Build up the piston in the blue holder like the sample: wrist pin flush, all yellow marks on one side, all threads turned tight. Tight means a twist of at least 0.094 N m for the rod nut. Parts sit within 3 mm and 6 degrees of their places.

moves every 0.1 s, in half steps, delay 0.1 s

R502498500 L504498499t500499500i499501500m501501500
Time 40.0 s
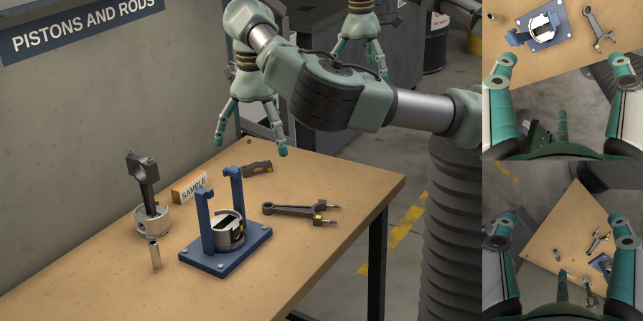C529 R566629589500600500453500412142t500418647i571541647m429541647e615591636 L498629507500600500547500588142t500582647i571459647m429459647e525583443

L508506507500498502500t500491500i492505500m508505500
L513522516500494502500t500488500i490506500m510506500
L523546532501492504500t500489500i490505500m510505500
L535570548501490504500t500492500i490505500m509505500
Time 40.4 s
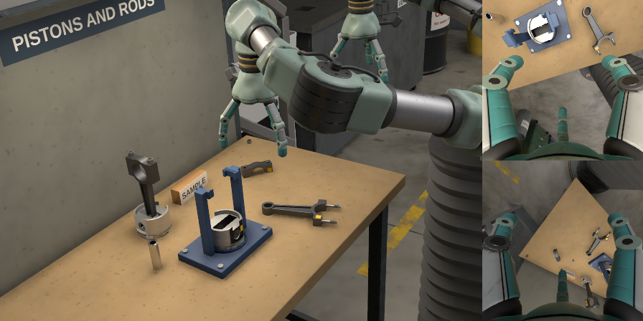C529 R566629589500600500453500412142t500418647i571541647m429541647e615591636 L499632509499600500546500589127t500572647i562464647m438464647e525584443

L541584561503490505500t500494500i490505500m510505500
L545592566503488505500t500495500i491506500m509506500
L545594566503490505500t500495500i491506500m509506500
L546594564503490504500t500493500i490506500m510506500
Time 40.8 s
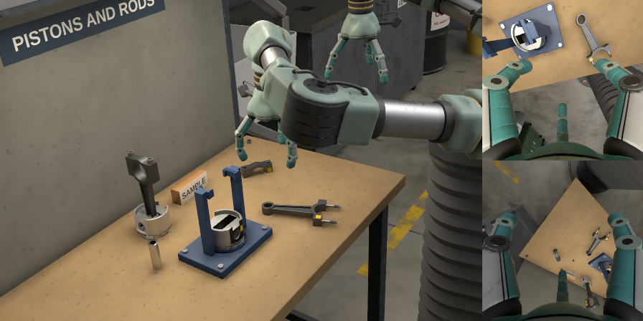C529 R566630590500600500453500412142t500418647i571541647m429541647e615591636 L505646519496600501540501592104t500563647i551471647m449471647e521592448

L544596564503490504500t500492500i490506500m510505500
L544596562503490504500t500491500i490506500m510505500
L541600561503490504500t500492500i490506500m510506500
L541600557503490504500t500492500i490506500m510506500
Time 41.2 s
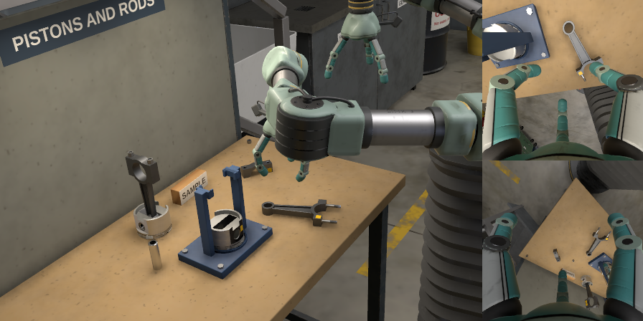C529 R566630590500600500453500412142t500418647i571541647m429541647e615591636 L513665531494600502534501594076t500552647i537479647m462478647e518605459

L535594548503492504500t500492500i495503500m505503500
L526580535503494504500t500489500i496502500m504502500
L517560521503496504500t500488500
L510542510t500496499i493504498m507504498
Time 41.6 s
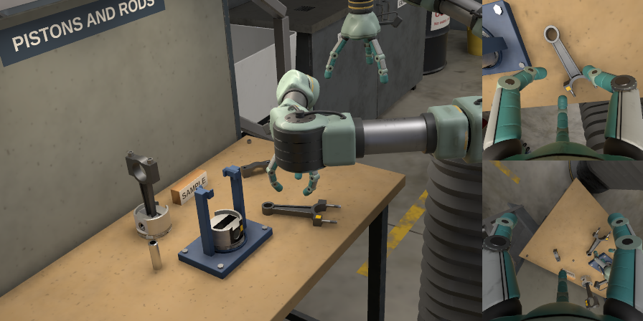C529 R566630590500600500453500412142t500418647i571541647m429541647e615591636 L517679538492600502530500595060t500542647i532482647m468482647e517613466

L505526503t500490497i484509495m516509495
L504514499500500500500t500497500i501499500m499500500
Lt500499501
Li508495502
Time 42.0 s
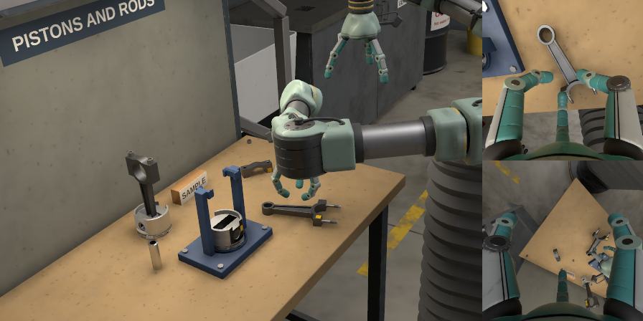C529 R566629590500600500453500412142t500418647i571541647m429541647e615591636 L518684539492600503529500596048t500534646i527484646m473485646e517618467

Lm497498501
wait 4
L502494498
L504494497
hold
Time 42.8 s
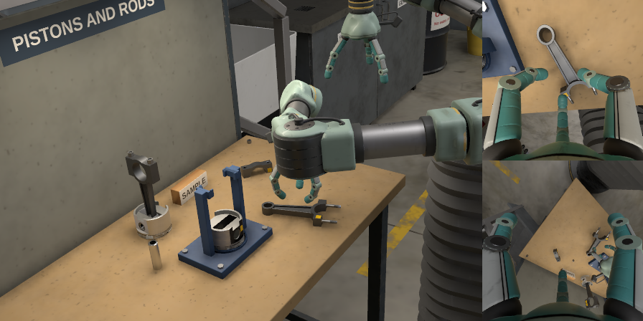C529 R566630590500600500453500412142t500418647i571541647m429541647e615591636 L518683538492600503529500596054t500535647i530483646m470483647e517617467

hold
hold
L502506500
L502518500
L500532500
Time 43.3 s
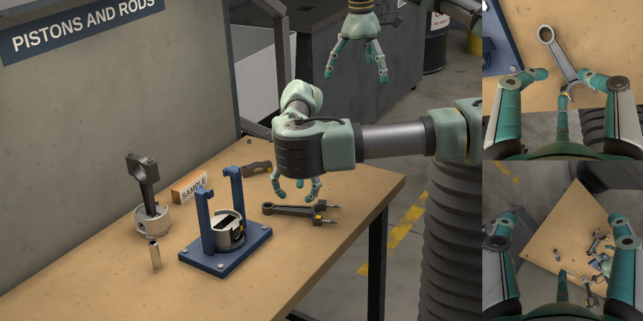C529 R566630590500600500453500412142t500418647i571541647m429541647e615591636 L518684538492600503529500596054t500535647i530483646m470483647e517618467

L500542500e503538505
L502546500
L502546500
L502540498
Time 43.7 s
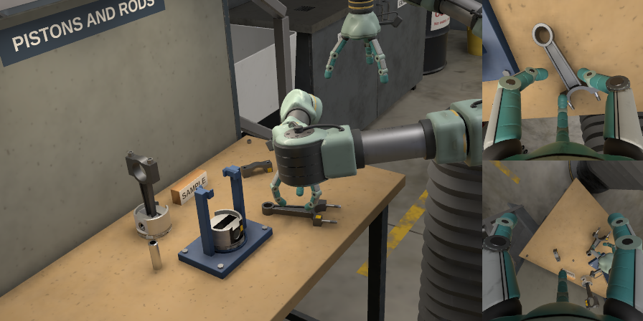C529 R566629590500600500453500412142t500418647i571541647m429541647e615591636 L518690539492600502529500596054t500535647i530483646m470483647e518622467

L502532498
L502520500
L502510500
hold
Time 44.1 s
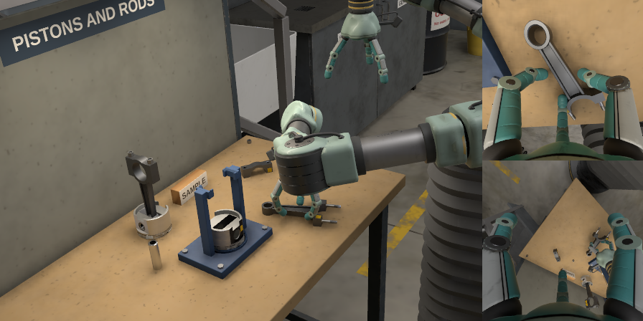C529 R566630590500600500453500412142t500418647i571541647m429541647e615591636 L518696539492600503529500596053t500535647i530483646m471483647e518626468

L504504497m498500500
hold
Lm497500500
hold
Lm496500501
Lt500491500i493504500m505505501
Lt500487500i490506501m508506501
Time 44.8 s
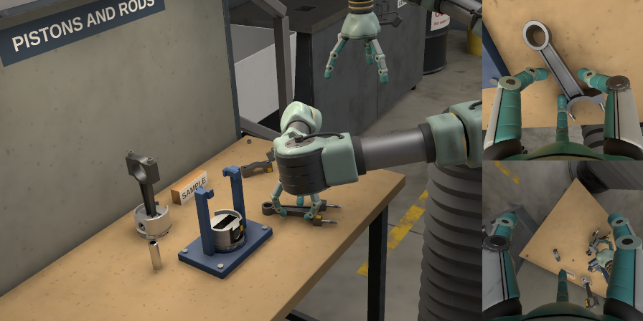C529 R566630590500600500453500412142t500418647i571541647m429541647e615591636 L518696539492600502530500596053t500535647i530483646m471482646e518627468

Lt500488500i490506500m509507500
Lt500495498i494504498m506504498
Lt500487493i486509491m515510491
Lt500479489i478514486m523516485
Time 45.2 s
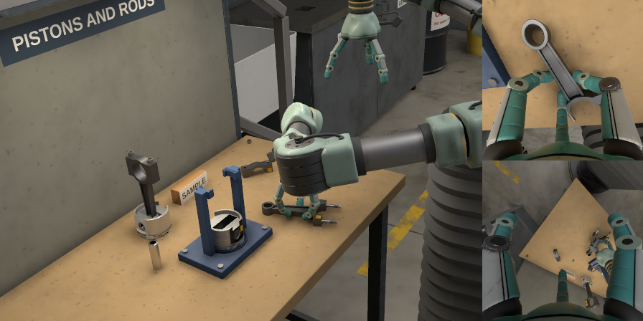C529 R566630590500600500453500412142t500418647i571541647m429541647e615591636 L518697539492600502530500596034t500527647i520488646m479486647e518627468

L502494498t500484493i489509494m512511493
L502486500t500483492i495509496m504511496
L502474500t500482491i499510497m500511498
L502458500t500480491i497512496m501513497
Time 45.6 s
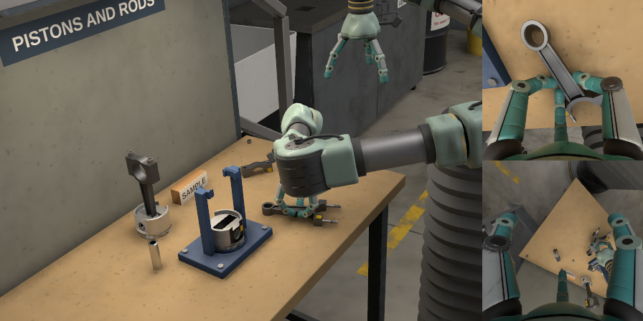C529 R566630590500600500453500412142t500418647i571541647m429541647e615591636 L518697538492600503529500596023t500526646i511488642m489488642e518627467

L502442500t500478489i495514494m505515494
L502426500t500475487i494516493m508516492
L502420500t500473486i493517492m509517491
L502426500t500474487m508517492
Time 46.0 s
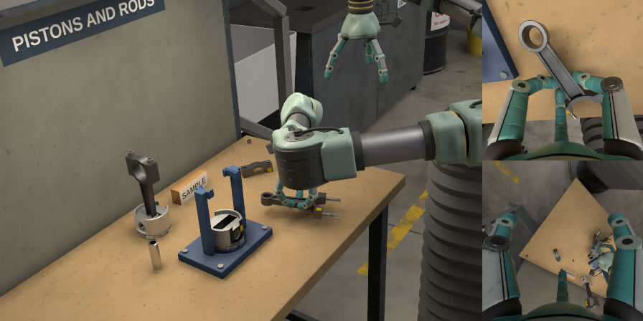C529 R566630590500600500453500412142t500418647i571541647m429541647e615591636 L518689539491600503530500596022t500526646i511489642m489488642e518622467

L502444500t500476488i494517493m507517492
hold
Lt500475487i495518493m506518492
hold
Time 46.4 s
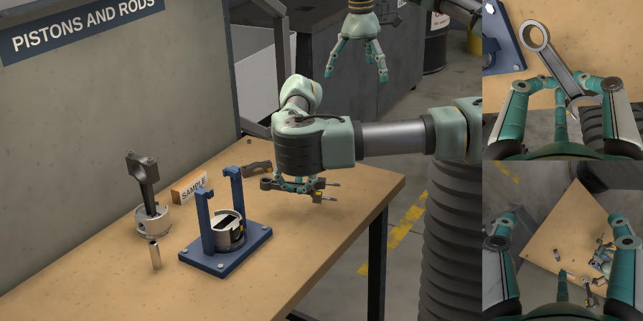C529 R566629590500600500453500412142t500418647i571541647m429541647e615591636 L518680539491600503529500596022t500526646i511489642m489489642e517616467

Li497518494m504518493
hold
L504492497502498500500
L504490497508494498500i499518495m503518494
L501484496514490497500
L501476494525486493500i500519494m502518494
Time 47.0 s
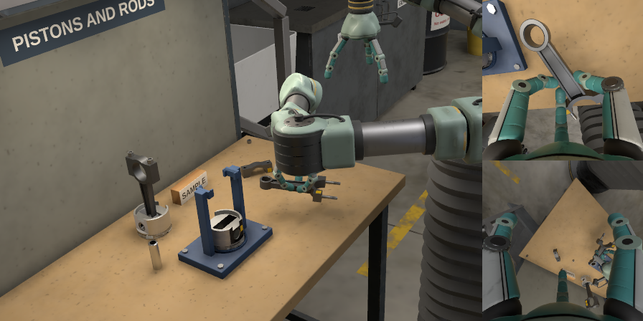C529 R566630590500600500453500412142t500418647i571541647m429541647e615591636 L518679539492600504528499596022t500527646i511490642m489489642e517616466

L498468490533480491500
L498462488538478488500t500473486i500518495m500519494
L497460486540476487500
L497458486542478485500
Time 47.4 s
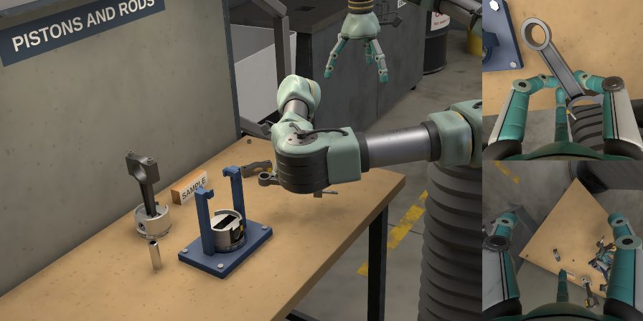C529 R566630590500600500453500412142t500418647i571541647m429541647e615591636 L517676538495598519518482597022t500528646i511491642m489490642e518620456

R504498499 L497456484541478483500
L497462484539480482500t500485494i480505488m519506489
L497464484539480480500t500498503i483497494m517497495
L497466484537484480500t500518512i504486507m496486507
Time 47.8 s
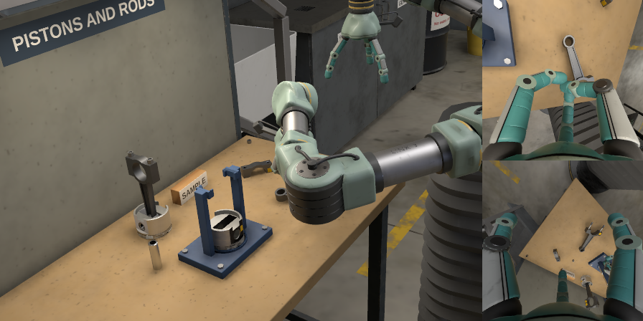C529 R566629589500600500453500412142t500418647i571541647m429541647e615591636 L517668536500591542503458591003t500503634i512505639m488505638e521625442

L498474488525490484500i510491507m490491507
Li508492505m492492505
Li504494502m496494502
hold
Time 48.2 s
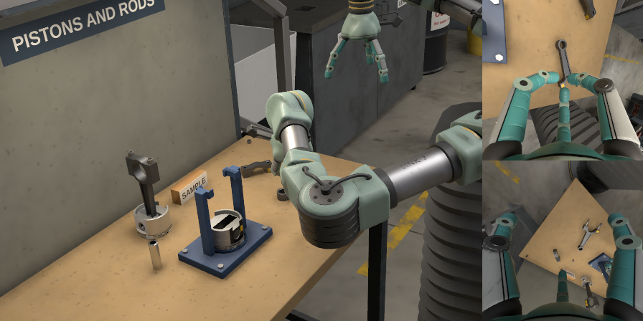C529 R566630589500600500453500412142t500418647i571541647m429541647e615591636 L516664535505582556492444582023t500520646i519494646m481493646e524629433

Lt500501500
L504498501496502503500t500507500i506496500m494496500
L507500505491504506500t500515500i512493500m488493500
L511502514484508510500t500513500
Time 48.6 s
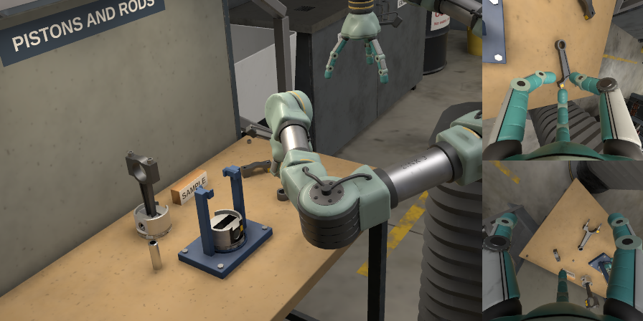C529 R566630590500600500453500412142t500418647i571541647m429541647e615591636 L516664535505583556492444583028t500522646i519489646m481489646e524629433

L518508527474512514500
L527516539467516517500
L533520548463518518500
L536524554461520518500
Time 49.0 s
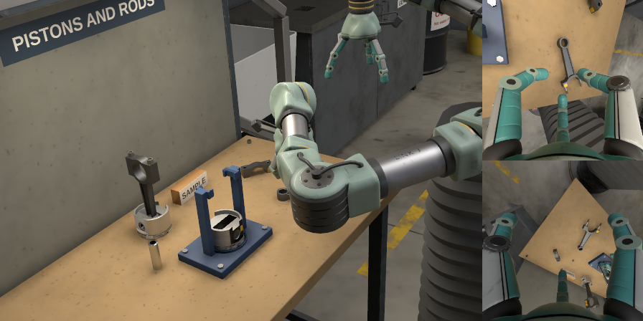C529 R566630589500600500453500412142t500418647i571541647m429541647e615591636 L519666539501590543503457590053t500535646i530483646m470483646e519624447

L536528556461520518500
L538534553461522516500
L537540551460522514500
L532544546464520512500
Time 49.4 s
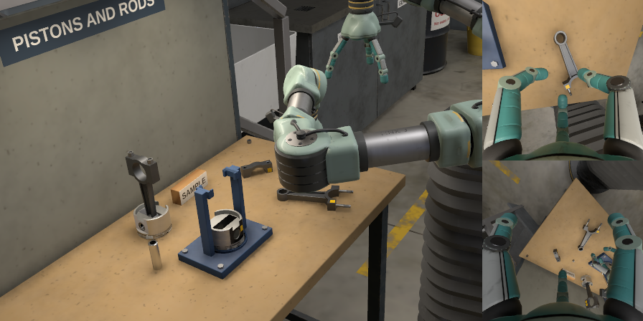C529 R566630590500600500453500412142t500418647i571541647m429541647e615591636 L524672548496598521517480596054t500535646i530483646m470483646e517618469

L526546537469516510500
L517544525477512507500
L511536512
L505526503494504501500
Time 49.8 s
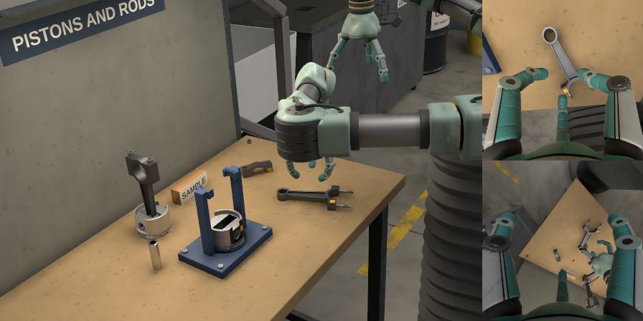C529 R566630590500600500453500412142t500418647i571541647m429541647e615591636 L528680554492600504527499596054t500535646i530483646m470483646e519617483

L504516499
hold
hold
hold
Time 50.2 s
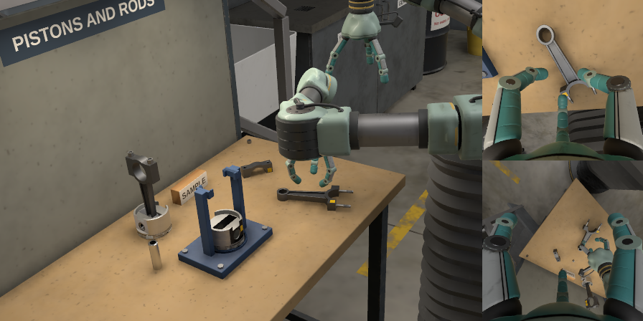C529 R566630590500600500453500412142t500418647i571541647m429541647e615591636 L529683554492600502528500596054t500535646i530483646m470483646e519618484

L502508498
L500518498
L499532496
L499540496500498502500
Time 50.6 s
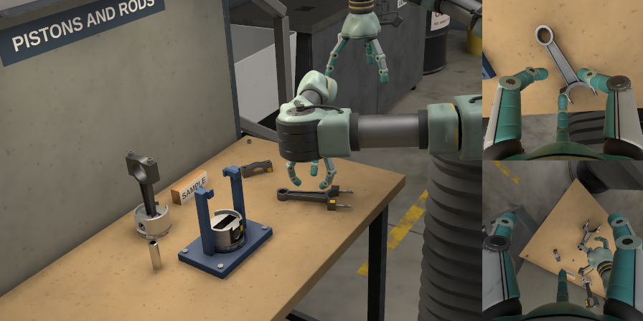C529 R566630590500600500453500412142t500418647i571541647m429541647e615591636 L528686554492600502528500596054t500535646i530483646m470483646e520620484

L502546498
L502546498
L502540498
L502532498
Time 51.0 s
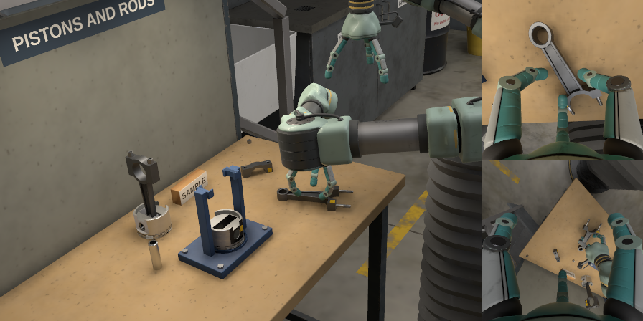C529 R566630590500600500453500412142t500418647i571541647m429541647e615591636 L528694554491600502527500596054t500535646i530483646m470483646e520625484

L502520500
L502512500
Lm498500501
hold
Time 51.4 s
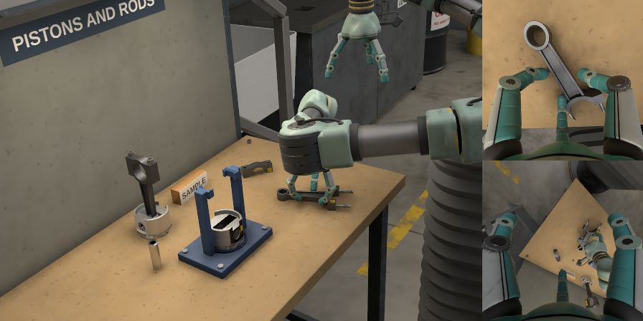C529 R566629590500600500453500412142t500418647i571541647m429541647e615591636 L528696554491600502528500596053t500535646i530483646m472482646e520626484

Lm497500501
Lm497501501
Lm496501501
hold
Lt500492500i493504500m505505501
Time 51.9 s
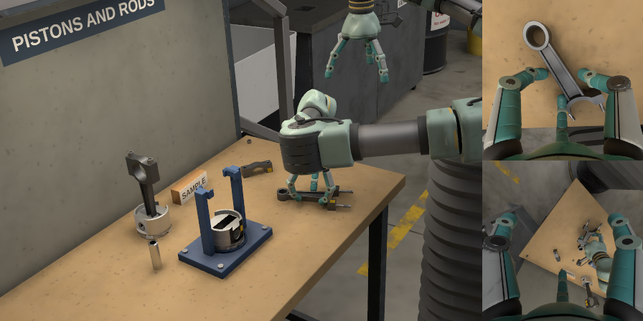C529 R566630590500600500453500412142t500418647i571541647m429541647e615591636 L528696554492600502528501596053t500535646i530483646m471482646e520626485

Lt500488500i490505500m509506500
Lt500488500i490505500m509507500
Lt500497499i496502499m503503499
Lt500490495i488507494m511509494
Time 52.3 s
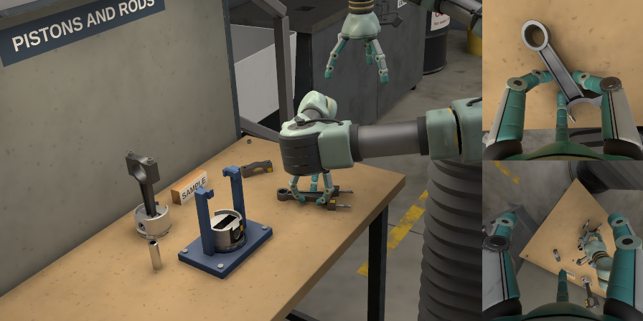C529 R566630590500600500453500412142t500418647i571541647m429541647e615591636 L528697554491600502528500596036t500526647i521487647m478485647e520627485

Lt500482491i480513488m521515487
Lt500484493i485510492m517513491
L502496498t500481492i490511494m511513493
L502492498t500480491i495512496m504512496
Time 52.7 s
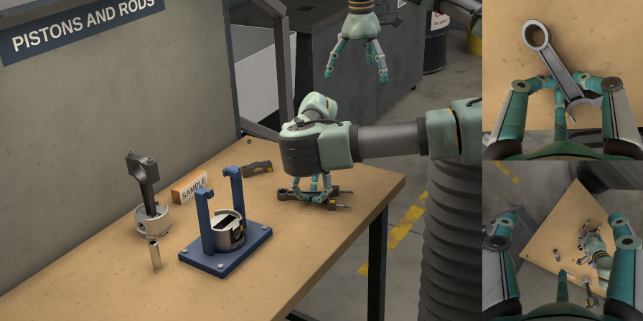C529 R566630590500600500453500412142t500418647i571541647m429541647e615591636 L528698554491600503528500596023t500526646i511489642m489487642e520627484

L502486498m503513496
L502474498i496513495m503514496
L502460500t500478490i494515494m506516494
L502442500t500475488i492517492m509517492
L502424500t500473487i491518491m511518490
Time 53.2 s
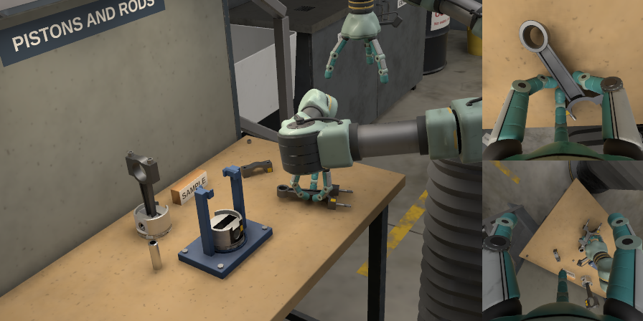C529 R566630590500600500453500412142t500418647i571541647m429541647e615591636 L528694554491600502527500596023t500526646i511489642m488488643e520624484

L502420498t500475488i492518492m509518491
L502426498i494518493m508518492
L502446498t500476488i495518493m506517492
Li496517493m505517493
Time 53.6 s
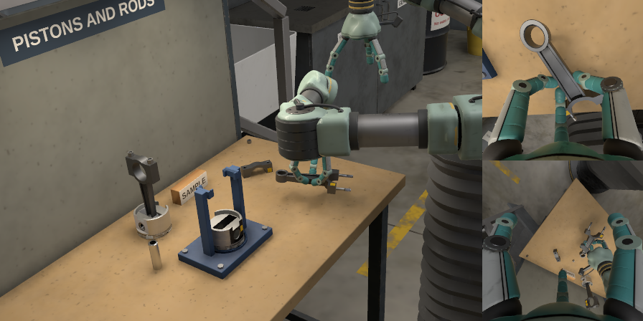C529 R566630590500600500453500412142t500418647i571541647m429541647e615591636 L528683554491600503527500596022t500527646i511490643m489489643e519617484

L502484498t500476489i497517494m504517494
hold
Li498517495m503517494
hold
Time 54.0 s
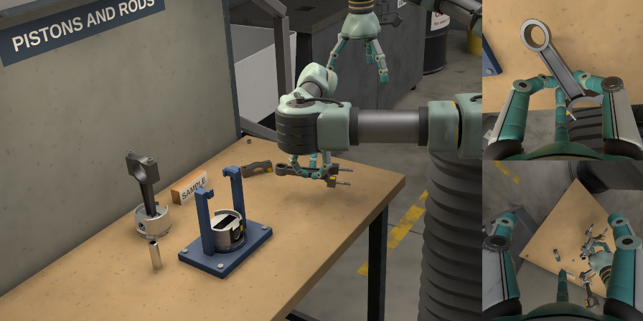C529 R566630590500600500453500412142t500418647i571541647m429541647e615591636 L528680554491600502527500596022t500527647i511490642m489489643e519615484

L504494497502500498500i500517495m502517494
L502490498507496496500
L501486496515492495500i500516496m501517495e496526472
L498478492525486493500e491532449
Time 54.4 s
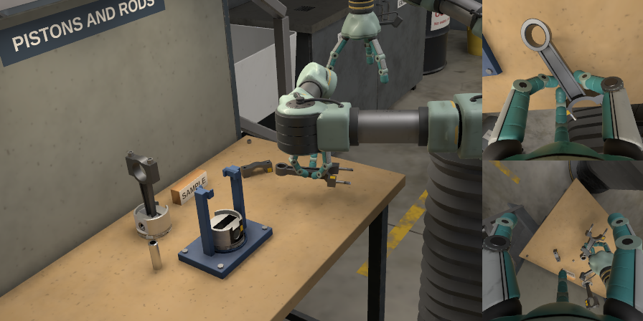C529 R566630590500600500453500412142t500418647i571541647m429541647e615591636 L528680554492600503527499596022t500528647i511491643m489490643e519615483

L498472490532482489500
L497468486538480488500
L497462484540480486500
L494458483541480483500
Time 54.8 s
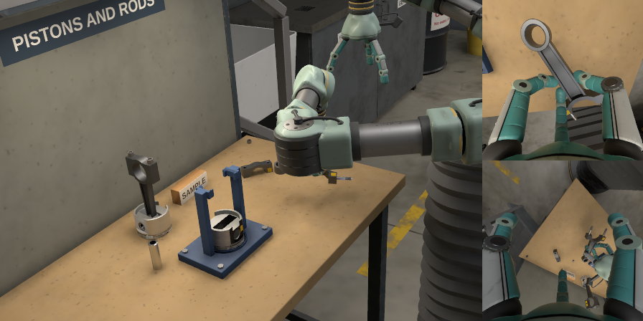C529 R566630590500600500453500412142t500418647i571541647m429541647e615591636 L528677553496598519517482597023t500528647i511491643m488490643e518621473

L494460483541480481500t500476488i501515496m500516495
L494460481541482479500
L494460481540484477500
L494460479540486475500t500475488i501516496m500517495
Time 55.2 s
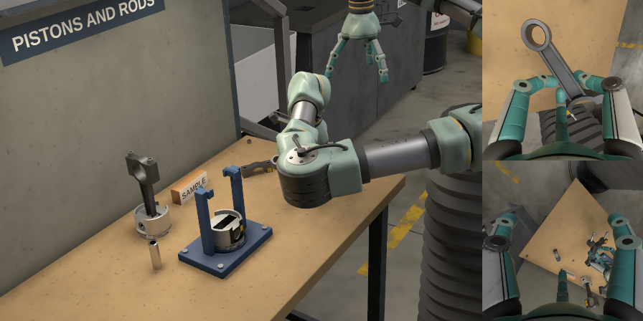C529 R566630590500600500453500412142t500418647i571541647m429541647e615591636 L527669551503590544502455590023t500528646i512491643m488490643e519630454

L492460479540486475500t500474488i500516496m501517495
L491460477537488474500
L491460475537488472500
L488460474537490470500
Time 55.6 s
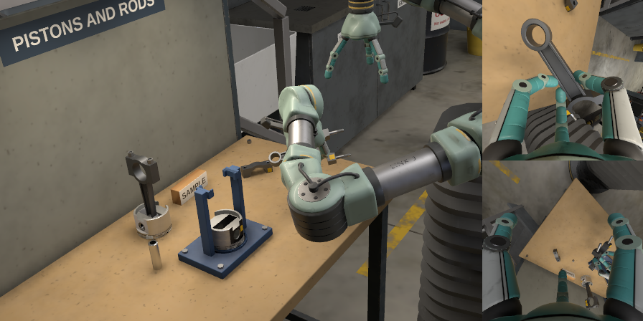C529 R566630589500600500453500412142t500418647i571541647m429541647e615591636 L525663548511576564487437577023t500527646i512491643m488490643e523637441

L488460474536492468500
L486458472536494468500
L486458470534496466500
L483458467533496464500
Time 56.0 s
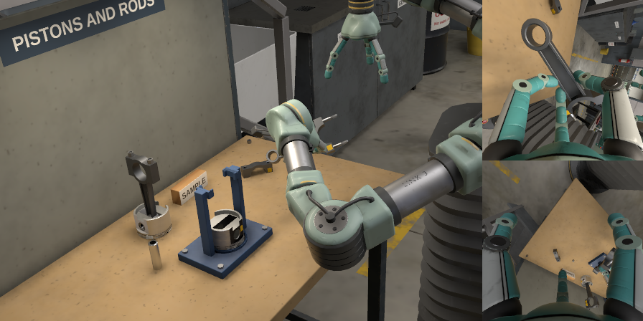C529 R566630589500600500453500412142t500418647i571541647m429541647e615591636 L523657545519561577473428564023t500527646i512491643m489490643e527642434

L482458463531498463500
L479458457528498459500
L476456452524496458500
L472456445520492457500
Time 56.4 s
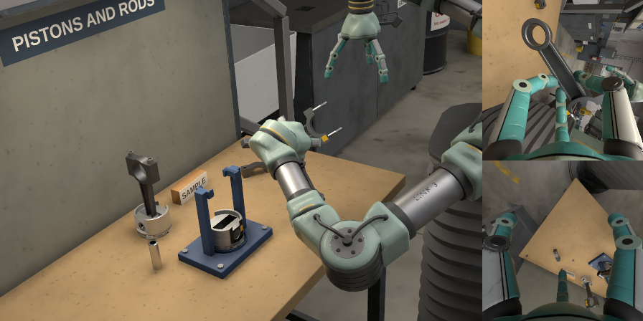C529 R566630589500600500453500412142t500418647i571541647m429541647e615591636 L520649538529538588453426548023t500527646i512491643m489490643e533648425

L468458437514486458500
L468464435509478463500
L468474437504470469500
L472482445503464473500
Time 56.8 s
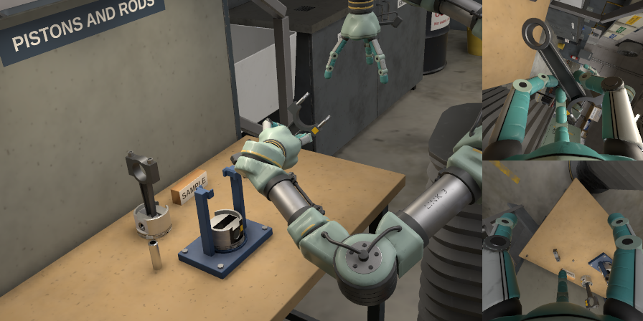C529 R566630589500600500453500412142t500418647i571541647m429541647e615591636 L514643528528524593433436537023t500527646i512491643m489490643e538648417

L478490452503458477500
L481496457504456481500
L482500463507456482500
L483504467509456484500t500474487m499517495
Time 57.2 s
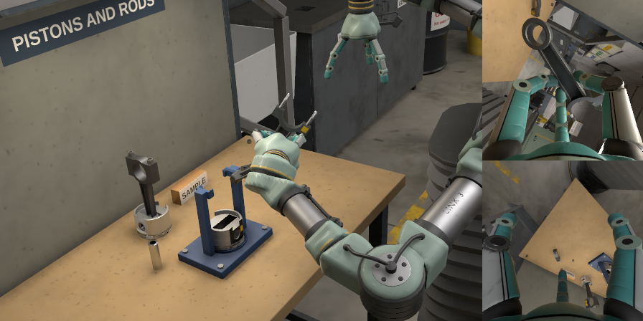C529 R566630589500600500453500412142t500418647i571541647m429541647e615591636 L509642520511520597419444520023t500527646i512491643m489490643e544646408

L486506470511456485500
L486508472513456485500
L486510474516458487500
L485512477520458488500
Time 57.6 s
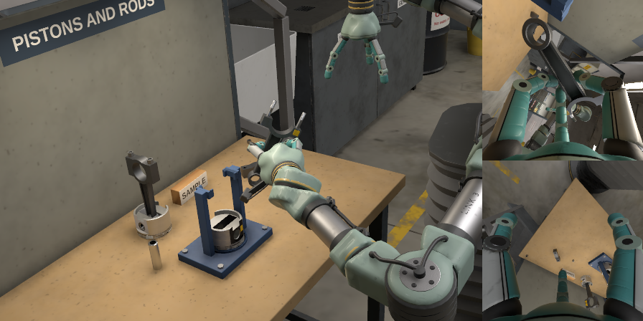C529 R566630589500600500453500412142t500418647i571541647m429541647e615591636 L505643515487515598412452495023t500527646i512491643m489490643e551642398

L486512481522460487500
L488512482524460489500t500473487i499517495m500517496
L488512482524460489500e497470495
L486516481526460488500e498500502
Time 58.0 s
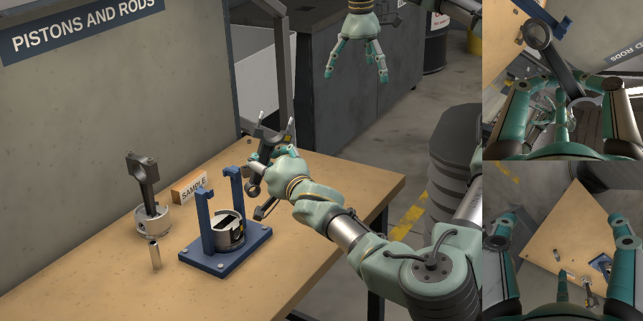C529 R566630589500600500453500412142t500418647i571541647m429541647e615591636 L501646511465506593413462469023t500527646i512491643m489490643e554636394

L482520481526462488500
L483522485529464490500t500474487i499516495
L481522488531464490500
L481522490533464491500
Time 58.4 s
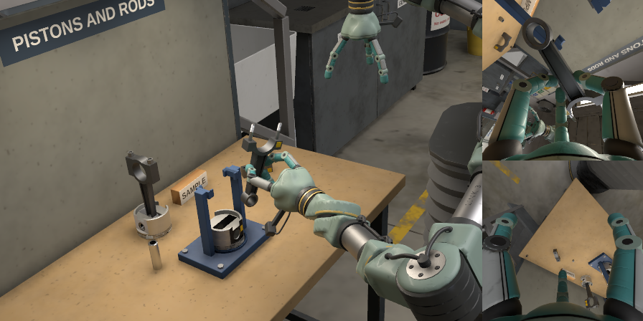C529 R566630589500600500453500412142t500418647i571541647m429541647e615591636 L497650507443493582421476443023t500528646i512491643m489490643e555641395

L478522492533466491500
L473524496533468493500
L467528501531472493500
L457530509522480495500
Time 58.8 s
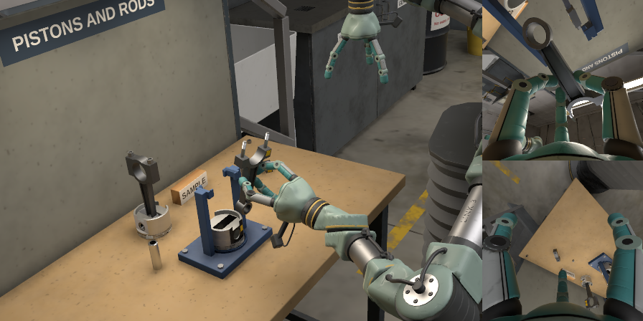C529 R566630589500600500453500412142t500418647i571541647m429541647e615591636 L493654506429484568432491427023t500528646i512491643m489490643e556652399

L451526518
L455516522
L469506519
L484500512
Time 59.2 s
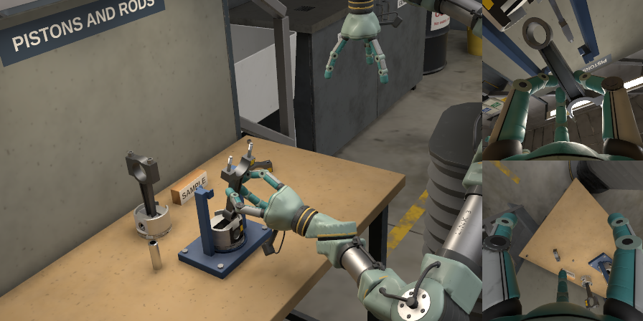C529 R566630589500600500453500412142t500418647i571541647m429541647e615591636 L485659508423479560438500421023t500528646i512491643m489490643e557663407

L495496507
hold
hold
hold
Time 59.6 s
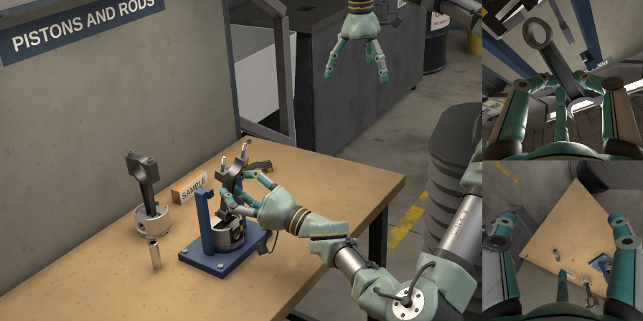C529 R566630589500600500453500412142t500418647i571541647m429541647e615591636 L482659509423479560438500421023t500528646i512491643m489490643e556664409

hold
L502496500500500502500
L499498504
L496502509500500500500
L492506512502500498500e491506516
L494510511e493506516
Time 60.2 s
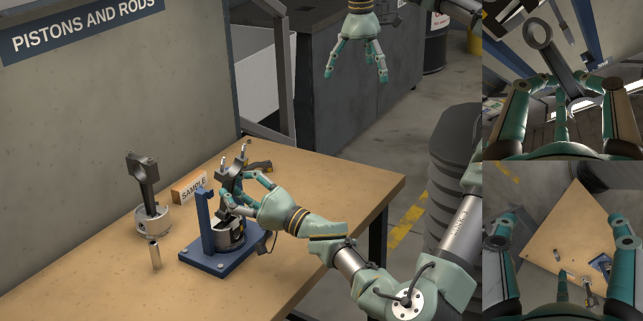C529 R566630589500600500453500412142t500418647i571541647m429541647e615591636 L482660510423479560438500421023t500528646i512491643m489490643e555665410

L495512507
L498510502
L502508500
L506502499
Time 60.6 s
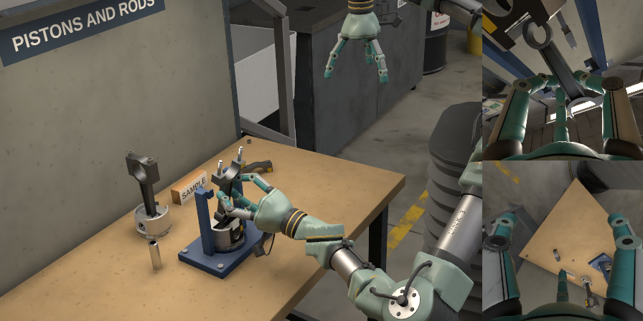C529 R566630589500600500453500412142t500418647i571541647m429541647e615591636 L480663511423479560438501421023t500528646i512491643m489490643e555666412

L508498498
L509496496
L506496499497500496500
L499498504492500489500
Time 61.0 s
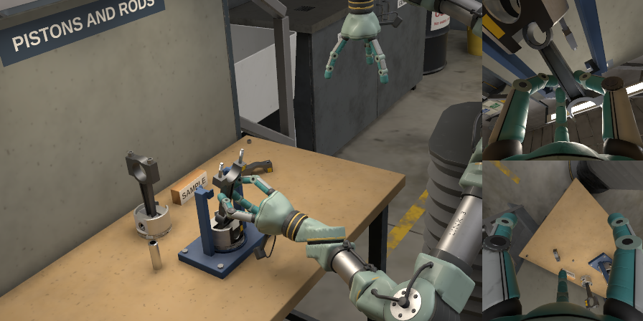C529 R566630589500600500453500412142t500418647i571541647m429541647e615591636 L481663511423480560438501421023t500528646i512491643m489490643e556666412

L490498510487500484500
L485500515481500479500
L483504516481500477500
L483512516481502477500
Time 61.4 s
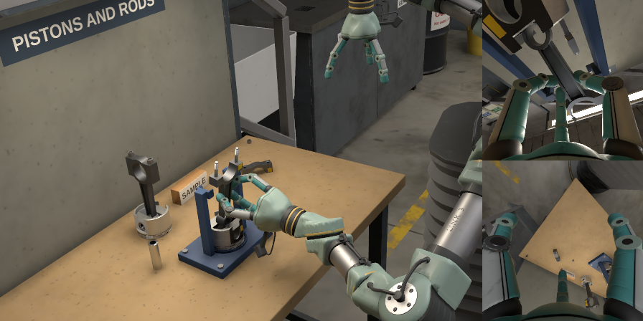C529 R566629589500600500453500412142t500418647i571541647m429541647e615591636 L479663512421489561439501421022t500528646i512491643m489490643e552662411

L486520513486502481500
L492528510
L497536505
L500540502t500472486m504517494
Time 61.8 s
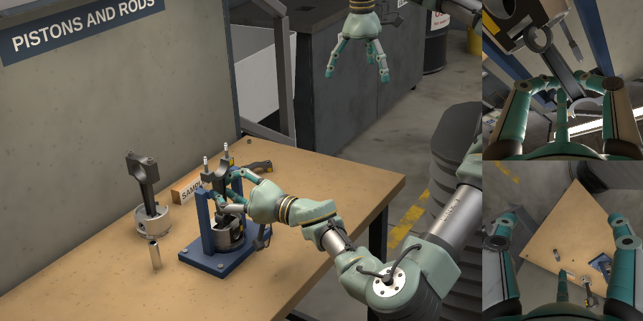C529 R566629589500600500453500412142t500418647i571541647m429541647e614591636 L477664514421501561439500421023t500528646i509492642m485491644e547657412

L502538502i504515497m507516492
L504532501
L505530503t500475489i489510491m521511486
L503524504i488510490m521511486
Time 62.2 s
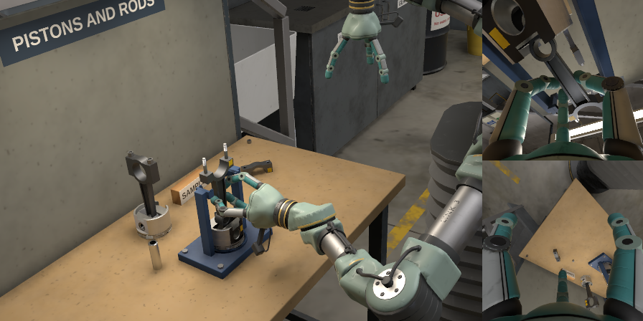C529 R566629589500600500453500412142t500418647i571541647m429541647e614591636 L477667514421502561439499421022t500527646i508492641m484492644e548658412

Lt500474488i490511491m518512488
Lt500476489i495512495m510513492
Li497512496m509513493
Lt500477490m508513493
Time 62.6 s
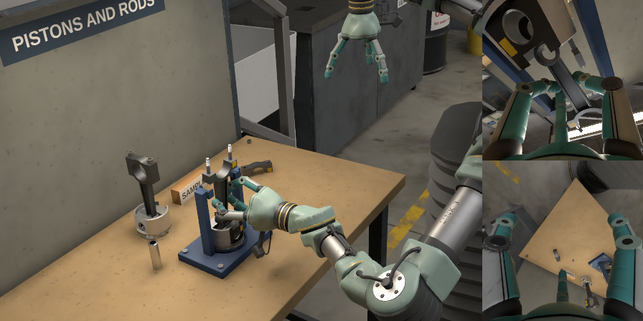C529 R566630589500600500453500412142t500418647i571541647m429541647e614591636 L476668514421503561439500421016t500526646i503491638m491491641e548659413

Li498513496m507513493
L503512504t500478490i499513496m506513494
L503510504i500512497
L504504501500500502500i501512498m505513495
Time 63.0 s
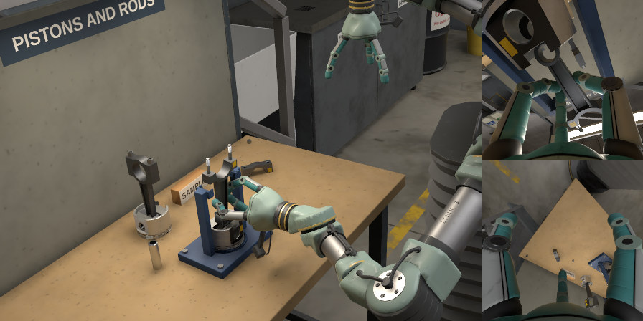C529 R566629589500600500453500412142t500418647i571541647m429541647e614591636 L476668514421503561439500421016t500526646i503491639m491491641e548659413

L508496498502500508500
L508490498504500509500
L508486498504498507500t500479491i502512498m503513496
L509482496500496502500
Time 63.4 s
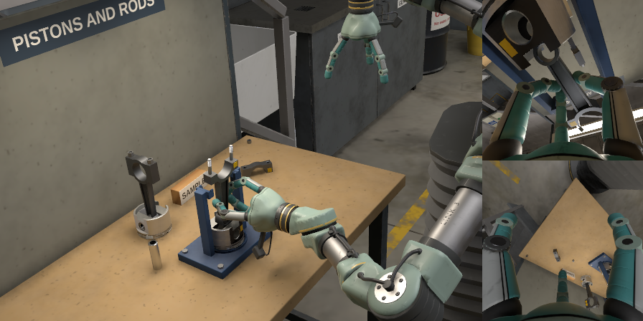C529 R566630589500600500453500412142t500418647i571541647m429541647e615591636 L477668514421499561439498421016t500526646i504491640m491491642e549660413

L515482493497494496500m500512497
L516484490492494491500i502512498m499512497
L518490490489496488500t500479491i502511498m498512498
L515494493489498486500i503511498m497512498
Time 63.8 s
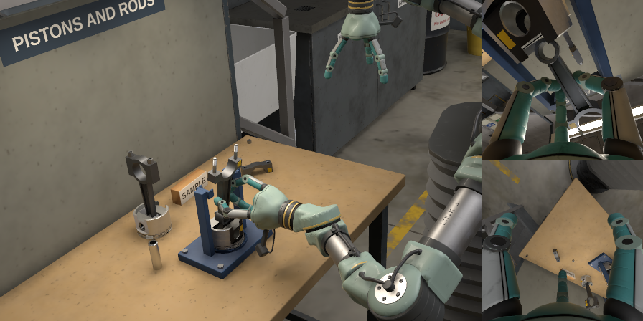C529 R566630589500600500453500412142t500418647i571541647m429541647e615591636 L478667513419501559441498419016t500527646i505492640m492492642e549659412

L511496496489498488500
Lt500480491i504511499m496512498
Lm495512498
L504496499
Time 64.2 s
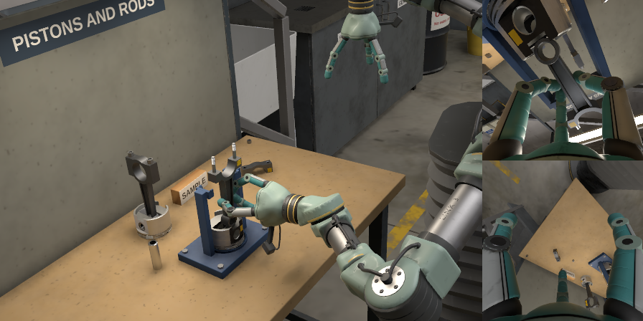C529 R566629589500600500453500412142t500418647i571541647m429541647e615591636 L480667512419511558442498419016t500527646i505492640m491492642e547655410

Lt500479491m496513499
Li503512498m496513498
Lt501478490i502512498
hold
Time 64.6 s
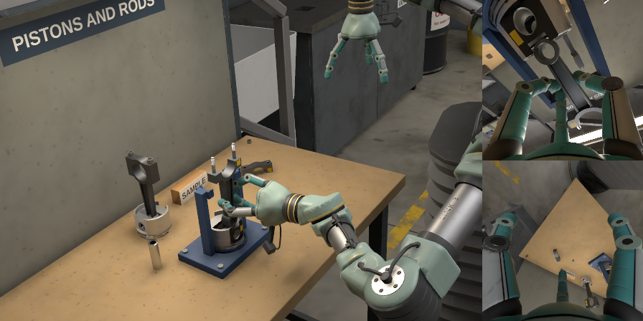C529 R566630589500600500453500412142t500418647i571541647m429541647e615591636 L480667511419511557442498419017t500527646i505492640m491492642e547654410

hold
Li503513498m495512499
hold
L504494501
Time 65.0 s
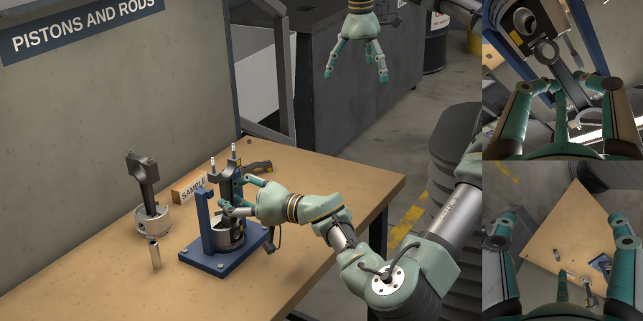C529 R566630589500600500453500412142t500418647i571541647m429541647e615591636 L480667511419511557442498419017t500527646i505492640m490492642e547654410

L505494503
hold
hold
hold
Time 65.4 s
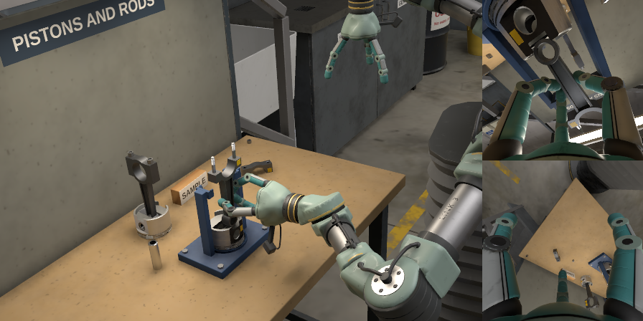C529 R566630589500600500453500412142t500418647i571541647m429541647e615591636 L480667512419511557442498419017t500527646i505492640m490492642e547655410

L504494499495502497500t501479490i504513498m494511499
L504494499491502496500
L504496499491502496500
L504500501t501478490i503513498m495512499
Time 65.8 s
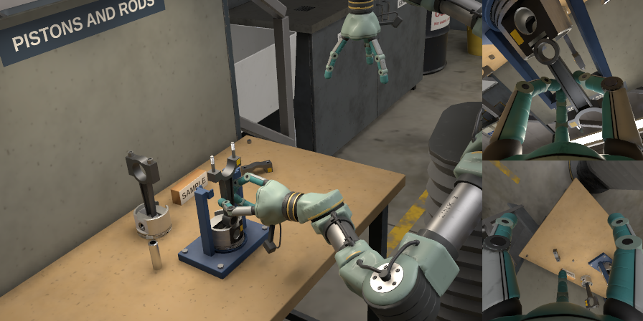C529 R566630589500600500453500412142t500418647i571541647m429541647e615591636 L480667512420515558441496419017t500527646i505492640m490492642e546652410

Lt501477490
L504500499t501477489i502514497
Lt501477489
Lt501478490
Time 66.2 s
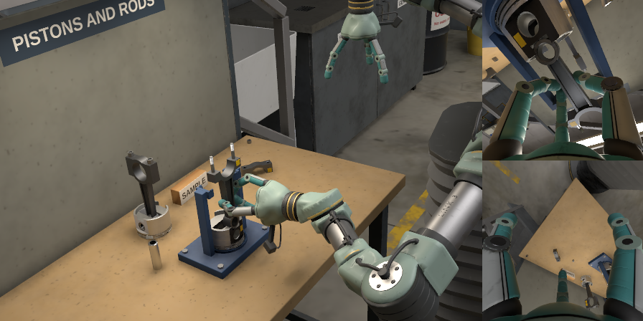C529 R566630589500600500453500412142t500418647i571541647m429541647e615591636 L480668512420516558441496419017t500527646i505492640m490492642e546652410

hold
hold
L502496502t500488496i500504499m499503500
Lt500499500i500500501m501500500
Lt500502500i501499500m499499500
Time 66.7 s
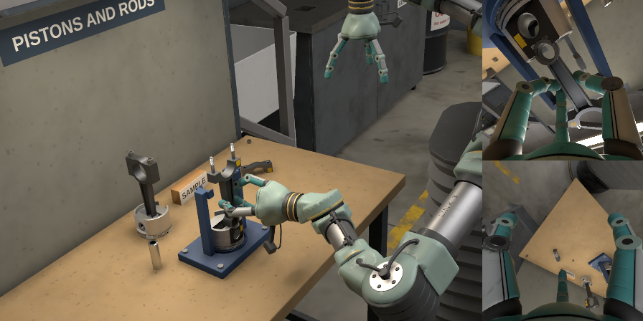C529 R566630589500600500453500412142t500418647i571541647m429541647e615591636 L480668512420516558441496419018t500527647i505491640m490490643e546652410

Lt500503500i503499500m497500500
Lt500503499i504499500m496499500
hold
hold
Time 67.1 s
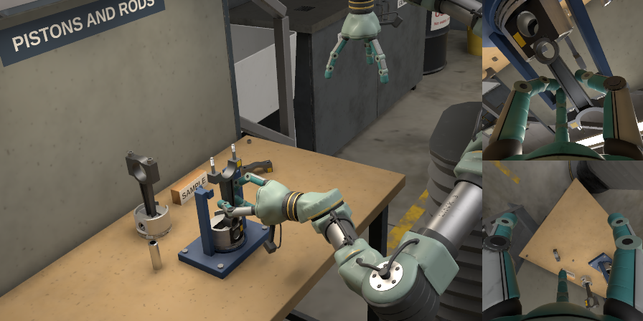C529 R566630589500600500453500412142t500418647i571541647m429541647e615591636 L480667512420515558441495419024t500531646i508490640m487490642e546652410

Lt500499500i509497503m494498502
Li509497503m493498502
L504496499
L504492499502502500500t500499500
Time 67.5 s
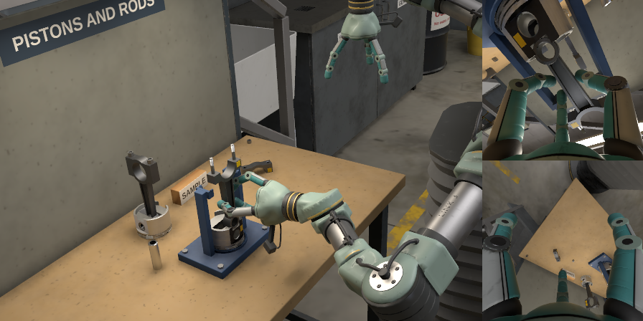C529 R566630589500600500453500412142t500418647i571541647m429541647e615591636 L480668512420516558441495419033t500531646i516487643m481488644e546652410

L504490497504502501500t500498500i504499502m497499501
L504486497506504501500i506499502m496499501
L505486497506504501500m497499502
L505486497506504501500m498499501
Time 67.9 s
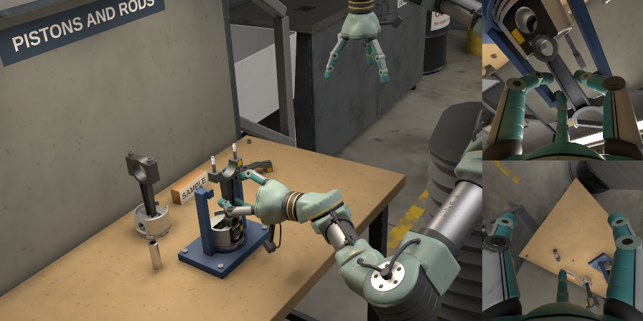C529 R566630589500600500453500412142t500418647i571541647m429541647e615591636 L481666511421514560440498420038t500529646i522486645m477486646e547652409

L505486497507502503500
L504488497
L504488497504502501500
L504490499
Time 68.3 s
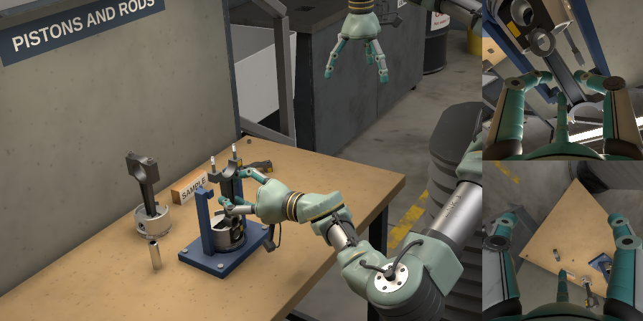C529 R566630589500600500453500412142t500418647i571541647m429541647e615591636 L481664511421511561439500421039t500529646i523486645m477486646e548652408

hold
hold
Lt500500501
hold
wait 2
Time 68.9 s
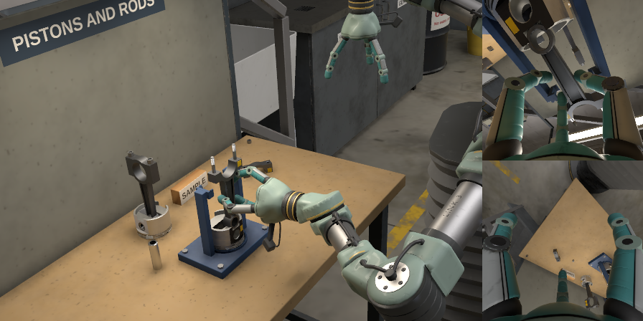C529 R566630589500600500453500412142t500418647i571541647m429541647e615591636 L481664511422511561438500421040t500529647i523486645m477486646e548651407

Lt500494499i499501501m502502500
Li499502501m503503500
Lt500499499i498502501
Li497502500m503503500
Li496502500m504504500
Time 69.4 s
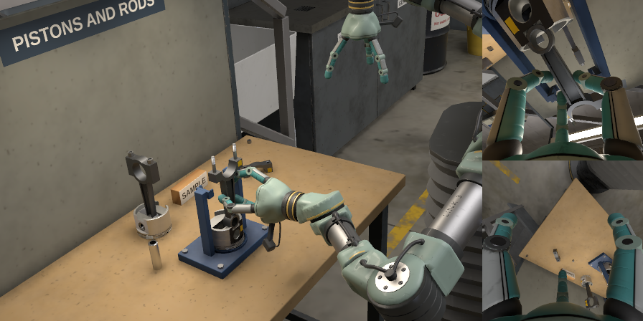C529 R566630589500600500453500412142t500418647i571541647m429541647e615591636 L481664511422511561438500421036t500528647i521488646m478486647e548651407

Lt500494498i495503498m505504498
Lt500484494i485509492m516510491
Lt500476489i476514484m525516483
Lt500474488i477515484m523517483
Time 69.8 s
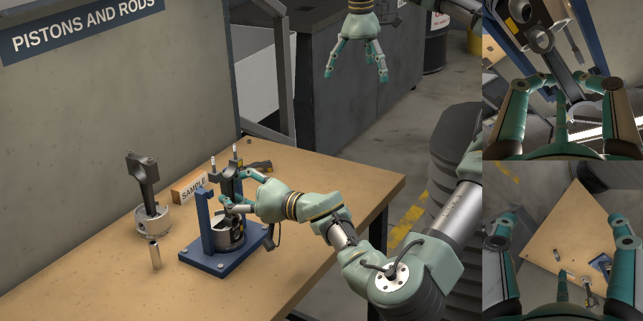C529 R566630589500600500453500412142t500418647i571541647m429541647e615591636 L481664511422511561438500421021t500526646i510490642m490489642e548651407

L504494499t500473487i485516488m513516490
L502490500500500502500t500475489i493516493m508515494
L502488500503498505500t500476489i494517494m506515494
L500486502508496509500i496517494m505515495
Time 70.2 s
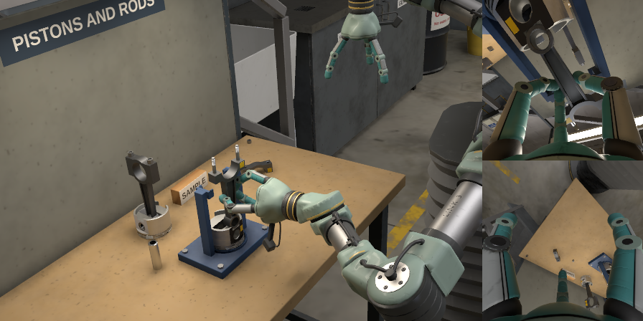C529 R566630589500600500453500412142t500418647i571541647m429541647e615591636 L481664511422511562438500421018t500526646i506490641m493489641e548651407

L496488503513496516500t500477490i497516494m502515495
L495490505516498519500t500478490i499516495m500514496e512544518
L497498505517500523500t500479491i501515496m498513497e518550519
L500498502517500521500i502515497m496513498
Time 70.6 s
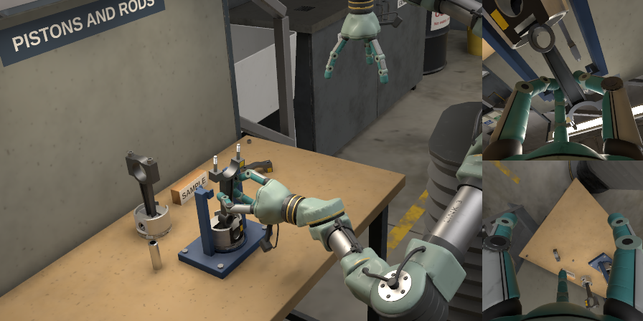C529 R566630589500600500453500412142t500418647i571541647m429541647e615591636 L480662511420500560440501420018t500527646i507490642m493490642e549656409

L502500500514500518500t500480491i503515497m495513499
L504500499509500512500i504515497m494513499
Li505515498m494513500
hold
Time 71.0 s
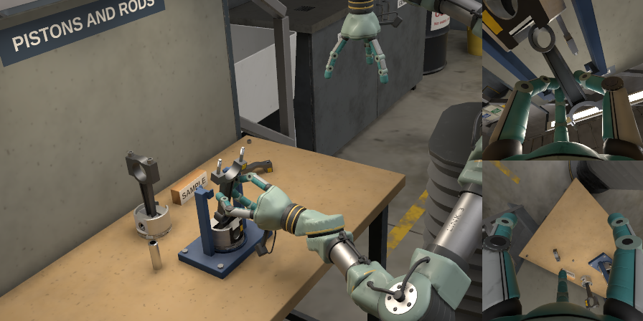C529 R566629589500600500453500412142t500418647i571541647m429541647e615591636 L480663511421488560439501421018t500528646i508491642m492490642e553663411

L502494502
Lt500478491i503514497m493513499
hold
hold
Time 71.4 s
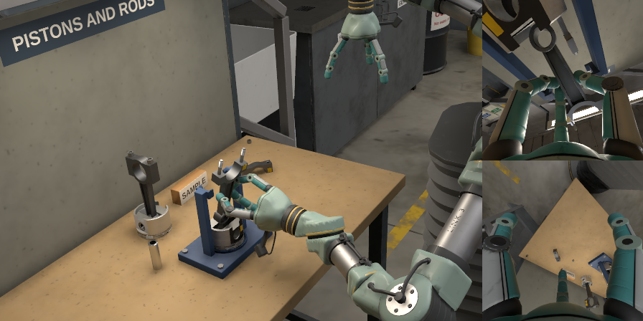C529 R566630589500600500453500412142t500418647i571541647m429541647e615591636 L480663511421487560439501421019t500528647i509491642m493491642e553664411

L503494504503492495500
L504494507504484491500
L504496509502486489500
L503498505498490492500
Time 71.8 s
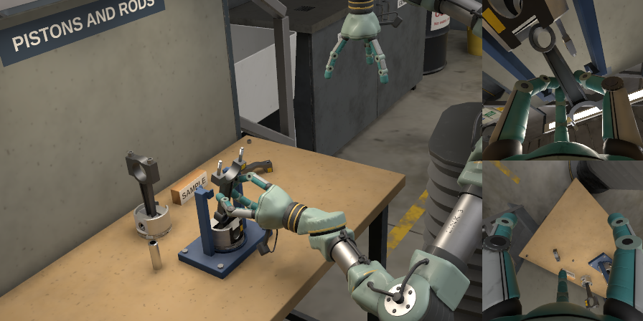C529 R566630589500600500453500412142t500418647i571541647m429541647e615591636 L480663512417489555444505417019t500528647i509492642m492491642e553666413

L504500501
L504502499500500498500
L506502499
L505500497
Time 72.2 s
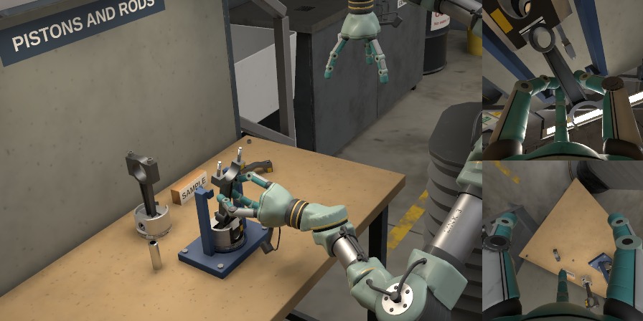C529 R566630589500600500453500412142t500418647i571541647m429541647e615591636 L480664512416492554446506416019t500528647i509492642m492491642e553666414

L507498496498500498500
hold
L504496501495500497500
L501496504495500495500
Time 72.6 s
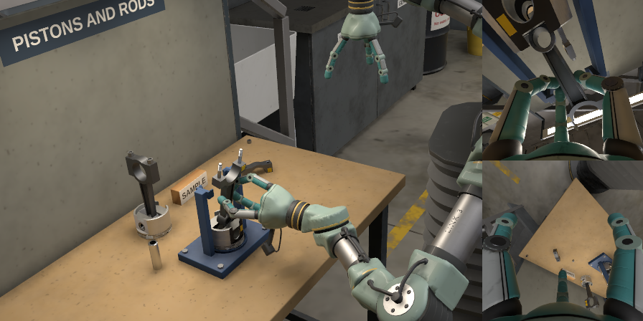C529 R566630589500600500453500412142t500418647i571541647m429541647e615591636 L480664511416493554446505416019t500528647i509492642m492491642e553665413

L497496507492500491500
L495496505492500491500
L497496505494500493500
hold
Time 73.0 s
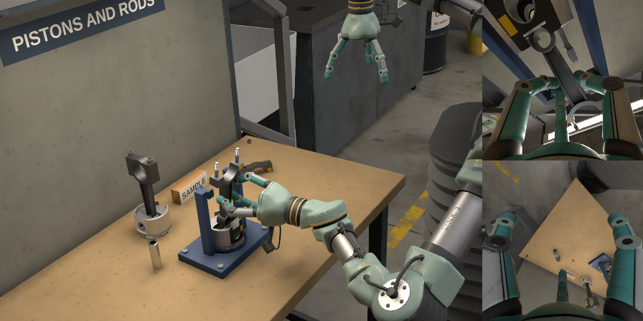C529 R566630589500600500453500412142t500418647i571541647m429541647e615591636 L479665512416499554446505416019t500528647i509491642m492491642e551663413

hold
hold
hold
L500498502495502497500
L495500505492504491500
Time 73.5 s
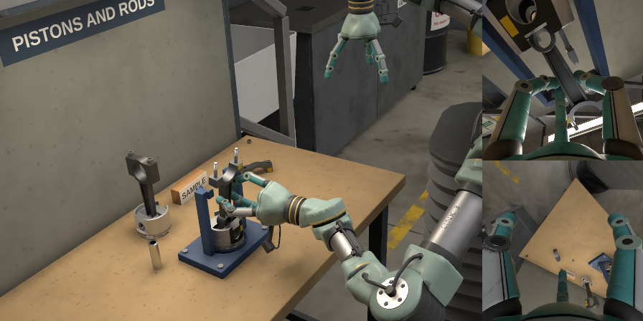C529 R566630589500600500453500412142t500418647i571541647m429541647e615591636 L479665513416500554446505416019t500528647i509492642m492491642e550663413

L493500508489508488500
L491500508489510488500
L493502506489514488500
L493502504490514490500
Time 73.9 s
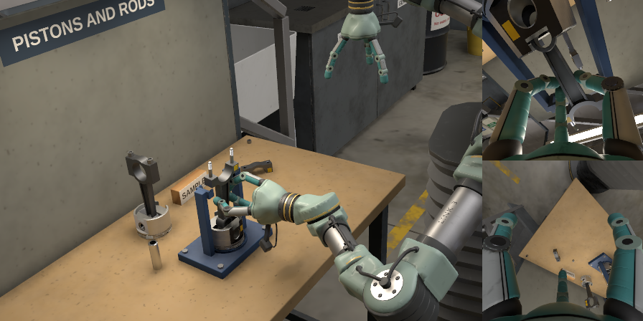C529 R566630589500600500453500412142t500418647i571541647m429541647e615591636 L478666514419509558443504418019t500528647i509492642m492491642e548659413

L495502503492512491500
L496504503494508493500
L500506502497506496500
L502510502500502500500
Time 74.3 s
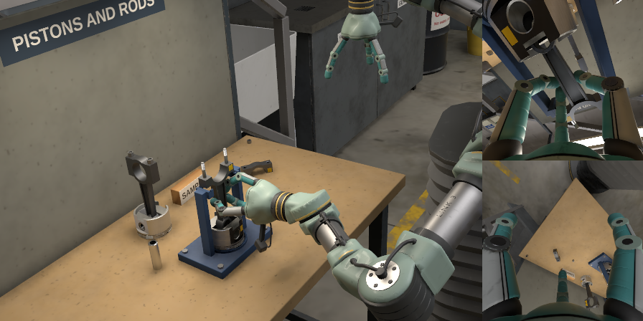C529 R566629589500600500453500412142t500418647i571541647m429541647e615591636 L476668514423515562438504422020t500528647i509492642m491491643e545653411

L504512501
L505510503503496504500
L503508504500494500500
L503510504498492498500
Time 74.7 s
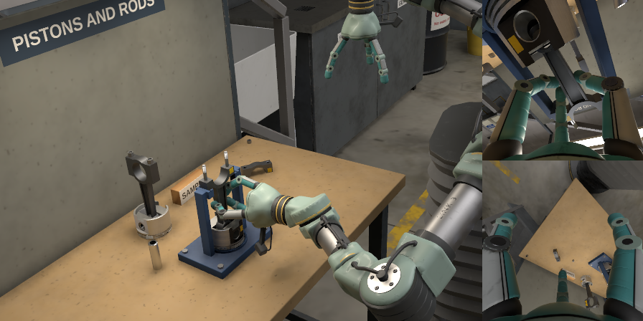C529 R566629589500600500453500412142t500418647i571541647m429541647e615591636 L476670514422514561439503421020t500528647i510492642m490491643e546656412

L503510504497492496500
L503508504497492496500
hold
hold
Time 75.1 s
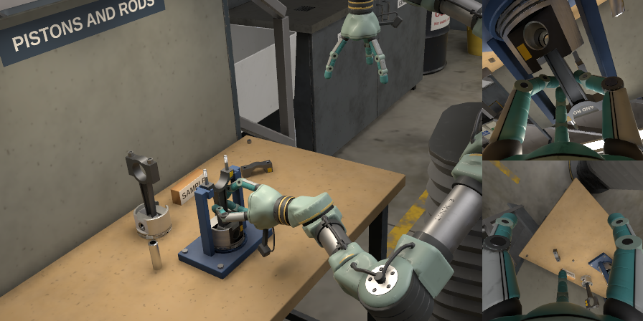C529 R566630589500600500453500412142t500418647i571541647m429541647e615591636 L476672515420517557442503418020t500528647i510492643m490491643e546657414

hold
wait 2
L502494500498500502500
hold
hold
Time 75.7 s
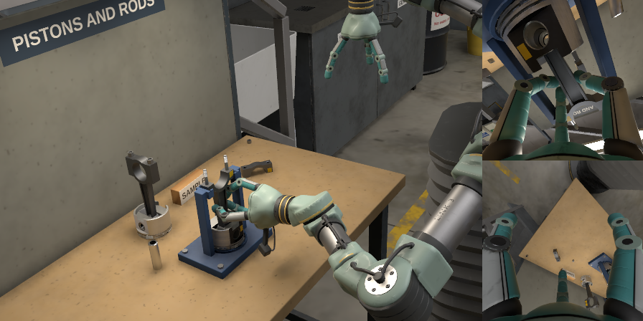C529 R566630589500600500453500412142t500418647i571541647m429541647e615591636 L476672515419517557443503418020t500528647i510492643m490491643e546657414

L502496500498500502500
hold
hold
hold
L502496498t500488496i499504499m500504499
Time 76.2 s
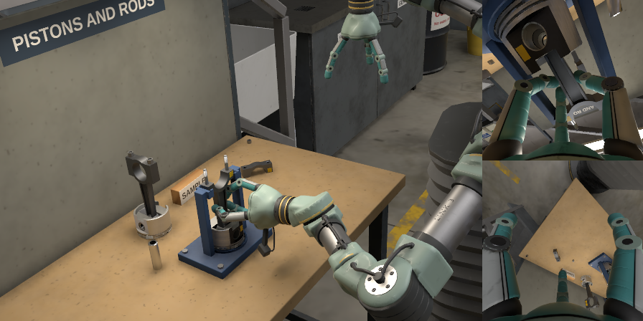C529 R566630589500600500453500412142t500418647i571541647m429541647e615591636 L476672515419516557443501418020t500528647i510492643m490491643e546657414

L501496496t500499500i500500501m501500500
L507496492t500502500i501499500m498500500
L514494487t500503500i503500500m496500500
L528494478500502502500t500504500i504500500m495500500
L544494464503504504500i503500500
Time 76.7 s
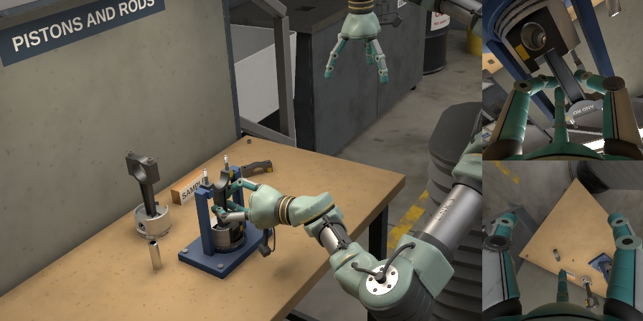C529 R566630590500600500453500412142t500418647i571541647m429541647e615591636 L477672514419516557443501418025t500530647i511489643m489488643e546657413

L565496448504506507500t500499500
L581496438504508507500t500497500i506497501m494498501e549470431
L579494440504508509500i508497502m492497502e547464433
L565492452504506507500i508497502m492498502
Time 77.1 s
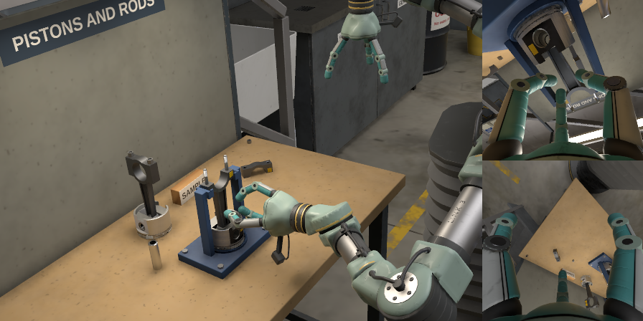C529 R566630589500600500453500412142t500418647i571541647m429541647e615591636 L488671505421512560440501420032t500530647i516488644m484487644e554652401

L541496473503504505500t500499500i506498502m494499502
L520496488i504499501m496499501
L508498498i503499501
Lm498500501
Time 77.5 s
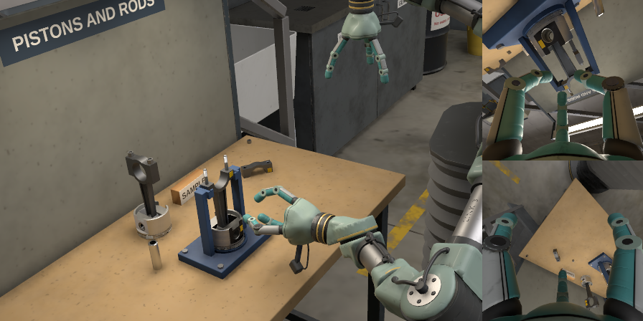C529 R566629589500600500453500412142t500418647i571541647m429541647e615591636 L494670500422509562438500422040t500529647i523486646m477486646e558649397

hold
hold
B500503500
B501511498
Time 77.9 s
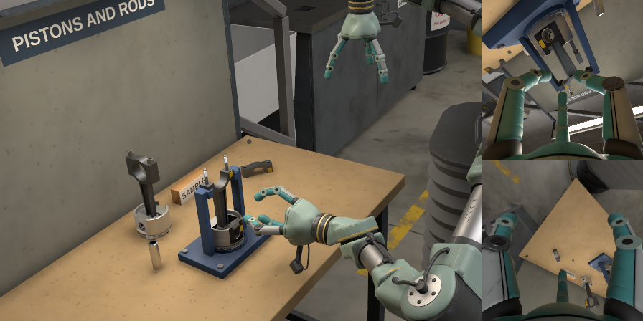C529 R566630589500600500453500412142t500418647i571541647m429541647e614591635 L494670500422509562438500422042t500529647i525485646m475486647e557649397

B503524496
B505536495
B507546494
B508554492
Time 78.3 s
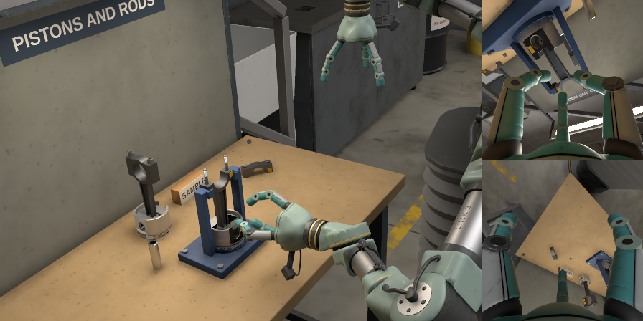C529 R559630580500600500451500413142t500418647i571541647m429541647e607591624 L486670491423509563437500422042t500529647i525485646m475486647e548649387

B508559491
B508560491
B508558492
B507553493
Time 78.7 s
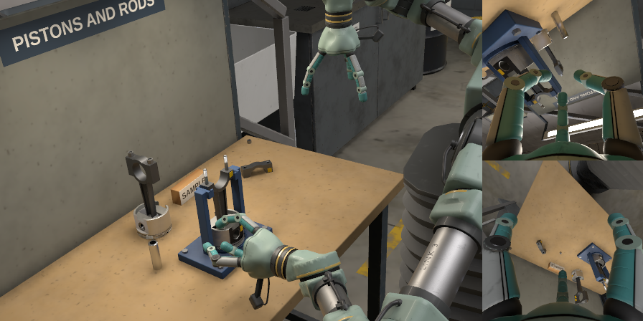C529 R545629560500600500449500414142t500418647i571541647m429541647e596591605 L470671474424509565435500424042t500529647i525485646m475486647e530649369

B506545494
B505536495
B503525496
B502512498
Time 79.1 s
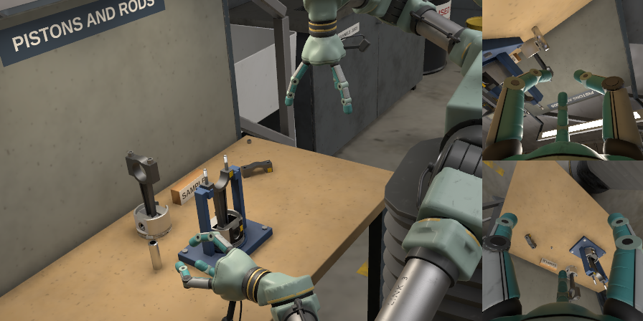C529 R537629549500600500448500415142t500418647i571541647m429541647e590591595 L461671464425509566434500425042t500529647i525485646m475486647e520649360

hold
hold
hold
hold
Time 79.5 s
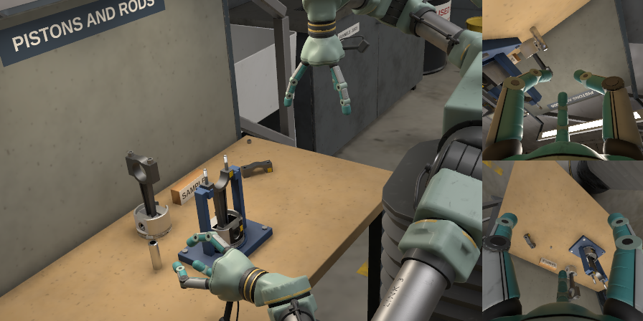C529 R537630550500600500448500415142t500418647i571541647m429541647e588591593 L461670464426509566434500425042t500529647i525485646m475486647e517650358

hold
hold
hold
hold
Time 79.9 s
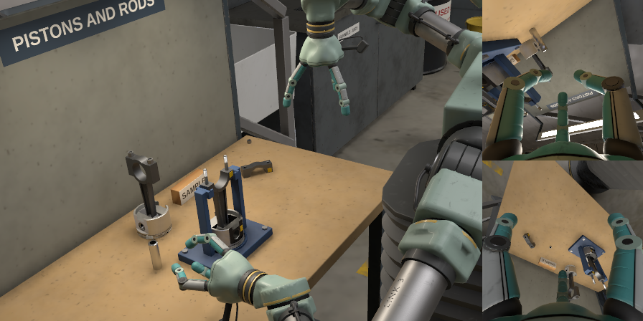C529 R536629549500600500448500415142t500418647i571541647m429541647e588591593 L460671463425509566434500425042t500529647i525485646m475486647e518649357

hold
hold
hold
hold
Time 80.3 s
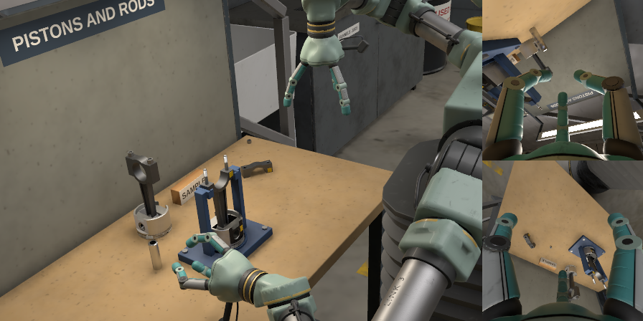C529 R537630549500600500448500415142t500418647i571541647m429541647e588591593 L460670464425509566434500425042t500529647i525485646m475486647e517649357

L502496502500500492500t500503500i503499500m498498500
L499494504503502483500
L494492511504502471500
L490492519504502460500
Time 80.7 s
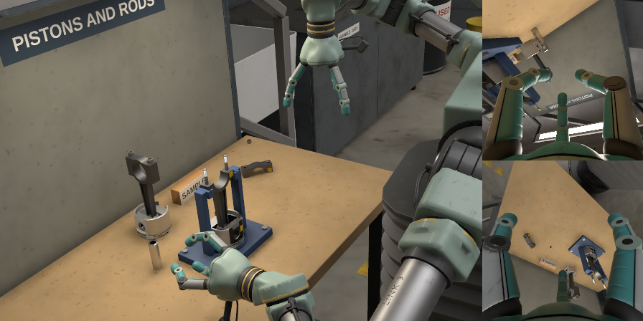C529 R536630549500600500448500415142t500418647i571541647m429541647e588591593 L460670464426513566434505425047t500532647i527485647m473484647e517648357

L485492526505502454500
L480492531504500452500
L477490536504498450500
L475490538504496450500
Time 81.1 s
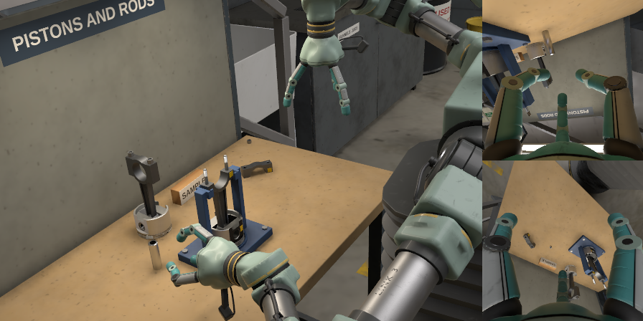C529 R536630549500600500448500415142t500418647i571541647m429541647e588591593 L456670469433532567438526426048t500532647i528484647m473484647e510643361

L476490540504496450500
L476490542502494451500
L474490542500492451500
L473490545500490451500
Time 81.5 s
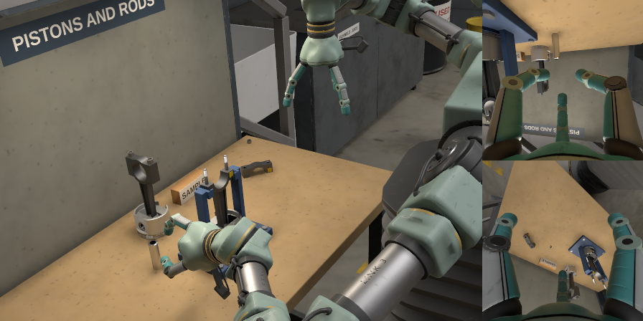C529 R536630549500600500448500415142t500418647i571541647m429541647e588591593 L451669476442548566451544425048t500532647i528484647m473484647e502641369

L471492545498490451500
L471492545498488451500
L471492547496486452500
L473492547496484452500
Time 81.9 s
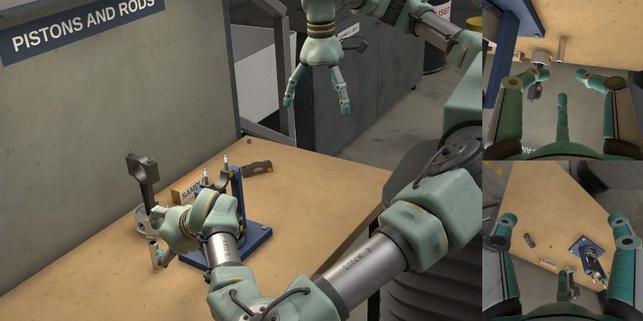C529 R536630549500600500448500415142t500418647i571541647m429541647e588591593 L446669483454564561471554421048t500532647i528484647m473484647e494638380

L473492547494484452500
L473494545494482454500
L472498543493482455500
L472500543491480457500
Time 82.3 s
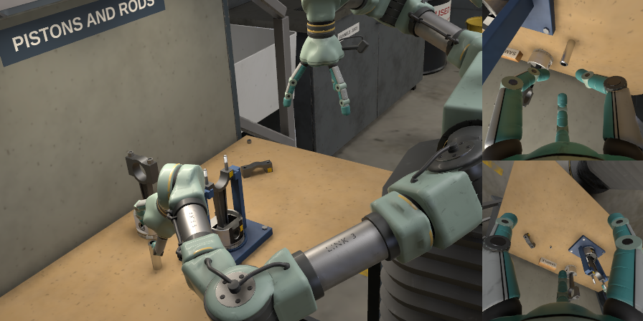C529 R536630549500600500448500415142t500418647i571541647m429541647e588591593 L441669490466575556492557418048t500532647i528484647m473484647e489636391

L474506540489480457500
L478508539487478460500
L482514530488480464500
L488516523490484471500
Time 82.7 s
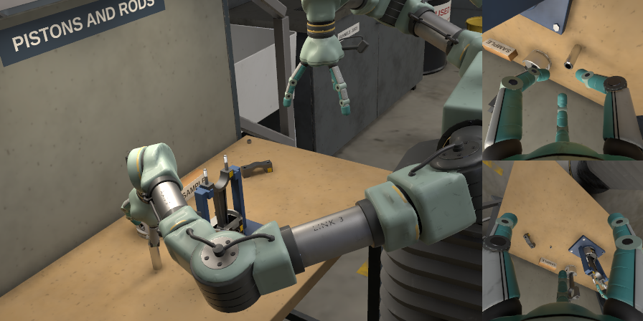C529 R536630549500600500448500415142t500418647i571541647m429541647e588591593 L437671497480586548515551415048t500532647i528484647m473484647e484632406

L492520512494490483500
L497518507496494491500
L500514502
L502508502
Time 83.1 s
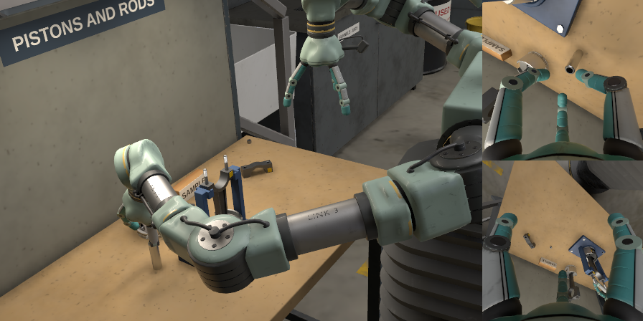C529 R537630549500600500448500415142t500418647i571541647m429541647e588591593 L435675499487589543526545415048t500532647i528484647m473484647e483631415

hold
hold
hold
L504510499
L504524497
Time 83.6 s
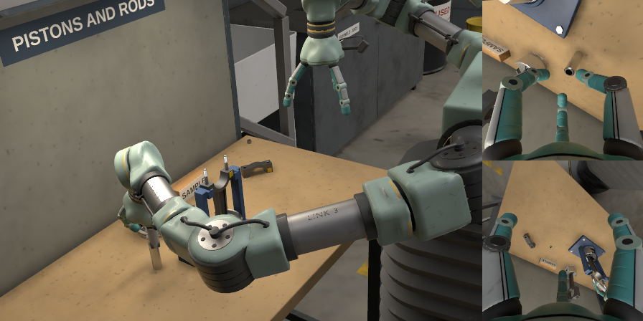C529 R537630549500600500448500415142t500418647i571541647m429541647e588591593 L435676499487589543526545415048t500532647i528484647m473484647e483631415

L504542497
L504550497
L504548499502500502500
L504538499
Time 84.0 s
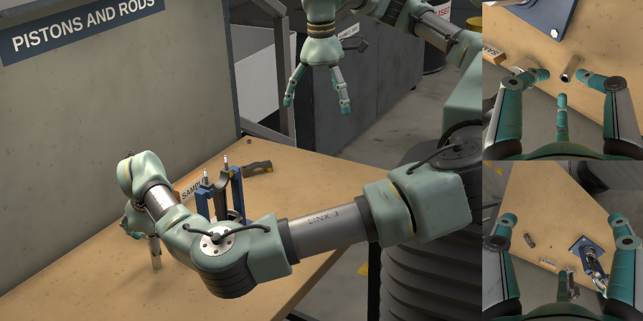C529 R537630549500600500448500415142t500418647i571541647m429541647e588591593 L436682499487589543526545415048t500532647i528484647m473484647e483635415

L502524500
L502514498
hold
hold
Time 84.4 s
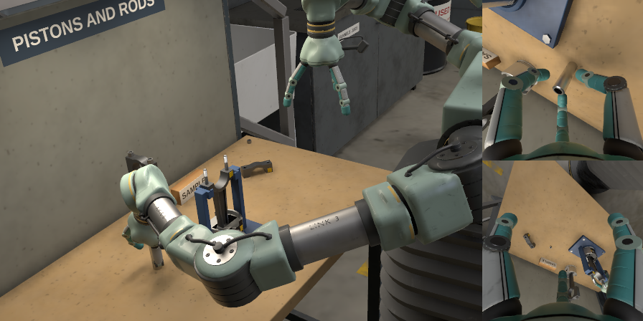C529 R537630549500600500448500415142t500418647i571541647m429541647e588591593 L435688499487589544526546415048t500532647i528484647m473484647e484638415

hold
hold
Lt500491500i493504500m508505500
Lt500487500i490506500m511507500
Lt500487500i489506500m511507500
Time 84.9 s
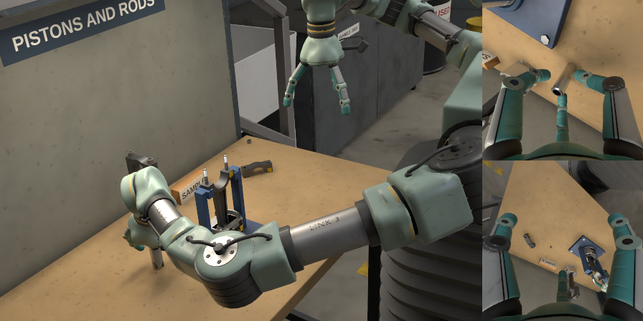C529 R537630549500600500448500415142t500418647i571541647m429541647e588591593 L436688499487589544526546415034t500524647i523487647m478487647e484638415

Lt500494500i489506500
Lt500494500i495502500m506503500
Lt500497499i497501499m502501499
Lt500491496i491505494m511506494
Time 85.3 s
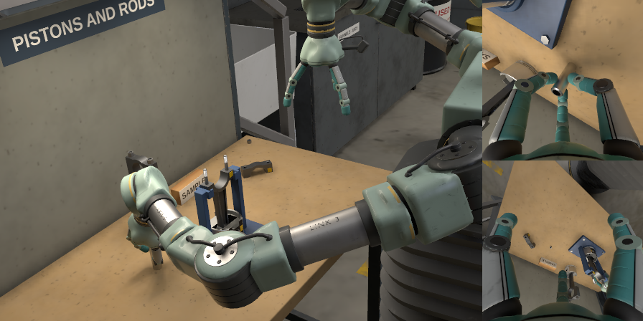C529 R537630549500600500448500415142t500418647i571541647m429541647e588591593 L436688499487589544526546415020t500517648i516491648m484491648e484638415

Lt500486492i482511489m519511488
L502494502t500485492i481511488m520512487
L504488501m519511488
L504476499t500485492i480510488m520512487
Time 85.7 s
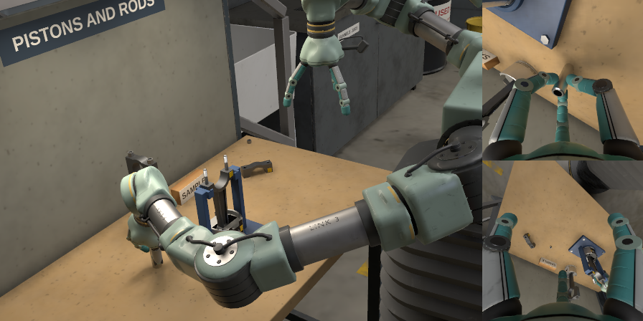C529 R536630549500600500448500415142t500418647i571541647m429541647e588591593 L435688499487589544526546415016t500515646i515493646m486492646e484638415

L504466499i479510488m521512487
L502452500
L502438500
L502434500
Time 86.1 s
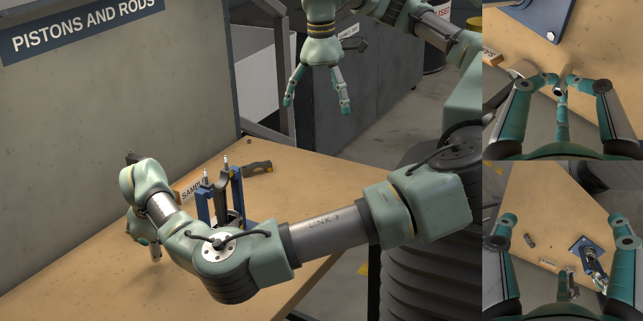C529 R537630549500600500448500415142t500418647i571541647m429541647e588591593 L436683499486589544526546415016t500515646i515493646m486492646e484636415

L504440499
L504454499
hold
L502486500i479509488
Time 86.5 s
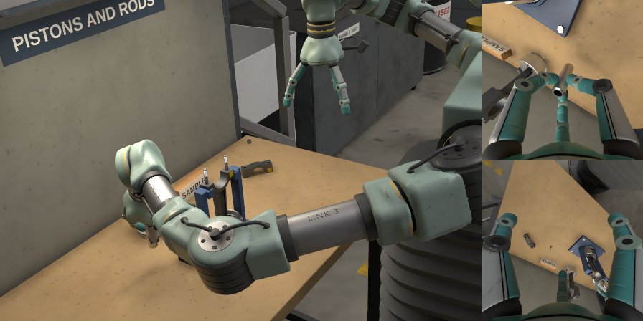C529 R537630549500600500448500415142t500418647i571541647m429541647e588591593 L436673499486589544526546415016t500515646i515493646m486492646e483631414

hold
hold
hold
hold
B499498506
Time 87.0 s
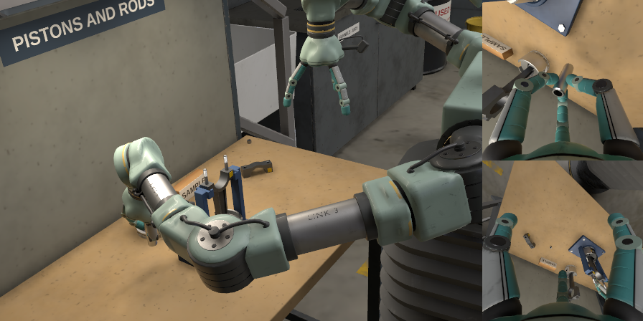C529 R537630549500600500448500415142t500418647i571541647m429541647e588591593 L435673499487589544526546415016t500515646i515493646m486492646e483630414

B498494517
B496490531
Li478508488 B495486542
B494482553
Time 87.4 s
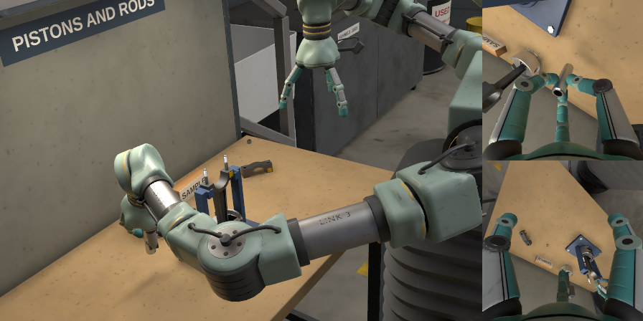C529 R533630546500600500453500412142t500418647i571541647m429541647e584591593 L436673490484589543531546417016t500515646i514493646m486492646e487630410

B493479562
B492477569
B492475574
B492474578
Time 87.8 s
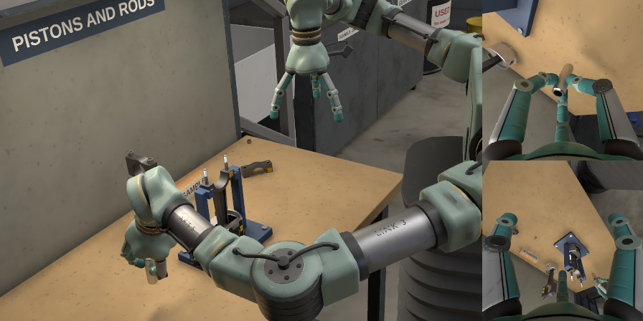C529 R527629537500600500470500404142t500418647i571541647m429541647e568591592 L441673463476589539546546424016t500515646i514492646m486492646e505630395

B492474580
B492474578
B492475575
B492477570
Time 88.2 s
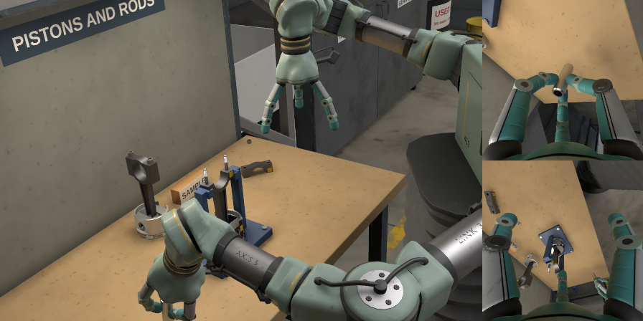C529 R520630524500600500493500400142t500418647i571541647m429541647e547591587 L454673433468589533562546437015t500515646i514492646m486492646e531630381

B493479563
B494482554
B495486543
B496490531
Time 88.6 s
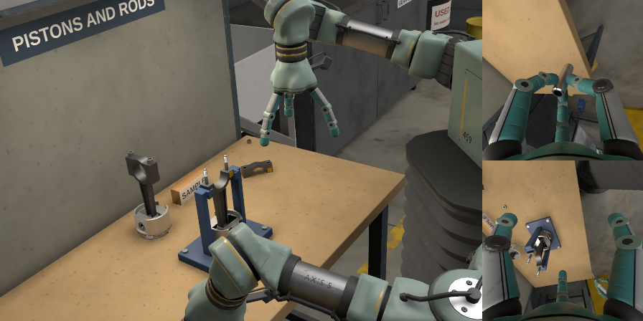C529 R517630513500600500512500401142t500418647i571541647m429541647e530591578 L469673410462589526573546450015t500515646i514492646m486492646e559630374

B498493519
hold
hold
hold
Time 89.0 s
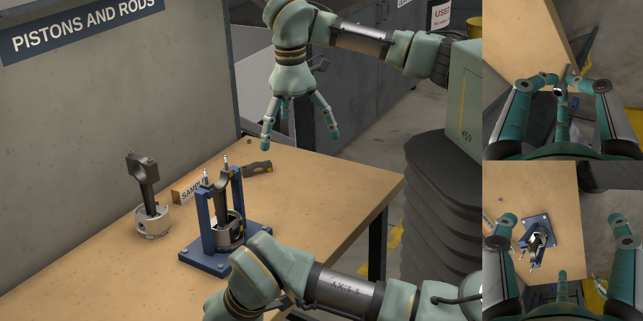C529 R517630511500600500516500401142t500418647i571541647m429541647e527591577 L472673407461589525575546452015t500515646i514492646m486492646e563630373

hold
Li478508488m522511487
hold
hold
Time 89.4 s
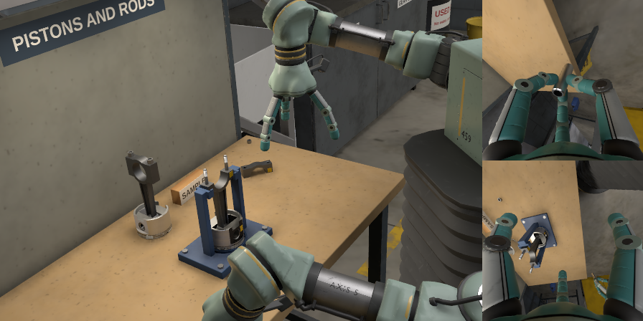C529 R517630511500600500516500401142t500418647i571541647m429541647e527591577 L472673407461589525575546452016t500515646i514492646m486492646e563630373

hold
L502492502499506504500
L505486505495516507500
L508482509493526514500
L509482514489534517500
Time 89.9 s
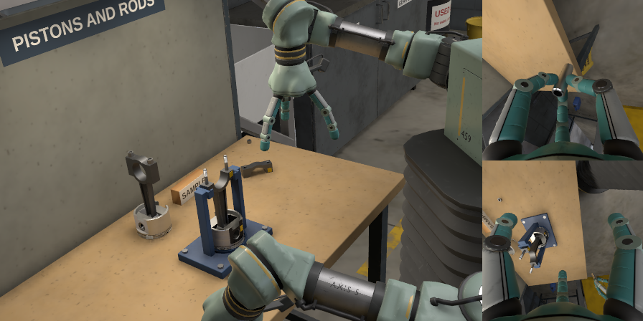C529 R516630511500600500516500401142t500418647i571541647m429541647e527591577 L472672407460588526571547448015t500515646i514492646m486492646e564631372

L510484520488540521500
L511486524486542521500
L514490528486542523500
L515494532486540523500
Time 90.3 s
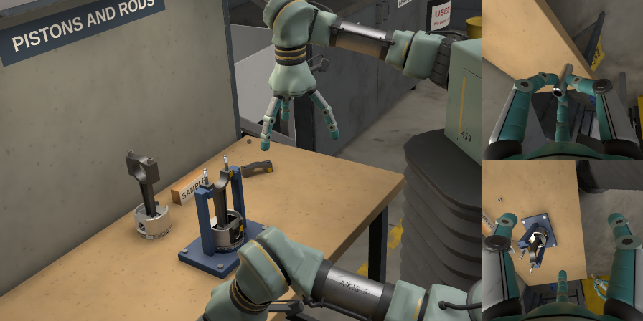C529 R517630511500600500516500401142t500418647i571541647m429541647e527591577 L474670410456585529551550430015t500515646i514492646m486492646e566633371

L518496535486540523500
L518496537485540524500
L518498539485540524500
L518498539485540526500i478508487m523511486
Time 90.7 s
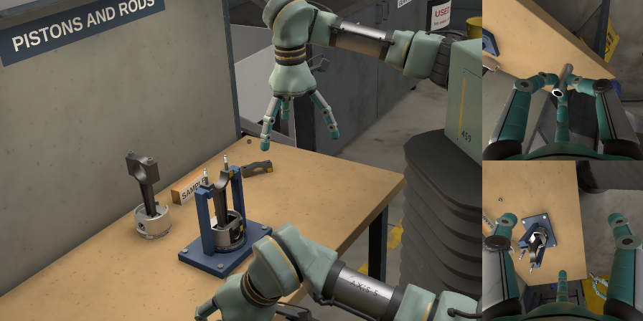C529 R517630511500600500516500401142t500418647i571541647m429541647e527591577 L476670416452582533526549417015t500515646i514492646m486492646e568636370

L519500541485538526500
L519502541483538526500
L520502545483538526500
L520502545483538526500
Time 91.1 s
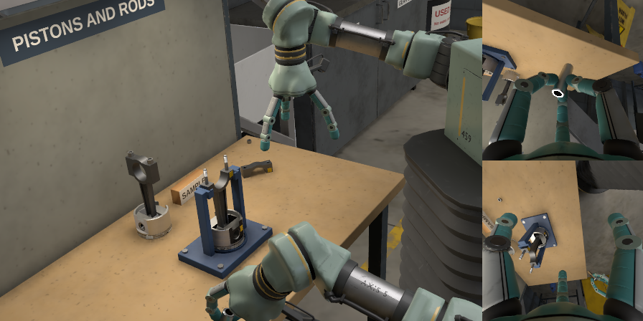C529 R517630511500600500516500401142t500418647i571541647m429541647e527591577 L478670422449578536503543410015t500514646i514492646m486492646e570639369

L520504547483536526500
L520504547481536526500
L522504548481536528500
L520504549481536528500
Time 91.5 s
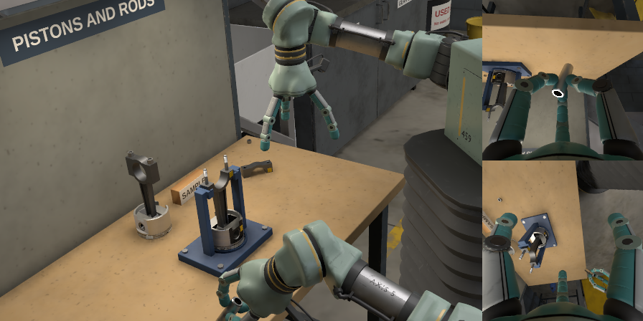C529 R517630511500600500516500401142t500418647i571541647m429541647e527591577 L482671431445573540474530408015t500514646i514492646m486492646e572644370

L522506548481534528500
L520506549479534529500
L520506549479532529500
L520506549479532529500
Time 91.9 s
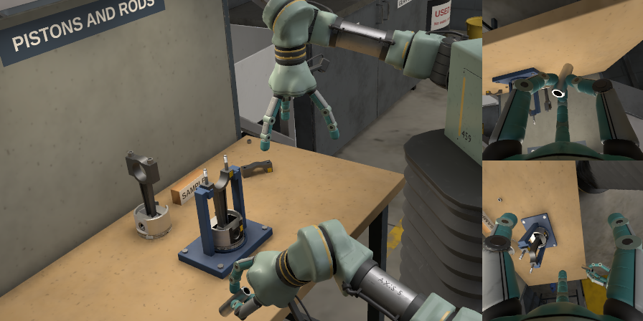C529 R517630511500600500516500401142t500418647i571541647m429541647e527591577 L484672438442569543454516413015t500514646i514492646m486492646e573647370

L520506549480532531500i477507488
L523508550478532531500
L523508550478532531500
L521508553478530531500
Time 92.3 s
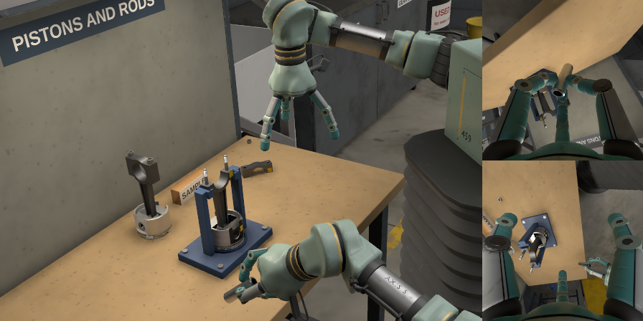C529 R517630511500600500516500401142t500418647i571541647m429541647e527591577 L488674447438564546436493424015t500514645i514491646m486491646e574652373

L519508551478530531500
L521508553478528531500t500487493i477508487m523510486
L521508551476528532500
L521508553476528532500
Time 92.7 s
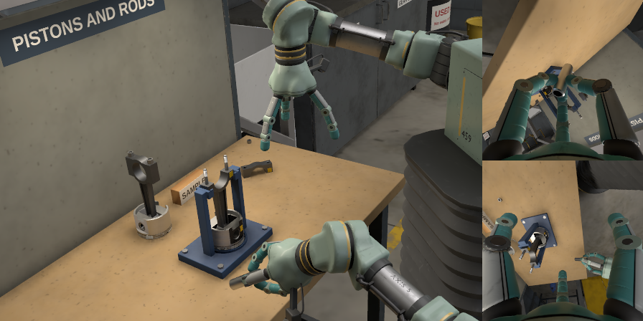C529 R517630511500600500516500401142t500418647i571541647m429541647e527591577 L490676455436559549427474437015t500514645i514491646m486491646e574655375

L519510551476528534500
L519510551476528534500
L519510551476526534500
L519508551474524534500
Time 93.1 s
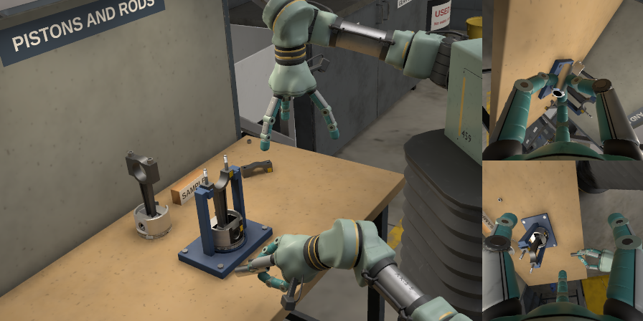C529 R517630511500600500516500401142t500418647i571541647m429541647e527591577 L493678465433553552426449457015t500514645i514491646m486491646e573660379

L519510551474524534500
L517510552474524534500
L517512552474524534500
L515510552474522534500
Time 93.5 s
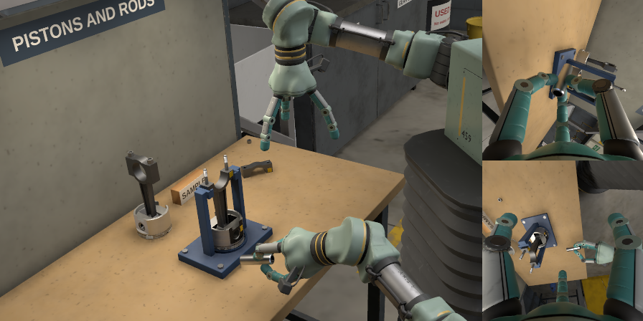C529 R517630511500600500516500401142t500418647i571541647m429541647e527591577 L496680473431548554433430476015t500514645i514491646m486491646e572664383

L515512552475522536500
L511512551475522536500t500488494i477507487e494526532
L511514551475522536500
L507514552473520536500
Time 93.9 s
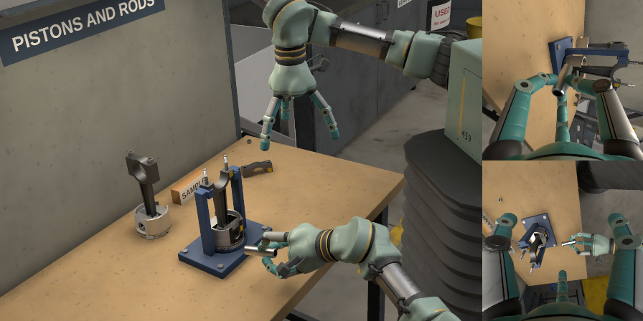C529 R517630511500600500516500401142t500418647i571541647m429541647e527591577 L498682481429542556445417494015t500514645i514491646m486491646e572667387

L505516552473518536500
L498516551472516534500
L493518546478514529500
L488516541484510522500
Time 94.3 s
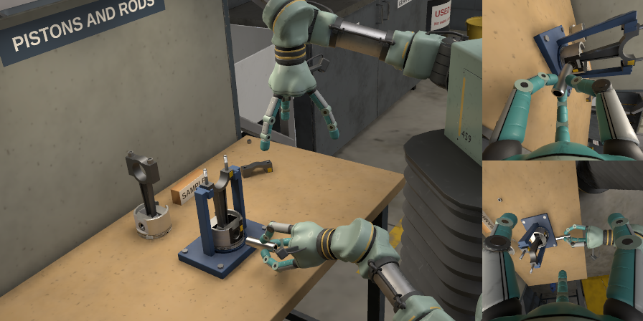C529 R517630511500600500516500401142t500418647i571541647m429541647e527591577 L498685490427537558464408513015t500513645i514491646m486491646e570671393

L486514532
L487510525
L491506514
L495502507t500489495
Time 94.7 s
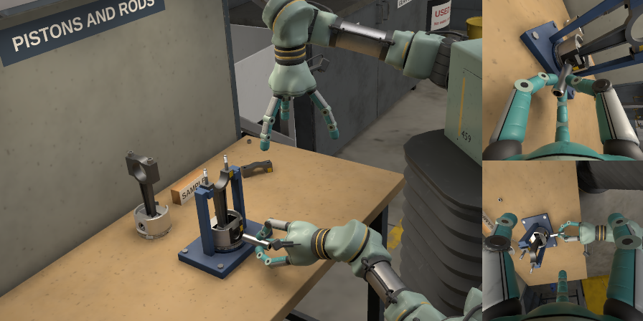C529 R516630511500600500516500401142t500418647i571541647m429541647e527591577 L495688496426534559474406521015t500513645i514491646m486491646e568673398

hold
hold
hold
Lt500490495i478507488m522510486
hold
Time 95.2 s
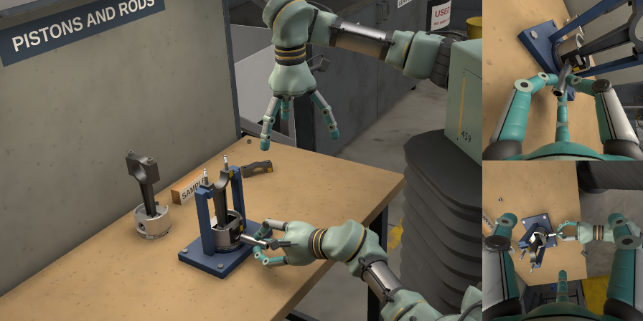C529 R517630511500600500516500401142t500418647i571541647m429541647e527591577 L494689497426534559473406521015t500514646i514491646m486491646e568673399

L502498498t500491496i479506489m522510487
hold
hold
L504496497m521509487
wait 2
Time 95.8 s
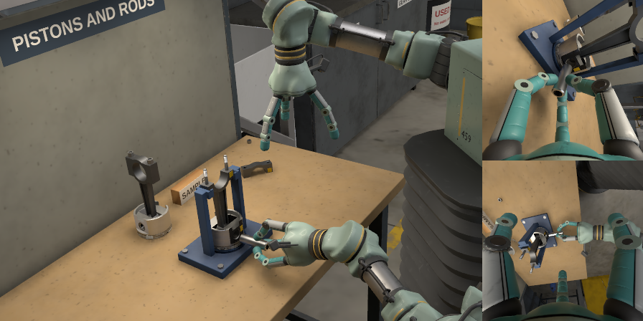C529 R517630511500600500516500401142t500418647i571541647m429541647e527591577 L494689497426534559473406521016t500514646i514491646m486491646e568673399

Lt500492496i480506490m521509488
L500496502500502502500
L497496505503504504500
L493496506503504505500
L491496508503504505500
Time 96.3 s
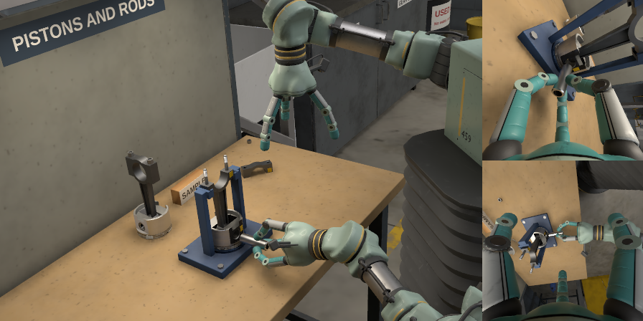C529 R517630511500600500516500401142t500418647i571541647m429541647e527591577 L494689497427533560475405521016t500514646i514491646m486491646e568673399

L491496508503502505500
L491496508
L491496508
L493496508
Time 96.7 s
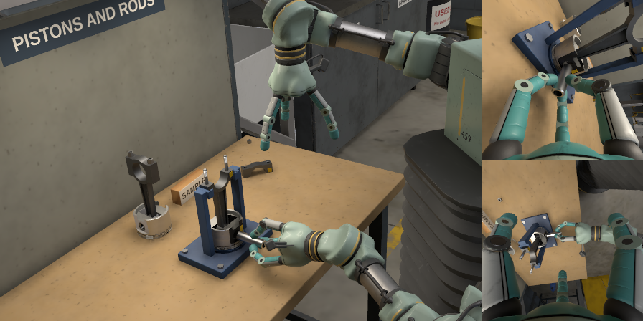C529 R517630511500600500516500401142t500418647i571541647m429541647e527591577 L492688499427530561477405519016t500514646i514491646m486491646e567673400

L491496508
L489496508
L486496511
L486496513
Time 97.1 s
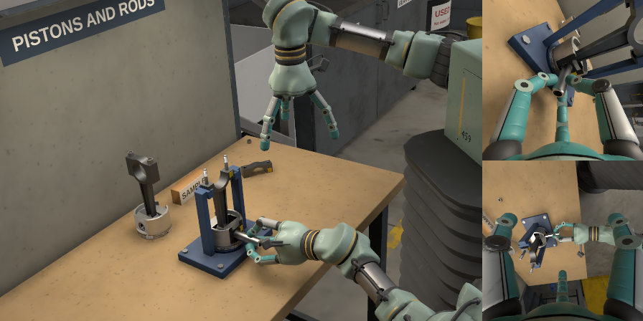C529 R517630511500600500516500401142t500418647i571541647m429541647e527591577 L490688500427530561477405519016t500514646i514491646m486491646e566673402

L486498513
L488498513
L490496510
L491496508
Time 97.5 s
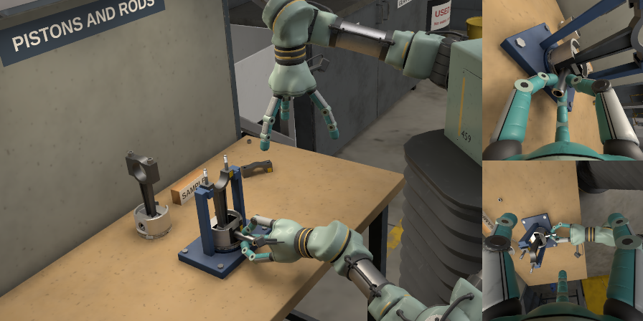C529 R516630511500600500516500401142t500418647i571541647m429541647e527591577 L487688502427530561477405519016t500514646i514491646m486491646e564672405

L491496508
L493496508t500493496i480506489m521508488
L495496505
L496496503
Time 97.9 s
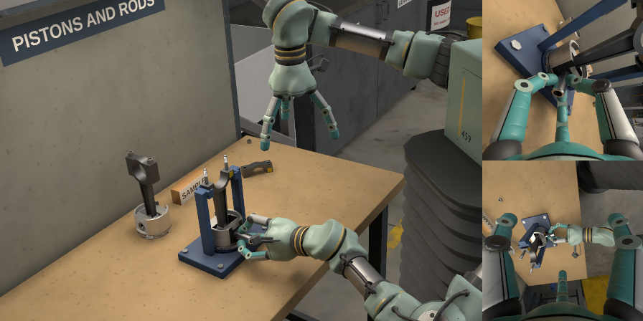C529 R517630511500600500516500401142t500418647i571541647m429541647e527591577 L486688504427530561477405519016t500514646i514491646m486491646e562672406

Lt500492497i478507488m523509487
Lt500491496i477507487m524510485
hold
Li478507488m523509486
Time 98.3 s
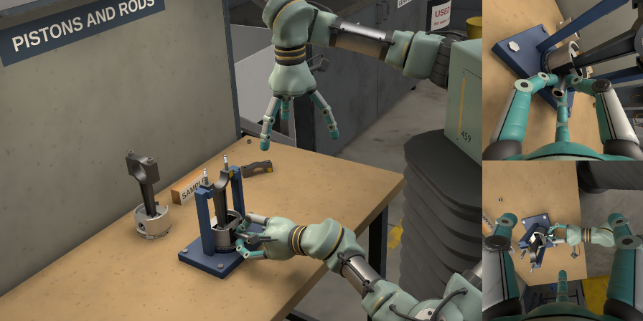C529 R517630511500600500516500401142t500418647i571541647m429541647e527591577 L485688504427530561477405519016t500514646i514491646m486491646e562671406

Lt500492496i479506488
Lm522509487
L504498499t500494497i484506492m517507491
Lt500498499i494502498m506502497
Lt500501500i501500500m499500500
Lt500502500i501499500m498499500
Lt500503500i502498500m498499500
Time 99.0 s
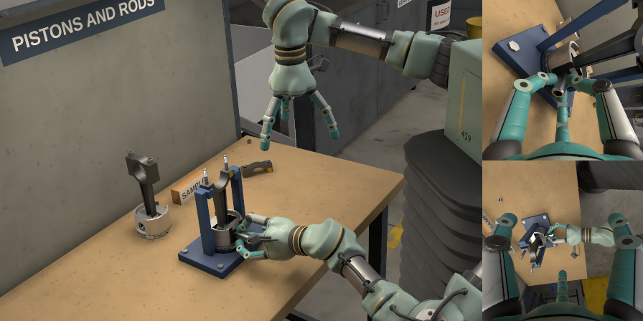C529 R517630511500600500516500401142t500418647i571541647m429541647e527591577 L485688504427530561477405519020t500515646i516490646m484490647e562671406

Lt500504500i503498500m497498500
Lt500507500i505497500m496498500
Li504499500
Li502500500
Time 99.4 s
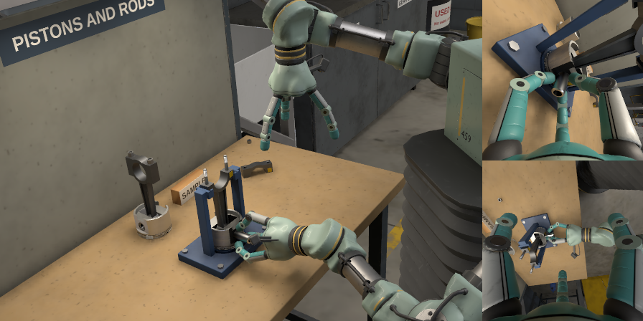C529 R517630511500600500516500401142t500418647i571541647m429541647e527591577 L485688504427530561477405519029t500521646i519488646m481488647e562672406

Lt500502501m499500500
hold
L509498494
L518498488
L528498480
L534498475
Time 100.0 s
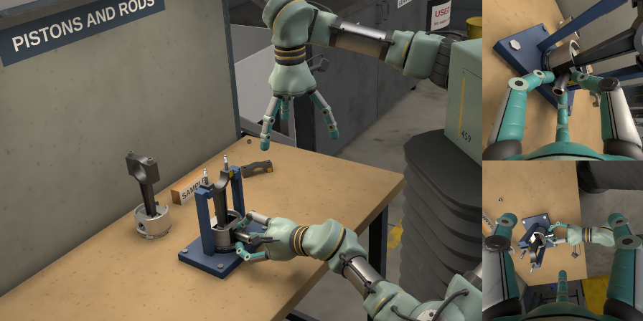C529 R516630511500600500516500401142t500418647i571541647m429541647e527591577 L486688504427530561477405519032t500524647i521488646m479488647e563672405

L532498475
L528500478
hold
L511498494
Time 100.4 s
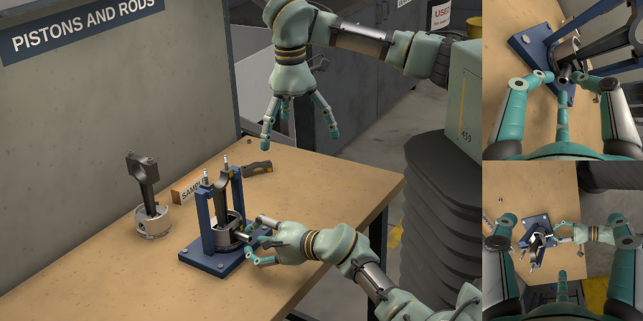C529 R517630511500600500516500401142t500418647i571541647m429541647e527591577 L491689500427530561477405519032t500524647i521488646m479488647e566673401

hold
hold
hold
Lt500494500i496502500m504503500
hold
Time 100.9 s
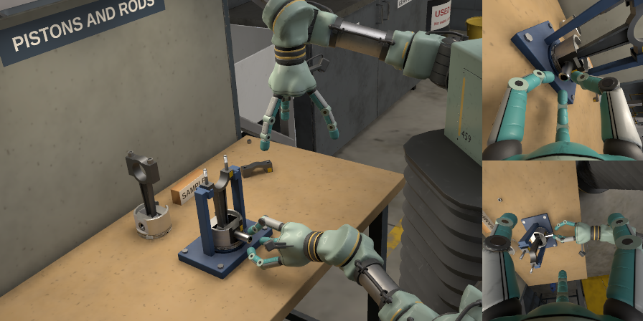C529 R517630511500600500516500401142t500418647i571541647m429541647e527591577 L492689499427530561477405519032t500524647i521488646m479488647e567673400

Lt500494500i496502500m505503500
Lt500494500i496503500m505503500
Lt500494500i496503500m505503500
Lt500494500i496503500m505503500
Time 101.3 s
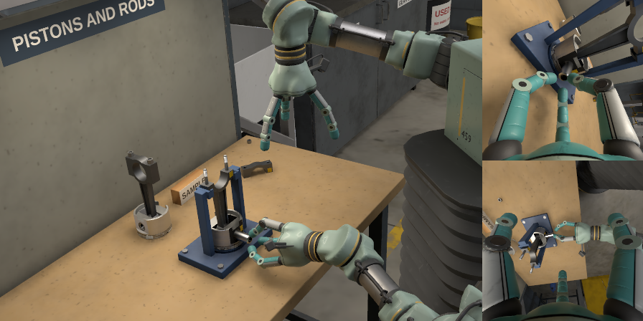C529 R517630511500600500516500401142t500418647i571541647m429541647e527591577 L492689499427530561477405519018t500515647i516491647m485492647e567673400

Lt500494500i496502500m505503500
Lt500494500i496502500m505503500
Lt500494500i495502500m505503500
Lt500495500i495503500m505503500
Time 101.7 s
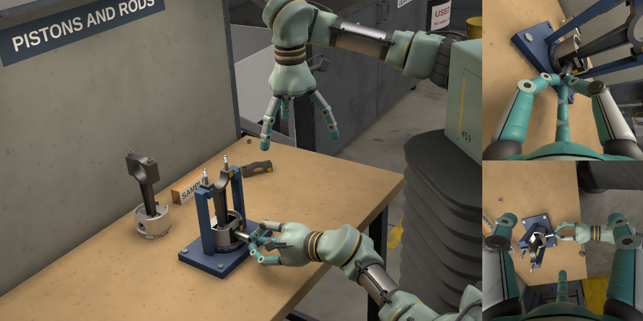C529 R517630511500600500516500401142t500418647i571541647m429541647e527591577 L492689499427530561477405519006t500509647i512493647m490494647e567673400

L498498502t500497499i495503500m505503499
L495498505i495503500
L489496508t500495498i496502498m506503497
L484496513t500494497i495503496m507504496
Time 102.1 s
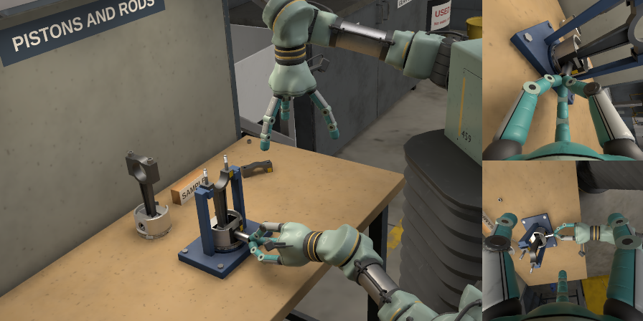C529 R517630511500600500516500401142t500418647i571541647m429541647e527591577 L492689499427530561477404519000t500507648i507495648m493496648e567673401

L481496516
L479498519
L479498517
L479498517
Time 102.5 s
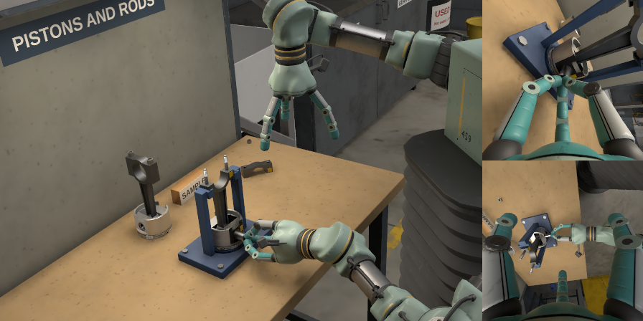C529 R517630511500600500516500401142t500418647i571541647m429541647e527591577 L489689502427530561477405519000t500506647i507495647m494495648e565672403

L481498514
L483496516
L488496511t500496497m506504496
L491496508e495500515
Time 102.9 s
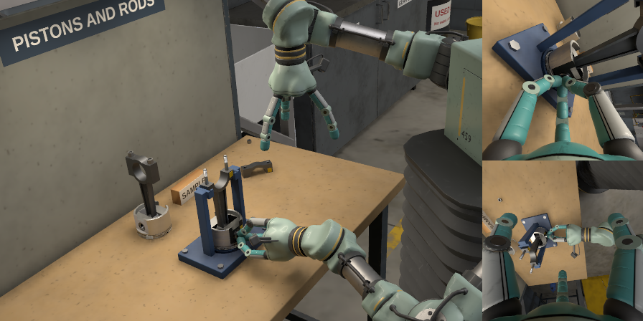C529 R517630511500600500516500401142t500418647i571541647m429541647e527591577 L485689505427530561477404519000t500505647i507495647m494495648e562671407

L495498505t500496498m505503497
hold
L502498500
L509498494t500489493i486509490m515509489
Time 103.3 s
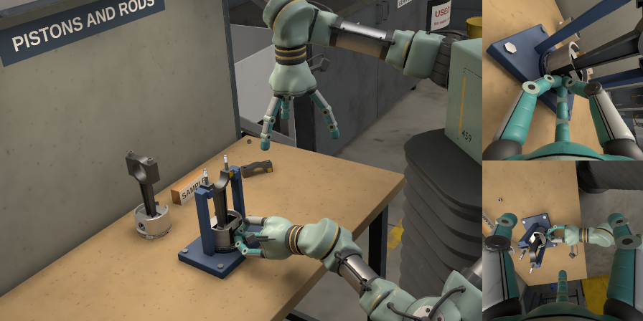C529 R517629511500600500516500401142t500418647i571541647m429541647e527591577 L484689505427530561477404519000t500505646i507495647m494495647e562672408

L521498485t500486491i482511487m519511486
L534498475t500493496i491506495m510506494
L539496471t500498499i497502499m504502498
L535496472
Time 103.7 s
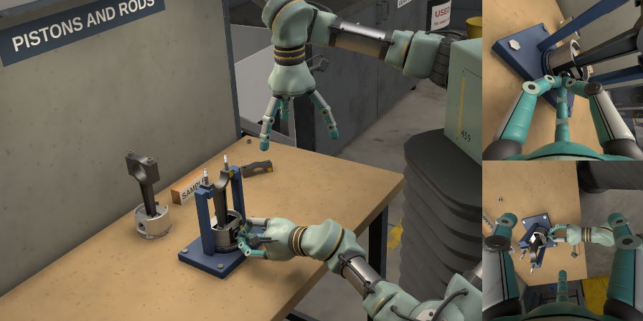C529 R516630511500600500516500401142t500418647i571541647m429541647e527591577 L487689503427530561477405519000t500505646i507495646m494495647e565673404

L528496480t500498498i497502498m504502498
L519498486
L512498491
hold
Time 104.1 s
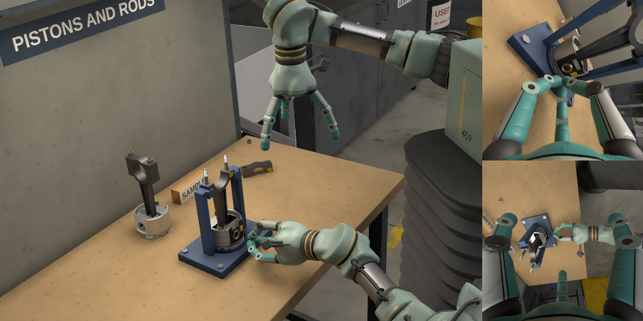C529 R517630511500600500516500401142t500418647i571541647m429541647e527591577 L491689500427530561477404519000t500507646i507495646m494495647e567673402

Li496502498
hold
hold
R502498502500492500500t500508500i493496500m507496500 L510478490499500496500
R501500506500484500500t500512500i490494500m510494500 L515456476496498491500
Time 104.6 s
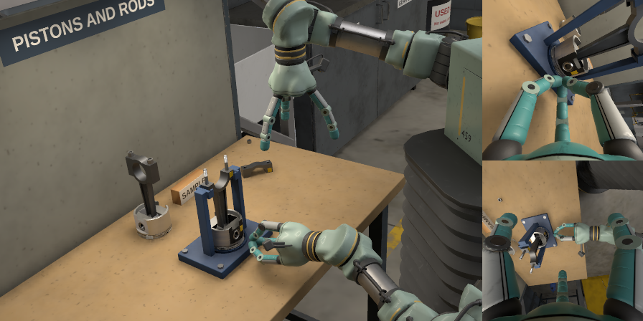C529 R517630511500600500516500401142t500418647i571541647m429541647e527591577 L492689499427530561477404519000t500507646i507495646m494495647e567673401

R499506516500472500500t500511500i491495500m509495500 L524430450494496479500
R496510527500462500500t500504500i501500500m499500500 L532418428489496468500
R494516540500456500500t500504502i492495502m508495502 L538414408488494462500
R491520547500454500500t500497500i498499500m502499500 L540418398486494460500
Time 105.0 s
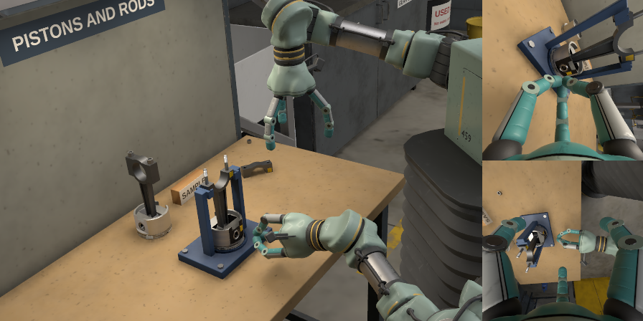C529 R516631514500600500532500405126t500431647i562536647m437536647e529591581 L495678490430541558465409522000t500507646i507495646m494495647e562658389

R491524555500454500500t500500499i498499499m502499499 L539424392486492460500e493364416
R488526560500454502500t500502498i500500498m500500498 L536426388484490461500e504364422
R487528564500454502500t500507501i493496501m507496501 L535428386484490461500e517370427
R485528566500452500500t500517501i479488501m521488501 L535428386484490461500i496503498e525370435
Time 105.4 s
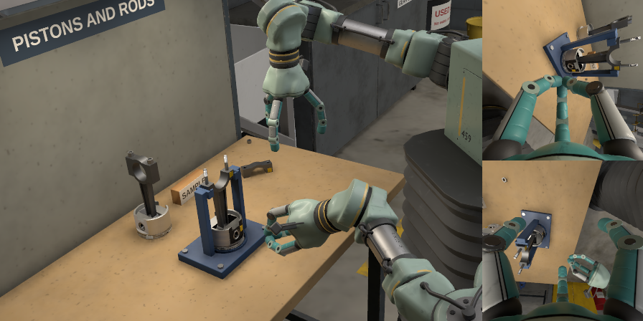C529 R514636523500600500557500418118t500432647i558533647m442533647e533593590 L502666472439561551444421527000t500507646i507495646m494495647e562636375

R484530571500452500500t500499500i501501500m499501500 L535430384486490462500
R484532571500454500500t500495499 L535432384486488462500t500496498
R485534575500454500500 L533434385484488464500
R483534575500454500500 L533434385482486465500
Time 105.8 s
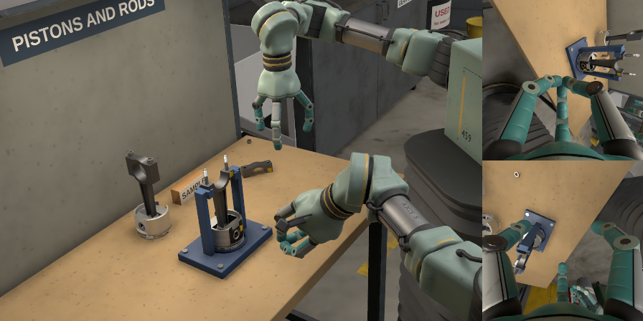C529 R510641535500600500577500436112t500435647i555532648m445532648e539596600 L508656452451577541427438529000t500507646i507496646m494495647e570616365

R483534577500454502500i502501499m498501499 L531434383482486465500
R481534577500454502500 L533434383482486463500t500496499
R482536579500452502500 L533436383480486463500
R482536579500452500500t500499500 L533436383480484463500m505503497
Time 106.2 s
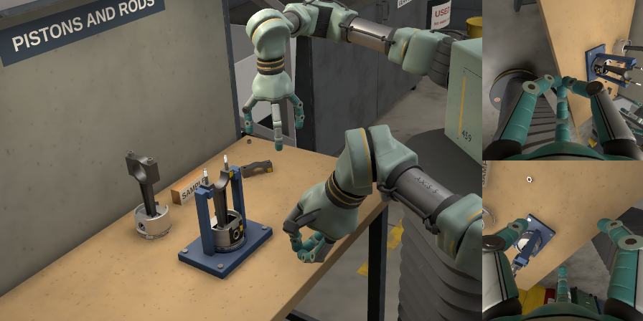C529 R507647548500600500591500459117t500434647i558533647m442533647e546599608 L513646432465589529414457528000t500506646i507496646m494495647e578603360

R482538581500454500500 L531436385478484464500
R482538581500454500500 L529438386476482464500
R482538581500454502500 L528440392474482465500
R482538579500452502500 L526446401474482465500
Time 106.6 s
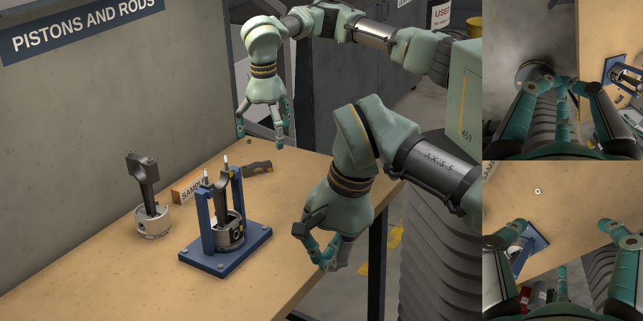C529 R504654562501600499599499486118t500433647i558534646m442533646e552602614 L519636412482597515405479523000t500506647i507496646m494495647e583592359

R482536579500454502500 L520458422477484470500
R482538579502454502500 L513470446481488477500
R484538579502454500500 L506484470489492486500
R483540577500452500500 Lt500497498m504502498
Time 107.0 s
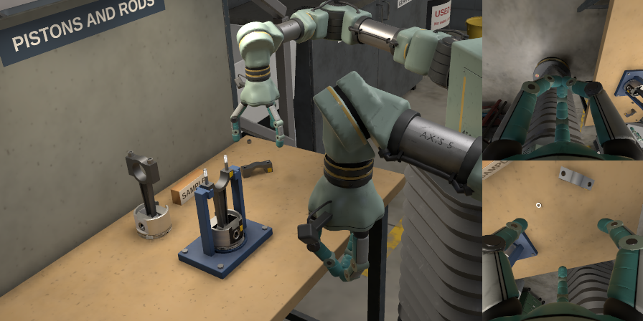C529 R501660574500600499600500510118t500433647i558534646m442534646e556604618 L523630400497600503401496517000t500506647i507496646m494495647e583586361

R483540577500452500500 L503496495497498496500
R483540575500454502500
R485540573500454502500 Li495503498
R486540568500454502500
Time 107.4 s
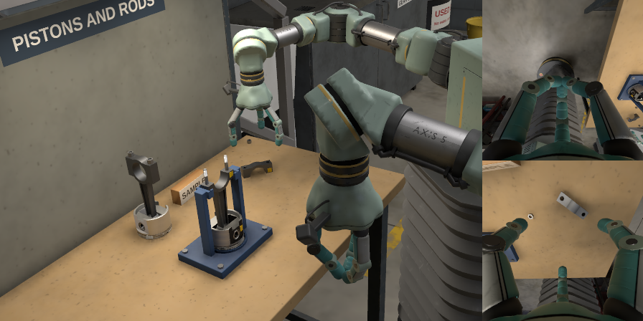C529 R497668589500600500592500540118t500433647i558534646m442534646e560607621 L523629398500600500401500515000t500507646i507496646m494495647e582584362

R487542564500452502500 L502498500
R488542558500454502500
R489540547502460500500
R493534534502468500500
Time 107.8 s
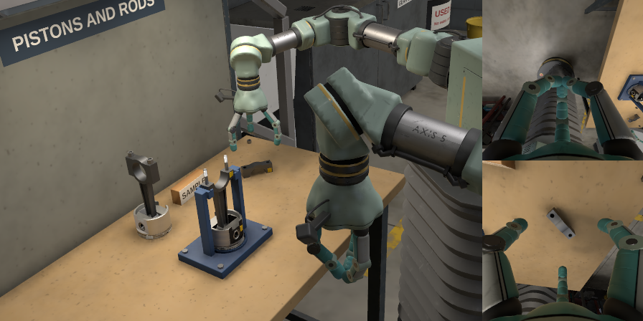C529 R494675598500600499579500561118t500433647i558534646m442534646e561609621 L523629398500600500401500515000t500507646i507496647m494495647e582584362

R496528521500480500500
R500522512
R501514506
hold
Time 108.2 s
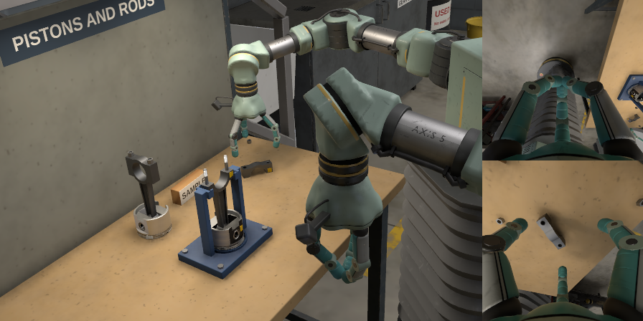C529 R493681603501600499569500572118t500433647i558534646m442534646e561611621 L523629398500600500401500515000t500507646i507496647m494495647e582584362

hold
R502498498
hold
hold
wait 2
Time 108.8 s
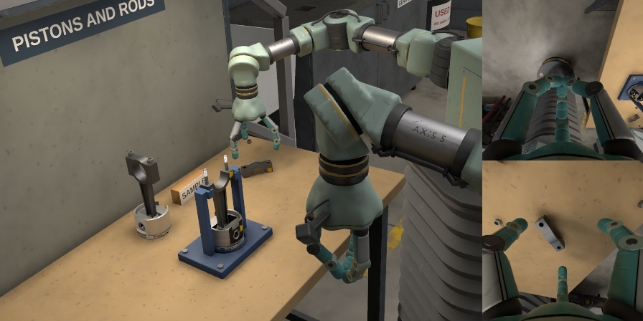C529 R493682603500600500570500572118t500433647i558534646m442534646e561611621 L523629398500600500401500515000t500507646i507496647m494495647e582584362

hold
R504494499 Lm505503497
R505492497
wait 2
R502496500
hold
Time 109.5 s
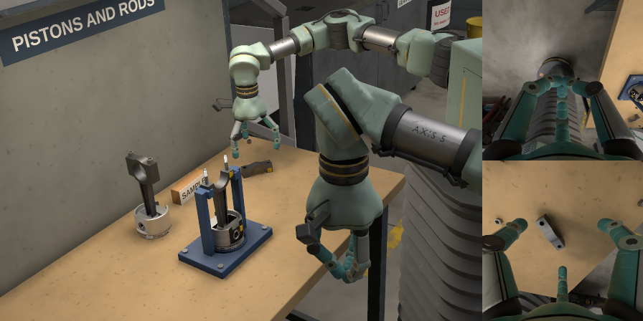C529 R493682603500600500570500572118t500433647i558534646m442534646e561611621 L523629398500600500401500515000t500507646i507496647m494495647e582584362

hold
R502508500
R502518500
R502532498502500502500
R500540498
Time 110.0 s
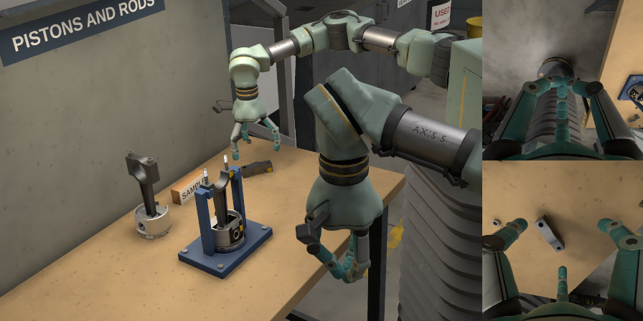C529 R493684603500600500570500572118t500433647i558534646m442534646e561612621 L523629398500600500401500515000t500507646i507496647m494495647e582584362

R502546498
R502546498
R502540498
R502530498
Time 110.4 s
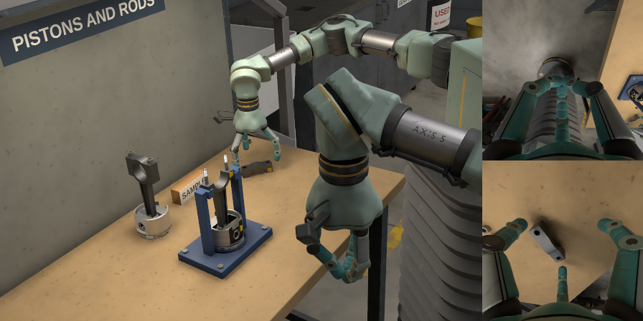C529 R493692603500600500570500572118t500433647i558534646m442534646e560614620 L523629398500600500401500515000t500507646i507496647m494495647e582584362

R502518500
R502510500
hold
hold
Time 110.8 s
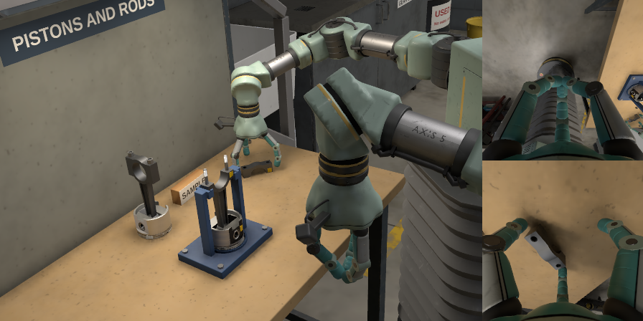C529 R493696603500600500570500572118t500433647i558534646m442534646e559616620 L523629398500600500401500515000t500507646i507496647m494495647e582584362

hold
Rt500509500m509495500
Rt500510500m515491501
Rt500510500m515491501
Rt500507499m514492500
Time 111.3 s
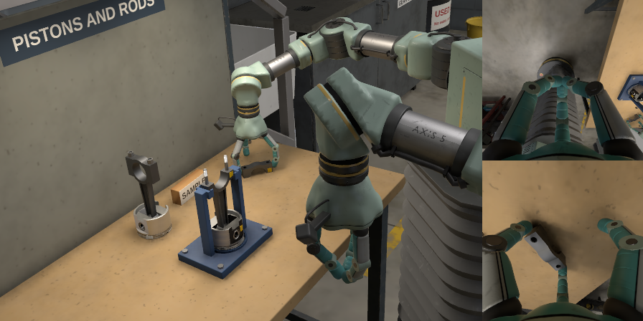C529 R493696603500600500570500572105t500441647i558534646m451528647e559616620 L523629398500600500401500515000t500507646i507496647m494495647e582584362

Rt500509499m515491499
Rt500511499m514490499
Rt500515499
Rt500518499
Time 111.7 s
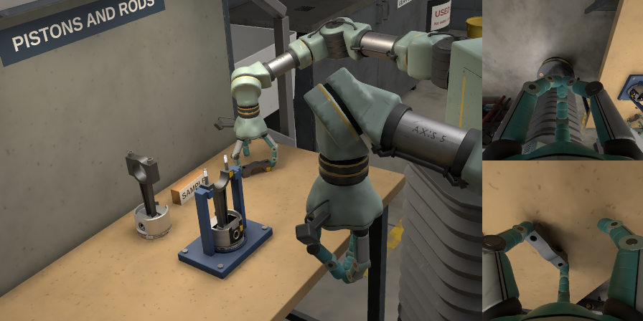C529 R493696603500600501570500572101t500443646i558534646m458530647e559616620 L523629398500600500401500515000t500507646i507496647m494495647e582584362

Rt500521498
Rt500523498
hold
hold
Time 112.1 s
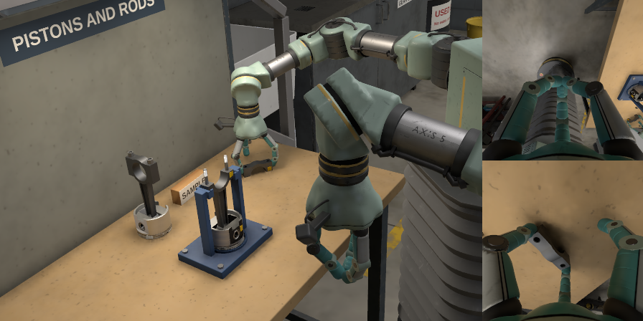C529 R493696603500600501570500572100t500449647i558534646m456534647e559616620 L523629398500600500401500515000t500507646i507496647m494495647e582584362

R504490499
R504482499
R502470500
R502456498
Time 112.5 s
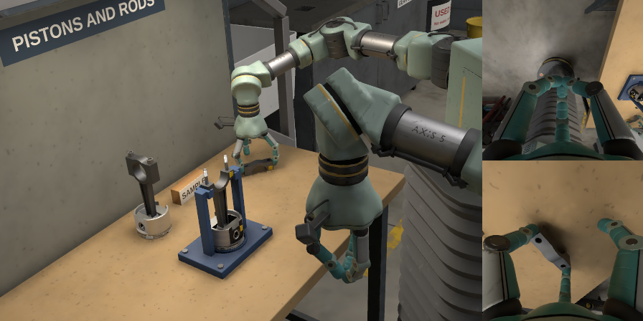C529 R493695603500600501570500572100t500450647i558534646m455535647e559616620 L523629399500600500401500515000t500507646i507496647m494495647e582584362

R502440498
R502428498
R502428498
R502438500
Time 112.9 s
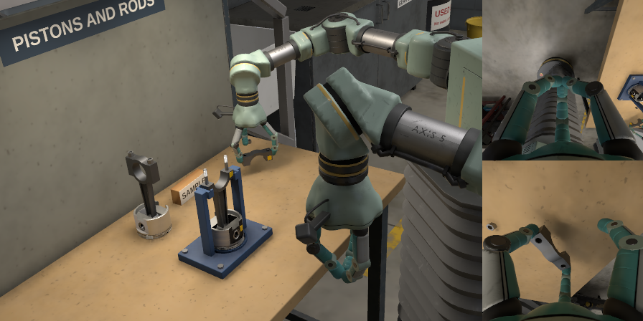C529 R493684603499600501569500572100t500450647i558534646m455535647e561612621 L523629399500600500401500515000t500507646i507496647m494495647e582584362

R504460499
hold
hold
hold
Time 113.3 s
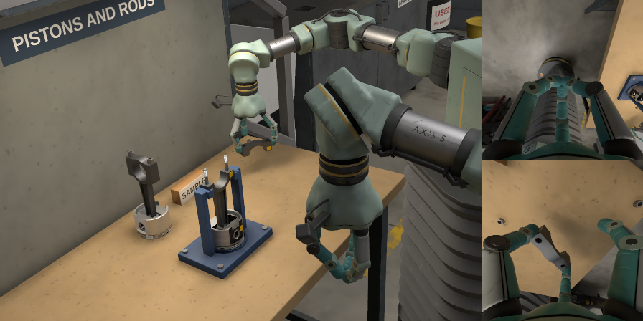C529 R493680603500600501570500572100t500450647i558534646m455535647e561611621 L523629399500600500401500515000t500507646i507496647m494495647e582584362

R500474492500496500500e492484493
R498450480500490500500
R491424455500484500500
R485412428500480500500
R476412405500478500500
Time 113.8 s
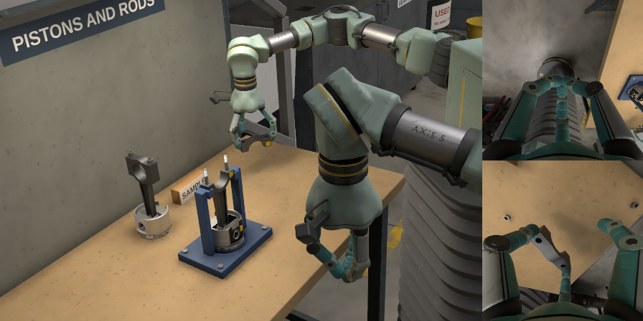C529 R492672599500600501565500576100t500450647i558534646m455535647e559606620 L523629399500600500401500515000t500507646i507496647m494495647e582584362

R474416393500478500500
R472422387500478498500
R472426385500480498500
R472430383498480500500
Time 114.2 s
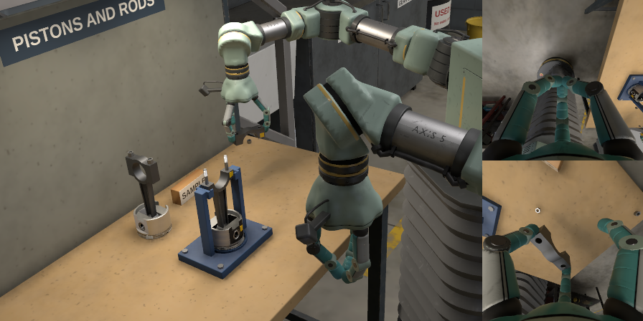C529 R487659582500600501555500584100t500450647i558534646m455535647e549599611 L523629398500600500401500515000t500507646i507496647m494495647e582584362

R471432381498480500500
R471434379500480500500
R471436379500480500500
R470440377500480500500
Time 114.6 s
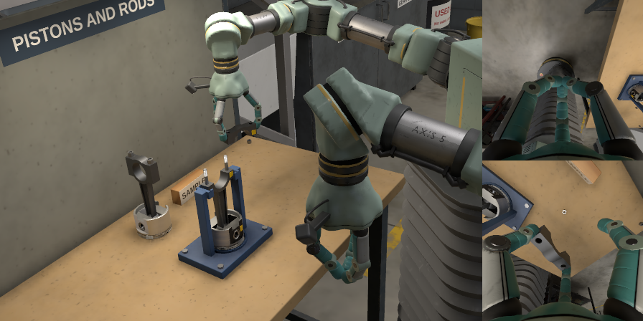C529 R482649564500600500546500589100t500450647i558534646m455535647e542594602 L523629398500600500401500515000t500507646i507496647m494495647e582584362

R471442379498480500500
R471444379498480500500
R470446377498480500500
R470452376500480502500
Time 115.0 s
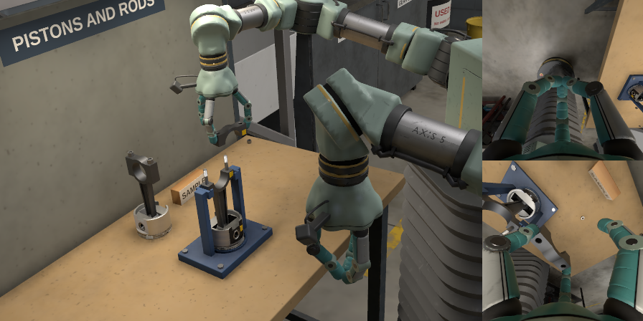C529 R476639541500600500534500594100t500450647i558534646m455535647e531586582 L523629398500600500401500515000t500507646i507496647m494495647e582584362

R470460377500480502500
R476476393500480500500
R480494416500484500500
R489510447498490500500
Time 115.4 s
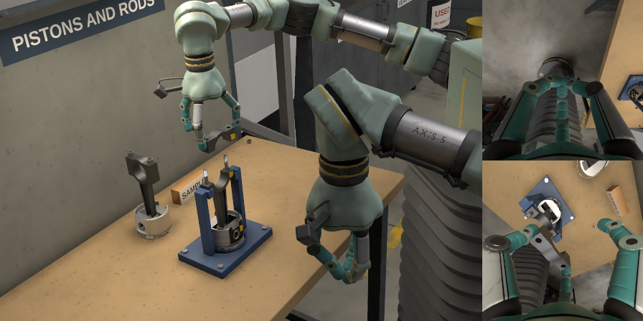C529 R471633523500600500524500597100t500450647i558534646m455535647e527583567 L523629398500600500401500515000t500507646i507496647m494495647e582584362

R495518475
R501514494
R502508500
hold
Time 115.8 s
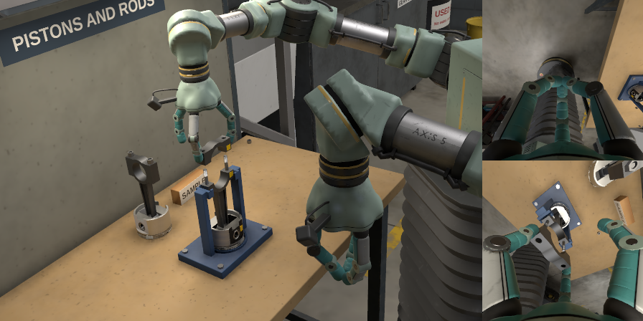C529 R469636516500600500519500598100t500450647i558534646m455535647e524584560 L523629398500600500401500515000t500507646i507496647m494495647e582584362

hold
hold
hold
hold
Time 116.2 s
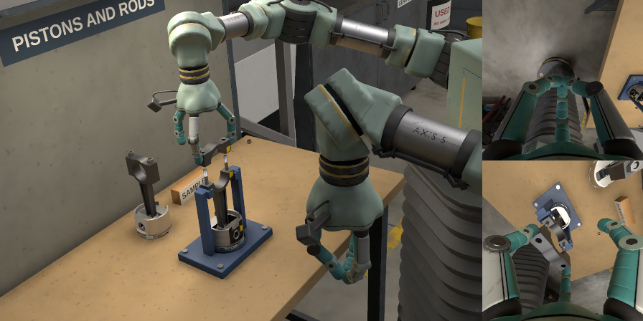C529 R469636515500600500519500598100t500450647i558534646m455535647e524585560 L523629398500600500401500515000t500507646i507496647m494495647e582584362

hold
hold
R505496503 Lm505502497
R505496505
R506498507
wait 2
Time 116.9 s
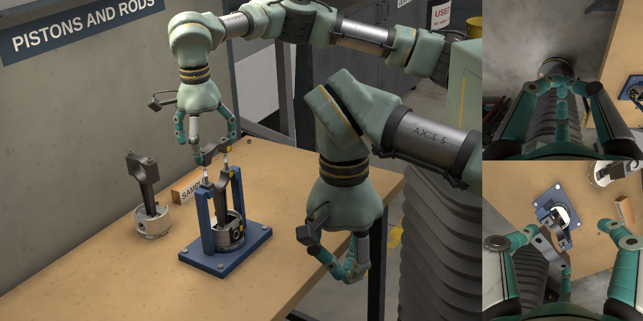C529 R469637516499600500519500598100t500450647i558534646m455535647e524585561 L523629398500600500401500515000t500507646i507496647m494495647e582584362

hold
R502502502502498500500
R502506502
R502510502504498499500
R502510502502498500500
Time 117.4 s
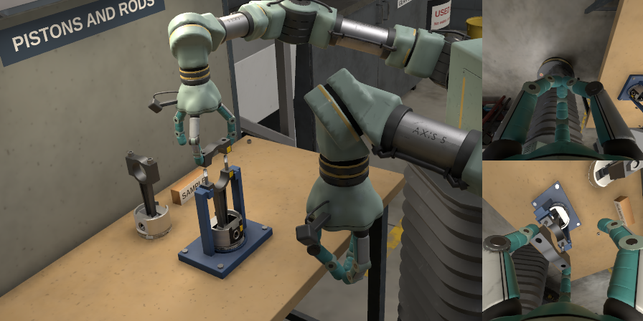C529 R469637516500600501519500598100t500450647i558534646m455535647e524585561 L523629398500600500401500515000t500507646i507496647m494495647e582584362

R504510501
R504508501
R505508503
R503508504
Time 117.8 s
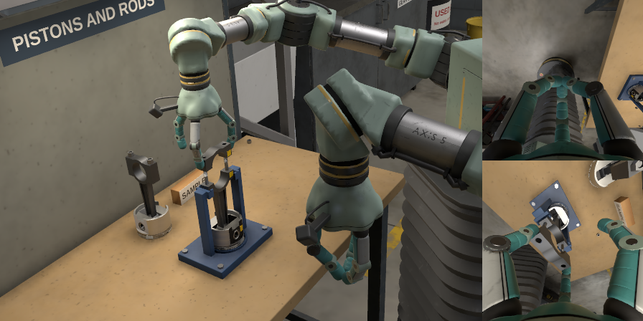C529 R469640516500600502518498598100t500450647i558534646m455535647e524586560 L523629398500600500401500515000t500507646i507496647m494495647e582584362

R503512504
R502516502
R502520502
R504522501
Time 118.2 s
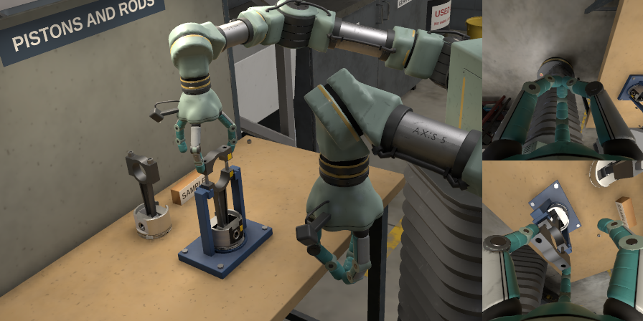C529 R469642516500600502518499598100t500450647i558534646m455535647e524587561 L523629398500600500401500515000t500507646i507496647m494495647e582584362

R505522503
R505520503
R502516502
R502512502
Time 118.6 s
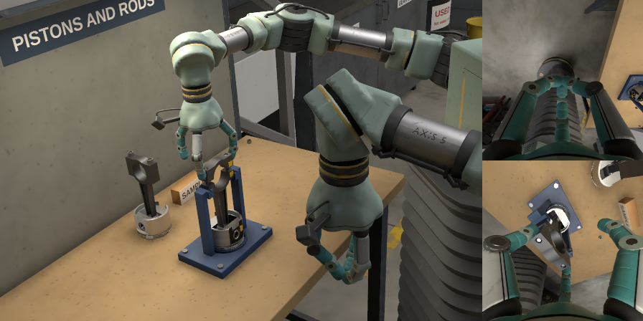C529 R469647516500600502518499598100t500450647i558534646m455535647e523590562 L523629398500600500401500515000t500507646i507496647m494495647e582584362

R502508502
R504504501
Lm505503498
hold
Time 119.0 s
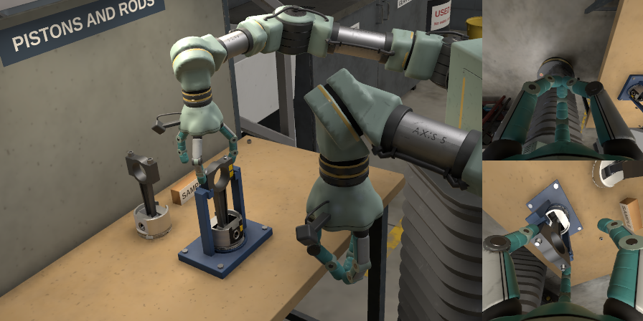C529 R469648516500600501518499598099t500451647i558534646m455536647e523591562 L523629398500600500401500515000t500507646i507496647m494495647e582584362

hold
R503502504t500496500m510487500
R503500504t500499500m503496500
R503494504i501500500m499501500
R502484502t500502500i502501500m497503500
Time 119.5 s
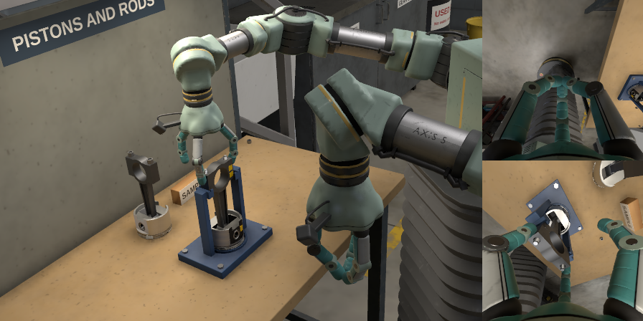C529 R469649516500600501518499598101t500446647i558534646m456534647e523591562 L523629398500600500401500515000t500507646i507496647m494495647e582584362

R502468500t500499500i504502500m496503500
R502454502t500497500i504503500m496502500
R504442501t500486500i506504500m489501500
R504438501i503502500m491498500
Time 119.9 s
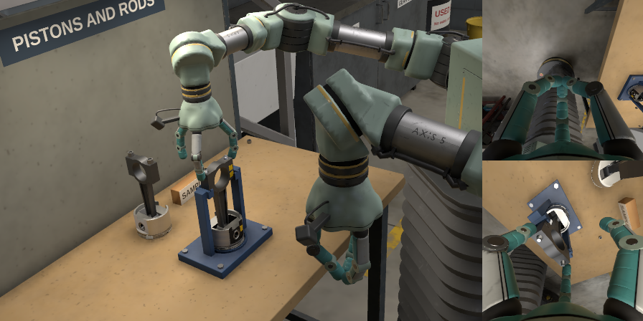C529 R469644516500600501518499598110t500445647i562536647m451538647e524588561 L523629398500600500401500515000t500507646i507496647m494495647e582584362

R504454501i499499500m494496499
R502474502i496497500m498497499
Ri495497500m499498499
Ri496498500m499499500
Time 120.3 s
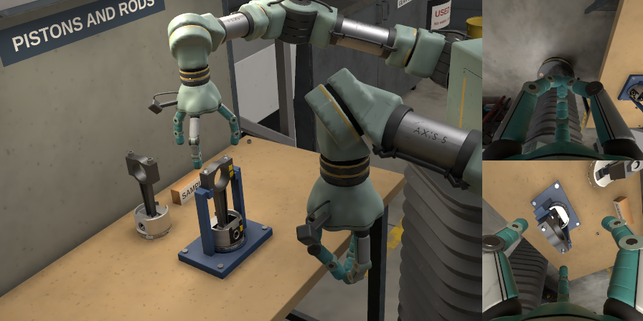C529 R469637516500600501518499598120t500433647i562536647m444534647e524584560 L523629398500600500401500515000t500507646i507496647m494495647e582584362

hold
Rm499500500
R507490513t500507500i493496500m507495500
R510478529500496500500t500511500i490494500m510494500
R517474560500494500500t500510500i490494500m510494500
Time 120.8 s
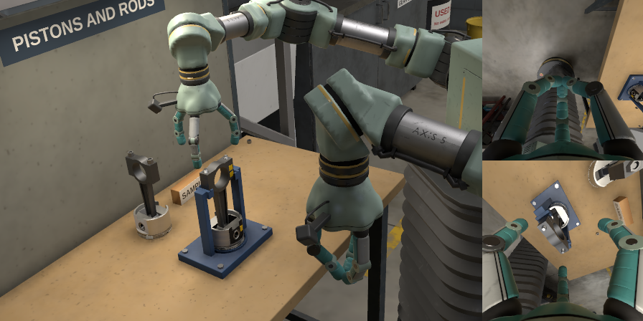C529 R469637516500600501518499598114t500435647i557533647m444533647e524584560 L523629398500600500401500515000t500507646i507496647m494495647e582584362

R524480593500492500500t500507500i490494500m510494500
R529500619498494500500t500504500i490494500m510494500
R533522628498494500500t500504500i490494500m510494500
R532548626500494498500t500506500i490494500m510494500
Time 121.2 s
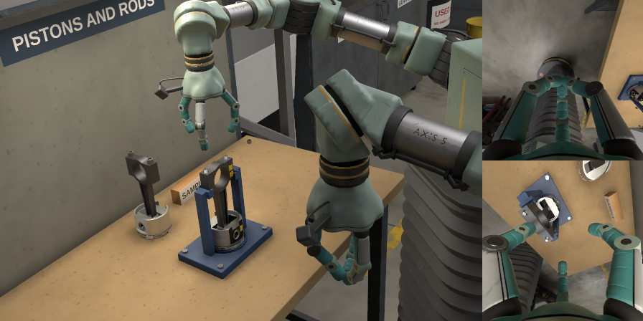C529 R472634529499600501514499599087t500446647i544525647m457525647e528582572 L523629398500600500401500515000t500507646i507496647m494495647e582584362

R530568616500494498500t500508500i490494500m510494500
R528586603500494498500t500511500i490494500m511494500
R525600591500494500500t500512500i489494500m511494500
R521608579500494500500t500512500i489494500m511494500
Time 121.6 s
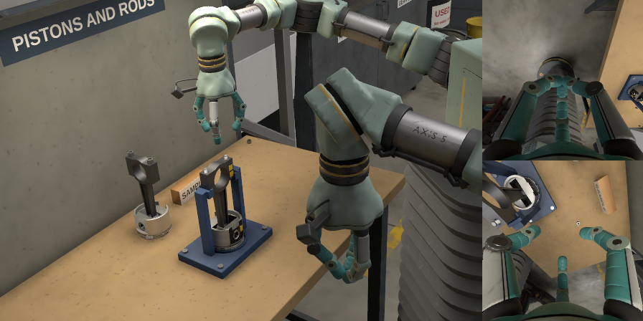C529 R477646551500600501510499600058t500457647i531518647m471517647e536591593 L523629398500600500401500515000t500507646i507496647m494495647e582584362

R519614572t500512500i490494500m505497500
R517620562500496500500t500513500i495497500m505497500
R518624556t500507500i499499500m502499500
R513616544t500506498i490495496m511493496
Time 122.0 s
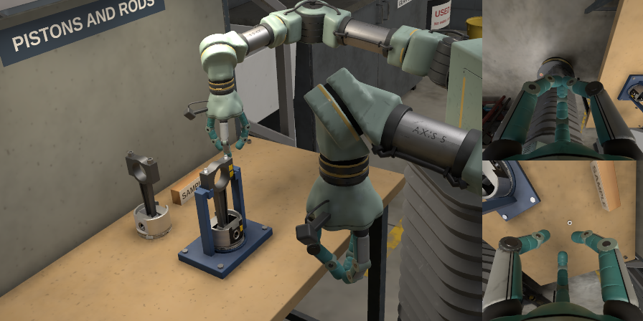C529 R479663562500600501508499600036t500471647i521512647m478513647e539599600 L523629398500600500401500515000t500507646i507496647m494495647e582584362

R511600532500498500500t500504500i498499500m502499500
R508574519t500506498i494497497m506497497
R506552509t500511496i489493494m511494494
R503530504t500500501i503501501m497502501
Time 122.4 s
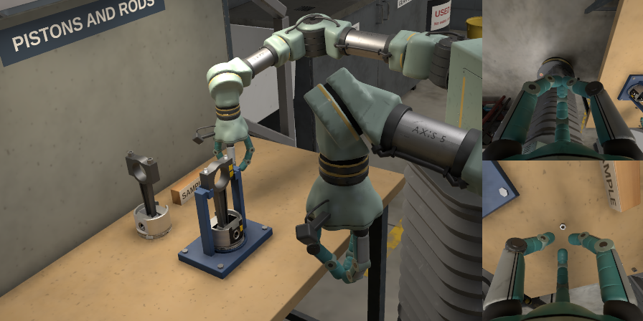C529 R481683569501600501506499600020t500479645i515509644m485509644e541610604 L523629398500600500401500515000t500507646i507496647m494495647e582584362

R502514502
Ri508505504
hold
hold
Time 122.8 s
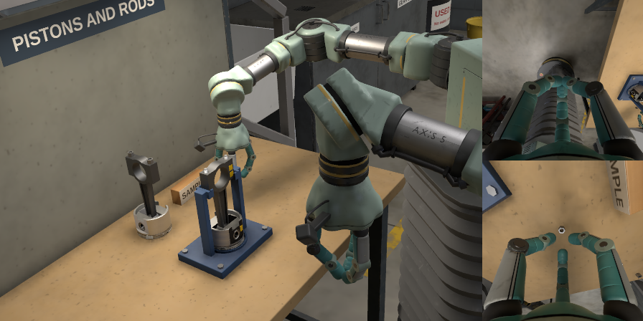C529 R481686569500600501506499600026t500478647i518510646m482511646e541611604 L523629398500600500401500515000t500507646i507496647m494495647e582584362

hold
hold
R502496498
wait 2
R502504498500504502500
R501514496498506502500
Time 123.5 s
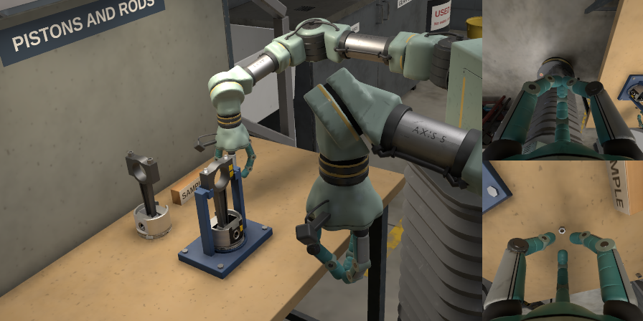C529 R481686569500600501506499600027t500478647i519511646m481511646e541611604 L523629398500600500401500515000t500507646i507496647m494495647e582584362

R503524495498512500500
R504530497498514500500
R502536500500512500500
R502540500500508500500
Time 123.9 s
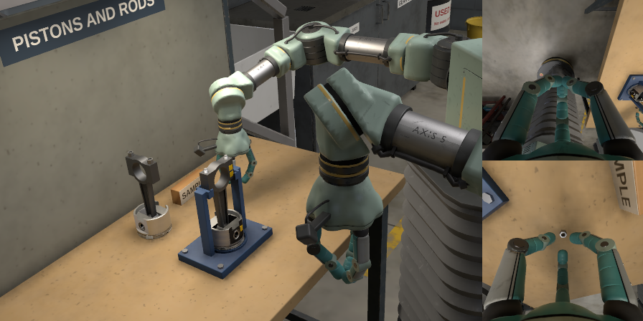C529 R481691568500600500514500599027t500478647i519511646m481511646e540614603 L523629398500600500401500515000t500507646i507496647m494495647e582584362

R502538500
R504530497
R504520499
R502510500
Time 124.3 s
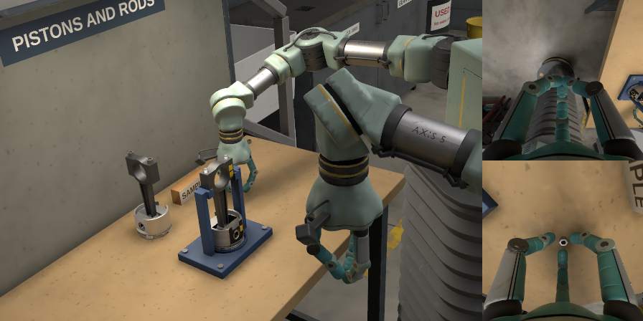C529 R481697568500600500515500599027t500478647i519511646m481511646e540617603 L523629398500600500401500515000t500507646i507496647m494495647e582584362

hold
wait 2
Rt500506499i496498500m503498500
Rt500506499
Rt500505500i496498500m504498500
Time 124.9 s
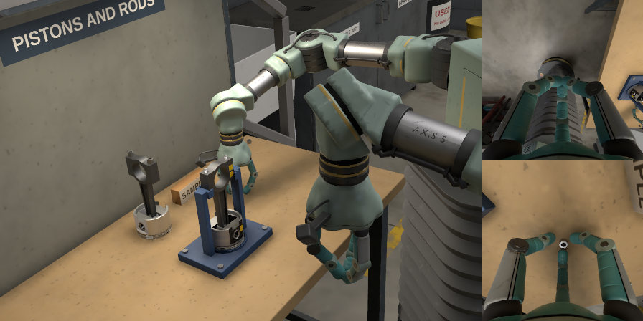C529 R481698568500600500515500599025t500480647i518510646m482511646e539618602 L523629398500600500401500515000t500507646i507496647m494495647e582584362

Rt500504500i496498500m504498500
Rt500504500i496498500m504498500
Rt500504500i496498500m504498500
Rt500504500i496497500m504498500
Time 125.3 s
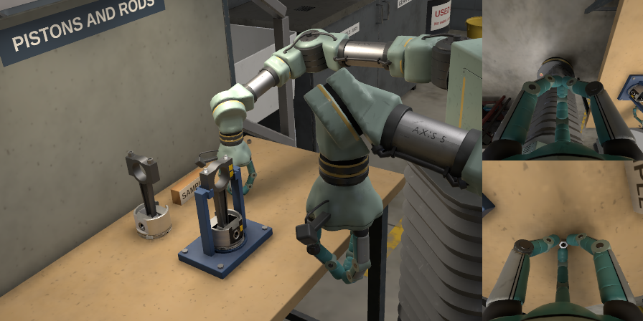C529 R481698568500600500515500599014t500486646i513508646m486508646e539618602 L523629398500600500401500515000t500507646i507496647m494495647e582584362

Rt500504500i498499500m502499500
Rt500503498i496497497m504497497
Rt500506496i490494494m510494494
Rt500510494i486492491m514492491
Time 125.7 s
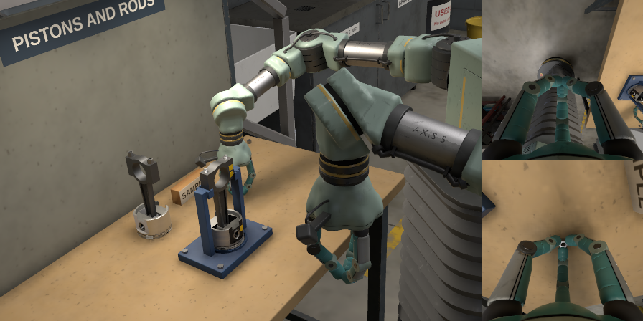C529 R481698568500600500515500599009t500489646i511507646m488507646e539618602 L523629398500600500401500515000t500507646i507496647m494495647e582584362

Rm513493493
R502494500t500509495i488493493m512493493
R502490500
R502480500
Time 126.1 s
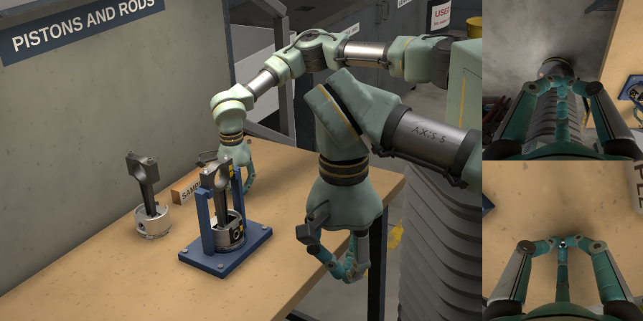C529 R481698568500600500515500599008t500489646i510506646m489506646e539618602 L523629398500600500401500515000t500507646i507496647m494495647e582584362

R504470499
R504458499
R502444500
R502440500
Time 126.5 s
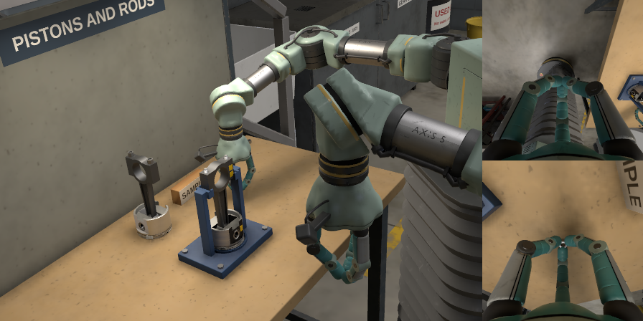C529 R481692568500600500515500599008t500489646i510506646m489506646e540614603 L523629398500600500401500515000t500507646i507496647m494495647e582584362

R502444500
R502460500
R502476502500502500500
hold
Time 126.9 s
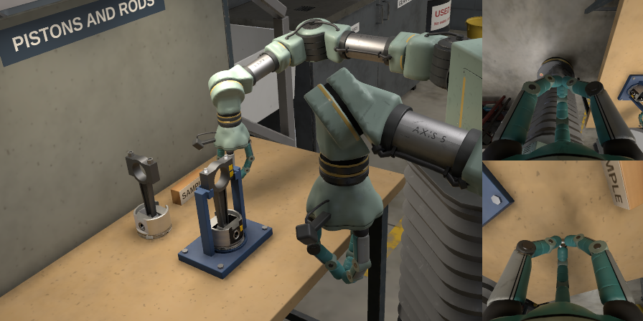C529 R481685568500600500515500599008t500489646i510506646m489506646e541611604 L523629398500600500401500515000t500507646i507496647m494495647e582584362

hold
hold
R503476495500494500500
R502450489500486500500
R500418471500476500500
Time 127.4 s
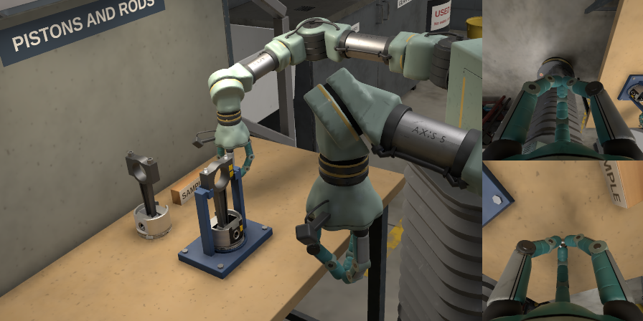C529 R481683568500600500514500599008t500489646i510506646m489506646e541609604 L523629398500600500401500515000t500507646i507496647m494495647e582584362

R500398453500466500500
R501388434500460500500
R501388424500458500500
R499392416500458500500
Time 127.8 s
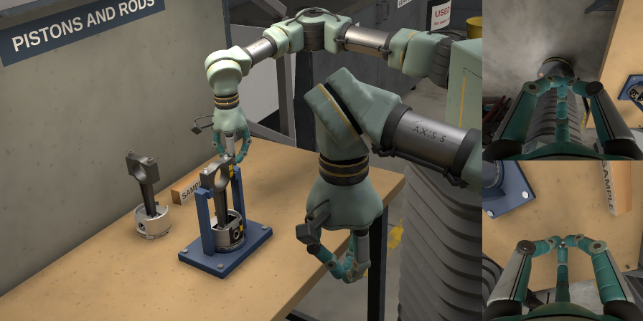C529 R481669562500600500498500600008t500489646i510506646m489506646e539602601 L523629398500600500401500515000t500507646i507496647m494495647e582584362

R498394413500458500500
R499396408500458500500
R499400408500458500500
R500404404500458500500
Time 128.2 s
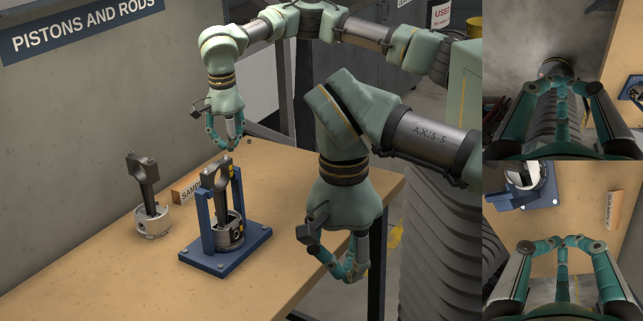C529 R480651547500600500473500596008t500489646i510506646m489506646e535592592 L523629398500600500401500515000t500507646i507496647m494495647e582584362

R498408402500456500500
R500422400500454500500
R499444406500456500500
R501482426498464500500
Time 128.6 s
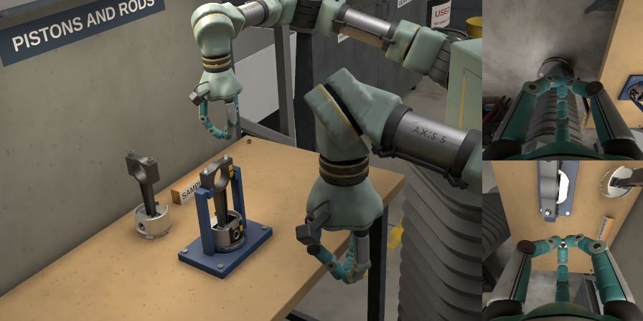C529 R479635528500600500447500585008t500489646i510506646m489506646e531580575 L523629398500600500401500515000t500507646i507496647m494495647e582584362

R500514449498474500500
R501532475
R502532489
R504522499500498500500
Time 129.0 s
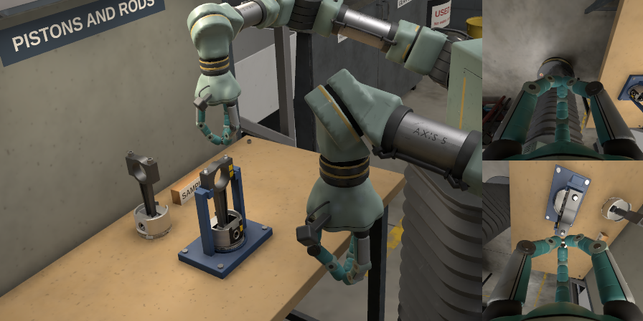C529 R479636520500600500435500576008t500489646i510506646m489506646e529581571 L523629398500600500401500515000t500507646i507496647m494495647e582584362

hold
hold
R502500502
hold
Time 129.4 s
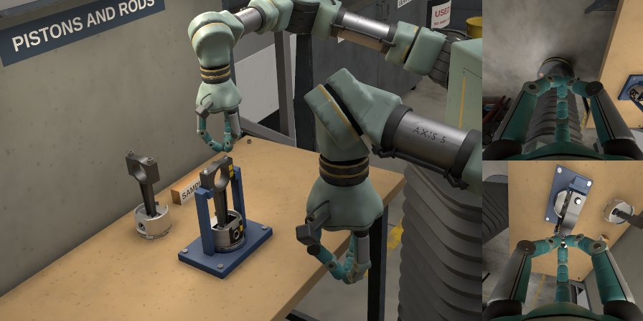C529 R479639519500600500434500576008t500489646i510506646m489506646e528582571 L523629398500600500401500515000t500507646i507496647m494495647e582584362

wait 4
R503498504
hold
hold
R503504504
R505508505
R505512505
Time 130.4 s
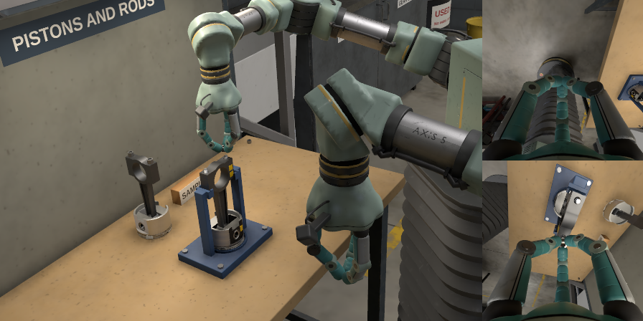C529 R479639520500600500435500576008t500489646i510506646m489506646e528583571 L523629398500600500401500515000t500507646i507496647m494495647e582584362

R505512503
R503508504
R502506502
R502504502
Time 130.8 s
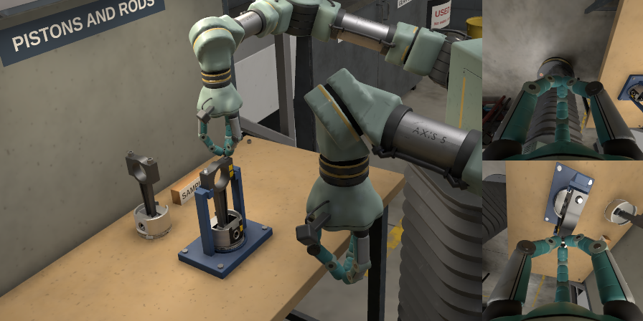C529 R479641520500600500434500576008t500489646i510506646m489506646e528584572 L523629398500600500401500515000t500507646i507496647m494495647e582584362

R502504502
R502504502
hold
hold
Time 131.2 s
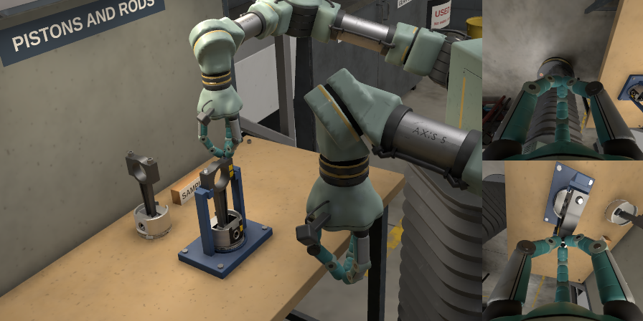C529 R479642520500600500434500576008t500489646i510506646m489506646e528585572 L523629398500600500401500515000t500507646i507496647m494495647e582584362

R502500502500516500500
R502500502500536500500
R502500502500570500500
R502500502500600500500i487494493
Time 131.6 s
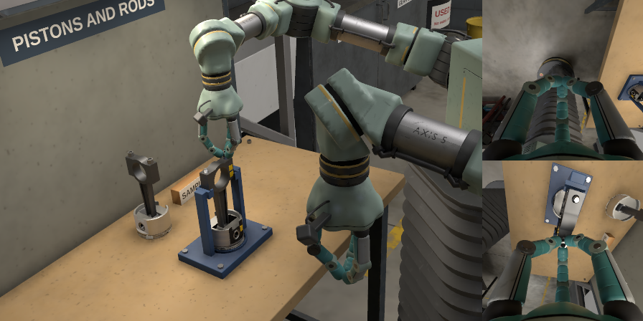C529 R479642520500600500449500586008t500489645i511506646m489507646e527585572 L523629398500600500401500515000t500507646i507496647m494495647e582584362

R502500502500622500500
R503500504500630500500
R503500504500634500500
R503500504500634500500e491524496
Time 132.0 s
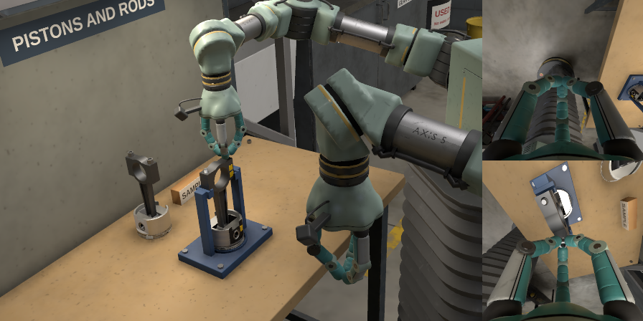C529 R479643520500600500509500600008t500489645i510506646m489507646e527586573 L523629398500600500401500515000t500507646i507496647m494495647e582584362

R505500503500634500500
R505500503500634500500
R504500501500634500500
R504500501500634500500
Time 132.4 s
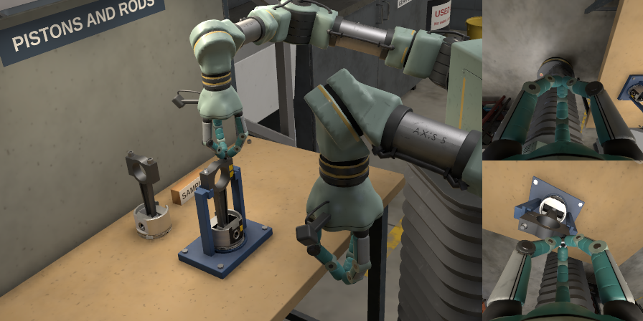C529 R479643520499600500577500564008t500489646i510506646m489506646e526589573 L523629398500600500401500515000t500507646i507496647m494495647e582584362

R504500501500634500500
R502500502500634498500
R502500502500632498500
R502500502500632500500
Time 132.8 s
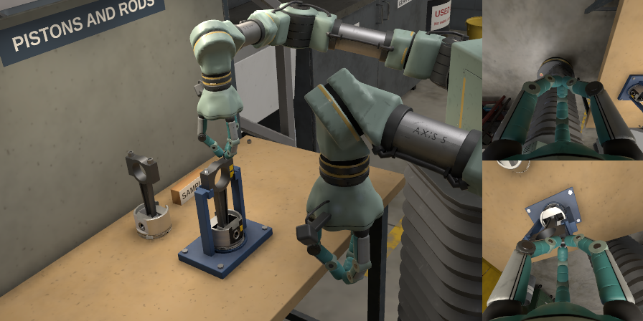C529 R479643520500600500598500482008t500489645i511506646m489507646e526593573 L523629398500600500401500515000t500507646i507496647m494495647e582584362

R502500502500632500500
R502500502500634500500
R502500502500634500500e493530495
R504500501500634500500
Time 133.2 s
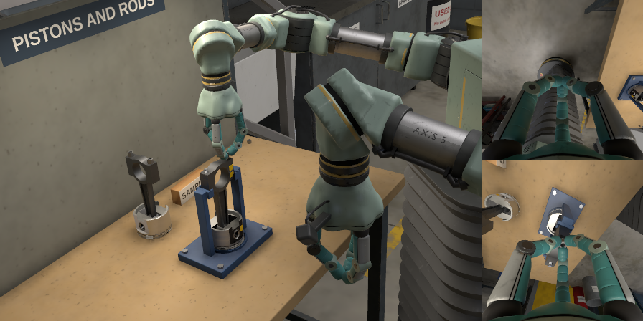C529 R479643520500600500557500418008t500489645i511506646m489507646e525596573 L523629398500600500401500515000t500507646i507496647m494495647e582584362

R504500501500634500500
R502500502500632500500
R502500502500632500500
R502500500500632500500
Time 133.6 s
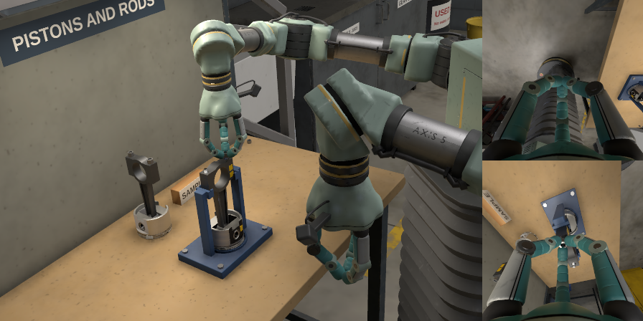C529 R479643520500600500483500401008t500489645i510506646m489507646e524600573 L523629398500600500401500515000t500507646i507496647m494495647e582584362

R502500502500634500500
R502500502500630500500
R502500502500614500500
R502500502500590500500
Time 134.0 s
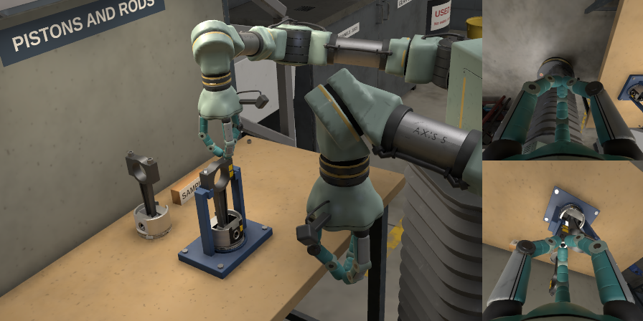C529 R479643520500600500425500433008t500489645i511506646m489507646e523603572 L523629398500600500401500515000t500507646i507496647m494495647e582584362

R502500502500556500500
R500500502500528500500
hold
hold
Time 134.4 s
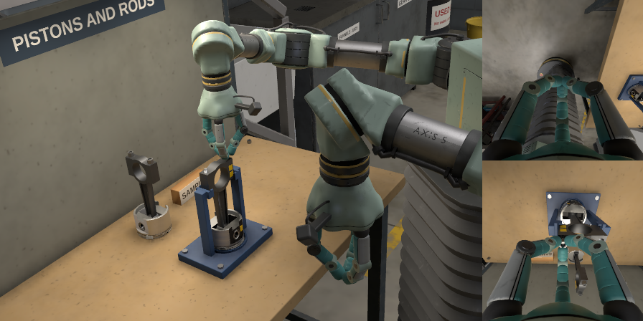C529 R479643520500600500408500461008t500489645i511506646m489507646e523605572 L523629398500600500401500515000t500507646i507496647m494495647e582584362

hold
R502498502500492500500t500507497i490496495m508494496
R502498502500484500500t500502499i497499499m503498499
R502500502500466500500t500499500i501500500m499500500
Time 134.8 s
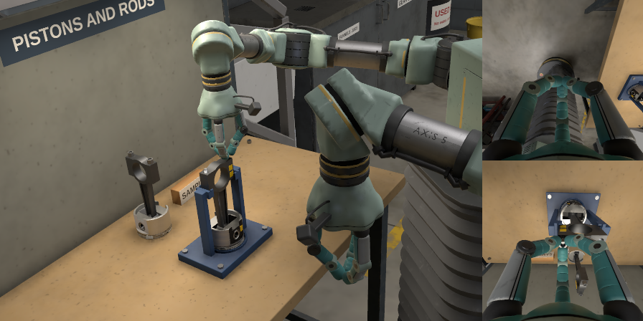C529 R479643520500600500408500460008t500489646i510506646m489506646e523605572 L523629398500600500401500515000t500507646i507496647m494495647e582584362

R500500502498444500500t500498500i502501500m499501500
R502500502498412500500t500497500i503501500m498502500
R502498502498388500500i502501500
R502496502500372502500e502482498
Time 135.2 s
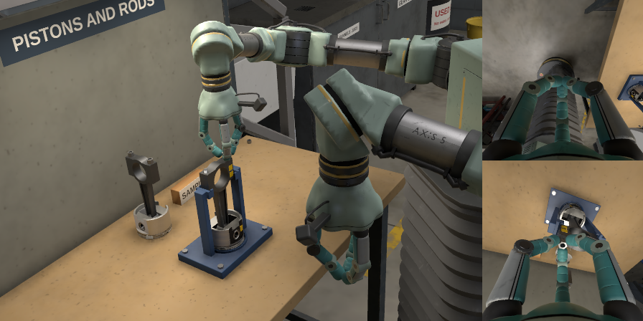C529 R479643520501600500428500430014t500486646i513508646m487508646e523604572 L523629398500600500401500515000t500507646i507496647m494495647e582584362

R502496502500366502500
R502496502500366500500t500499500i501501500
R502496502500366500500t500498500m499500500
R502496502500364500500i502501500m499501500
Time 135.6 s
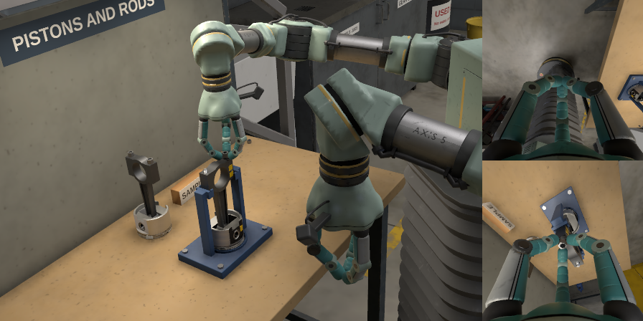C529 R479643520500600500498500400016t500484646i514508646m486508646e524600573 L523629398500600500401500515000t500507646i507496647m494495647e582584362

R502498502500364500500t500498500
R502498502500364500500
R502498502500366500500m499500500
R504498501500364500500
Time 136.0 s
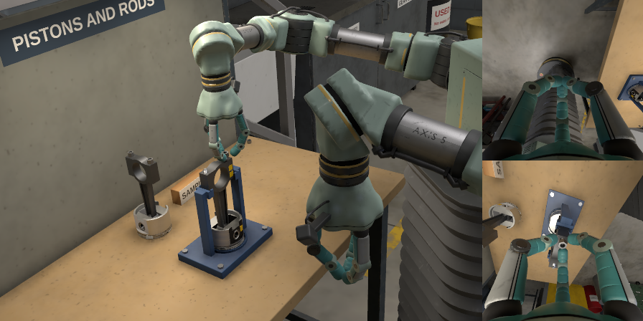C529 R479643520500600500576500436019t500482646i516509646m485509646e525595573 L523629398500600500401500515000t500507646i507496647m494495647e582584362

R504498501500364500500
R502496502500364500500
R502496502500364500500
R502496502498366500500
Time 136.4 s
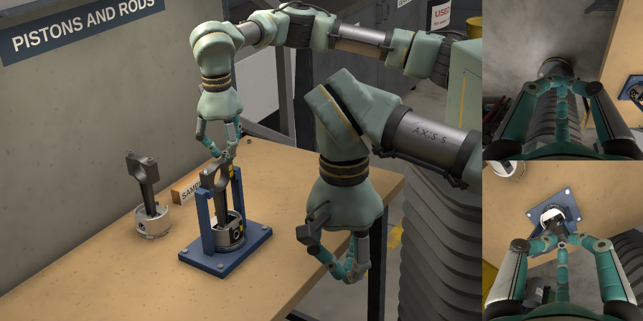C529 R479643520500600501600500510020t500482646i516509646m484509646e526591573 L523629398500600500401500515000t500507646i507496647m494495647e582584362

R502498502498366500500
R503498504500364500500e501492496
R503498504500364500500
R502498502500364500500
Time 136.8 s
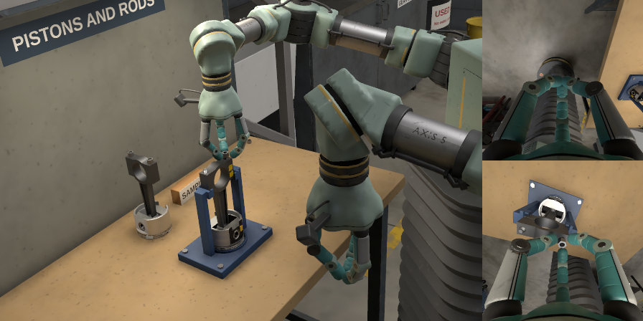C529 R479643520500600501563500578020t500482646i516509646m484509646e527589573 L523629398500600500401500515000t500507646i507496647m494495647e582584362

R502498502500364500500
R502496502500364500500
R502498502500364500500
R502498502500366500500
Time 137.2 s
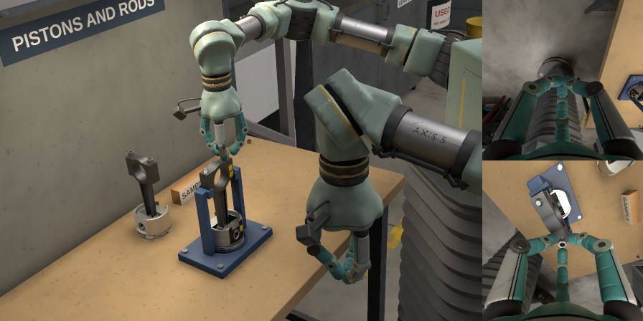C529 R479643520500600500489499599020t500482646i516509646m484509646e527586573 L523629398500600500401500515000t500507646i507496647m494495647e582584362

R502498502500368500500
R502498502500386500500
R504498501500408500500
R502498502500444500500
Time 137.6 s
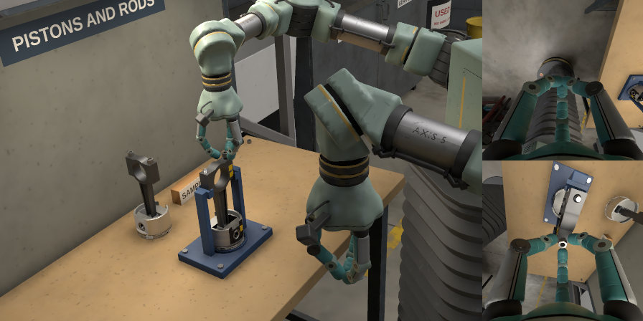C529 R479643520500600500432500574020t500482646i516509646m484509646e528584572 L523629398500600500401500515000t500507646i507496647m494495647e582584362

R502496502
hold
hold
hold
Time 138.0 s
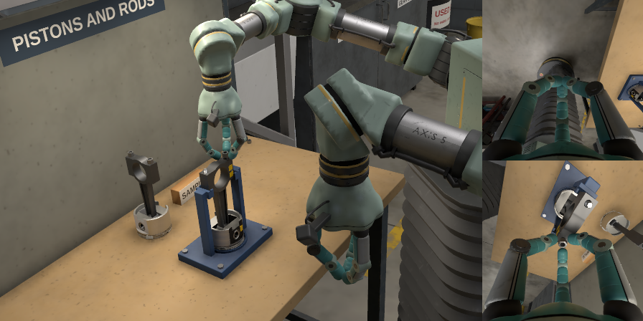C529 R479643520500600500420500560020t500482646i516509646m484509646e528584572 L523629398500600500401500515000t500507646i507496647m494495647e582584362

R504498501500506500500t500503501i497498501m503498501
R504498501500514500500m504498500
R502498502498534500500t500504500i496498500m504498500
R502498502498554500500t500505500i495497500m505497500
R502498502500586500500t500505500i495497500
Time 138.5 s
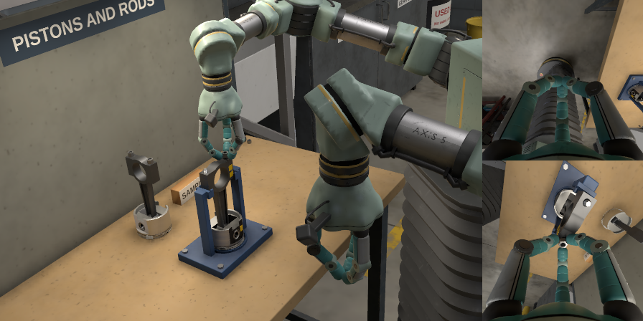C529 R479643520500600500425500566013t500485647i513507647m488507647e528584572 L523629398500600500401500515000t500507646i507496647m494495647e582584362

R502498502500610500500t500501499i498499499m502499499
R502500502500628500500t500504497i494497496m506496496e491520496
R502500502500634500500t500507495i490495493m510494493
R502498502500636500500t500509496i488494493m511493493
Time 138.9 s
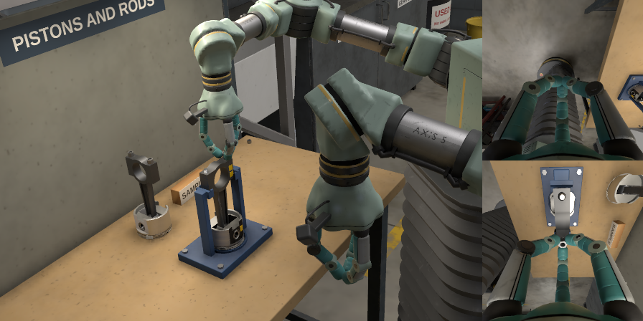C529 R479643520500600500473500596010t500487647i512506647m489507647e527585573 L523629398500600500401500515000t500507646i507496647m494495647e582584362

R502496502500634500500t500508496m510494494
R504496501500636500500
R504496501500636500500
R504498501500636500500
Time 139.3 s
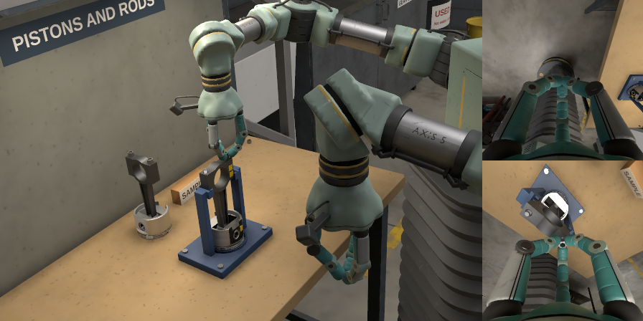C529 R479643520500600500549500587008t500488646i511506646m490506646e527588573 L523629398500600500401500515000t500507646i507496647m494495647e582584362

R502496502500636500500
R502496502500636500500
R502496502500636500500
R502498502500634500500e493526495
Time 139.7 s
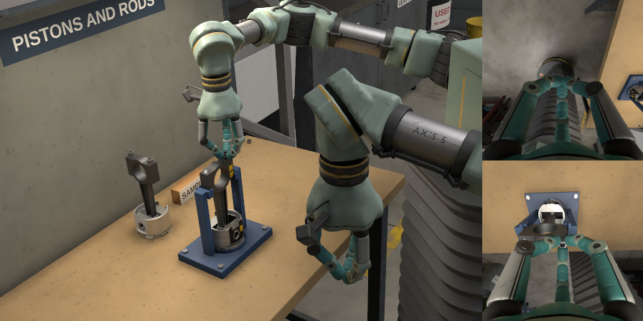C529 R479643520500600500597500525008t500488646i511506646m490506646e526591573 L523629398500600500401500515000t500507646i507496647m494495647e582584362

R504498501500634500500
R504496501500636500500
R504496501502636500500
R502496502502636500500
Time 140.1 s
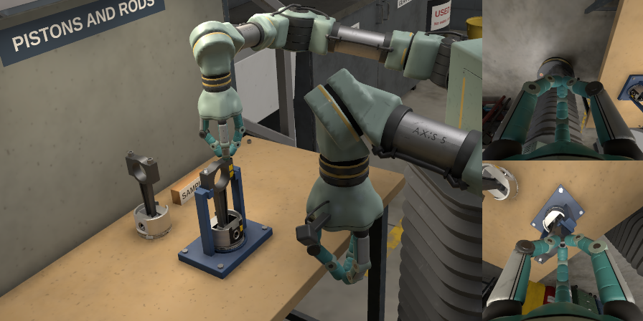C529 R479643520500600500580500441008t500488646i511506646m490506646e525595573 L523629398500600500401500515000t500507646i507496647m494495647e582584362

R502498502500636500500
R502496502500636500500
R504496501500636500500
R504498501500636500500
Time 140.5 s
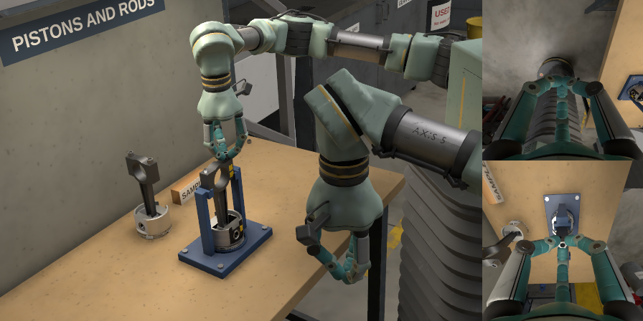C529 R479643520500600500514500401008t500488646i511506646m489506646e524598573 L523629398500600500401500515000t500507646i507496647m494495647e582584362

R504496501500636500500e492532489
R502496502500634500500
R502496502500632500500
R502498502500614500500
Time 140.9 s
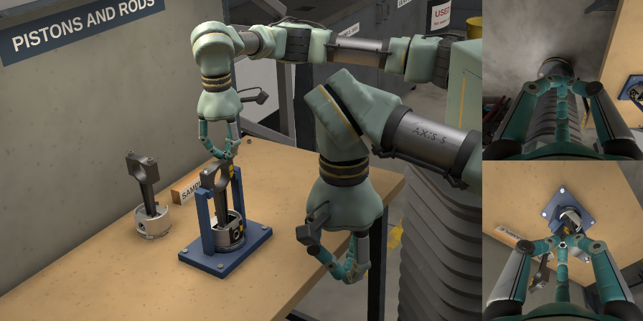C529 R479643520500600500447500415008t500488646i511506646m489506646e523602573 L523629398500600500401500515000t500507646i507496647m494495647e582584362

R502498502500592500500
R504496501500556500500
hold
hold
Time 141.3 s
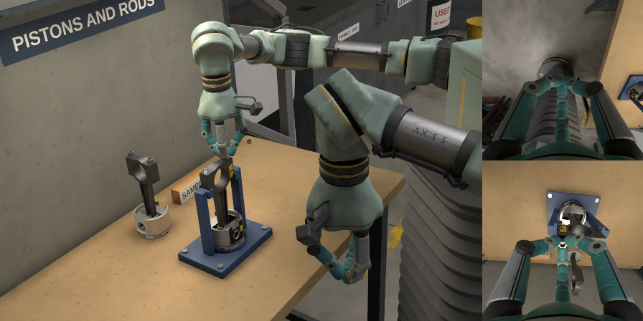C529 R479643520500600500409500458008t500488646i511506646m489506646e523605572 L523629398500600500401500515000t500507646i507496647m494495647e582584362

hold
hold
R502496502
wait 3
R502496502500496500500t500504498i495497497m505497497
R502496502500486500500t500501500i499500500m501500500
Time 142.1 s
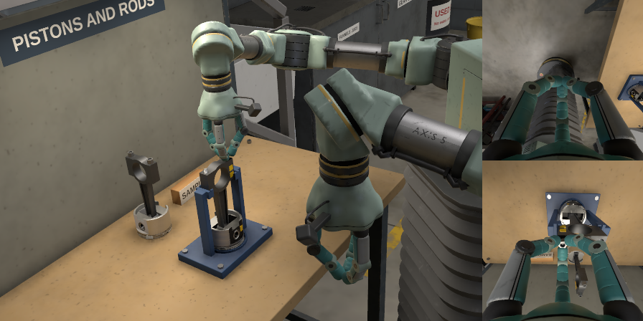C529 R479643520500600500408500460008t500488646i511506646m489506646e523606572 L523629398500600500401500515000t500507646i507496647m494495647e582584362

R502496502500466500500t500498500i501501500m499501500
R502496502500444500500t500497500i502501500m498501500
R502496502500416500500t500497499i503501499m498501499
R502498502500390500500t500498500 Lm505503497
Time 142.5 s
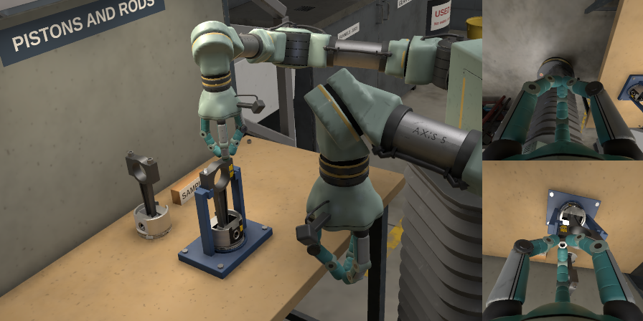C529 R479643520500600500423500436014t500485646i513507646m487507646e523604572 L523629398500600500401500515000t500507646i507496647m494495647e582584362

R502498502500374500500i502501500m498501500
R502498502500366500500t500499501
R502498502498366500500
R502498502498366500500t500499500
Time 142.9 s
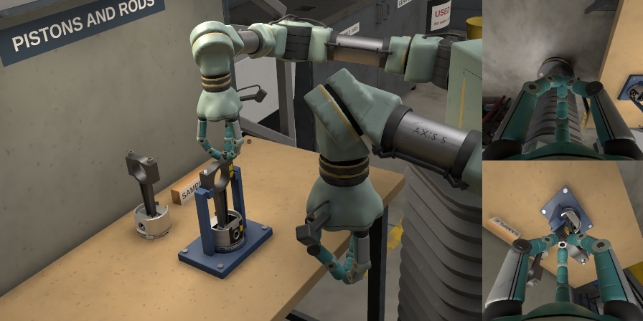C529 R479643520500600500478500402017t500483646i515508646m486508646e524600572 L523629398500600500401500515000t500507646i507496647m494496647e582584362

R502498502500366500500
R502496502500364500500
R504496501500364500500
R504496501500364500500
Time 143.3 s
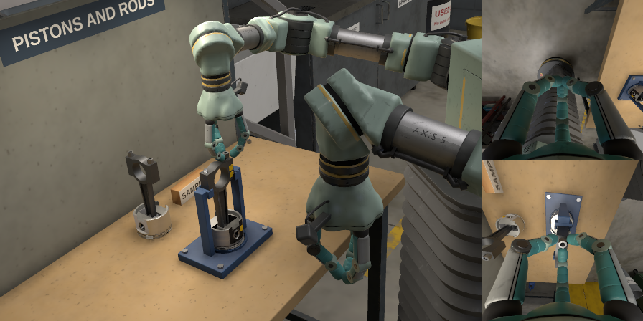C529 R479643520501600500562500422018t500482646i515508646m486508646e525595573 L523629398500600500401500515000t500507646i507496647m494496647e582584362

R504498501500364500500
R502498502500364500500
R502498502500364500500e501492496
R502498502498366500500
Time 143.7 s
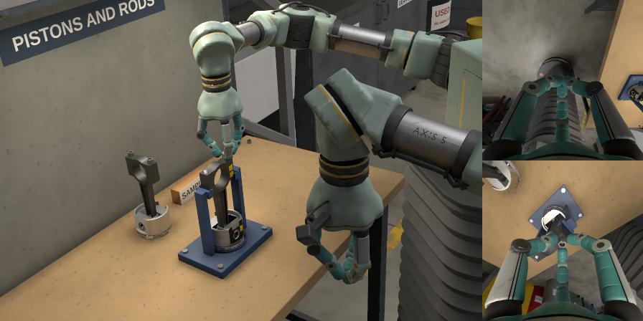C529 R479643520500600501599500490018t500482646i515508646m486508646e526592573 L523629398500600500401500515000t500507646i507496647m494496647e582584362

R502498502498366500500
R503498504500364500500
R503496504500364500500
R502496502500364500500 Lt500497498
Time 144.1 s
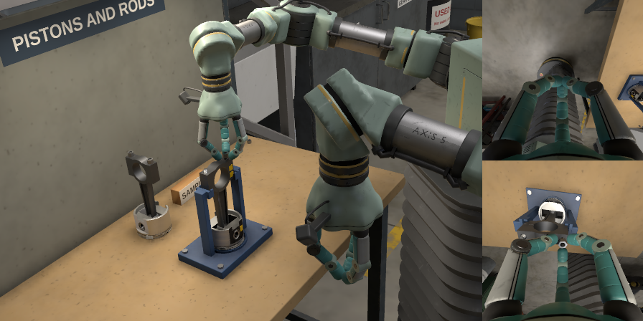C529 R479643520500600500583500556018t500482646i515508646m486508646e526590573 L523629398500600500401500515000t500507646i507496647m494496647e582584362

R502498502500364500500
R502498502498364500500
R502498502498364500500
R502498502500366500500
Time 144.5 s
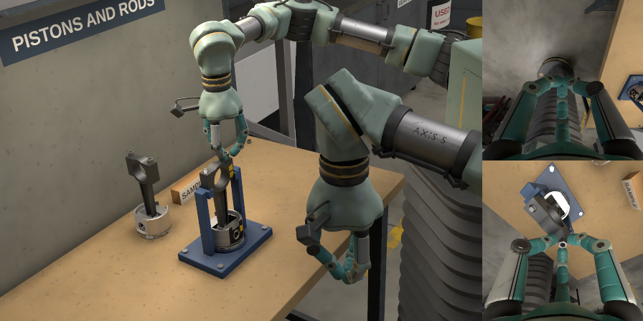C529 R479643520500600500518500598018t500482646i515508646m486508646e527587572 L523629398500600500401500515000t500507646i507496647m494496647e582584362

R502498502500366500500
R502496502500368500500
R502496502500384500500
R502498502500408500500
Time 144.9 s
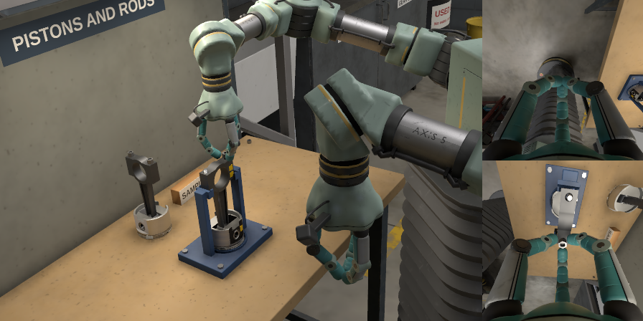C529 R479643520500600500437500578018t500482646i515508646m486508646e528584572 L523629398500600500401500515000t500507646i507496647m494496647e582584362

R502504502500444500500
R504510501
hold
hold
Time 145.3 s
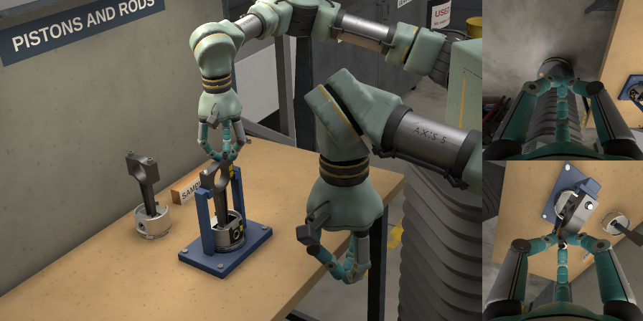C529 R479644520500600500420500560017t500482646i514508646m486508646e528584572 L523629398500600500401500515000t500507646i507496647m494496647e582584362

Ri502501501
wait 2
R502496502500506500500t500504500i498498501m503498500
R502490502500514500500
R502490502500534500500t500504500i497498500m504498500
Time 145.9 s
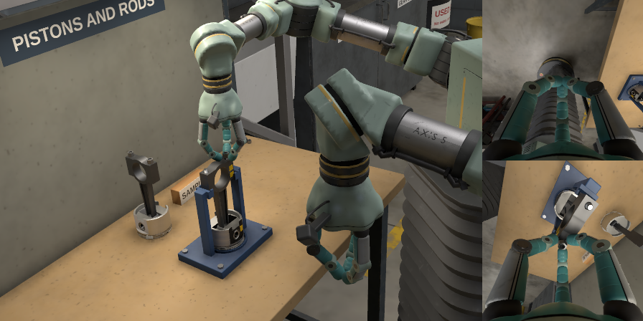C529 R479644520499600500421500561015t500484646i514508646m486507646e528584572 L523629398500600500401500515000t500507646i507496647m494496647e582584362

R502492502500556500500t500504500i495498500m499501500
R502494502500586500500t500503500i499500500
R502496502500610500500t500503499i496498498m505497498
R503496504500628500500t500505497i491495495m509494496
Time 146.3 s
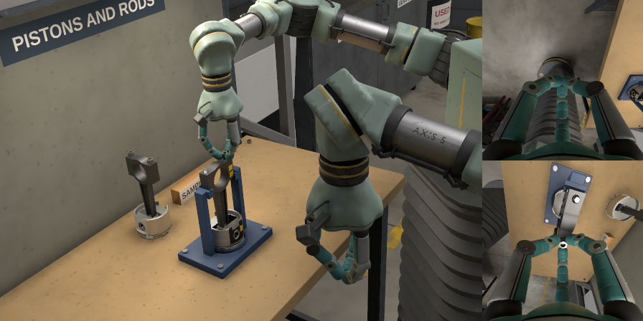C529 R479643520500600500447500585012t500487647i512507647m486508647e528584572 L523629398500600500401500515000t500507646i507496647m494496647e582584362

R503498504500634500500t500506496i490495494m511493495e491522498
R502498502498636500500t500507496i489495494
R504498501500636500500i488496494m511493494
R504496501500636500500
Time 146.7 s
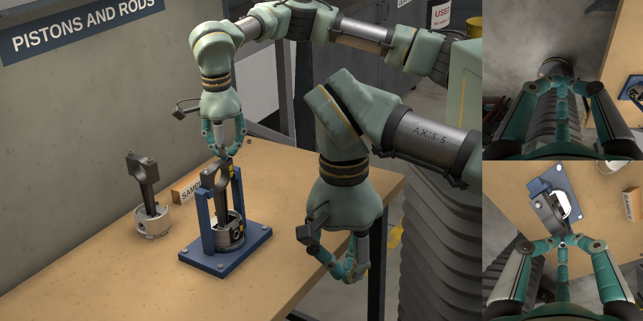C529 R479643520500600500522500598009t500488646i512504646m489507646e527587572 L523629398500600500401500515000t500507646i507496647m494496647e582584362

R504496501500636500500i488498494m510493494
R502496502500636502500
R502498502500636502500
R502498502500636500500
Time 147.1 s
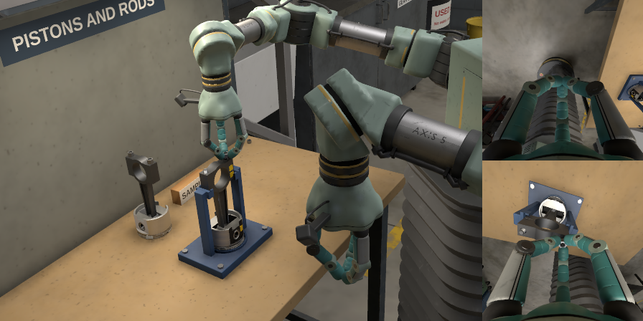C529 R479643520500600500585500553008t500488646i511505646m490508646e526589573 L523629398500600500401500515000t500507646i507496647m494496647e582584362

R502498502500636500500m508492495
R502498502500634500500
R502498502500634500500
R502496502500636500500
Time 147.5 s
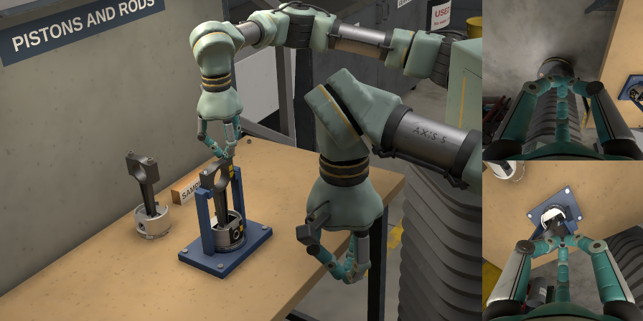C529 R479643520500600500597500476008t500488646i511505646m489507646e526592573 L523629398500600500401500515000t500507646i507496647m494496647e582584362

R502498502500636500500
R502498502500636500500e492528493
R504498501500636500500
R504498501500636500500i489498495m509491494
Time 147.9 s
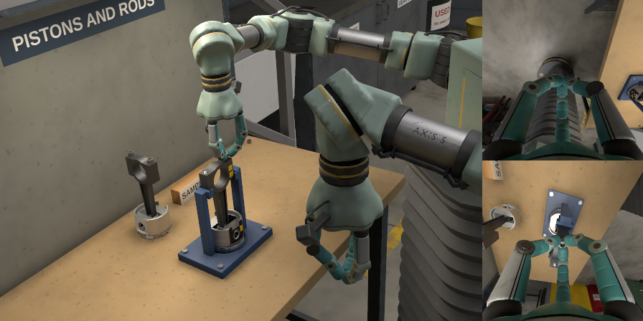C529 R479643520500600500551500414008t500488646i511505646m489507646e525595573 L523629398500600500401500515000t500507646i507496647m494496647e582584362

R502496502500636500500
R502498502500636500500
R502498502500636500500
R502498502500634500500
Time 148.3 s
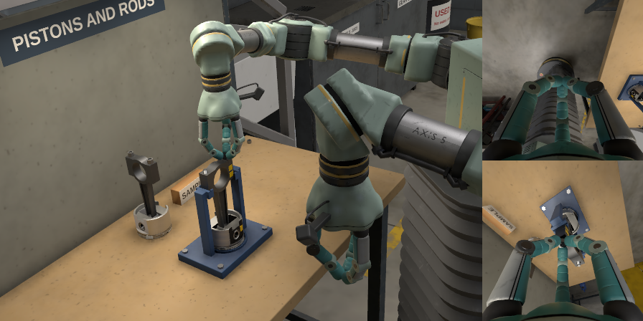C529 R479643520500600500474500403008t500488646i510506646m489507646e524599573 L523629398500600500401500515000t500507646i507496647m494496647e582584362

R502498502500632500500
R502498502500614500500 Lt500496498
R503498504500592500500i491496495
R503496504500556500500
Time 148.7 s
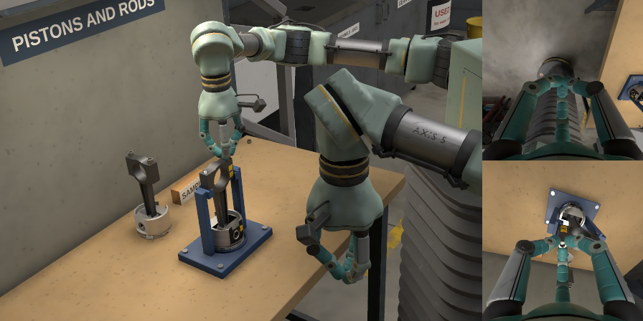C529 R479643520500600500413500450008t500488646i510506646m489506646e523604572 L523629398500600500401500515000t500507646i507496647m494496647e582584362

hold
R504498501
hold
hold
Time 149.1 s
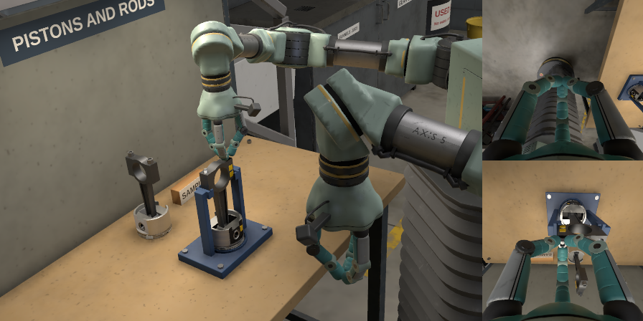C529 R479643520500600500408500461008t500488646i510506646m489506646e523604572 L523629398500600500401500515000t500507646i507496647m494496647e582584362

R502496502
R502496502500498500500t500504498i496498498m505496497
R502496502500492500500t500501500i499500500m501500500
R502498502500478500500t500499500i501501500m499501500
R502498502500458500500t500497500i502501500m497501500
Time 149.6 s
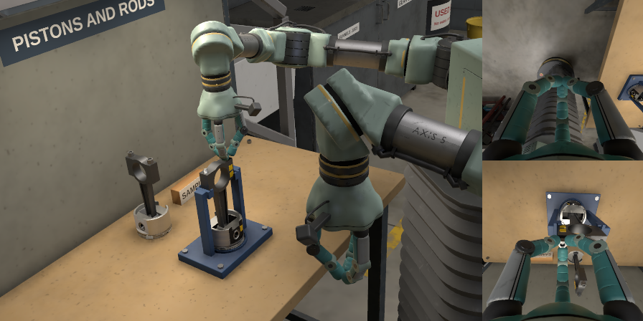C529 R479643520500600500410500457011t500487646i512507646m488507647e523604572 L523629398500600500401500515000t500507646i507496647m494496647e582584362

R502498502500430500500i502501499
R502498502498400500500t500498500
R502498502498380500500m499501500e502488500
R502496502498370500500t500499500i502501501m499501500
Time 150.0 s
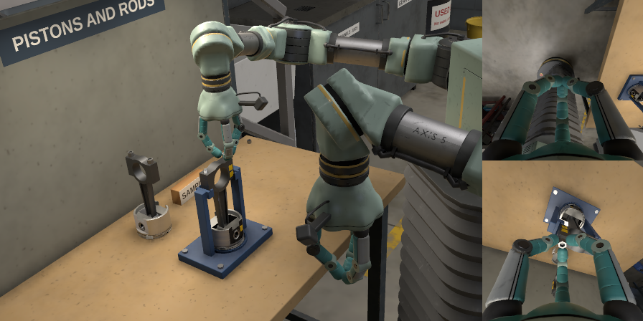C529 R479643520500600500435500424015t500484646i513508645m486508646e523602572 L523629398500600500401500515000t500507646i507496647m494496647e582584362

R502498502500366500500t500498500
R502496502500364500500
R502496502500364500500
R504498501500364500500i501501500
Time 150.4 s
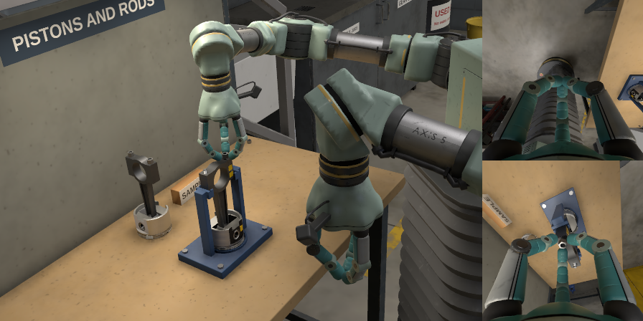C529 R479643520501600500508500400018t500482646i515508646m485509646e524599573 L523629398500600500401500515000t500507646i507496647m494496647e582584362

R504498501500364500500
R502498502498364500500
R502496502498364500500
R502498502498366500500
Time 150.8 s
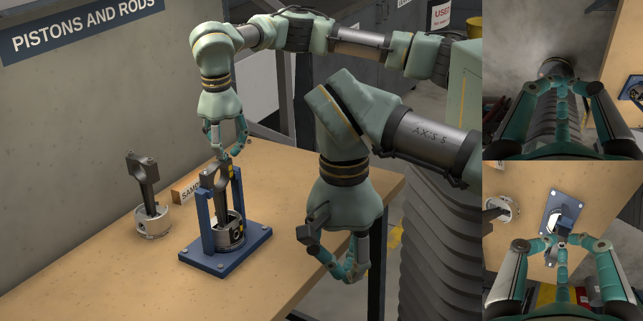C529 R479643520501600500577500436019t500482646i515509646m485509646e525594573 L523629398500600500401500515000t500507646i507496647m494496647e582584362

R502498502500366500500
R502498502500364500500
R502496502500364500500
R502496502500364500500
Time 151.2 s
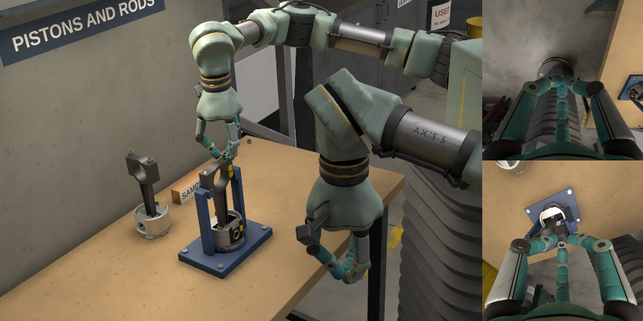C529 R479643520501600501598499519019t500482646i515509646m485509646e526590573 L523629398500600500401500515000t500507646i507496647m494496647e582584362

R502498502498364500500
R504498501498364500500
R502498502498364500500
R503496504500366502500
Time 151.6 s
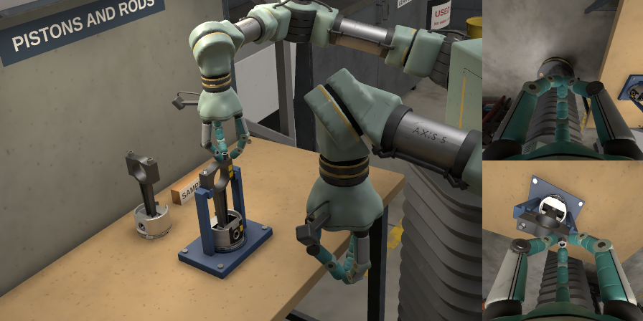C529 R479643520500600500555500584019t500482646i515509646m485509646e527587573 L523629398500600500401500515000t500507646i507496647m494496647e582584362

R502496502500366500500e498498492
R502498502500366500500
R502498502500364500500
R502498502500364500500
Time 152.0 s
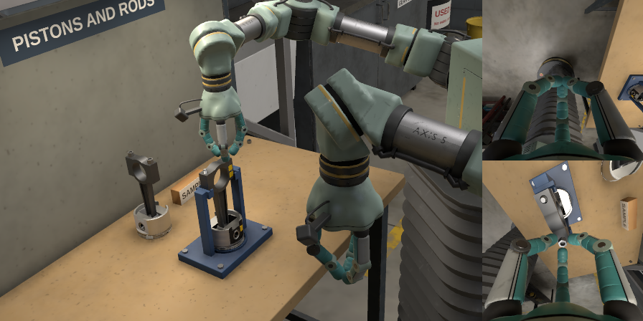C529 R479643520500600500489500599019t500482646i515509646m485509646e527586572 L523629398500600500401500515000t500507646i507496647m494496647e582584362

R504498501500374500500
R504498501500396500500
R502498502498426500500
hold
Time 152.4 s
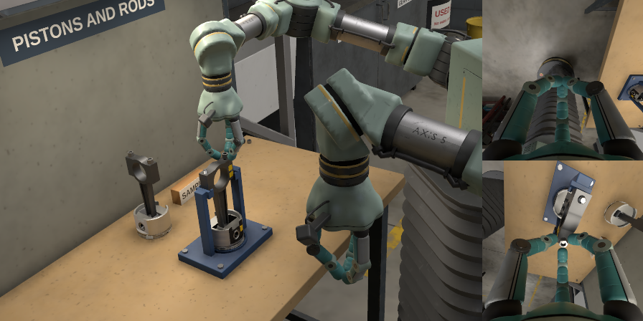C529 R479643520500600500428500569019t500482646i515509646m485509646e528585572 L523629398500600500401500515000t500507646i507496647m494496647e582584362

R502498502500484500500
hold
hold
R502496502
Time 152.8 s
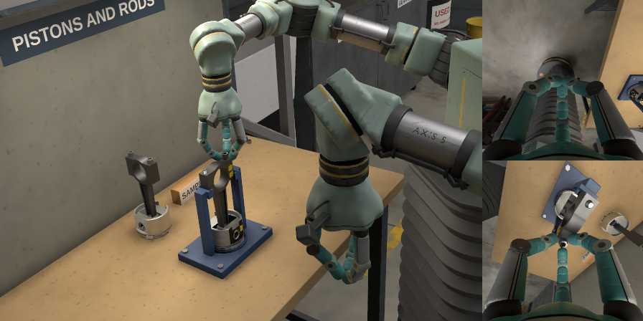C529 R479643520500600500420500560019t500482646i515509646m485509646e528584572 L523629398500600500401500515000t500507646i507496647m494496647e582584362

Rt500503500i497498500m503498500
R502496502500506500500t500504500i496498500m504498500
R502498502500514500500t500504500i496498500m504498500
R502498502500534500500t500504500i496497500m504498500
R502498502500554500500t500504500i496497500m505497500
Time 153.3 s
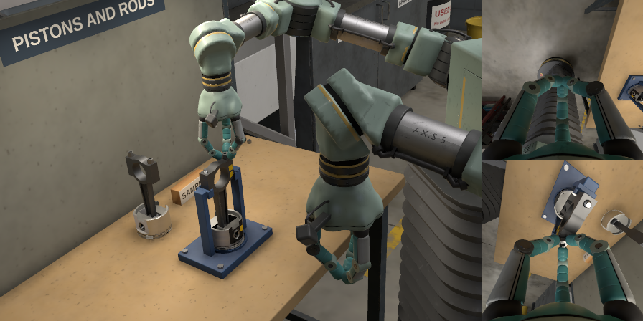C529 R479643520500600500425500566011t500487646i512507647m488507647e528584572 L523629398500600500401500515000t500507646i507496647m494496647e582584362

R502498502500586500500t500501500i499499499m502499499
R502500502500610500500t500503498i494498496m505496496
R502500502500626500500t500507496i490496494m509494494
R504498501498634500500t500508496i488495494m510493494
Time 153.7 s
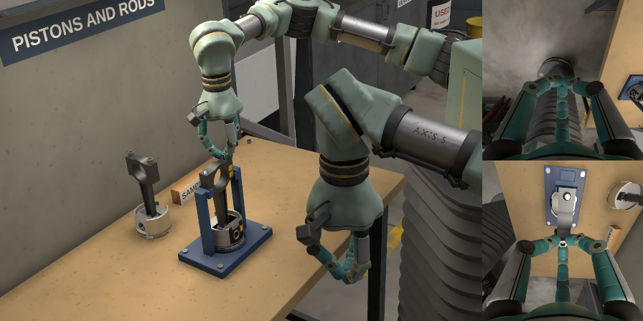C529 R479643520500600500464500593009t500487646i512506646m490506646e527585572 L523629398500600500401500515000t500507646i507496647m494496647e582584362

R504498501500636502500
R505498503500636502500
R502498502500636500500
R503498504500636500500
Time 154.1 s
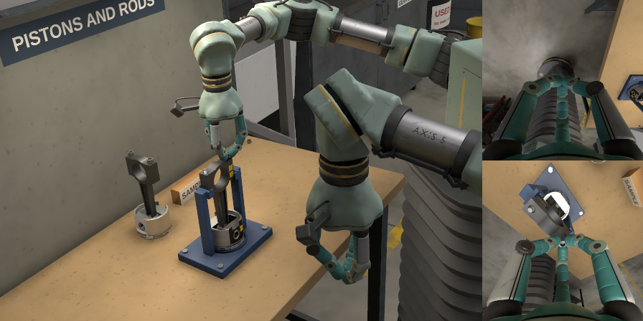C529 R479643520500600500541500591008t500488646i511506646m490506646e527587572 L523629398500600500401500515000t500507646i507496647m494496647e582584362

R502498502500636500500
R502498502500636500500
R502498502500636500500
R502498502500636500500e491526494
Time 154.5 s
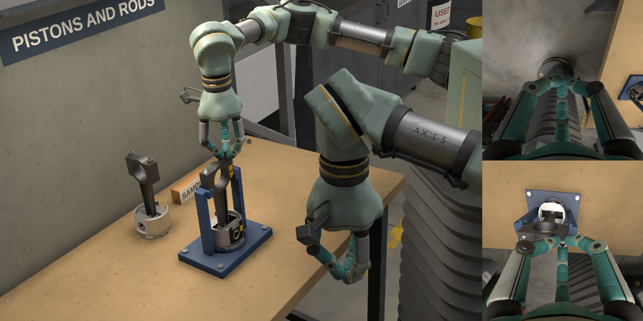C529 R479643520500600500597500525008t500488646i511506646m490506646e526590573 L523629398500600500401500515000t500507646i507496647m494496647e582584362

R502496502500636500500
R502498502500634500500
R502498502500634500500
R502498502500636500500
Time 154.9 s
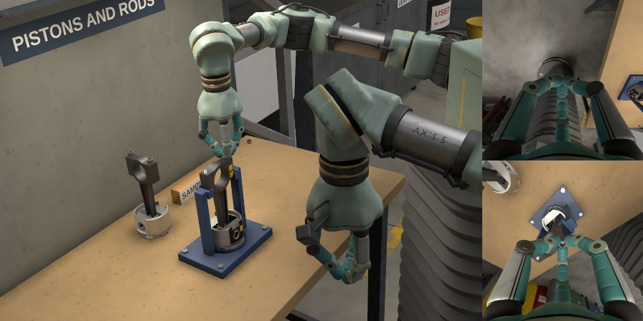C529 R479643520500600500591500458008t500488646i511506646m490506646e525593573 L523629398500600500401500515000t500507646i507496647m494496647e582584362

R502498502500636500500
R502498502500636500500
R504498501500636500500
R504496501500636500500
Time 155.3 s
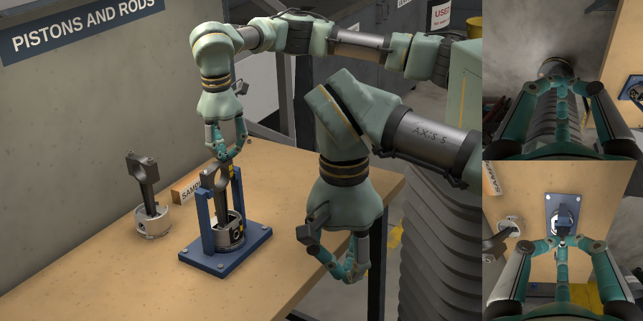C529 R479643520500600500533500406008t500488646i511506646m490506646e525596573 L523629398500600500401500515000t500507646i507496647m494496647e582584362

R502496502500636500500
R502498502500636500500
R502498502500634500500e492530489
R504498501500632500500
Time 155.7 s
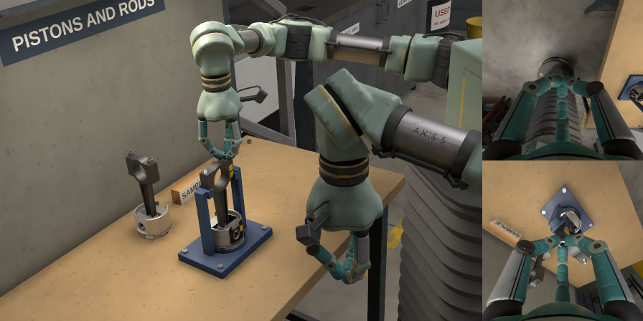C529 R479643520500600500447500415008t500488646i511506646m490506646e524601573 L523629398500600500401500515000t500507646i507496647m494496647e582584362

R502498502500614500500
R502498502500592500500i489496494m509493494
R502498502500556500500
hold
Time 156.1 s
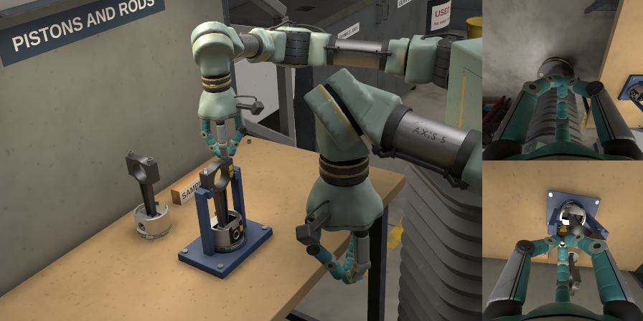C529 R479643520500600500411500455008t500488646i511506646m490506646e523604572 L523629398500600500401500515000t500507646i507496647m494496647e582584362

R504496501500508500500
hold
R502496502
hold
R502496502500496500500t500504498i495498497m505497497
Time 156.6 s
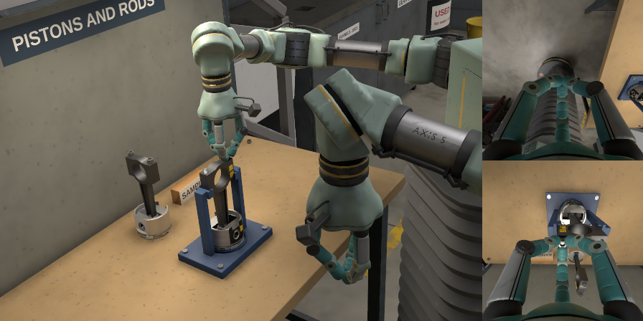C529 R479643520500600500408500461008t500488646i510506646m489505646e523605572 L523629398500600500401500515000t500507646i507496647m494496647e582584362

R502496502500492500500t500501500i499500500m501500500
R502498502500478500500t500498500i501501500m499501500
R502498502500458500500t500497500i502501500m498501500
R502498502500428500500t500497500i502501500m498501500
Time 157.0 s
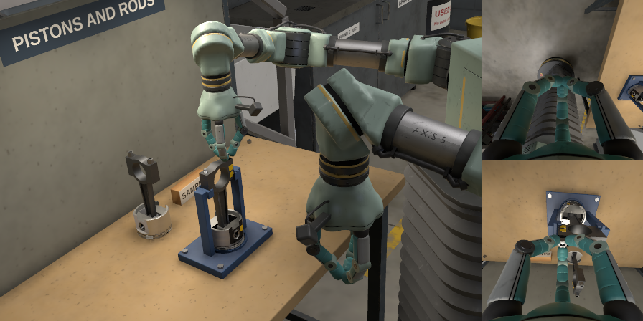C529 R479643520500600500413500451012t500486646i512508646m488507647e523604572 L523629398500600500401500515000t500507646i507496647m494496647e582584362

R502498502500398500500t500498500i502501500
R502498502500376500500m498501500
R502496502498364500500t500499500
R502498502498360500500i501500500m499501500
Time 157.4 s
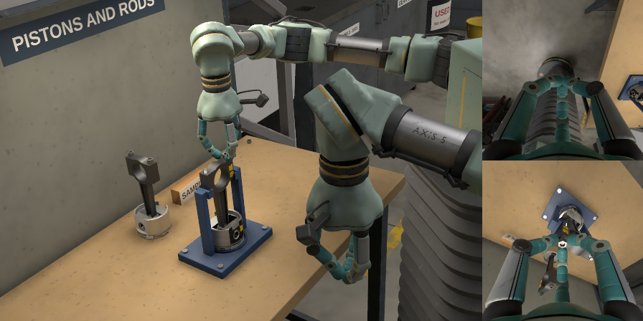C529 R479643520500600500452500412016t500484646i514509646m486508647e524601572 L523629398500600500401500515000t500507646i507496647m494496647e582584362

R502496502500360500500i501500500
R504498501500360500500
R502496502500360500500
R502498502500358500500
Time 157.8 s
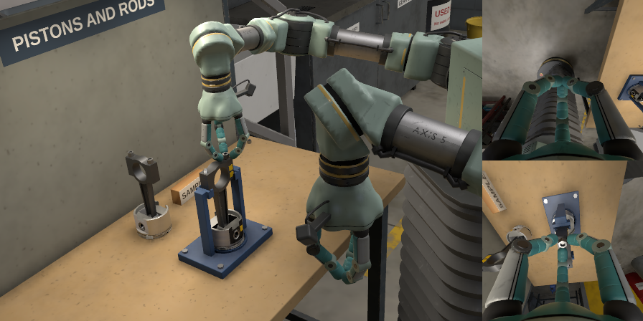C529 R479643520501600500531500405017t500483646i514509646m485508647e524597573 L523629398500600500401500515000t500507646i507496647m494496647e582584362

R502498502500358500500e500486492
R504498501500358500500
R504498501500360500500
R502496502498360500500
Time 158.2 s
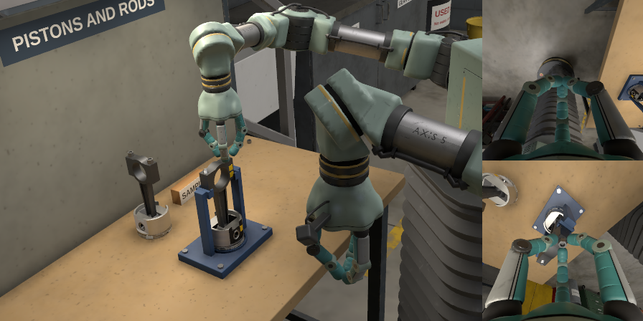C529 R479643520500600501595500469017t500483646i515509646m485508647e525593573 L523629398500600500401500515000t500507646i507496647m494496647e582584362

R502498502498360500500
R502498502500358500500
R502498502500358500500
R502496502500358500500
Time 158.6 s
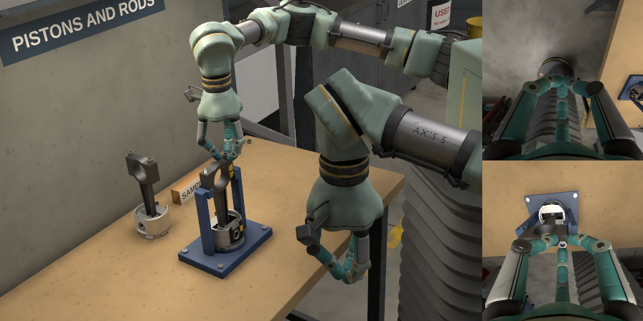C529 R479643520500600501592500539017t500483646i515509646m485508647e526590573 L523629398500600500401500515000t500507646i507496647m494496647e582584362

R502496502500360500500
R502498502500372500500
R502498502498392500500
R505498503500426500500
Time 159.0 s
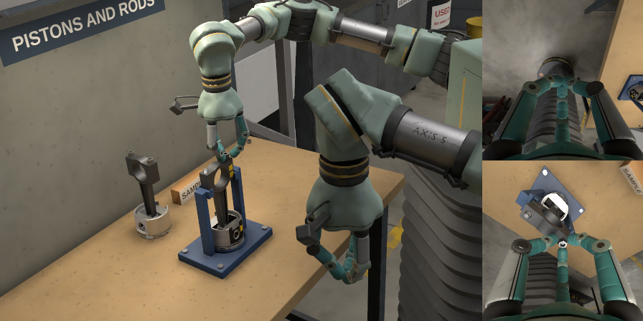C529 R479643520500600501537499593017t500483646i515509646m485508647e527587572 L523629398500600500401500515000t500507646i507496647m494496647e582584362

R503498504500458500500
hold
R502498502
hold
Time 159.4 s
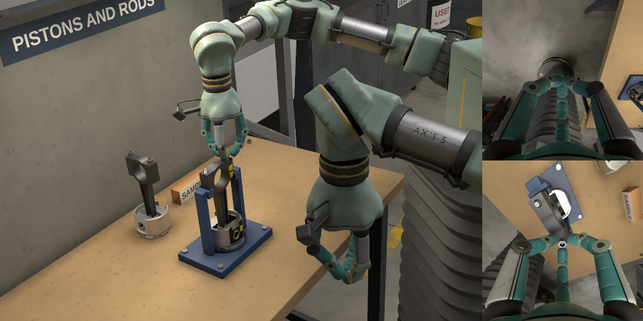C529 R479643520500600501512499599017t500483646i515509646m485508647e527586572 L523629398500600500401500515000t500507646i507496647m494496647e582584362

hold
R502496502498506500500t500505500i496498500m505498500
R502496502498516500500
R502498502500534500500t500505500i496497500m505497500
R502498502500556500500t500500499i496497500m501499500
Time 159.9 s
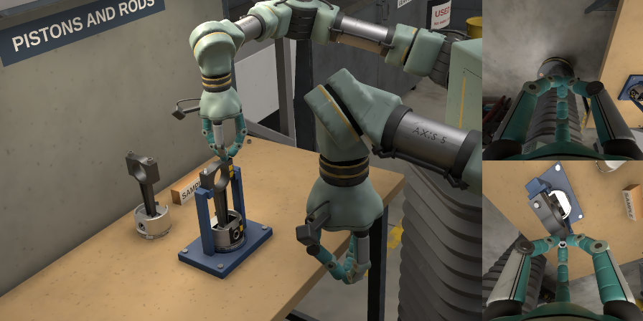C529 R479643520500600500520500598011t500487647i512507647m489507647e527586573 L523629398500600500401500515000t500507646i507496647m494496647e582584362

R502498502500588500500t500502499i498499499m503498498
R502498502500614500500t500506497i493497496m507495495
R502500502500632500500t500507497i492497495m508494495e491524496
R502498502500638500500t500508497i491496495m509494495
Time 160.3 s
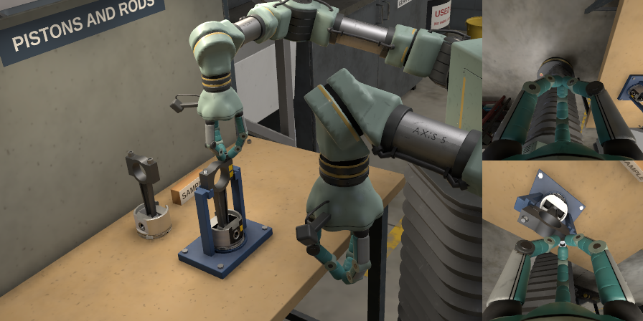C529 R479643520500600500564500577009t500487646i511506646m490507647e527587573 L523629398500600500401500515000t500507646i507496647m494496647e582584362

R502498502500640500500i491496495m510494495
R504498501500642500500t500509496i490495494m511493494
R504498501500642500500
R502498502500642500500t500508496
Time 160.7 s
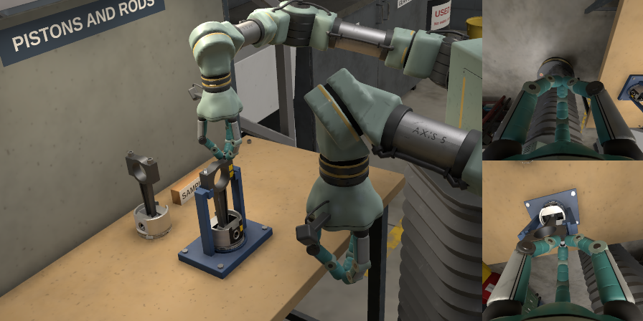C529 R479643520500600500600500496008t500488646i511506646m490507647e526592573 L523629398500600500401500515000t500507646i507496647m494496647e582584362

R502498502500640500500
R502496502500640500500
R504498501502640500500
R502498502500642500500
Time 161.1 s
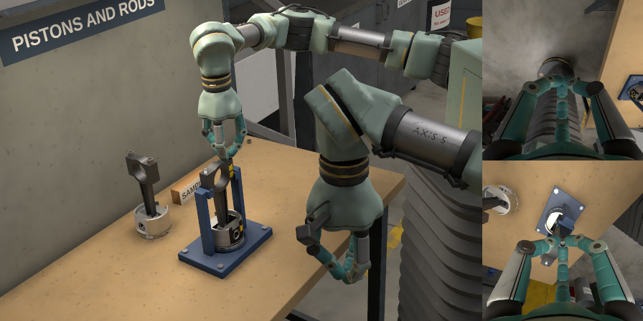C529 R479643520500600500572500431008t500488646i511506646m490507647e525594573 L523629398500600500401500515000t500507646i507496647m494496647e582584362

R502496502500642500500e492530493
R502498502500642500500
R504496501500640500500
R504498501500640500500
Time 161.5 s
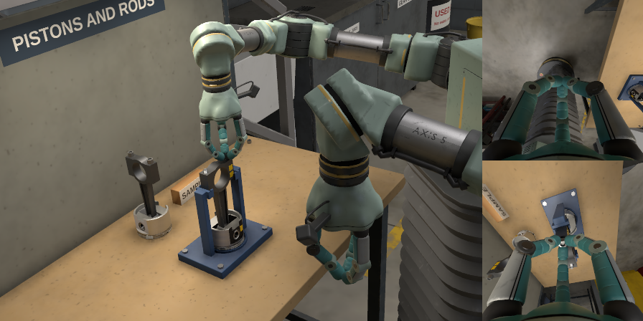C529 R479643520500600500498500400008t500488646i511506646m490507647e524598573 L523629398500600500401500515000t500507646i507496647m494496647e582584362

R504496501500640500500
R502496502500638500500
R502496500500620500500
R502498502500594500500
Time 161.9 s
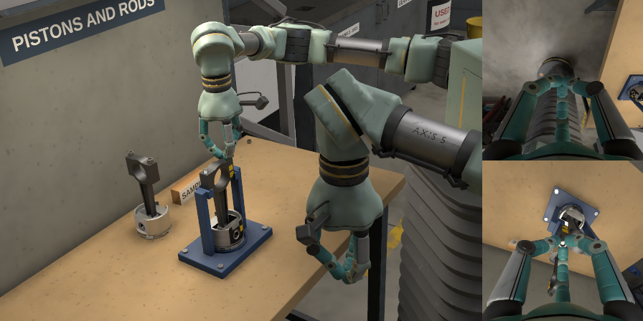C529 R479643520500600500421500439008t500488646i511506646m490507647e523603572 L523629398500600500401500515000t500507646i507496647m494496647e582584362

R502496502500556500500m510492494
R502496502500528500500
R502496502
hold
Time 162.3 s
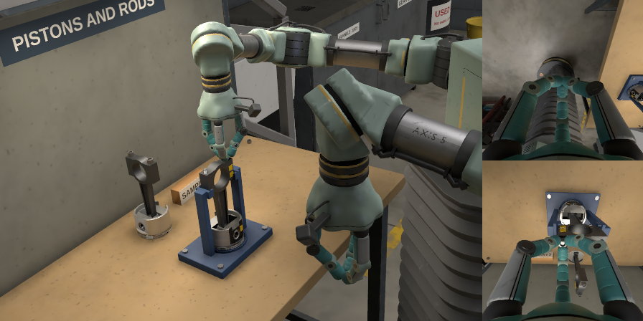C529 R479643520500600500408500461008t500488646i511506646m490506647e523604572 L523629398500600500401500515000t500507646i507496647m494496647e582584362

hold
R504496501498494500500t500506497i492497496m508494495
R504496501498484500500t500502499i497499499m503498499
R502496502500466500500t500499500i501500500m499500500
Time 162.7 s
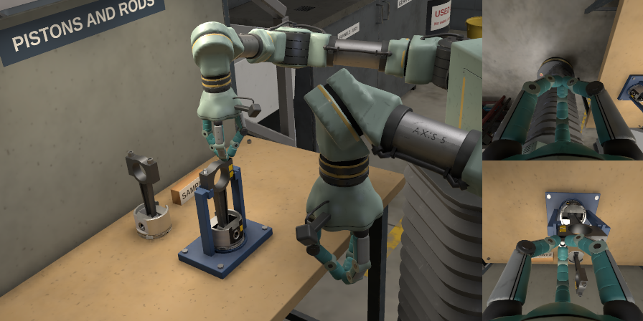C529 R479643520500600500409500458009t500488646i511507646m489507647e523604572 L523629398500600500401500515000t500507646i507496647m494496647e582584362

R502498502500444500500t500498500i502501500m498501500
R502498502500412500500t500497500i503501500m498502500
R502498502500386500500t500497500m498502500
R502496502500368500500
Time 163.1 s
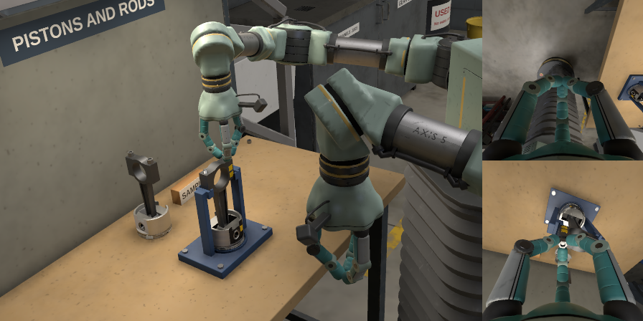C529 R479643520500600500436500423015t500484647i513508646m487508647e524601572 L523629398500600500401500515000t500507646i507496647m494496647e582584362

R502498502500362500500
R502498502498360500500m499500500
R502498502498360500500
R502496502500360500500t500499500i501501500
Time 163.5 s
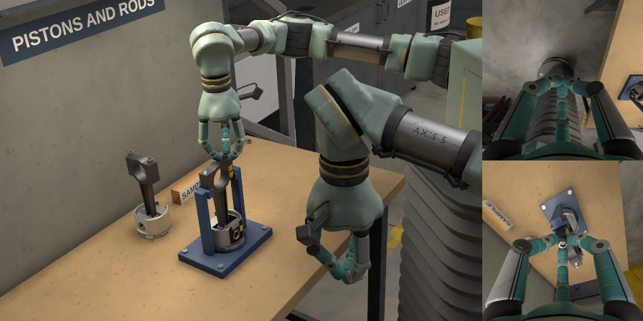C529 R479643520501600500512500401017t500483647i514508646m486509647e524597573 L523629398500600500401500515000t500507646i507496647m494496647e582584362

R502498502500358500500
R502498502500358500500
R504498501500360500500e501488494
R504496501500360500500
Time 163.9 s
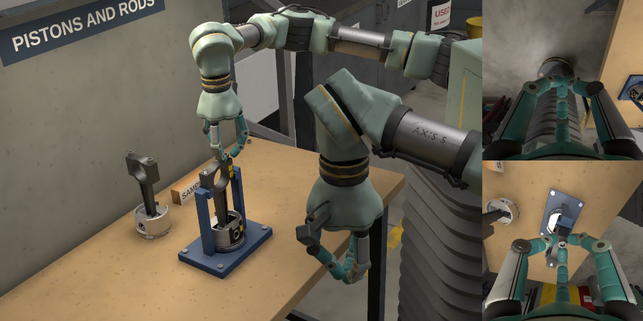C529 R479643520501600500575500433018t500482647i515509647m485508647e525594573 L523629398500600500401500515000t500507646i507496647m494496647e582584362

R504498501500360500500
R502498502500358500500
R502498502498358500500
R502498502498358500500
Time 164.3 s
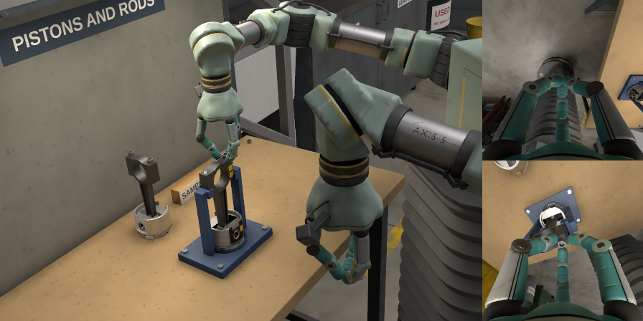C529 R479643520500600501600500509018t500482647i515509647m485508647e526591573 L523629398500600500401500515000t500507646i507496647m494496647e582584362

R502496502498360500500
R503496504500360500500
R502498502500362500500
R502498502500382500500
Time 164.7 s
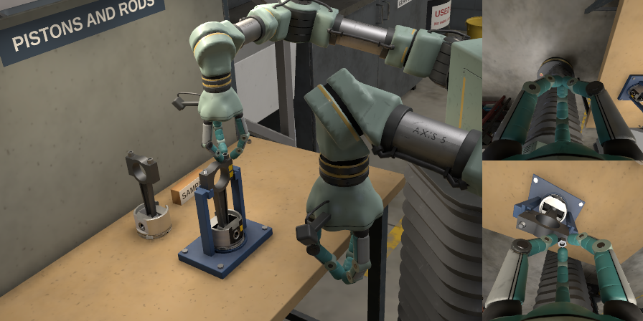C529 R479643520500600500552500585018t500482647i515509647m485508647e527587572 L523629398500600500401500515000t500507646i507496647m494496647e582584362

R502498502500408500500
R502498502500444500500
hold
R502496502500490500500
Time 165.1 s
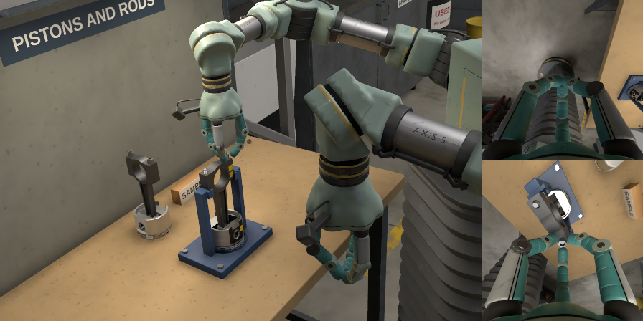C529 R479643520500600500513500599018t500482647i515509647m485508647e527586572 L523629398500600500401500515000t500507646i507496647m494496647e582584362

hold
hold
hold
R502500502498506500500t500505500i496497500m505497499
R502500502498516500500
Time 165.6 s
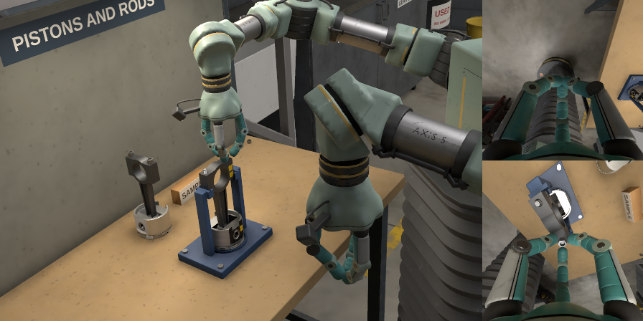C529 R479643520500600501512499599018t500482647i515509647m485508647e527586572 L523629398500600500401500515000t500507646i507496647m494496647e582584362

R503500504500534500500t500505500i496497500m505497500
R503498504500556500500t500501500i495497500m501500500
R502498502500588500500t500503498i496498498m503498498
R502498502500614500500t500506496i492496495m507495495
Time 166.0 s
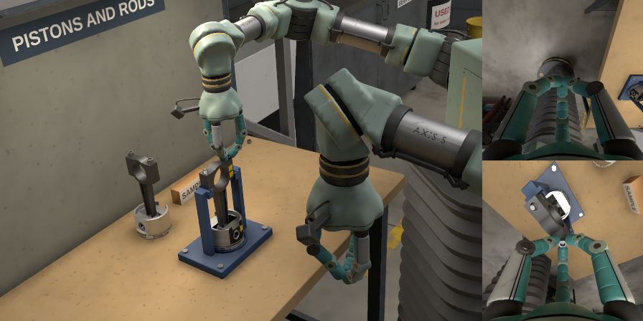C529 R479643520500600500534500594011t500486647i512506648m489507647e527587572 L523629398500600500401500515000t500507646i507496647m494496647e582584362

R502498502500632500500t500507497m508494495e491522494
R502498502500638500500t500507497i492496495m509494495
R504496501500640502500t500508497i491496495
R504496501500640500500t500509496i490495494m511494494
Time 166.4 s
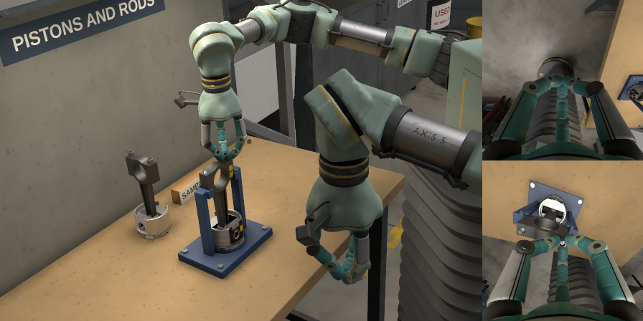C529 R479644520500600500584500554009t500487646i511506646m489506646e526589573 L523629398500600500401500515000t500507646i507496647m494496647e582584362

R505496503500642500500
R502496502500642500500t500508496
R502496502500642500500m510493494
R502496502500640500500
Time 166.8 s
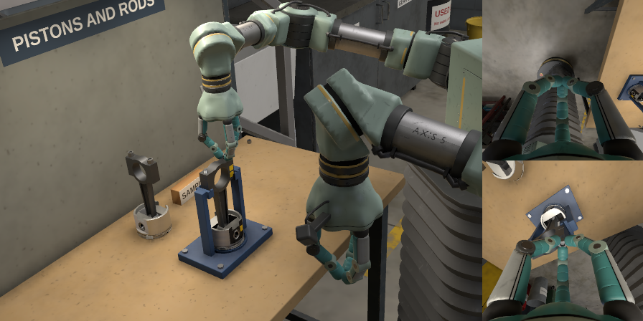C529 R479644520500600500597500475008t500488646i511506646m490506646e526592573 L523629398500600500401500515000t500507646i507496647m494496647e582584362

R502496502500640500500
R502496502500640500500
R504496501500642500500
R504496501500642500500e492530493
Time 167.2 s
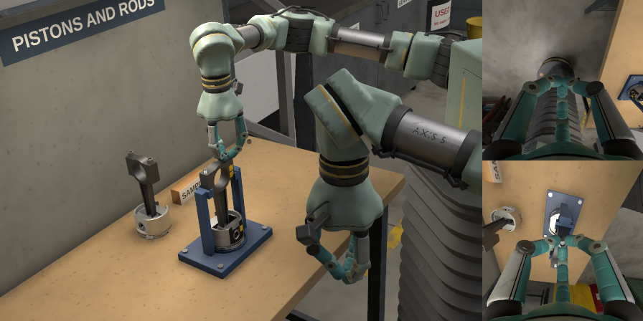C529 R479644520500600500548500412008t500488646i511506646m490506646e525595573 L523629398500600500401500515000t500507646i507496647m494496647e582584362

R504496501500642500500
R503496504500642500500
R502496502500640500500
R502496502500636500500
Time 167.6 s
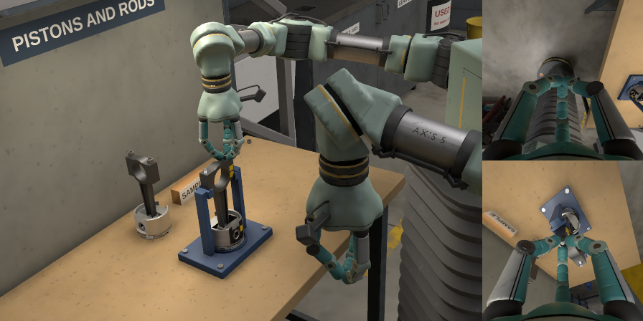C529 R479644520500600500458500409008t500488646i511506646m490506646e524601573 L523629398500600500401500515000t500507646i507496647m494496647e582584362

R502494502500618500500
R504496501500594500500
R505496503500558500500
hold
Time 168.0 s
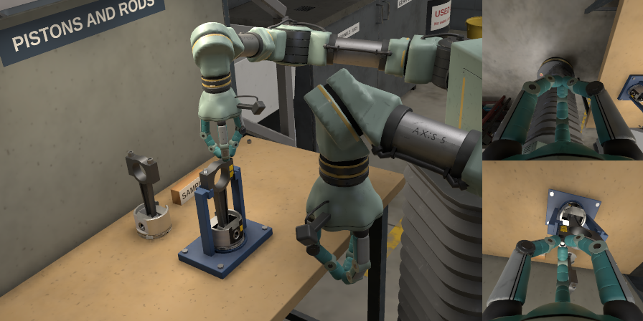C529 R479644520500600500413500450008t500488646i511506646m490506646e523603572 L523629398500600500401500515000t500507646i507496647m494496647e582584362

hold
R502494502
Rt500505498i493496497m507494496
hold
R502496502500496500500t500503499i497498498m504497498
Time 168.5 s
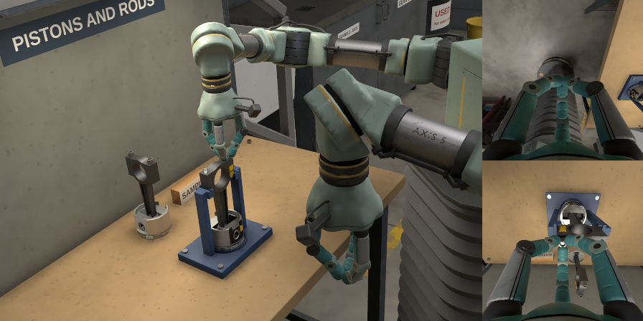C529 R479644520500600500408500461009t500487647i511506647m489506646e523604572 L523629398500600500401500515000t500507646i507496647m494496647e582584362

R502496502500492500500t500501500i500500499m501500500
R502496502500478500500t500499500i501501500m499501500
R502496502498458500500t500498499i502501499m498501499
R502498502500428500500t500497499i502501499m497501499
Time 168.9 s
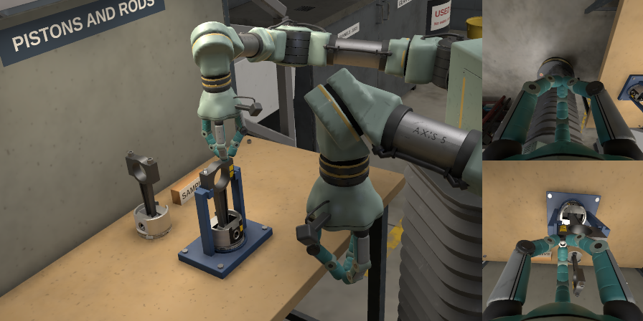C529 R479643520500600500413500451012t500486647i513507646m488507647e523603572 L523629398500600500401500515000t500507646i507496647m494496647e582584362

R503498504500398500500i502501500
R502496502500376500500m498501500
R502496502500364500500t500499500
R502496502498360500500
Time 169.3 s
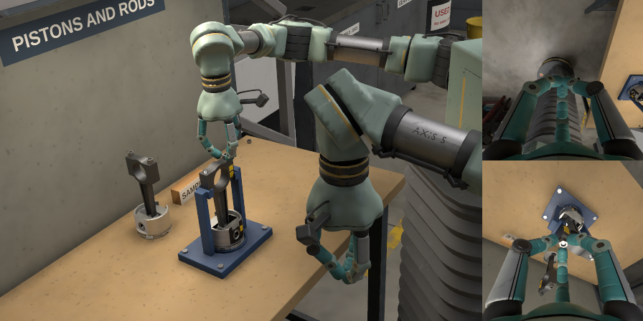C529 R479643520501600500452500412017t500484646i514508646m486508646e524600573 L523629398500600500401500515000t500507646i507496647m494496647e582584362

R504498501500360500500
R504498501500360500500
R504498501500360500500i501500500
R502496502500358500500
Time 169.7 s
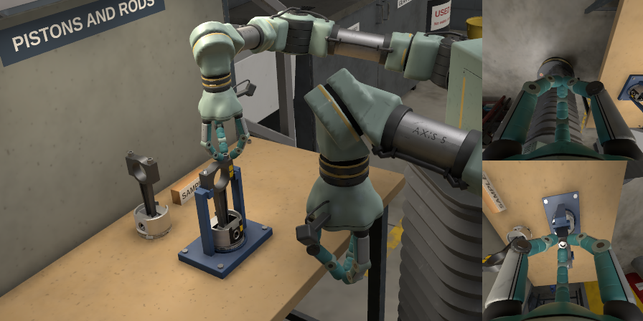C529 R479643520500600500531500405017t500483646i514508646m485508646e525596573 L523629398500600500401500515000t500507646i507496647m494496647e582584362

R502496502500358500500e501488494
R502496502498358500500
R502498502500360500500
R502498502500360500500
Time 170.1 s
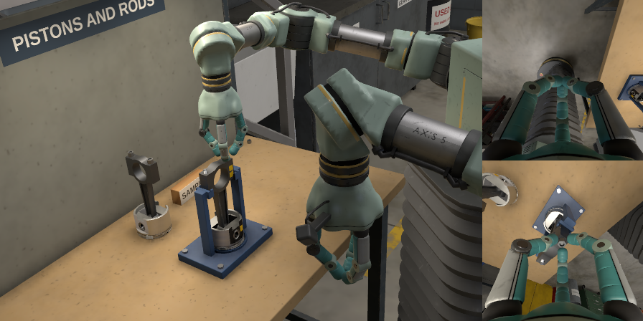C529 R479643520500600500591500459018t500483646i515508646m485508646e525593573 L523629398500600500401500515000t500507646i507496647m494496647e582584362

R502496502500360500500
R502496502500358500500
R502496502500358500500
R502496502500358500500
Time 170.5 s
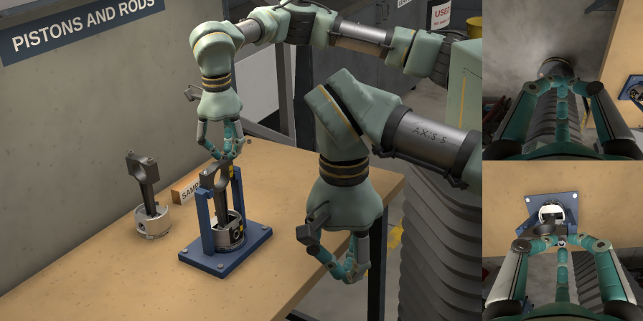C529 R479643520500600501587500549018t500483646i515508646m485508646e526589573 L523629398500600500401500515000t500507646i507496647m494496647e582584362

R502498502500360500500
R502496502498372500500
R502496502498392500500
R505498503500426500500
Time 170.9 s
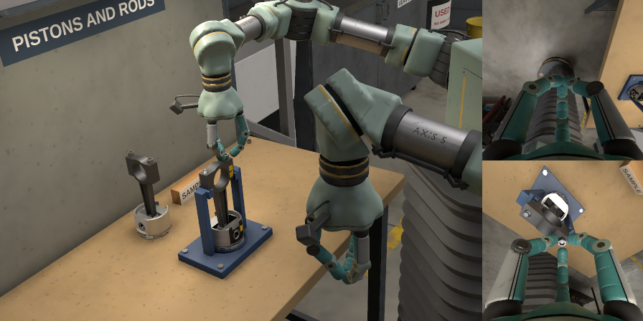C529 R479643520500600500530500595018t500483646i515508646m485508646e527586572 L523629398500600500401500515000t500507646i507496647m494496647e582584362

R502498502500458500500
R502498502
hold
hold
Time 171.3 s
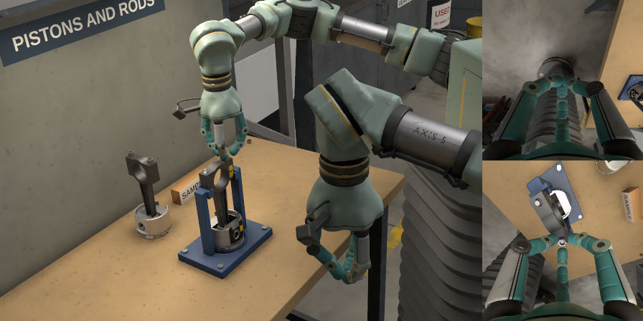C529 R479643520500600500512500599018t500483646i515508646m485508646e527586572 L523629398500600500401500515000t500507646i507496647m494496647e582584362

hold
R504498501500504500500t500504500i496498500m503498500
R504498501500508500500
R502498502500512500500t500504500i496498500m503498500
R503498504500516500500t500504500i496498500m504498500
R503498504500526500500t500499500i499500500
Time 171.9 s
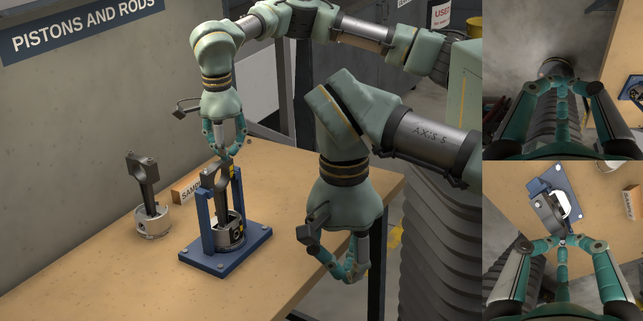C529 R479643520500600500515500599011t500487646i512507647m488507646e527586572 L523629398500600500401500515000t500507646i507496647m494496647e582584362

R502498502500540500500t500508496i489494494m510495494
R502498502500570500500t500517490i479488485m520489486
R502498502500596500500t500523486i471484477m527484478
R502500502500616500500t500518489i476487482m521487484
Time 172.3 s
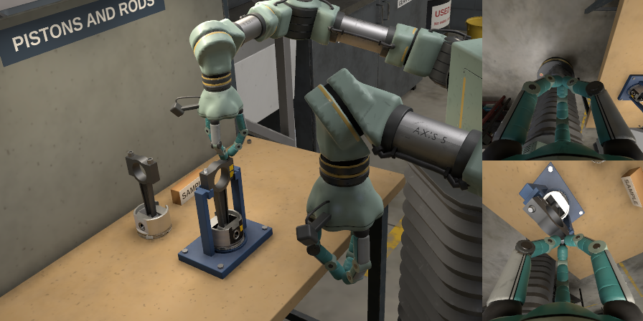C529 R479642520500600500543500590000t500493644i507503644m493504644e527586572 L523629398500600500401500515000t500507646i507496647m494496647e582584362

R502504502500622500500t500516490i478488482m522487483
R502504502500626500500t500517489i477487481m522487482
R502506502500626500500m523487481e491528498
R500506502500626500500
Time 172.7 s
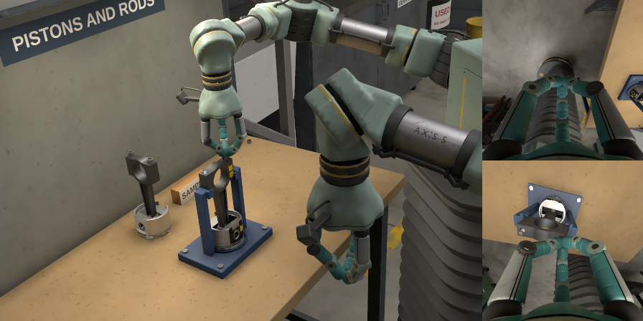C529 R479642520500600500587500549000t500492644i507503644m493504644e527588573 L523629398500600500401500515000t500507646i507496647m494496647e582584362

R500506502500626500500
R501506504500626500500
R501506504500626500500
R501506504500626500500
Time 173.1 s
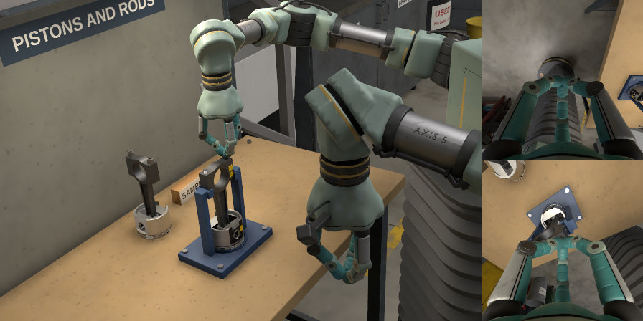C529 R479642520500600500595500468000t500492644i507504644m493504644e526592573 L523629398500600500401500515000t500507646i507496647m494496647e582584362

R500506502500626500500
R502506502500626500500
R502506502500626498500
R502506502500626498500
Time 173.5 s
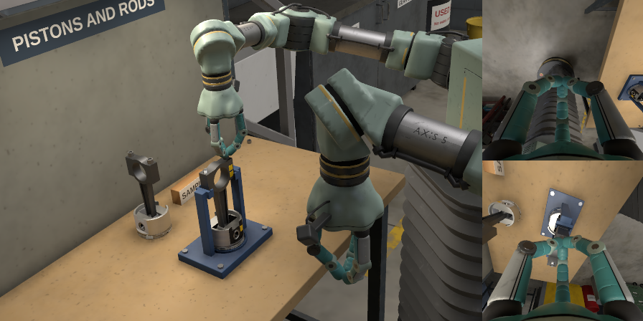C529 R479642520500600500557500418000t500492644i507504644m493504644e525594573 L523629398500600500401500515000t500507646i507496647m494496647e582584362

R503506504500624498500
R503506504500612500500
R503506504500598500500
R503506504500578500500
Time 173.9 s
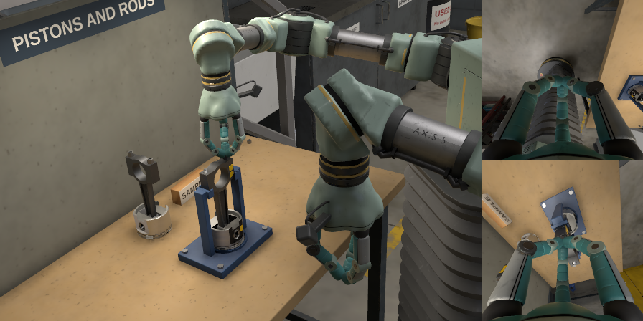C529 R479642520500600500489500401000t500492644i507504644m493504644e524597573 L523629398500600500401500515000t500507646i507496647m494496647e582584362

R503504504500562500500
R503504504500544500500
R505504503500532500500
R505504503500520498500
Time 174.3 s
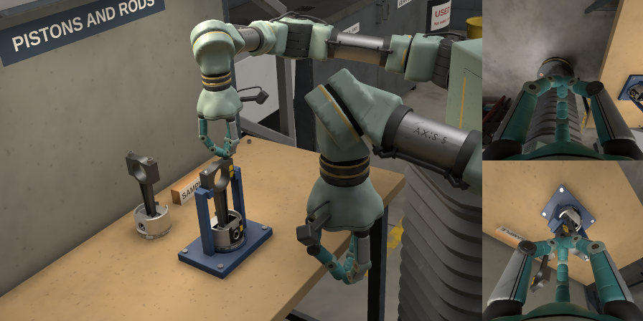C529 R479643520500600500451500413000t500492644i507504644m493504644e524599573 L523629398500600500401500515000t500507646i507496647m494496647e582584362

Re494514491
hold
R505504503500500500500
hold
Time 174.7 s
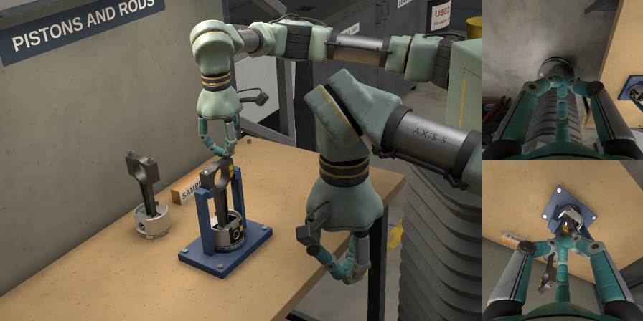C529 R479643520500600500444500417000t500492644i507504644m493504644e524600573 L523629398500600500401500515000t500507646i507496647m494496647e582584362

hold
hold
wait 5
R505504503500530498500
R505504503500556498500
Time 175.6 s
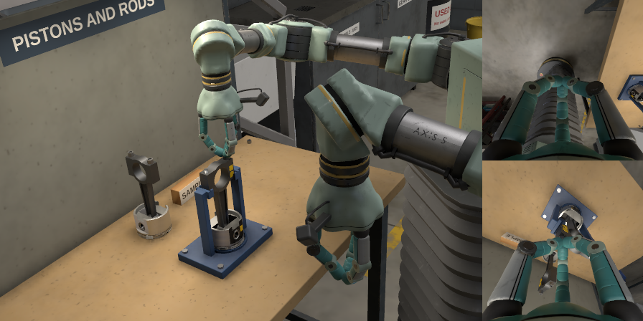C529 R479643520500600500444500417000t500492644i507504644m493504644e524600573 L523629398500600500401500515000t500507646i507496647m494496647e582584362

R505504503500554500500
R505504503500532500500
hold
hold
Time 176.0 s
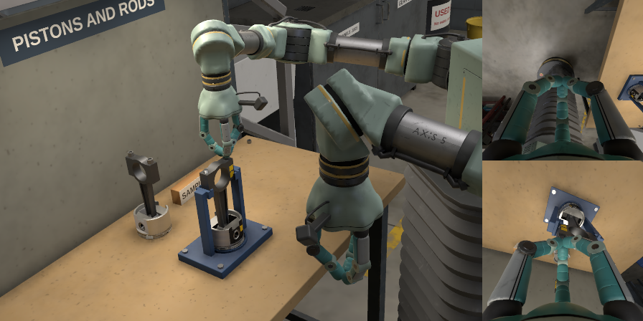C529 R479643520499600500424499435000t500493644i507504644m493504644e524602573 L523629398500600500401500515000t500507646i507496647m494496647e582584362

hold
hold
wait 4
R505504503500530498500
R505504503500556498500
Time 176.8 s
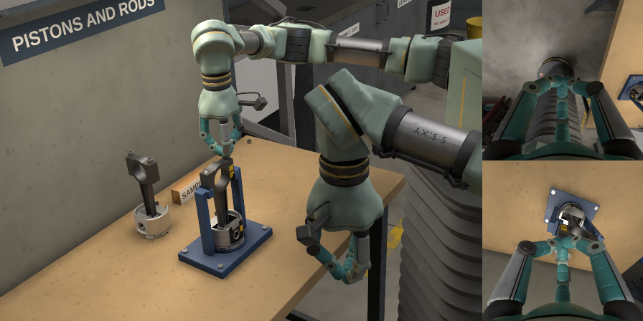C529 R479643520500600499423499436000t500493644i507504644m493504644e524602573 L523629398500600500401500515000t500507646i507496647m494496647e582584362

R505504503500556498500
hold
hold
hold
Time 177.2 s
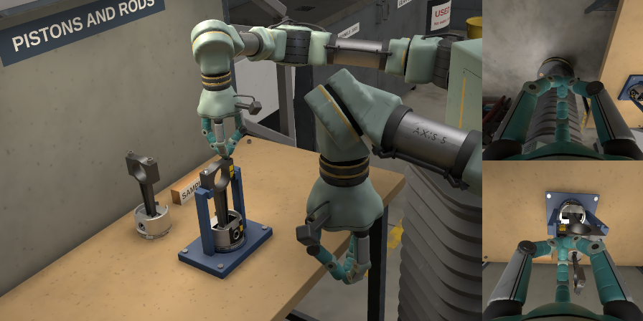C529 R479643520500600499409500459000t500493644i507504644m493504644e523603572 L523629398500600500401500515000t500507646i507496647m494496647e582584362

hold
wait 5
R505504503502520500500
R505504503502536500500
R505504503500534500500
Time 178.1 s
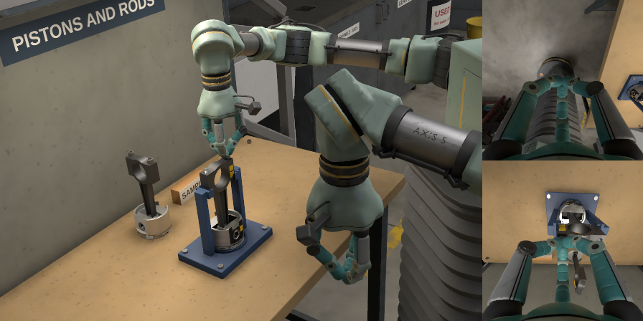C529 R479643520500600500407500464000t500493644i507504644m493504644e523604572 L523629398500600500401500515000t500507646i507496647m494496647e582584362

hold
R505504503500508498500
hold
hold
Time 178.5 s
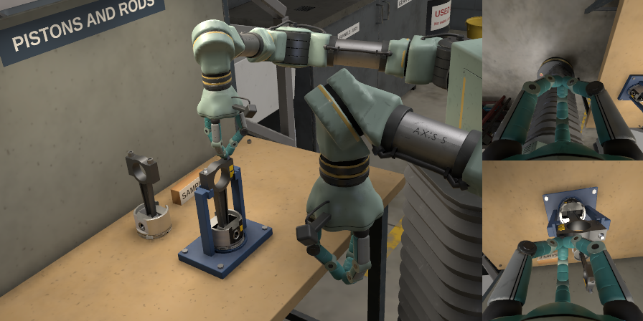C529 R479643520499600499403499475000t500493644i507504644m493504644e523604572 L523629398500600500401500515000t500507646i507496647m494496647e582584362

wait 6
Rt500515490i478488482m521488483
Rt500505496i489494492m510494492
Rt500492501i504503500m495502500
Rt500487503i511507503m489506503
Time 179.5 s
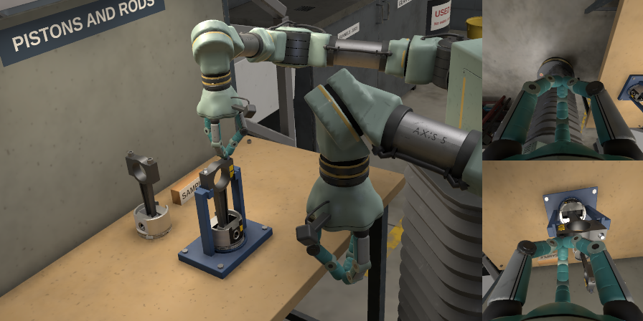C529 R479643520500600500403500476000t500492643i507504644m493505644e523604572 L523629398500600500401500515000t500507646i507496647m494496647e582584362

Rt500485504i512508504m487507504
Rt500489503i511506503m488506504
Rt500497501i504502501m496502501
Rt500501500i500500499
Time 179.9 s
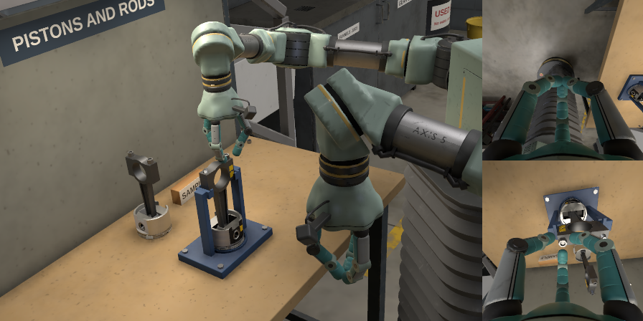C529 R479643520500600500403500476029t500478647i519511647m480511647e523605572 L523629398500600500401500515000t500507646i507496647m494496647e582584362

Ri499499500m502499500
R502494502
R502490502m501500500
R502488502
R502488502
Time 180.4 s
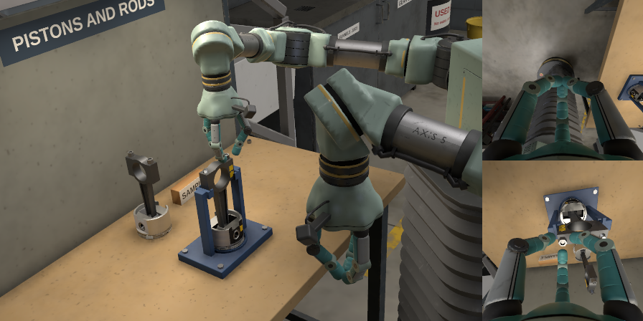C529 R479642520500600500403500476026t500479647i519510647m482511647e523604572 L523629398500600500401500515000t500507646i507496647m494496647e582584362

hold
hold
hold
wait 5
R502498502500456500500t500501499i498499499m502498499
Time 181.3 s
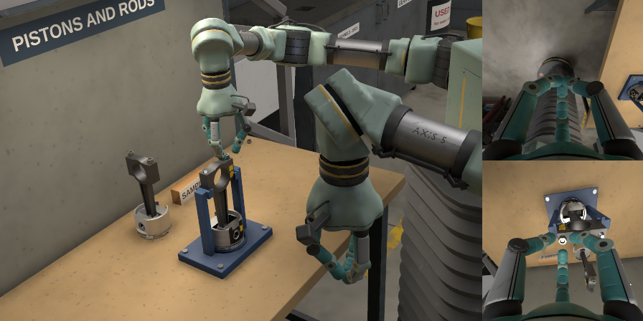C529 R479642520500600500403500476026t500479647i519510647m482511647e523603572 L523629398500600500401500515000t500507646i507496647m494496647e582584362

R502498502500414500500t500506498i492496497m508495497
R502498502498380502500t500503500i497499500m503498500
R502498502498370500500t500504499i495497498m505497498
R502498502498368500500t500509496i488493494m512493494
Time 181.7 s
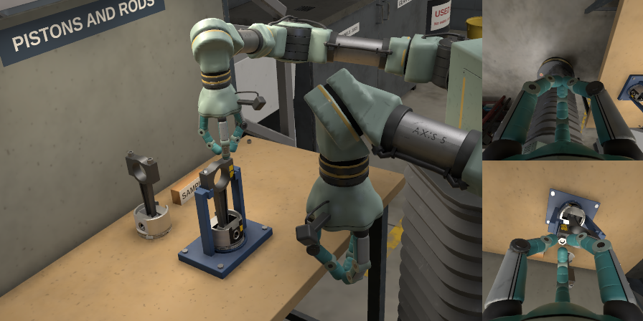C529 R479642520500600500425500434017t500483646i514508646m486508646e524601572 L523629398500600500401500515000t500507646i507496647m494496647e582584362

R502496502500368500500t500500501i501501501m498501501
R502498502498368500500
R502498502498366500500
R502498502498366500500m497502501
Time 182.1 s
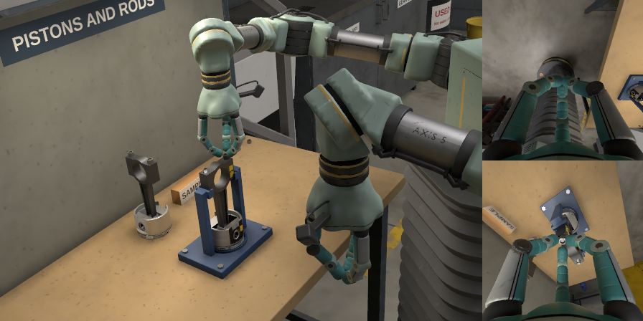C529 R479642520501600499493499400015t500484646i513508646m487507646e524597573 L523629398500600500401500515000t500507646i507496647m494496647e582584362

R502496502500372502500
R504498501500396502500
R504498501500424500500
R504502501500456500500
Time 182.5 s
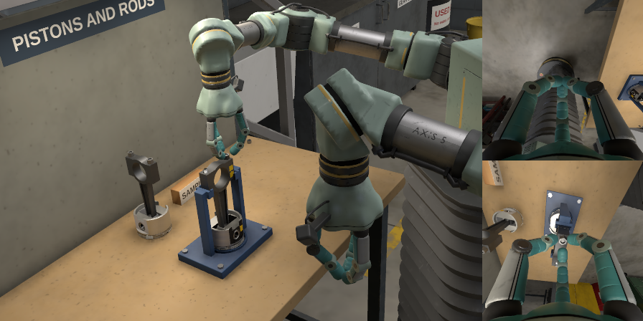C529 R479642520500600500559499419018t500483647i515509647m485509646e525593573 L523629398500600500401500515000t500507646i507496647m494496647e582584362

R502504502
R502506502
R502506502
R502504502
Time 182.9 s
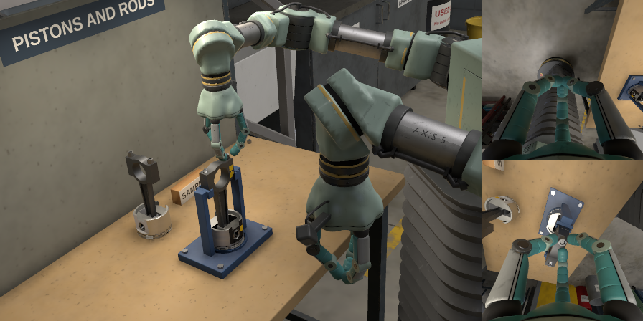C529 R479643520501600500569499428018t500483647i515509647m485509646e525593573 L523629398500600500401500515000t500507646i507496647m494496647e582584362

hold
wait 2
Rt500505500i496498500m503498500
Ri496497500m504498500
Rt500505500i495497500m504498500
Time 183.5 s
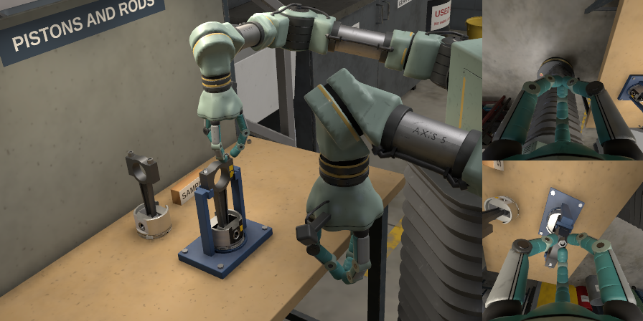C529 R479643520501600500569499428017t500484647i514509647m485508647e525593573 L523629398500600500401500515000t500507646i507496647m494496647e582584362

Rt500506500i495497500m504498500
Rt500502499i498499499m501499499
Rt500510494i488492492m512493493
Rt500518489i477486483m523487484
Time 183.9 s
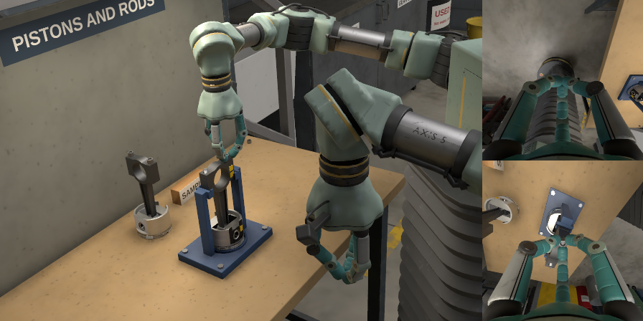C529 R479643520501600500569499428010t500488647i511507647m488507647e525593573 L523629398500600500401500515000t500507646i507496647m494496647e582584362

Rt500524484i471483476m529483477
Rt500523485
R502496502t500520487i474485480m525485481
Rt500516491i479488485m520488486
hold
R502498502
R502500502
R502500502500504500500
R502500502500516500500
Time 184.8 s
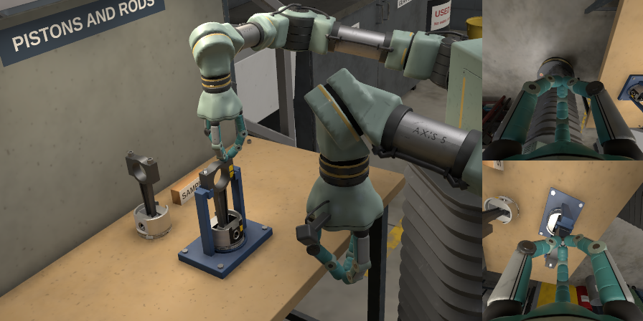C529 R479644520501600500569499428007t500489646i510506646m490506646e525594573 L523629398500600500401500515000t500507646i507496647m494496647e582584362

R502500502500528500500
R502500502500526500500
Rt500517490i477488484m520486485
Rt500519488i474487481m522484482
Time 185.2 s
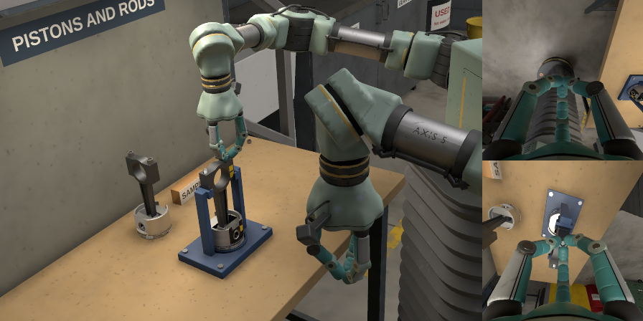C529 R479644520501600500559499420007t500489646i511505646m491507646e525594573 L523629398500600500401500515000t500507646i507496647m494496647e582584362

Rt500521487i471486479m525483480
Rt500522486i470486477m525482479
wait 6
R502500502500520502500
R502500502500536502500i469487477m524481479
R502500502500536500500
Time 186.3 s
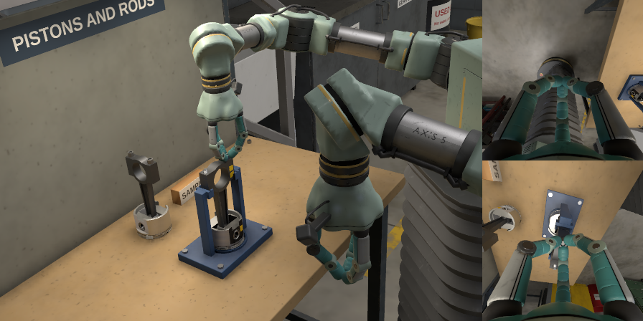C529 R479644520500600500554500416006t500489646i511505646m491507645e525595573 L523629398500600500401500515000t500507646i507496647m494496647e582584362

hold
hold
Ri468489477m522478479
hold
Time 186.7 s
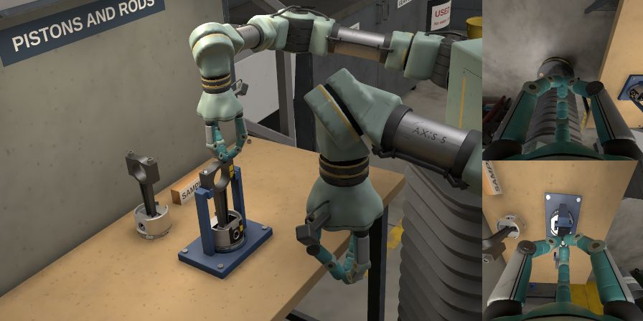C529 R479644520501600500544500410007t500489646i512504646m492508645e525595573 L523629398500600500401500515000t500507646i507496647m494496647e582584362

hold
Rt501522486i467490477
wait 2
Rt501522486i467491476m521477479
hold
Rt501513493i481493489m514488490
Rt500501499i498499499m502499499
Rt500499500i501501500m499501500
Rt500498500i502501500m498501500
Rt500497500i502502500m497501500
Rt500493499i506505500m493503500
Rt500492500i507507501m490503501
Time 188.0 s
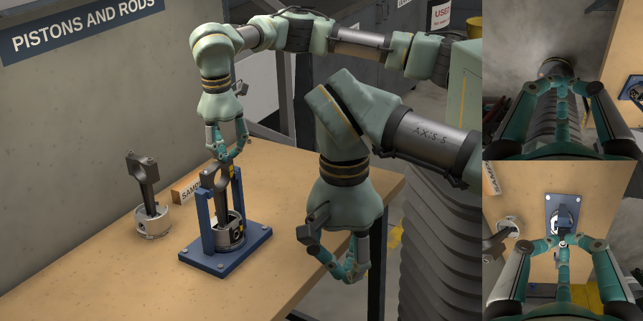C529 R479644520501600500543500410012t500486646i514504646m490510646e525595573 L523629398500600500401500515000t500507646i507496647m494496647e582584362

Ri507508501m489503501
Ri503504501m490502502
R502498502i500501500m492502501
R503488504i499499500m494501502
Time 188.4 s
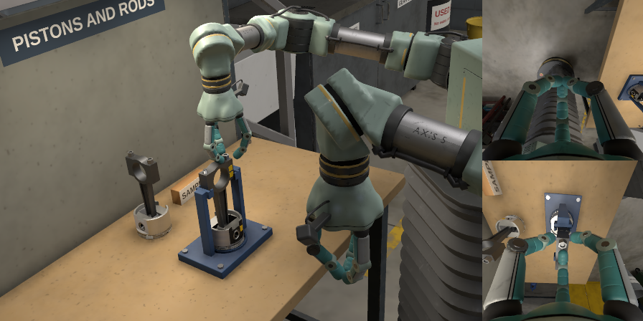C529 R479644520501600500543500410029t500478646i520512647m480511646e525595573 L523629398500600500401500515000t500507646i507496647m494496647e582584362

R504470509
R507456531500502502500
R514456569500508502500m503499500e522484546
R521472602500512502500m505499499
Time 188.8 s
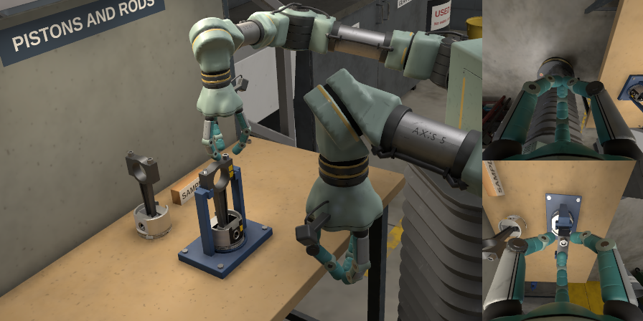C529 R479640521500600500543500410032t500478647i519511647m475512647e526593574 L523629398500600500401500515000t500507646i507496647m494496647e582584362

R524496624500516502500m505499499
R525516630501518504500
R525530630503518504500
R525538628503518504500
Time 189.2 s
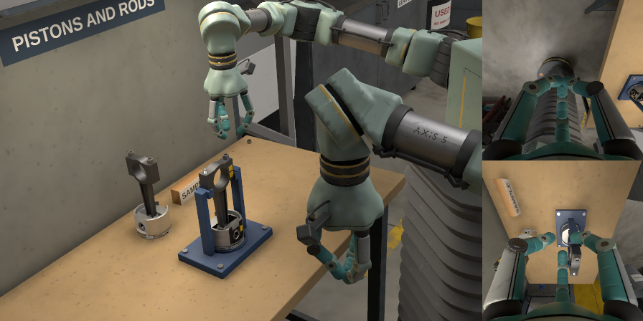C529 R483639543498600500534501406029t500478647i519511647m480511646e535594593 L523629398500600500401500515000t500507646i507496647m494496647e582584362

R524542624502516502500
R524544624502516502500
R524544624502516502500
R524546624503516504500
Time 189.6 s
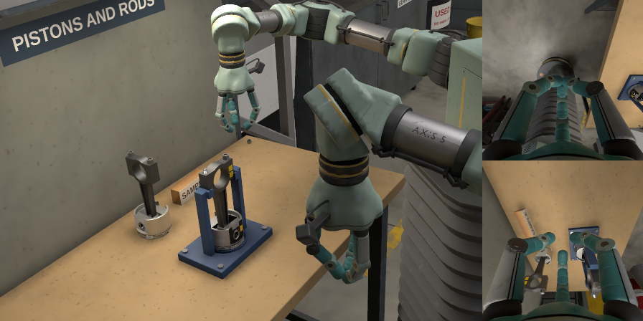C529 R486646564497600502525503403028t500478647i519511647m480511646e545600607 L523629398500600500401500515000t500507646i507496647m494496647e582584362

R523548622503516504500
R523550620503516504500
R523550620501516504500
R521552620501516504500
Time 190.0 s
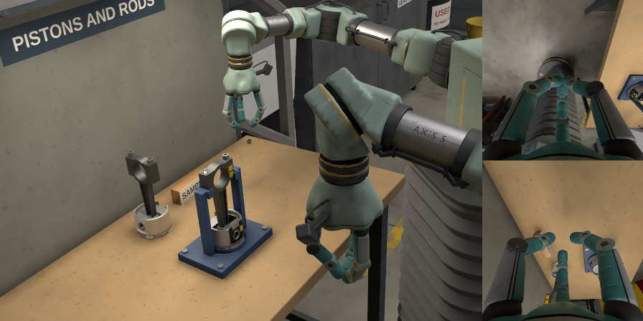C529 R490654582495600503517504401028t500478647i519511647m480511646e553604615 L523629398500600500401500515000t500507646i507496647m494496647e582584362

R521552620501516504500
R521552620503516504500
R521552618503516504500
R519554619503516504500
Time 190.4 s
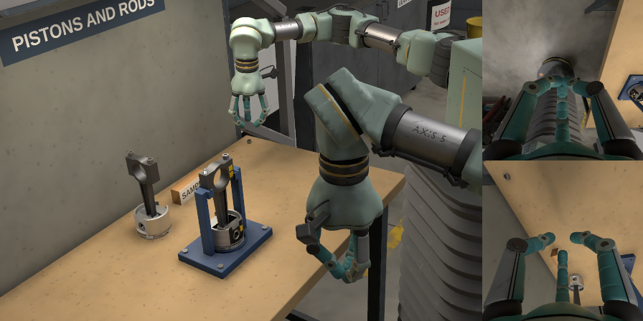C529 R493665606494600504506505400028t500478647i519511647m480511646e566610624 L523629399500600500401500515000t500507646i507496647m494496647e582584362

R516556617501518504500
R516558617501518504500
R514560616501518506500
R510558606503518505500
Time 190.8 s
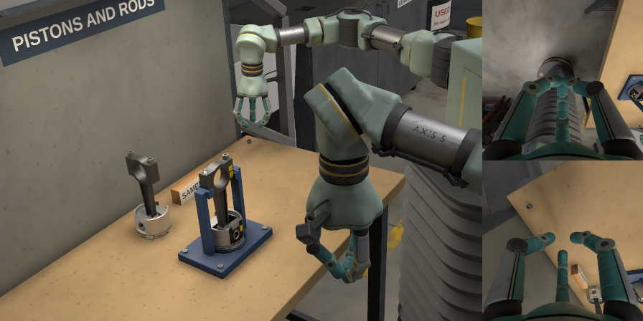C529 R495675626493600505496505400028t500478647i519511647m480511646e571614627 L523629399500600500401500515000t500507646i507496647m494496647e582584362

R504552587503516505500
R497540564503512504500
R494530540500508502500
R494518522
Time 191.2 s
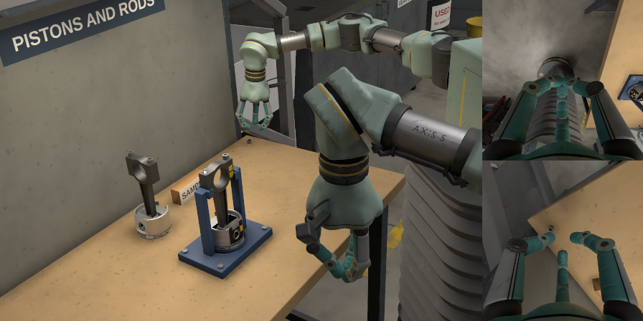C529 R496683640491599507487505401028t500478647i519511647m480511646e571616627 L523629399500600500401500515000t500507646i507496647m494496647e582584362

R496508509
R498502502
hold
hold
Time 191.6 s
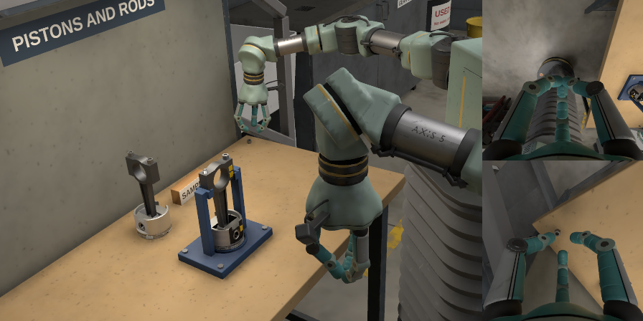C529 R495686643491599506486505401028t500478647i519511647m480511646e569617626 L523629399500600500401500515000t500507646i507496647m494496647e582584362

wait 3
R503494495
R503494493
hold
hold
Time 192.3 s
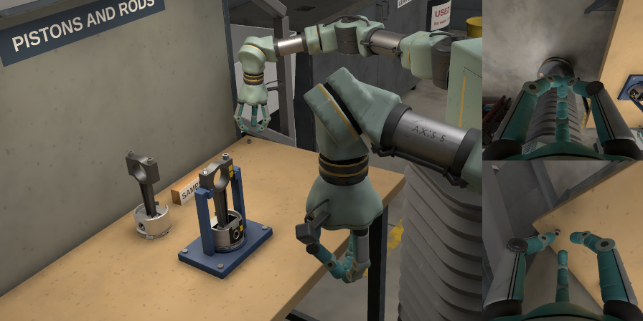C529 R494686642491599507486505401028t500478647i519511647m480511646e569617626 L523629399500600500401500515000t500507646i507496647m494496647e582584362

hold
R500500500502496500500t500502500i498499500m502499500
R498502502502490500500t500503499i495498498m504498498
R496506503502484500500t500502500i498499500m502499500
R495510505502480500500t500503499i495497498m504497498
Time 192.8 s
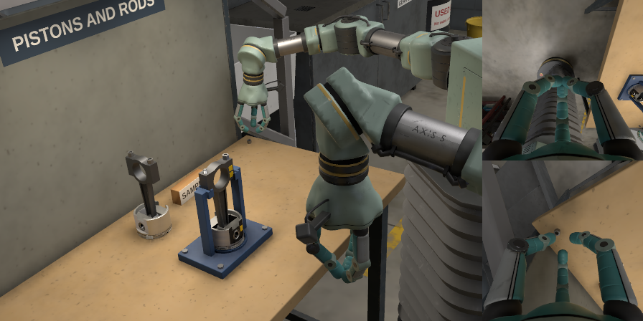C529 R494687642491599507489506401023t500480646i517510646m483510646e568617625 L523629399500600500401500515000t500507646i507496647m494496647e582584362

R495512505504478499500t500500501i501500501m500500501
R495512505504478499500
R495512503504478499500
R495514503504478499500
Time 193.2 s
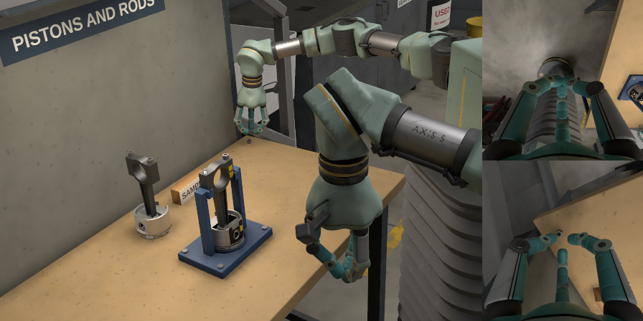C529 R493689644490599507500507400022t500480647i516509646m483510646e567618625 L523629399500600500401500515000t500507646i507496647m494496647e582584362

R495520505502482500500
R493528506502486500500
R495532505
R496530503
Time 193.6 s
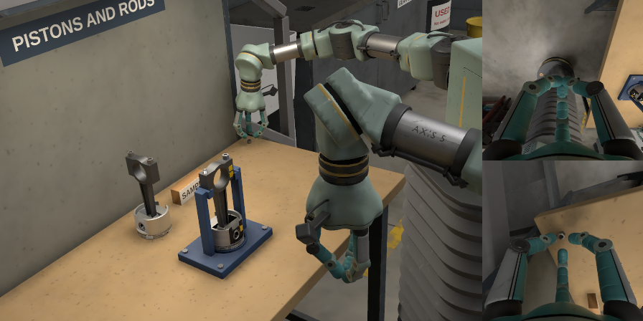C529 R492693645490599508511509401023t500480647i517510647m483510646e565620623 L523629399500600500401500515000t500507646i507496647m494496647e582584362

R498520502
R500512500
hold
R502500498
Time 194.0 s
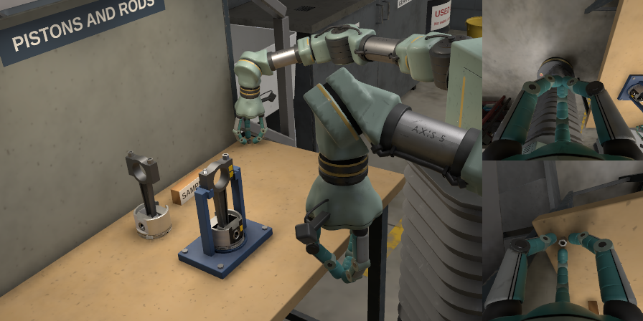C529 R491697645490599508512509401023t500480647i517510647m483510646e563622622 L523629399500600500401500515000t500507646i507496647m494496647e582584362

Ri501501500
hold
hold
Rt500506500i497499501m504498500
hold
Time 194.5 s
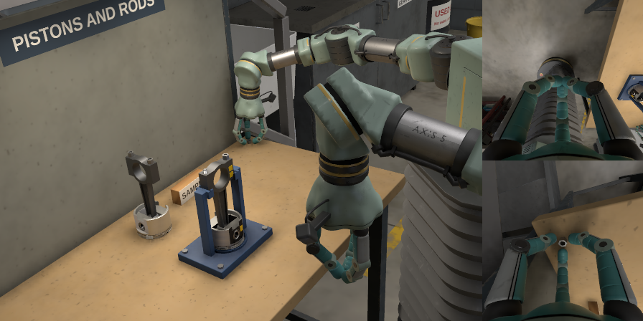C529 R491698645490599508512509401023t500480647i517509646m483510646e563622622 L523629398500600500401500515000t500507646i507496647m494496647e582584362

Rt500506500i497499501m504498500
Rt500506499i496498500m504497500
Rt500506499i496498500m504497500
Rt500504500i496498500m504497500
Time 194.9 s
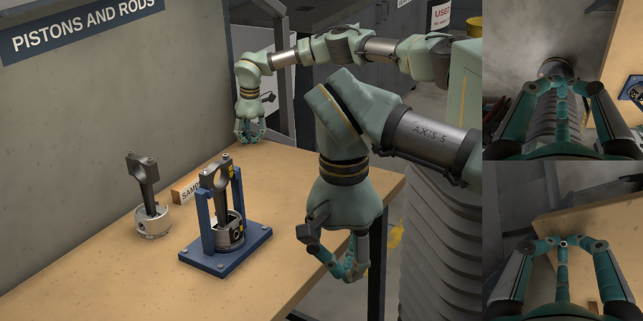C529 R491698645490599508512509401011t500488647i513507646m488507647e563622622 L523629398500600500401500515000t500507646i507496647m494496647e582584362

Rt500503498i497498498m504498497
Rt500506496i493496495m508496494
Rt500509495i489494494m511494493
Ri490494494
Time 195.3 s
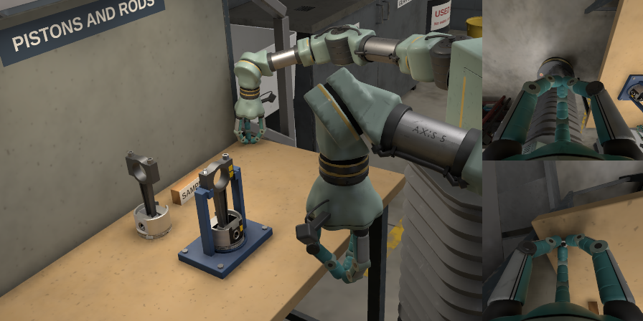C529 R490698645490599508512509401008t500489646i511507646m489506646e563622622 L523629399500600500401500515000t500507646i507496647m494496647e582584362

R504494497t500508496
R505492497i491494495
R509490492
R513488483
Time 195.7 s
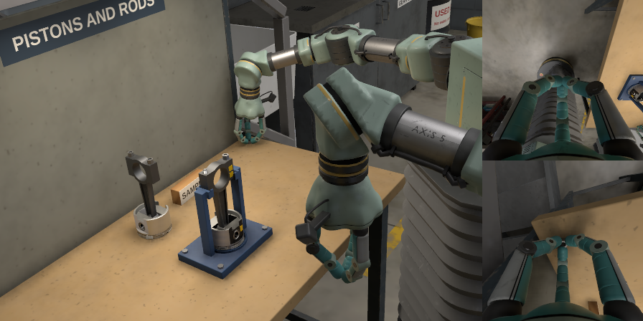C529 R491698645490599508512509401008t500490646i511507646m489506646e563622622 L523629399500600500401500515000t500507646i507496647m494496647e582584362

R519490472
R523492464
R523498463
R521502471
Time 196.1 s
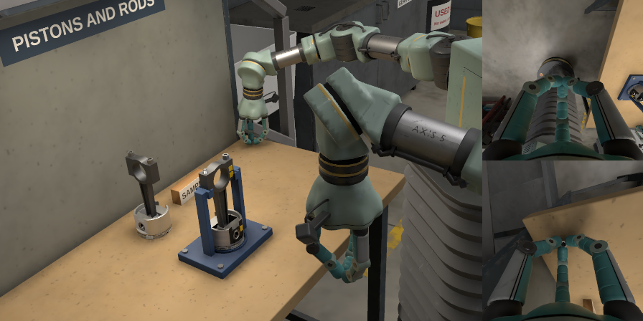C529 R494697640490599508512509401008t500490646i511507646m489506646e568620625 L523629399500600500401500515000t500507646i507496647m494496647e582584362

R514504479
hold
R505500495
R504498497500498500500
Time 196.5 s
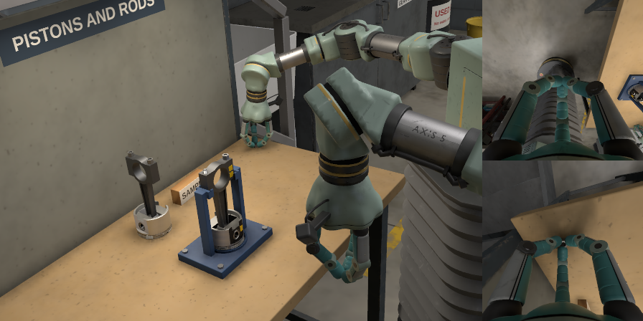C529 R495698638490599508512509401008t500490646i511507646m489506646e569620626 L523629399500600500401500515000t500507646i507496647m494496647e582584362

hold
hold
hold
Rt500504498i495497498m505498498
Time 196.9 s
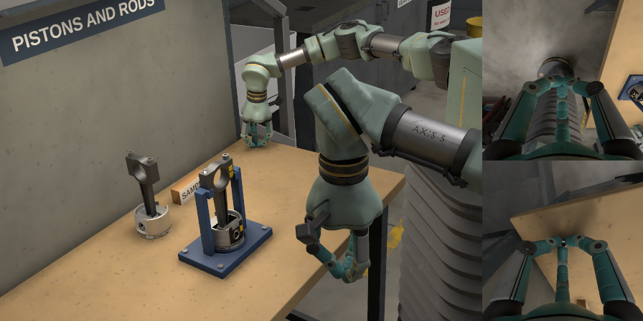C529 R495698638490599508513509401008t500490646i511507646m489506646e569620626 L523629399500600500401500515000t500507646i507496647m494496647e582584362

Rt500501500i499500500m501500500
Rt500498500i501501500m499501500
Rt500497500i503501500m498501500
R502498500t500496499i504502499m497502499
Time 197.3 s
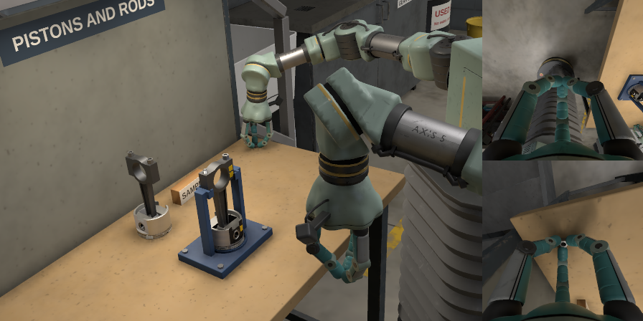C529 R495698638490599508513509401011t500488647i512508646m487507647e569620626 L523629399500600500401500515000t500507646i507496647m494496647e582584362

Rt500493500i505503500m495503500
Ri505503500m497502500
Ri505502501
R502496500497500496500m499500500
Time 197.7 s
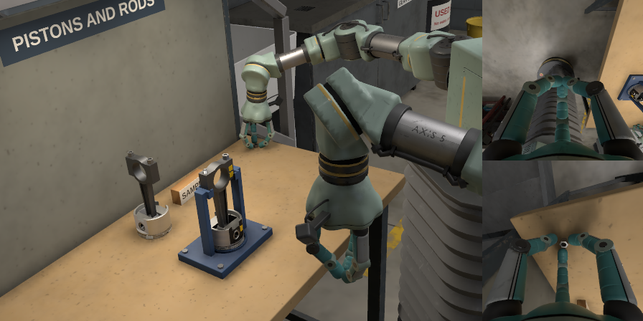C529 R495698638490599508513509401022t500481646i516510645m483510646e569621626 L523629399500600500401500515000t500507646i507496647m494496647e582584362

R500496500494502491500i504502502
R500498500491502488500i504502502
R500498498489502486500i504502502
R500498498489500488500
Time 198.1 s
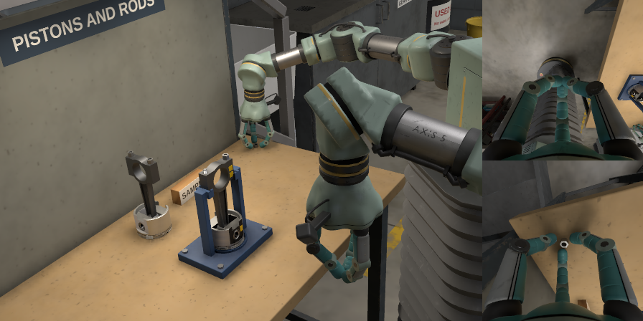C529 R495698638495600504513505401024t500480647i519511646m483510646e567621624 L523629399500600500401500515000t500507646i507496647m494496647e582584362

hold
hold
hold
hold
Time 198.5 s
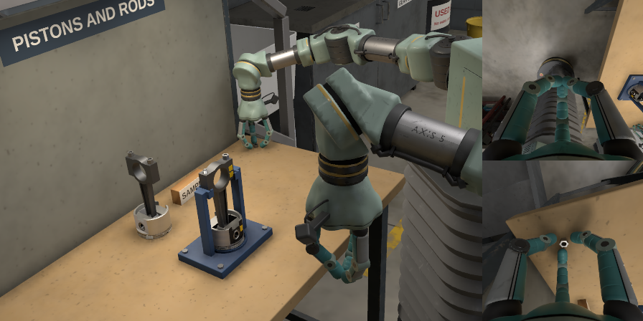C529 R495698638499600500513500401025t500480647i520511647m483510646e563622622 L523629399500600500401500515000t500507646i507496647m494496647e582584362

R504498497500492500500t500504500i497499500m503499500
R503500495500486498500t500505500i495497500m504498500
R503500495500486498500t500505500
Rt500505500i495497500m504498500
R502494500t500505500i495497500m504498500
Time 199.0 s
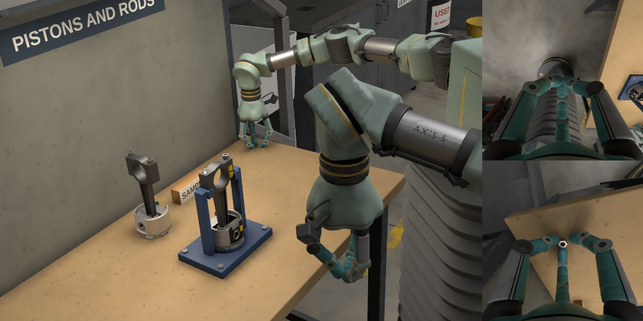C529 R495698637500600500518500402017t500485647i517509647m486508646e562622622 L523629398500600500401500515000t500507646i507496647m494496647e582584362

R502488500t500505500i495497500m504498500
R502476500t500505500i495497500m504498500
R504464499t500503498i496498497m503498498
R504448499t500506496i490495494m508495495
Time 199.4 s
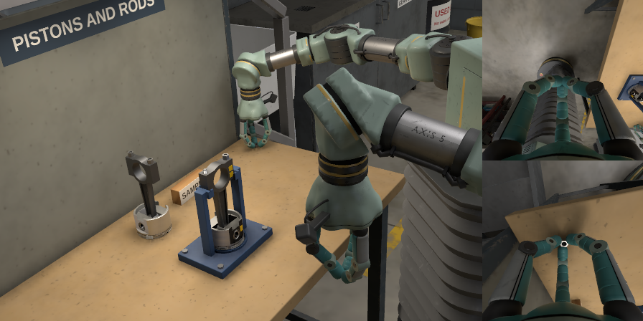C529 R495697637501600500520500402010t500490647i513507648m488507647e562621622 L523629399500600500401500515000t500507646i507496647m494496647e582584362

R504440497t500510494i486492491m513492491e503472504
R502442498t500510494m513492492
R502450498
R502466500
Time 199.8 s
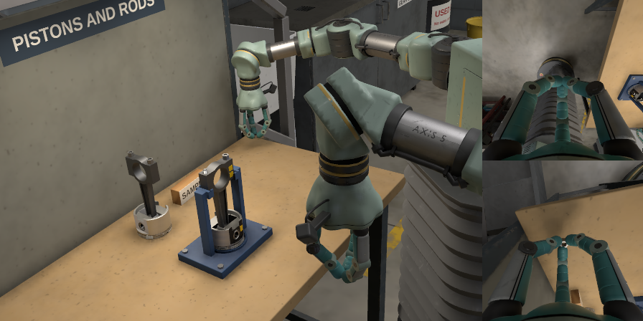C529 R495687637500600500520500402008t500490646i512507646m489506646e564616623 L523629398500600500401500515000t500507646i507496647m494496647e582584362

hold
hold
hold
hold
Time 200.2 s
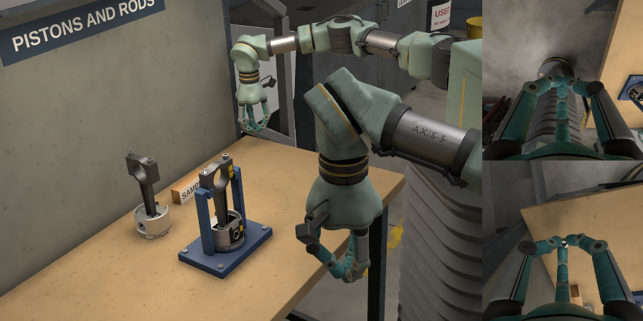C529 R495685638500600500520500402008t500490646i512507646m489506646e564616623 L523629399500600500401500515000t500507646i507496647m494496647e582584362

R502480491500492500500
R500460482500482500500
R495438456500470500500
R490428431500460500500
R485424407500456500500
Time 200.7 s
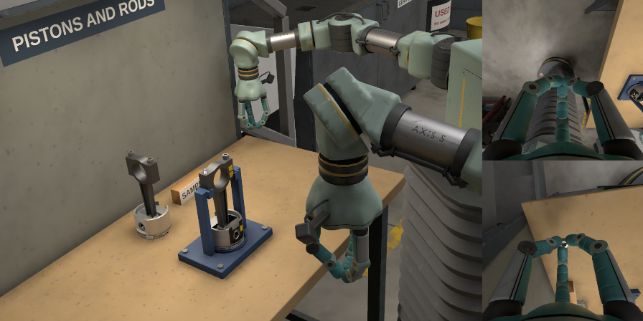C529 R495680635500600500528500404008t500490646i512507646m489506646e564614623 L523629399500600500401500515000t500507646i507496647m494496647e582584362

R481426392500454500500
R480430384500456500500
R479434380500456500500
R479438378500458500500
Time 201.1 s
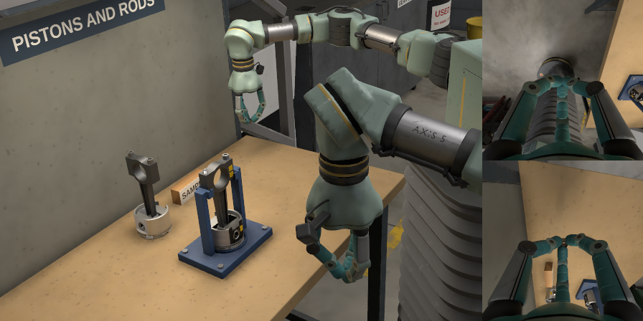C529 R491667616500600500555500416008t500490646i512507646m489506646e561608621 L523629398500600500401500515000t500507646i507496647m494496647e582584362

R478440376500460500500
R478442376500460500500
R478444376500462500500
R476446374500462500500
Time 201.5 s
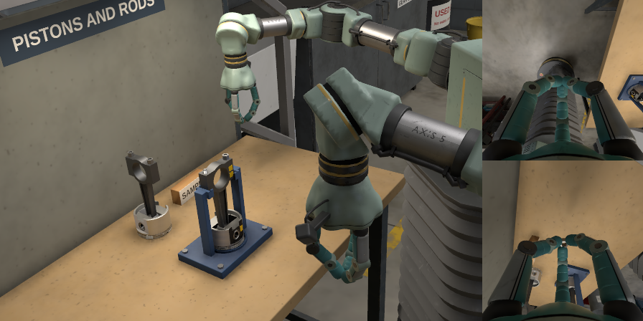C529 R487658598500600501571500430008t500490646i512507646m489506646e555605617 L523629399500600500401500515000t500507646i507496647m494496647e582584362

R478448374500462500500
R478448374498462500500
R478448374498462500500
R478450374498464500500
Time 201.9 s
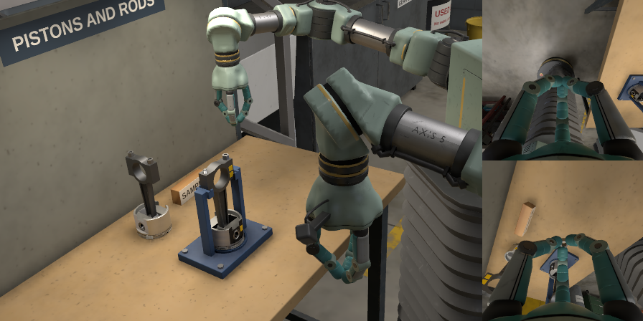C529 R482648574500600501586500450008t500490646i512507646m489506646e544598605 L523629398500600500401500515000t500507646i507496647m494496647e582584362

R477450372500464500500
R477452372500464500500
R477454372500462500500
R477458372498462500500i487492492m513494492
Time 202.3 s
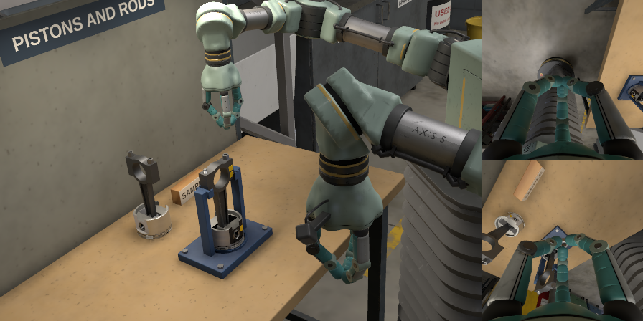C529 R478640552500600501595500469008t500490646i512507646m489506646e534591590 L523629398500600500401500515000t500507646i507496647m494496647e582584362

R477460372498462500500
R477464372498460500500
R477468372500458500500
R477478372500456502500
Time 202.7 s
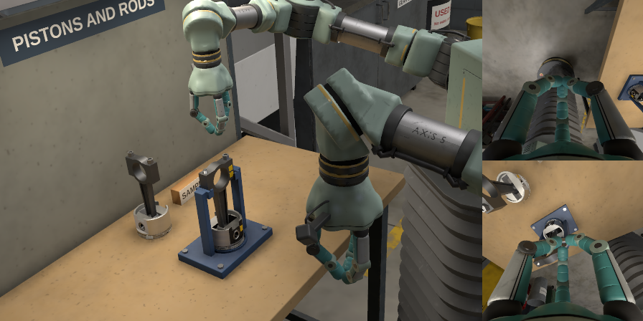C529 R474634530500600500600500492007t500490646i512506646m490506645e527586572 L523629398500600500401500515000t500507646i507496647m494496647e582584362

R478490376500456502500
R483510397498464502500
R489526427498474500500
R494534460
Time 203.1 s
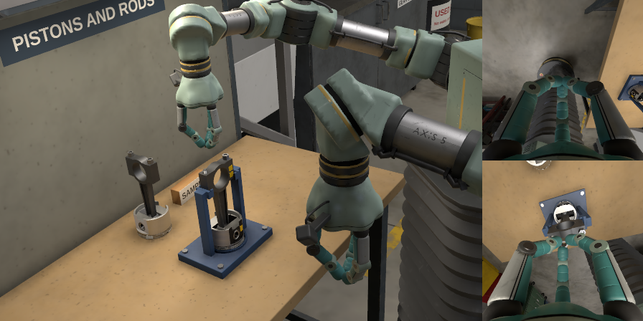C529 R470633512500600500599500514007t500490646i512506646m490506645e524585557 L523629398500600500401500515000t500507646i507496647m494496647e582584362

R499530484t500509496i486493492m512492493
R502518498
R502510502500500502500
hold
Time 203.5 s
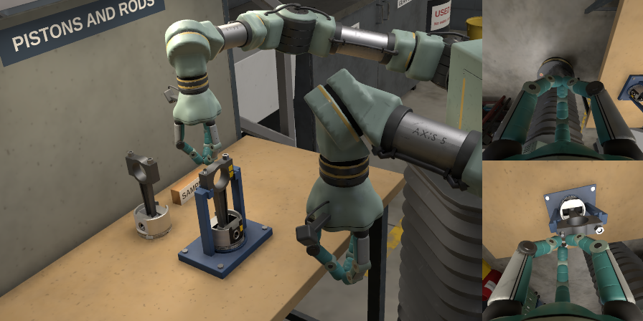C529 R469639506500600500598500520008t500490646i512506646m489506646e522588553 L523629398500600500401500515000t500507646i507496647m494496647e582584362

hold
hold
hold
hold
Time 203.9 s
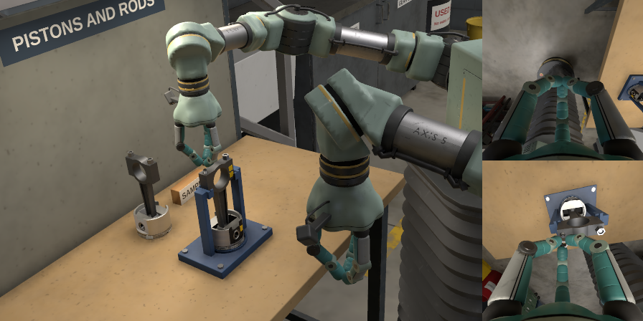C529 R469639506500600500598500520008t500490646i512507646m489506646e522589552 L523629398500600500401500515000t500507646i507496647m494496647e582584362

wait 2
R505498505
R506498507
hold
R503498505
hold
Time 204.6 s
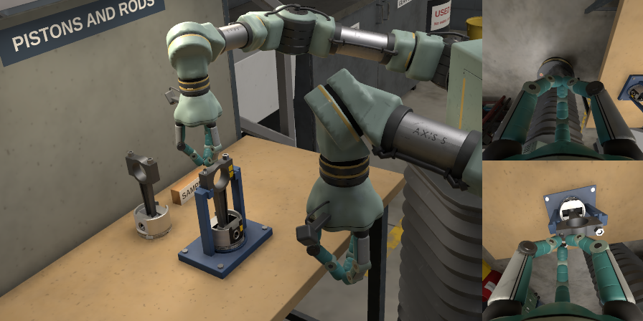C529 R469639507500600500598500520008t500490646i512507646m489506646e522589553 L523629398500600500401500515000t500507646i507496647m494496647e582584362

hold
R500504502
R498508500
R498512500
R498510500
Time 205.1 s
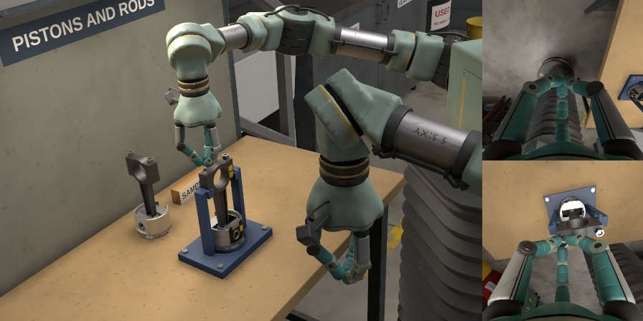C529 R468640507500600500598500520008t500490646i512507646m489506646e522589553 L523629398500600500401500515000t500507646i507496647m494496647e582584362

R500508502
R502506502
R505506503
R505504503
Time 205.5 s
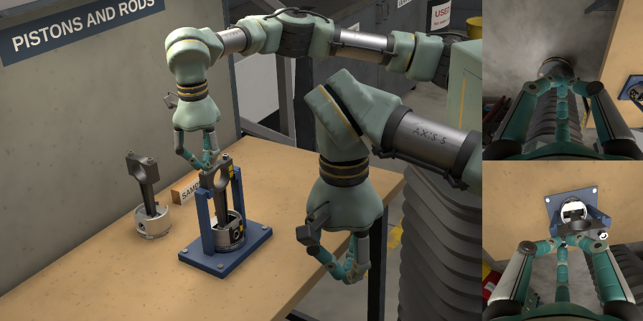C529 R468642506500600500598500520008t500490646i512507646m489506646e522590553 L523629398500600500401500515000t500507646i507496647m494496647e582584362

R503504504t500510495i488492493m513494493
hold
R503502504500500498500
hold
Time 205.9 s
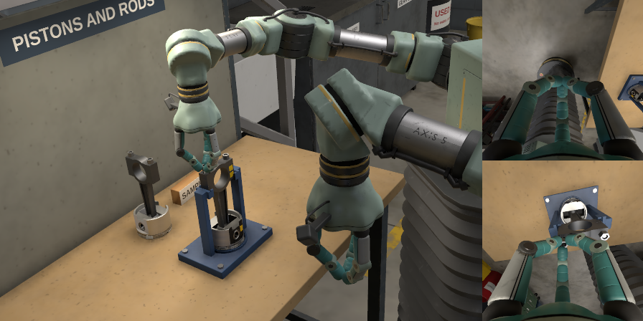C529 R468642506500600500598500520007t500490646i512507646m489506646e522591553 L523629398500600500401500515000t500507646i507496647m494496647e582584362

R503502504
hold
hold
R503502504500516500500
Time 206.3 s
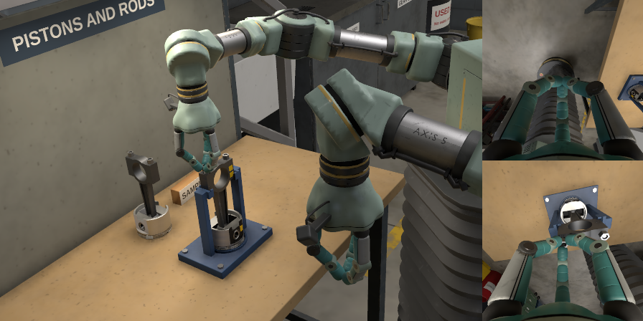C529 R468642506500600500598500520007t500490646i512506646m489506646e521591553 L523629398500600500401500515000t500507646i507496647m494496647e582584362

R503502504500534500500
R503502504500568500500
R503502504500596500500
R503502504500616500500
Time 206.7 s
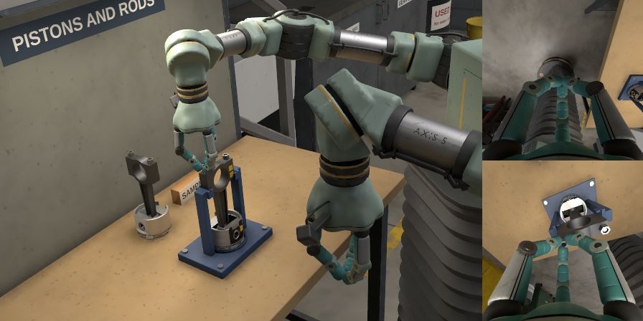C529 R468642506500600500600500496007t500490646i513505646m490507646e521591553 L523629398500600500401500515000t500507646i507496647m494496647e582584362

R505500503500624500500i486494493m511492493
R505500503500628500500
R505500503500628500500
R505500503500628500500
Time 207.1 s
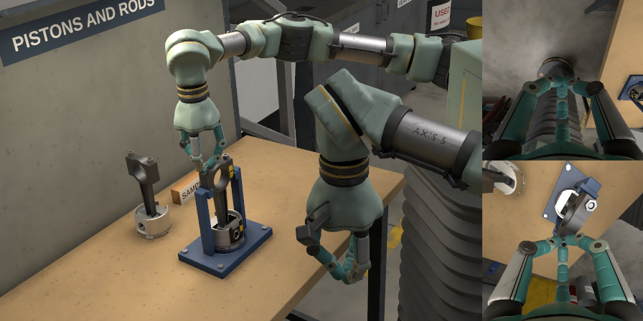C529 R468642506500600500573500432007t500490646i512506646m490506646e521593553 L523629398500600500401500515000t500507646i507496647m494496647e582584362

R505500503500628500500
R504500501500628500500
R504500501500626500500
R504500501500626500500e494524491
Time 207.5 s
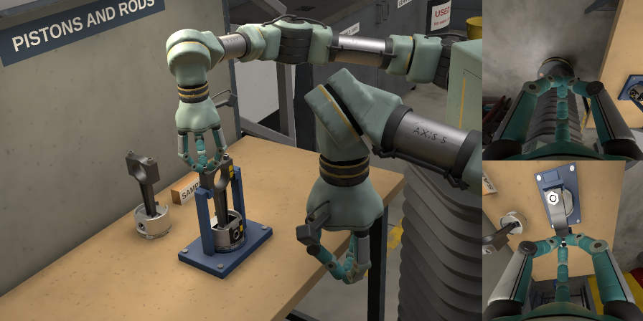C529 R468642507500600500507500400008t500490646i512506646m490506646e521595553 L523629398500600500401500515000t500507646i507496647m494496647e582584362

R504500501500626500500
R502500502500626500500
R502500502500622500500t500510494i486495493m511492493
R502500500500608500500
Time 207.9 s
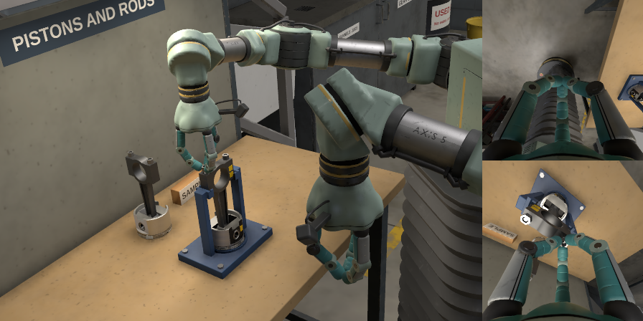C529 R469642507500600500438500421007t500490646i512506646m490506646e520598553 L523629398500600500401500515000t500507646i507496647m494496647e582584362

R502500502500588500500
R502498502500556500500
hold
R500498502
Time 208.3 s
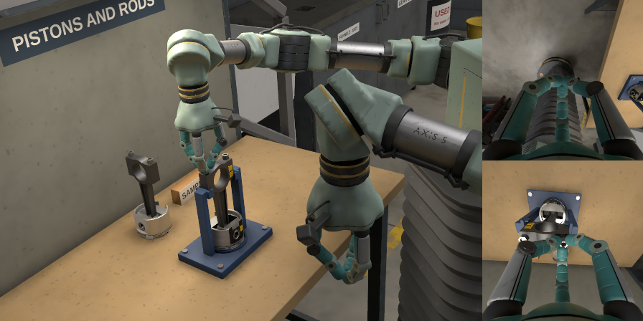C529 R469643507501600500409501458007t500490646i512506646m489505646e520600553 L523629398500600500401500515000t500507646i507496647m494496647e582584362

hold
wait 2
R500498502498494502500t500506498i494497497m506496497
R500498502498484502500t500501500i499500500m501500500
R502498502500466502500t500499500i501501500m499501500
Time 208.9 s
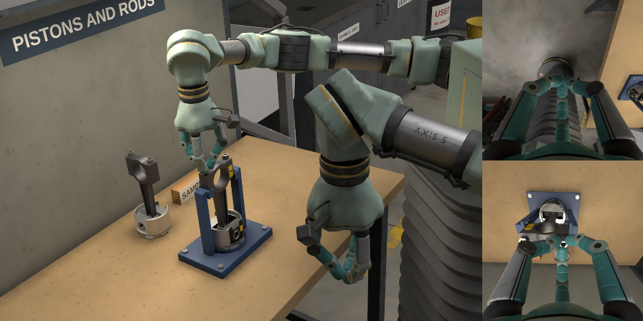C529 R469642507500600500409500459008t500489647i512506646m489505646e520600553 L523629398500600500401500515000t500507646i507496647m494496647e582584362

R502500502500444500500t500498499i502502500m498502500
R502500502500414500500t500497499i503502499m497502499
R502498502500388500500i502501500
R503496504500372500500i501500500m499501500
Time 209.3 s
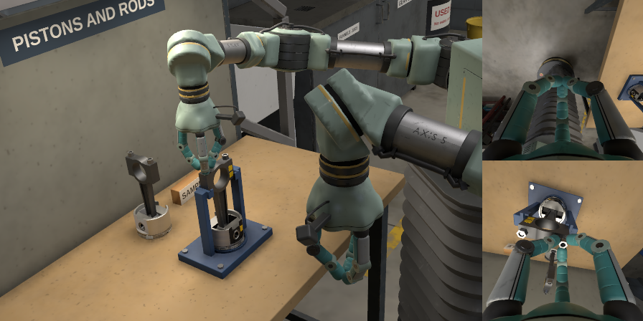C529 R468643506500600500424500436014t500486646i514508646m487507646e520599553 L523629398500600500401500515000t500507646i507496647m494496647e582584362

R503496504500366500500
R503496504500366500500t500499500
R502498502500366500500t500498500
R502498502500364500500m500501501
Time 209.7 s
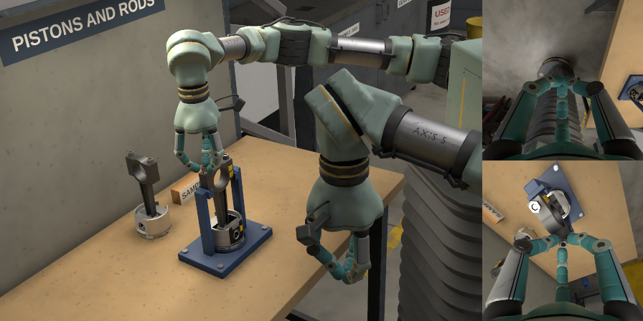C529 R468643507500600500489500401016t500485646i515508646m486508646e520596554 L523629398500600500401500515000t500507646i507496647m494496647e582584362

R504498501500364500500t500499501i500501501
R504498501500364500500e500496492
R505498503498364500500
R503498504500364500500
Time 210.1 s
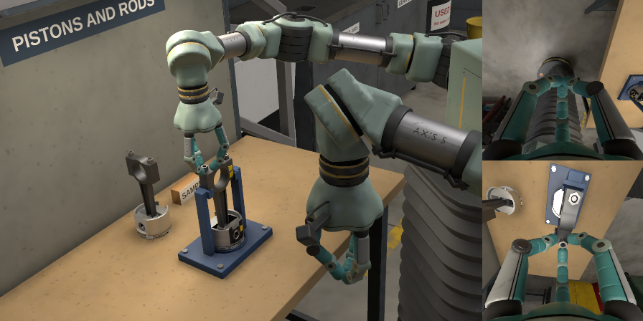C529 R468643506500600500563500422018t500483647i515509647m485509647e521593553 L523629398500600500401500515000t500507646i507496647m494496647e582584362

R503498504500364500500
R502496502500364500500m499500500
R502496502500366500500
R502496502500366500500
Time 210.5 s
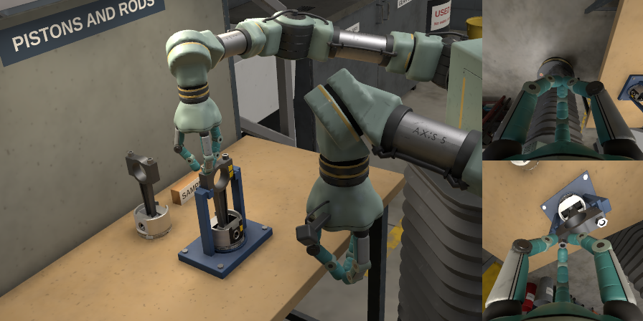C529 R468643507500600500600500501018t500483647i515509647m485509647e522591553 L523629398500600500401500515000t500507646i507496647m494496647e582584362

R505498503500366500500
R503498504500364500500
R503498504500364500500
R503498504498364500500
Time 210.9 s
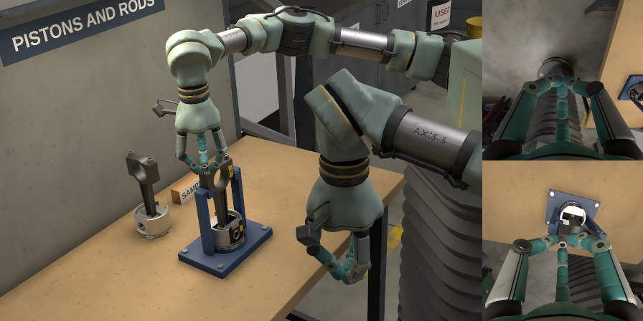C529 R468643507500600501577500564019t500483647i515509647m485509647e522589553 L523629398500600500401500515000t500507646i507496647m494496647e582584362

R505498503500364500500
R505498503500364500500
R502498502500364500500
R502498502500364500500
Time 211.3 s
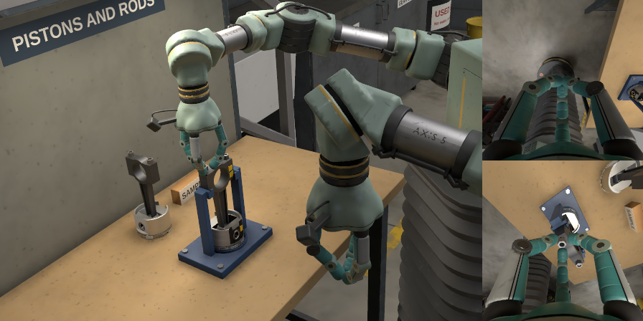C529 R468643507500600501498499600019t500483647i515509647m485509647e523587553 L523629398500600500401500515000t500507646i507496647m494496647e582584362

R502498502500368500500
R503498504500386500500
R505498503500410500500
R503498504500444500500
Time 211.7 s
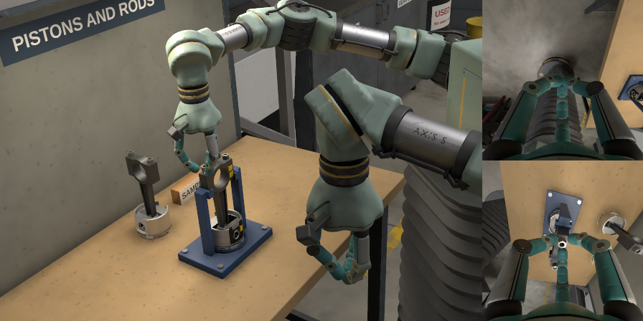C529 R468643506500600500436500577019t500483647i515509647m485509647e523586552 L523629398500600500401500515000t500507646i507496647m494496647e582584362

hold
hold
hold
hold
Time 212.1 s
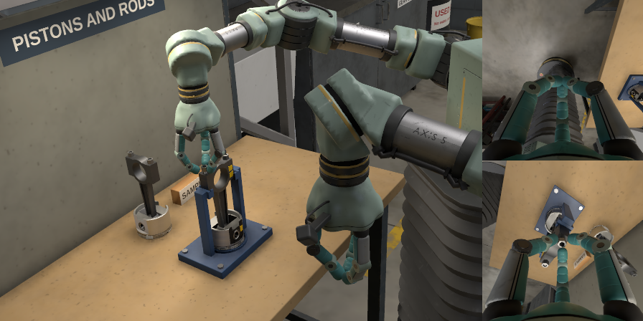C529 R468643507500600500420499559019t500483647i515509647m485509647e523585552 L523629398500600500401500515000t500507646i507496647m494496647e582584362

R504498501500506500500t500505500i495497500m504498500
R504498501500514500500t500506500m505498500
R505498503500534500500t500506500i495497500m505498500
R503498504500556500500t500500499i494497499m505497499
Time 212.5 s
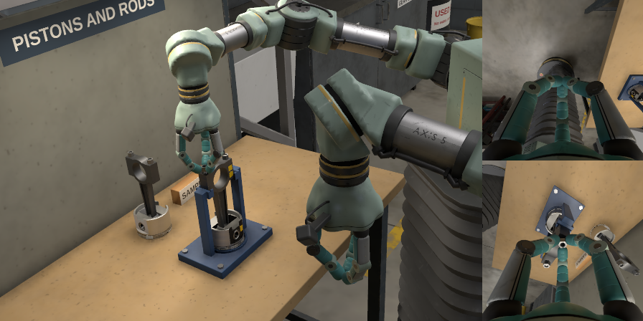C529 R468643506500600501422499563011t500487647i512507647m488507647e523585552 L523629398500600500401500515000t500507646i507496647m494496647e582584362

R503498504498588500500t500503499i496498498m502498499e493516495
R503498504498614500500t500507497i492496496m506496497
R503498504500630500500t500511495i489494493m510494494
R503498504500638500500i488493493m511493493
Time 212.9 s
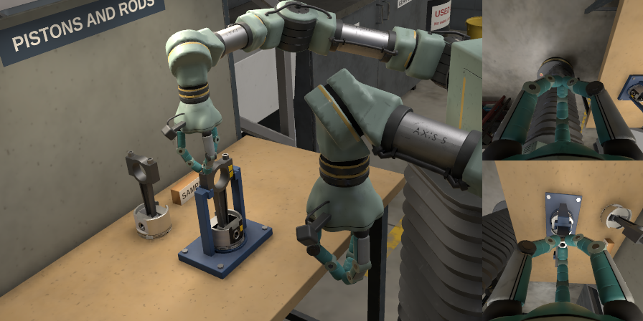C529 R468643507500600500473500596008t500488647i510506647m489507647e523587553 L523629398500600500401500515000t500507646i507496647m494496647e582584362

R503498504500640500500m511493493
R503498504500640500500
R503498504500640500500
R505496503500640500500
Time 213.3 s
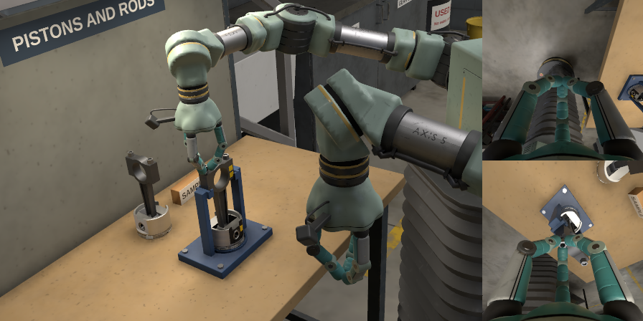C529 R468643507500600500543500590008t500488647i510506647m489506647e522588553 L523629398500600500401500515000t500507646i507496647m494496647e582584362

R505496503500642500500
R504498501500642500500e494518493
R502498502500642500500
R504498501500640500500
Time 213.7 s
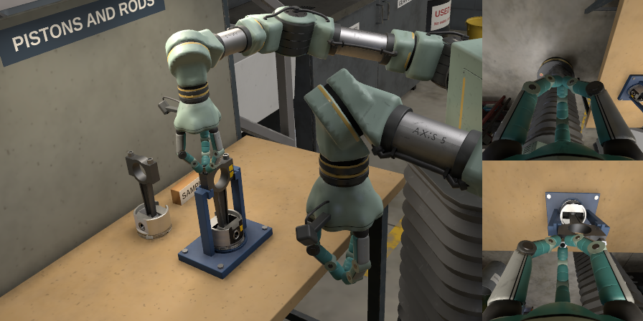C529 R468643507500600500598500519008t500488647i510506647m489506646e522590553 L523629398500600500401500515000t500507646i507496647m494496647e582584362

R504496501500640500500
R504496501500640500500
R502496502500640500500
R502498502500640500500e494522491
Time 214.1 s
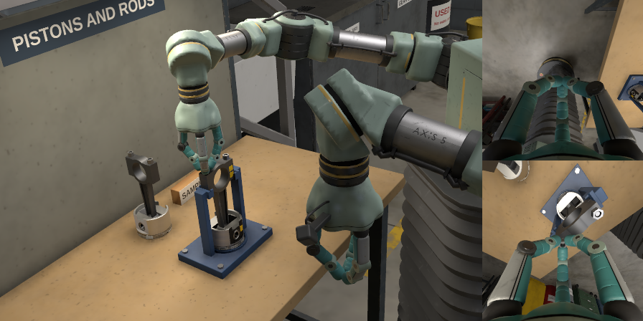C529 R468643507500600500581500442008t500488647i510506647m489506646e521592554 L523629398500600500401500515000t500507646i507496647m494496647e582584362

R504498501500642500500
R504496501500642500500
R504496501500640500500
R502496502500640500500
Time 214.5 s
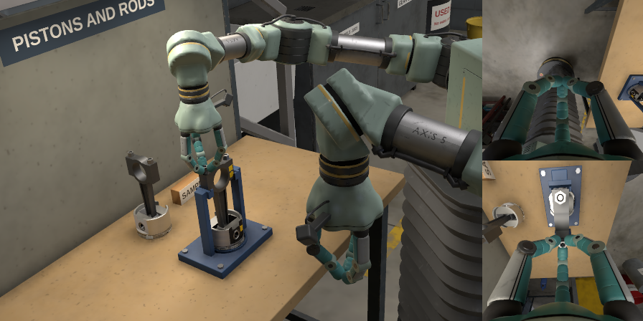C529 R468643507500600500522500402008t500488647i510506647m489506646e521595554 L523629398500600500401500515000t500507646i507496647m494496647e582584362

R502496502500640500500
R504496501500640500500
R504496501500640500500
R504496501500638500500
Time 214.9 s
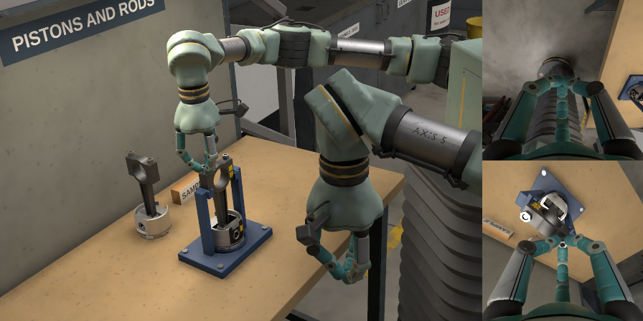C529 R469643506500600500444500417008t500488647i510506647m489506646e520597554 L523629398500600500401500515000t500507646i507496647m494496647e582584362

R503498504500618500500
R503498504500594500500e495520487
R503496504500556500500
R502496502500528500500t500508496i490495494m508494495
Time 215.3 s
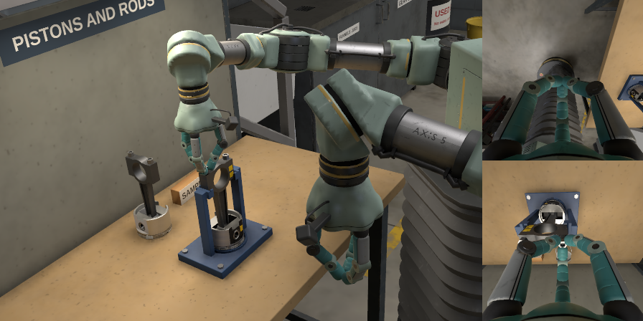C529 R469643506500600500405500470008t500488647i510506647m489506646e520600553 L523629398500600500401500515000t500507646i507496647m494496647e582584362

Rt500507497i492496495m507495496
hold
hold
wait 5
R502496502500494500500t500504498i496498498m504497498
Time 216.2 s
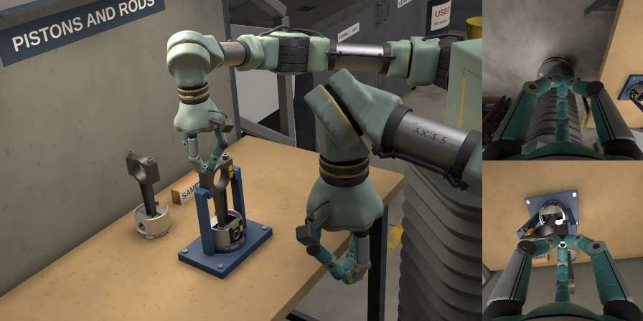C529 R468643506500600500403500476008t500488647i511506647m489506647e519601553 L523629398500600500401500515000t500507646i507496647m494496647e582584362

R502496502500486500500t500501500i499500500m501500500
R502496502500466502500t500498500i501501500m499501500
R504496501500446502500t500497500i502501500m498501500
R503498504500414500500t500496499i504502499m497502499
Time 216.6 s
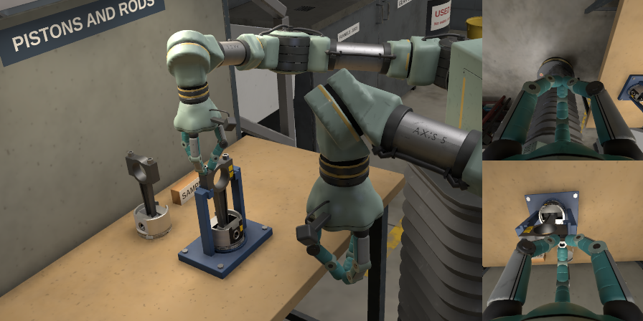C529 R468643506500600500408500461012t500485647i512507647m487507647e520600553 L523629398500600500401500515000t500507646i507496647m494496647e582584362

R503498504500390500500i504502500m497502500
R503498504500374500500t500497500
R505496503498368500500t500499500m499501500
R504498501500364498500
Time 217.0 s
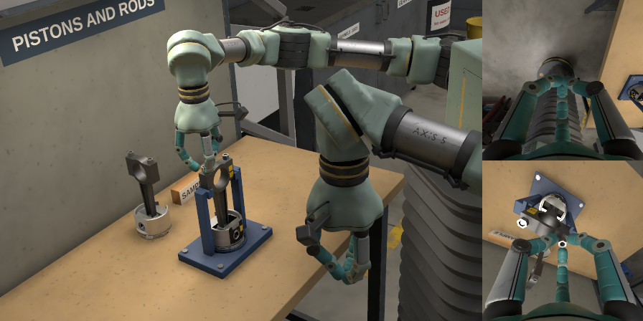C529 R468643506500600500453500412019t500482647i515509647m485509647e520597553 L523629398500600500401500515000t500507646i507496647m494496647e582584362

R502496502500364500500
R502498502500364500500
R503498504500364500500
R503498504500364500500
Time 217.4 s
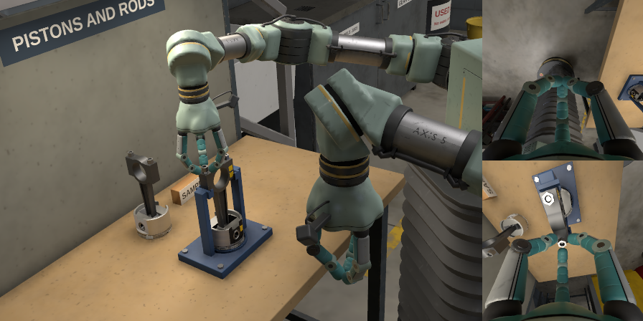C529 R468643506500600500521500402019t500482647i515509647m485509647e521595553 L523629398500600500401500515000t500507646i507496647m494496647e582584362

R503498504500366500500
R502498502500366500500
R502496502500364500500
R504498501500364500500
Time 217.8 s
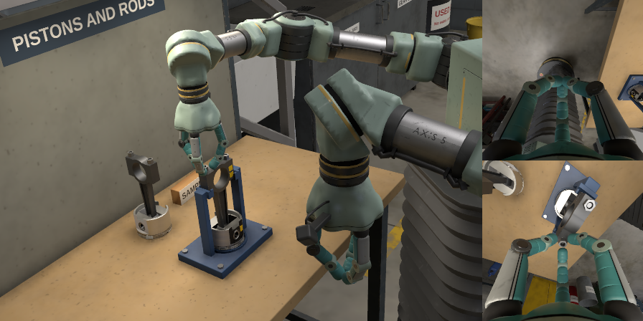C529 R468643506500600500584500446019t500482647i515509647m485509647e521592553 L523629398500600500401500515000t500507646i507496647m494496647e582584362

R505496503498364500500e499498494
R505498503498364500500
R503498504500364500500
R503498504500364500500
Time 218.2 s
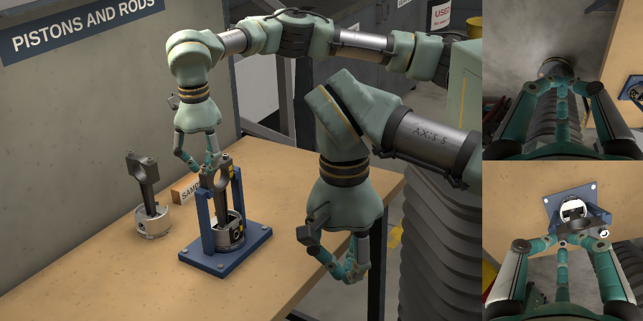C529 R468643506500600500595500532019t500482647i515509647m485509647e522590553 L523629398500600500401500515000t500507646i507496647m494496647e582584362

R502498502500364500500
R503498504500366500500
R502498502500366500500
R503496504500364500500
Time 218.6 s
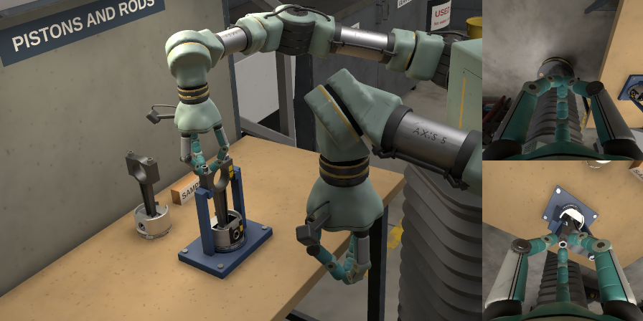C529 R468643506500600500552500585019t500482647i515509647m485509647e522589553 L523629398500600500401500515000t500507646i507496647m494496647e582584362

R505496503500364500500
R505498503498364500500
R504498501498368500500
R503498504500386500500
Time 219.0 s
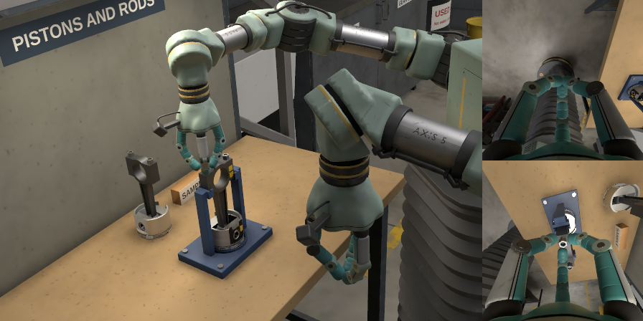C529 R469643506500600500466500594019t500482647i515509647m485509647e523586553 L523629398500600500401500515000t500507646i507496647m494496647e582584362

R503498504500410500500
R502498502500444500500
hold
hold
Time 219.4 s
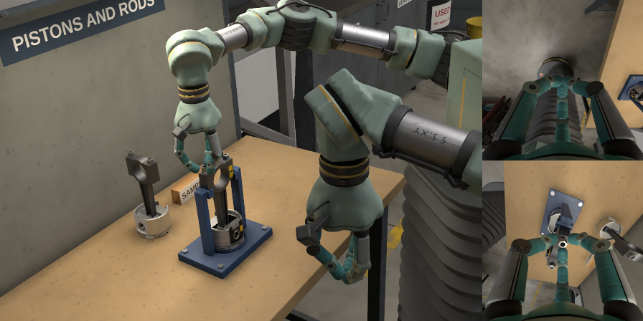C529 R468643506500600500432500574019t500482647i515509647m485509647e523586552 L523629398500600500401500515000t500507646i507496647m494496647e582584362

R503498504500498500500
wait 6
R505500503
hold
hold
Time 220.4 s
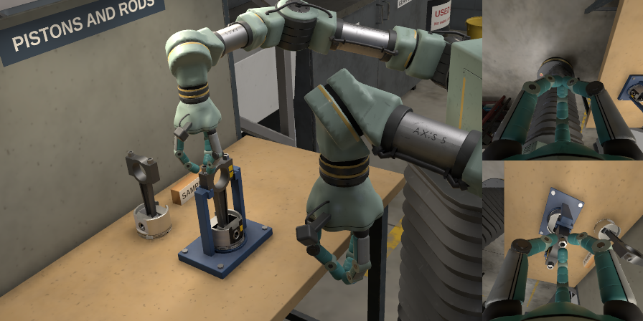C529 R468643506500600500431500572019t500482647i515509647m485509647e523586552 L523629398500600500401500515000t500507646i507496647m494496647e582584362

hold
R502498502500506500500t500505500i496498500m504498500
R502498502500514500500i495497500
R502498502500534500500t500506500i495497500m504497500
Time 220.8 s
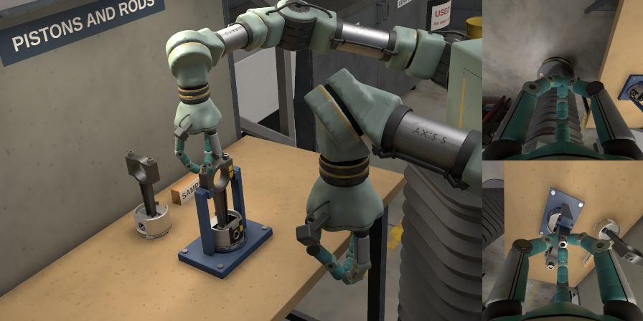C529 R468643506500600500433500574013t500486647i513508647m487508647e523586552 L523629398500600500401500515000t500507646i507496647m494496647e582584362

R505498503500554500500t500506500i495497500m504497500
R505498503500584500500t500502499i498499499m502499499
R503498504500608500500t500504497i493496496m506496496
R503498504500622500500t500507495i489494493m510494494e495518495
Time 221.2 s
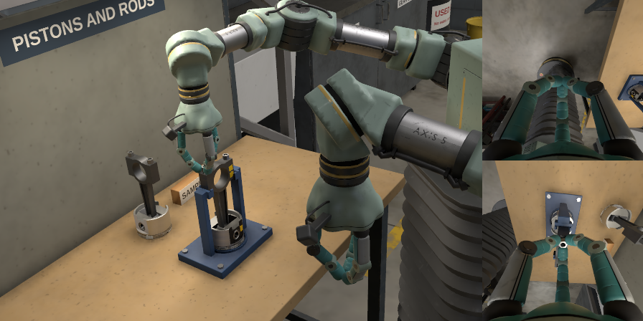C529 R469643506500600501462500592010t500488647i512507648m488507647e523586552 L523629398500600500401500515000t500507646i507496647m494496647e582584362

R502498502500628500500t500509495i488493492m511493493
R502496502500630502500i488494493
R502496502500632502500t500508496i489494494
R505496503500632502500m510494494
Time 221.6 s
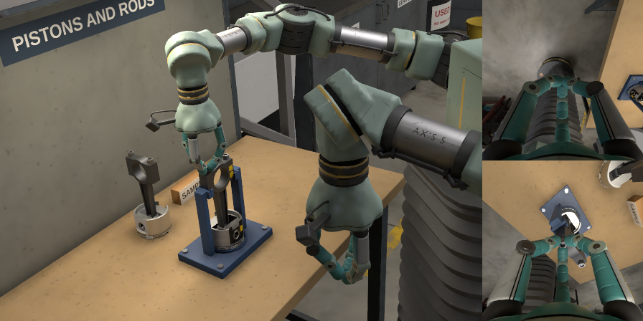C529 R468643506500600500534499594008t500488646i510506646m489506646e522588553 L523629398500600500401500515000t500507646i507496647m494496647e582584362

R505496503500630500500
R505496503498630500500
R502496502498630500500
R502496502500632500500
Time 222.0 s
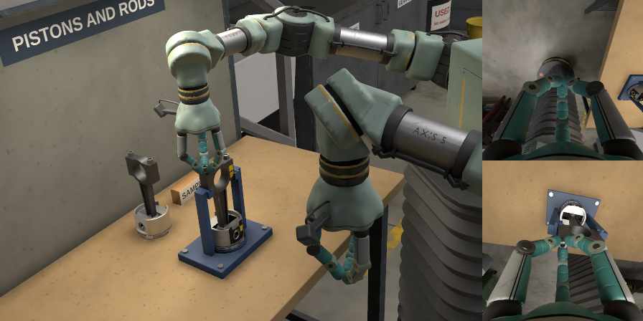C529 R468643507500600500594500535008t500488646i511506647m489506646e522590554 L523629398500600500401500515000t500507646i507496647m494496647e582584362

R504496501500630500500
R504496501500630500500
R504496501500630500500e494520493
R502496502500632500500
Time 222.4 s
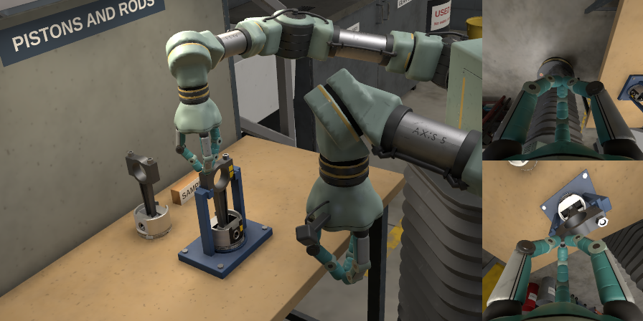C529 R468643506500600500592500461008t500488646i511506647m489506646e521592554 L523629398500600500401500515000t500507646i507496647m494496647e582584362

R502496502500632500500
R502496502500630500500
R504496501500630500500
R504496501500630500500
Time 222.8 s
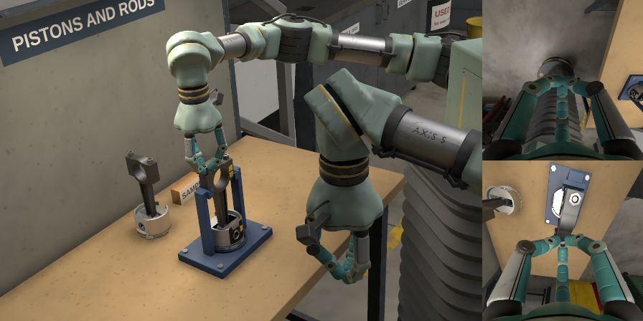C529 R468643507500600500539500408008t500488646i511506647m489506646e521594554 L523629398500600500401500515000t500507646i507496647m494496647e582584362

R502496502500630500500
R502496502500630500500
R502496502500630500500
R502496502500632500500
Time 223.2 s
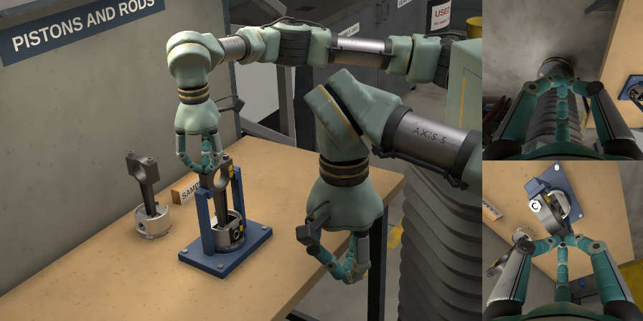C529 R468643507500600500474500404008t500488646i511506647m489506646e520596554 L523629398500600500401500515000t500507646i507496647m494496647e582584362

R502496502500628500500
R502496502500612500500e498522490
R502496502500588500500
R502496502500556500500
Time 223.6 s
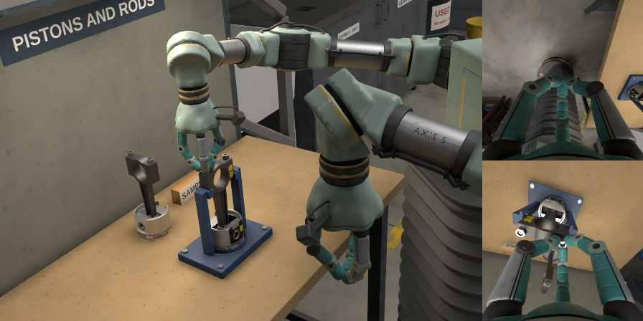C529 R468643506500600500414500449008t500488646i511506647m489506646e520600553 L523629398500600500401500515000t500507646i507496647m494496647e582584362

hold
hold
hold
hold
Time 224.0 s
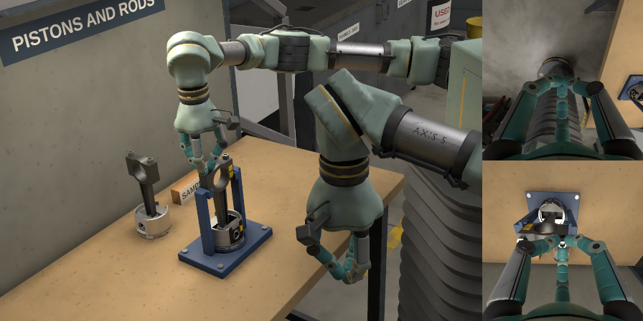C529 R468643506500600500408500460008t500488646i511506647m489506646e519600553 L523629398500600500401500515000t500507646i507496647m494496647e582584362

R503496504500494502500t500506497i491496495m507496496
R503496504500486502500t500502499i497499499m502499499
R503496504500466500500t500499500i501500500m499500500
R503496504500444500500t500498500i502501500m498501500
R503498504500414500500t500497500i503501500m497502500
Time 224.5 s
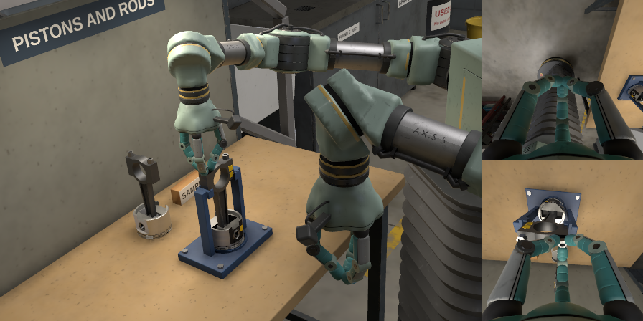C529 R468643506500600500414500449011t500486647i512506647m488506646e520599553 L523629398500600500401500515000t500507646i507496647m494496647e582584362

R505498503500390500500
R504498501500374500500m499501500
R504498501500368500500t500499500i502501500
R502498502500366500500
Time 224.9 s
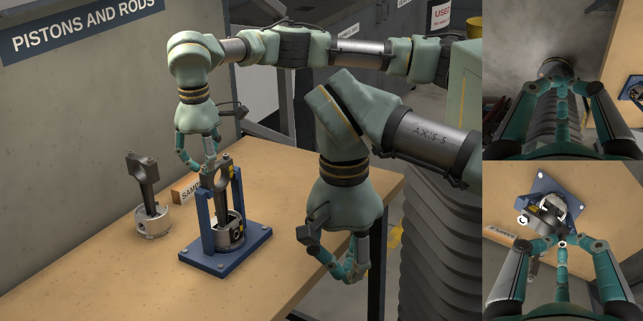C529 R468643507500600500460500408016t500484647i514507647m486508646e520597554 L523629398500600500401500515000t500507646i507496647m494496647e582584362

R503498504500364500500m499501500
R503498504500364500500
R502496502500364500500
R502498502500364500500
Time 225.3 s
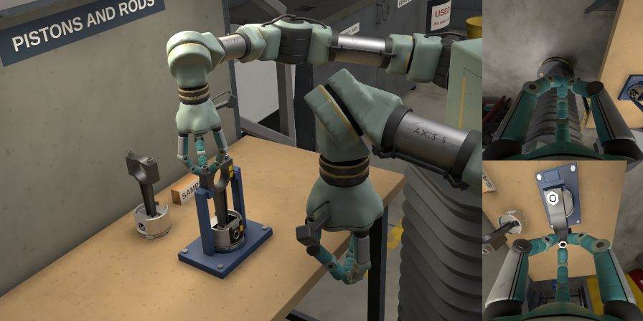C529 R468643507500600500528500404018t500483647i515508647m485508646e521594554 L523629398500600500401500515000t500507646i507496647m494496647e582584362

R504498501500364500500
R503498504500364500500
R505498503500366500500
R503498504500366500500
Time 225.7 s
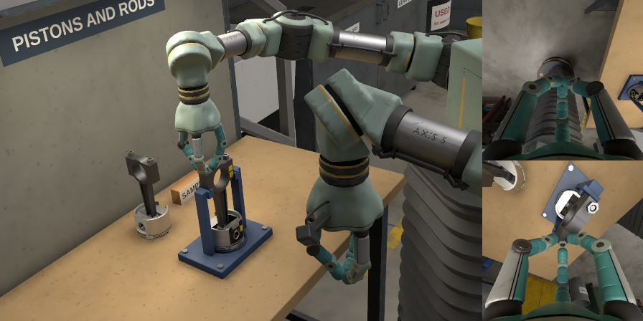C529 R468643506500600500593500462018t500483647i516508647m485509646e521591553 L523629398500600500401500515000t500507646i507496647m494496647e582584362

R502496502500364500500e500498490
R502496502500364500500
R504498501500364500500
R505498503500364500500
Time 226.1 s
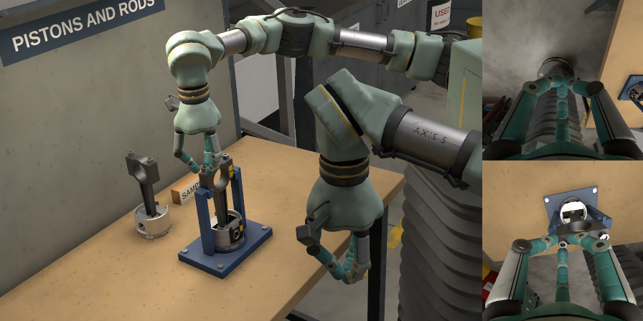C529 R468643506500600500595500530018t500483647i516508647m485509646e522590553 L523629398500600500401500515000t500507646i507496647m494496647e582584362

R503498504500364500500
R503498504500364500500
R503498504500366500500
R503498504500366500500
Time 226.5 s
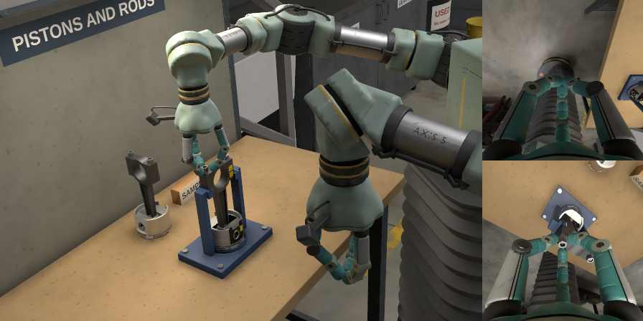C529 R468643506500600501536500593018t500483647i516508647m485509646e522588553 L523629398500600500401500515000t500507646i507496647m494496647e582584362

R502498502500364498500
R502498502500364500500
R502496502500368500500
R503496504500386500500
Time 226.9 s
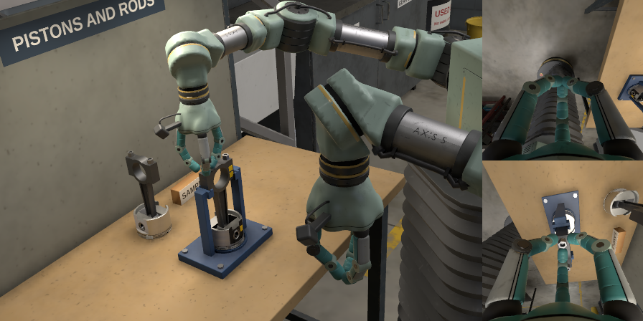C529 R468643506500600501459499591018t500483647i516508647m485509646e523586552 L523629398500600500401500515000t500507646i507496647m494496647e582584362

R505496503500410500500
R505498503500444500500
R505498503498472500500
hold
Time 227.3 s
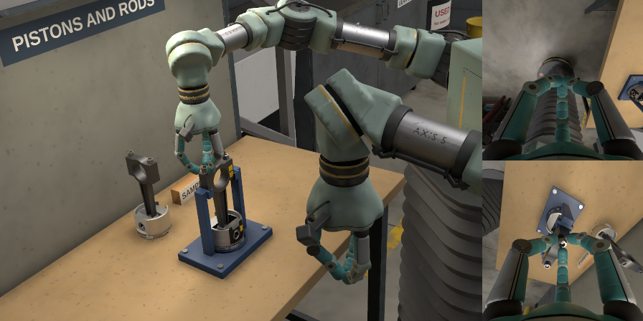C529 R468643506500600501422499563018t500483647i516508647m485509646e523585552 L523629398500600500401500515000t500507646i507496647m494496647e582584362

R502498502
hold
hold
R503500504500506500500t500505500i494498499m503498500
R503500504500514500500
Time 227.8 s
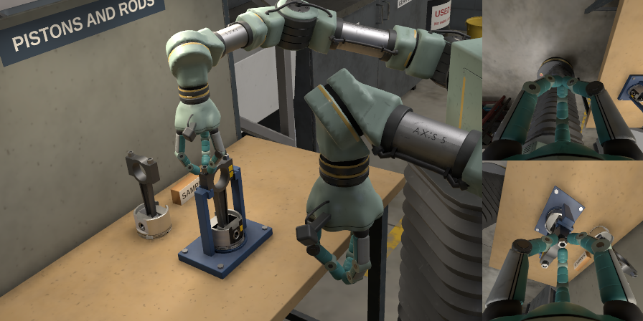C529 R468643506500600500420500559018t500483647i515508647m485509646e523585553 L523629398500600500401500515000t500507646i507496647m494496647e582584362

R503500504500534500500t500505500i495498500m504498501
R503498504500556500500t500500499i498499500m504498500
R503498504500586500500i500500499m502499500
R503498504500610500500t500505498i495497497m504497497
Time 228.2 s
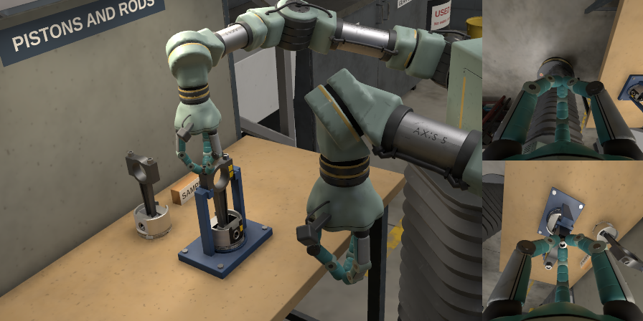C529 R468643506500600500430500572011t500487647i512507647m488507647e523586553 L523629398500600500401500515000t500507646i507496647m494496647e582584362

R503498504500626500500t500509497i491495495m507495495e494518493
R503498504500634500500t500511496i488494494m510494494
R505498503500636500500
R505498503500636500500t500509496m510494494
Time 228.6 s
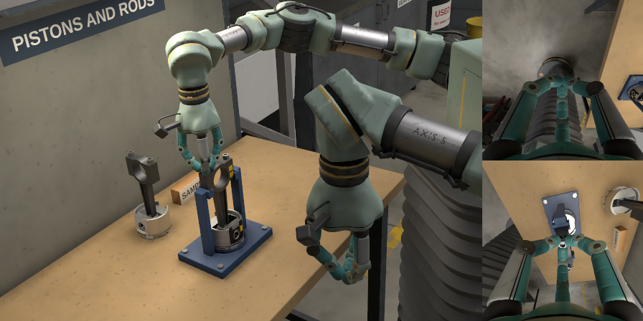C529 R468643506500600500491500600008t500488647i510506646m489507646e522587553 L523630398500600500401500515000t500507646i507496647m494496647e582584362

R503498504500636500500i489493494
R502498502500636500500
R502498502500636500500
R504498501500636500500
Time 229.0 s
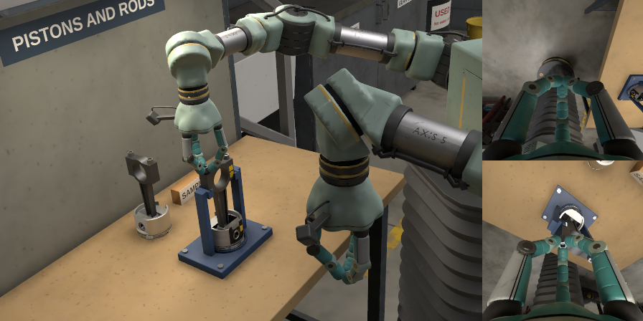C529 R468643507500600500565500576008t500489646i510506646m489507646e522589553 L523629398500600500401500515000t500507646i507496647m494496647e582584362

R504498501500634500500
R505498503500634500500
R505498503500636500500
R502498502500636500500e494518491
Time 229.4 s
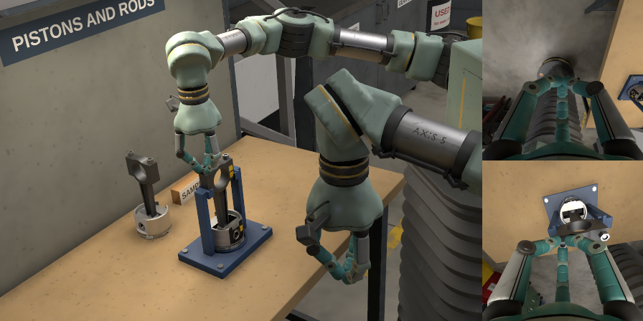C529 R468643507500600500600500507008t500488647i510506646m489507646e522590553 L523629398500600500401500515000t500507646i507496647m494496647e582584362

R502498502500636500500
R502496502500636500500
R504498501500636500500
R502498502500636500500
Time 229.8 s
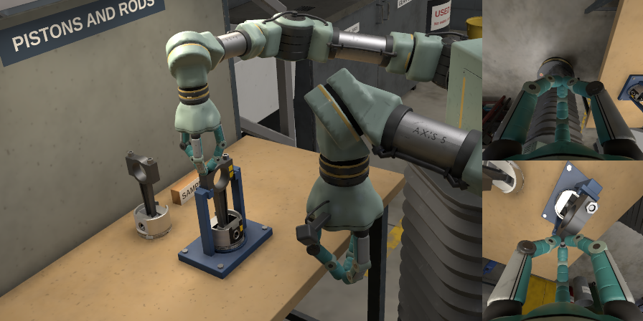C529 R468643507500600500568500427008t500488647i510506646m489507646e521593554 L523629398500600500401500515000t500507646i507496647m494496647e582584362

R502498502500636500500
R502496502500636500500e494526489
R502496502500636500500
R502498502500636500500
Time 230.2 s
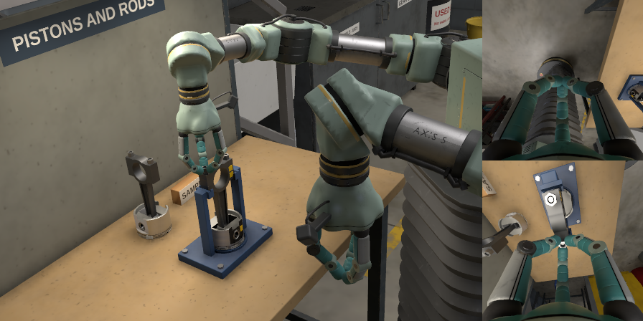C529 R468643507500600500495500400008t500488647i510506646m489507646e520597554 L523629398500600500401500515000t500507646i507496647m494496647e582584362

R502498502500634500500
R502496502500632500500
R502496502500614500500
R502498502500592502500
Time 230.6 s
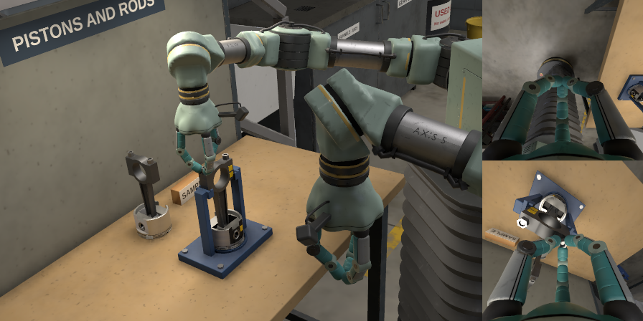C529 R469643507500600500433500426008t500488647i510506646m489507646e520599553 L523629398500600500401500515000t500507646i507496647m494496647e582584362

R503496504500556502500
hold
hold
R503498504500502500500
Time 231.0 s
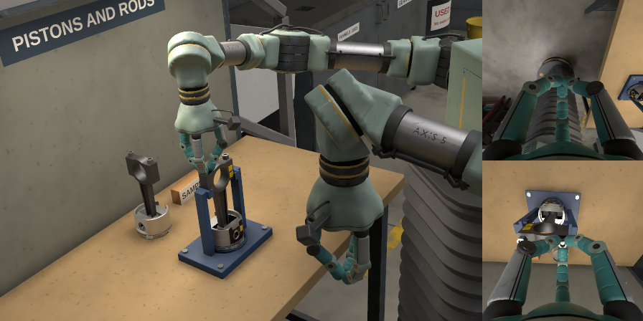C529 R469643506500600500409500459008t500488647i510506646m489506646e520600553 L523629398500600500401500515000t500507646i507496647m494496647e582584362

hold
hold
R503496504500494500500t500504498i494497497m505497498
R503496504500486500500t500499500i499500500m500499500
R503496504500466500500t500498500i501501500m499501500
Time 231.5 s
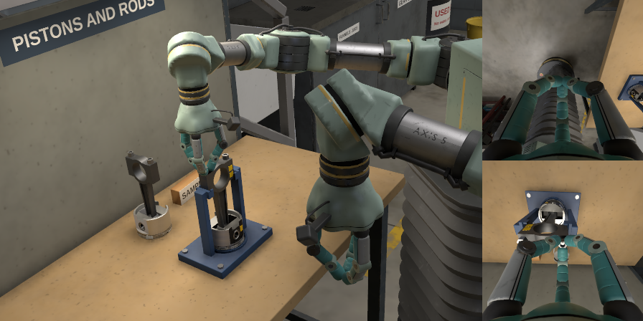C529 R469643506500600500409500459008t500488647i510506646m489507646e520600553 L523629398500600500401500515000t500507646i507496647m494496647e582584362

R503498504500444500500t500498500i502501500m498502500
R502498502498414500500t500497500i503502500m497502500
R502498502498390500500m498501500
R502498502500374500500t500498500i502501500
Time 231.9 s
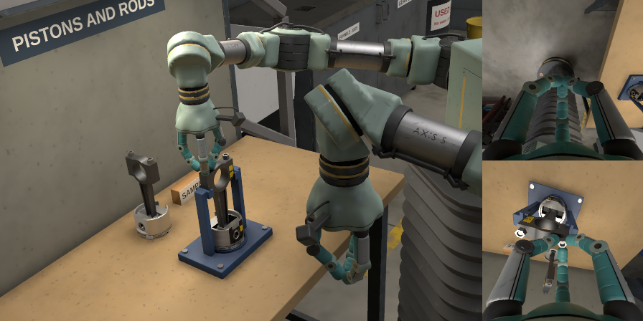C529 R468643507500600500429500429015t500484647i513508647m486508646e520598554 L523629398500600500401500515000t500507646i507496647m494496647e582584362

R503498504500368500500
R502498502500364500500i501500500
R502498502500364500500
R504498501500364500500
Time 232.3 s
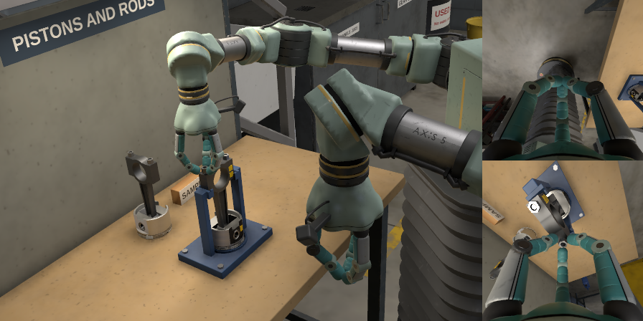C529 R468643507500600500499500400017t500483647i514509647m486508646e520595554 L523629398500600500401500515000t500507646i507496647m494496647e582584362

R505496503500364500500
R505496503500364500500
R503498504500366500500
R502498502498366500500
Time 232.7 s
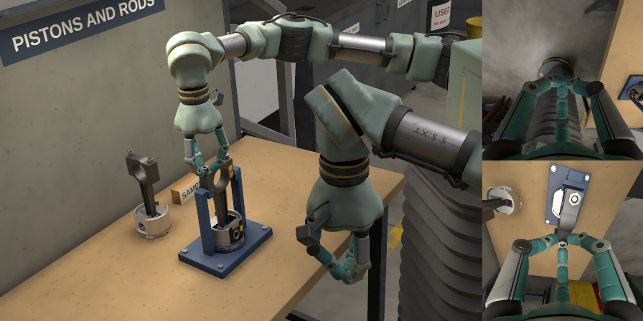C529 R469643507500600500563500423018t500483647i515509647m486508646e521593554 L523629398500600500401500515000t500507646i507496647m494496647e582584362

R502498502500364500500
R503498504500364500500
R503496504500364500500
R503498504500364500500
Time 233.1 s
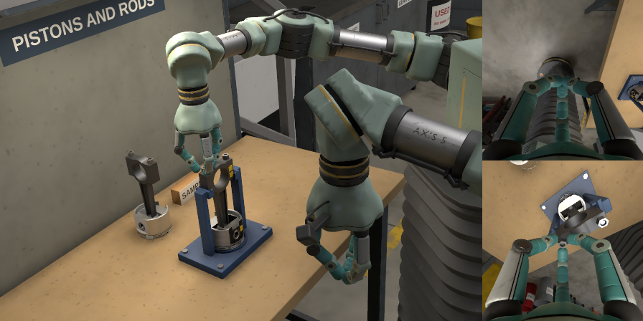C529 R468643506500600500600500491018t500483647i515509647m486508646e522590553 L523629398500600500401500515000t500507646i507496647m494496647e582584362

R502498502498364500500
R504498501498364500500
R505496503500366500500e498502492
R503496504500366500500
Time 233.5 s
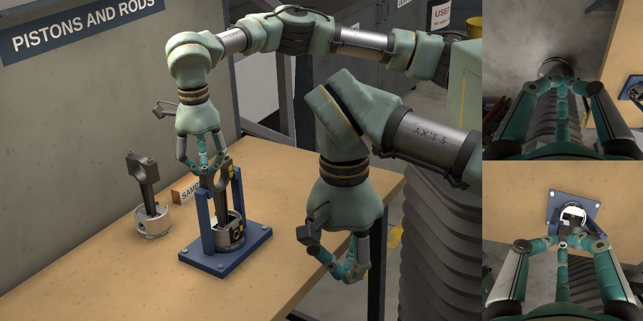C529 R468643506500600500569500572018t500483647i515509647m486508646e522588553 L523629398500600500401500515000t500507646i507496647m494496647e582584362

R503498504500364500500
R503498504500364500500
R503498504500364500500 Lm505502497
R504498501500364500500
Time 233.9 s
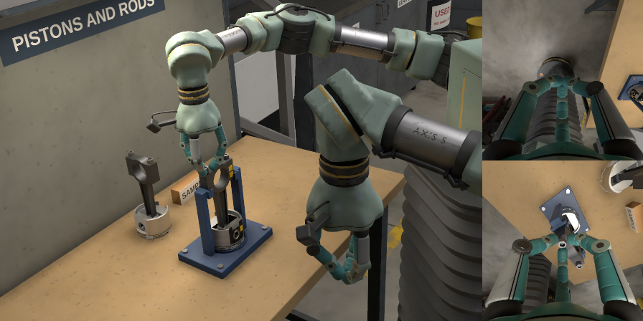C529 R468643507500600500508500600018t500483647i515509647m486508646e522588553 L523629398500600500401500515000t500507646i507496647m494496647e582584362

R504498501500368500500
R502498502498386500500
R503498504500410500500
R503498504500444500500
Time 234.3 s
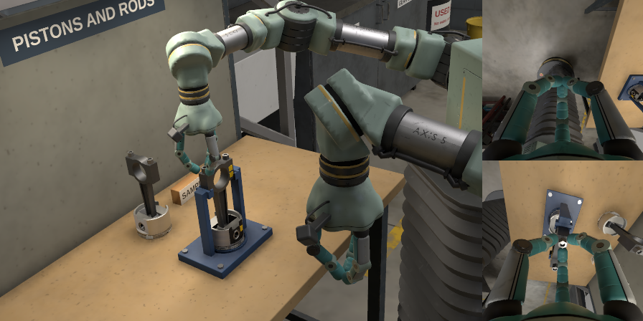C529 R468643506500600500437499577018t500483647i515509647m486508646e523586553 L523629398500600500401500515000t500507646i507496647m494496647e582584362

R503498504500472500500
hold
hold
hold
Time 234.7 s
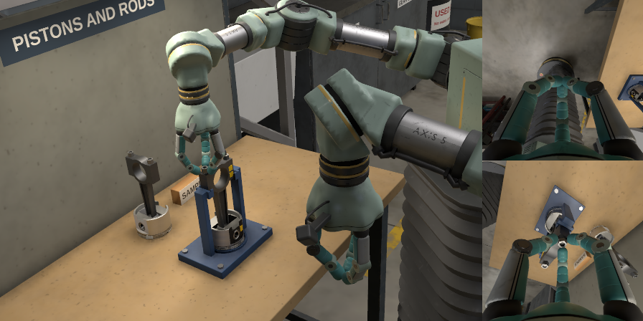C529 R468643507500600500419500559018t500483647i515509647m486508646e523586553 L523629398500600500401500515000t500507646i507496647m494496647e582584362

R504498501500506500500t500505499i496498499m503498500
R503498504500514500500t500506499i495497499m504498500
R503498504500534500500t500506500i495497500m504498500
R503498504500556500500t500499500i498499500m504498500
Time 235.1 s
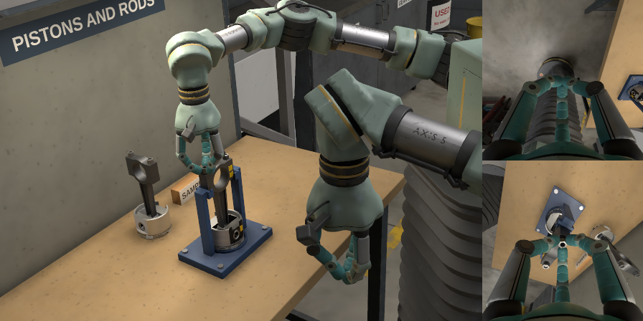C529 R468643506500600500424500565011t500487647i512507647m488507647e523586552 L523629398500600500401500515000t500507646i507496647m494496647e582584362

R503498504500586500500t500502498i497499498m503498498
R503498504500610500500t500506496i493496495m507496495
R502498502500626500500t500510495i489494493m510494493
R502496502500634500500t500509496
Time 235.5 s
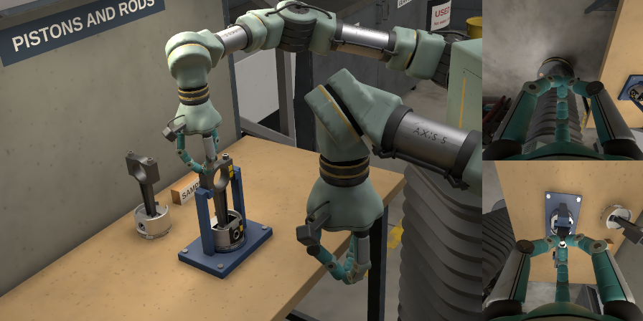C529 R468644507500600501463500593009t500487646i511506646m489506646e523586552 L523629398500600500401500515000t500507646i507496647m494496647e582584362

R504496501500636502500i490495495m509494495
R505496503500636502500
R505496503500636502500
R503496504498636500500e493520495
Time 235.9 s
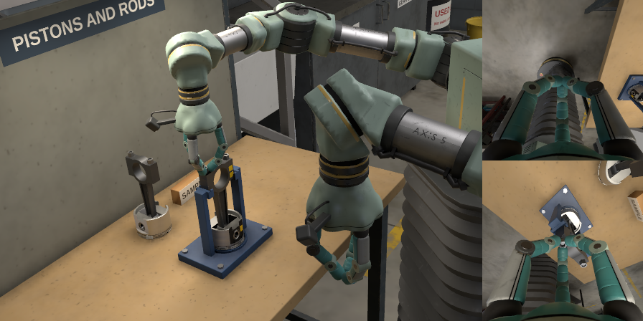C529 R468644507500600500540500592008t500488646i511506646m489506646e522587553 L523629398500600500401500515000t500507646i507496647m494496647e582584362

R503496504500636500500
R502496502500636500500
R504496501500636500500
R504496501500636500500
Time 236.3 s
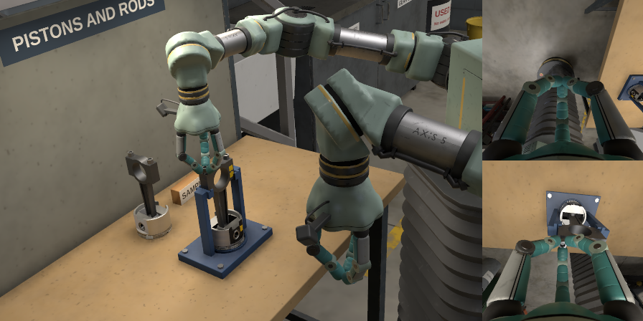C529 R468644507500600500596500526008t500488646i510507646m489506646e522590553 L523629398500600500401500515000t500507646i507496647m494496647e582584362

R505496503500636500500
R504496501500636500500
R502496502500636500500
R502496502500636500500
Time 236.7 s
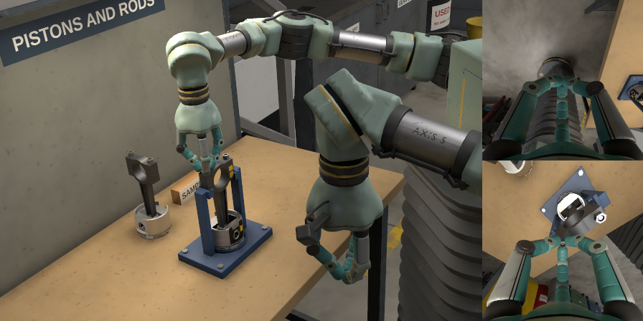C529 R468644507500600500591500458008t500488646i510506646m489506646e521591554 L523629398500600500401500515000t500507646i507496647m494496647e582584362

R502496502500634500500
R504496501500634500500
R504496501500636500500i491493494e494522493
R503496504500636500500
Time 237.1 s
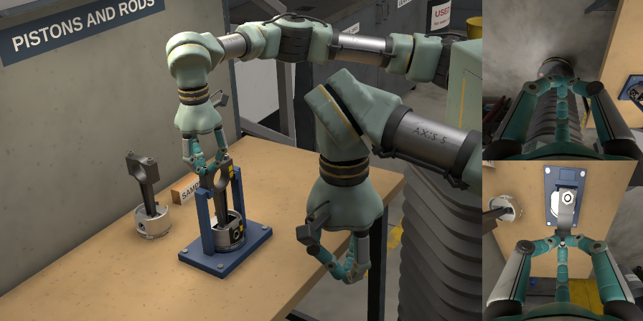C529 R468644507500600500525500403008t500488646i511506646m489506646e521594554 L523629398500600500401500515000t500507646i507496647m494496647e582584362

R503496504500636500500
R505496503500636500500
R504496501500636500500
R504496501500632500500
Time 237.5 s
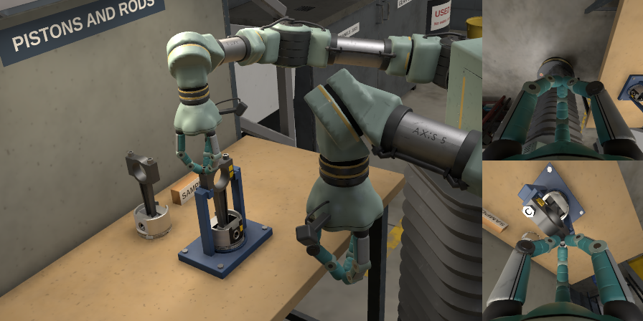C529 R468644507500600500448500414008t500488646i511506646m489506646e520597554 L523629398500600500401500515000t500507646i507496647m494496647e582584362

R502496502500614500500
R502496502500590500500 Lm505503497
R504496501500556500500
hold
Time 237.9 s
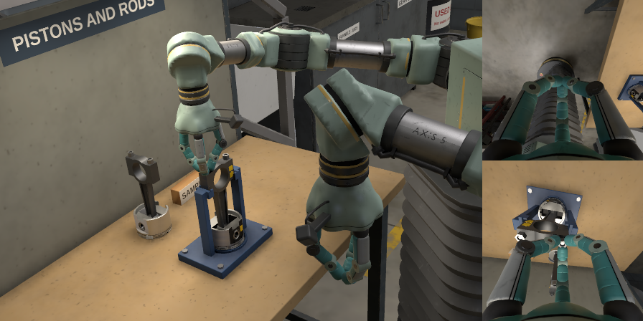C529 R468644507500600500412500453008t500488646i511506646m489506646e520599554 L523629398500600500401500515000t500507646i507496647m494496647e582584362

hold
R503496504500502500500
hold
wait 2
R502496502500494500500t500504498i495497497m504497497
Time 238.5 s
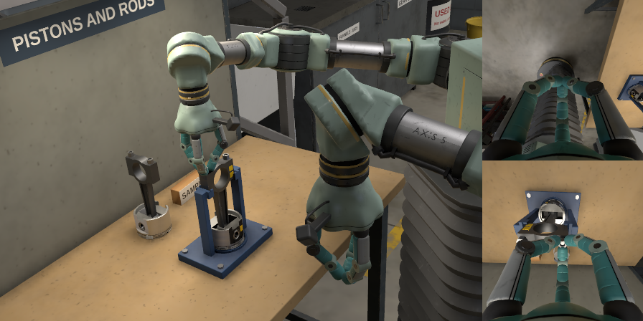C529 R468644507500600500408500460008t500488646i511506646m489506646e520599554 L523629398500600500401500515000t500507646i507496647m494496647e582584362

R502496502500486500500t500501500i499500500m501500500
R504496501500466500500t500499500i501501500m499501500
R505496503500444500500t500497500i503501500m498501500
R503498504500414500500m498501499
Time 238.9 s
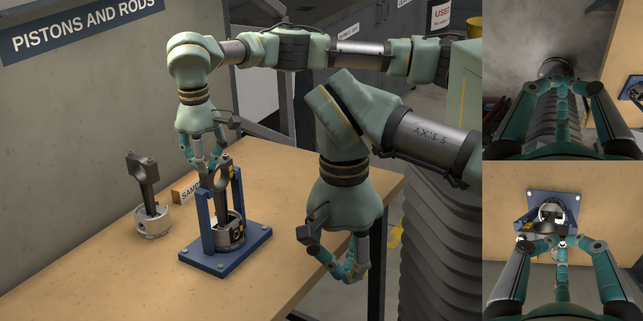C529 R468643506500600500412500453011t500486647i512507646m488507646e520599553 L523629398500600500401500515000t500507646i507496647m494496647e582584362

R503498504498390500500i502501500
R502498502498374500500t500499500m498501500
R502498502498368500500t500499500i501501500
R502498502500366500500t500499500m499501501
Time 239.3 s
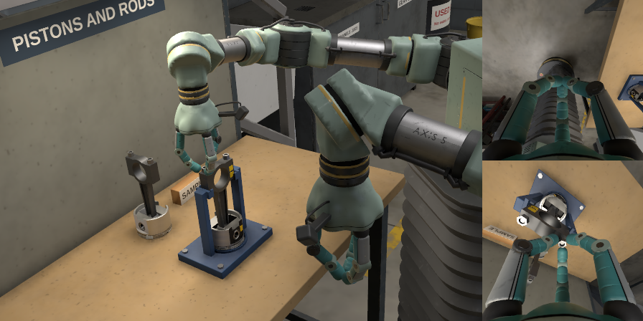C529 R468643507500600500452500413016t500484646i514507646m486508646e520597554 L523629398500600500401500515000t500507646i507496647m494496647e582584362

R505498503500364500500t500499500i501501500m499501501
R505498503500364500500t500499500e500494490
R503498504500364500500
R503498504500364500500
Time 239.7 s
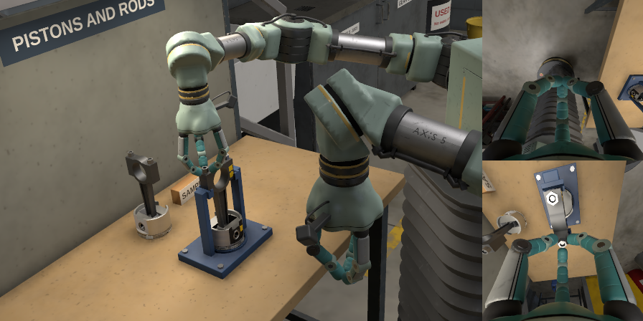C529 R469643507500600500538500407019t500483646i515508646m485509647e521594554 L523629398500600500401500515000t500507646i507496647m494496647e582584362

R502496502498364500500
R502496502498364500500
R504498501498366500500
R505498503500366500500
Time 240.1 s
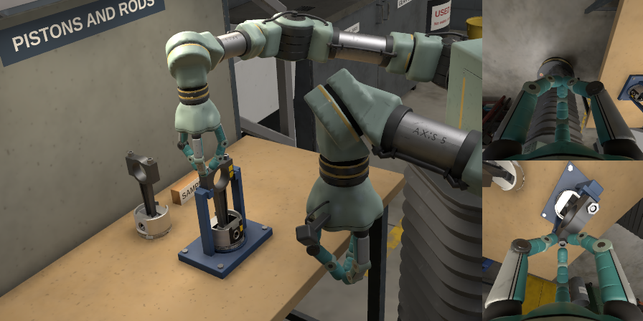C529 R468643506501600500593499462019t500482646i515509646m485509647e521591553 L523629398500600500401500515000t500507646i507496647m494496647e582584362

R505498503500364502500
R503496504500364502500
R502498502500364500500
R503498504500364500500
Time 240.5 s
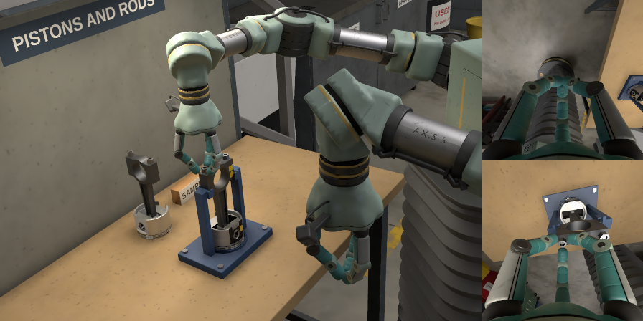C529 R469643507500600500595500530019t500482646i515509646m485509647e522590553 L523629398500600500401500515000t500507646i507496647m494496647e582584362

R502498502500364500500
R503498504498364500500
R503498504500366500500
R503498504500366500500
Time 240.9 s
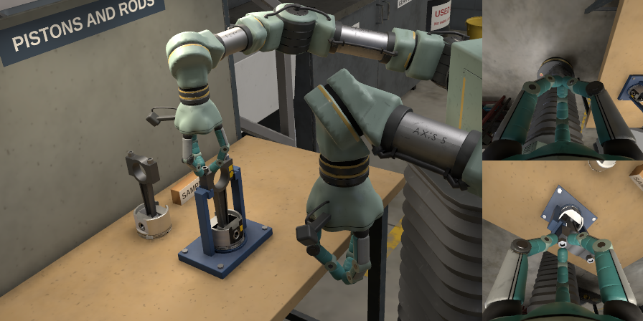C529 R468643506500600500536500593019t500482646i515509646m485509647e522587553 L523629398500600500401500515000t500507646i507496647m494496647e582584362

R502498502500364500500
R502498502500364500500
R504498501500368500500
R505496503500386500500
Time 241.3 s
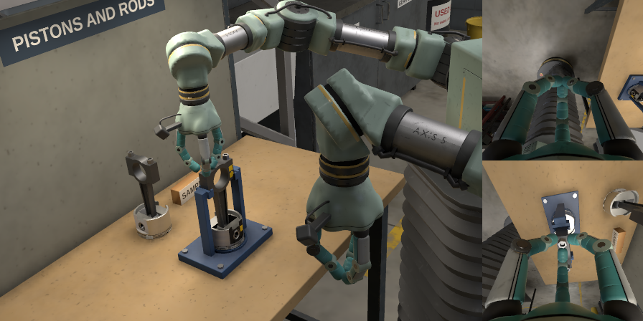C529 R468644506500600500459500591019t500482646i515509646m485509647e523586553 L523629398500600500401500515000t500507646i507496647m494496647e582584362

R505498503500408500500
R503498504500444500500
R503498504500472500500
hold
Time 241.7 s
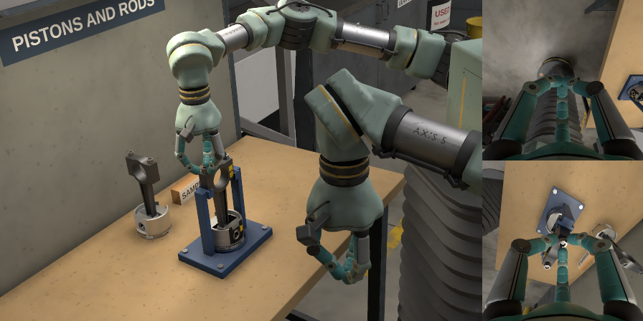C529 R469643507500600500422499562019t500482646i515509646m485509647e523585553 L523629398500600500401500515000t500507646i507496647m494496647e582584362

hold
hold
R502498502500506500500t500504500i497499500m504498500
R502498502500516500500t500505500i496498500
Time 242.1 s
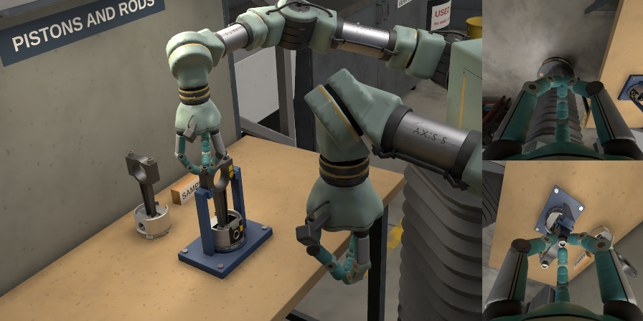C529 R468643507500600500419499559019t500483646i515509646m485509647e523585553 L523629398500600500401500515000t500507646i507496647m494496647e582584362

R502498502500534500500t500505500m505497500
R505498503500556500500t500505500i496498500m505497500
R505498503498586500500t500499500m501499500e493516497
R503498504498610500500t500503498i497498498m504497497
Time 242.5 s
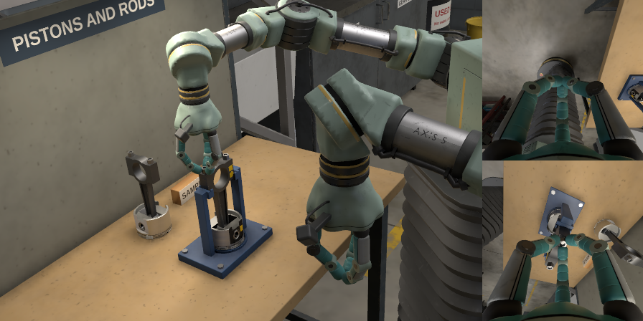C529 R469643507500600501440499580011t500487647i512507647m489507648e523586552 L523629398500600500401500515000t500507646i507496647m494496647e582584362

R502500502498626500500t500507496i492496495m508495494
R502498502500632500500t500510495i489494494m511493493
R502498502500636500500
R503496504500636500500
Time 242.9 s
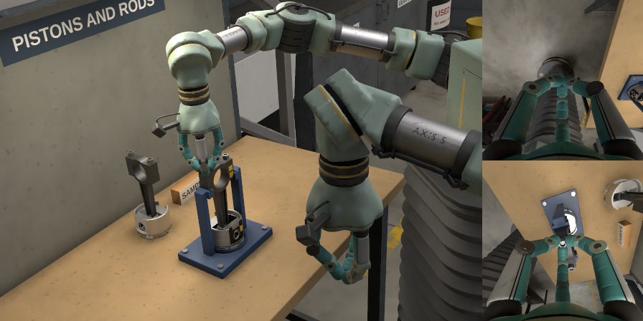C529 R468644506500600500511500599008t500488646i511506646m489506646e522588553 L523629398500600500401500515000t500507646i507496647m494496647e582584362

R505496503500636500500i491495495
R503496504500636500500
R502496502500636500500
R502496502500636500500
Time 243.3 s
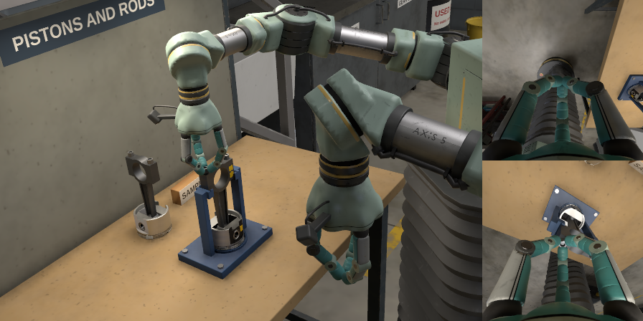C529 R468644507500600500572500569008t500488646i511506646m489506646e522588553 L523629398500600500401500515000t500507646i507496647m494496647e582584362

R503496504500636500500
R505496503500636500500e495520497
R505496503500636500500
R504498501500636500500
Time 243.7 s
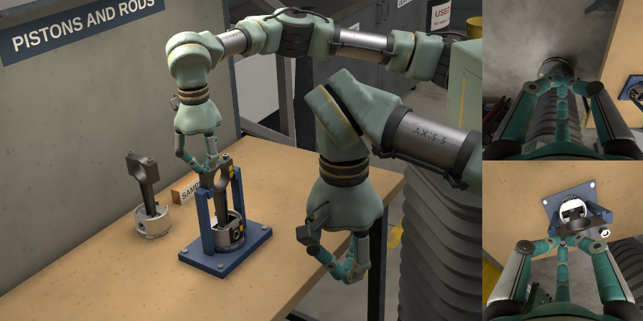C529 R468644507500600500600500497008t500488646i511507646m489506646e522590553 L523629398500600500401500515000t500507646i507496647m494496647e582584362

R502496502500636500500
R502496502500636500500i491494494
R502496502500636500500
R504496501500634500500
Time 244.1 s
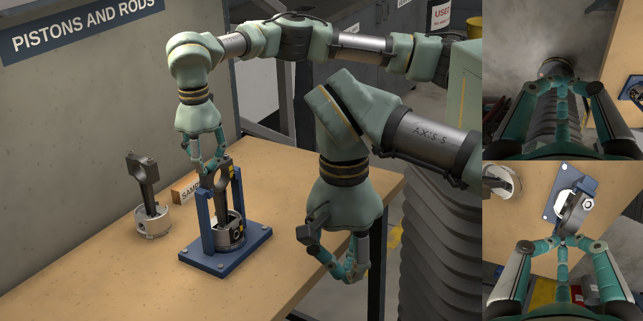C529 R468644507500600500568500426008t500488646i511506646m489506646e521593554 L523629398500600500401500515000t500507646i507496647m494496647e582584362

R504496501500634500500
R504496501500636500500
R504496501500636500500
R502496502500636500500
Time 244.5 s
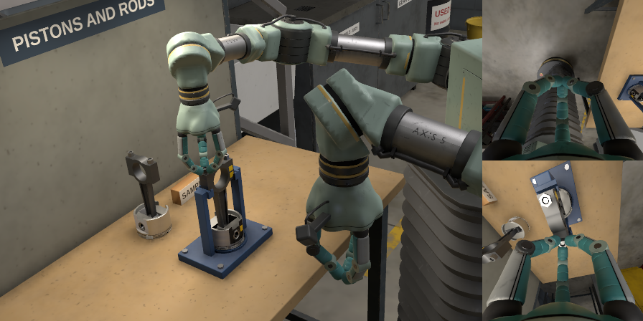C529 R468644507500600500495500400008t500488646i511506646m490506646e521595554 L523629398500600500401500515000t500507646i507496647m494496647e582584362

R504496501500636500500
R502496502500632500500e496526489
R504496501500614500500
R502496502500590500500
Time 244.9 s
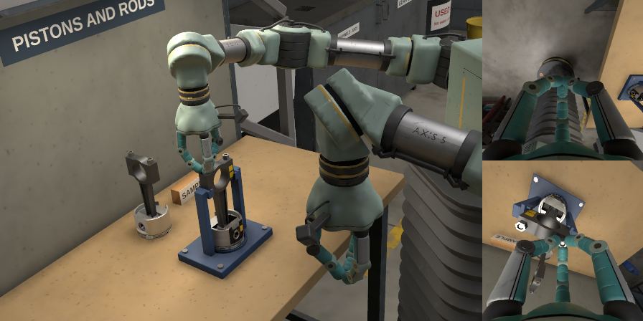C529 R468644507500600500426500433008t500488646i511506646m490506646e520598554 L523629398500600500401500515000t500507646i507496647m494496647e582584362

R504496501500556500500
R503496504500528500500t500505498i494496497m507495497
hold
R503496504m507495496
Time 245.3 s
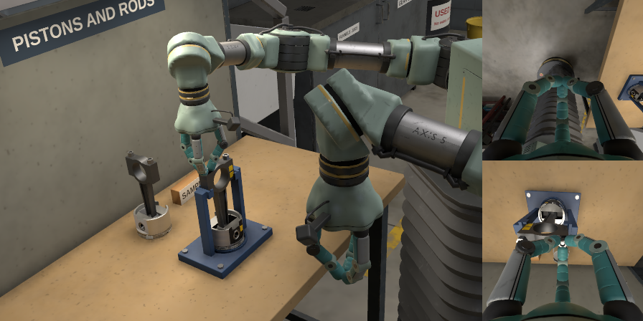C529 R468644507500600500408500460009t500487647i511506646m490506647e520600553 L523629398500600500401500515000t500507646i507496647m494496647e582584362

Ri493496496
hold
R504496501500496500500t500503498i496498498m503498498
R504496501500492500500t500501500i500500501m500500501
R504496501500476500500t500499500i501501500m499501500
R502496502500458500500t500497500i503501500m498501500
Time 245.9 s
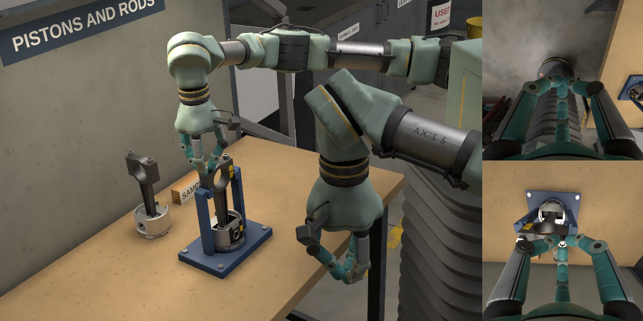C529 R468643507500600500410500456011t500486647i512507647m488507648e520599553 L523629398500600500401500515000t500507646i507496647m494496647e582584362

R502498502500428500500t500496499i503501499m498501499
R502498502498398500500t500497500
R503498504498376500500i501501500m498502500
R503498504500364500500m498501500
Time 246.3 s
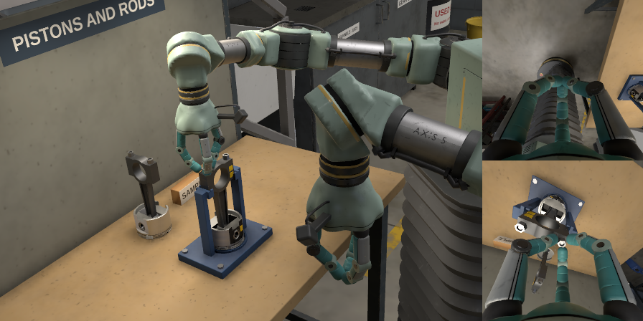C529 R468643506500600500444500417017t500483647i515508646m486508647e520597554 L523629398500600500401500515000t500507646i507496647m494496647e582584362

R503498504500360500500
R504498501500360500500
R504498501500360500500
R505496503500360500500
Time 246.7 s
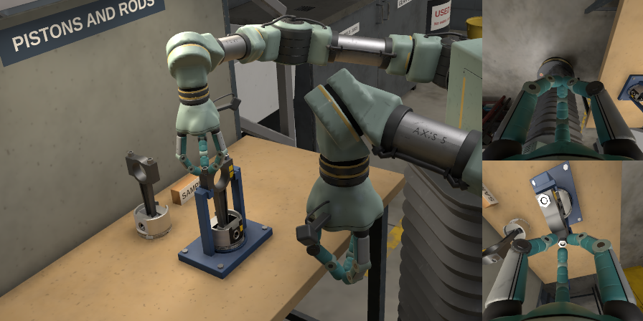C529 R468644506500600500513500401018t500482647i515508646m485509647e521595554 L523629398500600500401500515000t500507646i507496647m494496647e582584362

R503498504500358500500
R503498504498358500500
R502498502498358500500
R502498502500360500500
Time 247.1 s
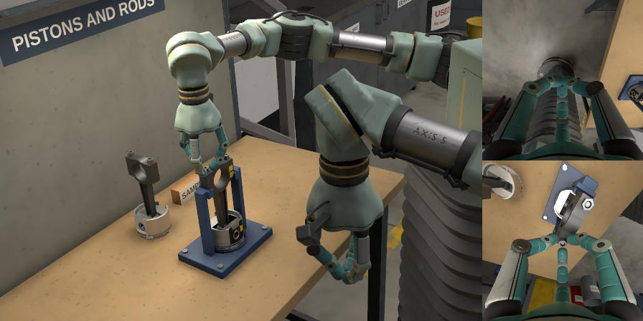C529 R468643506500600500587500451018t500482647i515508646m485509647e521591554 L523629398500600500401500515000t500507646i507496647m494496647e582584362

R503496504500360500500
R502496502500360500500
R505496503500358500500
R505498503500358500500
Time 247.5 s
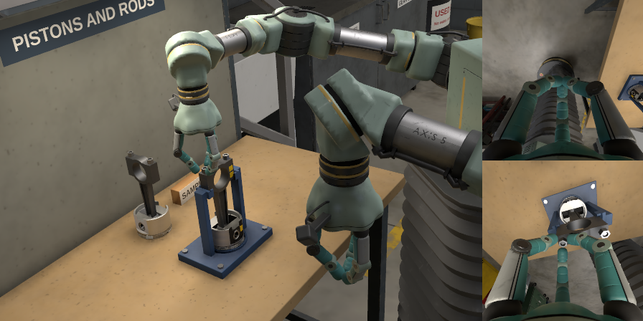C529 R468643506500600500598499520018t500482647i515508646m485509647e522590553 L523629398500600500401500515000t500507646i507496647m494496647e582584362

R503498504498358500500
R503498504498360500500
R502498502498372500500
R503498504500394500500
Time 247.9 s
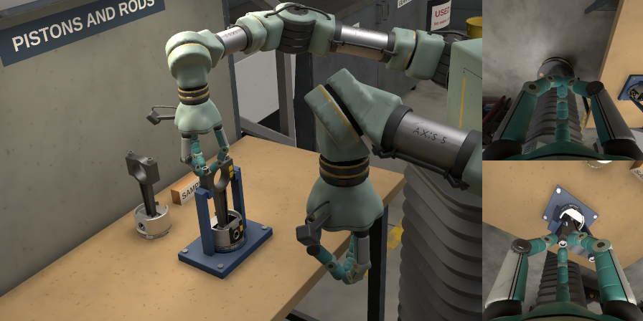C529 R468643506500600500551500586018t500482647i515508646m485509647e522588553 L523629398500600500401500515000t500507646i507496647m494496647e582584362

R504498501500424500500
hold
hold
R503496504500496500500
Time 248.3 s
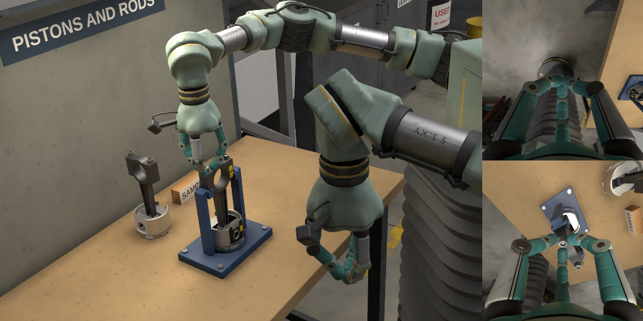C529 R469643506500600500512500599018t500482647i515508646m485509647e523587553 L523629398500600500401500515000t500507646i507496647m494496647e582584362

hold
hold
hold
R502498502500504500500t500504500i497499501m504498500
R502498502500506500500t500505500i497498501
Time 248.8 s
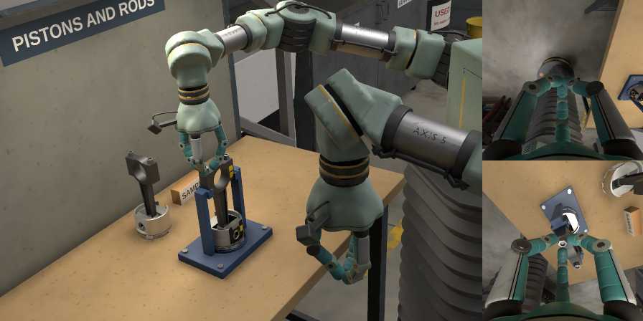C529 R468643507500600500511500599017t500483647i514508646m485508647e523586552 L523629398500600500401500515000t500507646i507496647m494496647e582584362

R502498502500510500500t500505500i496498500m505498500e496514493
R503498504500516500500t500505500i495497500m505497500
R503500504500526500500t500501499i499499499m501499499
R503500504500542500500t500509495i488493493m512492493
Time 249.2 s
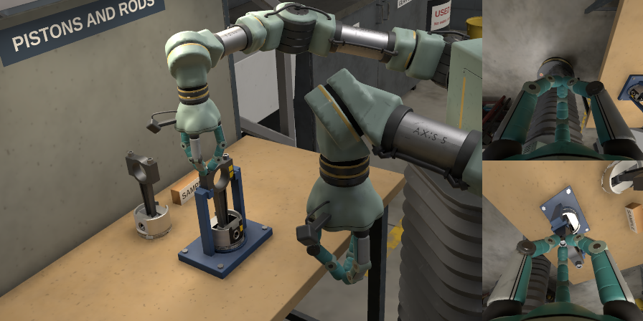C529 R468643506501600500520500598011t500487647i512506648m488507648e522588552 L523629398500600500401500515000t500507646i507496647m494496647e582584362

R503500504500570502500t500518489i477487483m523486483
R503498504500596502500t500524485i471484477m529483476
R505498503500614500500
R505498503498622500500t500520487i475486481m526486480
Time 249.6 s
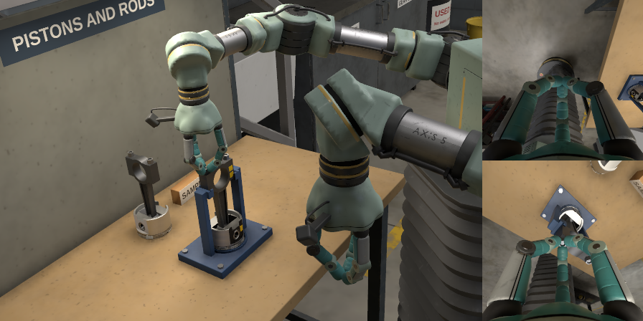C529 R468644507500600500564499577006t500489646i510506646m490506646e522589553 L523629398500600500401500515000t500507646i507496647m494496647e582584362

R503498504500626500500t500522486i473484478m528484478
R502498502500626500500
R502498502500626500500
R504500501500626500500
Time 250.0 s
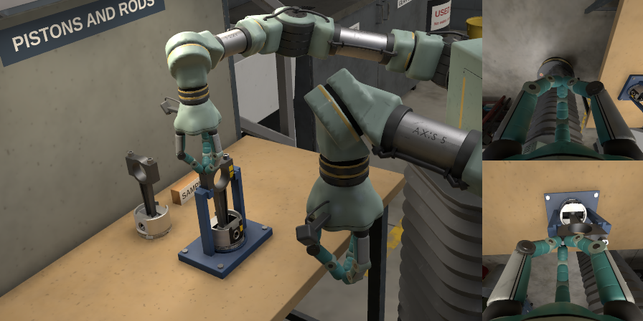C529 R468644507500600500599500515006t500489645i510506646m490506646e522590553 L523629398500600500401500515000t500507646i507496647m494496647e582584362

R505500503500626500500
R504498501500626500500
R502498502500626500500
R502498502500626500500
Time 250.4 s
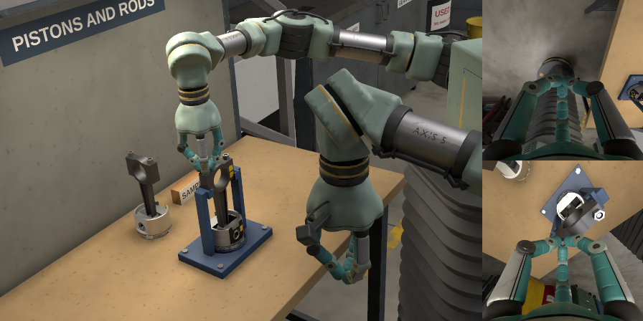C529 R468644507500600500583500444006t500489645i510506646m490506646e521592554 L523629398500600500401500515000t500507646i507496647m494496647e582584362

R502498502500624500500
R502498502500624500500e494522491
R502498502500626500500
R504498501500624500500
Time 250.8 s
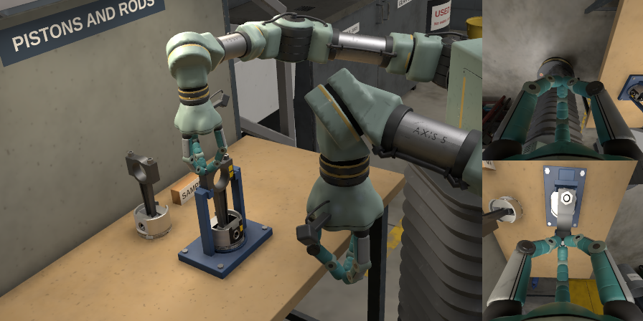C529 R468644507500600500533500406006t500489645i510506646m490506646e521593554 L523629398500600500401500515000t500507646i507496647m494496647e582584362

R502498502500612500500
R502498502500596500500
R502498502500576500500t500520488i474487481m525485480
R504498501500560500500t500515492i479491486m519487486
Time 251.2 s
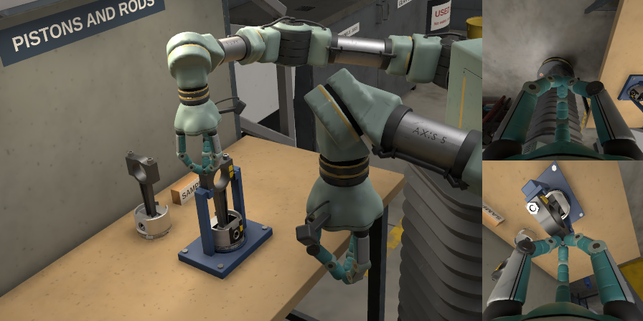C529 R468644507500600500471500404006t500489646i511504646m491507646e520596554 L523629398500600500401500515000t500507646i507496647m494496647e582584362

R504498501500544500500t500516491i477491485m519485485
R504498501500532500500t500519489i473489482m521483483
R504498501500520500500t500521487i470488479m523481480
Rt500522486i469488477m524480478
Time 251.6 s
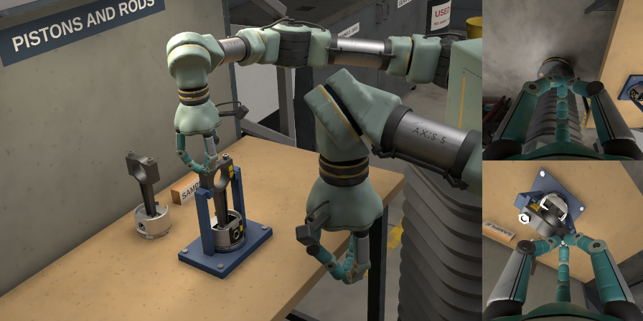C529 R468644507500600500447500415007t500489646i512504646m492508646e520597554 L523629398500600500401500515000t500507646i507496647m494496647e582584362

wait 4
Ri468489477m523479478
hold
hold
R502498502500512500500i468490477m523478478
R502498502500522500500
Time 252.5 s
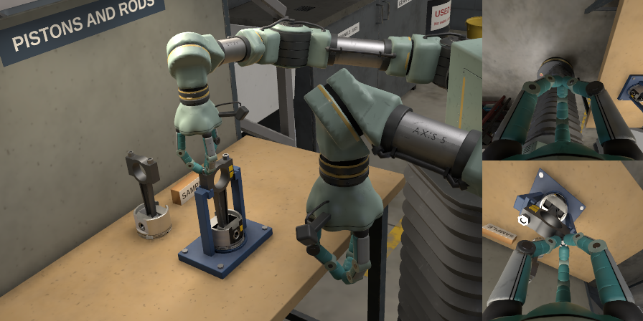C529 R468644507500600500445500416007t500489646i512504646m492508645e520597554 L523629398500600500401500515000t500507646i507496647m494496647e582584362

R504498501500522500500
Rt501522486i467491477m522477478
hold
hold
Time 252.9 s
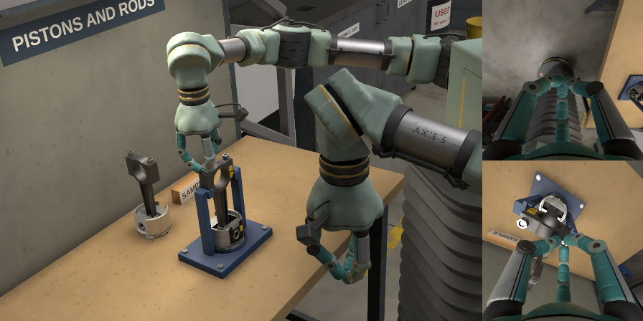C529 R468644507500600500437500422007t500489646i511504646m492507645e520597554 L523629398500600500401500515000t500507646i507496647m494496647e582584362

hold
hold
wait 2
R502498502t501522487i467491477m522476479
hold
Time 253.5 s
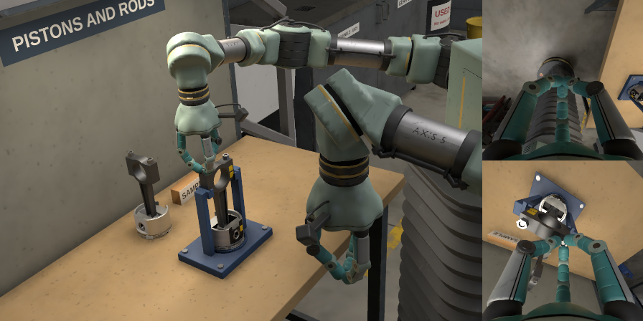C529 R468644507500600500437500422007t500489646i511505646m491507646e520597554 L523629398500600500401500515000t500507646i507496647m494496647e582584362

R502498502500506500500t501522486m522476478
R502498502500518502500
R502498502500524502500
hold
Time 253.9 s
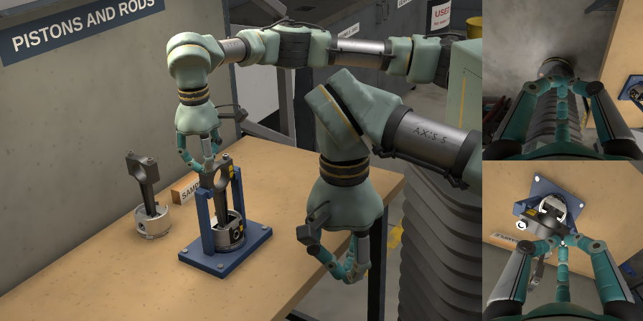C529 R468644507500600500432500427007t500489646i511505646m491507646e520598554 L523629398500600500401500515000t500507646i507496647m494496647e582584362

R502498502498510500500
Rt501522486i467492477m522476478
Rt501522486
Rt500520487i473486479m526489480
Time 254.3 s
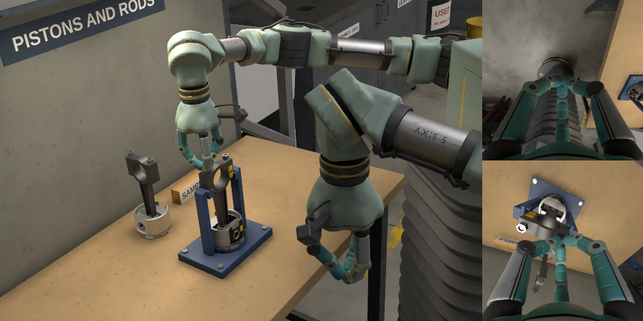C529 R469643506499600500429499430002t500493644i506507644m489500645e520597554 L523629398500600500401500515000t500507646i507496647m494496647e582584362

Rm528490480
hold
hold
hold
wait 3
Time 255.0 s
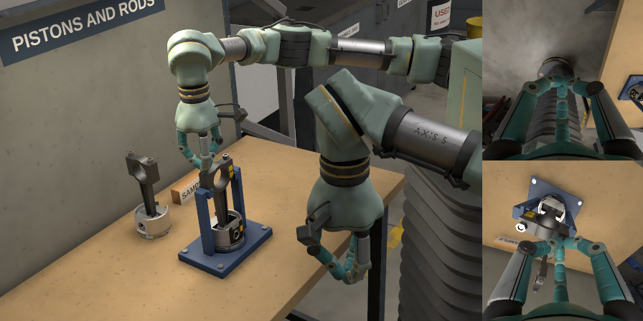C529 R468643506499600500429499430002t500492644i506507645m489500645e520597554 L523629398500600500401500515000t500507646i507496647m494496647e582584362

Rm527489479
Rt500513492i481486485m522492485
Rt500500498i496495495m508500495
Rt500489502i509502501m494507501
Rt500486503i512504502m491509502
Rt500485504i513505503m490511503
Rt500492502i509504502m495507502
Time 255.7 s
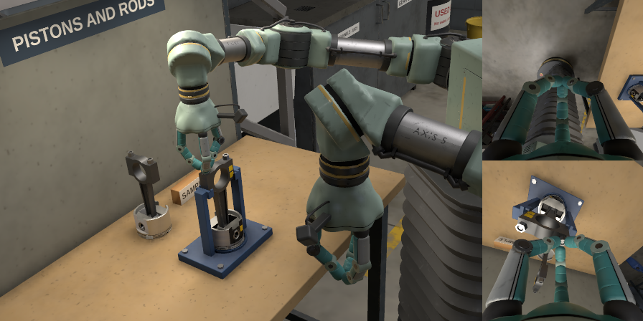C529 R468644506500600500429500430019t500481646i515509645m484506645e520598554 L523629398500600500401500515000t500507646i507496647m494496647e582584362

Rt500497501i503501501m499503501
Ri499500500
R505496503m501500500
R505494503
R503490504
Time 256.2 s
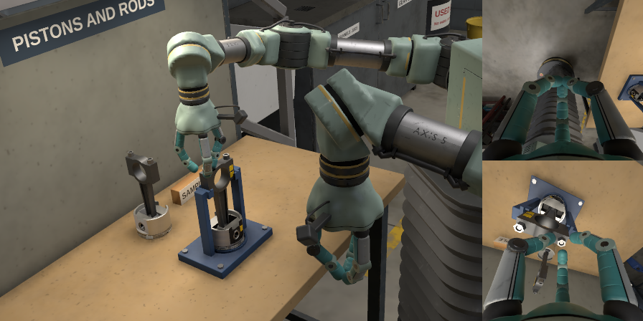C529 R468644506500600500429500430027t500478646i519511646m481511647e520598554 L523629398500600500401500515000t500507646i507496647m494496647e582584362

R503488504
R502488502t500501500
hold
hold
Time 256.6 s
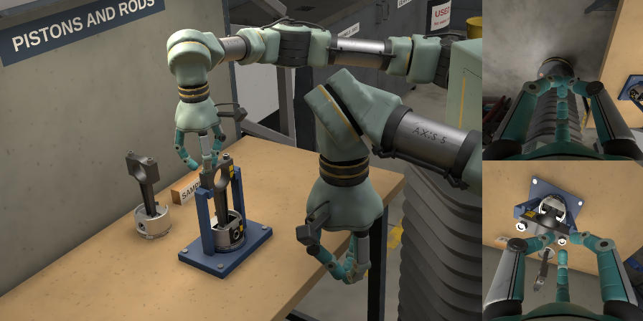C529 R468642507500600500429500430027t500478647i518511646m481511647e520597554 L523629398500600500401500515000t500507646i507496647m494496647e582584362

hold
R503498504500484500500t500503500i498499500m502498500
R503500504502470500500t500503499i497498499m504498498
R503500504502458500500t500509496i489493495m512493494
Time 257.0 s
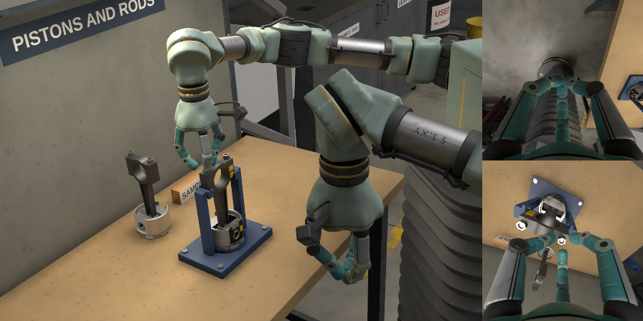C529 R468642507500600500434500425023t500481646i517510646m483510646e520596553 L523629398500600500401500515000t500507646i507496647m494496647e582584362

R505502503500454500500t500502499i498499499m502499499
R505504503500456500500t500506498i493496497m507496497
R505504503500460500500t500497502i504502503m496502503
R503504504500472500500t500501500i498499500m502499500
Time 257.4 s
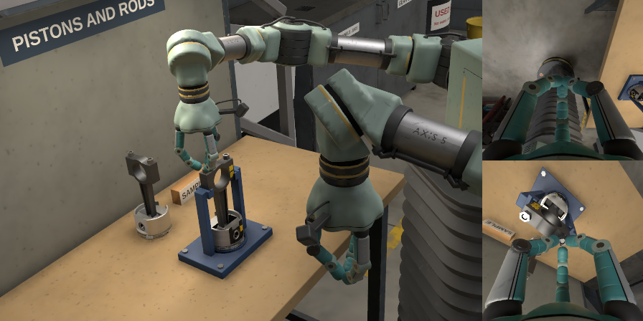C529 R469643507500600500453500412009t500486644i511506644m490506643e520596554 L523629398500600500401500515000t500507646i507496647m494496647e582584362

R503502504t500496502i504502503m495503503
hold
Rt500498501
hold
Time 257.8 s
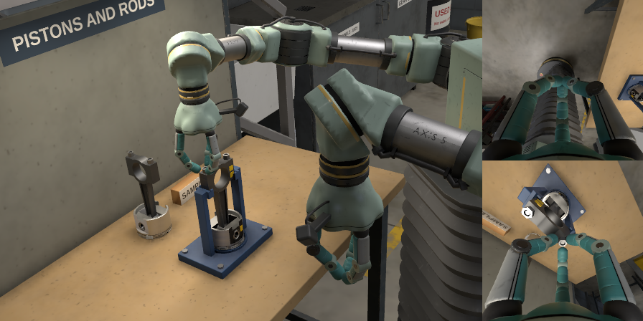C529 R468643507500600501461500408019t500482646i515508647m485509647e520596554 L523629398500600500401500515000t500507646i507496647m494496647e582584362

Ri501501500
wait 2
Rt500504500i495497500m504498500
Ri495497500
Rt500504500i495497500m504497500
Rt500504500m504497500
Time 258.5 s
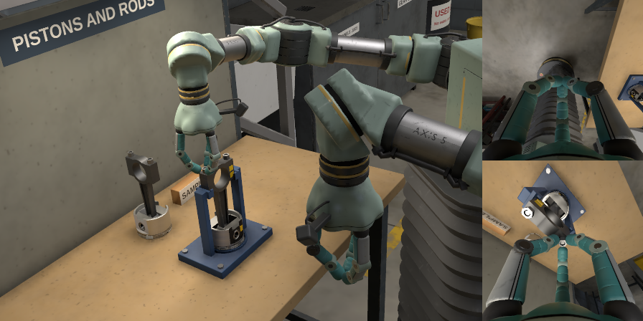C529 R469643507500600500461500408011t500486647i512507647m488507647e520596554 L523629398500600500401500515000t500507646i507496647m494496647e582584362

Rt500499500i499500499m504497500
R502500502t500504498i493496496m506497497
Rt500513493i482490489m516491489
Rt500518490i477486484m521488484
Ri478487485m520489486
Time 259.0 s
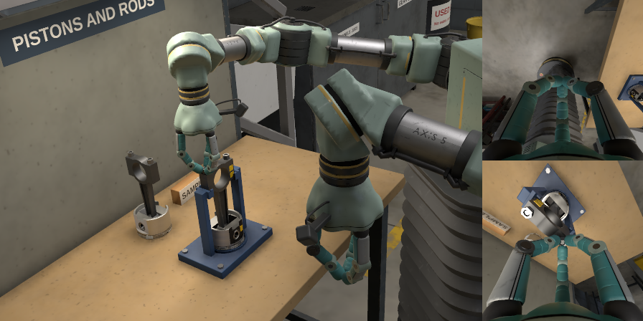C529 R468644507500600501461501408007t500488646i510506646m491505646e520596554 L523629398500600500401500515000t500507646i507496647m494496647e582584362

hold
Rt500516491
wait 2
R505500503
R505500503500516500500
R503500504500546500500
R503500504500558500500
R503500504500544500500t500518490i475487483m521486484
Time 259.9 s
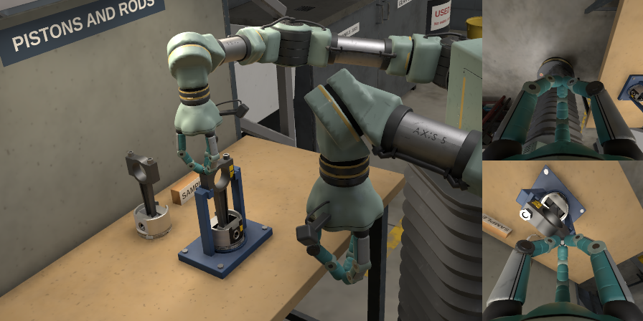C529 R468644507500600501448501414007t500488646i511505646m491506646e520597554 L523629398500600500401500515000t500507646i507496647m494496647e582584362

Rt500520488i472487480m523484481
Rt500523486i469486476m524482478
Rm524481479
Ri468487477m523481479
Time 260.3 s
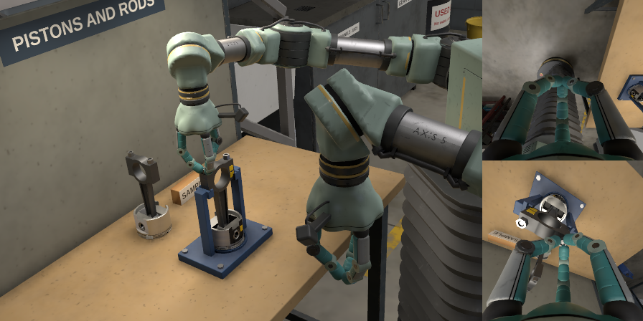C529 R468644507500600500437501422006t500488646i512503646m493507645e520597554 L523629398500600500401500515000t500507646i507496647m494496647e582584362

Ri468488477
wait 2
Rt501522486m522480480
hold
Rt501522486i467489477m522479480
R504498501500508500500
R504498501500518500500
R504500501500518500500
Rt501522486i467490476m522478479
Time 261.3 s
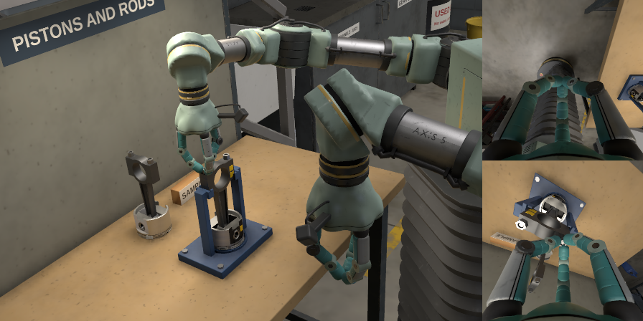C529 R468644507500600501433501426007t500488645i512503646m493507645e520597554 L523629398500600500401500515000t500507646i507496647m494496647e582584362

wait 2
Rt501522486i466491476m521477479
Rt501522486m521476479
Rt501522486
Rt501522486m520476479
Rt501522486i466492476
Rt501519488i469492480m518479482
Rt501508496i487496494m509491494
Rt500499500i501500500m499500500
Rt500498500i502501500m499501500
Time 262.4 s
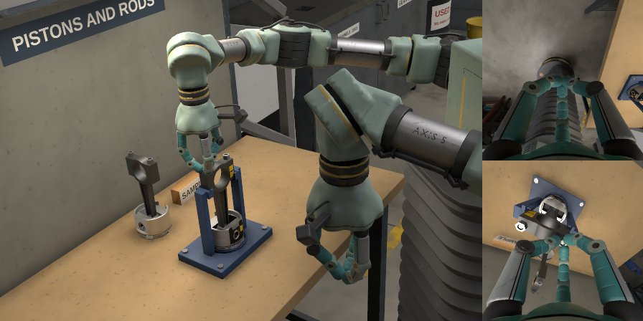C529 R468644507500600500431501428007t500488646i512503646m492508646e520597554 L523629398500600500401500515000t500507646i507496647m494496647e582584362

Rt500497500i502502500m498501500
Rt500497500i503502500m497501500
Rt500493500i507506500m491503500
Rt500495500i508508500m489502500
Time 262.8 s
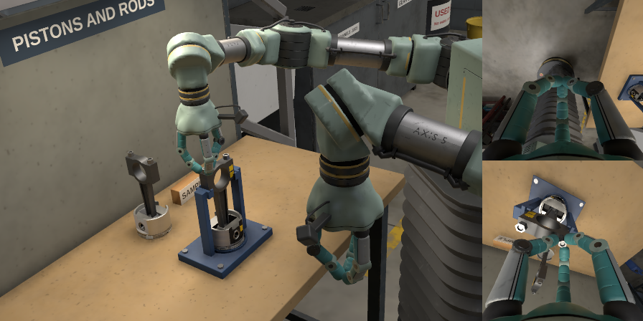C529 R469644507500600501431501428013t500484646i514504646m490510646e520597554 L523629398500600500401500515000t500507646i507496647m494496647e582584362

Rt500495501i507508501
Rt500496502i502503501m497500501
Rt500495502i499500501
R503494504i498499500
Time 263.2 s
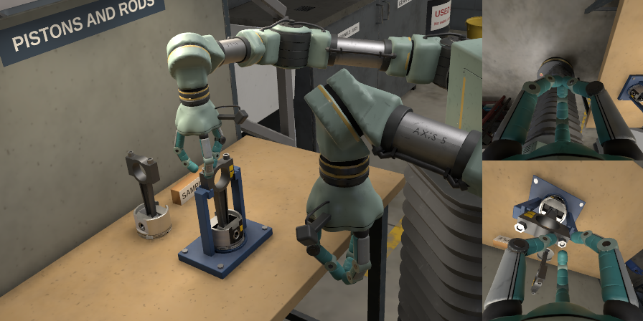C529 R469644507500600501431501428028t500480646i521512647m480511646e520597554 L523629398500600500401500515000t500507646i507496647m494496647e582584362

R503488504
R505470503t500495502
R509452502t500498501
R522428499t500501500
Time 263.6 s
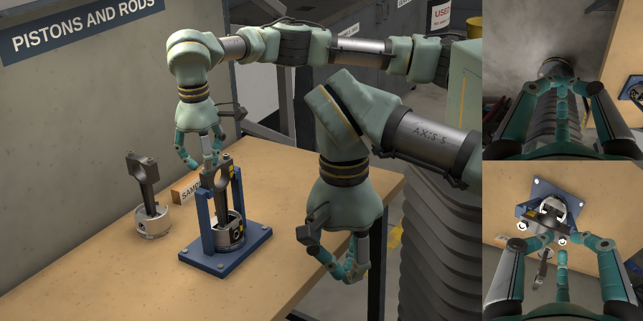C529 R469640507501600501431501428030t500475648i519511647m481511647e521595553 L523629398500600500401500515000t500507646i507496647m494496647e582584362

R542410497t500503499
R568408492
R590418489
R608438488e514478536
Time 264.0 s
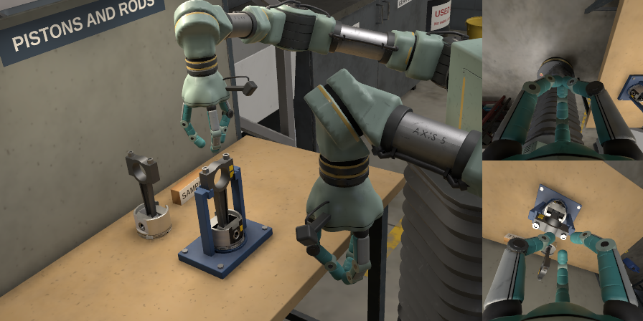C529 R478626505500600501431500428028t500478647i519511647m481511647e523586556 L523629398500600500401500515000t500507646i507496647m494496647e582584362

R618456488
R608474490
R588486492
R562494495
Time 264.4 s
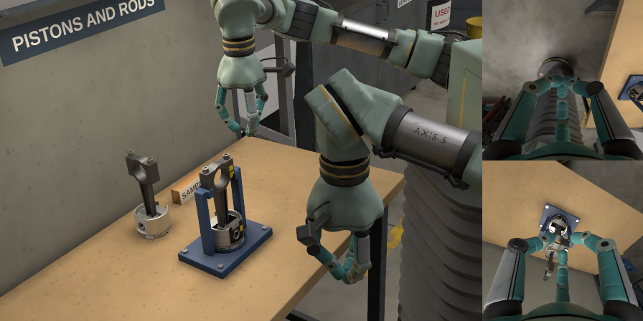C529 R496620503500600501431500428028t500478647i519511647m481511647e525585563 L523629398500600500401500515000t500507646i507496647m494496647e582584362

R540498496
R522498497
R512498500
hold
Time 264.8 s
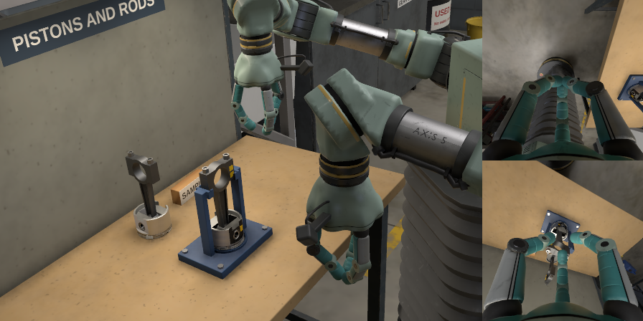C529 R501620502500600501431501428028t500478647i519511647m481511647e525585564 L523629398500600500401500515000t500507646i507496647m494496647e582584362

hold
hold
hold
hold
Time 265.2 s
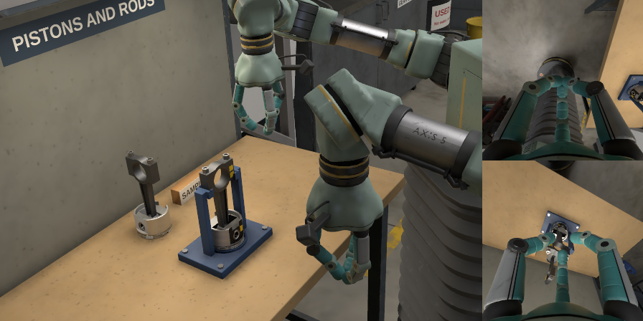C529 R501620502500600501431501428028t500478647i519511647m481511647e525585564 L523629398500600500401500515000t500507646i507496647m494496647e582584362

hold
hold
hold
hold
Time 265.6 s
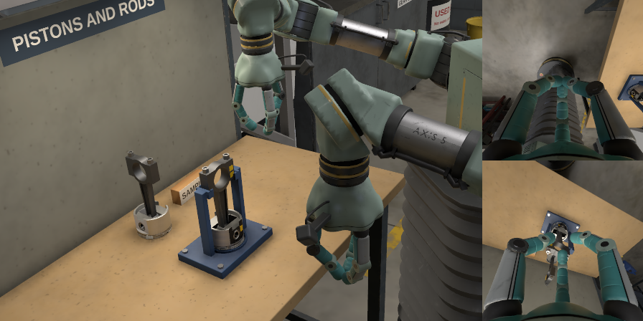C529 R501620502500600501431501428028t500478647i519511647m481511647e525585563 L523629398500600500401500515000t500507646i507496647m494496647e582584362

done
